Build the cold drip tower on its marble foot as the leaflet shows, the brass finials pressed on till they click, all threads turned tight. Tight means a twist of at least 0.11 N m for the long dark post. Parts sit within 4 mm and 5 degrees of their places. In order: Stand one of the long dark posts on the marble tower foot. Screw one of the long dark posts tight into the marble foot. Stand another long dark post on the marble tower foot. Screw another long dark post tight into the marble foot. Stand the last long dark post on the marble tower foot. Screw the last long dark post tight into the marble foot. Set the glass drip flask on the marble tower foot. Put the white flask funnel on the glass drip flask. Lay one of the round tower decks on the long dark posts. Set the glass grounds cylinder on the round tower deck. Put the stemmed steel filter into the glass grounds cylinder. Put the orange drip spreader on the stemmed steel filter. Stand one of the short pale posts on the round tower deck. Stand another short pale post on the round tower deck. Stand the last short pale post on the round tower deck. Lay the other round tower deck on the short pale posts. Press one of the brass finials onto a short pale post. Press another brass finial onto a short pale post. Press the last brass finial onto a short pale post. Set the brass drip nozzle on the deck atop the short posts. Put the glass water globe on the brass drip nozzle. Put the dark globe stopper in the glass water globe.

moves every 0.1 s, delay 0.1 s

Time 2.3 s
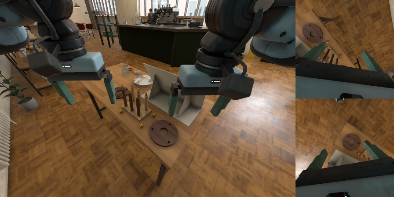C540 R532555295500600500400500498110e607512277 L462550303501600500400501499110e393512272 E499540

hold
R500497500e499508505 L500497500e500507505
R500490500e497517512 L500490499e502515512
R500482500e494517515 L500482500e505515514
R500477500501500500500e491513513 L500476500501500500500e508510514
R500476500e491507510 L500476500e509504511
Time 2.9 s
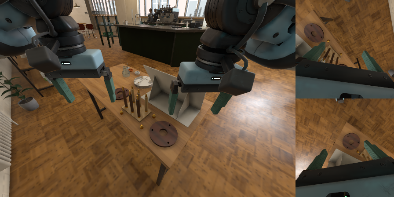C540 R532553296499600500400499498110e606522282 L462549304501600500400501499110e394521277 E499540

R500479500e491501507 L500479500e508500508
R500481500e492499506 L500481500e506494504
R500482500e492498505 L500482500e504487501
R500486500e496493502 L500486500e501484498
R500494501499500500500e499494499 L500494501499500500500e499490498
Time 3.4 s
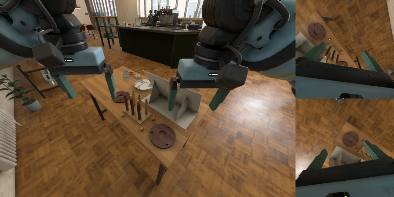C540 R532553300499600501400499498110e601534290 L462549307501600501400501499110e397530283 E499540

hold
hold
hold
hold
hold
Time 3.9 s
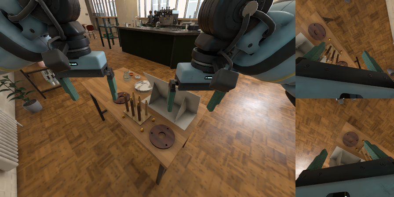C540 R532555300499600500400499498110e601536290 L462551308501600500400501499110e397531284 E499540

E501511
E503530
E504545
E504542
hold
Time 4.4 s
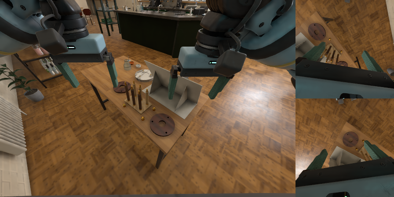C549 R533552301499600500400499499110e602533290 L463548310501600500400501500110e398528287 E500549

hold
hold
hold
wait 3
B502502495
B508508482
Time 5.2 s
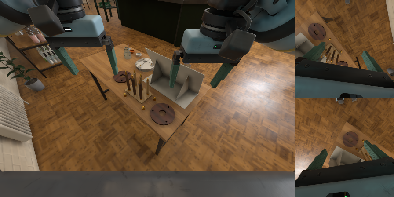C551 R533551302499600500400499500110e602532290 L464547311501600500400501501110e398527287 E500551

B515515465
B522521450
B526525441
B526525440
B523522448
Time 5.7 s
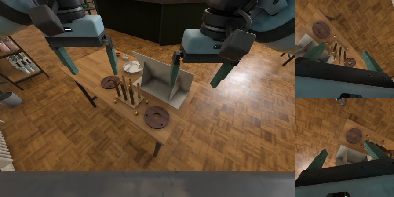C551 R533551302499600500400499500110e602532290 L464547311501600500400501501110e399527287 E500551

B517517461
B509509478
hold
B500501499
B500503497
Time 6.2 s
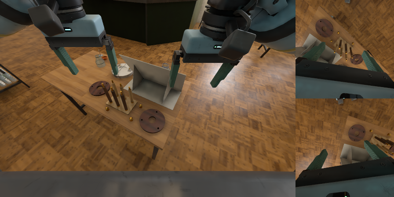C551 R533551302499600500400499500110e602532290 L464547311501600500400501501110e398527288 E500551

B501507493
B502509491
B503512489
B503514487
R500500500 B503516485
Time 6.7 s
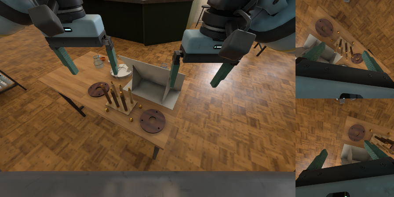C551 R533551302499600500400499499110e602532290 L464547311501600500400501501110e398527288 E500551

B503517483
B504519481
B504521480
B505523478
B505525476
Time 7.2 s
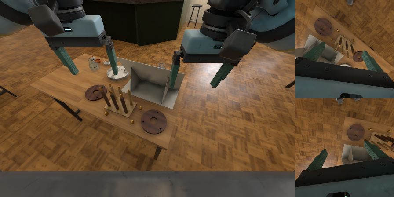C551 R533551302499600500400499500110e602532291 L464547311501600500400501501110e399527287 E500551

B506527474
B506529472
B506530471
B506531470
B507533468
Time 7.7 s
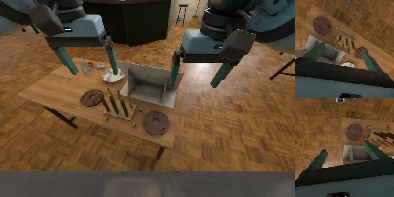C551 R533551302499600500400499500110e602532290 L464547311501600500400501501110e398527288 E500551

B508534467
B508535466
B508536465
B508537464
B508538463
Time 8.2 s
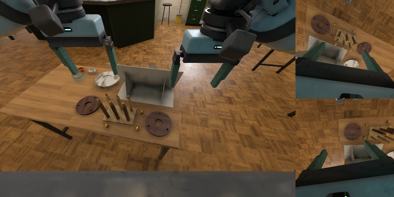C551 R533551302499600500400499500110e602532290 L464547311501600500400501501110e398527288 E500551

B508538463
B508539462
B509539462
B509540461
B509540462
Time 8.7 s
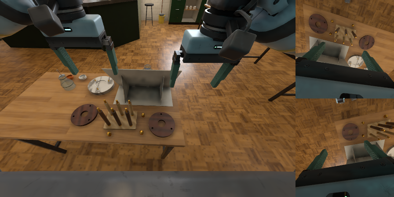C551 R533551302499600500400499500110e603532291 L464547311501600500400501501110e399527286 E500551

B508540462
B508539461
B509539461
B509539462
B508539463
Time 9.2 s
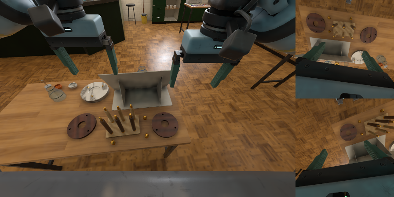C551 R533551302499600500400499500110e602532290 L464547311501600500400501501110e398527288 E500551

B508538463
B508537464
B508536465
B508536465
B507535466
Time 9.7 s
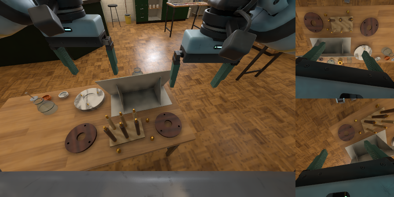C551 R533551302499600500400499500110e603532291 L464547311501600500400501501110e399527286 E500551

B507533468
B507532469
B507531470
B506529472
B505527474
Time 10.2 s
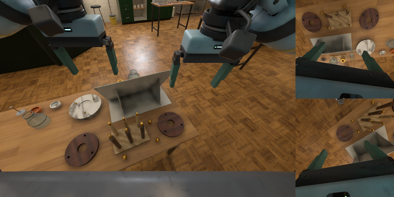C551 R533551302499600500400499500110e602532290 L464547311501600500400501501110e399527287 E500551

B505526475
B505524476
B505522479
B504520481
B503518482
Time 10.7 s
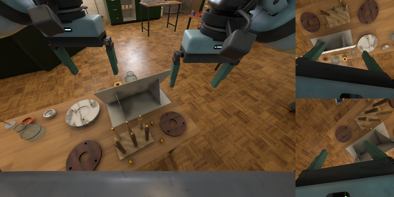C551 R533551302499600500400499500110e602532290 L464547311501600500400501501110e398527287 E500551

B503516484
B503515486
B503513488
B502510491
B501507493
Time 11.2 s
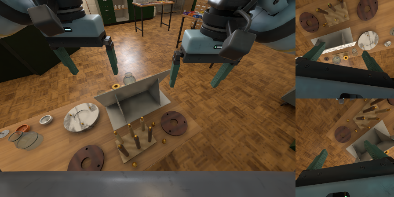C551 R533551302499600500400499500110e602532290 L464547311501600500400501501110e399527287 E500551

B501505495
B501503497
hold
hold
hold
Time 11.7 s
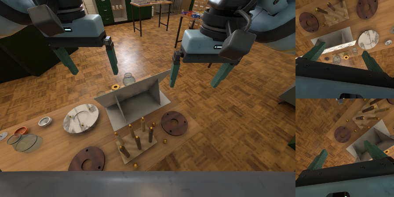C551 R533551302499600500400499500110e602532290 L464547311501600500400501501110e398527287 E500551

hold
hold
R505504500500503500460 L501504496500497500460
R511508500500508500460e515498492 L504509490500492500460e494497496
R522515500500515500460e527493483 L507517482500485500460e490491492
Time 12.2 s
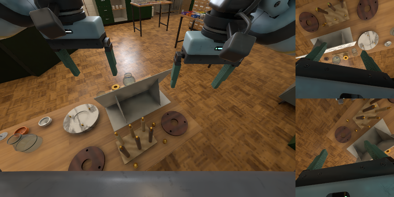C551 R536553302499600500400499505096e605532288 L464549309501600500400501495088e397527287 E500551

R531521500500521500460e536492475 L510523474500479500460e490485490
R537526500500526500464e540492469 L512529469500474500471e491482489
R540528501500528500500e539493465 L513532466500472500500e495487493
R541529501500529500500e535503467 L513532466500471500500
R541529500500529500500e531512469 L513532466500471499500
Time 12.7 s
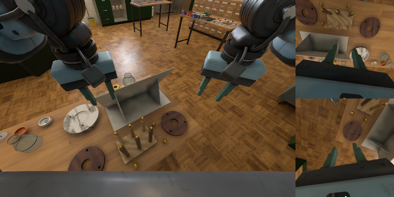C551 R556567302500600500414499551046e625529272 L471565292500600501414500449044e395520283 E500551

R541529500500529500500e528515469 L513533466500471499500
R541529501500529500500e525515469 L513533465499471500500e511508510
R541529501500529500500 L512530467499473500500e515510512
R541529501500529500500 L511526472500476499500
R541530500500529499500 L508519480500483499500
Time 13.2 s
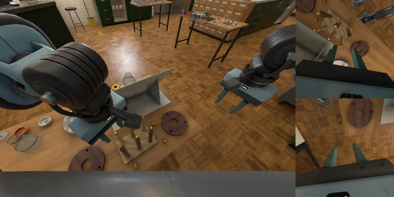C551 R576582303499600500450499586046e637536258 L477580276500600500446500416044e400523287 E500551

R541530500500528499500 L505511487500490500500
R541529500500528499500 L502505494500495500500
R541529501500529500500
R541529501500529500500
R541529500500528499500
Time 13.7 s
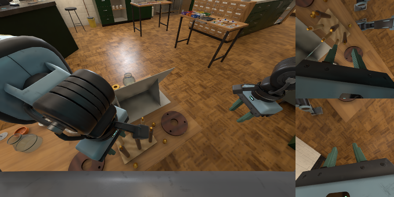C551 R601600303499600500508500600046e645544239 L478585271500600500459500409044e404525290 E500551

R538527500500527499500 L500500500
R534523501500524499500
R525517500500517499500
R514510500501510500500
R506505500501505500500
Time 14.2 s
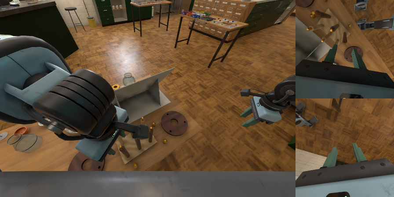C551 R616611303500600500544500590046e647545233 L478585271500600500459500409044e404525290 E500551

hold
R500500500
hold
L500501500
L500507500
L499515500
L499524500
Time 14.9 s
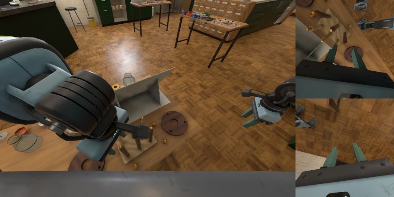C551 R617611303500600500546500589046e647546233 L478587271500600500459500409044e404527290 E500551

L499530500500499500500
L500530500
L500527500e502515503
L500526499e501514503
L500525499e502516502
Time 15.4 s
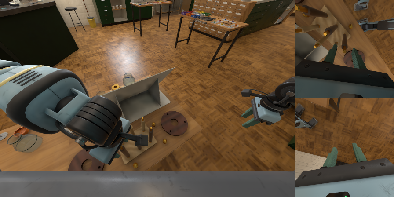C551 R617611303500600500546500589046e647546233 L478602271500600500459500409044e405537292 E500551

L500521500e500513502
L500516501
L500509500
hold
hold
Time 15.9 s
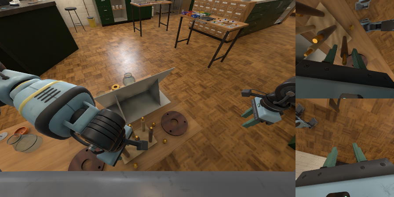C551 R617611303500600500546500589046e647545233 L478611271500600500459500409044e405541293 E500551

L500500499499500500460
L500500500499500500460
L500500500500500500462
L500500500
hold
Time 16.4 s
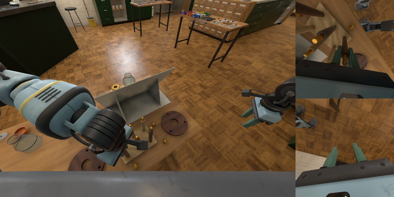C551 R617611303500600500546500589046e647545233 L478611271500600500459500409019e405541293 E500551

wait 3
L500494500
L500485500
L499472501
L496461501500498500500
L488455502500493500500
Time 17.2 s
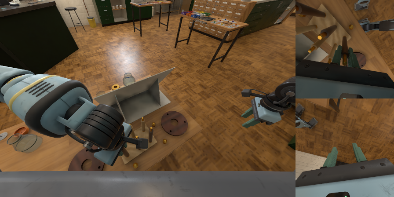C551 R617611303500600500546500589046e647545233 L478602271500600500460500409019e403534291 E500551

L479456505500488500500e472470479
Re500499501 L468464509500481500500
L459474511500475501500
L454485515500472501500
L452495517499471500500
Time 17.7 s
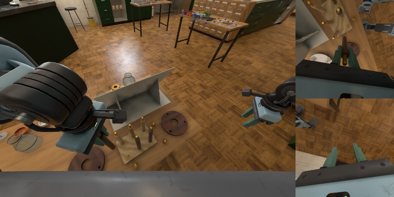C551 R617611304500600500546500589046e647545233 L464583275500600500487500401019e387525279 E500551

L452500518500470500500
L453504519500469501500
L454507521500469501500
L454509522500470501500
L455511523500470501500
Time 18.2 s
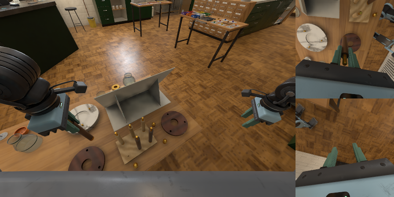C551 R617611303500600500546500589046e647545233 L439583285501600500543499410019e366532257 E500551

L455512525500470501500
L456512526501470501500e493507480
L457513527501470501500e494505485
L458513529500470501500e497504492
L458513529500470501500e499503497
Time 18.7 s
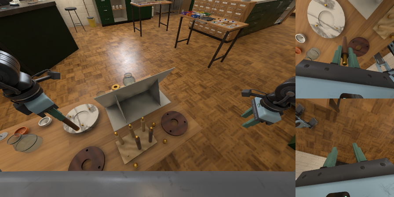C551 R617611303500600500546500589046e647545233 L414590299501600500585499447019e360538243 E500551

L459513531501469501500
L461513532501470501500
L464512532500472501500
L469510530500476501500
L478506523501482501500
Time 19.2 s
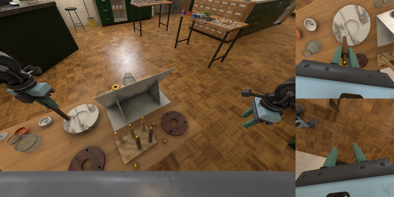C551 R617611303500600500546500589046e647545233 L391597317501600499600499506019e361540247 E500551

L488503515501489501500
L495501508501495501500
hold
hold
hold
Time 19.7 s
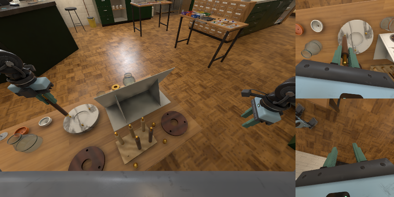C551 R617611303500600500546500589046e647545233 L386599322500600500598500520019e362540249 E500551

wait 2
L500501500
L500503501
L500504501
L501505501
L500505501
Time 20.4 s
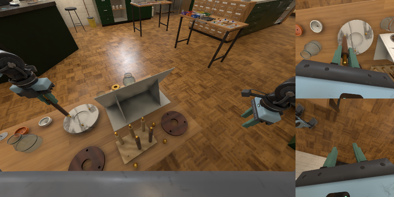C551 R617611303500600500546500589046e647545233 L386600323500600500598500520019e362540249 E500551

L500505501
L500505501
L500505501
L500505500
L500505500
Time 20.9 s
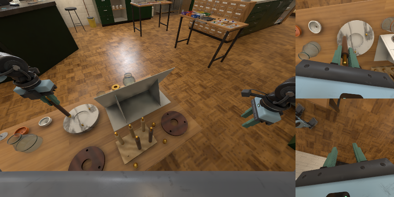C551 R617611303500600500546500589046e647545233 L386603323500600500598500520019e362541250 E500551

L500505500
L500500500
hold
hold
hold
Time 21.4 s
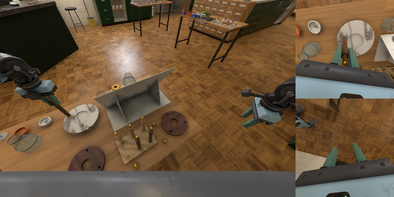C551 R617611303500600500546500589046e647545233 L386603323500600500598500520019e362541250 E500551

hold
hold
L499496500
L499492500
L500490500
L501492500
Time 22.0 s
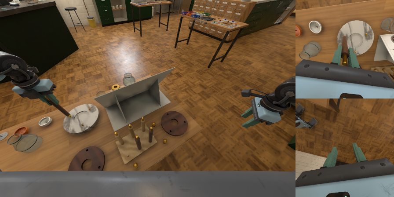C551 R617611303500600500546500589046e647545233 L386601323500600500598500520019e362541250 E500551

L500495500
L500498500
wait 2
L500501500
L500503500
L499505500500500499500
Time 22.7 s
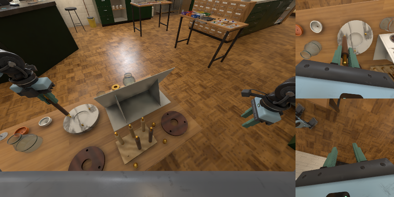C551 R617611303500600500546500589046e647545233 L386600323500600500598500520019e362541250 E500551

L499505501
L500505500
L500505500
L500505500
L500505500
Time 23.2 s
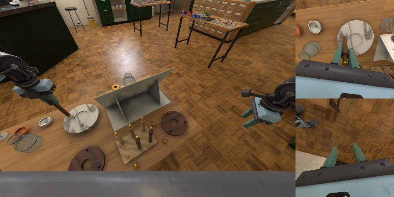C551 R617611303500600500546500589046e647545233 L385602323501600500598500520019e362541250 E500551

L500506500
L500506500
L501506500
L501505500
L501505500
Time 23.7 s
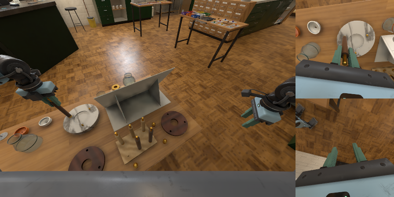C551 R617611303500600500546500589046e647545233 L385605323500600500598500520019e362542250 E500551

L501499500500500501500
hold
L502499500
hold
hold
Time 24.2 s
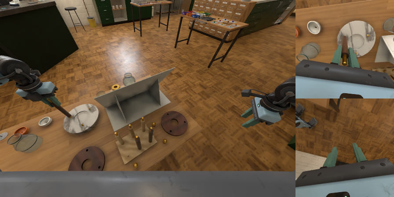C551 R617611303500600500546500589046e647545233 L385605323500600500598500521019e362542250 E500551

hold
L502499500500522500500
L502499500500544500500
L502499500499551499500
L502499500499552499500
L502499500500552499500e500498500
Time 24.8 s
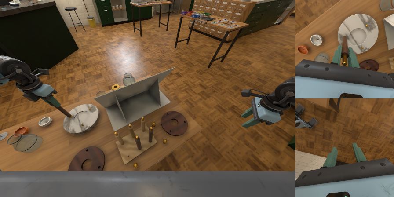C551 R617611303500600500546500589046e647545233 L385606323500600500595500470019e362543250 E500551

L502499500500552499500
L502499501499552499500
L502499501499552499500
L502499501499552499500
L502499501499552499500e500498500
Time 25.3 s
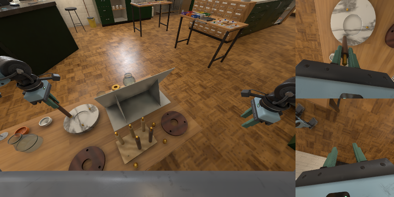C551 R617612304500600500546500589046e647545233 L385606323500600500520500402019e362543250 E500551

L502499501499552499500
L502499501499552499500
L502499501499552499500
L502499501499552499500e501498503
L502499502499552499500
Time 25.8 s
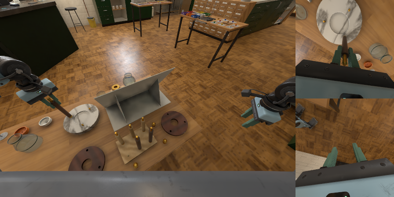C551 R617611303500600500546500589046e647545233 L385606323500600500430500429019e362543249 E500551

L502499502499552499500
L502499502499552499500
L502499502500548500500
L502499502500530500500
L502499502500511500500
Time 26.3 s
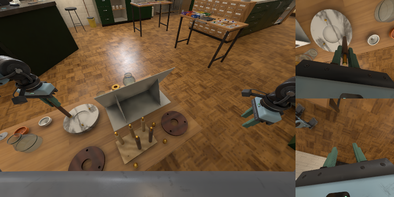C551 R617611303500600500546500589046e647545233 L385605323500600500400500506019e362543249 E500551

hold
hold
L500500500
hold
hold
hold
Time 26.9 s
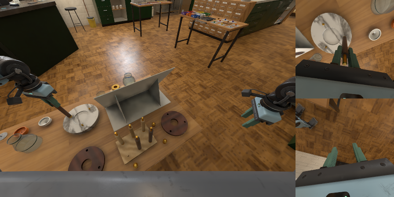C551 R617611303500600500546500589046e647545233 L385605323500600500401500516019e362543249 E500551

L500500500
hold
hold
hold
L500500500500500500510
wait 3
L500500500500495500500
L501500501500475500500
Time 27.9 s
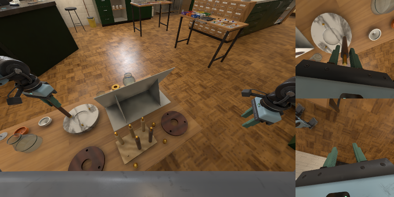C551 R617611303500600500546500589046e647545233 L385605323500600500401500515029e362543249 E500551

L502499502500455500500
L502500501500446500500
L501500500500445501500
L500500500500445501500e500498500
L500500500500445500500
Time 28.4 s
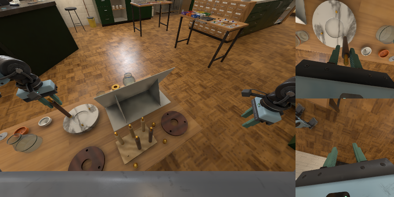C551 R617611303500600500546500589046e647545233 L386605323500600500425500434029e362543250 E500551

L500500500501445500500
L499501500500445501500
L499500500500446501500e500499500
L500499500500445500500
L501499500501445500500
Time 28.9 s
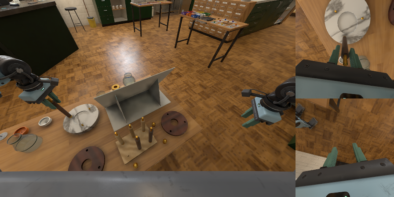C551 R617611303500600500546500589046e647545233 L385605323500600499508499400029e362544250 E500551

L500501500500445501500e500498500
L500500500500446501500
L500500500501445500500
L500500500501445500500
L500500500500445501500
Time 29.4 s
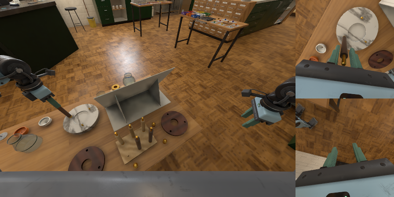C551 R617611303500600500546500589046e647545233 L385605323501600500594500466029e362544249 E500551

L500500500500445501500e500497500
L500500500500445500500
L500500500500445500500
L500500500500445501500
L500500500500446501500
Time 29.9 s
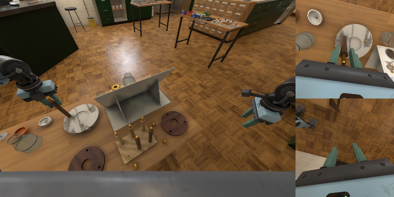C551 R617611303500600500546500589046e647545233 L385605323500600500576500564029e362544250 E500551

L500500500500446500500e500498500
L500500500500445500500
L500500500500445501500
L500501500500445501500
L500500500501445501500
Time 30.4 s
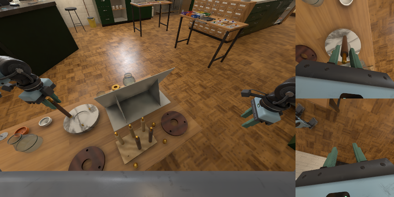C551 R617612303500600500546500589046e647545233 L385606323500600500494500600029e362544250 E500551

L500500500500445500500e500497501
L500500500500450500500
L500499500500470500500
hold
L499500500500499500500
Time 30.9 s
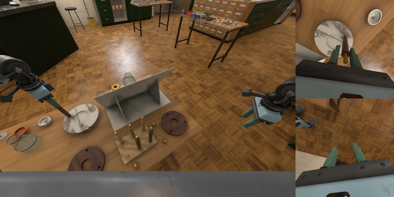C551 R617611303500600500546500589046e647545233 L385605323500600500419500559029e362543250 E500551

hold
L500500500500500500471
hold
hold
hold
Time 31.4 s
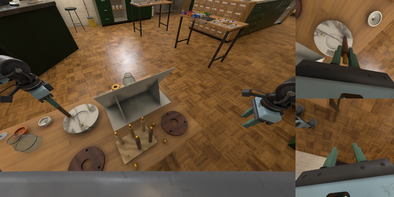C551 R617611303500600500546500589046e647545233 L385605323500600500418500558019e362543250 E500551

L501500500500506500500
L501500500500526500500
L501500500500545500500
L500500500500553499500
L500500500499555499500
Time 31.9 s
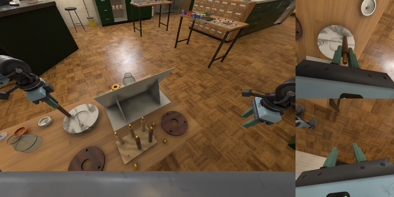C551 R617611303500600500546500589046e647545233 L385605323500600500463500593019e362543250 E500551

L500500500500555499500e500498500
L500500500499555499500
L500500501499555500500
L500500501499554500500
L500500501499555499500
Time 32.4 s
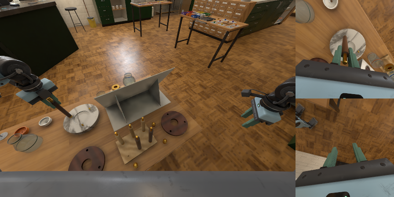C551 R617611303500600500546500589046e647545233 L385606323500600500553500585019e362544250 E500551

L500500501499555499500e501498503
L501500502500555500500
L501500502500555500500
L501500502500555500500
L501500502500555499500e501498503
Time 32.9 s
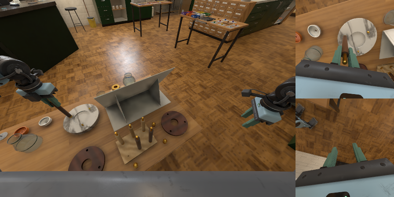C551 R617611303500600500546500589046e647545233 L385605323500600500599500488019e362544249 E500551

L502500502500555499500
L502500502500555499500
L502500502500555499500
L503500502500555499500
L503500502499555499500e501499502
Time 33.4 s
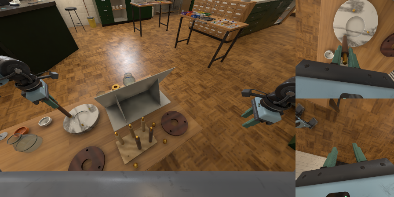C551 R617611303500600500546500589046e647545233 L385605323500600500540500408019e362544249 E500551

L503500501499556499500
L503500501499556499500
L503500501499555499500
L503500500499555499500e501499503
L503500500499555499500
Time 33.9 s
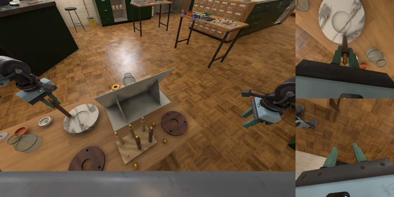C551 R617611303500600500546500589046e647545233 L385606323500600501441501419019e362544249 E500551

L503500500499555499500
L503500500498555499500
L503500500498555500500e501497502
L502500499499550500500
L502500499499530500500
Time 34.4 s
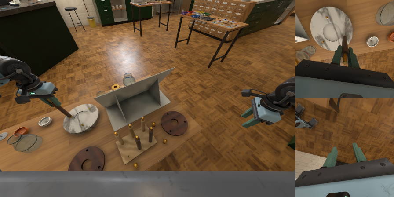C551 R617611303500600500546500589046e647545233 L385606323500600500400500499019e362544250 E500551

L502500499499511500500
hold
hold
L500500500500500500500
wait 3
L501500500500500500510
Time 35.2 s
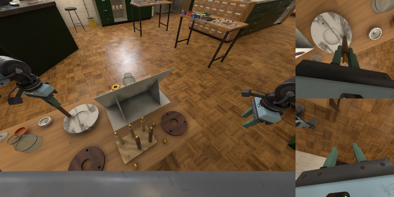C551 R617611303500600500546500589046e647545233 L385606323500600500401500517019e362544250 E500551

hold
L500500500
hold
L499500500500497500500
L500500499500478500500
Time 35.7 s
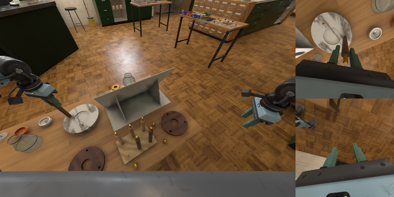C551 R617611303500600500546500589046e647545233 L385606323500600500401500517029e362544250 E500551

L501500499500457500500
L501500500500447500500
L500500501500445500500
L500500500500445501500e500498500
L500500500500445501500
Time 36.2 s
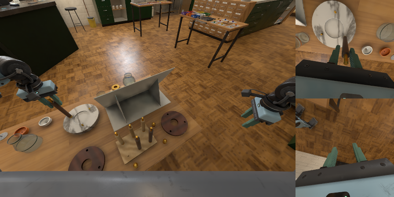C551 R617611303500600500546500589046e647545233 L385606323500600500422500437029e362544250 E500551

L501500500500445500500
L500500500500445500500
L500500500500445501500e500498500
L500500500501445501500
L500500500501446500500
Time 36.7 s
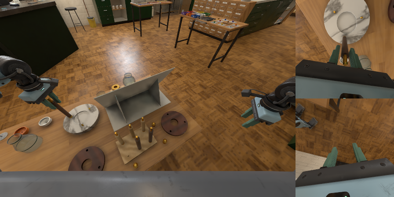C551 R617611303500600500546500589046e647545233 L385606323500600499515499401029e362544250 E500551

L499500500500445500500
L500500500500445501500
L501500500500445501500e500497500
L500500500501445500500
L499500500501446500500
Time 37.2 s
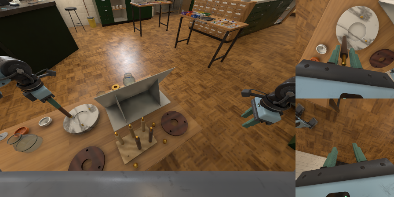C551 R617611303500600500546500589046e647545233 L385606323500600500589500453029e362544250 E500551

L500501499500445501500
L500500500500445501500
L500500501500446500500e500499500
L500500500500445500500
L500500500500445501500
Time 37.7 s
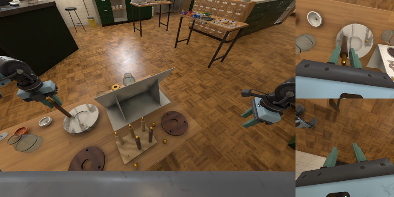C551 R617611303500600500546500589046e647545233 L385606323501600500579499561029e362544250 E500551

L500500500500445501500e500498500
L500500500500445500500
L500499500500445500500
L500500500500445501500
L500500500500445501500
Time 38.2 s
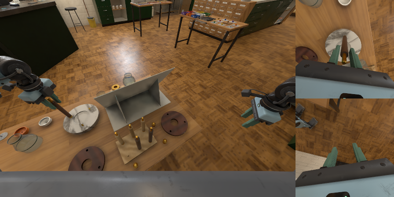C551 R617611303500600500546500589046e647545233 L385606323500600500487500599029e362544250 E500551

L500501500500445500500e500497500
L500500500500448500500
L500499500500466501500
hold
L500500500500498500500
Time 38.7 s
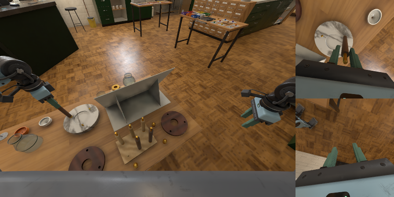C551 R617612303500600500546500589046e647545233 L385606323500600499419500558029e362544250 E500551

hold
L500500500500500500471
hold
hold
hold
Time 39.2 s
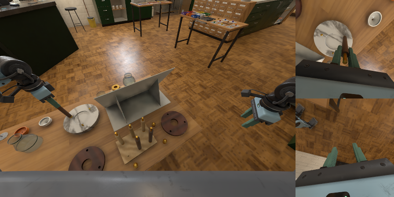C551 R617612303500600500546500589046e647545233 L385606323500600500418500558019e362544250 E500551

L500500500500503500500
L500500500500521499500
L500500500500542499500
L501500500500553499500
L500500500500555499500
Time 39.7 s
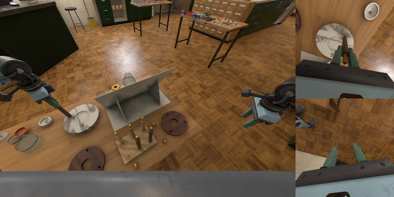C551 R617612304500600500546500589046e647545233 L385606323500600500441500581019e362544250 E500551

L500500500500555499500e500497501
L500500501499555499500
L500500501499555499500
L500500501499555499500
L500500501499555499500
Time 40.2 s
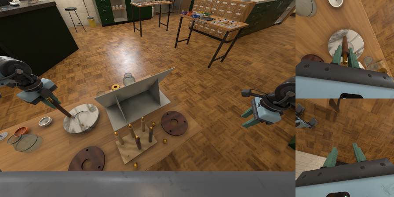C551 R617611303500600500546500589046e647545233 L385606323500600500540500592019e362544250 E500551

L500500502499555499500
L500500502499555499500e501497503
L501500502499555500500
L501500502499555500500
L501500502499555499500
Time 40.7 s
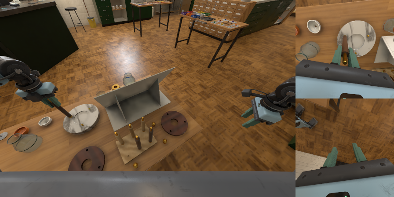C551 R617611303500600500546500589046e647545233 L385606323500600500600500502019e362543249 E500551

L501500502499555499500
L502500503500555499500
L502500503500555499500e501497502
L503500502500555499500
L503500502499555499500
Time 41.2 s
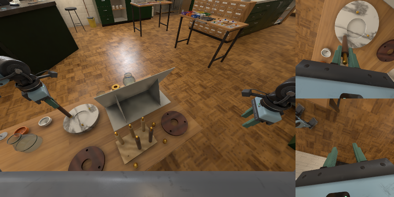C551 R617611304500600500546500589046e647545233 L385606323500600500553500415019e362544249 E500551

L503500502499555499500
L503500501499555499500
L503500501499555499500
L503500501499555499500e501497503
L503500500499556499500
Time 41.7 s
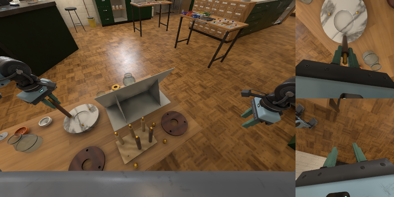C551 R617612303500600500546500589046e647545233 L385606323500600501454501411019e362544249 E500551

L503500500498556499500
L503500500498555499500
L502500500499555499500
L502500500499552500500
L502500499499534500500
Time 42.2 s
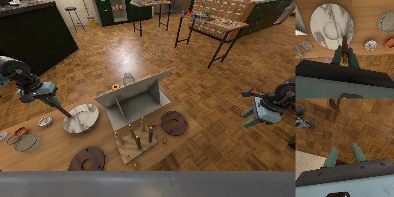C551 R617611303500600500546500589046e647545233 L385606323500600501401500486019e362544249 E500551

L501500499499513500500
hold
hold
L501500499499500500510
hold
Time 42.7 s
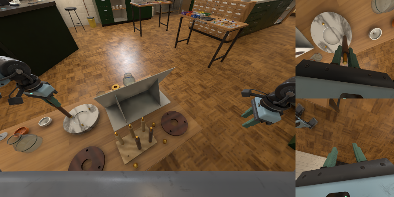C551 R617611303500600500546500589046e647545233 L385606323500600501401500516019e362544249 E500551

hold
hold
L500500501500497500500e500496500
L500500501500479500500e500496500
L500500500500458500500
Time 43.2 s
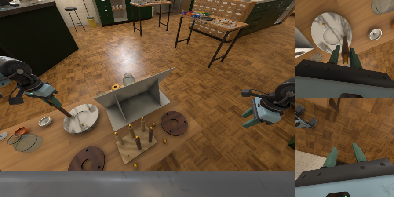C551 R617611303500600500546500589046e647545233 L385606323500600500401500511029e362543250 E500551

L500500499500447500500
L500500499500445501500
L500501500500445501500
L500500501500445500500e500498500
L500500500500445500500
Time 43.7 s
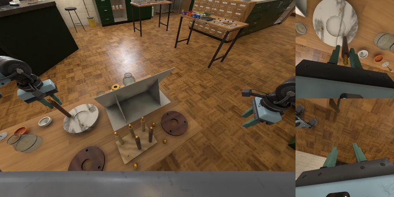C551 R617611303500600500546500589046e647545233 L385606323500600500437500423029e362544250 E500551

L500499500501445501500
L500500499500445501500
L500500500500446500500
L500500501501445500500e500497500
L500500500500445501500
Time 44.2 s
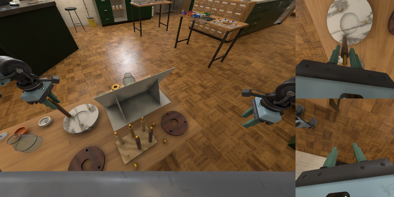C551 R617611303500600500546500589046e647545233 L385606323501600500535500406029e362544250 E500551

L500500500500445501500
L500501500500445501500
L500500500501445500500
L500500500501445500500e499498498
L500500500500445501500
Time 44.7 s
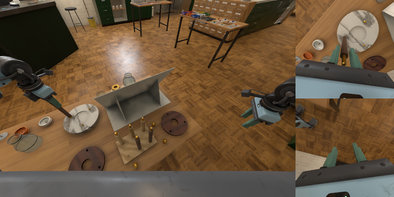C551 R617612303500600500546500589046e647545233 L385606323501600500599499483029e362544250 E500551

L500499500500445501500
L500500500500446500500
L500500500500446500500
L500500500500445501500e500498500
L500501500500445501500
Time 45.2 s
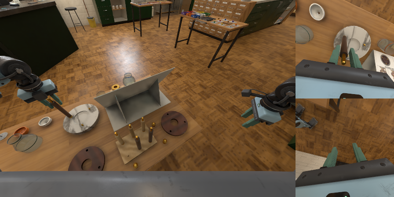C551 R617611303500600500546500589046e647545233 L385606323501600500573500569029e362544250 E500551

L500500500500445500500
L500500499500445500500
L500500500500445501500e500498500
L500500500500445501500
L500499500500445501500
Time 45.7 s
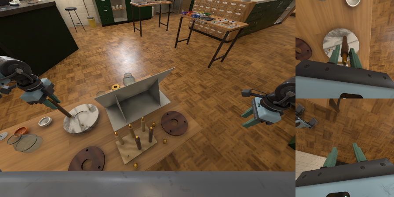C551 R617611303500600500546500589046e647545233 L385606323500600500468500595029e362544250 E500551

L500501499500447500500
L500500500501466500500
L500500500500488500500
hold
L500500501500500500500
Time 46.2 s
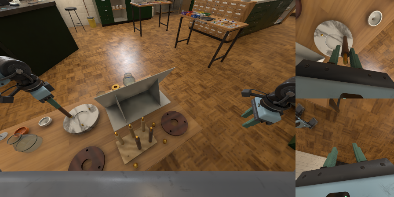C551 R617611303500600500546500589046e647545233 L385606323500600500419500558029e362544250 E500551

L500500500500500500471
L500500500
hold
hold
L500500500500503500500
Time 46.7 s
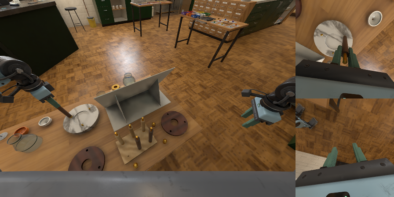C551 R617611303500600500546500589046e647545233 L385606323500600500418500558019e362544250 E500551

L500500500500521500500e500497500
L500500500500542500500
L500500500500553500500
L500500500500554499500
L500500500500554499500
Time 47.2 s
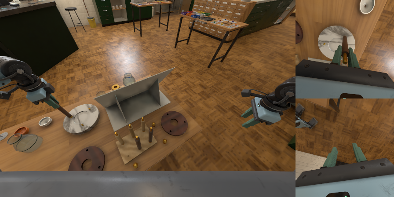C551 R617612303500600500546500589046e647545233 L385606323500600500468500595019e362544250 E500551

L500500500499555499500e500498500
L500500501499556499500
L500500501499555499500
L500500501499555499500
L500500502499555500500e501499502
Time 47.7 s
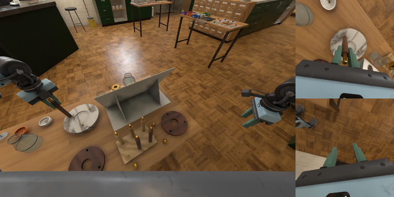C551 R617611303500600500546500589046e647545233 L385606323500600500566500575019e362544249 E500551

L500500502499555500500
L500500502499555500500
L501500502500555500500
L501500503500555499500e501499503
L501500503499555499500
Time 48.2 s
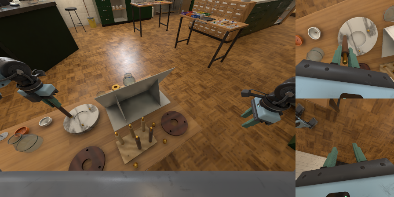C551 R617612304500600500546500589046e647546233 L385606323500600500598500481019e362544249 E500551

L502500503500555499500
L502500503500555499500
L503500502500555499500e501496503
L503500502500555499500
L503500502499555499500
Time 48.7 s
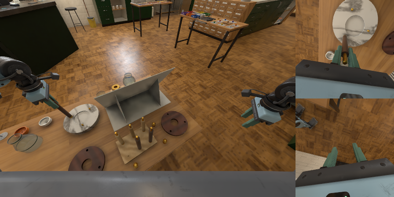C551 R617611303500600500546500589046e647545233 L385606323500600500544500410019e362544250 E500551

L503500501499556499500
L503500501499556499500
L503500501499555499500
L503500500499555499500
L503500500498555499500e501497502
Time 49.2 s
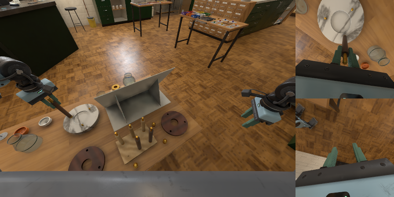C551 R617611303500600500546500589046e647545233 L385606323499600501444500417019e362544249 E500551

L503500500498555499500
L503500499498555499500
L502500499499552500500
L502500499499534500500
L501500499499513500500
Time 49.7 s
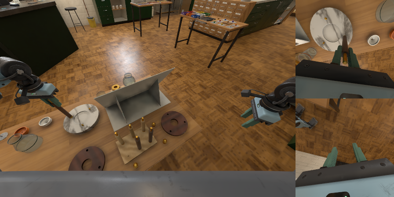C551 R617612303500600500546500589046e647545233 L385607324500600501401500511019e362545249 E500551

hold
hold
L501500499499500500510
hold
hold
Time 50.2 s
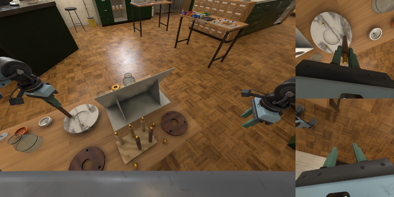C551 R617612304500600500546500589046e647545233 L385607323500600500401500517029e362545250 E500551

L500500500500499500500
L500500500500497500500
L500500500500479500500
L500500500500457500500e500497501
L500500501500447501500
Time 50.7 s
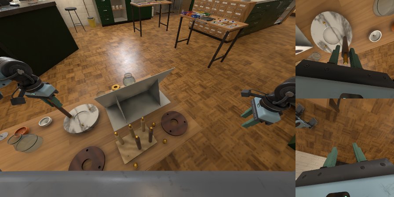C551 R617612304500600500546500589046e647546233 L385607323501600500400501494029e362544250 E500551

L500500500500446501500
L500500500500445500500
L500500499500444500500
L500500500501445501500
L500500500501445501500e500497500
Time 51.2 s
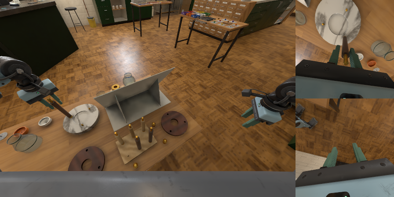C551 R617611303500600500546500589046e647545233 L385606323501600499445500416029e362544250 E500551

L500500500500445500500
L500500500500446500500
L500501500500445501500
L500500500500445501500
L500500500500445500500e500498501
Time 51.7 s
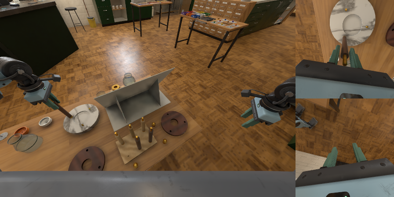C551 R617612303500600500546500589046e647545233 L385607323500600500554500416029e362545250 E500551

L500500500501445500500
L500499500501445501500
L500500500500445501500
L500501500500445500500
L500500500500445500500e500498500
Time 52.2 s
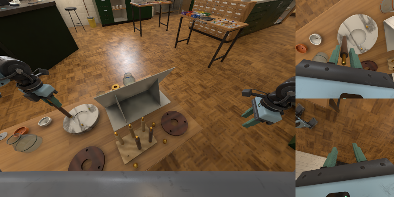C551 R617611303500600500546500589046e647545233 L385606323500600500600500504029e362544250 E500551

L500500500500445501500
L500500500500445501500
L500500500500446501500
L500499500500446501500
L500500500500445500500e500497500
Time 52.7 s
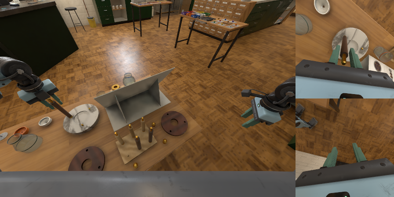C551 R617611303500600500546500589046e647545233 L385606323500600500557500582029e362544250 E500551

L500501500501445500500
L500500500500445501500
L500500500500445501500
L500500500500445501500
L500500499500448500500e500498501
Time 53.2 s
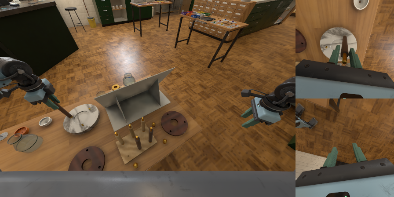C551 R617612303500600500546500589046e647545233 L385607324500600500448500586029e362545250 E500551

L500500500500466500500
L500500500500487500500
L500500500
hold
L500500500500500500471
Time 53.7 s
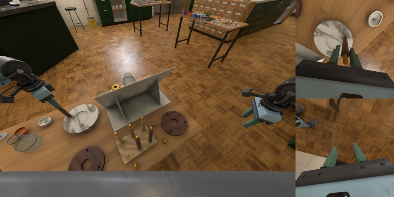C551 R617611303500600500546500589046e647545233 L385606323500600500418500558029e362543250 E500551

hold
hold
hold
L500500500500503500500
L500500500500519500500
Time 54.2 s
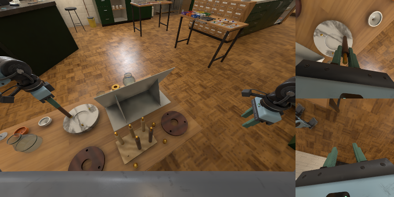C551 R617611303500600500546500589046e647545233 L385606323500600500419500559019e362543250 E500551

L500500500500538499500
L500500500500548499500
L500500500500550499500
L500500500500550499500e500498500
L500500500499550499500
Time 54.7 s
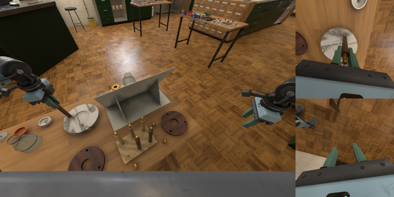C551 R617611303500600500546500589046e647545233 L385606323500600500491500600019e362544250 E500551

L500500501499550499500
L500500501499550499500
L500500501499550499500
L500500501499551499500
L500500502499550500500e501497503
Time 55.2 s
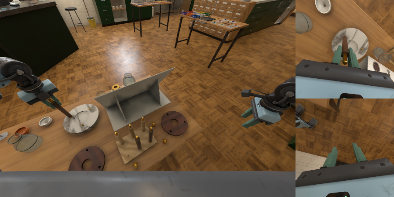C551 R617612304500600500546500589046e647545233 L385607323500600500576499565019e362545249 E500551

L500500502499550500500
L500500502499551500500
L501500502499551500500
L501500502499550500500
L501500502499550500500
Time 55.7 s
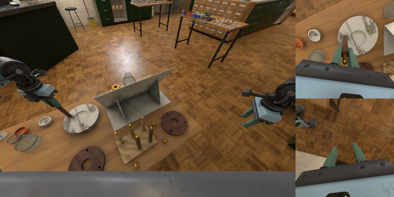C551 R617611303500600500546500589046e647545233 L385606323500600500597500476019e362544249 E500551

L502500502500550500500e501496503
L502500502500551499500
L502500502500551499500
L503500502500549499500
L503500502499540499500
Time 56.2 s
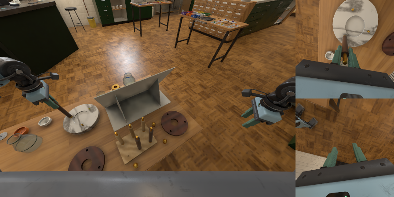C551 R617611303500600500546500589046e647545233 L385606323500600500538500407019e362544249 E500551

L503500502499530499500
L503500501500525499500
L503500501500522499500
L502500501499514499500
hold
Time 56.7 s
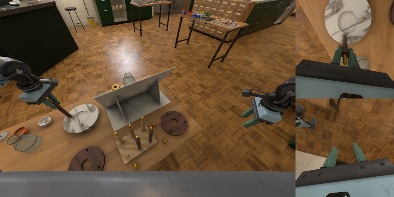C551 R617611303500600500546500589046e647545233 L385606323500600500497500400019e362544249 E500551

L502500501500502500500
hold
hold
L502500501500500499525
hold
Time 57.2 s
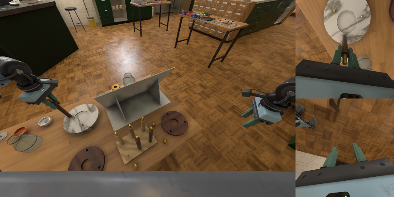C551 R617611303500600500546500589046e647545233 L385606323500600500494500400028e362544249 E500551

hold
hold
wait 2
L500499500
L500494500
L500486500
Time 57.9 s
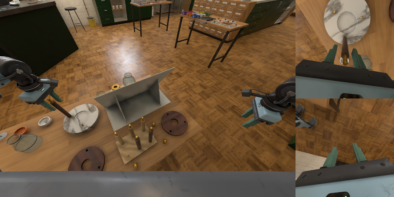C551 R617611303500600500546500589046e647545233 L385605323501600500494500400044e362544249 E500551

L501472500
L502460499e500487500
L510459492
L521464484
L532476477499499500500
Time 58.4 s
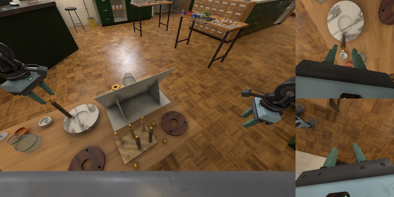C551 R617612303500600500546500589046e647545233 L390587320501600500494500400044e362539248 E500551

L541486473
L545495472
L547499473500499500500
L548503474e503496509
L549504475e506495514
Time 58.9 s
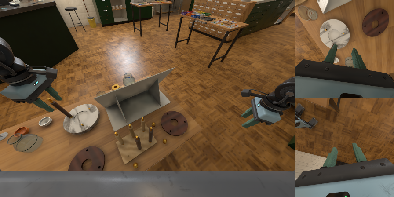C551 R617612303500600500546500589046e647545233 L411584306500600500496500400044e361539247 E500551

L550505476e509496520
L550506477500499500500e512496525
L550506479e517496530
L551506480e522496535
L551506481e527494538
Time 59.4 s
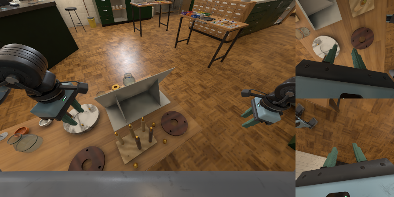C551 R617612303500600500546500589046e647545233 L439586294499600500497500400044e368536259 E500551

L552506482500499499500e532493539
L552505484e537493540
L553505485
L553504487500499499500
L553503488
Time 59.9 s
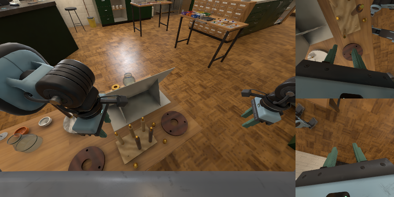C551 R617611303500600500546500589046e647545233 L470589283500600500498500400044e393532285 E500551

L551502490e552495528
L546502492
L535501495
L522500497
L510499499500499499500
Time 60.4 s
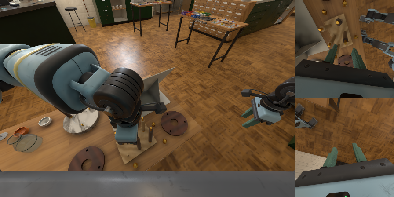C551 R617611303500600500546500589046e647545233 L492590279500600500499500400044e416531296 E500551

L503500500
hold
hold
L499505500
L498511500
L499517500
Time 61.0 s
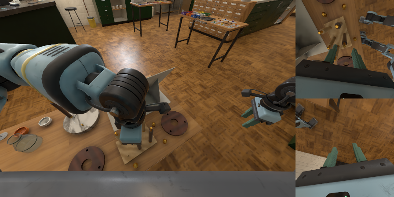C551 R617611303500600500546500589046e647545233 L492591279500600500499500400044e417532296 E500551

L500521500
L500523500
L499523500
L500523500e503511501
L500522500
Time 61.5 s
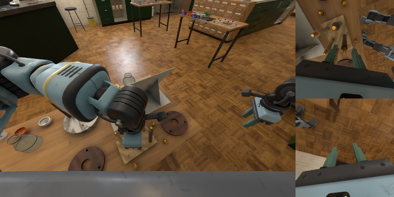C551 R617611303500600500546500589046e647545233 L492602279500600500500500400044e417539297 E500551

L500518500
L500513500
L500507500
hold
hold
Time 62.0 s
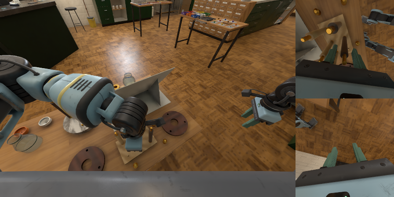C551 R617611303500600500546500589046e647545233 L492611280500600500500500400044e417543297 E500551

hold
L500499500500500501460
L500500500500500501460
L500500500500500500460
hold
hold
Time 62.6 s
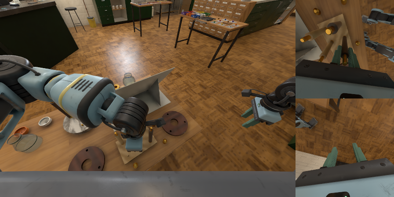C551 R617611303500600500546500589046e647545233 L492611280500600500500500400019e418543297 E500551

hold
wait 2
L500493500
L500484500
L500470500
L499458501
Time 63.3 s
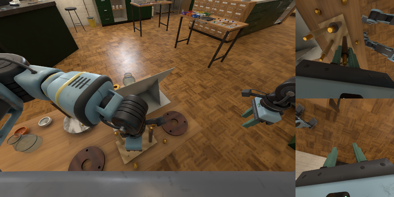C551 R617611303500600500546500589046e647545233 L492608279500600500500500400019e417541297 E500551

L495451501e493467495
L492448500
L486448500500499500500
L479451502500498500500
L469458504499497501500
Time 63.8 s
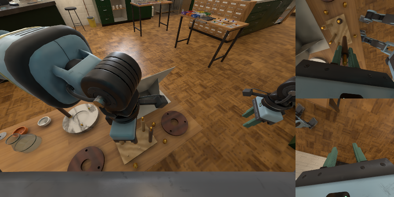C551 R617610303500600500546500589046e647545232 L488580279500600500500500400019e412525293 E500551

L460466507499497501500
L454478510500496500500e454498474
L450490514500495500500e452504470
L449502517500495501500
L450510520499496501500
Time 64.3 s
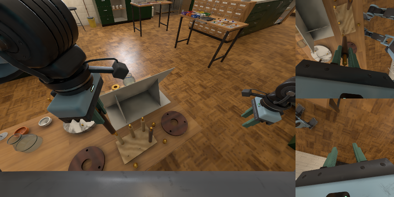C551 R617612303500600500546500589046e647545233 L464566285501600500508500400019e385524277 E500551

L453514523500496501500
L456517525500495501500
L457520527500495501500
L459523530501495500500e482514478
L462524532501496500500e487510484
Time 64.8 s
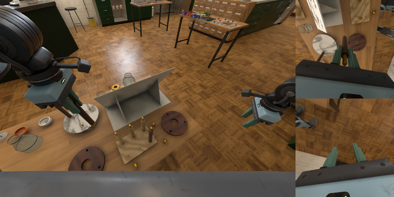C551 R617611303500600500546500589046e647545233 L441573297500600499515499401019e372533265 E500551

L464524533500496501500
L466525535500496501500
L469526537501496500500
L471525538501496500500
L473525540501496501500
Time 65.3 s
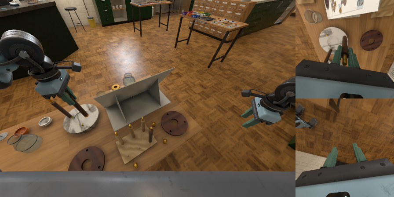C551 R617611303500600500546500589046e647545233 L420588317500600499524499403019e368540261 E500551

L478523541501496501500
L482520538501497500500
L488515529501498500500
L493509519
L498503509501499500500
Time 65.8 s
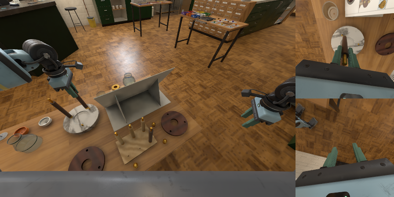C551 R617611303500600500546500589046e647545233 L410598335500600499529499404019e373544267 E500551

L500501503
hold
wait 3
L501500500
L501502499
L500504499
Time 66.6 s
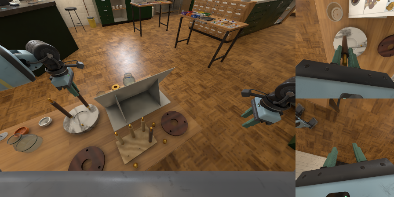C551 R617611303500600500546500589046e647545233 L409599337500600500530500405019e373544268 E500551

L500505499
L500505499
L500505500e501498502
L500505500
L500504500
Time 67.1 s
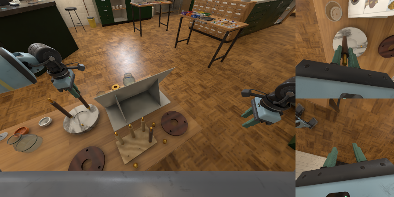C551 R617611303500600500546500589046e647545233 L409602337500600500530500405019e373544268 E500551

L500505500
L500505500
L500505500
L500504500
L500504500
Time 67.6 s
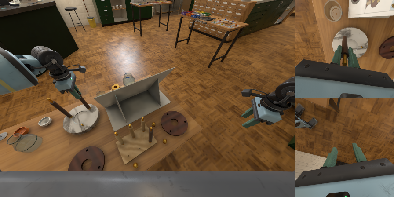C551 R617611303500600500546500589046e647545233 L409604337500600500530500405019e373545268 E500551

L500505500
L500500500
hold
hold
hold
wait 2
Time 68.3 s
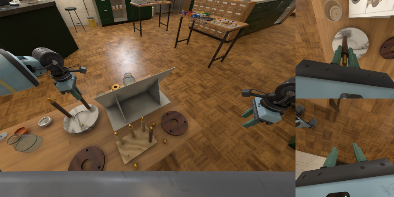C551 R617611303500600500546500589046e647545233 L409605337500600500530500405019e373545268 E500551

L500500500500504500500
L500500500499521500500
L500500500499538500500
L500500500499547500500
L500500500499548500500
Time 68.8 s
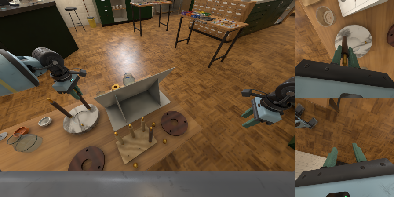C551 R617611303500600500546500589046e647545233 L409605337500600500491500400019e373546268 E500551

L500500500499548500500
L501500500498549500500e501497501
L501500501498549500500
L501500501498549500500
L501500501499549500500
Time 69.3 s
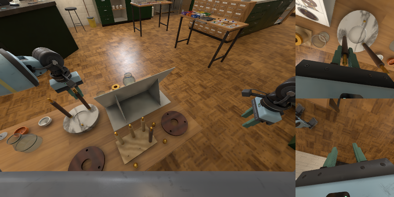C551 R617611303500600500546500589046e647545233 L409605337500600500411500455019e374545268 E500551

L501500501499549500500
L501500501498548500500e502497502
L502500501498545500500
L502500501499528500500
L502500501500510500500
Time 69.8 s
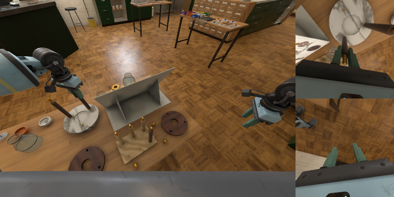C551 R617611303500600500546500589046e647545233 L409605337500600500405500531019e374545269 E500551

hold
hold
L500500500
hold
hold
hold
L500500500
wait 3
L500500500500500500510
hold
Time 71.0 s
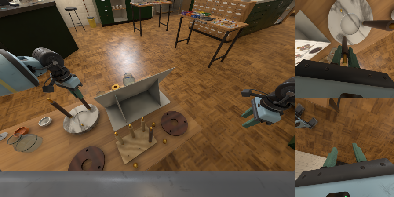C551 R617611303500600500546500589046e647545233 L409605337500600500406500533019e373545268 E500551

hold
hold
L500500500500495500500
L501500501500475501500
L502500501500455501500
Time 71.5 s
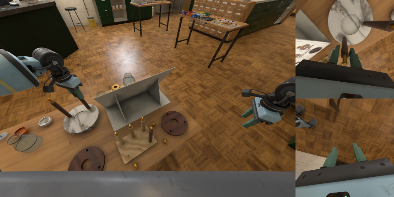C551 R617611303500600500546500589046e647545233 L409605337500600500405500530029e373545268 E500551

L501500501501446500500
L500500500501445500500
L500500500501445500500e500498500
L500500500501446501500
L501500500500445501500
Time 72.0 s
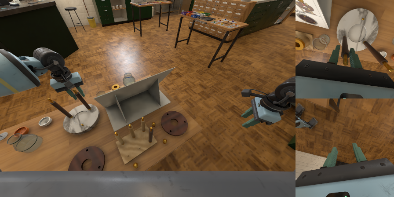C551 R617612304500600500546500589046e647545233 L409606337500600500427500432029e374546269 E500551

L501500500500445500500
L500499500501445500500e499498499
L499500499501445501500
L500500500501445501500
L500500500501445500500
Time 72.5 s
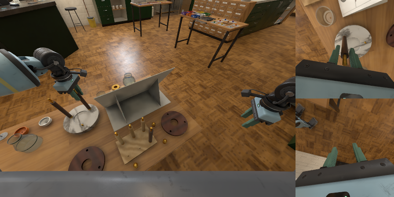C551 R617611303500600500546500589046e647545233 L409605337499600500522500402029e374546269 E500551

L500500500501445500500
L500500500500445500500e500498500
L500501500500445501500
L500500500501445501500
L500500500501445500500
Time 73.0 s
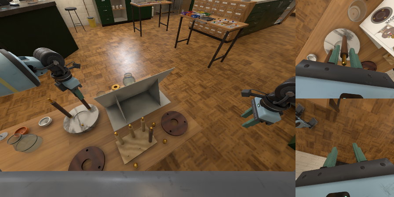C551 R617611303500600500546500589046e647545233 L409606337499600500595500470029e374546269 E500551

L500500500501445500500
L500500500500446501500e500498500
L500500500500445501500
L500499500501445501500
L500500500501445500500
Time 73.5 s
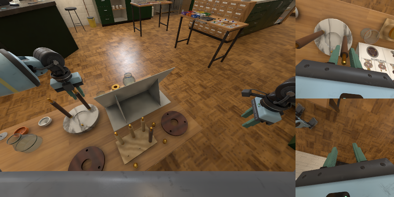C551 R617611303500600500546500589046e647545233 L409605337500600500574501567029e374546268 E500551

L500500500501445500500e500498500
L499500500500445500500
L500500500500445500500
L500501500500445501500
L500500500500446501500
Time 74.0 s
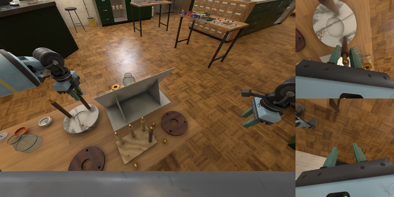C551 R617611303500600500546500589046e647545233 L409605337500600500480500598029e374547269 E500551

L500500500501450500500e499498499
L500500500501470500500
hold
hold
L500500500500500500471
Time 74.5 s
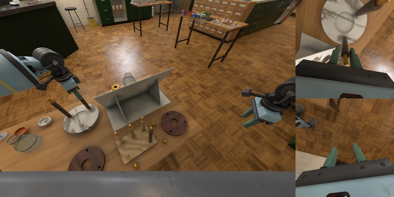C551 R617611303500600500546500589046e647545233 L409605337500600500430500571029e374546268 E500551

hold
hold
hold
L501500499499501500500
L501500499499515500500
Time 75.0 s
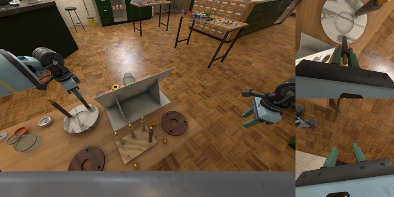C551 R617611303500600500546500589046e647545233 L409605337500600500430500571019e374546268 E500551

L501500499499537500500
L500500499499551499500
L500500499499555499500
L501500500499555500500e501498501
L500500500499555500500
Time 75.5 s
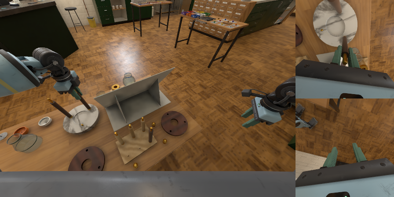C551 R617611303500600500546500589046e647545233 L409605337499600500510500599019e374546268 E500551

L500500500499555499500
L500500500498555500500
L500500500498555500500
L500500500499555500500e501497502
L501500500499555500500
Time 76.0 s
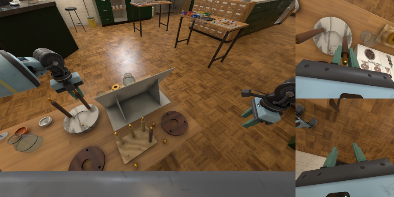C551 R617612303500600500546500589046e647545233 L409606337500600501586500551019e373547268 E500551

L501500501498555500500
L501500501498556500500
L501500501499555500500
L501500501499555500500e501498501
L502500501499555500500
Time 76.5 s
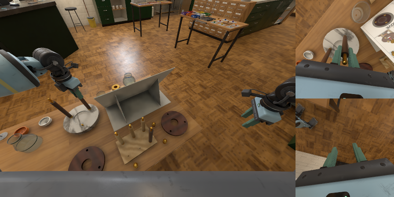C551 R617611303500600500546500589046e647545233 L409606337500600500582500443019e374546268 E500551

L502500501499555499500
L502500501499555499500
L502500500499556499500
L502500500499555499500e501497502
L502500500499555499500
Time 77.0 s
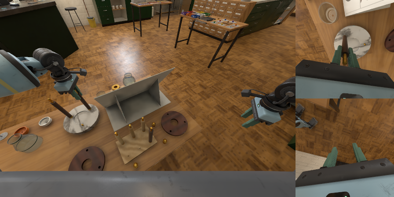C551 R617611303500600500546500589046e647545233 L409606337499600500492500400019e374546268 E500551

L502500500498555499500
L502500499498555500500
L502500499498555500500
L502500499498555500500e501498501
L502500499498555500500
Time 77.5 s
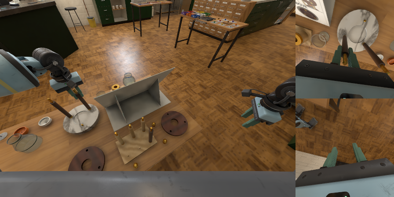C551 R617611303500600500546500589046e647545233 L409606337500600501410500456019e373546268 E500551

L502500499498556500500
L502500499498555500500
L501500499498541500500
L501500499499519500500
hold
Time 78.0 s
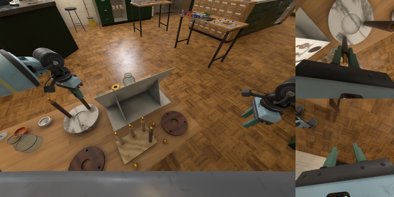C551 R617611303500600500546500589046e647545233 L409606337500600500406500534019e374546268 E500551

hold
L501500499499499500510
hold
hold
hold
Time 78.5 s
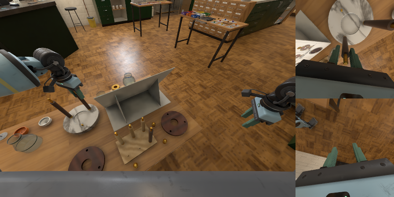C551 R617611303500600500546500589046e647545233 L409606337500600500406500533029e374546269 E500551

L500500500500495500500
L500500500501475501500e500497500
L500500500501455501500
L500500500501446500500
L499501500500445500500
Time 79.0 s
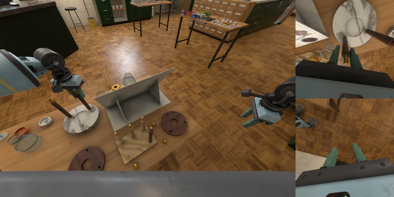C551 R617612303500600500546500589046e647545233 L409606337500600500401500488029e374546269 E500551

L499500500500445500500e501498502
L500500500501445500500
L501499500501445501500
L500500500500445501500
L500500500500445500500
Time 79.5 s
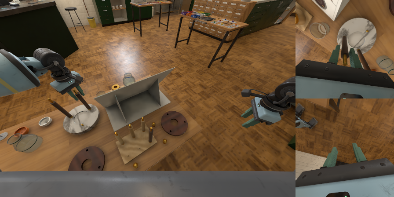C551 R617611303500600500546500589046e647545233 L409606337499600499470499404029e374546269 E500551

L500500500501445500500e499498499
L500500500501445501500
L500500500501446501500
L500500500501445500500
L500500500501445500500
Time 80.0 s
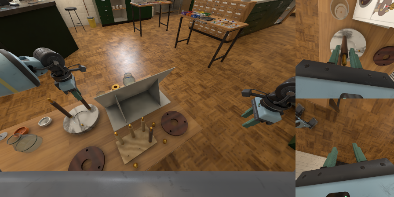C551 R617611303500600500546500589046e647545233 L409606337500600500567500426029e374546268 E500551

L500500500500445500500e500498500
L500500500500445501500
L500500501501445501500
L500501500501445501500
L500500500501445500500
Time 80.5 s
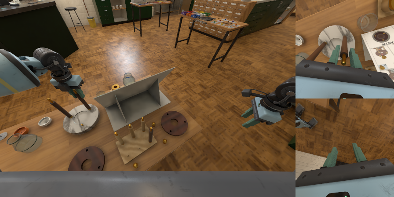C551 R617611303500600500546500589046e647545233 L409606337499600500598501521029e374546268 E500551

L500499500501446500500e500498500
L500500500500446500500
L500500500500445500500
L500501500500445501500
L500500500500446501500e500498500
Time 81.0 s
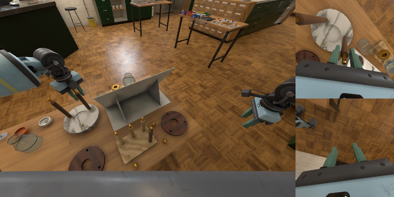C551 R617612303500600500546500589046e647545233 L409606337500600500532500595029e374547269 E500551

L500500500501445501500
L500500500501445501500
L500500500501445500500
L500500500500450500500
L500500500500471500500
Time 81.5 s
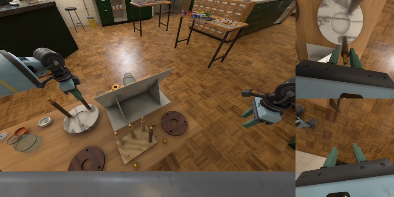C551 R617611303500600500546500589046e647545233 L409606337500600500443500582029e374547268 E500551

L500500500500491500500
hold
L500500500500500500500
L500500500
L500500500500500500471
hold
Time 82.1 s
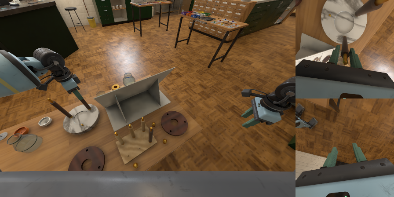C551 R617611303500600500546500589046e647545233 L409606337500600500430500572027e374547268 E500551

hold
hold
L500500499500505500500
L500500499500525500500e499496499
L500500500499545500500
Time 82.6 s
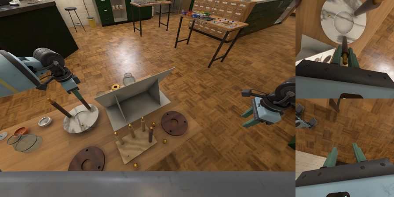C551 R617611303500600500546500589046e647545233 L409606337500600500443500582019e374546268 E500551

L500500500499554500500
L500500499499555499500
L500500500499555499500
L500500500499555500500e500497500
L500500500499555500500
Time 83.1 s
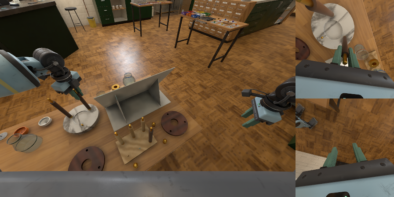C551 R617611303500600500546500589046e647545233 L409606337500600501541499591019e373546268 E500551

L500500500498555500500
L500500500498555500500
L500500500498555500500
L500500501499555500500e501498501
L500500501499555500500
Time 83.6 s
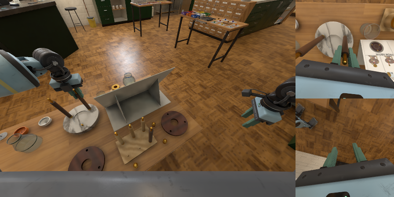C551 R617611303500600500546500589046e647545233 L409606337500600500599500511019e373546268 E500551

L501500501499555500500
L501500501499555500500
L501500501499555500500
L501500501499555500500e502497503
L502500501499555500500
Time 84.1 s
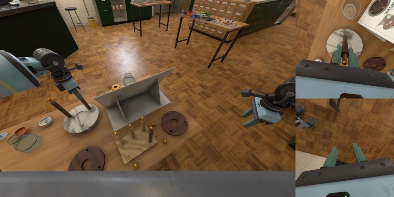C551 R617611303500600500546500589046e647545233 L409606337500600500568500427019e374547268 E500551

L502500501499555499500
L502500500499555499500
L502500500499555499500
L502500500499555499500e501498502
L502500500498555499500
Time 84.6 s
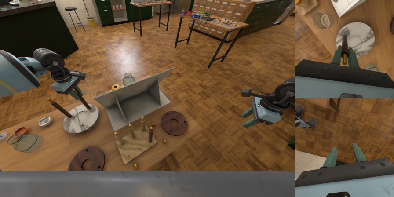C551 R617611303500600500546500589046e647545233 L409606337500600501472501404019e373547268 E500551

L502500499498555500500
L502500499498555500500
L502500499498555500500
L501500499498555500500e501497501
L501500499498555500500
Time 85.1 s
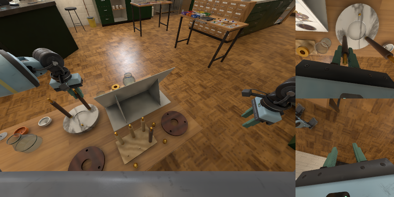C551 R617611303500600500546500589046e647545233 L409606337500600501403500476019e373546268 E500551

L501500499499550500500
L501500499499530500500
hold
hold
L500500499499500501510
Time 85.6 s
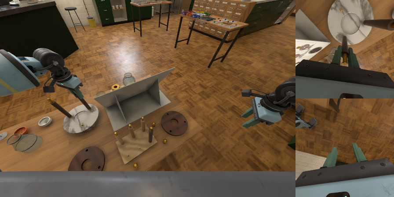C551 R617611303500600500546500589046e647545233 L409606337500600500406500533019e374546268 E500551

hold
hold
hold
hold
L500500500501485500500
L501500500501463500500
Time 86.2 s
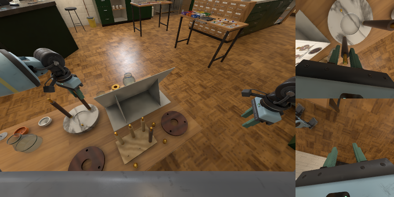C551 R617611303500600500546500589046e647545233 L409606337499600500405500530029e374546268 E500551

L500500500500449500500
L500500500500446500500e500498500
L500500500501445501500
L500500500501445501500
L500500500501445500500
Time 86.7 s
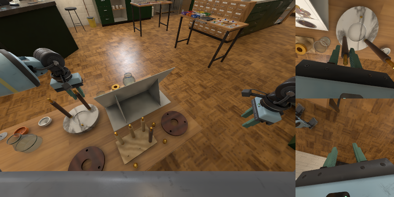C551 R617611303500600500546500589046e647545233 L409606337499600500420499440029e374546269 E500551

L500500500501445500500e500498500
L500500500501445500500
L500500500500445500500
L500501500500445500500
L500500500501445501500
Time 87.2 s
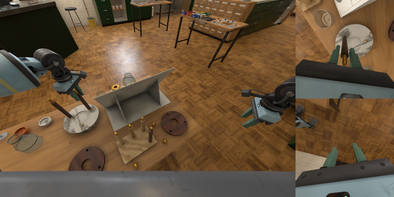C551 R617612303500600500546500589046e647545233 L409606337500600499512499401029e374547269 E500551

L500499500501445501500e500498500
L500500500500446501500
L500500500501446500500
L500500500501445500500
L500500500501445500500e500498501
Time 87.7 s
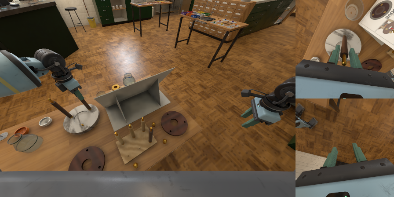C551 R617612303500600500546500589046e647545233 L409606337500600500592500460029e374547268 E500551

L500500500500445501500
L500499500500445501500
L500500500501445500500
L500501500501445500500
L500500500500445501500e501498501
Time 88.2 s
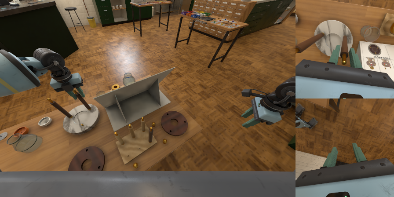C551 R617611303500600500546500589046e647545233 L409606337500600500586500550029e373546268 E500551

L500500500500445501500
L500500501501446500500
L500500500501446500500
L500500500500445501500
L500500500500445501500e500498500
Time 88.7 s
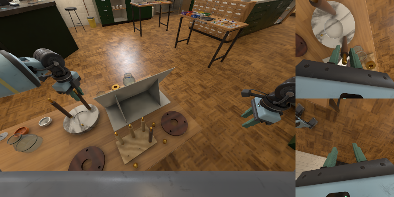C551 R617611303500600500546500589046e647545233 L409606337500600500490500600029e374547269 E500551

L500500500501445500500
L500500500501459500500
L500500500500482500500
hold
hold
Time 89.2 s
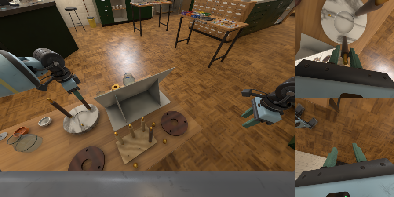C551 R617611303500600500546500589046e647545233 L409606337500600500430500571029e374547268 E500551

L500500500500500500471
hold
hold
hold
L500500499500506500500
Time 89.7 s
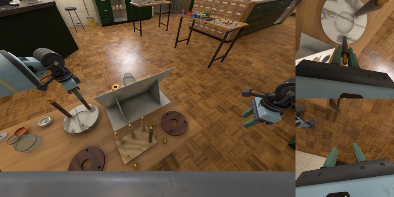C551 R617611303500600500546500589046e647545233 L409606337500600500430500571019e374547268 E500551

L500500500499526500500
L500500500499545500500
L500500499499553499500e500497500
L500500500499555499500
L500500500499555500500
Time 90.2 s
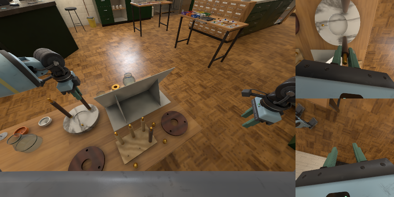C551 R617611303500600500546500589046e647545233 L409606337500600500490500599019e374546268 E500551

L500500500499555500500
L500500500499555499500
L500500500498555500500
L500500500498555500500e502497503
L500500500498555500500
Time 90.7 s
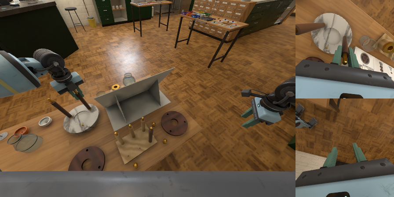C551 R617611303500600500546500589046e647545233 L409606337500600501581500559019e373547268 E500551

L500500501499555500500
L500500501499555500500
L501500501499555500500
L501500501498555500500e501497501
L501500501499555500500
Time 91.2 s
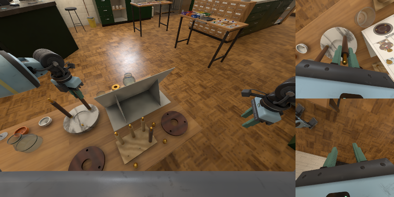C551 R617611303500600500546500589046e647545233 L409606337500600500592500460019e373546268 E500551

L501500501499555500500
L501500501499555500500
L502500500499555500500
L502500500499555500500e502497503
L502500500498555500500
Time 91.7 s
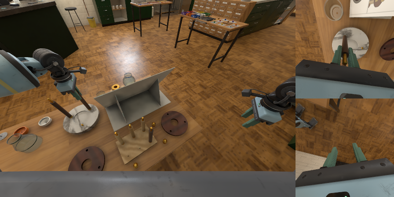C551 R617611303500600500546500589046e647545233 L409606337500600501513501401019e373546268 E500551

L502500500498555500500
L502500500498556500500
L502500499498556500500
L502500499498555500500
L502500499498555500500e501497501
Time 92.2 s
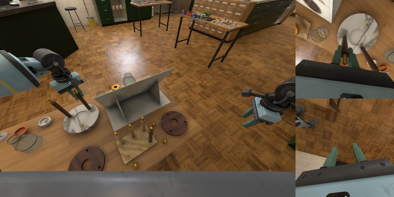C551 R617611303500600500546500589046e647545233 L409606337500600501421500439019e373547268 E500551

L501500499498555500500
L501500499498555500500
L501500499498550500500
L501500499498530500500
hold
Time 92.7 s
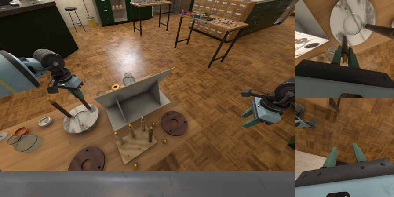C551 R617611303500600500546500589046e647545233 L409606337500600501405500530019e374546268 E500551

hold
L501500499500500500510
hold
hold
L499500500499485501500
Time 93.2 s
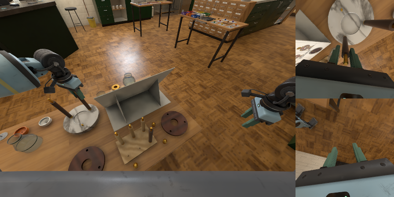C551 R617611303500600500546500589046e647545233 L409606337500600500406500534029e373547268 E500551

L499500500500463501500e500497500
L500500500501449500500
L500499500501446500500
L500500500500445500500
L500501500500445500500
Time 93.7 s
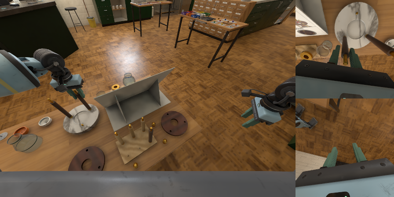C551 R617611303500600500546500589046e647545233 L409606337500600500409500458029e374546268 E500551

L500500500500445501500e500498500
L500500500501445501500
L500500501501445500500
L500500500501445500500
L500500500500445501500e501498501
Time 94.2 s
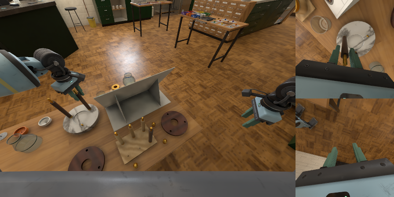C551 R617611303500600500546500589046e647545233 L409606337500600500490500400029e374546268 E500551

L500500500500445501500
L500500500501445500500
L500501499501445500500
L500499500501445501500
L500499500501445501500e501498502
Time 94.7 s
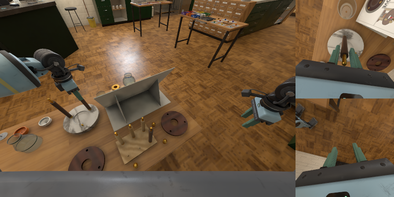C551 R617611303500600500546500589046e647545233 L409606337500600500581500441029e374547268 E500551

L500500500501445500500
L500500500501445500500
L500501500500445500500
L500500501500445501500e501498501
L500500500500445501500
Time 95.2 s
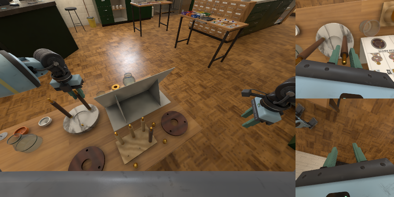C551 R617611303500600500546500589046e647545233 L409606337500600500591500541029e374547269 E500551

L500500500501446500500
L500500500501446500500
L500500500500445501500
L500500500500445501500e500498500
L500500500501445501500
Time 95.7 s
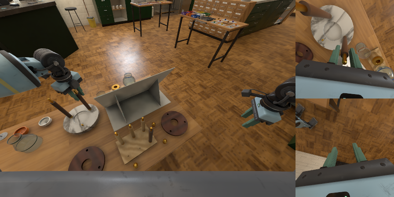C551 R617611303500600500546500589046e647545233 L409606337500600499511501599029e374547269 E500551

L500500500501445500500
L500500500500446500500
L500500500500459500500
L500500500500482500500
L500500500500496500500
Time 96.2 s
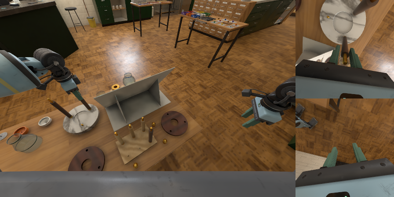C551 R617611303500600500546500589046e647545233 L409606337500600500431500572029e374547268 E500551

hold
L500500500500500500471
hold
hold
hold
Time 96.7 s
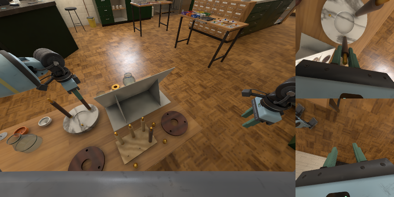C551 R617611303500600500546500589046e647545233 L409606337500600500430500571019e374547268 E500551

L500500500500501500500
L500500500500514500500e500496500
L500500500500535500500
L500500500500548500500
L500500500499551500500
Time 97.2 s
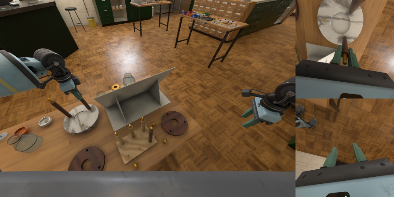C551 R617611303500600500546500589046e647545233 L409606337500600500468500595019e374547268 E500551

L500500500499551499500
L500500500499552499500
L500500500499552500500e500497500
L500500500499551500500
L500500500498551500500
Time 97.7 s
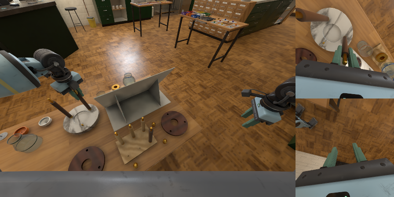C551 R617611303500600500546500589046e647545233 L409606337500600501560500580019e373546268 E500551

L500500500498552500500
L500500500498552500500
L500500500498552500500e501497501
L500500500499551500500
L501500501499551500500
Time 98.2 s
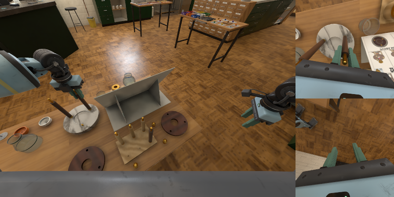C551 R617611303500600500546500589046e647545233 L409606337500600501600500495019e373546268 E500551

L501500501499552500500
L501500501499552500500
L501500501499552500500
L501500500499552500500e501497502
L501500500499552500500
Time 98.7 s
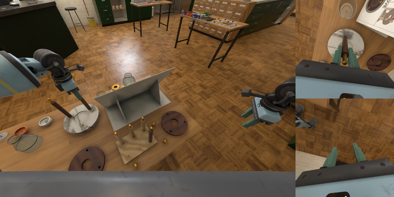C551 R617611303500600500546500589046e647545233 L409606337500600500551500414019e373546268 E500551

L502500500499552500500
L502500500499552500500
L502500500499552500500
L502500500498551500500e502498502
L502500500498552500500
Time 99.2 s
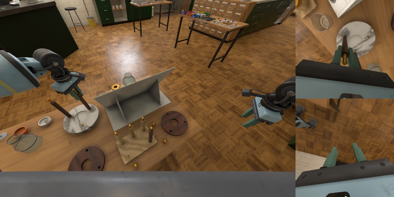C551 R617611303500600500546500589046e647545233 L409606337499600501458500409019e374546268 E500551

L502500499498552500500
L502500499498552500500
L501500499498545500500
L501500499498533500500
L501500499498525500500e502497503
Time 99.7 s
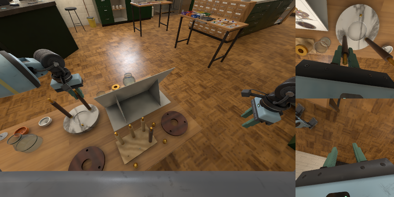C551 R617611303500600500546500589046e647545233 L409607337500600501404500471019e373547268 E500551

L501500499499523500500
L501500499499518500500
hold
hold
L501500500500501501525
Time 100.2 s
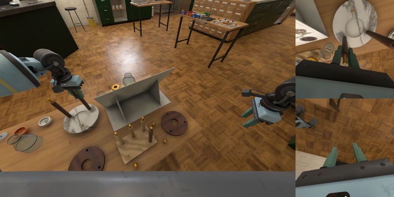C551 R617611303500600500546500589046e647545233 L409606337500600500400500495019e374546268 E500551

hold
hold
hold
hold
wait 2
L500496500
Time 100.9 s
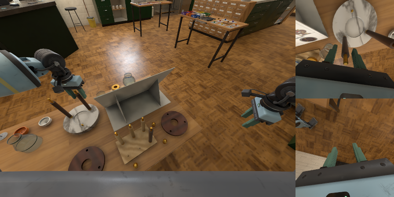C551 R617611303500600500546500589046e647545233 L409607337499600500400499496044e374546269 E500551

L500488500
L500475500
L501462499
L506453495
L514451488
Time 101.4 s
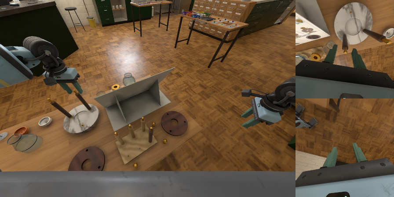C551 R617611303500600500546500589046e647545233 L410591336500600500400500496044e373541268 E500551

L522455481500499500500e499481497
L529461476
L535469473
L539476471
L543482470499499500500
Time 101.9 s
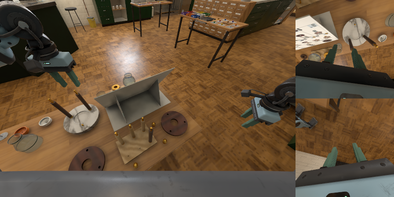C551 R617612303500600500546500589046e647545233 L427571323499600500400499495044e374533268 E500551

L546487471e511490511
L547493472e513490513
L549497472500499499500e517491516
L550502474e521492519
L550506475e526494522
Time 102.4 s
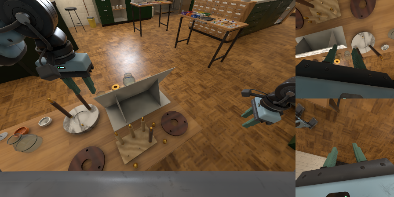C551 R617611303500600500546500589046e647545233 L452567307499600500400499493044e383528277 E500551

L550510477499499500500e531494524
L550513478
L549515480500499499500
L549519482
L548522484
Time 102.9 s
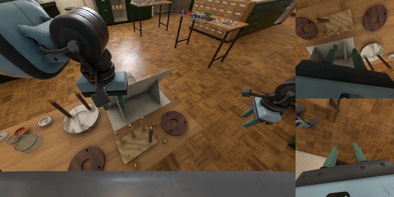C551 R617611303500600500546500589046e647545233 L480575295499600500400499491044e403526290 E500551

L548524485e545505519
L546525488500499499500e545507516
L543525490e542508513
L533522493e534509508
L521515496e521510505
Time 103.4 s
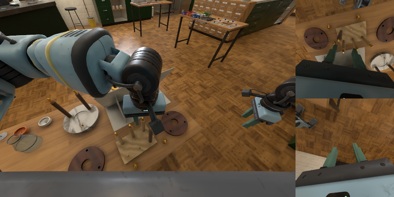C551 R617611303500600500546500589046e647545233 L503588289499600499400499490044e426530298 E500551

L511508499e511504502
Le503503501
hold
L500499500
L500499500
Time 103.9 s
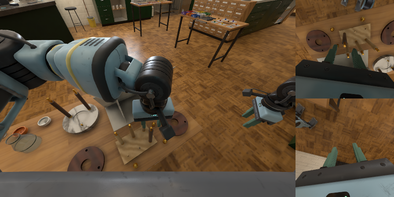C551 R617610303500600500546500589046e647545232 L506589288500600500400500490044e429531298 E500551

L500503500
L500508499
L500514499
L500520500
L500523500
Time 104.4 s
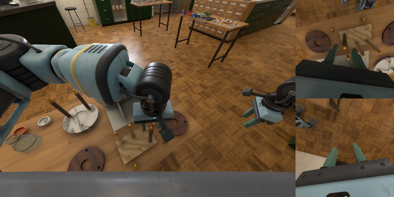C551 R617610303500600500546500589046e647545232 L506595288500600500400500490044e429535299 E500551

L500523499
L500522500
L500522500
L500519500
L500515500
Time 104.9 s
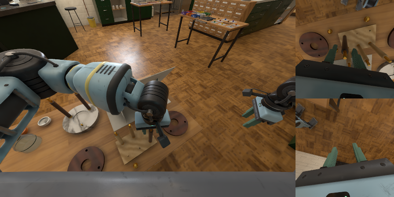C551 R617610303500600500546500589046e647545232 L506607288500600500400500490044e430542299 E500551

L500508500e502501499
hold
L500501500
hold
L500499500501500500460
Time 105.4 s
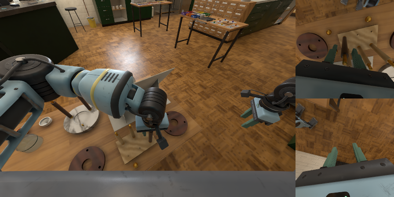C551 R617612303500600500546500589046e647545233 L506611288500600500400500490044e430544299 E500551

L500499500501500500460
L500500500500500500463
hold
hold
hold
L500494500
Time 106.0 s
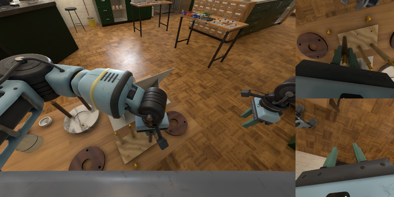C551 R617612304500600500546500589046e647545233 L506611288500600500400500490019e430544299 E500551

L500485500
L498472500500499500500
L495462499500497500500
L488456497500495500500
L481454496500492500500
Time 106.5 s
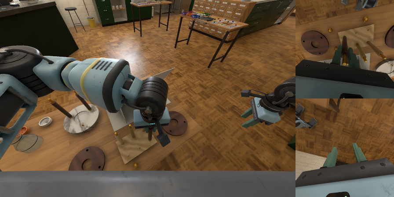C551 R617612304500600500546500589046e647545233 L505600288500600500401500488019e428537299 E500551

Re501500500 L474456495500488500500e473473491
L469459495500485500500e467475488
Re500502500 L464463496499484500500e464477484
L460467497499482500500
L456473498499479501500
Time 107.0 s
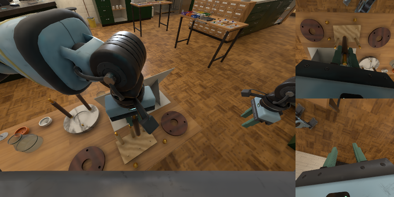C551 R617611303500600500546500589046e647545233 L488574285501600500407501463019e408522291 E500551

L454477500500477501500
L451484503500476501500
L449490505500475500500e453502467
L449497508500475500500e455506465
L449503509499475501500e460510465
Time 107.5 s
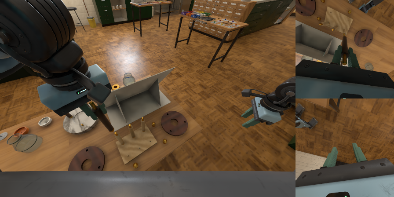C551 R617611303500600500546500589046e647545233 L462565286501600501432501426019e383521274 E500551

L450510512499475501500
L453515514500476501500
L455520515501477501500
L457524516501478500500
L460528518500479500500
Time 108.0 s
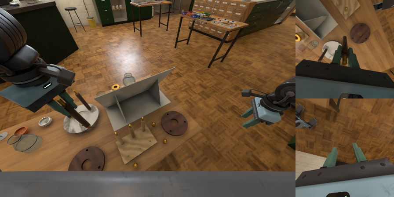C551 R617611303500600500546500589046e647545233 L436572294500600500472500404019e367531257 E500551

L462530519500480501500
L465533519500481501500e491512483
L468534519501482500500e493509487
L472533519501485500500
L476532517500487500500
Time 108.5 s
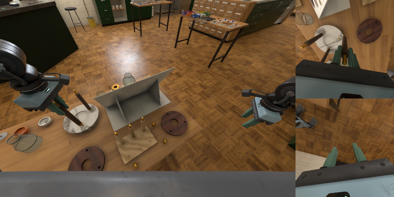C551 R617611303500600500546500589046e647545233 L416590304500600500508500400019e362538248 E500551

L484524513500491500500
L491515508501495501500
L496506504501498501500
hold
hold
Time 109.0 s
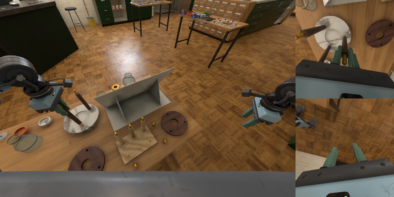C551 R617611303500600500546500589046e647545233 L409599309500600500520500402019e362541248 E500551

L501500500
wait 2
L500501500
L500503500
L500504500
L500505500
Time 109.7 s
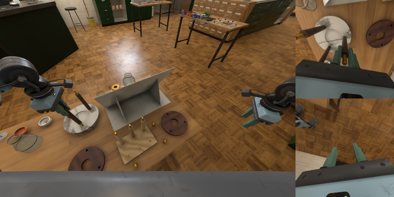C551 R617611303500600500546500589046e647545233 L410600309500600500520500402019e362541248 E500551

L500505500
L500505499
L500505499
L500506500
L500506500
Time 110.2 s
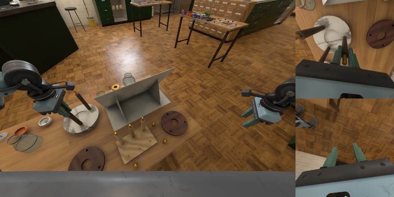C551 R617611303500600500546500589046e647545233 L410603309500600500520500402019e362542248 E500551

L500505500
L500505500
L500505500
L500500500
hold
hold
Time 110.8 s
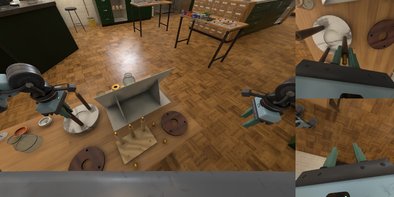C551 R617611303500600500546500589046e647545233 L409605309500600500520500402019e362543249 E500551

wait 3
L501500500500503500500
L501500500500521499500
L501500500499541499500
L501500500499549499500
L501500500499550499500
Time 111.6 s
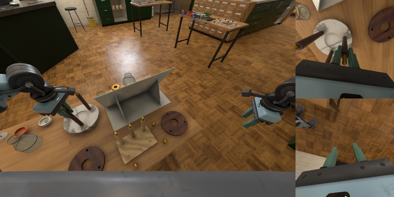C551 R617611303500600500546500589046e647545233 L409605309500600500480500402019e362543249 E500551

L501500500499551499500e501498502
L501500500499551500500
L501500501499551500500
L501500501499551500500
L501500501499551500500
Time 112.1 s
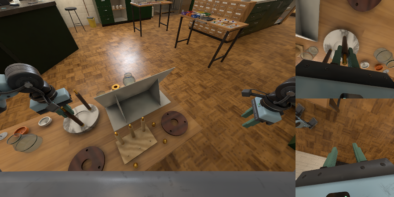C551 R617611303500600500546500589046e647545233 L409605309500600501408500460019e362543248 E500551

L501500501499551500500e500497501
L502500501499550500500
L502500501499547500500
L502500501499530500500
hold
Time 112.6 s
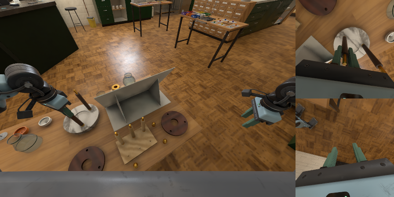C551 R617611303500600500546500589046e647545233 L409605309500600500409500542019e362543248 E500551

L503500501500502500500
hold
L500500500
hold
hold
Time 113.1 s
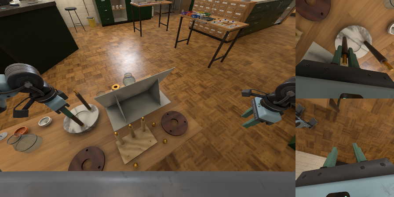C551 R617611303500600500546500589046e647545233 L409605309500600500414500551019e362543248 E500551

hold
L500500500500500500500
hold
hold
hold
L500500500500500500510
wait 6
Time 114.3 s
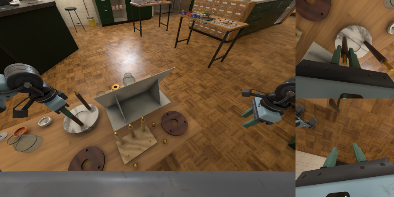C551 R617611303500600500546500589046e647545233 L409605309500600500414500551029e361543248 E500551

L501500500500486500500
L502500501500464500500
L502500501500451500500
L501500501500446500500
L500500500500445500500e500498500
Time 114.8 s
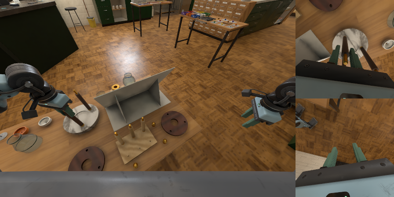C551 R617611303500600500546500589046e647545233 L409605309500600500400500498029e362544248 E500551

L500500500501445500500
L500500500501445501500
L500501500500446500500
L500500501500445500500e500498501
L500499500500445500500
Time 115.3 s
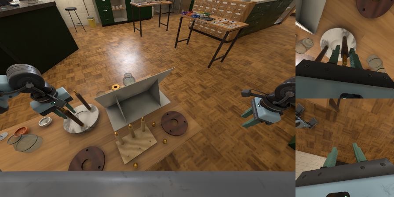C551 R617612303500600500546500589046e647545233 L409605309500600500442500418029e362544248 E500551

L500499500500445500500
L500500500500445500500
L500500500501445500500
L500500500501445501500e500498500
L500500500500445500500
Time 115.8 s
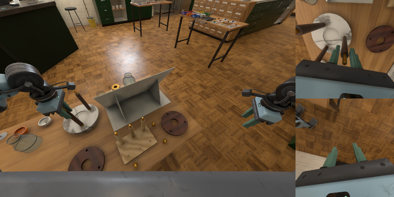C551 R617611303500600500546500589046e647545233 L409605309500600500551500414029e362543248 E500551

L500500500500445500500
L500501500500445500500
L500500500500445500500e501498502
L500500500500445501500
L500499500500445501500
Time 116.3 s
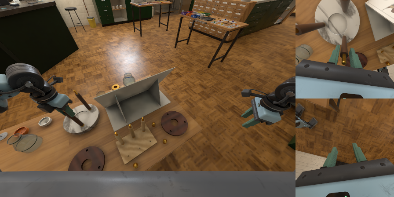C551 R617611303500600500546500589046e647545233 L409605309500600500600500500029e362543248 E500551

L500500500501446500500
L500501500501445500500
L500500500500445500500e500498500
L500500500500445500500
L500500500500445500500
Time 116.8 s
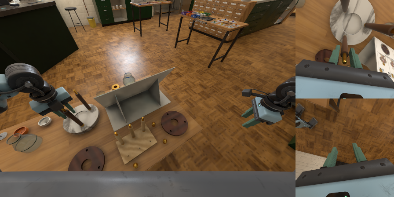C551 R617611303500600500546500589046e647545233 L409605309500600500559500581029e362544248 E500551

L500501500500445500500
L500499501500445501500
L500500500500445501500e500497501
L500500500500458500500
L500500500500480500500
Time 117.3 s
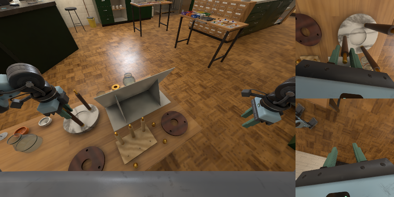C551 R617611303500600500546500589046e647545233 L409605309500600500453500588029e362543249 E500551

hold
hold
hold
L500500500500500500471
hold
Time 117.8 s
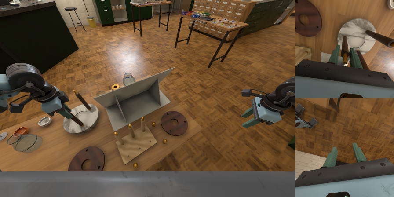C551 R617611303500600500546500589046e647545233 L409605309500600500445500583028e362543249 E500551

hold
hold
L500500499500513500500
L500500499500535499500
L500500500500549499500
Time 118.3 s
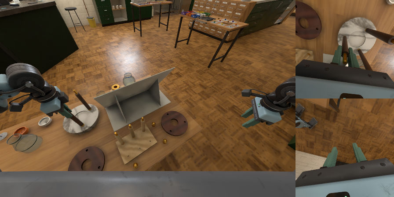C551 R617611303500600500546500589046e647545233 L409605309500600500457500590019e362543248 E500551

L500500500500554500500
L500500500500555500500e500498500
L500500500499555499500
L500500500499555500500
L500500500499555500500
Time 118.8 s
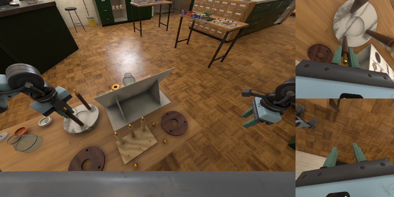C551 R617611303500600500546500589046e647545233 L409605309500600500563500577019e362544248 E500551

L500500501499555500500e500498501
L500500501499555500500
L501500501499555500500
L501500501499555500500
L501500501500555500500e501497502
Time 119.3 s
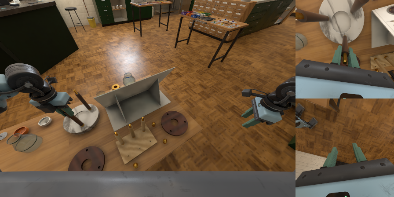C551 R617611303500600500546500589046e647545233 L409605309500600500599500485019e362544248 E500551

L501500501500555500500
L502500501500556500500
L502500501500555500500
L502500501499555499500
L502500501499555500500
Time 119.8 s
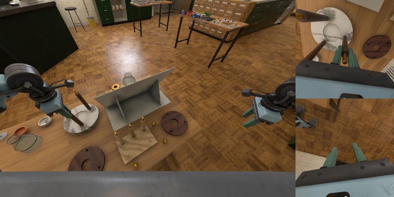C551 R617611303500600500546500589046e647545233 L409605309500600500537500407019e362543248 E500551

L503500501500555500500e501498502
L503500500499555500500
L503500500499556500500
L503500500499556500500
L502500499499555500500e501499502
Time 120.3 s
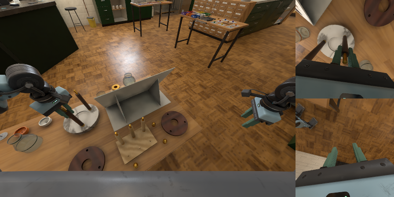C551 R617611303500600500546500589046e647545233 L409605309500600501438501421019e362544248 E500551

L502500499499555500500
L502500499499555500500
L502500499499555500500e500498501
L502500499499555500500
L501500499499555500500
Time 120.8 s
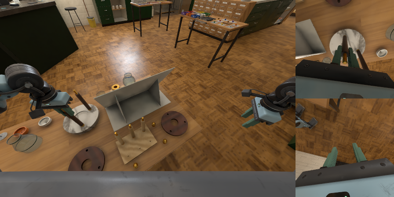C551 R617611303500600500546500589046e647545233 L409605309500600501400500503019e362543248 E500551

L501500499499543500500
L501500499499521501500
hold
hold
L501500499499500500510
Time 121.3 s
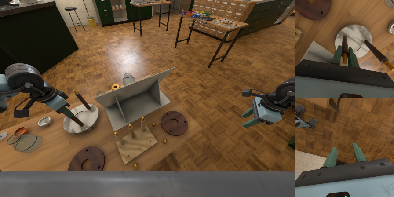C551 R617611303500600500546500589046e647545232 L409605309500600501414500551019e362543248 E500551

hold
L500500499
hold
L500500500500496500500
L500500500500476500500
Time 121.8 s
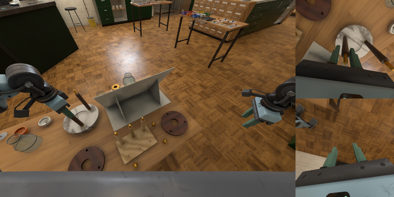C551 R617611303500600500546500589046e647545233 L409605309501600500413500550029e362543248 E500551

L500500500500456501500e501497502
L500500500500447501500
L500500500501445500500
L500500500501445500500
L500500500500446500500
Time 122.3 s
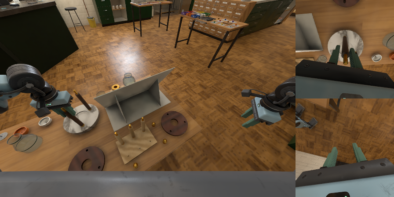C551 R617611303500600500546500589046e647545233 L409605309500600500409500458029e362544248 E500551

L500500500500445500500e501498502
L500500500500445500500
L500499500501445500500
L500500500500445500500
L500500500500445500500e500499500
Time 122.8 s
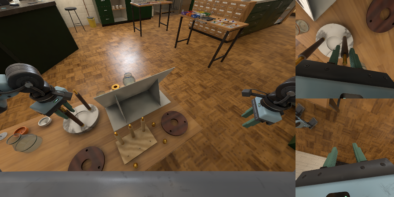C551 R617611303500600500546500589046e647545233 L409605309500600500480500402029e362543248 E500551

L500500500500445500500
L500500500501445501500
L500501500500445501500
L500500500500446500500e499498499
L500500500500445500500
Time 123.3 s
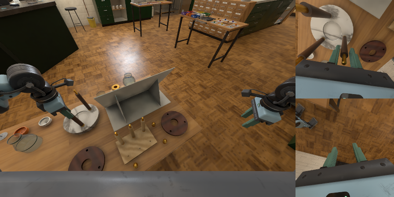C551 R617611303500600500546500589046e647545233 L409605309500600500581500442029e362543248 E500551

L500499500501445500500
L500500500501445500500
L500500500500445500500e500499500
L500500500500445500500
L500500501500445501500
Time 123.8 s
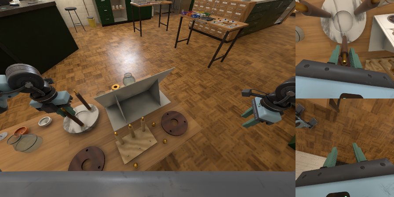C551 R617611303500600500546500589046e647545233 L409605309501600500595499531029e362544248 E500551

L500501500500446501500
L500500500500445500500e499498499
L500500500500445500500
L500499500500445500500
L500500500500445500500
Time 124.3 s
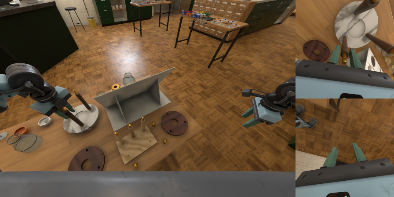C551 R617611303500600500546500589046e647545233 L409605309500600500522500598029e362543248 E500551

L500500500500445500500e500498500
L500500500500449501500
L500500500500468501500
L500501500500488500500
hold
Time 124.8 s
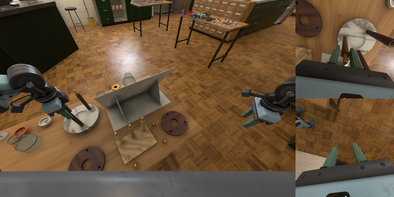C551 R617611303500600500546500589046e647545233 L409606309500600500444500583029e362544249 E500551

hold
L500500500500501500471
hold
hold
hold
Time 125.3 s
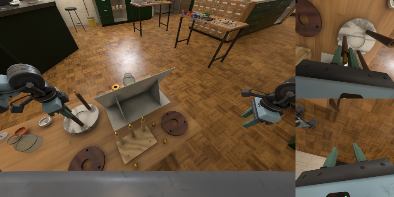C551 R617611303500600500546500589046e647545233 L409606309500600500445500583019e362544249 E500551

L500500500500504500500
L500500500500523500500
L500500500500543500500
L500500500500553500500
L500500500500555500500e499497499
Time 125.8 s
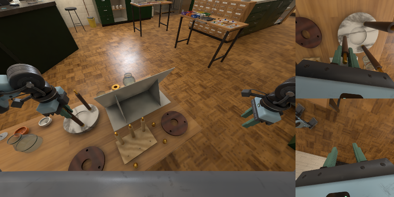C551 R617611303500600500546500589046e647545233 L409606309500600500496500600019e362544249 E500551

L500500500500555500500
L500500500499555500500
L500500500499555500500
L500500500499554500500
L500500501499555500500e501499502
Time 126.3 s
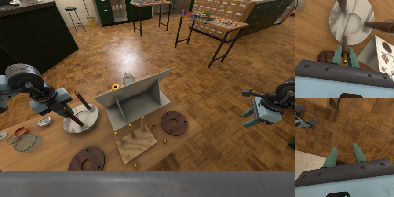C551 R617611303500600500546500589046e647545233 L409605309500600501578500562019e362544248 E500551

L501500501499555500500
L501500501499555500500
L501500501499555500500e500498501
L501500501499555500500
L501500501499555500500
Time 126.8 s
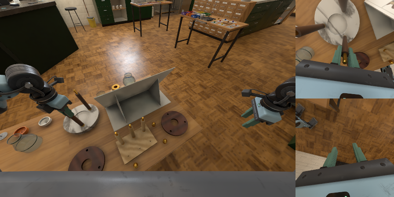C551 R617611303500600500546500589046e647545233 L409605309500600501589500455019e362543248 E500551

L502500501499555500500
L502500501499555500500e500498501
L502500501499555500500
L502500501499555500500
L502500500499555500500
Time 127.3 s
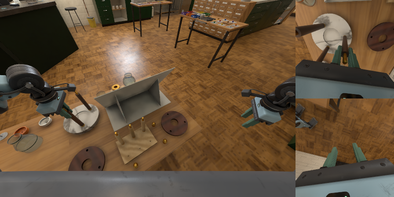C551 R617611303500600500546500589046e647545233 L409606309500600500517500401019e362544248 E500551

L503500500499556500500e501497503
L503500500499555500500
L502500500499555500500
L502500499499555500500
L502500499499556500500
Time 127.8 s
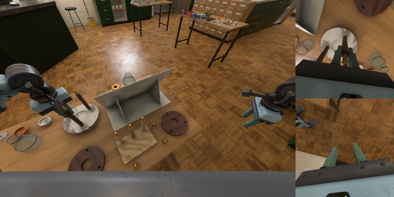C551 R617611303500600500546500589046e647545233 L409605309500600501423501436019e362543248 E500551

L502500499499555500500
L502500499499555500500e501498502
L502500499499555500500
L501500499499551500500
L501500499499532500500
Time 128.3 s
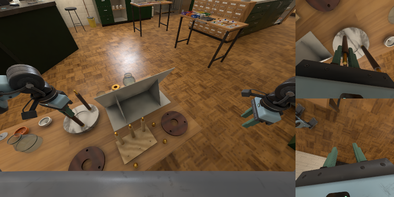C551 R617611303500600500546500589046e647545233 L409606310501600501406500533019e362544248 E500551

L501500499499512501500
hold
hold
L501500499499499500510
hold
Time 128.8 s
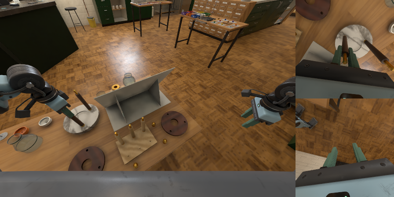C551 R617611303500600500546500589046e647545233 L410606309501600500414500551027e362544248 E500551

hold
hold
L499500500500496500500
L499500500500477500500
L500500500500456501500e500496501
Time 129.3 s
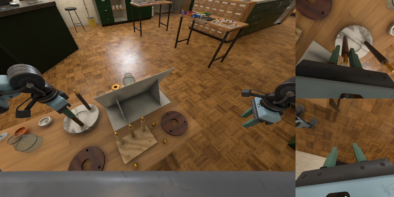C551 R617611303500600500546500589046e647545233 L409606309501600500410501544029e362544249 E500551

L500500500500447501500
L501499500501445500500
L500500499500445500500
L500500500500445500500
L500500500500446500500
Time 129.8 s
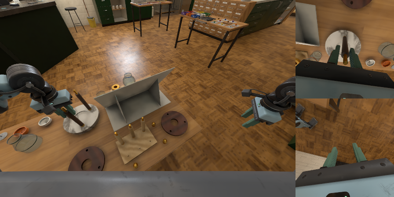C551 R617611303500600500546500589046e647545233 L409605309500600500420500440029e362544249 E500551

L500501500501445500500e501498501
L500500500501445501500
L500499500500445500500
L500500500500445500500
L499501500500445500500
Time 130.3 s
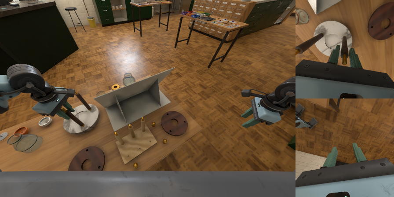C551 R617611303500600500546500589046e647545233 L409606309500600500511500401029e362544249 E500551

L500500500501445500500e500498500
L500500500500445500500
L500499500500445500500
L500500500500445501500
L500501500500445501500e501498502
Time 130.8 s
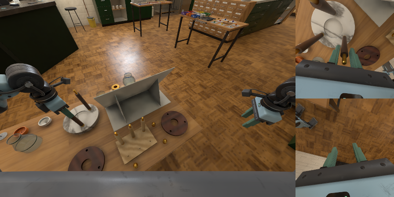C551 R617611303500600500546500589046e647545233 L409605309500600500591500459029e362544248 E500551

L500500500501445500500
L500499500501445500500
L500500500500445500500
L500501500500445500500
L500500500500445500500e500499500
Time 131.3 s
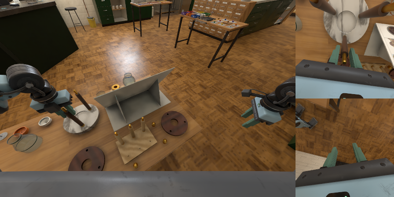C551 R617611303500600500546500589046e647545233 L409606309501600500581499558029e362544248 E500551

L500500500500445501500
L500500501500445501500
L500500500500445500500e499499499
L500500500500445500500
L500499500500445500500
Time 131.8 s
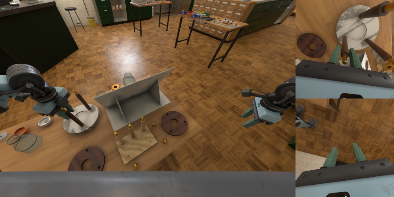C551 R617611303500600500546500589046e647545232 L409605309500600500491500600029e362543248 E500551

L500500500500449500500
L500501500500469500500
L500500500500489500500
hold
hold
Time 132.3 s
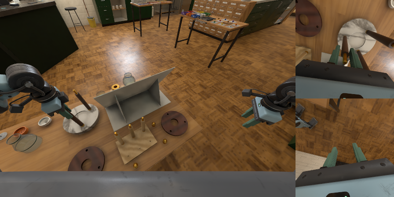C551 R617611303500600500546500589046e647545232 L409605309501600500445500583029e362544248 E500551

L500500500500500500471
hold
hold
hold
L500500500500504500500
L500500500500523500500e500496500
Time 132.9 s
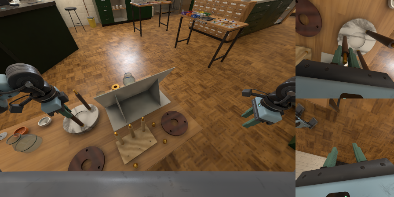C551 R617611303500600500546500589046e647545232 L409605309501600500445500584019e362544248 E500551

L500500500500544500500
L500500500500553500500
L500500500500555500500
L500500500500555500500
L500500500500555500500e500499500
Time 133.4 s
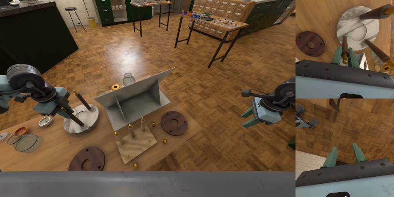C551 R617611303500600500546500589046e647545233 L409606309500600500527500596019e362544248 E500551

L500500500500555500500
L500500500499555500500
L501500501499555500500e500499501
L501500501499554500500
L501500501499555500500
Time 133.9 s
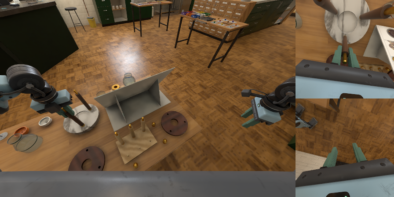C551 R617611303500600500546500589046e647545233 L409606309500600501597500526019e362544248 E500551

L501500501499555500500e500498501
L501500501499555500500
L501500501499555500500
L502500501499555500500
L502500501500555500500e501498502
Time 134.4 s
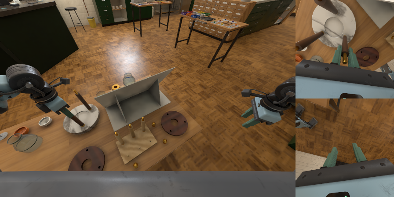C551 R617611303500600500546500589046e647545233 L409606309500600500578500437019e362544248 E500551

L502500501500555500500
L502500501499555500500
L502500500499555500500
L502500500499555499500
L502500500499555499500e500496501
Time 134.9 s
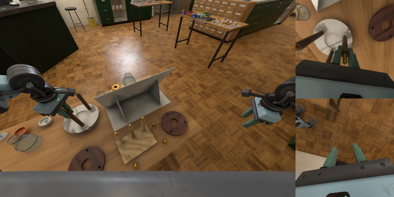C551 R617611303500600500546500589046e647545233 L409606309500600501475500403019e362544248 E500551

L502500500499555499500
L502500500499555500500
L502500499499555500500
L502500499499555500500
L502500499499555500500
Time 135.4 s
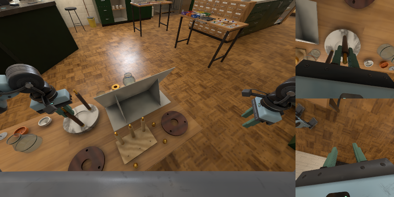C551 R617611303500600500546500589046e647545233 L409606309500600501408501462019e362543248 E500551

L501500499499555500500e501498502
L501500499499552500500
L501500499499532500500
L501500499499511500500
hold
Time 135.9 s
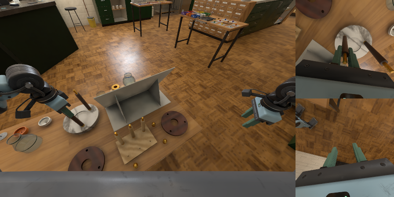C551 R617611303500600500546500589046e647545233 L409606309501600501413500550019e362543248 E500551

hold
L501500499499500500510
hold
hold
hold
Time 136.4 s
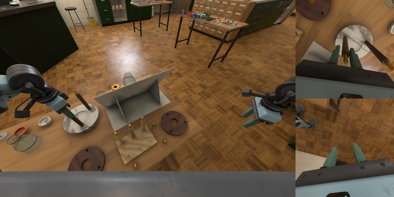C551 R617611303500600500546500589046e647545233 L409606309501600500414500550029e362543248 E500551

L499500500500496500500
L500500500500476501500
L500500500500456501500
L500500500500447500500e500498500
L500501500500445500500
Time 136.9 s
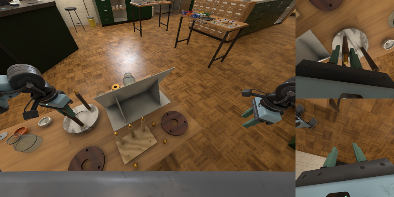C551 R617611303500600500546500589046e647545233 L409606309500600500400500497029e362543249 E500551

L500500500500445500500
L500500500501445500500
L500500500501445500500
L500500500500446500500e499498499
L500500500500446500500
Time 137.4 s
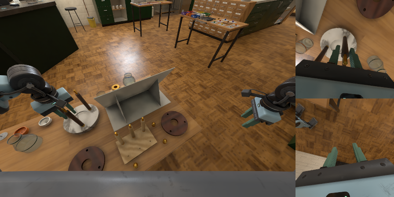C551 R617611303500600500546500589046e647545233 L409606309500600500452500412029e362544248 E500551

L500500500500445501500
L500500500500445500500
L500500500500445500500e500499500
L500500500501445500500
L500500500501445501500
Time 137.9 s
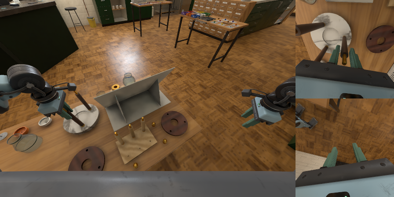C551 R617611303500600500546500589046e647545233 L409606309500600500542500409029e362544249 E500551

L500500500500446500500e501499502
L500500501500445500500
L500500500500445500500
L500500500500445500500
L500500500500445501500e499498499
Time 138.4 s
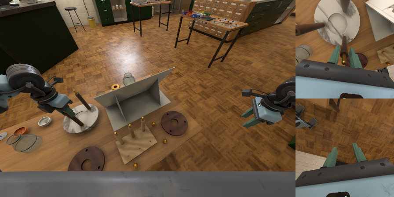C551 R617611303500600500546500589046e647545232 L409605309501600500600499490029e362543248 E500551

L500500500500445501500
L500500500501445500500
L500501499500445500500
L500499500500446500500e501498502
L500500500500445500500
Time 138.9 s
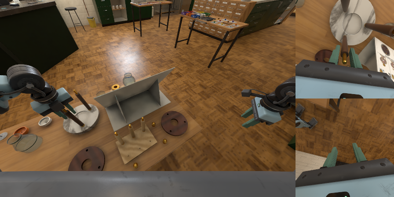C551 R617611303500600500546500589046e647545233 L409606309500600500550500586029e362544248 E500551

L500500500500445501500
L500500500500445501500
L500500500500445500500
L500500500501449500500e501498501
L500500500500468500500
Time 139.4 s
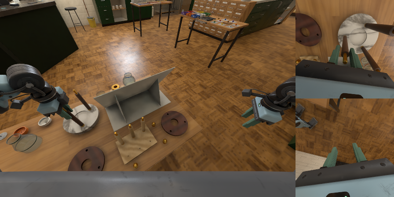C551 R617611303500600500546500589046e647545233 L409606309500600500453500588029e362544248 E500551

L500500501500489500500
hold
L500500500
L500500499500500500471
hold
L500500500
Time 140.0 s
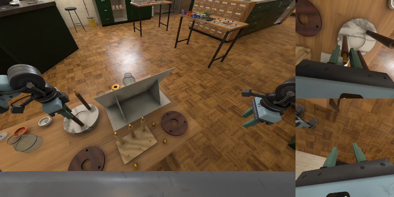C551 R617611303500600500546500589046e647545233 L409606309500600500444500583021e362544248 E500551

hold
L500500500500504500500
L500500500500524500500
L500500500500544500500
L500500500500553500500
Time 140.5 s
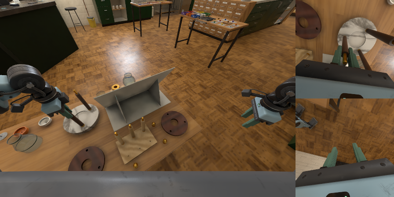C551 R617611303500600500546500589046e647545233 L409606309500600500466500594019e362544248 E500551

L500500500499555500500
L500500500499555500500e500496501
L500500500499555500500
L500500500499555500500
L500500500499555500500
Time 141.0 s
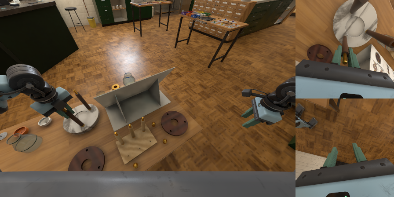C551 R617611303500600500546500589046e647545233 L409606309500600501563499577019e362543248 E500551

L501500500499555500500
L501500501499555500500e501499502
L501500501499556500500
L501500501499556500500
L501500501499555500500
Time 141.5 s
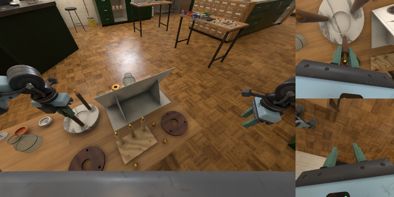C551 R617611303500600500546500589046e647545233 L409606309500600501599500484019e362544248 E500551

L501500501499555500500e501496503
L502500501499555500500
L502500501500555500500
L502500501500556500500
L502500501500555500500
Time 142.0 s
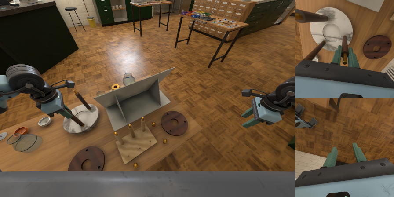C551 R617611303500600500546500589046e647545233 L409606309500600500536500407019e362543248 E500551

L502500500499555500500
L502500500499556500500e500498501
L502500500499555500500
L502500500499555500500
L502500500499556500500
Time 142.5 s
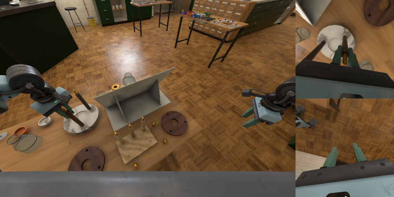C551 R617611303500600500546500589046e647545233 L409606309500600501446501416019e362543248 E500551

L502500499499553500500e501498502
L502500499499541500500
L502500499499530500500
L501500499499525500500
L501500500499522500500
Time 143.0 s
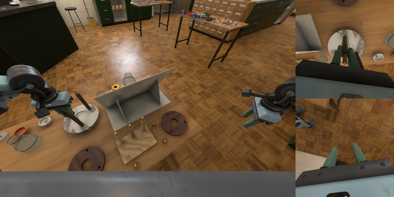C551 R617611303500600500546500589046e647545233 L409606309500600501401500489019e362544248 E500551

L501500500499513500500
L501500500500505500500
hold
hold
L501500500500500500540
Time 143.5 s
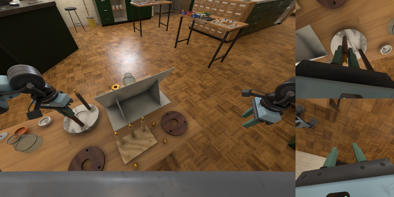C551 R617611303500600500546500589046e647545233 L409606309500600500400500505019e362544248 E500551

L501500500500500500540
L501500500500500500540
L500500500500500500533
hold
hold
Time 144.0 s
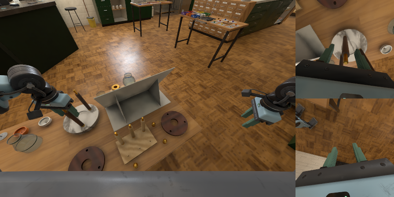C551 R617611303500600500546500589046e647545233 L409606309501600500400501506068e362544249 E500551

hold
hold
L500497500
L500492499
L498488495500498500500
L495488488500495500500
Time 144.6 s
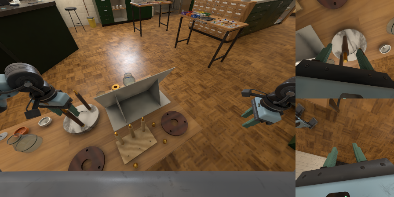C551 R617611303500600500546500589046e647545233 L409603308500600500400500504073e361543247 E500551

L489491478500490500500
L482496468500484500500
L474501462500479500500
L468504462500476500500
L463506466500474500500
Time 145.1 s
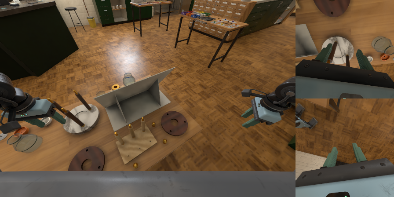C551 R617611303500600500546500589046e647545233 L398602292500600501404501472073e356544226 E500551

L460508472499474500500
Re499500500 L456508479499473500500e501505460
L453508486500473500500
L451508492500473500500
L450508498499474501500
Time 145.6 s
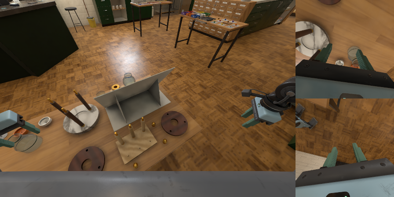C551 R617611303500600500546500589046e647545233 L373606281501600500430501428073e356545206 E500551

L452506504499477501500
L456505509500480501500
L466503511500485501500
L478502509500491501500
L488501506501495500500
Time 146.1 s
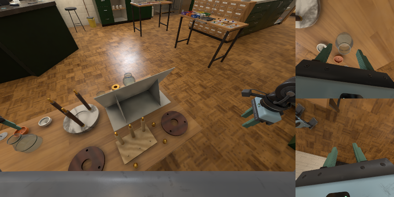C551 R617611303500600500546500589046e647545233 L352609285500600500457500410073e356544209 E500551

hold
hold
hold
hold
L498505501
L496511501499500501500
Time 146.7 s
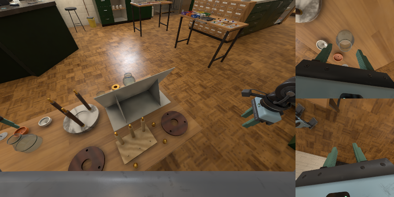C551 R617611303500600500546500589046e647545233 L351609286501600501459501409073e356544209 E500551

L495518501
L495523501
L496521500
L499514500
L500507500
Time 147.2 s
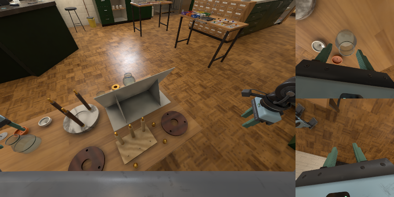C551 R617611303500600500546500589046e647545233 L349619286500600499459499409073e355545212 E500551

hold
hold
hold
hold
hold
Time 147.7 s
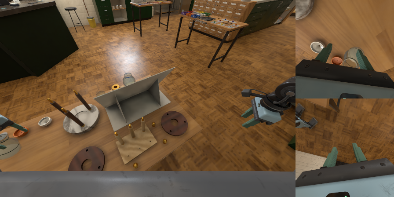C551 R617611303500600500546500589046e647545233 L349620286500600500459500409073e355545212 E500551

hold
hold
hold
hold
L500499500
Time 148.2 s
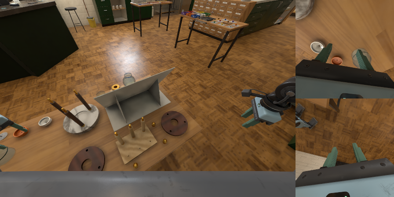C551 R617611303500600500546500589046e647545233 L349620286500600500459500409073e355545212 E500551

L500494500e501503497
L498487499500499500500e501502495
L490479494500495500500e501501490
L480474488500491500500e500499486
L469479481500486500500e501500484
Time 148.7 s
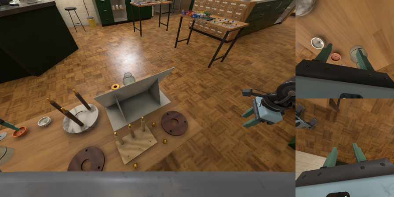C551 R617611303500600500546500589046e647545232 L344611283500600500466500406073e356545208 E500551

L461488477500481500500e501501484
L458501475500480500500e501501488
L461511477500482500500e501501491
L473520484500487500500e499501498
L486524492500493501500e499501502
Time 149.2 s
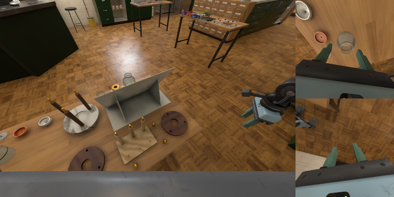C551 R617611303500600500546500589046e647545233 L325613272501600500497500400073e356546203 E500551

L495522497e499500503
L499516499e499501503
L500508499500500500500e499501502
L500502500e500500500
Le500500500
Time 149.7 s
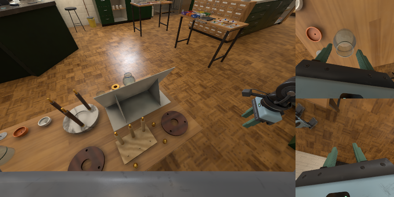C551 R617611303500600500546500589046e647545232 L323620271500600500500500400073e356546204 E500551

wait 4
L500500501
hold
hold
hold
L500500500500500500460
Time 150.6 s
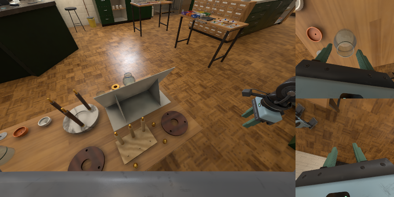C551 R617611303500600500546500589046e647545232 L323620271500600500500500400073e356545204 E500551

L500500500500500500460
L500500500500500500460
L500500500500500500460
L500500500500500500490
L500500500500500500490
L500500500500500500490
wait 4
L500494500
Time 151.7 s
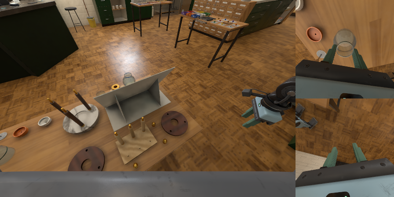C551 R617611303500600500546500589046e647545232 L323620271500600500500500400047e356545204 E500551

L501486501
L506476504
L512467508
L519460513
L525458517e498500505
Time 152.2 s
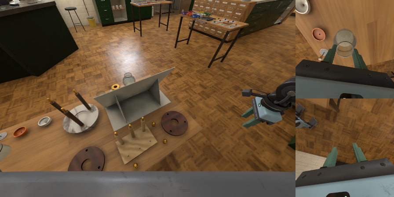C551 R617611303500600500546500589046e647545232 L327608274500600500500500400047e356544203 E500551

L528458520e499501510
L529459521e498499514
L531461521e498498517
L533462522
L534464524
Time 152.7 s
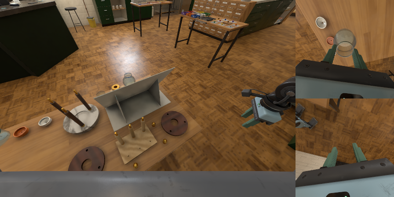C551 R617611303500600500546500589046e647545233 L343586285500600500499500400047e356544211 E500551

L535466525500499500500
L537469525
L538471526
L539474527
L540477527
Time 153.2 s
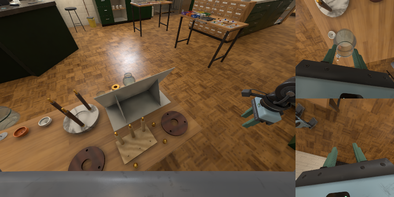C551 R617611303500600500546500589046e647545233 L363568298500600500500500400047e356540228 E500551

L542481528
L543484529
L543490530e513488536
L544496530
L541504528
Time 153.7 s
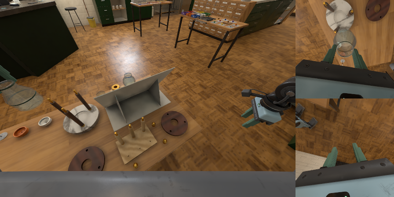C551 R617611303500600500546500589046e647545233 L386560314500600499500499400047e362534249 E500551

L536511524
L524513516
L512511508
L505507503
L501502500
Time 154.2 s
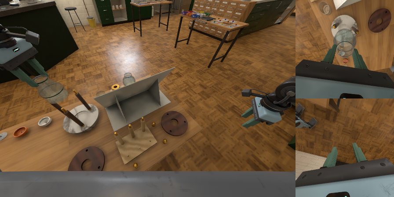C551 R617611303500600500546500589046e647545233 L400565323500600499500499400047e367534258 E500551

hold
hold
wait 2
L500506500
L500514501
L500523501
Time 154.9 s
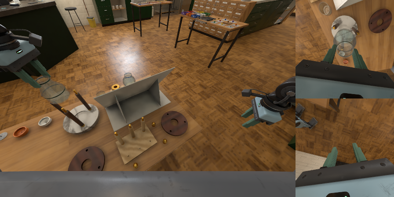C551 R617611303500600500546500589046e647545233 L400568323500600500500500400047e366536257 E500551

L500530500
L500534499
L500534499e497507495
L500534499
L500533500
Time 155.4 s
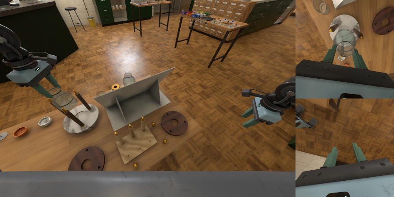C551 R617612304500600500546500589046e647545233 L401586323500600500500500400047e365541255 E500551

L500534500
L500534500
L500533499
L500532499
L500525500
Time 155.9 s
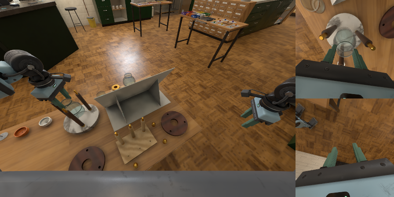C551 R617612304500600500546500589046e647545233 L401605323500600500500500400047e365547255 E500551

L500517500
L500508500
hold
hold
hold
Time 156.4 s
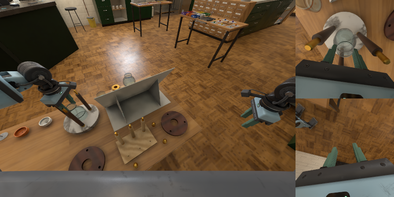C551 R617612304500600500546500589046e647545233 L400611323500600500500500400047e365549255 E500551

hold
L500500500
L500502499
L500504499
L500504500
L500504500
L500504500
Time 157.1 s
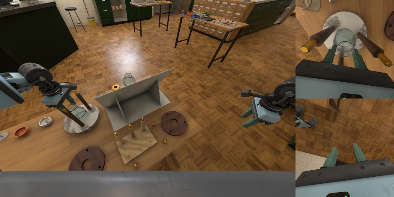C551 R617612304500600500546500589046e647545233 L400613323500600500501500400047e365549255 E500551

L500504500
L500504500
L500504500
L500504499
L500499500
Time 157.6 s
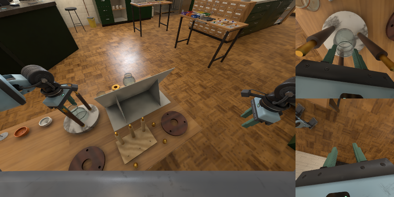C551 R617612304500600500546500589046e647545233 L400615324500600500500500400047e365550255 E500551

hold
hold
hold
hold
hold
L501500500501500500525
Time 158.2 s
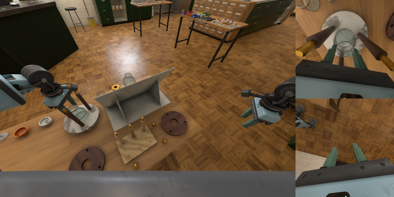C551 R617612304500600500546500589046e647545233 L400615323500600500500500400047e365550255 E500551

hold
hold
hold
hold
hold
L500498500
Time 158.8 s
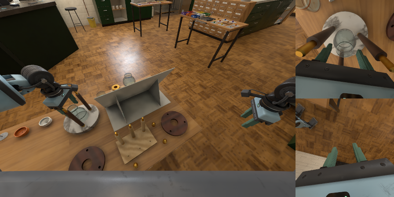C551 R617612304500600500546500589046e647545233 L401615323500600500500500400072e365550255 E500551

L500492500
L499482500
L497470500
L493461499
L485456498
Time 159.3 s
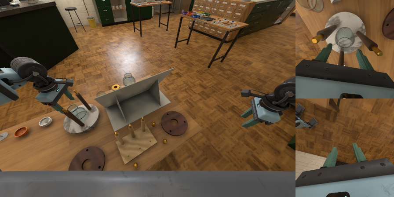C551 R617612304500600500546500589046e647545233 L399602323500600501501501400072e364547254 E500551

L475460497
L464472495499500500500
L456487494
L453504494
L454517494
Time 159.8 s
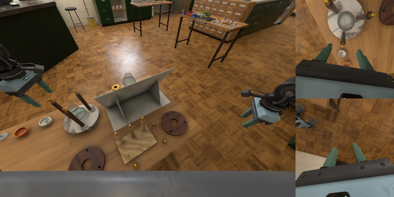C551 R617612304500600500546500589046e647545233 L379591321500600500500500400072e361544246 E500551

L457527495
L461533495
L465536495
L467539495e499505498
L470542496500501500500e500504501
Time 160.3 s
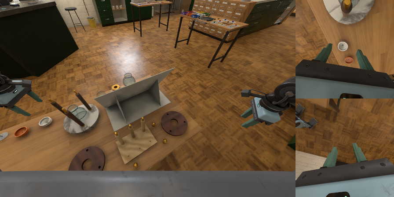C551 R617612304500600500546500589046e647545233 L358609318500600500500500400072e359547241 E500551

L475542497
L479541497
L484535498
L490525499
L496515500
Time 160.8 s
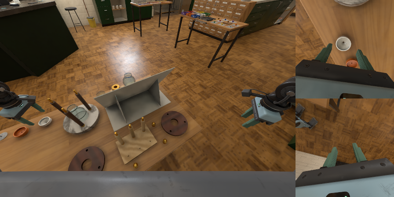C551 R617611303500600500546500589046e647545233 L348628317501600500500500400072e360551244 E500551

hold
hold
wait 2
L500500500500500500509
hold
hold
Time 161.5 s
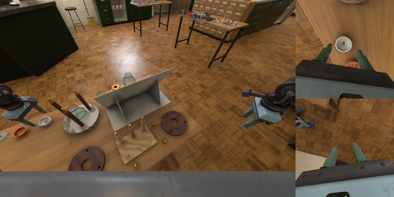C551 R617611303500600500546500589046e647545233 L347630317500600500500500400079e360551244 E500551

hold
hold
L500505500
L499510501
L498517502
L499523502500500501500
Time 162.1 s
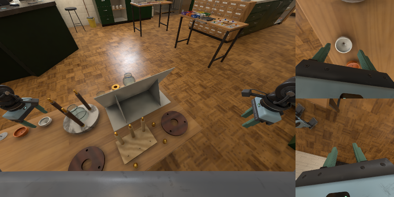C551 R617611303500600500546500589046e647545233 L347633317500600500500500400081e361553246 E500551

L500522501
L500515500
L500508500
hold
hold
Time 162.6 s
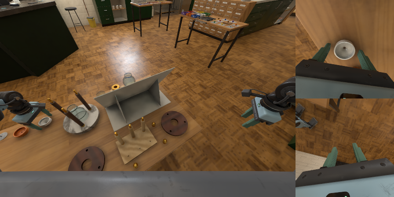C551 R617611303500600500546500589046e647545233 L347641317499600500500500400081e363556248 E500551

hold
L499500500500500500460
L500500500500500500460
L500500500500500500460
L500500500500500500460
L500500500500500500490
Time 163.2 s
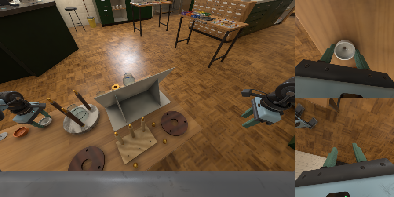C551 R617611303500600500546500589046e647545233 L347641317499600500500500400057e362556248 E500551

L500500500500500500490
L500500500500500500490
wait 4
L500494500
L500487501
L502477505
L504468511
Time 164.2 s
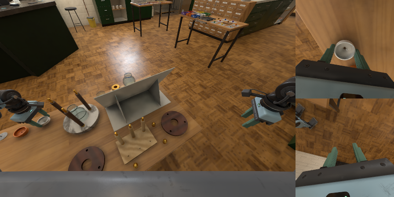C551 R617611303500600500546500589046e647545233 L347636318499600500500500400057e362554247 E500551

L507460516
L510456519
L513455519
L516455518
L518455516
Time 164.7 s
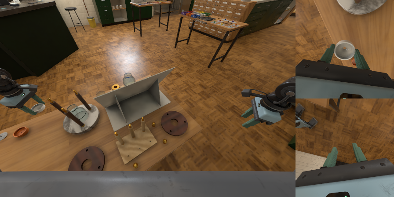C551 R617611303500600500546500589046e647545233 L353612328500600500500500400057e363548251 E500551

L522456514e505485512
L526457512500499500500
L530459509
L533464505
L537467502
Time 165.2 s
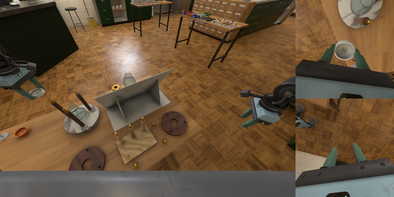C551 R617612304500600500546500589046e647545233 L368590333499600500500500400057e365542256 E500551

L543475496
L546484491
L545498487
L543512485e498501497
L536528485
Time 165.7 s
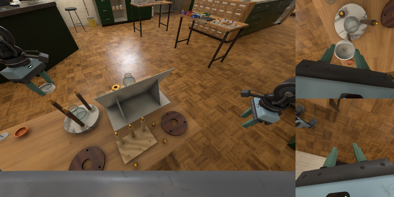C551 R617612304500600500546500589046e647545233 L392585328499600500500500400057e365541256 E500551

L528538487
L518542490
L510541494
L504531497
L502519499
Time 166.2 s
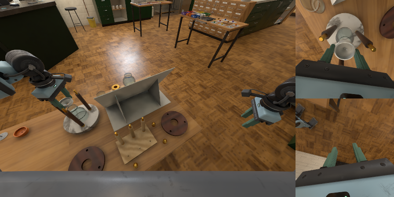C551 R617611303500600500546500589046e647545233 L401604323500600499500499400057e365546255 E500551

L500508500
L500502500
hold
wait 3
L499500499
hold
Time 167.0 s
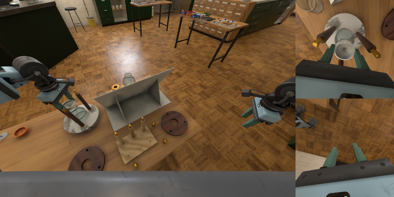C551 R617611303500600500546500589046e647545233 L401607323500600500500500400057e365547255 E500551

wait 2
L500501500
L501503500
L501504501
L500505501
L500505500
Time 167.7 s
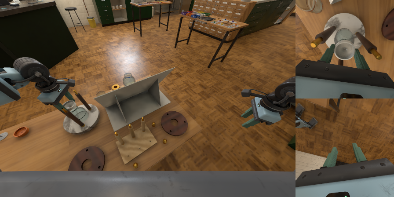C551 R617611303500600500546500589046e647545233 L401608323500600500500500400057e365548255 E500551

L500505500
L500505500
L500505500
L500505500
L500505500
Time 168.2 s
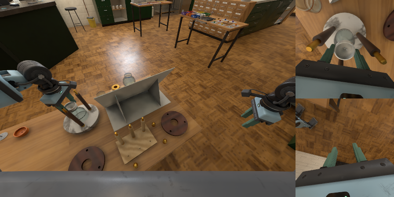C551 R617611303500600500546500589046e647545233 L401611323500600500500500400057e365549255 E500551

L500505500
L500500500
hold
hold
hold
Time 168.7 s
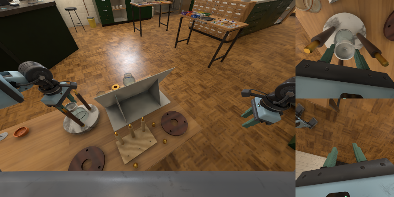C551 R617611303500600500546500589046e647545233 L401611323500600500500500400057e365549255 E500551

hold
hold
L500500500500500500519
hold
hold
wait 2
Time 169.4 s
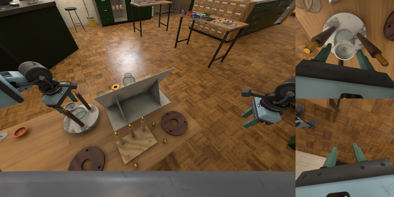C551 R617611303500600500546500589046e647545233 L401611323500600500500500400076e365549255 E500551

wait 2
L500494500
L500487500
L500473501
L500460500500499500500
L505452497500498500500
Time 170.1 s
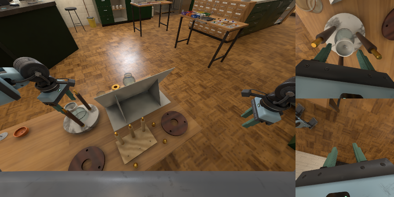C551 R617611303500600500546500589046e647545233 L401605323500600500500500400076e365547255 E500551

L511450494500497500500
L520453490500494500500
L529458486500491500500e504484507
L537464484500489500500
L542469483500487500500
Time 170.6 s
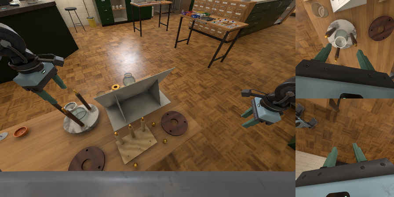C551 R617611303500600500546500589046e647545233 L412577318500600501512501401076e367538258 E500551

L545475484500486500500
L548479485500486499500
L551484487499485499500e520487525
L552489488499484500500e525485528
L553494490500484500500e528485528
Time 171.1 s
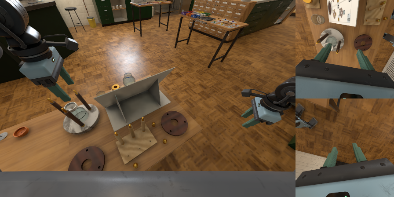C551 R617611303500600500546500589046e647545233 L435566310500600500535500406076e374533268 E500551

L554498492500484499500
L555502494500483499500
L554505496500483500500
L554510498500484500500
L553513500501484499500
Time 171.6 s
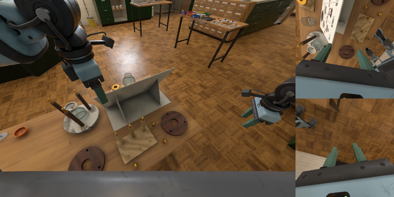C551 R617611303500600500546500589046e647545233 L464566306499600500562500422076e392527284 E500551

L552517502501484499500e543498521
L550521504500485500500
L548524506500486500500
L547528507500486499500
L545531508501486499500
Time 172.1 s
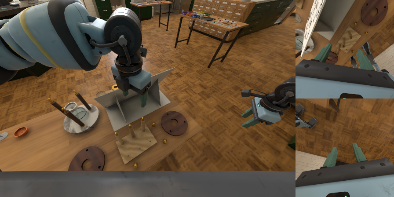C551 R617612303500600500546500589046e647545233 L495577307499600499584500445076e422529297 E500551

L542533509501487499500
L540536511501488499500
L537539512500489500500
L533542511500490500500
L530544511501491499500
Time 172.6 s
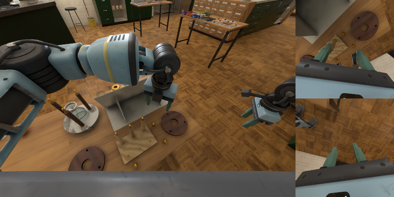C551 R617612303500600500546500589046e647545233 L518597312499600499594500466076e443540300 E500551

L526547511501492499500
L522550511501494500500
L516550509501495500500
L511548506
L505536504500498499500
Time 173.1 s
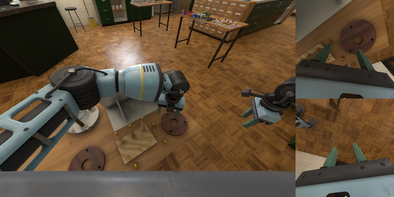C551 R617612303500600500546500589046e647545233 L530623317499600500598501479076e458555297 E500551

L501524502
L500512502501500500500
L500504501
hold
L499500500
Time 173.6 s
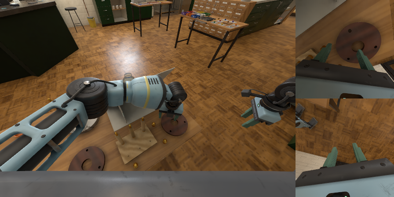C551 R617612303500600500546500589046e647545233 L531632318500600500598500480076e459559296 E500551

hold
L499504501
L499509501
L499517501
L500523501
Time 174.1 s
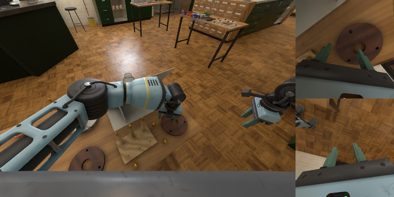C551 R617612303500600500546500589046e647545233 L531634318500600500598500480076e459560296 E500551

L499522500
L500515500
L500508500
hold
hold
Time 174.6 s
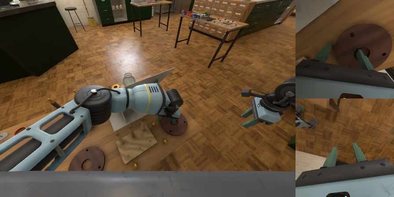C551 R617612303500600500546500589046e647545233 L531643319500600500598500480076e461565294 E500551

L500500500500500500460
L500500500500500500460
L500500500500500500460
L500500500500500500460
L500500500500500500490
L500500500500500500490
L500500500500500500490
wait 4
L500493500e499492502
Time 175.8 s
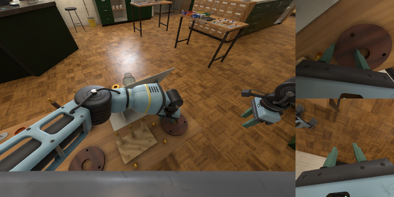C551 R617612303500600500546500589046e647545233 L531643319500600500598500480058e461565294 E500551

L499483500
L496469498500501500500
L491459494500502500500
L485452490500503499500
L480451487499504500500
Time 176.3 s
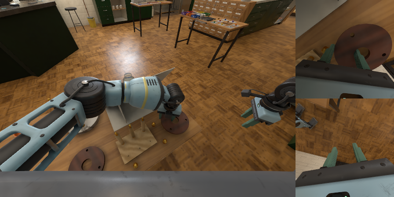C551 R617612303500600500546500589046e647545233 L528628317500600501597500477058e453554298 E500551

L477451487499504500500
L475452486499505500500
L472453486499506500500
L470455486499506500500
L468457487499506500500
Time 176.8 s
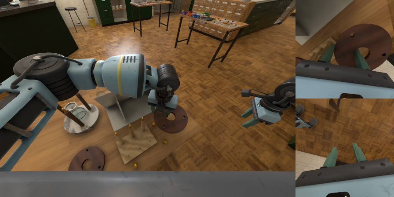C551 R617612303500600500546500589046e647545233 L516605310500600500595500469058e439542300 E500551

L466457488500507500500
L464458488500508500500
Re500501500 L463460489499508501500e464477490
L461463491499508501500e463479487
L458465492499509500500
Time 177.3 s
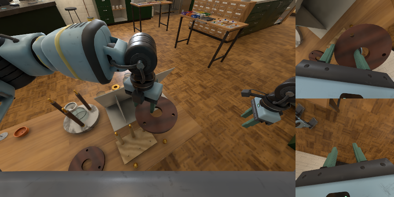C551 R617611303500600500546500589046e647545233 L495580303500600501589500455058e416527295 E500551

L456467494499510500500
L454469496499510500500
L451473498500511500500
L449477500500511500500
L447482503499512501500
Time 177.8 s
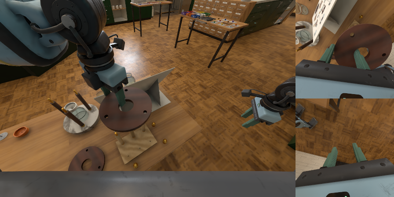C551 R617611303500600500546500589046e647545233 L470563300500600501579500439058e393524283 E500551

L446487507499512501500e464503472
L447493511499512500500
L446498514499512500500e468507470
L447505516500512500500e473506471
L449509519500512500500e477508474
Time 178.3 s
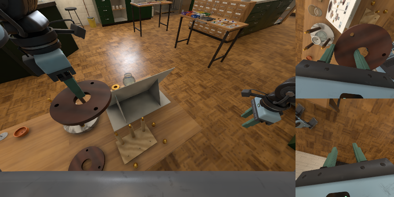C551 R617611303500600500546500589046e647545233 L441559306500600500563500422058e375527267 E500551

L452514522500511500500
L455519524500510500500
L457524525500510500500
L459527526500510501500
L463529528500509501500
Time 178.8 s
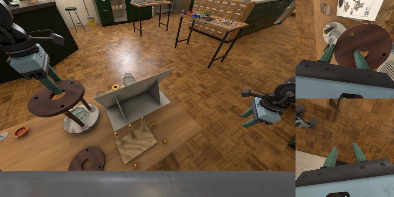C551 R617612303500600500546500589046e647545233 L415569318501600500546500411058e368535260 E500551

L466531529500508500500
L470532528500508500500
L475530526500507500500
L483523520500504500500e504504506
L490515512501502500500
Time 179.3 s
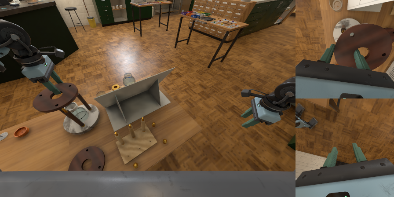C551 R617612303500600500546500589046e647545233 L399586333500600499532499405058e369540262 E500551

L497506506
hold
hold
hold
L500500500499500500500
L500500500
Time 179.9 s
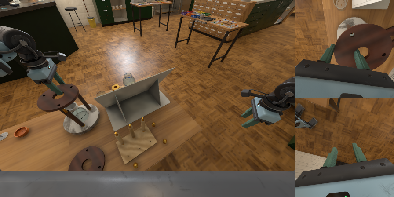C551 R617612303500600500546500589046e647545233 L397588335500600500531500405058e370540263 E500551

L501502500500501500500
L501503500
L501504500500501500500
L501505500499501500500
L500506500
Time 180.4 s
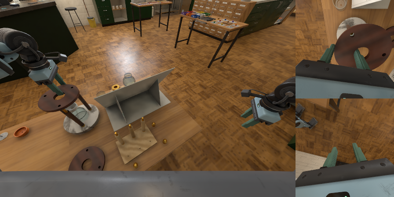C551 R617612304500600500546500589046e647545233 L397590335500600500530500405058e370541263 E500551

L500505500
L500505500
L500505500
L500505500
L500505500
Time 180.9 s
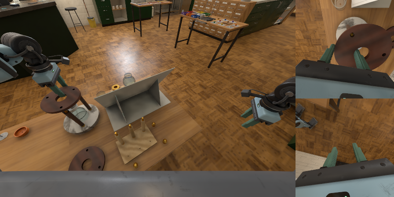C551 R617612304500600500546500589046e647545233 L397593335500600499530499405058e370542264 E500551

L500506500
L500506500
L500505500
L500505500
L500505500
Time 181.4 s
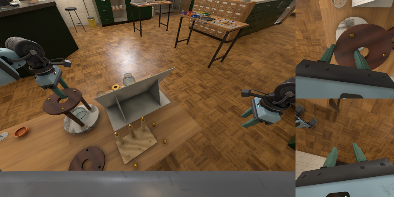C551 R617612304500600500546500589046e647545233 L397596335500600499530500405058e370543263 E500551

L500505501
L500505501
L501505500
L501505500
L500500500
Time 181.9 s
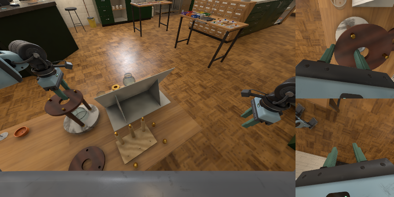C551 R617612304500600500546500589046e647545233 L397599336500600500530500405058e370544263 E500551

L500499500
hold
hold
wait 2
L500500501500500500522
hold
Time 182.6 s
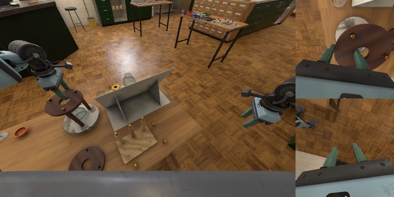C551 R617612304500600500546500589046e647545233 L397598335500600500530500405058e370544263 E500551

L500500500
hold
hold
hold
L500497500
L500491500
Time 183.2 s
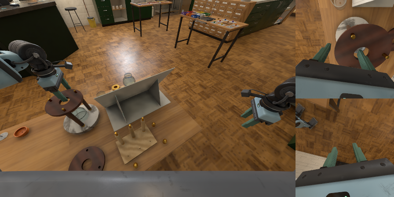C551 R617612304500600500546500589046e647545233 L397598335500600500530500405080e370544263 E500551

L501484502500501500500
L503477506500503500500
L507472514500508500500
L512470524500514500500
L518473531500520500500
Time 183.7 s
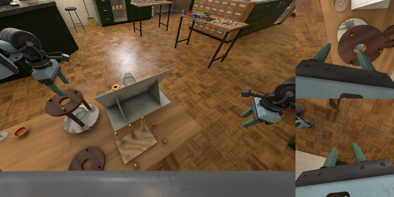C551 R617612304500600500546500589046e647545233 L399587340500600500521500402080e374539269 E500551

L524482533500524500500
L527497530500527500500
L529513525500528500500
L528526519500527500500
L526536512500524500500
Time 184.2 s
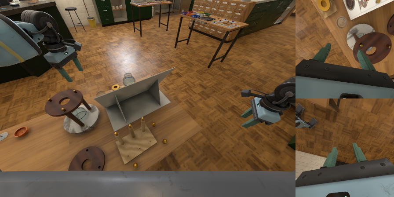C551 R617612304500600500546500589046e647545233 L413584355500600499473500404080e390540284 E500551

L523542506501520500500
L520545501501516500500
L515544499500512500500
L511542498500509500500e504515501
L507534498500506500500
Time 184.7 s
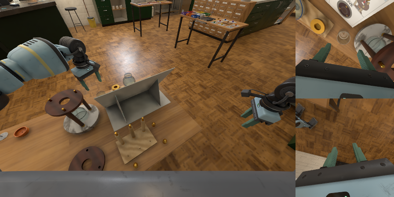C551 R617612304500600500546500589046e647545233 L424608358500600499444499417080e394550287 E500551

L504522499
L501512500
L500504500
hold
hold
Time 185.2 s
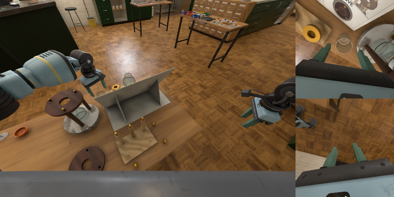C551 R617612304500600500546500589046e647545233 L426616357500600499441499419080e395552287 E500551

L500506501501501500503
L500513502
L499519502
L500522501
L500521500
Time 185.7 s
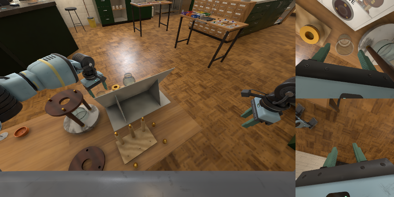C551 R617612304500600500546500589046e647545233 L425623358500600500440500420083e397556287 E500551

L500516500
hold
L500502500
hold
hold
L500500499500500499460
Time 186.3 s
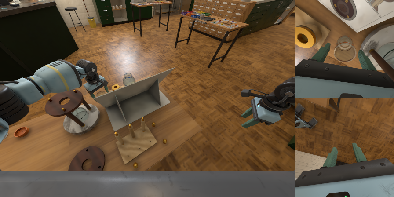C551 R617612304500600500546500589046e647545233 L426628358500600500440500420083e397558287 E500551

L500500499500500499460
L500500500500500500460
L500500501500500500460
L500500501500500500460
L500500500500500500490
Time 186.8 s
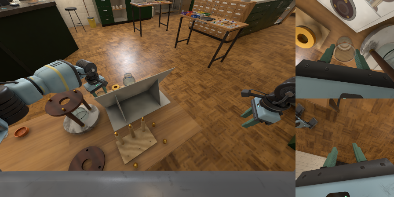C551 R617612304500600500546500589046e647545233 L426628358500600500440500420057e397558287 E500551

L500500500500500500490
L500500500500500500490
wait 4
L500493500
L499485500
L498471500
L496459500
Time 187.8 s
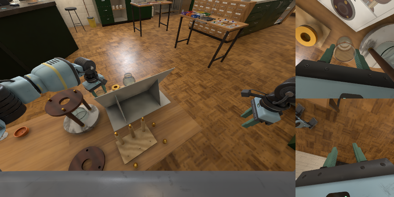C551 R617612303500600500546500589046e647545233 L425622358500600500440500420057e396555287 E500551

L494450500
L492448498
L491447496499501500500
L489447495500502500500
L487448493
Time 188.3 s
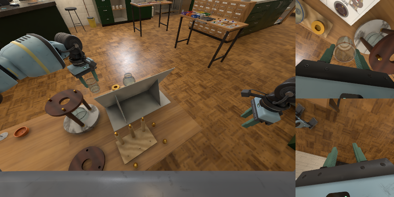C551 R617612303500600500546500589046e647545233 L421593356500600500439501421057e391543285 E500551

L486450491500501500500
L485451486499502500500
L483455481499502500500e485478486
L480463474500502500500
L478473466500502500500
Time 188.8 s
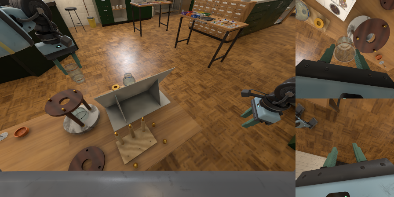C551 R617612303500600500546500589046e647545233 L413570349500600500437501423057e385533280 E500551

L479492460499503500500
L481510458499503500500
L484523462
L489528468499501500500
L494524477499501500500
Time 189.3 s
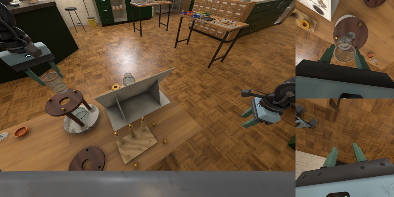C551 R617612304500600500546500589046e647545233 L402574327500600500433500425057e368536260 E500551

L497516487
L499507495
hold
L500500500
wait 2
L500502500
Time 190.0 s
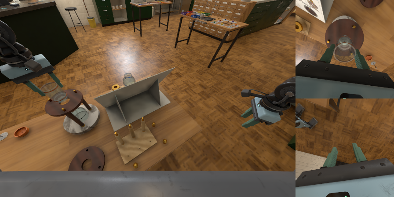C551 R617612303500600500546500589046e647545233 L401578323500600500433500426057e366538256 E500551

L501504500
L501505499
L500504499
L500504500
L500505500
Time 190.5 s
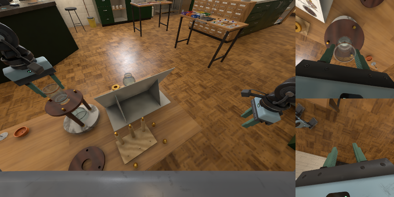C551 R617612303500600500546500589046e647545233 L401580323500600500433500426057e365539256 E500551

L500506500
L500505500
L500505500
L500505500
L500505500
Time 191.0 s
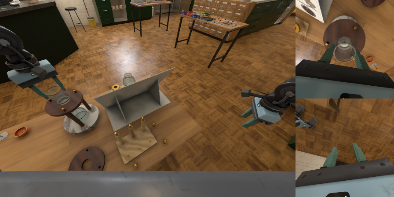C551 R617612303500600500546500589046e647545233 L401584323500600500433500426057e365540256 E500551

L500504500
L500504500
L500500500
hold
hold
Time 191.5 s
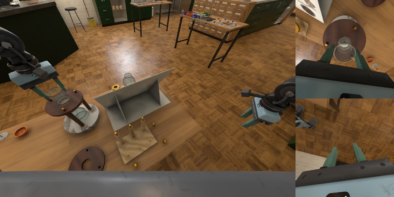C551 R617612303500600500546500589046e647545233 L401584323500600500433500426057e365540255 E500551

hold
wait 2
R497500500500496500534 L500500500500501500517
R494500500500491500500
R489500500500484500500
R484500501500477500500 L500499500
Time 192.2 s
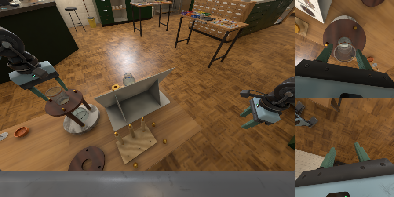C551 R615612303500600500537500593071e646546234 L401584323500600500432500426074e365540255 E500551

R481500501500473500500 L500494500
R479499500500471500500 L500487501
R479499500499470500500 L499479501500499500500
R479500500499470500500 L496474501500497500500
R480500501500472501500 L484474501500489500500
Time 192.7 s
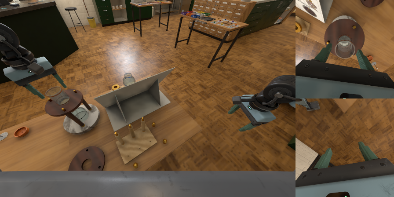C551 R605611304500600500490500600080e645546238 L401579323500600500433500426074e365539256 E500551

R482500500500475501500 L470478501500481500500
R487499500500481500500 L462488498500475500500
R492499500500488500500 L461499494500472500500
R496500500 L463510488500470500500
R499500500500499500500 L466518482500470501500
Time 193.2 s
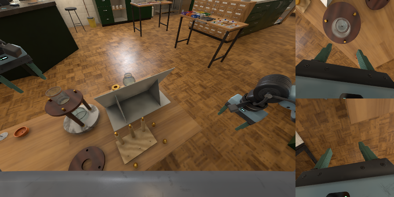C551 R597611304500600500450500587080e644547243 L384571322501600500469500405074e362538249 E500551

R500500500 L469525477500471501500
L473531475500473500500
L478533474500476500500
L484531475500480501500
L490523482500487500500
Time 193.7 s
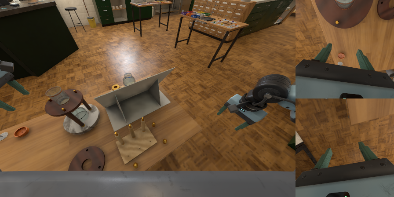C551 R597611304500600500450500587080e644547243 L369586309500600500520500402074e357542232 E500551

L495514489500492500500
L498506495
hold
L500500500
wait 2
B495504494
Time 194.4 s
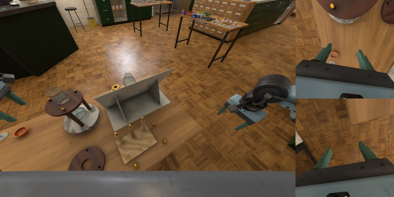C551 R597611304500600500450500587080e644547243 L367591305500600500530500405074e356543228 E500551

B485512483
B476520471
B468527461
B463531456
B462532454
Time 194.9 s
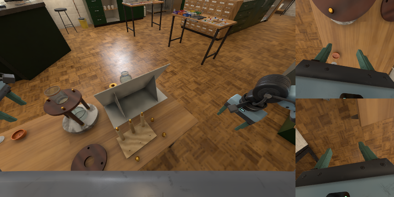C551 R597611304500600500450500587080e644547243 L367591305500600500530500405074e356543228 E500551

B464531455
B468528460
B474522468
B483514479
B493506491
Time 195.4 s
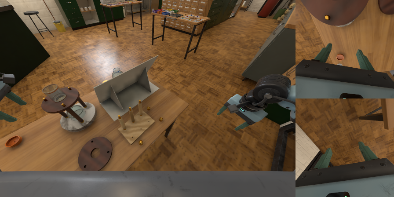C551 R597611304500600501450500587080e644547242 L367592305500600500530500405074e356543229 E500551

L502500502
hold
hold
hold
hold
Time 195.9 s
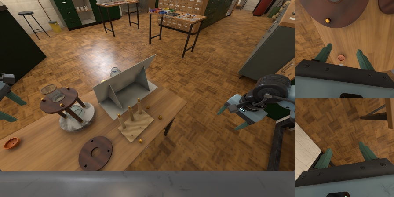C551 R597611304500600500450500587080e644547243 L367591305500600500530500405074e356543228 E500551

hold
hold
R496500496 L495502498500500500464
R491500490 L488505494
R484500483 L478509489
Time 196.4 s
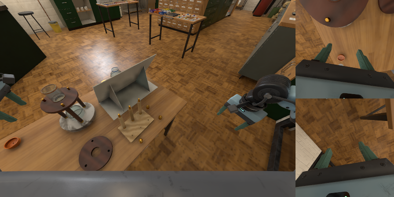C551 R596611303500600500450500587080e644547243 L366592304500600500530500405071e356543228 E500551

R480500479 L470512485
R483500482 L463515483
R488500488 L460517481
R494500494 L458518480
L458517480
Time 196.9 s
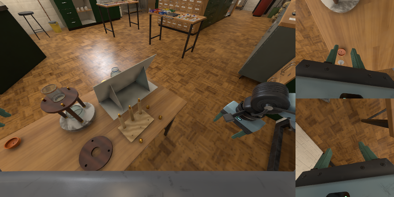C551 R588611294500600500450500587080e644547242 L347600295500600500530500405038e355543218 E500551

L458517480
L458517480
L458517481
L459517481
L459517480
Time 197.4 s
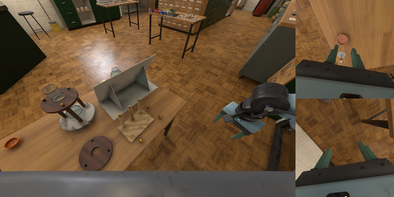C551 R587611294500600500450500587080e644547242 L323609285500600500530500405038e355543215 E500551

L459517480
L461516482
L466514485
L476510489
L485506493500499501500
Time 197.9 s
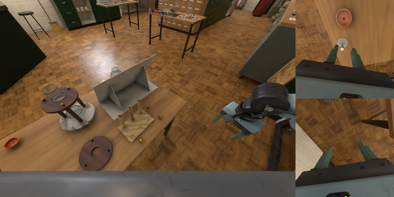C551 R588611294500600500450500587080e644547242 L303618275500600500530500405038e356545222 E500551

L493502497
hold
L500500500
hold
L500501500
L499506501
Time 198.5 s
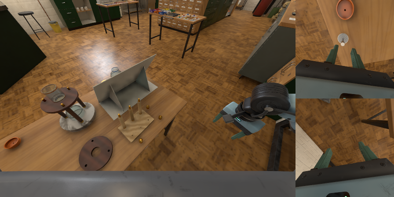C551 R588611294500600500450500587080e644547242 L300619274499600500531500405038e356546223 E500551

L499512503
L498520505500500499500
L498525504
L499522502
L500514500
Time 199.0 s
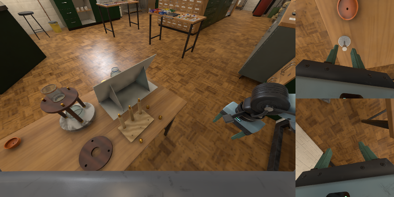C551 R588611294500600500450500587080e644547242 L300629276500600500531500405038e357550230 E500551

R500500500 L500507500
hold
hold
hold
L499500500500500500462
L500500500
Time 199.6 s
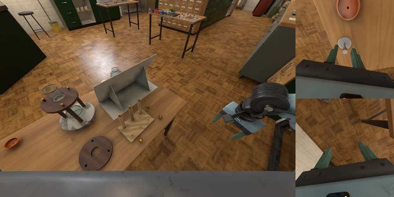C551 R587611294500600500450500587080e644547242 L299631276500600500531500405037e357551231 E500551

hold
hold
hold
hold
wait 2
L500493500
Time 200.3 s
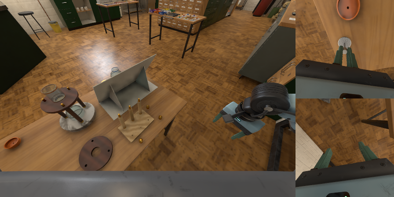C551 R587611294500600500450500587080e644548242 L299631276500600500531500405013e357551231 E500551

L501485500
L505476503500502500500
L510468506500504500500
L516460509500505500500
L521455512500506500500
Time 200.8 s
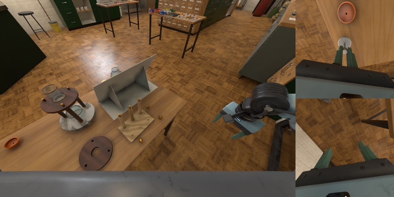C551 R587611294500600500450500587080e644548242 L304617278500600500526500404013e356545223 E500551

L524454514500508500500
L526455514499508499500
L527457515499509499500
L529458516500509499500
L530459517500509500500
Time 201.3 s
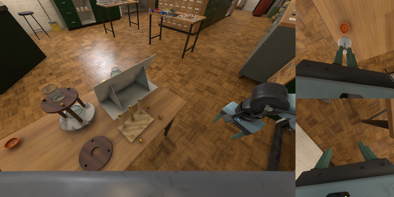C551 R587611294500600500450500587080e644548242 L318592286500600500511500401013e355542218 E500551

L531460518500510500500
L533462519500511499500
L535464520500511499500
L537466521500512500500
L536469520500512500500
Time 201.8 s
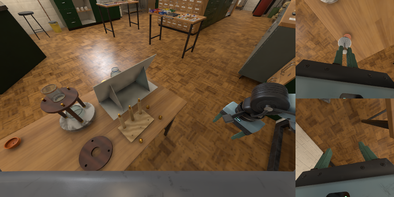C551 R587611294500600500450500587080e644548242 L337571296500600500490500401013e356541225 E500551

L532475518500510499500
Re501500500 L527482515499509499500e503495517
L525485514500508500500e504493514
Re500500501 L530484516500509500500e504489515
L538485521500512500500e506487520
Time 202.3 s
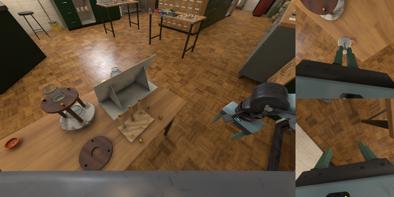C551 R587611294500600500450500587080e644548242 L351561304500600500474500403013e357539233 E500551

L544485525500515500500e508487523
L546491525500515499500e509488526
L546497525500515499500
L546503526500515500500
L545510525500514500500
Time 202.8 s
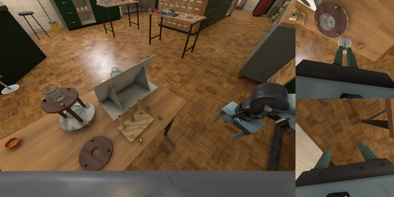C551 R587612294500600500450500587080e644547242 L375556317500600500449500414013e361533246 E500551

L541515522500513499500
L530515516500510499500
L519512510500506500500
L510508505501503500500
hold
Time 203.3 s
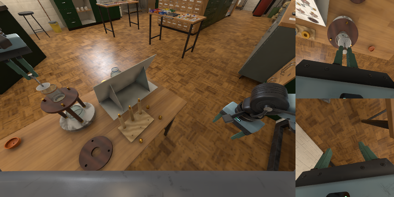C551 R587612294500600500450500587080e644547242 L393563326500600500433500425013e367534258 E500551

hold
hold
hold
L501501501
L501502502
L502504502
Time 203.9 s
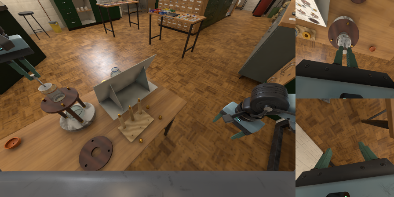C551 R587612294500600500450500587080e644547242 L393564326500600500433500425013e367534258 E500551

L502504502
L501505501
L500505500
L500505500
L500505500
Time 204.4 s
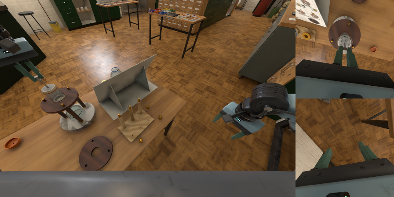C551 R587612294500600500450500587080e644547242 L393566327500600500433500425013e367535258 E500551

L500506500
L500506500
L500505500
L500505500
L500505500
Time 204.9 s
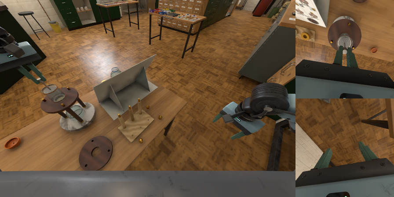C551 R587612294500600500450500587080e644547242 L393569327500600500434500425013e367536258 E500551

Re500501500 L500505500e500498499
L500505500
L500505500
L500506500
L500506500
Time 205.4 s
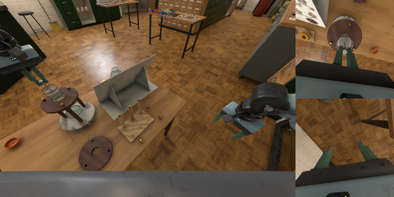C551 R587611294500600500450500587080e644547242 L393572327500600500433500425013e366536257 E500551

L500505500
L500505500
L500505500
L500505500
L500506500
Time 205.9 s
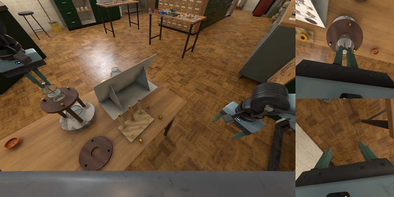C551 R587611294500600500450500587080e644547242 L393575327500600500434500425013e366537257 E500551

L500506500
L500505500
L500505499
L500505499500501500500
L500505500
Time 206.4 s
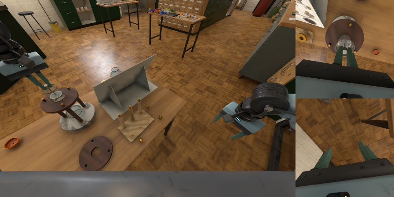C551 R587611294500600500450500587080e644547242 L393578327500600500433500425013e365538256 E500551

L500505501
L500506500
L500506500
L500505500
L500505500
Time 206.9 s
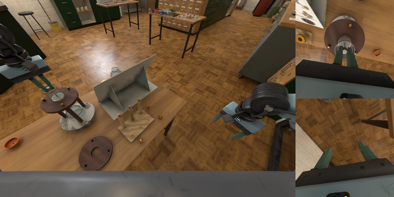C551 R587611294500600500450500587080e644547242 L393581327500600500433500426013e365539256 E500551

L500505500
L500505500
L500505500
L500500500
hold
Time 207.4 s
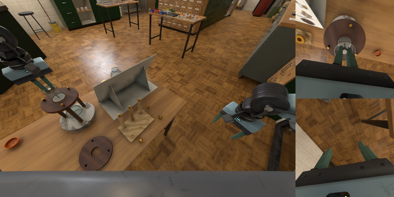C551 R587611294500600500450500587080e644548242 L393583327500600500433500426013e365539256 E500551

hold
hold
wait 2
L500500500500500500510
hold
hold
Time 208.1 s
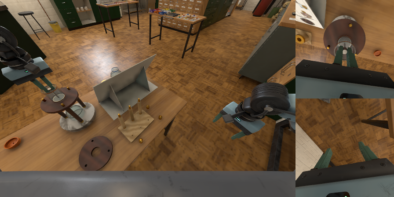C551 R587611294500600500450500587080e644547242 L393583327500600500433500426021e365539256 E500551

hold
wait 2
L500498500
L500491500
L500484500
L497479499499499500500
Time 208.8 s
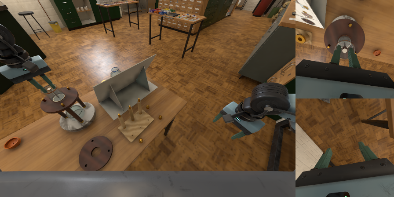C551 R587611294500600500450500587080e644547242 L393579327500600500433500426023e365538256 E500551

L489479494499497500500
L475482486500495500500
L463489479500492500500
L457500476500491500500
L456509476500491500500
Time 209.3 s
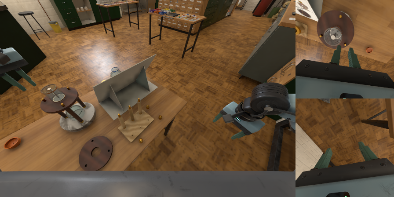C551 R587611294500600500450500587080e644547242 L379572319500600500442500419023e361538247 E500551

L456517476500491500500
L458522476500491500500
L460526477500491500500
L461529478500492501500
L463532479500493501500
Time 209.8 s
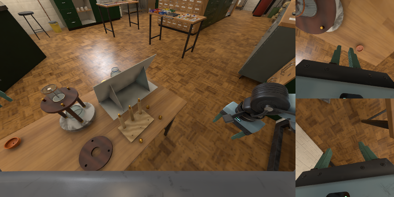C551 R587611294500600500450500587080e644547242 L358583307501600500455500411023e357541233 E500551

L465534480500493500500
L466537481500493500500
L468538482500493500500
L470539483500493500500
L471540483500494501500
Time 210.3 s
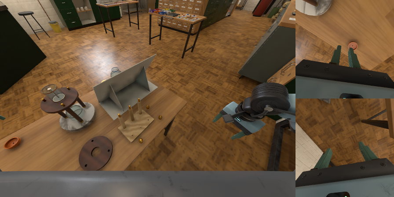C551 R587611294500600500450500587080e644547242 L337605296501600500469500405023e355544221 E500551

L471541484500494501500
L473541485500494500500
L476540487500495500500
L481535489500496500500
L487524492
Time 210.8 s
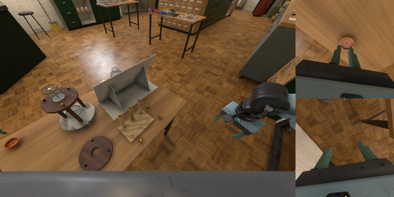C551 R587611294500600500450500587080e644547242 L324627288501600499478499402023e356546223 E500551

L493513496501499501500
L497505498
hold
L500500500
hold
L500500500500500500540
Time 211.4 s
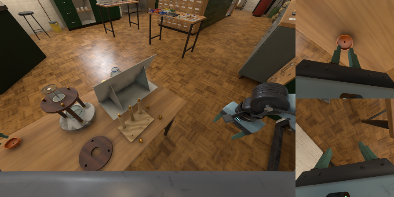C551 R587611294500600500450500587080e644547242 L322630287500600500479500402023e356547224 E500551

L500500500500500500540
L500500500500500500540
L500500500500500500538
hold
hold
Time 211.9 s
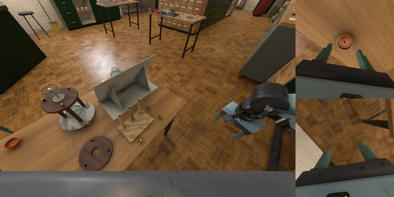C551 R587611294500600500450500587080e644547242 L322630287500600500479500402082e356547224 E500551

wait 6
L501502500
L502506500
L503513500
L503520500
L503523500
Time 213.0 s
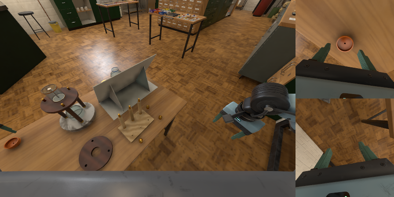C551 R587611294500600500450500587080e644547242 L322634287500600500479500402082e356548226 E500551

L501518500
L500511500
L500505500
hold
L500500500
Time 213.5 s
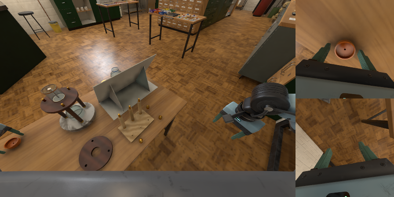C551 R587611294500600500450500587080e644547242 L323641287500600500479500402082e356550228 E500551

hold
L500500500500500500460
L500500500500500500460
L500500500500500500460
L500500500500500500460
L500500500500500500490
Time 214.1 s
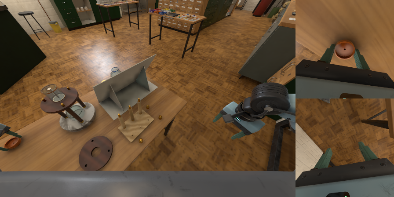C551 R587611294500600500450500587080e644547242 L323641287500600500479500402056e356550228 E500551

L500500500500500500490
L500500500500500500490
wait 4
L500493500
L501485501
L505473503500501500500
L510462506
L514455508500502500500
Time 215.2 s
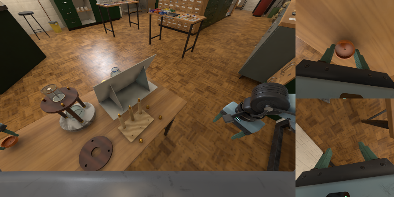C551 R587611294500600500450500587080e644547242 L325633288500600500478500402056e356546223 E500551

L518452510499503500500
L520450512499504499500
L522451513500504499500
L524452514500504500500
L525454515500504500500
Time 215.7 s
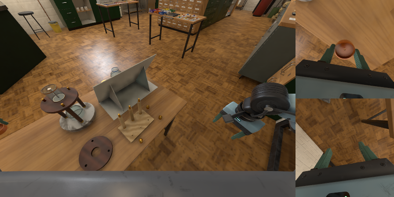C551 R587611294500600500450500587080e644547242 L335606294500600500472500404056e355543220 E500551

L527455516500504500500
L529456517500505500500
L531458519499506499500
L532461520499505499500
Re500500501 L535463521500506500500e504494527
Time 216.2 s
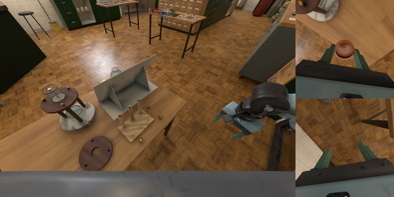C551 R587611294500600500450500587080e644547242 L349584302500600500464500407056e356542226 E500551

L538467522500507500500
L541472524500507500500
L543480525500507500500
L546488527500508500500
L547498527500508499500
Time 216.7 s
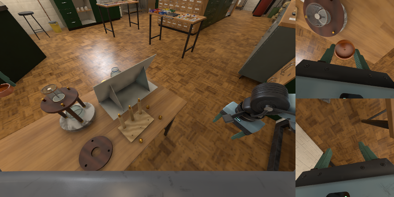C551 R587611294500600500450500587080e644547242 L370567314500600500453500412056e360539243 E500551

L544509525500507499500
L537516521500506500500
L526516515500505500500e508501515
L515512508
L506506503501501499500
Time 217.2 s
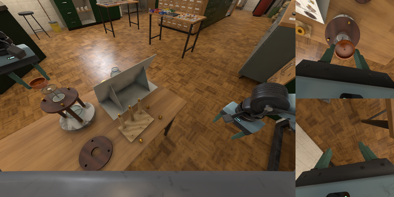C551 R587611294500600500450500587080e644547242 L392571326500600499442499419056e366540258 E500551

hold
hold
L500501500
L500502500
L500504500
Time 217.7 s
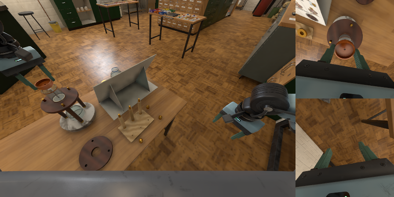C551 R587612294500600500450500587080e644548242 L394573327501600500441500419056e366540258 E500551

L500505500500500501500
L499505500
L500505500
L500505499
L500505500
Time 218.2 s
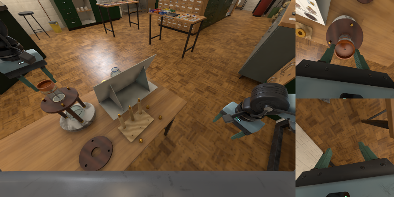C551 R587612294500600500450500587080e644548242 L393576327500600500441500419056e366541258 E500551

L500505500
L500505500
L500505500
L500500500
hold
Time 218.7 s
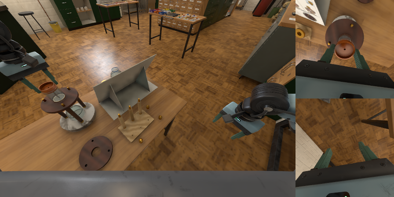C551 R587612294500600500450500587080e644548242 L393578327500600500441500419056e366542258 E500551

hold
hold
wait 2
L500500500500500500518
hold
hold
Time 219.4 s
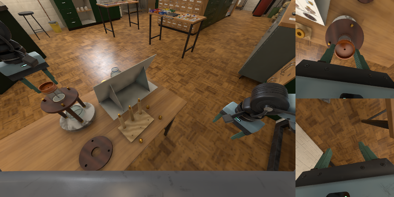C551 R587612294500600500450500587080e644548242 L393578327500600500441500419060e366542257 E500551

hold
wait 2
L500499500
L500494500
L500488500
L504485497500501500500
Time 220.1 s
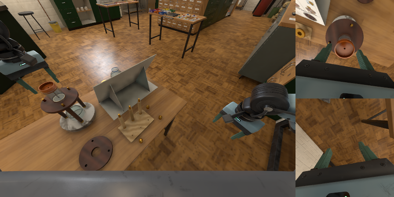C551 R587612294500600500450500587080e644548242 L393575327500600500441500419074e366541258 E500551

L510486492500503500500
L521491484500506500500
L532497476500509500500
L540504473500511500500
L544509473499512499500
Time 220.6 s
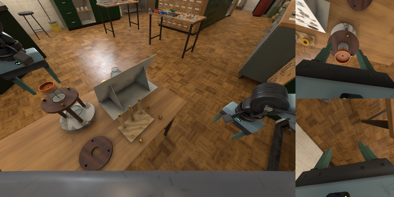C551 R587612294500600500450500587080e644548242 L407572317499600501431500427074e365541256 E500551

L546512476499513499500
L547515479500513499500e507502512
L548518483500513500500e510502517
L549518486500514500500
L549520490500514499500
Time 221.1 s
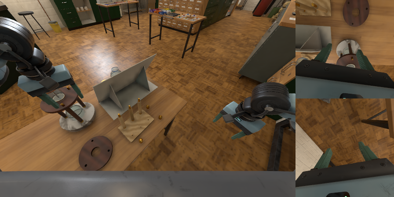C551 R587611294500600500450500587080e644548242 L430579307499600500417500445074e368542261 E500551

L548524493499514499500
L547524497499514499500
L546524501500513500500e529510530
L543525505500512500500e531510528
L539524508500512499500e531512524
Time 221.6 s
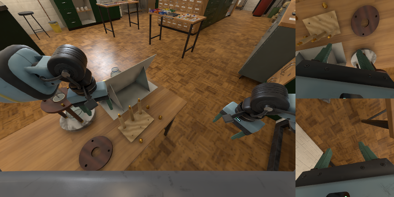C551 R587611294500600500450500587080e644547242 L458593306499600500405499470074e386548281 E500551

L529518508500509499500e524510517
L517511506500505500500
L507505503
L502501501501501499500
hold
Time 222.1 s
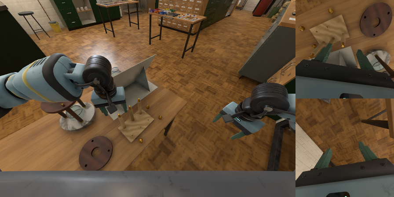C551 R587612294500600500450500587080e644548242 L467599308500600500402500479074e393552286 E500551

L500500500500500500500
hold
L500501500500500500470
L502506501
L504512501
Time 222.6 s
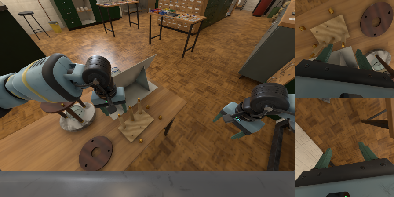C551 R587611294500600500450500587080e644548242 L467600308500600500402500479055e393552286 E500551

L504519501
L502524500
L500527500
L500526500
L500523499
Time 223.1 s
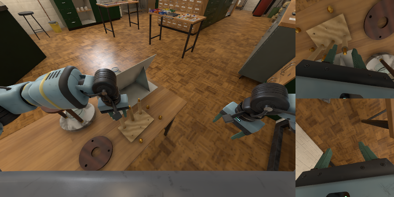C551 R587611294500600500450500587080e644547242 L468613309500600500402500479044e394559285 E500551

L500517499
L500510500
hold
hold
hold
L500499500500500500460
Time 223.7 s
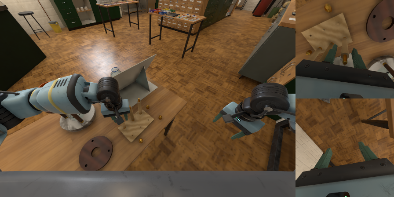C551 R587612294500600500450500587080e644548242 L468618308500600500402500479044e394561285 E500551

L500500500500500500460
L500500500500500500461
hold
hold
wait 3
L500493500
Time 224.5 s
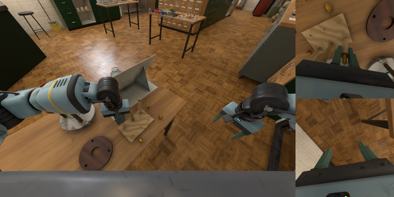C551 R587612294500600500450500587080e644547242 L468618308500600500402500479019e394561285 E500551

L499485500
L497472498
L494461494
L486457487e486476494
L477459481500499500500e478476487
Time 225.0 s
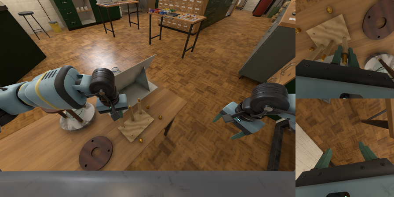C551 R587612294500600500450500587080e644547242 L467606307500600500402500479019e393556285 E500551

L470463478
L466466477499499500500
L463469479499499501500
L460472480499498501500
L457475483
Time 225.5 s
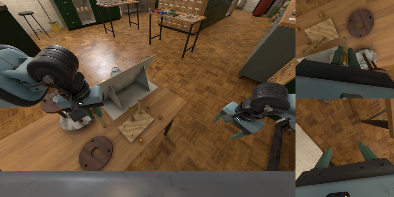C551 R587611294500600500450500587080e644547242 L448585295500600500403500477019e374544269 E500551

L454476486499499500500
L451478491499498500500
L450480496e477491455
L450483502500498501500
L450485508
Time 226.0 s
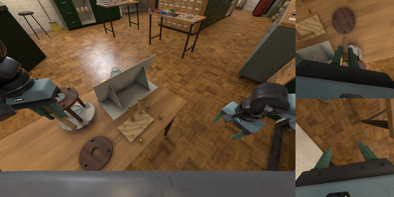C551 R587612294500600500450500587080e644548242 L423573290500600500403500475019e361540246 E500551

L451488514499498500500
L453489520
L454492526500498501500
L457494531
L461496536501499501500
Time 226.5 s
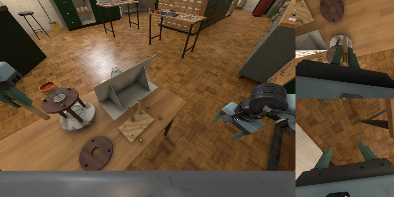C551 R587612294500600500450500587080e644548242 L397567300501600499404500471019e359541240 E500551

L464498539500499501500
L469500539500499501500
L475501537501499501500
L483501529501499501500e508496520
L490500519
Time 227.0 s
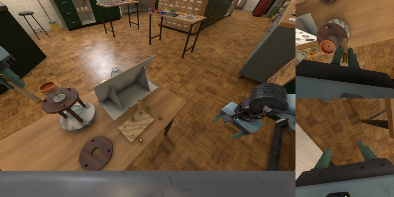C551 R587612294500600500450500587080e644548242 L380566318501600499405500470019e362541249 E500551

L496500510
hold
hold
L501500500
hold
L501502500
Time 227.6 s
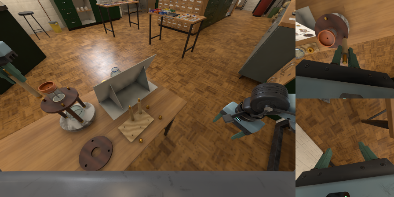C551 R587611294500600500450500587080e644547242 L378566323500600500405500469019e364539253 E500551

L501504500
L500505500
L500505500
L500505500
L500505500
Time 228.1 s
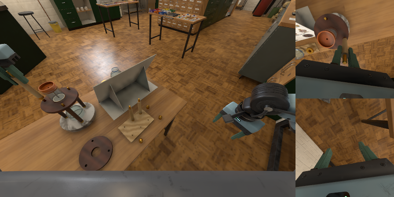C551 R587611294500600500450500587080e644548242 L378568323500600500405500469019e363540252 E500551

L500506500
L500506500
L500505500
L500505501
L500505501
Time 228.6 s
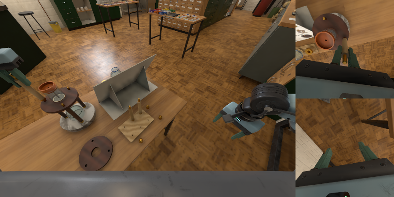C551 R587611294500600500450500587080e644548242 L378571323500600500405500469019e363541252 E500551

L500506500
L500506500
L500505500
L500500500
hold
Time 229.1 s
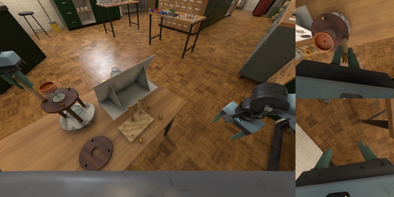C551 R587611294500600500450500587080e644548242 L378573323500600500405500469019e363542251 E500551

hold
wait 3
L500500501500500500525
L501500501
hold
L500500500
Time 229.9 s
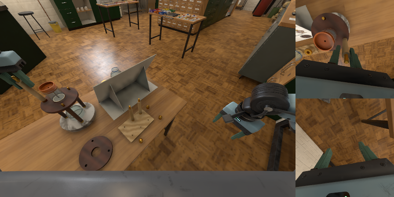C551 R587611294500600500450500587080e644548242 L378573323500600500405500469041e363542251 E500551

hold
hold
hold
L500495500
L500488500
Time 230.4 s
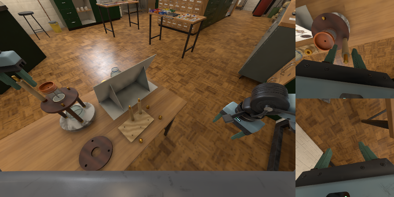C551 R587611294500600500450500587080e644547242 L378573323500600500405500469044e363542251 E500551

L501477500
L502468499
Re500501500 L512464496e504482505
L526466492e504478503
L539473489500501500500e504476501
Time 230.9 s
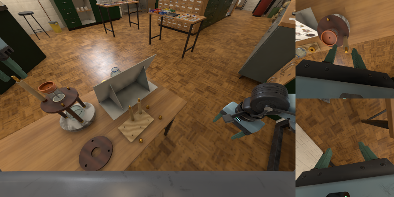C551 R587611294500600500450500587080e644548242 L380560323500600500405500469044e365537254 E500551

L547484488500502500500e504479501
L552493489e506483505
L554500491500502499500e508488510
L553507493e510492514
L553511494500502500500
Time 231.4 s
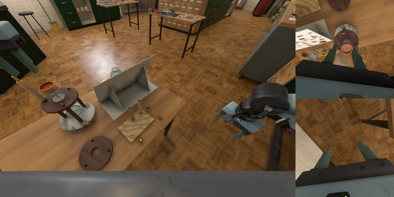C551 R587611294500600500450500587080e644548242 L409552316500600500404500472044e368526258 E500551

L552515496
L552520498500502499500
L550523499
L548525500500501499500e520499524
L547528501500501499500
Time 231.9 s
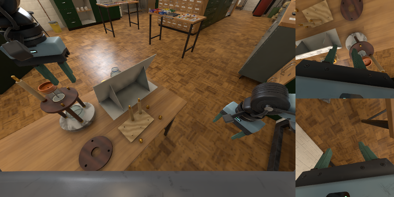C551 R587611294500600500450500587080e644548242 L434561314499600500403499474044e375525268 E500551

L546529503500502499500
L544532504
L543533505500501500500
L542535506500501500500e529510524
Re500500500 L540536507500502499500e530514523
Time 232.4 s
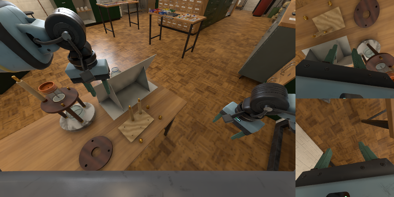C551 R587612294500600500450500587080e644548242 L461579316499600500403499477044e393530285 E500551

L537536508e528521520
L533534508
L524527506501501500500
L516518504
L508509503
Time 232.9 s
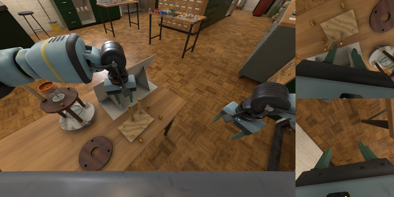C551 R587611294500600500450500587080e644547242 L478596320499600500402499479044e406538293 E500551

hold
hold
L500507499
L500515499
L500522499
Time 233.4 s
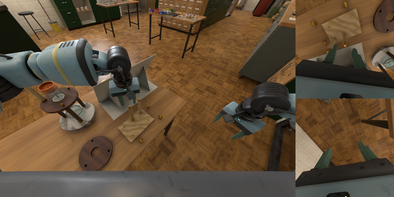C551 R587611294500600500450500587080e644547242 L480599320500600500402500479044e407539294 E500551

L500526500
L500528500
L500527500
L500523499
L500517500
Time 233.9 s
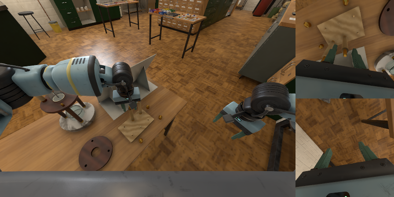C551 R587611294500600500450500587080e644547242 L480614320500600500402500479044e408548294 E500551

L500509500
hold
hold
L500500500500500500460
L500500500500500500460
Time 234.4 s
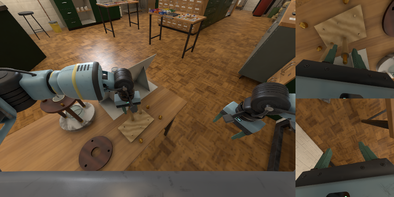C551 R587611294500600500450500587080e644547242 L480617320500600500402500479040e408549294 E500551

L500500500500500500460
hold
hold
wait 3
L500493500
L500485500
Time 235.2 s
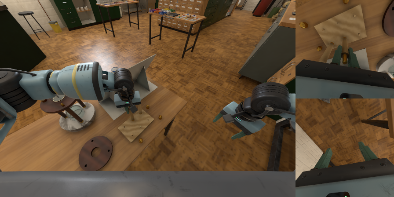C551 R587611294500600500450500587080e644547242 L480617320500600500402500479019e408549294 E500551

L498479499500499500500
L494475498500498500500e492484497
L485468495500495500500e484480493
L477461492500491500500e476477488
L472458491500488500500
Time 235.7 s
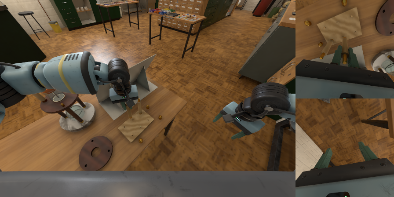C551 R587611294500600500450500587080e644547242 L476605319500600500403500475019e404542292 E500551

L469457492500487500500
L467458493499486500500
L466458495499485500500
L464458497499484500500
L463460499500484501500
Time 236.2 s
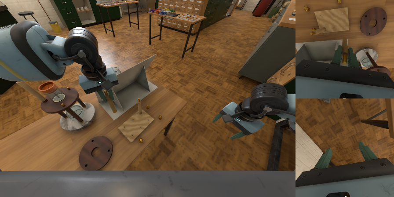C551 R587612294500600500450500587080e644548242 L457580315501600500414501449019e386531280 E500551

L463460502500484501500
L463461504500483500500e484485480
L461463507500482500500e486484480
L460464509500481501500
L460466512500480501500
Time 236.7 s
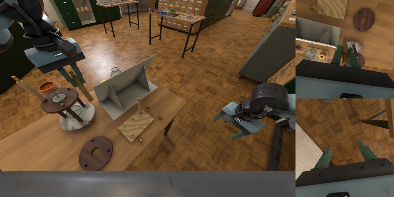C551 R587611294500600500450500587080e644547242 L436558317501600500435501424019e377523269 E500551

L459469516500480500500
L457475520500479500500e498489493
L456479524500478501500e501485494
L458488529500478501500e505490501
L460500532500478501500e507497507
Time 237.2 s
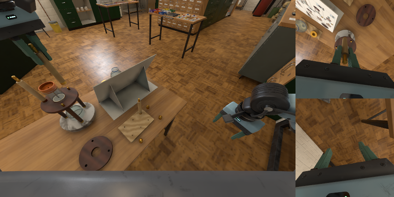C551 R587611294500600500450500587080e644547242 L413544327501600500470500405019e377517266 E500551

L466518532500481501500
L473533530501485501500
L482542522501490501500
L490543513501494501500
L497534506
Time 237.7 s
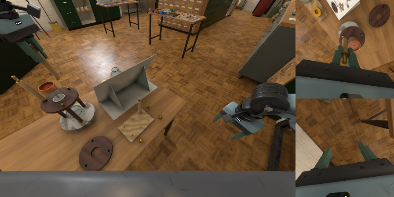C551 R587611294500600500450500587080e644547242 L398557342500600500498500400019e378524270 E500551

L500522502500499500500
L500510501
hold
L500500500
hold
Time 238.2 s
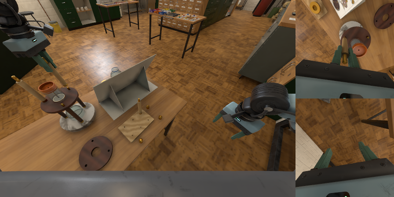C551 R587611294500600500450500587080e644547242 L398566343500600500500500400019e377526270 E500551

L501501500
L501502500
L500504499
L500505499
L500505500
L500505500
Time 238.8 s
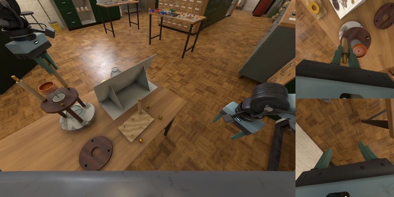C551 R587611294500600500450500587080e644547242 L398568343500600500500500400019e377527270 E500551

L500506500
L500506500
L500505500
L500505500
L500505500
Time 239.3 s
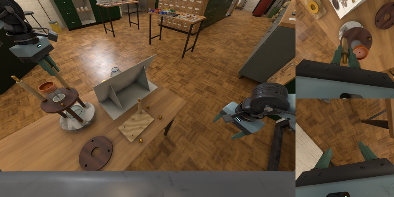C551 R587611294500600500450500587080e644547242 L398571343500600500500500400019e376528270 E500551

L500505500
L501505500
L501506500
L500506500
L500500500
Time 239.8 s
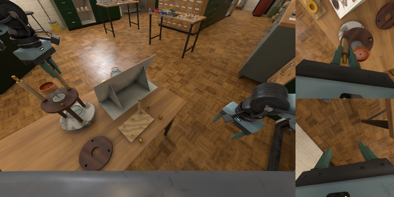C551 R587611294500600500450500587080e644547242 L398573343500600500500500400019e376529270 E500551

hold
hold
hold
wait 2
L500500500500500500525
hold
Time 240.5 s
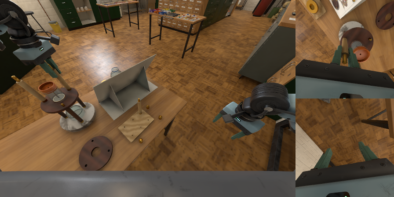C551 R587611294500600500450500587080e644547242 L398573343500600500500500400019e376529269 E500551

hold
hold
hold
hold
hold
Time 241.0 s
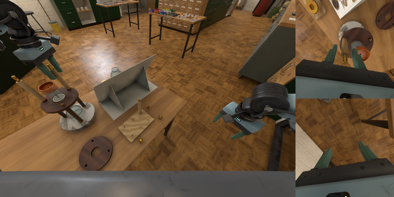C551 R587611294500600500450500587080e644547242 L398573343500600500500500400044e376529269 E500551

L500495500
L500489500
L501481500
L501474500
L506472497500502500500
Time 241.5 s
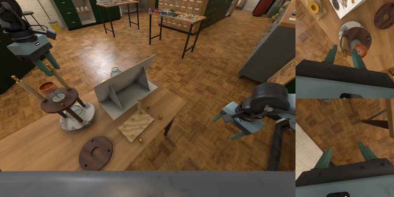C551 R587611294500600500450500587080e644547242 L398567343500600500500500400044e377528270 E500551

L515475493500504500500
L528480488500507500500
L540483485500511500500
L547489484500513500500
L550495485500513500500e509491506
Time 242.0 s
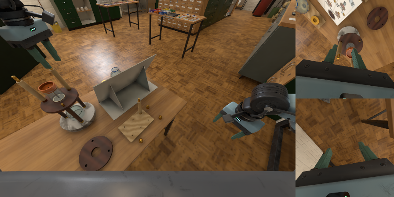C551 R587611294500600500450500587080e644547242 L415555336500600500484500401044e379522271 E500551

L550502487500513500500
L550507489500513499500
L549513491499513499500
L549516493499513499500
L548520495500512500500
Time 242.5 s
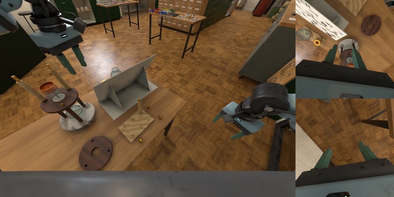C551 R587611294500600500450500587080e644547242 L442559330500600500460500408044e387521278 E500551

L547523496500512500500e522504518
L545526498500512499500e524504518
L544528499500511499500
L543530500500511500500
L541532502500511500500
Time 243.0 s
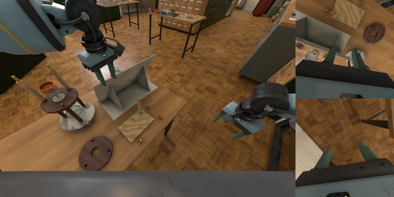C551 R587611294500600500450500587080e644547242 L467574329500600500441500419044e401525289 E500551

L539534503500510500500
L538536504500509499500
L535535505501509499500
L531533505501508500500
L523526504500506500500
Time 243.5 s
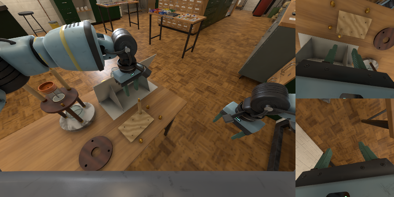C551 R587611294500600500450500587080e644547242 L487593331500600500428500431044e418535297 E500551

L514518503
L506509502500502499500
L502503501
L501500500501500500500
L500499500
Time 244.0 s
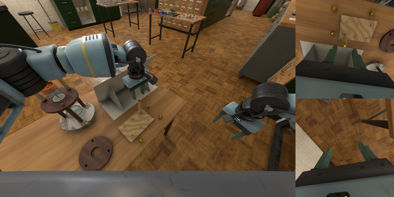C551 R587611294500600500450500587080e644547242 L491598332500600500425500433044e422538298 E500551

hold
L500505500
L500512500e500503500
L500520500e500506500
L499525500
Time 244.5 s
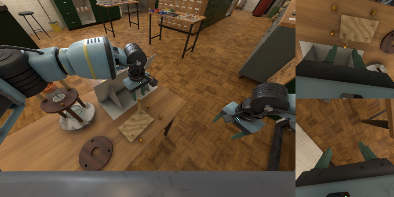C551 R587611294500600500450500587080e644547242 L491603332500600501426500433044e422539298 E500551

L500528499
L500528500
L500523500
L500518500
L500512499
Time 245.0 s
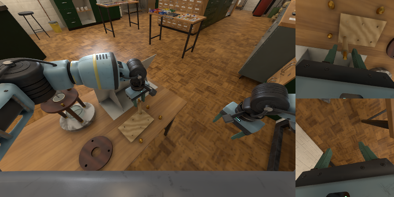C551 R587611294500600500450500587080e644547242 L491615332500600500426500433044e422545298 E500551

L500505500
hold
hold
L500500500500500500460
L500500500500500500460
L500500500500500500461
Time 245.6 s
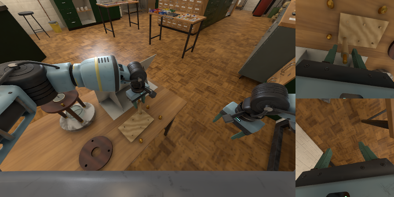C551 R587611294500600500450500587080e644547242 L491617332500600500426500433032e423547298 E500551

hold
hold
hold
L500494500
L500487500
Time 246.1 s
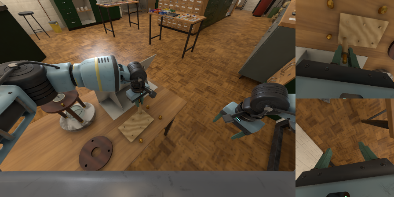C551 R587611294500600500450500587080e644547242 L491617332500600500426500433019e423547298 E500551

L498480499
L495476497
L487471492
L478467488
L471467485
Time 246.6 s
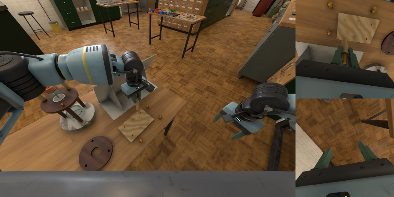C551 R587612294500600500450500587080e644547242 L485602329500600501426501433019e415539296 E500551

L466467484
L463468485e464481483
L462469486e465482481
L460471486e465486478
L458473487e466488476
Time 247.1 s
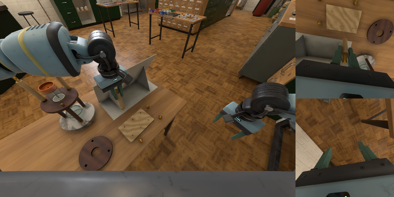C551 R587611294500600500450500587080e644547242 L467586321500600501426501433019e399531289 E500551

L457476488
L456476490
L454478492499499500500
L453480493
L453482494
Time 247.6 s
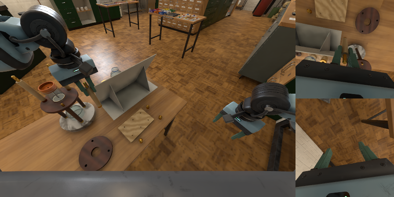C551 R587611294500600500450500587080e644547242 L440572315501600500426501433019e378528271 E500551

L452484496e477500471
L451487498e480500472
L450490500
L453493502
L459495503
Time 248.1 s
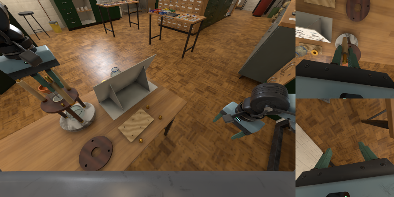C551 R587611294500600500450500587080e644547242 L414566315501600500426501433019e367530256 E500551

L470498504
L482500503
L492500502
hold
L500500500
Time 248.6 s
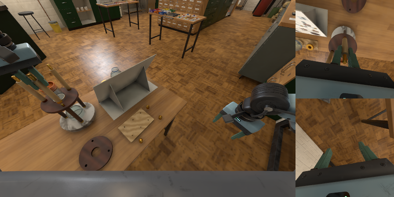C551 R587611294500600500450500587080e644547242 L405565316500600500426500433019e365531253 E500551

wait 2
L500502500
L500504500
L500505499
L500505499
L500505500
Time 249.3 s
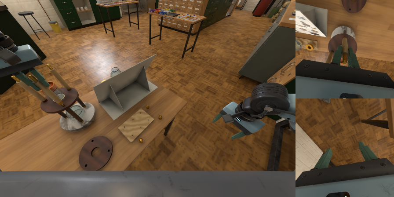C551 R587611294500600500450500587080e644547242 L405567316500600500426500433019e364532252 E500551

L500506500
L500506500
L500506500
L500505500
L500505500
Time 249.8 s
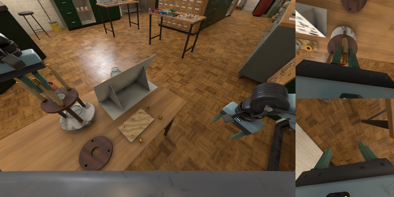C551 R587611294500600500450500587080e644547242 L405570316500600500426500433019e364533252 E500551

L500505500
L500506500
L500506500
L500505500
L500500500
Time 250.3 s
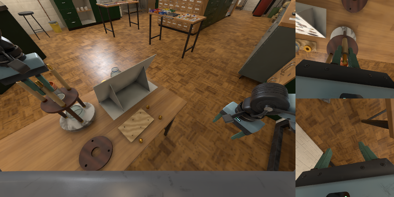C551 R587611294500600500450500587080e644547242 L405573316500600501426500433019e364534252 E500551

hold
hold
hold
hold
hold
L500500500500500500540
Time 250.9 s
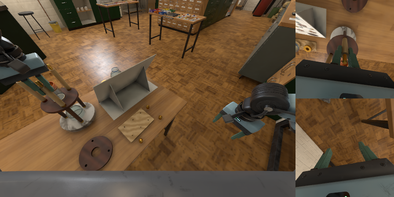C551 R587611294500600500450500587080e644547242 L405573316500600500426500433019e364534252 E500551

L500500500499500500540
L500500500499500500540
L500500500500500500540
L500500500500500500528
hold
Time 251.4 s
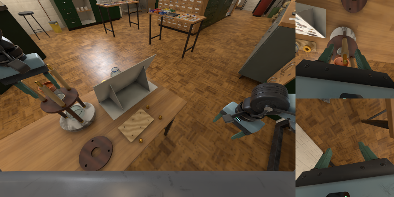C551 R587611294500600500450500587080e644547242 L405573316500600500426500433070e364534252 E500551

hold
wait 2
L500495500
L501489499
L505488493
L510492484500499500500
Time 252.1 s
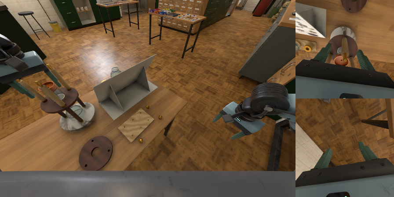C551 R587611294500600500450500587080e644547242 L405571316500600500426500433076e364533252 E500551

L518502473501498500500
L525512465500498500500
L528522463500497500500
L529528466500497500500
L529534470500497500500
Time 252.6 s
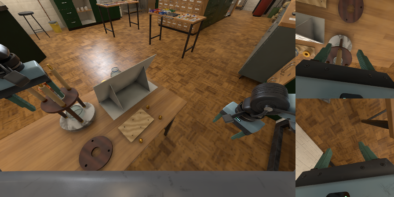C551 R587611294500600500450500587080e644547242 L417576299500600500429500430076e361536247 E500551

L528538474499497499500e501507502
L526542478499497499500e502506507
L525544482500497500500
L524545486500497500500
L523547490500497499500
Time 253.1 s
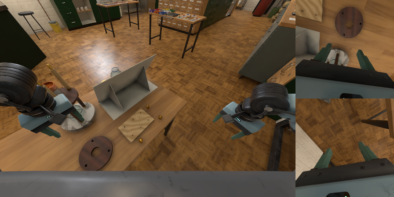C551 R587611294500600500450500587080e644547242 L430595287499600500433499426076e363539250 E500551

L522548494500497499500
L520548497
L517547500501498500500e515519522
L515544502501498500500e514519519
L511532503500498499500e511515513
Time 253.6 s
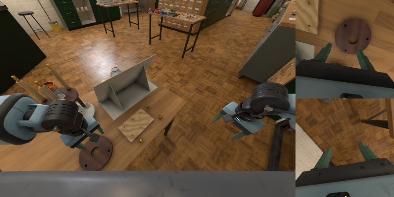C551 R587611294500600500450500587080e644547242 L442624285499600500437500422076e371552265 E500551

L506520503
L502509502
hold
L500500500
hold
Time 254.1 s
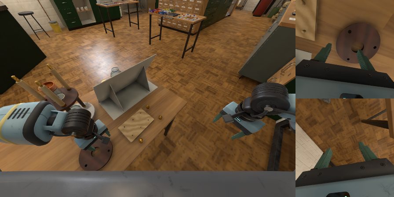C551 R587611294500600500450500587080e644547242 L445632285500600500438500422076e373555267 E500551

hold
L500504501
L500510501
L500519501
L500524501501500501500
L500521500
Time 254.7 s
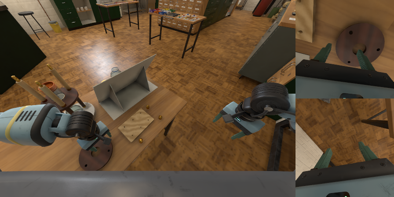C551 R587611294500600500450500587080e644547242 L445639286500600500438500422076e374558267 E500551

L500515500
L500508500
hold
hold
L500499500500500500460
L500500500500500500460
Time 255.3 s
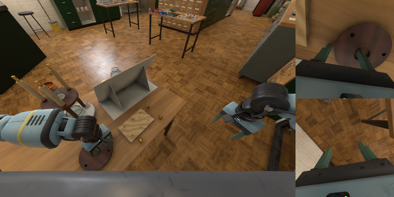C551 R587611294500600500450500587080e644547242 L445643286500600500438500422076e375560268 E500551

L500500500500500500460
L500500500500500500460
L500500500500500500490
L500500500500500500490
L500500500500500500490
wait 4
L500493500
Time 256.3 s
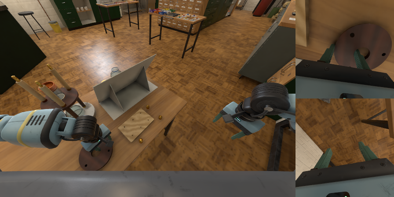C551 R587611294500600500450500587080e644547242 L445643286499600500438500422058e375560268 E500551

L499483500
L495470499500498500500e491482494
L490458497500497500500e487476488
L485452496499496500500e482475480
L480450495499495500500e481476474
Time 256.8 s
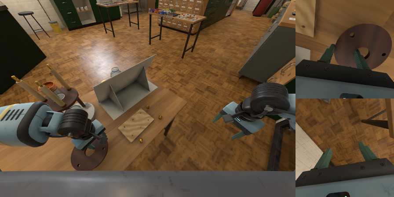C551 R587612294500600500450500587080e644547242 L441626285500600501441500419058e369551262 E500551

L476451496500493500500e481478469
L474452496500492500500e481481465
L472452497499492500500e484483465
L471453499499491501500
L470453501499490501500
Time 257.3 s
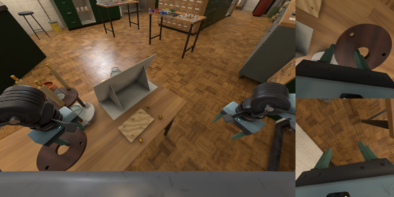C551 R587611294500600500450500587080e644547242 L426598283500600501454501411058e360541243 E500551

L470454502499489500500
L469455504500488500500
L468455507500487501500
L467455511499486501500
L467457514499485500500
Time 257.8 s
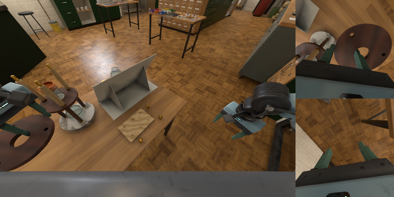C551 R587611294500600500450500587080e644547242 L409573286500600500475500403058e357538232 E500551

L468459518500484500500
L468461523500482501500
L470465530500481501500e505486517
L472470536500480501500e507484521
L475477543500479501500e510485528
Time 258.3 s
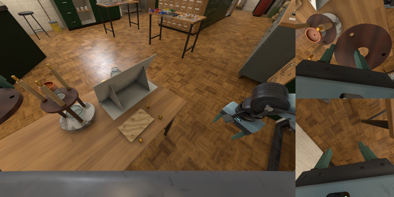C551 R587611294500600500450500587080e644547242 L393554300501600500509500400058e359533239 E500551

L480485549500479501500e514485534
L486493553500480501500e517485536
L492500555501481501500
L497507553501483501500
L501511548500486501500
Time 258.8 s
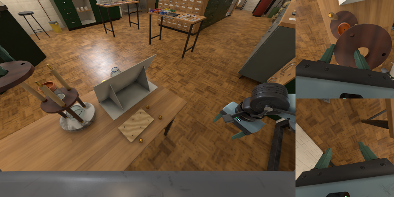C551 R587611294500600500450500587080e644547242 L386551327501600500544499410058e369526258 E500551

L503511535500491501500
L503509522501495501500
L502504510
L500501503500499500500
hold
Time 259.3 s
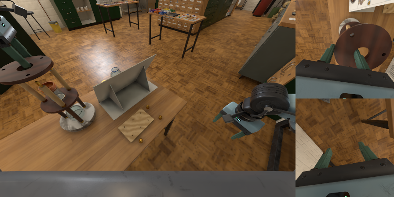C551 R587611294500600500450500587080e644547242 L387554338500600500552500415058e374526266 E500551

hold
hold
hold
L501501500
L501503500
L500505500
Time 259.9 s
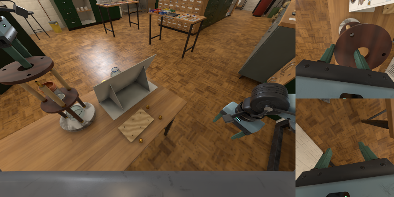C551 R587611294500600500450500587080e644547242 L387554338500600500552500415058e374526266 E500551

L500505500500501500500
L500505500
L500505500
L500505500
L500505500
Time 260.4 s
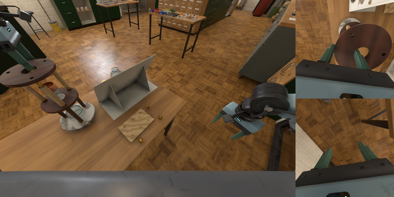C551 R587611294500600500450500587080e644547242 L387557338500600500552500414058e373527266 E500551

L500506500
L500506500
L500505500
L500505500
L500505499
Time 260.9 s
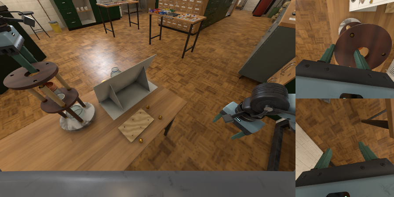C551 R587611294500600500450500587080e644547242 L387561338500600500552500414058e373529265 E500551

L500505499
L500505500
L500505500
L500505500
L500505500
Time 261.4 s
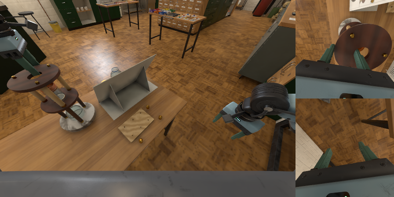C551 R587611294500600500450500587080e644547242 L387564338500600500552500414058e372530265 E500551

L501505500
L500499500
hold
hold
hold
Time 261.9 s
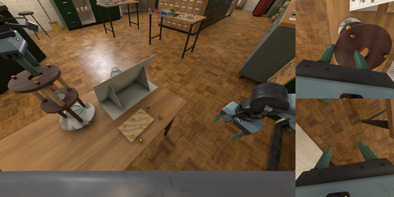C551 R587611294500600500450500587080e644547242 L387564338500600500552500414058e372530265 E500551

hold
hold
L500500500500500500516
hold
hold
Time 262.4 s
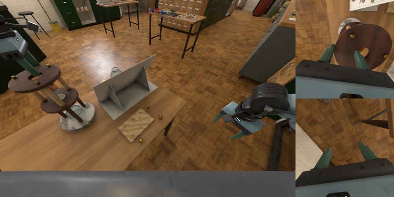C551 R587611294500600500450500587080e644547242 L387564338500600500552500414064e372530265 E500551

hold
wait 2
L501498500
L501493500
L502487499
L506482497500499500500
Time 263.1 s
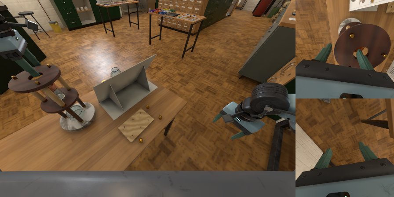C551 R587611294500600500450500587080e644547242 L387562338500600500552500414074e373529265 E500551

L514479494500498500500
L527478488500497500500e502485498
L538479485500497500500e503483498
L545482484500496500500e505487502
L548487486500495500500
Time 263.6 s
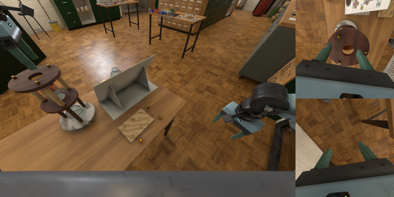C551 R587611294500600500450500587080e644547242 L401551332500600500556500417074e374522265 E500551

L550491489500495500500
L551496491499495500500
L553501493499495500500
L552506495500495499500e518493516
L551510498500495499500e520494517
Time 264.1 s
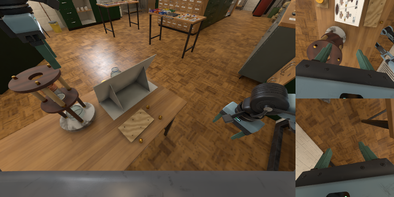C551 R587612294500600500450500587080e644548242 L429548327499600500563500423074e382519273 E500551

L550514500500495499500e523497520
L549518502500495500500e525500521
L547522504500496500500e526503521
L546525506500496499500e528504521
L544528508501496499500
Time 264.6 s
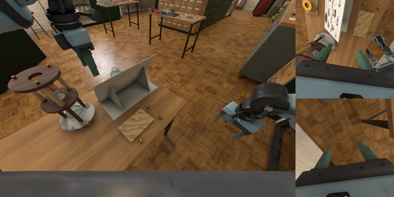C551 R587611294500600500450500587080e644547242 L456558327500600500570500429074e396519284 E500551

L542531509501496500500
L540533510500496500500
L538535511500496499500
L535537511501496499500
L532539512501497500500
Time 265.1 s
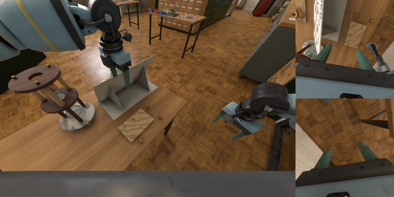C551 R587611294500600500450500587080e644547242 L478576333500600499576500435074e413526294 E500551

L531541512500497500500
L528543512500497500500
L526544513501498500500
L523545513501498500500
L520547512
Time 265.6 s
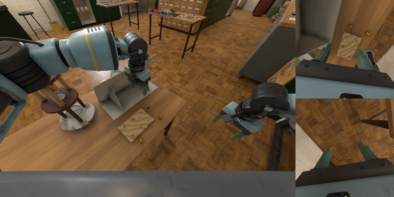C551 R587611294500600500450500587080e644547242 L493597339500600500579500439074e427536299 E500551

L517549510501498499500
L514549509
L510547507500499500500
L506541505
L502529503
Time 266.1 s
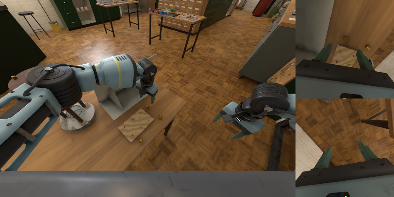C551 R587611294500600500450500587080e644547242 L502623344500600499581500441074e441552299 E500551

L500517501
L500507500
L500502500
hold
hold
L500505500500500500472
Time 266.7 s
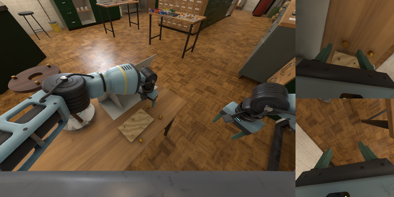C551 R587611294500600500450500587080e644547242 L502632345500600500581500441074e444557299 E500551

L501511500
L501518500
L501522500501500500500
L500520500
L500514500
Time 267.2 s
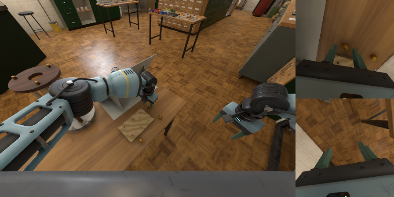C551 R587611294500600500450500587080e644547242 L503640345500600500581500441046e446562297 E500551

L500507500
hold
hold
L500500500500500500460
L500500500500500500460
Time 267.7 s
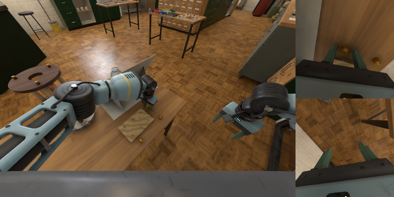C551 R587611294500600500450500587080e644547242 L503643345500600500581500441039e447563297 E500551

L500500500500500500461
hold
hold
hold
L500493500
L500484500
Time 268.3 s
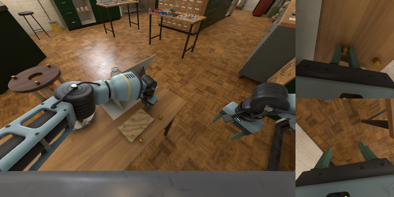C551 R587611294500600500450500587080e644547242 L503642345500600500581500441021e446563297 E500551

L499470500
L498457500
L496449499499499500500
L493447497
L490447497500499500500
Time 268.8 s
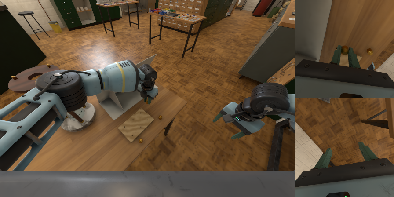C551 R587611294500600500450500587080e644547242 L501622344500600500581500442021e439550300 E500551

L487447496500499500500
L483448495499498500500
L479450494
L475452494499498500500
L472454493500497500500e473473493
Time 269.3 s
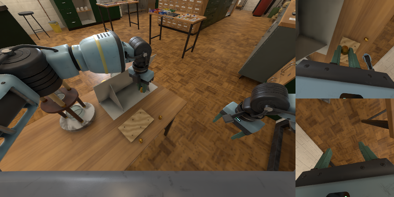C551 R587611294500600500450500587080e644547242 L492593341500600500583500444021e426535298 E500551

L467457493500497500500e470475490
L464460493499497500500e470480489
L461463494499497500500e469483487
L457468494499496501500e468486485
L455470495500496501500e468486483
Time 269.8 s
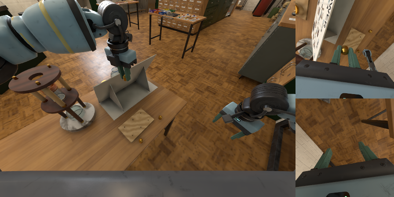C551 R587612294500600500450500587080e644548242 L473571338500600500586500449021e408524292 E500551

L453473496500496500500
L451476497500496500500
L449481498499496500500
L448484499499495501500
L447486501500495501500
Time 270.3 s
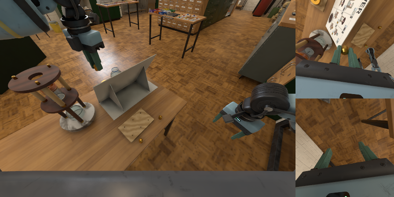C551 R587611294500600500450500587080e644547242 L446558336500600500590500456021e391521281 E500551

L447489503500495500500
L447493504500496500500
L446495506500496501500e483500484
L446497507500495500500
L449499509500495500500
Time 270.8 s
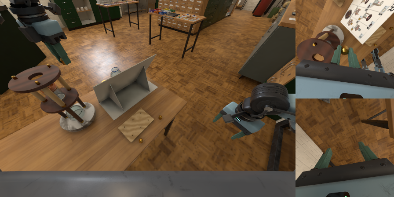C551 R587611294500600500450500587080e644547242 L417553338500600500593500464021e381522272 E500551

L454501509500496501500
L467502508500497501500
L480502506
L491501503
hold
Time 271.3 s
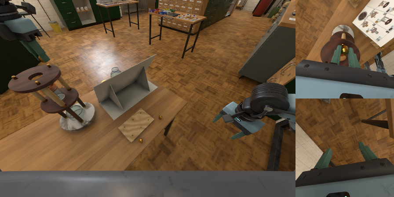C551 R587612294500600500450500587080e644547242 L398554342500600500595500469021e379523271 E500551

hold
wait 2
L501501500
L501504500
L501506500
L500506501
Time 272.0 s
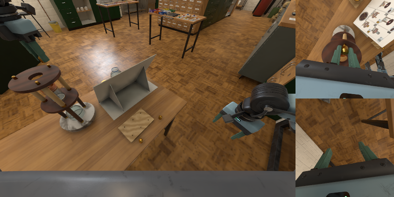C551 R587612294500600500450500587080e644547242 L398555342500600500595500469021e379523271 E500551

L500505500
L500505500
L500505500
L500506500
L500506500
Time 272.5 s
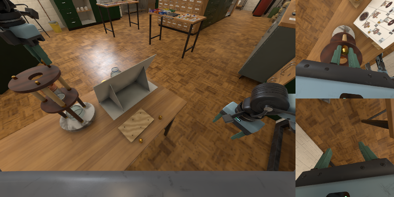C551 R587612294500600500450500587080e644547242 L398558342500600500595500469021e378525271 E500551

L500505500
L500505500
L500506500
L500506500
L500507500
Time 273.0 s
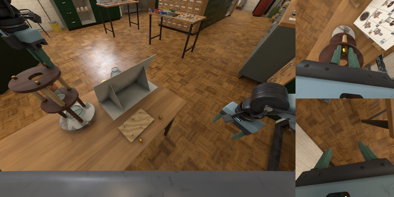C551 R587612294500600500450500587080e644547242 L398561343500600501595500469021e377526271 E500551

L500509500
L499512500
L499514500
L499501501500500500500
L499498501499500500500
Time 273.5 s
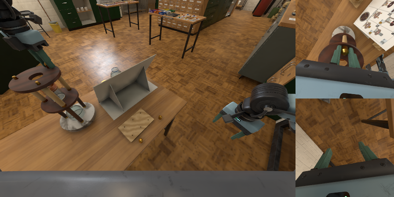C551 R587612294500600500450500587080e644548242 L398562343500600501595501469021e377527271 E500551

hold
hold
hold
hold
L500500500500500500525
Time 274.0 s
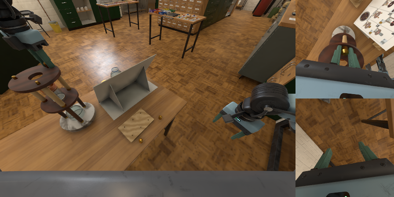C551 R587611294500600500450500587080e644547242 L398561343500600500595500469021e377527271 E500551

hold
L500499499499499500500
hold
L500500500500500500500
hold
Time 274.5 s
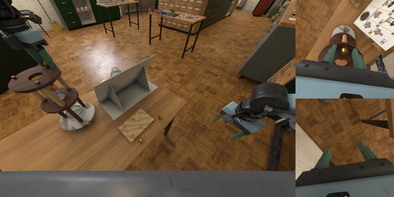C551 R587612294500600500450500587080e644547242 L398561342500600500595500469046e378526271 E500551

hold
L500496500
L500489500
L501482500
L502478499500501500500
L511476494500506500500e504486499
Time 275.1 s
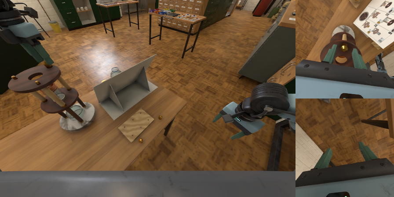C551 R587612294500600500450500587080e644547242 L398554342500600500595500469046e379524271 E500551

L523477488500514500500e503482496
L534482482500520500500e502485497
L541489478499524500500
L544497477499527500500
L545505476500528499500
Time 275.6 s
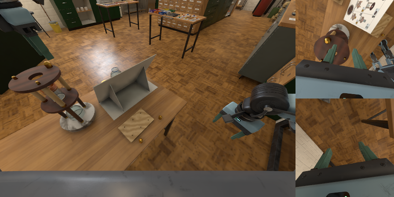C551 R587612294500600500450500587080e644547242 L417546332499600500576501435046e380518270 E500551

L545512476500527499500
L543518477500526499500
L542523477499525499500
L540526478499524500500e506504508
L539529480500523500500
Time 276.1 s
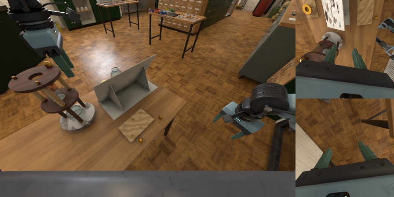C551 R587612294500600500450500587080e644547242 L440557319499600500537500407046e382521273 E500551

L538531480500522499500
L536533481499521499500
L534535482499520499500
L533537482500519499500
L531537483500519499500
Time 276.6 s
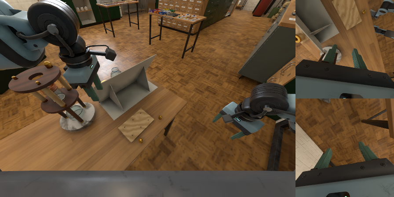C551 R587612294500600500450500587080e644548242 L459575309500600500498500400046e388528281 E500551

L531539483500519500500
L530540484500518500500
L529541485500517499500
L527542485500516499500
L526542485500516500500
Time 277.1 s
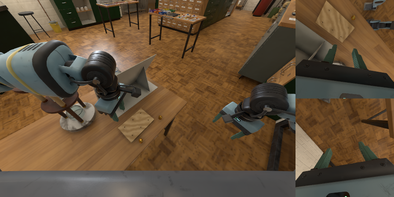C551 R587612294500600500450500587080e644547242 L475598300500600500465500406046e399539290 E500551

L526543485500515500500
L525543487500514500500
L523544487500514499500
L522543488500513499500e523523507
L519540490500512500500
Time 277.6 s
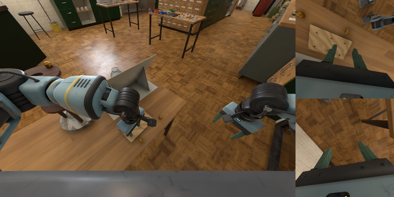C551 R587612294500600500450500587080e644547242 L488620293500600500443500418046e410550295 E500551

L514531492500509500500
L509520495500505500500
L504510497500503500500
L502503499
L500500500500500499500
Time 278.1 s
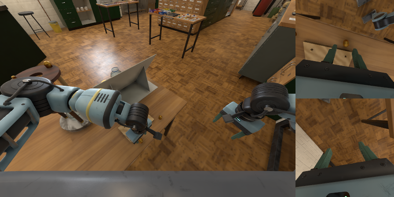C551 R587611294500600500450500587080e644547242 L493631290499600500433499426046e419558296 E500551

L500500500
hold
L500504499
L499509497
L499516497
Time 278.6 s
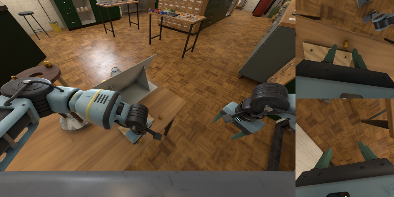C551 R587611294500600500450500587080e644547242 L493633290500600500433500426046e418559296 E500551

L499522498
L500522499
L500517500
L500510500
hold
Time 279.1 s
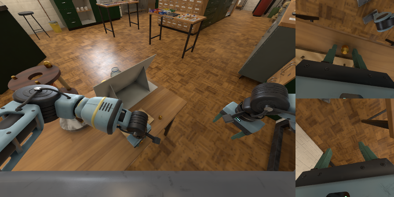C551 R587611294500600500450500587080e644547242 L493643289500600500433500426046e419565295 E500551

L500500500
hold
L500500500500500500460
L500500500500500500460
L500500500500500500460
hold
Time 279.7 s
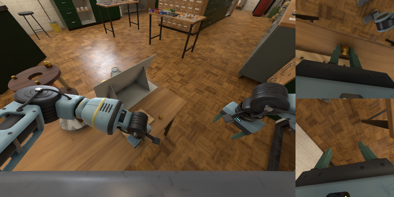C551 R587611294500600500450500587080e644547242 L493643289500600500433500426021e419565295 E500551

hold
hold
L500493500
L500486500
L499479501
L497474501
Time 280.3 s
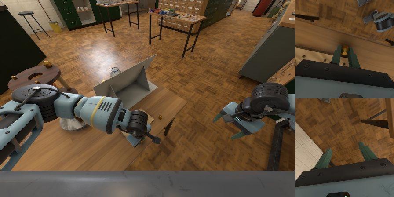C551 R587611294500600500450500587080e644547242 L493639289500600500433500426021e418562295 E500551

L491466503e489477501
L484461504e482472499
L479457507500501500500e476470496
L475456507
L473456508
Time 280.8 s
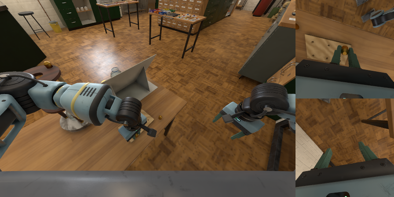C551 R587612294500600500450500587080e644547242 L487621291500600500433500426021e411551295 E500551

L472457509500501501500
L471458509
L469459509499501500500
L468460509499501500500
L467461510500501501500e473480479
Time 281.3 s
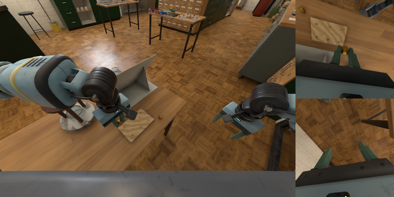C551 R587612294500600500450500587080e644547242 L469595296501600500431500427021e391536284 E500551

L466462511500501501500e475482478
L465463511500501500500e476486476
L463465511500501500500e477487475
L462467511500501501500
L461467512500501501500
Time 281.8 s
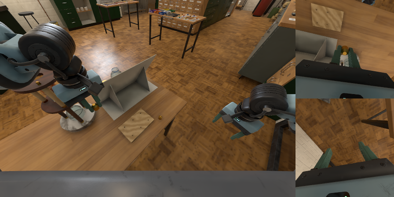C551 R587612294500600500450500587080e644547242 L450575302500600500430500429021e377528271 E500551

L460469512500502501500
L458472513
L456474513499501500500
L455478513499501500500e489498483
L455481514500502501500e490498484
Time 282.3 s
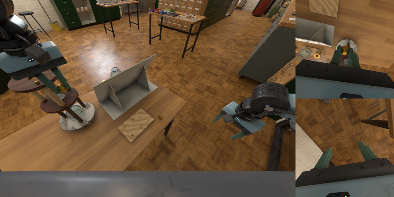C551 R587611294500600500450500587080e644547242 L426559309501600499428500431021e370527260 E500551

L456487513e492500487
L459492512500501501500
L470496509
L481499506
L492500503
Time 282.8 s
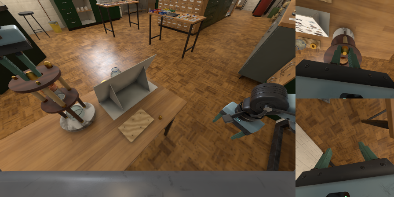C551 R587612294500600500450500587080e644547242 L406554315500600499426500433021e367528256 E500551

L498500501
hold
hold
L500501500
L500503500
L500505500
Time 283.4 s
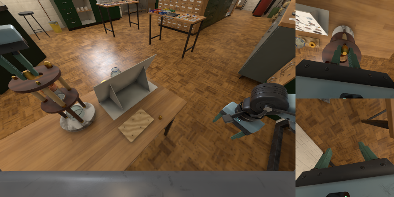C551 R587612294500600500450500587080e644547242 L405555316500600500426500433021e366529255 E500551

L500505500
L500505500
L500505500
L500505500
L500505500
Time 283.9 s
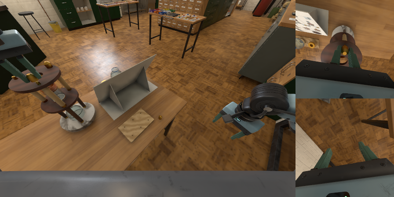C551 R587612294500600500450500587080e644547242 L405557316500600500426500433021e366530255 E500551

L500505500
L500505500
L500505500
L500505500
L500505500
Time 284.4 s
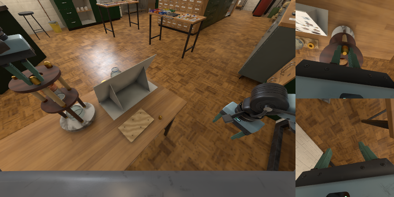C551 R587612294500600500450500587080e644547242 L405560316500600500426500433021e366531255 E500551

L500505500
L500505500500501499500
L500506500
L499509500500500500500
L499511500
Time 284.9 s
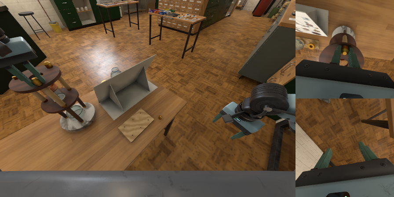C551 R587612294500600500450500587080e644548242 L405561316500600501426501433021e365532254 E500551

L499500501500500500500
hold
hold
hold
L501499499
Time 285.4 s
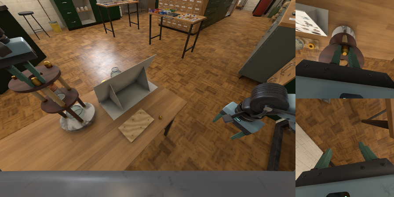C551 R587612294500600500450500587080e644547242 L404562316500600501426501433021e365532254 E500551

hold
hold
L500499500499500500525
hold
hold
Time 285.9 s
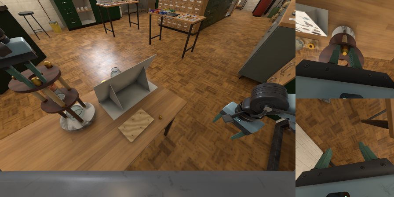C551 R587612294500600500450500587080e644547242 L405561316500600500426500433042e365532254 E500551

hold
hold
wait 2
L500495500
L500488500
L502479500
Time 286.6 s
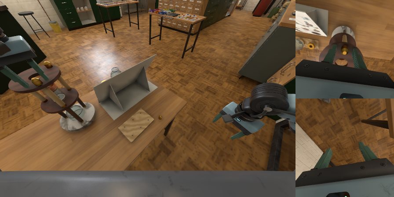C551 R587612294500600500450500587080e644547242 L405560316500600500426500433046e365531254 E500551

L505473501500499500500e506486506
L517476502500497500500e510480510
L532483502500494500500e513483515
L543493503500492500500e516488520
L549503504500491500500e518490522
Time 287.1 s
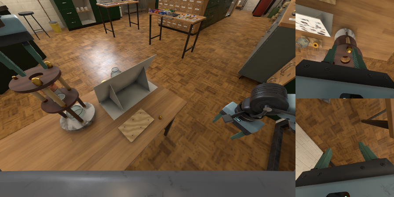C551 R587612294500600500450500587080e644548242 L417549317500600500431500427046e372523261 E500551

L550511504500491500500
L549516504500492500500
L548521504500492500500
L547523503501492500500
L546525503501492499500e523501522
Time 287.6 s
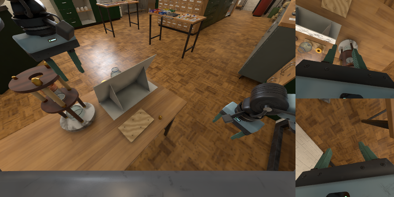C551 R587612294500600500450500587080e644548242 L444558319499600500444500417046e383521275 E500551

L544527504500492499500e525499521
L543529503500492500500e527503522
L543530503500492500500
L542531503501493499500
L541532503501493499500
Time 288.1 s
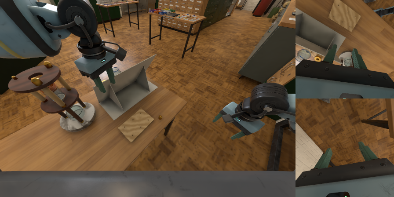C551 R587612294500600500450500587080e644547242 L466572320499600500456499410046e395523285 E500551

L539533503500493500500
L539534503500493500500
L539535503501493499500
L538536503501494499500
L536537503500494500500
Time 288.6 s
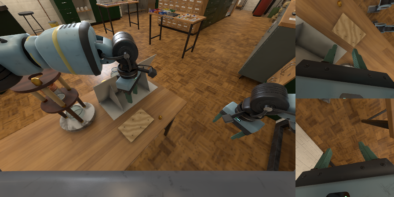C551 R587612294500600500450500587080e644547242 L487591322500600500469500405046e413531295 E500551

L536538503500494500500
L535538503501494499500
L535539502501494499500
L533539502500494500500
L533539503500494500500
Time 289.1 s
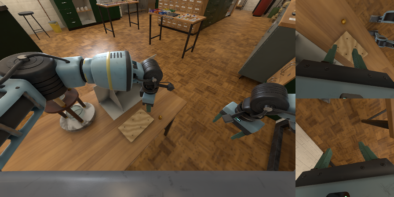C551 R587612294500600500450500587080e644547242 L507612323500600500480500402046e433543300 E500551

L531539503501494500500
L527536502501495500500
L520527501501497499500
L512517501501498499500
L505508501
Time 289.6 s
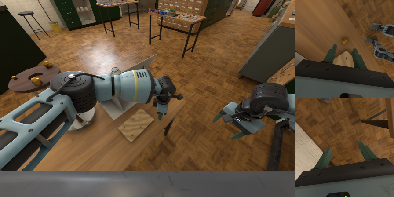C551 R587612294500600500450500587080e644547242 L522631324500600500490500401046e451556298 E500551

L502503500500500500500
hold
hold
L500505501
L500512502
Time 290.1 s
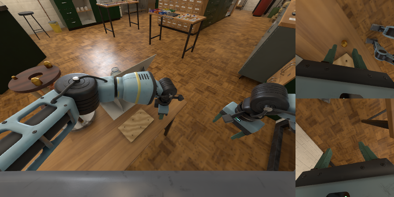C551 R587612294500600500450500587080e644547242 L522631324500600500490500401046e452557298 E500551

L501520501
L501523500
L500520499
L500514500
L500508500
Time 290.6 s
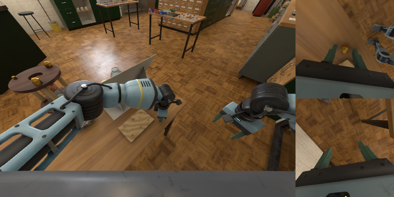C551 R587612294500600500450500587080e644547242 L523642325500600500490500401046e455563296 E500551

hold
hold
hold
L500500500500500500460
L500500500500500500460
L500500500500500500460
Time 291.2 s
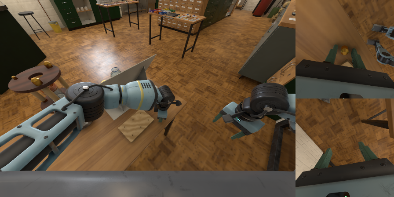C551 R587612294500600500450500587080e644547242 L523643325500600500490500401034e455563296 E500551

hold
hold
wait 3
L500493500
L499485501
L496472502
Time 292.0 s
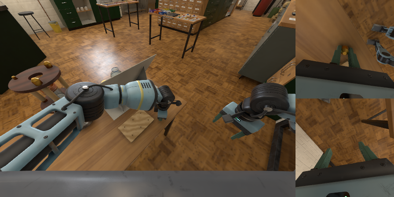C551 R587612294500600500450500587080e644547242 L522641325500600500489500401021e454562296 E500551

L492461502500499500500
L485454504
L479453505499499500500
L475454505499498500500
L473455505
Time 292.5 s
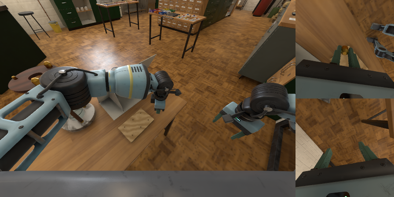C551 R587612294500600500450500587080e644547242 L515619326500600500491500400021e442548300 E500551

L470456505500498501500e471472500
L468458505500498501500e471473498
L466459504499498500500e469476496
L465461504499498500500
L463462504500497500500
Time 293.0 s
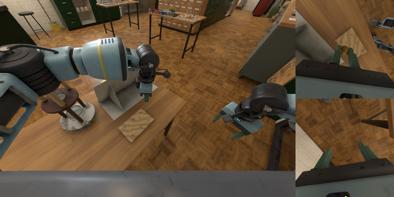C551 R587612294500600500450500587080e644548242 L499598329500600500494500400021e428537299 E500551

L462463504500497500500
L461465503
L460466503499498501500
L458467503500497501500
L457469503500497500500
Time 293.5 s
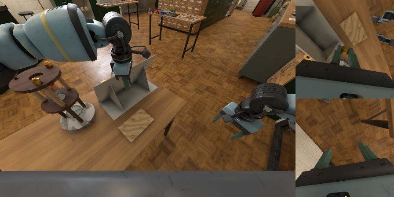C551 R587612294500600500450500587080e644548242 L476576331500600500499500400021e407526292 E500551

L456471501499497500500
L455473501499497500500e473488482
L454475500500497501500
L453476500500497501500
L452478499500497500500
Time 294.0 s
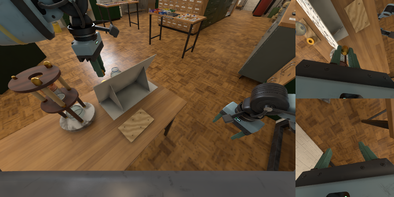C551 R587612294500600500450500587080e644547242 L451560331500600500505500400021e392521282 E500551

L451481499500497500500
L450484498500497501500
L450486497500496501500
L449488496500496500500e479499478
L448491495499497500500e480499477
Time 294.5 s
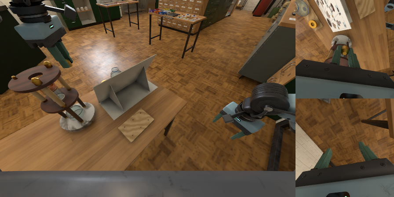C551 R587612294500600500450500587080e644547242 L424551330500600500511500401021e379521270 E500551

L448494494499497500500
L448497493500497501500
L448501492500496501500
L450504491500497500500
L453507491500497500500
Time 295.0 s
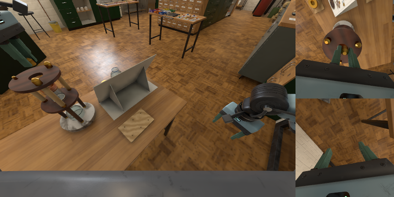C551 R587612294500600500450500587080e644547242 L398549327500600500517500401021e371524261 E500551

L458509492500497501500
L469509493
L482507495500499500500
L492503498
hold
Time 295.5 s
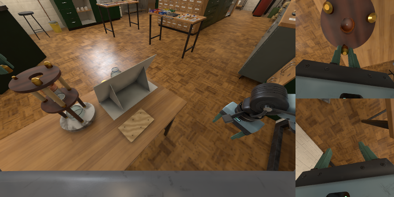C551 R587612294500600500450500587080e644547242 L378554323500600500521500402021e365528253 E500551

hold
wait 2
L500500500
L500502500
L500504500
L499505500
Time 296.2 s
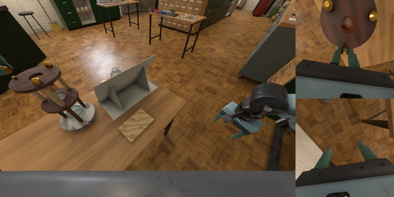C551 R587612294500600500450500587080e644547242 L378555323500600500521500402021e365529253 E500551

L499505500
L500505500
L500505500
L500505500
L500505500
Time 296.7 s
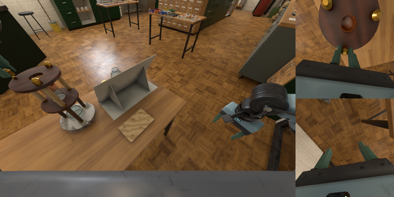C551 R587612294500600500450500587080e644547242 L378558323500600500521500402021e364530252 E500551

L500505500
L500504500
L501504500
L501505500
L500505500
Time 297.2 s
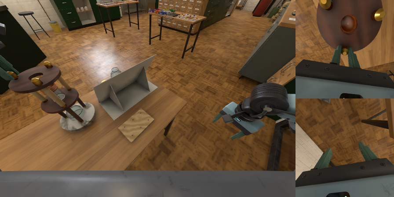C551 R587612294500600500450500587080e644547242 L378560323500600500521500402021e364531252 E500551

L500505500
L500505500
L500507500
L499509500
L499511500
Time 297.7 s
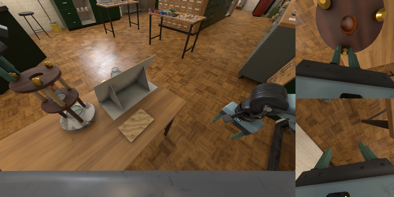C551 R587612294500600500450500587080e644548242 L378561324500600501521501402021e364531251 E500551

L499512500e499499497
L499501501e500501499
L499500500
hold
hold
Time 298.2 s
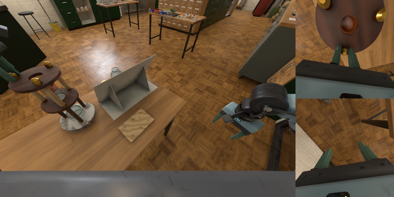C551 R587612294500600500450500587080e644547242 L378561323500600500521500402021e364531251 E500551

hold
L499500500500500500500
L499501500500500500517
hold
hold
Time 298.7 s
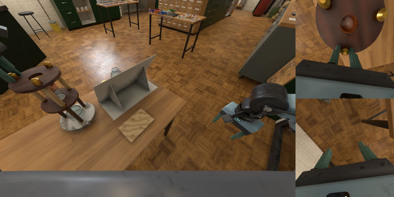C551 R587612294500600500450500587080e644548242 L378562323500600500521500402038e364532251 E500551

hold
hold
hold
L500498500
L500494500
L501487500
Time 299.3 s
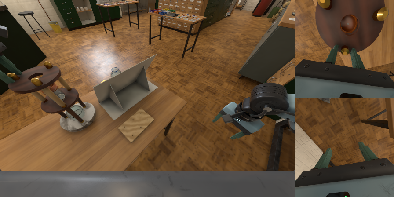C551 R587612294500600500450500587080e644547242 L378561323500600500521500402038e364532251 E500551

L501478500
L500470500
L499467501
L499470502e508479507
L499478502e507479504
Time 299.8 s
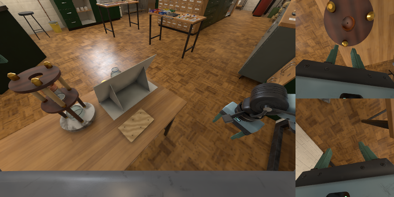C551 R587612294500600500450500587080e644547242 L378546324500600500521500402038e367524255 E500551

L499487501e504487501
L499495500
hold
hold
hold
hold
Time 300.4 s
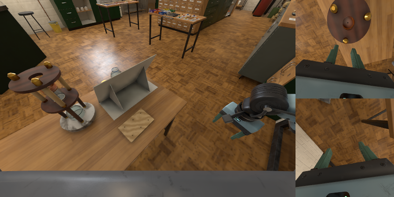C551 R587612294500600500450500587080e644548242 L377542324500600500521500402038e368521255 E500551

B501497502
B503493506
B505489510
B507485513
B509480516
B510477519
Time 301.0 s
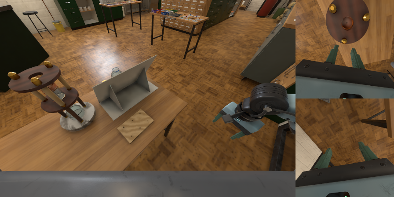C551 R587612294500600500450500587080e644548242 L377542324500600500521500402038e368521255 E500551

B511474522
B513471525
B515469527
B516467529
B516465530
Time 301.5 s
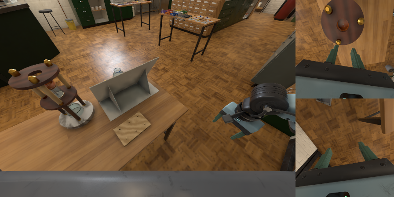C551 R587612294500600500450500587080e646548245 L377542324500600500521500402038e369521254 E500551

B516464531
B517463532
B517463532
B517463532
B516464530
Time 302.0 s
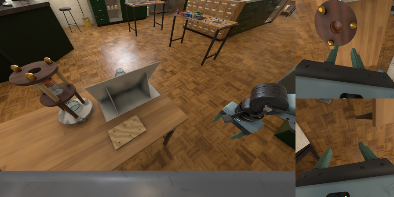C551 R587612294500600500450500587080e646548245 L377542324500600500521500402038e369521254 E500551

B516465530
B515467528
B514469527
B513472524
B512475522
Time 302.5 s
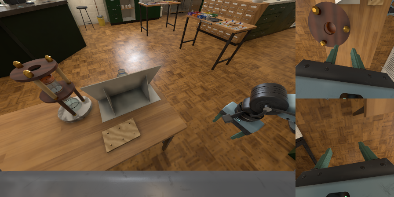C551 R587612294500600500450500587080e644548242 L377542324500600500521500402038e368521255 E500551

B510478519
B508481516
B506485512
B505490509
B503494506
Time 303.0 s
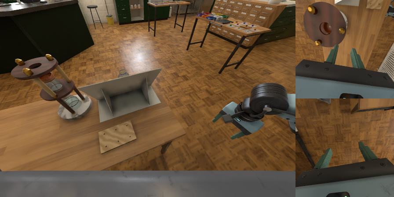C551 R587612294500600500450500587080e644548242 L377542324500600500521500402038e368521255 E500551

hold
B500498501
B500497501
B501494502
B501491503
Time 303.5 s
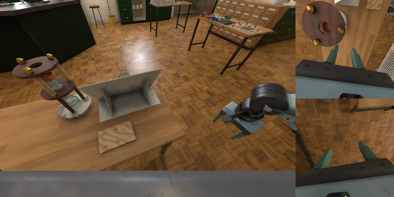C551 R588612294500600500450500587080e644548242 L377542324500600500521500402038e368521255 E500551

B501489504
B501487505
B502485506
B502483507
B502481508
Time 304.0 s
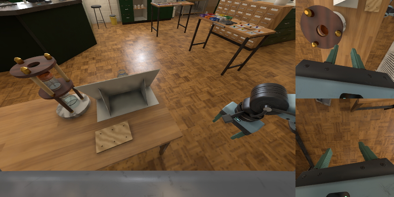C551 R588612294500600500450500587080e644548242 L377542324500600500521500402038e368521255 E500551

B502478508
B503476509
B503475510
B503473511
B503471511
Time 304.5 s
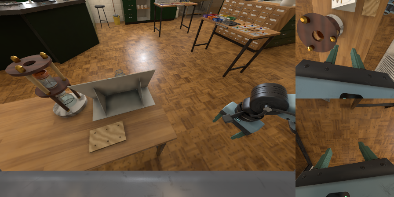C551 R587612294500600500450500587080e644548242 L377542324500600500521500402038e368521255 E500551

B503470511
B503469512
B504467513
B504465514
B504464514
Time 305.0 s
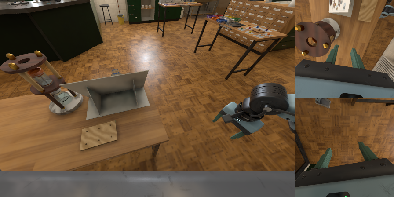C551 R588612294500600500450500587080e646548243 L377542324500600500521500402038e370521254 E500551

B504464514
B504463514
B504462515
B505461515
B505461515
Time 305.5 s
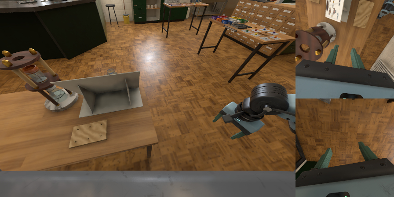C551 R587612294500600500450500587080e644548242 L377542324500600500521500402038e368521255 E500551

B504461515
B504460516
B505460516
B505460516
B505460515
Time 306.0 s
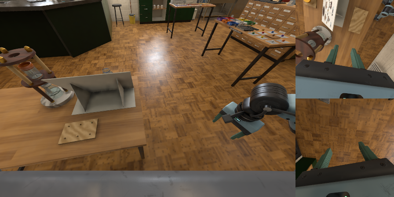C551 R587612294500600500450500587080e646548243 L377542324500600500521500402038e370521254 E500551

B504461515
B504462515
B504462515
B504462515
B504463514
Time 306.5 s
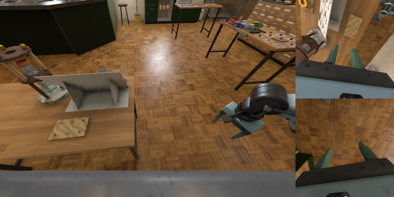C551 R587612294500600500450500587080e644548242 L377542324500600500521500402038e368521255 E500551

B504464514
B504466513
B504467513
B504468512
B503470512
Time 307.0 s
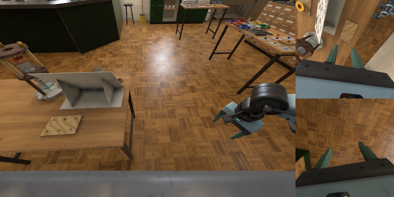C551 R587612294500600500450500587080e646548243 L377542324500600500521500402038e369521254 E500551

B503471511
B503473511
B503475510
B503477509
B502478508
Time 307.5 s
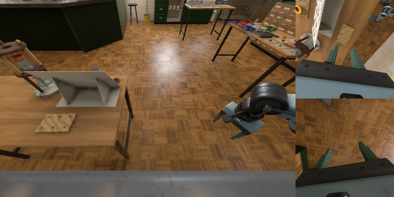C551 R587612294500600500450500587080e644548242 L377542324500600500521500402038e368521255 E500551

B502480508
B502482507
B502485506
B501487505
B501490504
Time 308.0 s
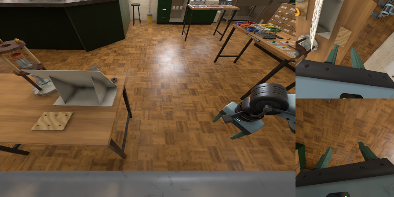C551 R587612294500600500450500587080e645548242 L377542324500600500521500402038e368521254 E500551

B501492503
B500494502
B500496502
hold
B502499501
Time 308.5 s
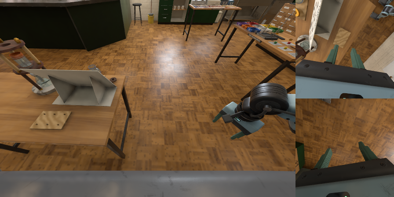C551 R587612294500600500450500587080e644548242 L377542324500600500521500402038e368521255 E500551

B505497502
B509495503
B513493505
B516492507
B520490509
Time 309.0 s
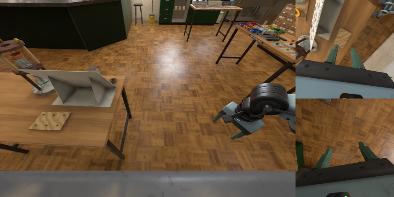C551 R587612294500600500450500587080e644548244 L377542324500600501521500402038e368521255 E500551

B523488510
B527486511
B530485513
B533483514
B537482515
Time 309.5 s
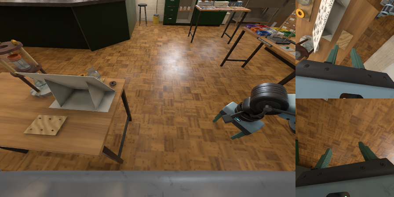C551 R587612294500600500450500587080e645548245 L377542324500600501521500402038e369521256 E500551

B540480517
B543479518
B545477519
B547476520
B551475522
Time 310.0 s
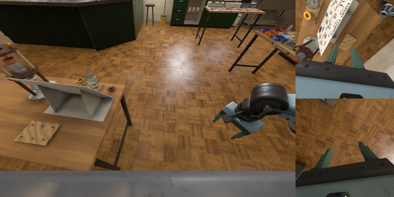C551 R587612294500600500450500587080e645548246 L377542324500600500521500402038e369521256 E500551

B553474523
B555473523
B557472524
B559471525
B561470526
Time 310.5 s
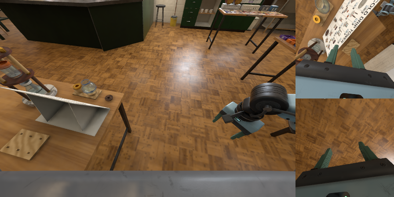C551 R587612294500600500450500587080e644548242 L377542324500600501521501402038e368521255 E500551

B563469526
B564469527
B565468528
B566468528
B566468528
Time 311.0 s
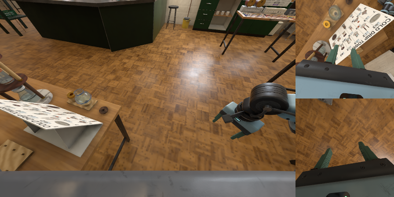C551 R587612294500600500450500587080e644548242 L377542324500600500521500402038e368521255 E500551

B567467528
B568467529
B568467529
B567467528
B567467528
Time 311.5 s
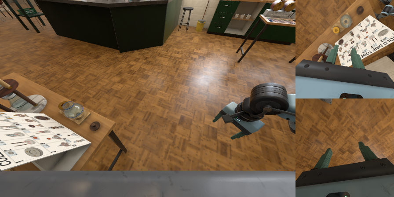C551 R587612294500600500450500587080e646548247 L377542324500600500521500402038e369521257 E500551

B566468528
B566468528
B565468528
B564468527
B563469526
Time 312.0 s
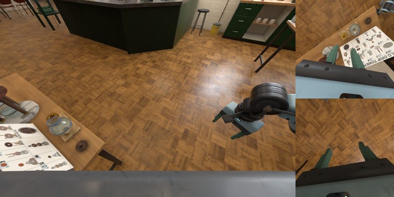C551 R587612294500600500450500587080e645548247 L377542324500600500521500402038e369521257 E500551

B561470526
B559471525
B557472524
B555473523
B553474523
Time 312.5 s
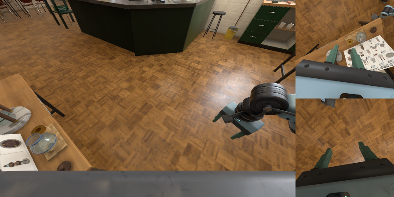C551 R587612294500600500450500587080e645548246 L377542324500600500521500402038e369521256 E500551

B551475522
B549476521
B546477519
B542478518
B539480517
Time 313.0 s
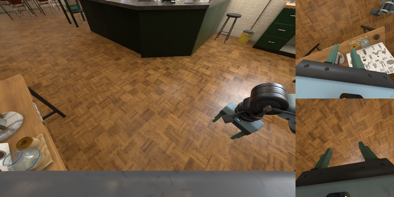C551 R587612294500600500450500587080e645547245 L377542324500600500521500402038e369521256 E500551

B537482516
B534483514
B530485512
B527486511
B523488510
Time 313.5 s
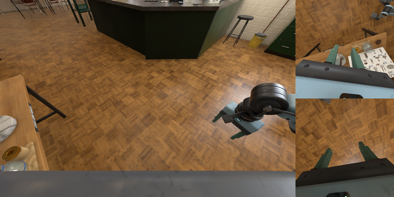C551 R587612294500600500450500587080e645547244 L377542324500600500521500402038e368521255 E500551

B520490509
B516492507
B513493506
B509495504
B506497502
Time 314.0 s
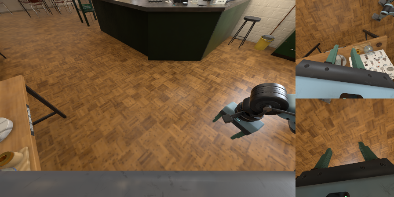C551 R587612294500600500450500587080e644547242 L377542324500600500521500402038e368521254 E500551

hold
B501499503
B502498508
B504497513
B506495517
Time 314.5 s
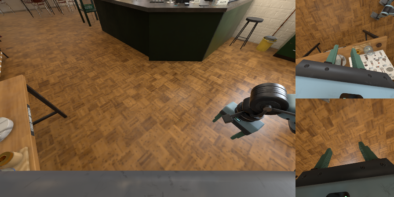C551 R587612294500600500450500587080e644548243 L377542324500600500521500402038e368521254 E500551

B507494522
B509493527
B510491531
B512490536
B513489540
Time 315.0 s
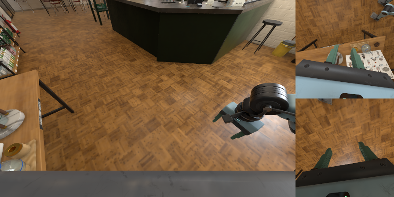C551 R587612294500600500450500587080e644548245 L377542324500600500521500402038e368521253 E500551

B515488545
B516487549
B518487553
B519486557
B520484560
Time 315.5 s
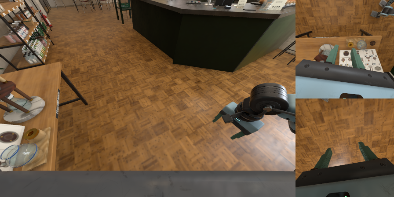C551 R587612294500600500450500587080e644548242 L377542324500600501521500402038e368521255 E500551

B521483564
B523483567
B524482570
B524481572
B525481575
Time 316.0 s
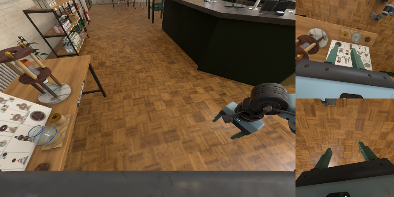C551 R587612294500600500450500587080e644548247 L377542324500600500521500402038e368521252 E500551

B526481578
B527480579
B527479581
B528479583
B529479584
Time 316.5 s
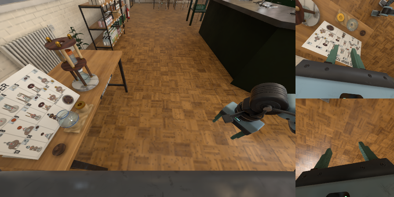C551 R587612294500600500450500587080e644548248 L377542324500600500521500402038e367521252 E500551

B529479584
B529479586
B529478586
B529478586
B529478586
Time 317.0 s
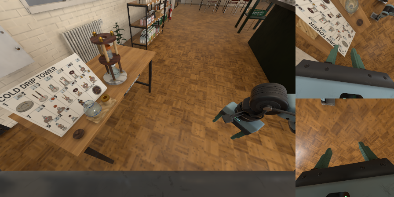C551 R587612294500600500450500587080e644548242 L377542324500600501521500402038e368521255 E500551

B529479585
B529479584
B528479583
B527480582
B527480581
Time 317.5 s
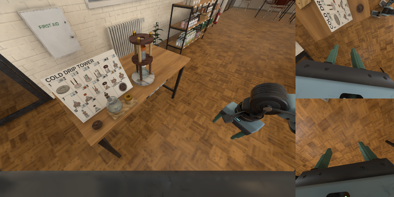C551 R587612294500600500450500587080e644548248 L377542324500600500521500402038e367521252 E500551

B527480579
B526480576
B525481574
B524482572
B523483568
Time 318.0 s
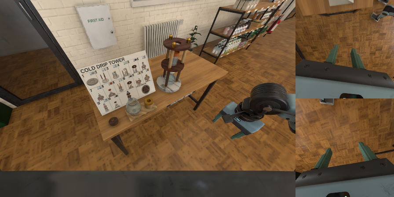C551 R587612294500600500450500587080e644548247 L377542324500600501521500402038e367521252 E500551

B522483566
B520484562
B519484559
B518485555
B517487551
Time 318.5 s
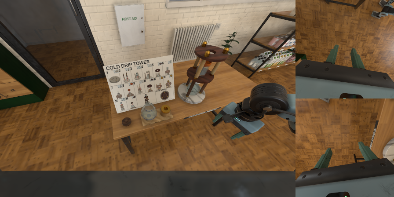C551 R587612294500600500450500587080e644548246 L377542324500600501521500402038e368521253 E500551

B516488547
B514489543
B513490539
B511491534
B510492529
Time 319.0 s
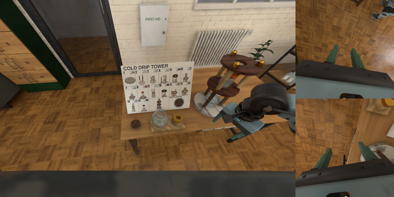C551 R587612294500600500450500587080e644548244 L377542324500600501521500402038e368521254 E500551

B508493524
B506494520
B505496516
B503497511
hold
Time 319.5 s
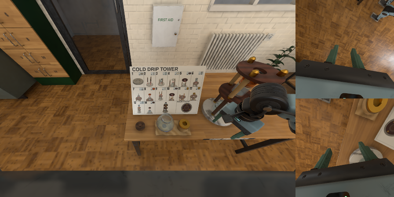C551 R587612294500600500450500587080e644548243 L377542324500600500521500402038e368521254 E500551

hold
hold
hold
hold
R494500502500499500500
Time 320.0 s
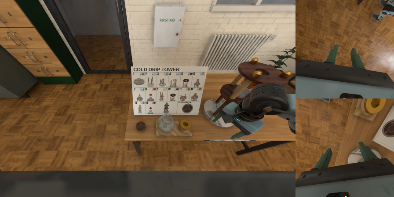C551 R587612294500600500450500587080e644548242 L377542324500600500521500402038e368521255 E500551

R486501505500498500500
R475502511500495500500
R464502515500493500500
R456502518500493500500
R453503518500492500500
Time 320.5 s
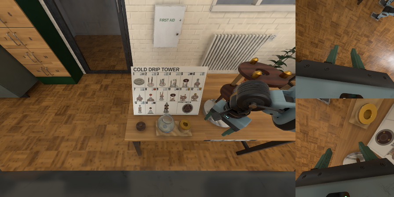C551 R577612298500600500444500583080e639550253 L377542324500600500521500402038e368521255 E500551

R455503517500492500500e469504543
R460502516500493500500e471502536
R471501512500495501500e478502524
R482501507500497501500
R492501503
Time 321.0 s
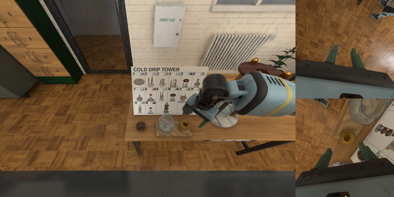C551 R554614307500600499434501575080e624553275 L377542324500600500521500402038e368521255 E500551

hold
R500500500
hold
hold
R500504500
R500510500
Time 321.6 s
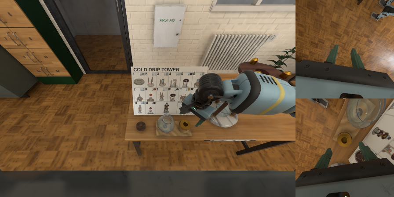C551 R553615308500600500433500575080e623553276 L377542324500600500521500402038e368521255 E500551

R500519499500499500500
R500526499
R500528499
R500526500
R500520500
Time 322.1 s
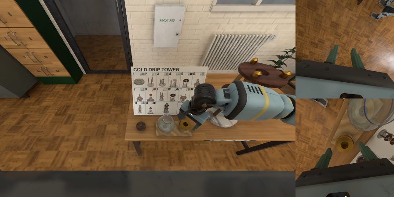C551 R553626307500600500433500574080e622558275 L377542324500600500521500402038e368521255 E500551

R500513500501500500500
R500506500
hold
hold
R500500500500500500460
R500500500500500500460
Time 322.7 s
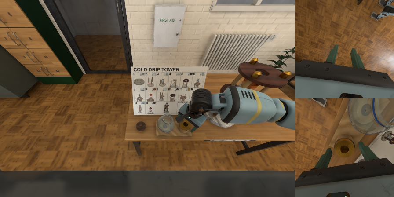C551 R553631307500600500433500574080e622561275 L377542324500600500521500402038e368521255 E500551

R500500500500500500460
R500500500500500500460
R500500500500500500460
R500500500500500500490
R500500500500500500490
R500500500500500500490
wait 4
R500493500
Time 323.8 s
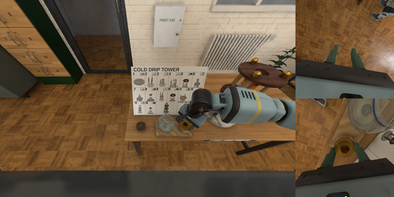C551 R553631307500600500433500574056e622561275 L377542324500600500521500402038e368521255 E500551

R500485500
R500472501e503484502
R500460501
R501452502
R503449504
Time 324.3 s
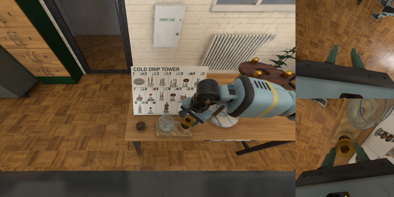C551 R553614308500600501433499574056e623552275 L377542324500600500521500402038e368521255 E500551

R506449507
R509450510
R511450513e501475499
R513452515
R515453517
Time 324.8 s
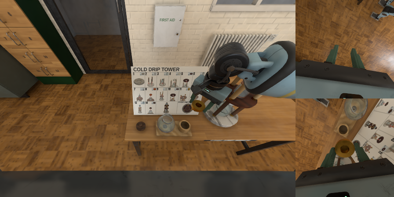C551 R558587314500600501433500574056e625540274 L377542324500600500521500402038e368521255 E500551

R517455517
R519455518
R521457518e498480499 Le500500500
R523458519e498472496
R524459520e497466494
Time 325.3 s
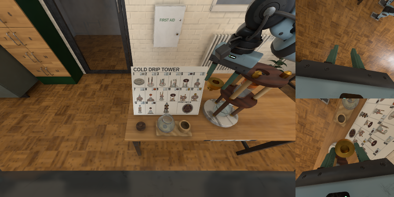C551 R568565322500600500433500574056e624533274 L377542324500600500521500402038e368521255 E500551

R527460520500500500500e496469494
R529462520e495476496
R533466520e494481498
R536469519e494482498
R541475516e496485497
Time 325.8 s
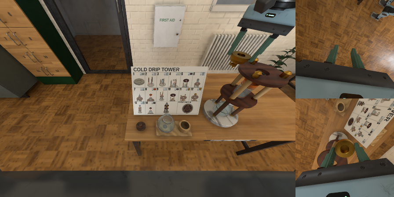C551 R586543334500600500433500574056e621516271 L377542324500600500521500402038e368521255 E500551

R545481513e499491496
R548493507e505499494
R548505501e511505491
R543516495500501500500e517511487
R534522490
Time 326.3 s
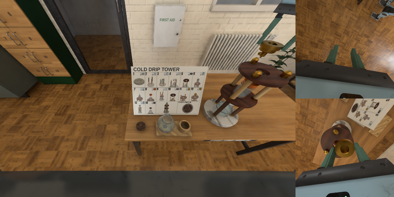C551 R609540338500600500433500574056e623515268 L377542324500600500521500402038e368521255 E500551

R522520490
R511513492
R503505496
R501501499
hold
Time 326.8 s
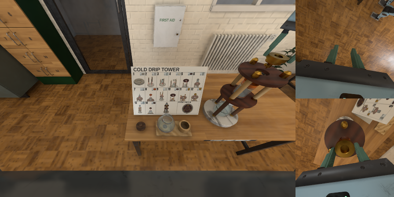C551 R617548334500600500433500574056e631520262 L377542324500600500521500402038e368521255 E500551

hold
hold
R500501500
R501503500
R502504501
R501504501
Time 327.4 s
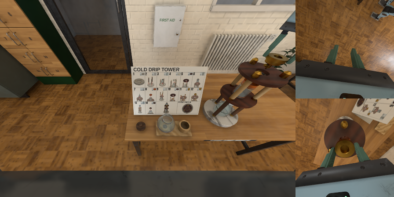C551 R618549334500600500433500574056e631521262 L377542324500600500521500402038e368521255 E500551

R501504501
R501504500
R501504500
R501505501
R501505501
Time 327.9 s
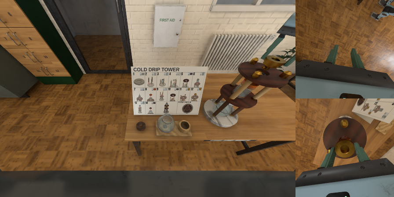C551 R618552334500600500433500574056e631522262 L377542324500600500521500402038e368521255 E500551

R500504500
R500504499
R500504499
R500505500
R500505500
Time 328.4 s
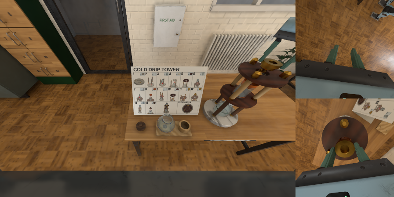C551 R619555335500600500433500574056e632523262 L377542324500600500521500402038e368521255 E500551

R500505500
R500504500
R500504500
R500504500
R500504500
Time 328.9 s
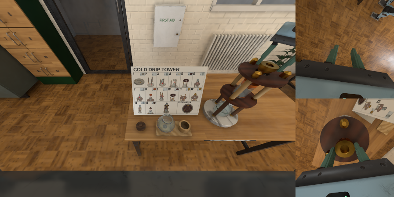C551 R619558335500600500433500574056e633525261 L377542324500600500521500402038e368521255 E500551

R500505500
R500505500
R500505500
R499504500
R500504500
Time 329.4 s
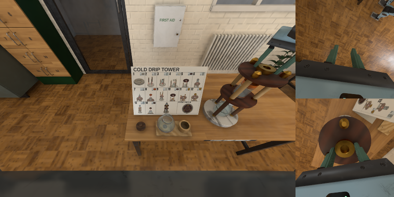C551 R619560335500600500433500574056e633526261 L377542324500600500521500402038e368521255 E500551

R500504499
R500505499
R500504500
R500499500
hold
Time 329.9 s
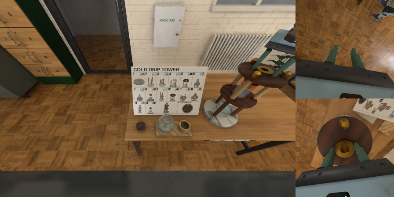C551 R619562335500600500433500574056e633527261 L377542324500600500521500402038e368521255 E500551

hold
hold
hold
hold
R500500500500500500517
hold
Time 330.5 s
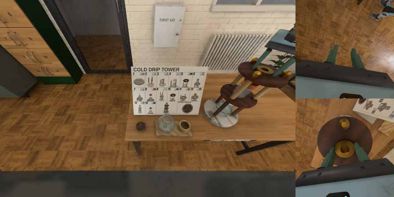C551 R618562334500600500433500574065e633527261 L377542324500600500521500402038e368521255 E500551

hold
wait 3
R500498500
R500492500
R500485500
R499479499
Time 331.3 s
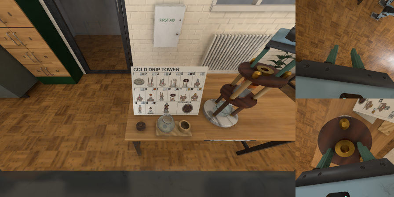C551 R619560334500600500433500574073e633525261 L377542324500600500521500402038e368521255 E500551

R493477496
R481479488
R469484481
R460491477
R454498476e502496495
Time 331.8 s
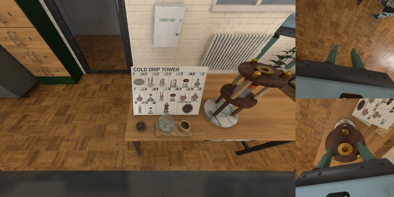C551 R609549328500600501433499574073e633522260 L377542324500600500521500402038e368521255 E500551

R452506477
R452512479499500500500
R452517481
R452521483
R453524486e491498512
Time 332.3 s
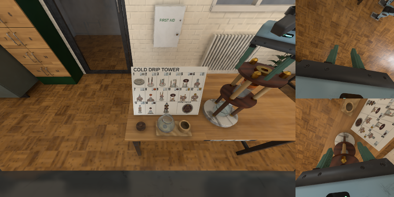C551 R585554318501600500433500574073e632522261 L377542324500600500521500402038e368521255 E500551

R454527487
R455530488
R457533490
R458534492
R459535494501500500500e478505524
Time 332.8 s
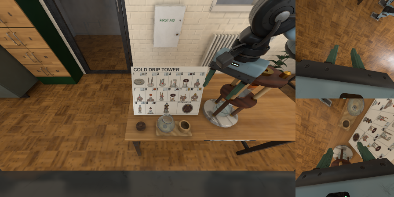C551 R558571310500600500433501574073e623524273 L377542324500600500521500402038e368521255 E500551

R460536495e476505524
R461537496
R463538497
R465539498
R468538500
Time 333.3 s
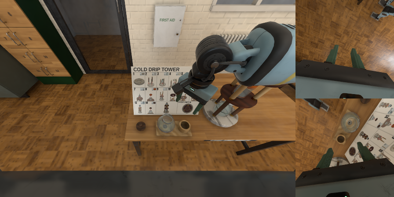C551 R539589308501600500433501574073e612528284 L377542324500600500521500402038e368521255 E500551

R472533500e476513516
R481524500
R489514501
R496507500
R499501500
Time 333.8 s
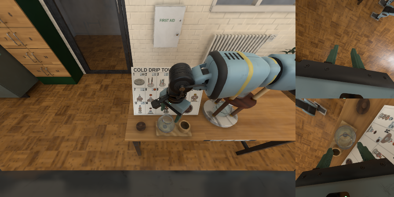C551 R526606308501600500433500574073e600536292 L377543324500600500521500402038e368522255 E500551

hold
hold
R500505500500500500505
R501511500
R501518500
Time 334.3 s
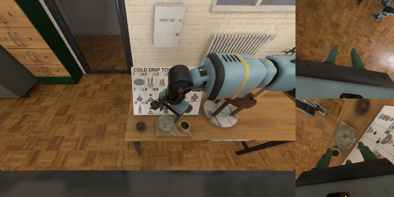C551 R526607308500600500433500574078e600536292 L377543324500600500521500402038e368521255 E500551

R500522500
R500520500
R500514500
R500507500
hold
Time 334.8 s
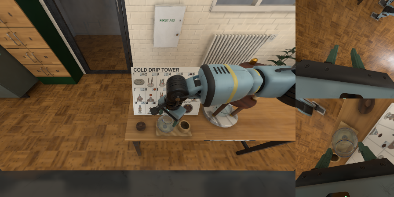C551 R526617308500600500433500574078e599542293 L377543324500600500521500402038e368521255 E500551

R500500500
hold
R500500500500500501460
R500500500500500501460
R500500500500500500460
R500500500500500500460
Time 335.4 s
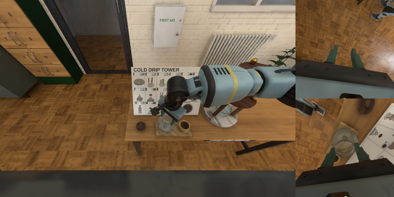C551 R526617308500600500433500574054e599542292 L377543324500600500521500402038e368521255 E500551

R500500500500500500490
R500500500500500500490
R500500500500500500490
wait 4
R500493500
R500486500
R500479501
R501474502
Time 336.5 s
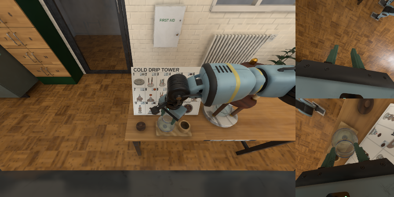C551 R526614308500600500433500574053e600541292 L377543324500600500521500402038e368521255 E500551

R506468506e505481496
R512464511e509478493
R517460515
R520456518500501500500
R522457519
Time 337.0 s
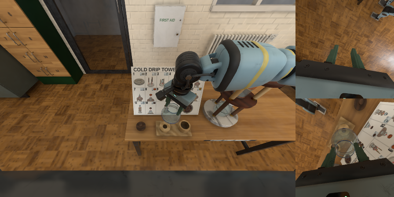C551 R532593313499600500433500574053e606529288 L377542324500600500521500402038e368521255 E500551

R523456519
R525457518500501500500
R527458518
R528458518500501500500e509483488
R529459517
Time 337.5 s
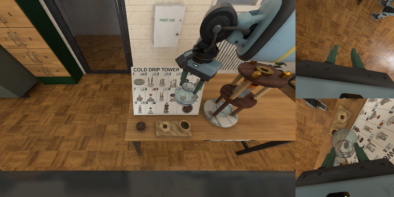C551 R544572322499600500434500575053e611523283 L377542324500600500521500402038e368521255 E500551

R530460517500501499500
R531461517500501499500
R533462516500502500500
R535463515
R537465514501501500500
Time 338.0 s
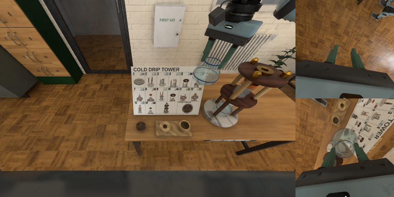C551 R561550331500600499436500577053e613515278 L377542324500600500521500402038e368521255 E500551

R539467513501501499500e501487492
R541470511500502499500
R543472510
R546477507500501500500
R549482504500502500500e504492492
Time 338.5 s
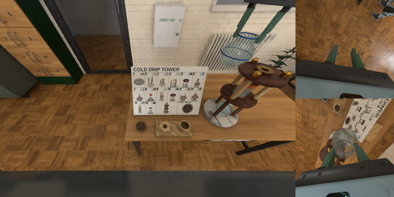C551 R583532338500600500438500578053e614510275 L377542324500600500521500402038e368521255 E500551

R551490500e507491489
R551497497500502499500e510496488
R547506493e516505486
R541511490501501500500e520508485
R529512491500501500500
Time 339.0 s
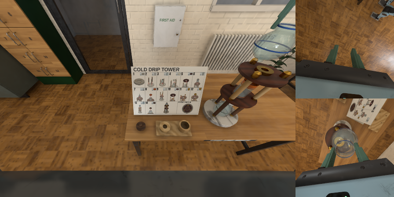C551 R612529337500600500440500580053e621509267 L377542324500600500521500402038e368521255 E500551

R516508493500501500500
R505504497
hold
hold
hold
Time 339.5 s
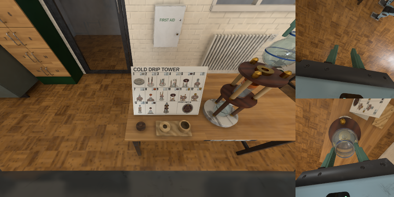C551 R619532335500600500441500581053e624511265 L377542324500600500521500402038e368521255 E500551

hold
R500501499
R499503499
R499505500
R499505500
R500504500
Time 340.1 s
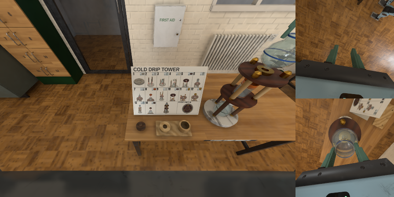C551 R618534335500600500441500581053e625512265 L377542324500600500521500402038e368521255 E500551

R500504500
R500505499
R500505499
R500504500
R500504500
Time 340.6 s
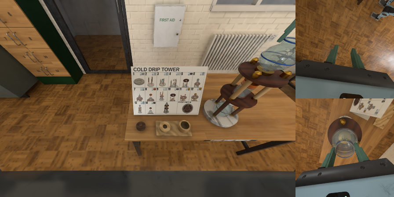C551 R619537335500600500441500581053e626513264 L377542324500600500521500402038e368521255 E500551

R500505500
R500505500
R499504500
R500499500
hold
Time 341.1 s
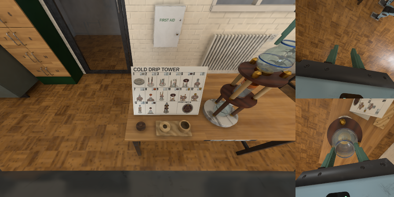C551 R618538335500600501441499581053e627514264 L377542324500600500521500402038e368521255 E500551

hold
hold
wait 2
R500500500500500500517
hold
hold
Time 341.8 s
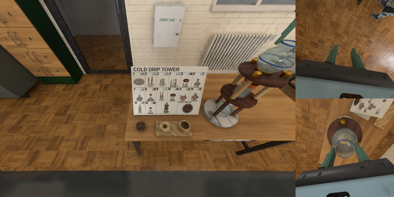C551 R619538335500600500441500581069e627514264 L377542324500600500521500402038e368521255 E500551

hold
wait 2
R499498500
R499491500
R499484499
R496479496
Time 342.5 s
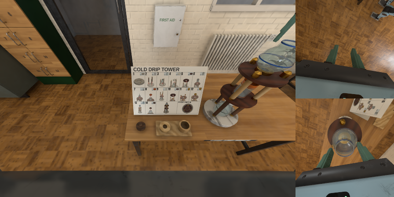C551 R618535334500600500441500581070e625512264 L377542324500600500521500402038e368521255 E500551

R489482491
R477492483e506496489
R466505477e512502485
R460514475e512505487
R457521476
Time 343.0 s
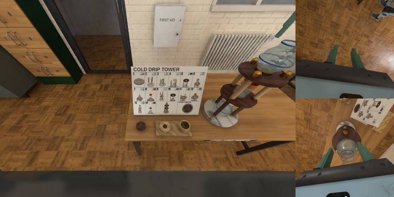C551 R604533325500600500441500581070e629511259 L377542324500600500521500402038e368521255 E500551

R456525478
R456527480
R457528482
R457530484e498502505
R457531486500500500500e495500508
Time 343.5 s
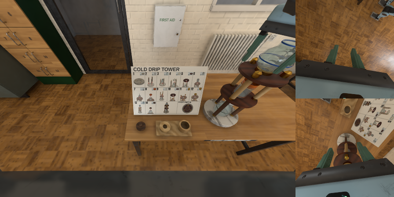C551 R581548314500600500441500581070e630515259 L377542324500600500521500402038e368521255 E500551

R457532487e492501512
R457533488e489502516
R457533490e486501519
R457534491e483502522
R458534493e480503524
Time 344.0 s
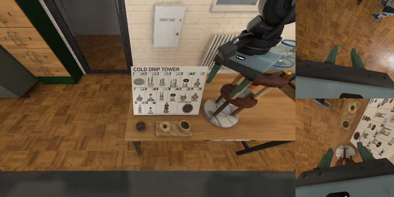C551 R558566308501600500441500581070e624515268 L377542324500600500521500402038e368521255 E500551

R458535494e477505526
R459535495e474504526
R459535496
R459536498
R460536499
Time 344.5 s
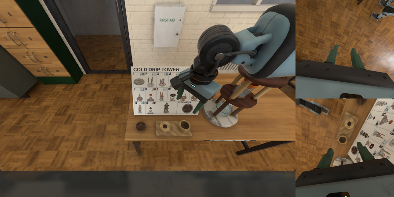C551 R535585306501600500441501581070e608519284 L377542324500600500521500402038e368521255 E500551

R460536500
R460536501e462513522
R461536503
R461537504
R461538505
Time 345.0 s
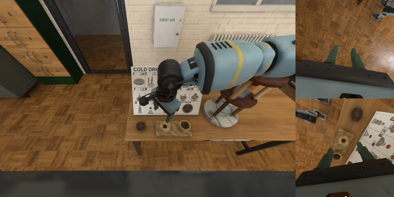C551 R513605306501600499441501581070e586528296 L377542324500600500521500402038e368521255 E500551

R462537507
R463537508
R465535508
R470530508
R480520507
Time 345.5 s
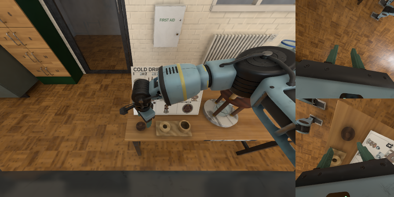C551 R495623309500600499441501581070e568540300 L377542324500600500521500402038e368521255 E500551

R489511504
R496505502
hold
hold
hold
hold
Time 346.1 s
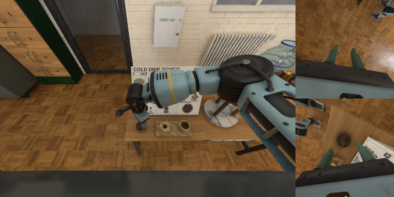C551 R490628311500600500441500581070e562545300 L377542324500600500521500402038e368521255 E500551

R500505500500500500471
R500512499e496504500
R501520498
R501523498
R501521499
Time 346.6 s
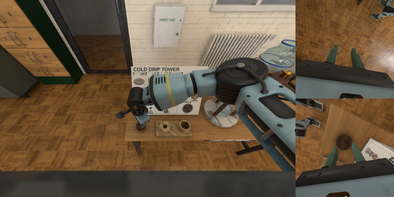C551 R491635310500600500441500581041e560548300 L377542324500600500521500402038e368521255 E500551

R500515499
R500508500
hold
hold
hold
R500500500501500500460
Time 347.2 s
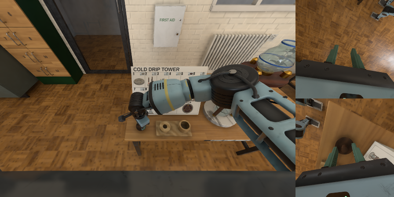C551 R491639310500600500441500581041e560551299 L377542324500600500521500402038e368521255 E500551

hold
R500500500500500500500
hold
hold
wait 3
R500493500
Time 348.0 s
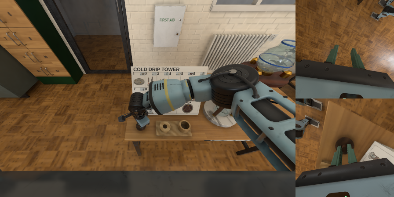C551 R491639310500600500441500581016e560551299 L377542324500600500521500402038e368521255 E500551

R501486500
R505477501
R510470502
R517462504
R522456504499501500500
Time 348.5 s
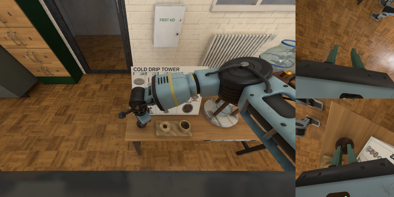C551 R494628311500600501441499581016e567542300 L377542324500600500521500402038e368521255 E500551

R525453505e529468496
R526454505
R527455505
R528457505500501499500
R528457505
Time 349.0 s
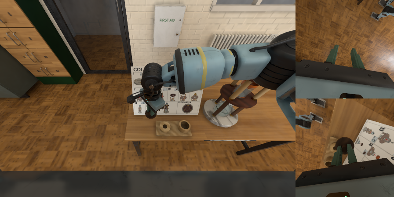C551 R508603314500600500442500582016e583527296 L377542324500600500521500402038e368521255 E500551

R529457505
R531457506499501500500e527478485
R532458506
R532459506500501500500
R532460506
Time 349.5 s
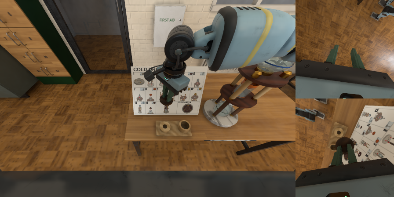C551 R525580317500600500443500582016e599516288 L377542324500600500521500402038e368521255 E500551

R534460507
R535461507500501499500
R536462507e519487482
R536463507499501500500e518489482
R537464507e516491483
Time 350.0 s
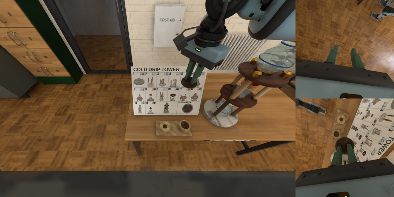C551 R544558320500600501444499583016e610510278 L377542324500600500521500402038e368521255 E500551

R539465507500501500500
R540466507
R541468508500501499500
R542470508500502499500
R543472508
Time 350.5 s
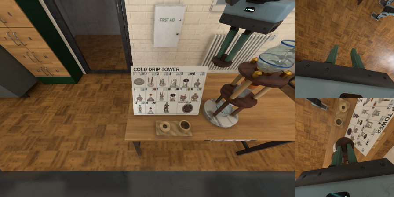C551 R564541324499600500446499584016e616508271 L377542324500600500521500402038e368521255 E500551

R545474508e506494490
R546476509500501500500e504493492
R547479509500502500500
R548483509e502495494
R550488510500501499500e500492494
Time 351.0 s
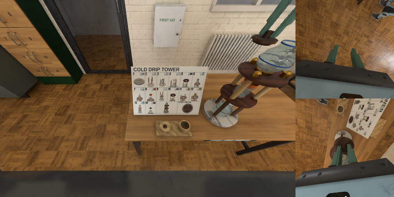C551 R591526329499600500448499585016e620505266 L377542324500600500521500402038e368521255 E500551

R550491510500501499500e498492495
R547499509500501499500e499497498
R541506508500501499500
R529510507
R516511504
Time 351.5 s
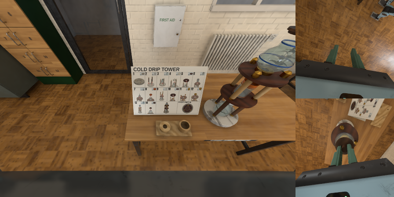C551 R616524334499600500450500586016e620505265 L377542324500600500521500402038e368521255 E500551

R506507502
hold
hold
hold
hold
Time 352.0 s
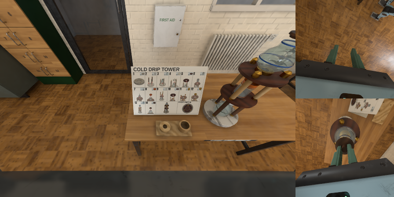C551 R619527334500600500450500586016e621505265 L377542324500600500521500402038e368521255 E500551

R499502500
R499503500
R500505500
R500505500
R500505500
R500505500
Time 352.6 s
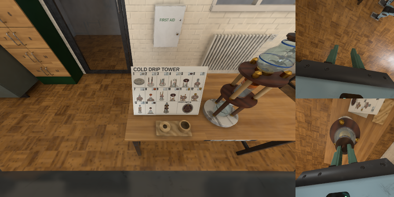C551 R618529334500600500450500586016e622507265 L377542324500600500521500402038e368521255 E500551

R500505500
R500505500
R500505500
R500505500
R500504500
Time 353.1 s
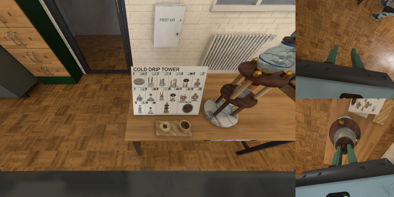C551 R618531334500600500450500586016e623508264 L377542324500600500521500402038e368521255 E500551

R500500500
hold
hold
hold
hold
hold
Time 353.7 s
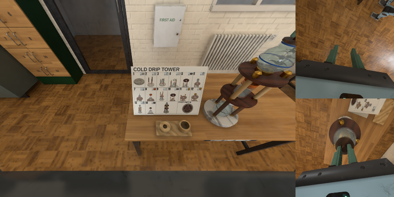C551 R618531334500600500450500586016e623508264 L377542324500600500521500402038e368521255 E500551

R500500500500500500517
hold
hold
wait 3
R500499500
R500494500
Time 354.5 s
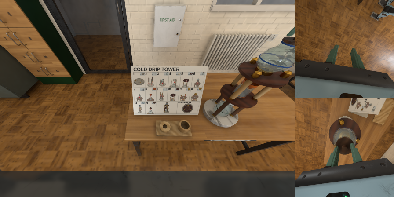C551 R618531334500600500450500586033e623508264 L377542324500600500521500402038e368521255 E500551

R499489500
R496483499
R491481496
R479483490
R467488483
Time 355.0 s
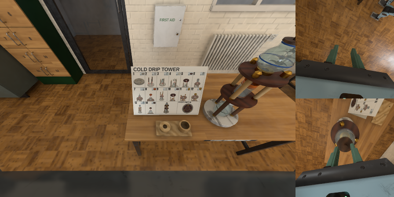C551 R613523332500600500450500586033e621504264 L377542324500600500521500402038e368521255 E500551

R462494476e508493483
R462500470e512497481
R466506466e515502481
R470509463e516509485
R474512460e518516486
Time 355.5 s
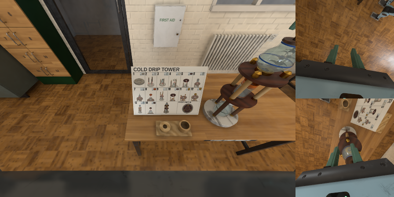C551 R596523318501600500450500586033e625502257 L377542324500600500521500402038e368521255 E500551

R479515459e518519487
R485515460e517519487
R490514464e515518488
R494511474500501500500
R497507484
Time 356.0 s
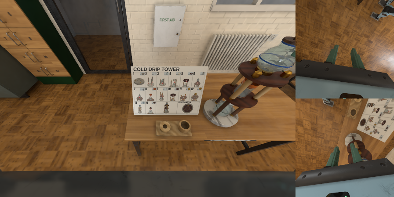C551 R586531296501600501450500587033e635512248 L377542324500600500521500402038e368521255 E500551

R499503493
R500501498
hold
hold
hold
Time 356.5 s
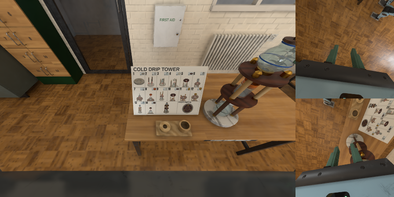C551 R586532294500600500450500587033e636513247 L377542324500600500521500402038e368521255 E500551

hold
hold
hold
hold
hold
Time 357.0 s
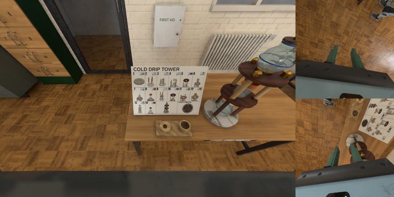C551 R586532294500600500450500587033e636513247 L377542324500600500521500402038e368521255 E500551

done
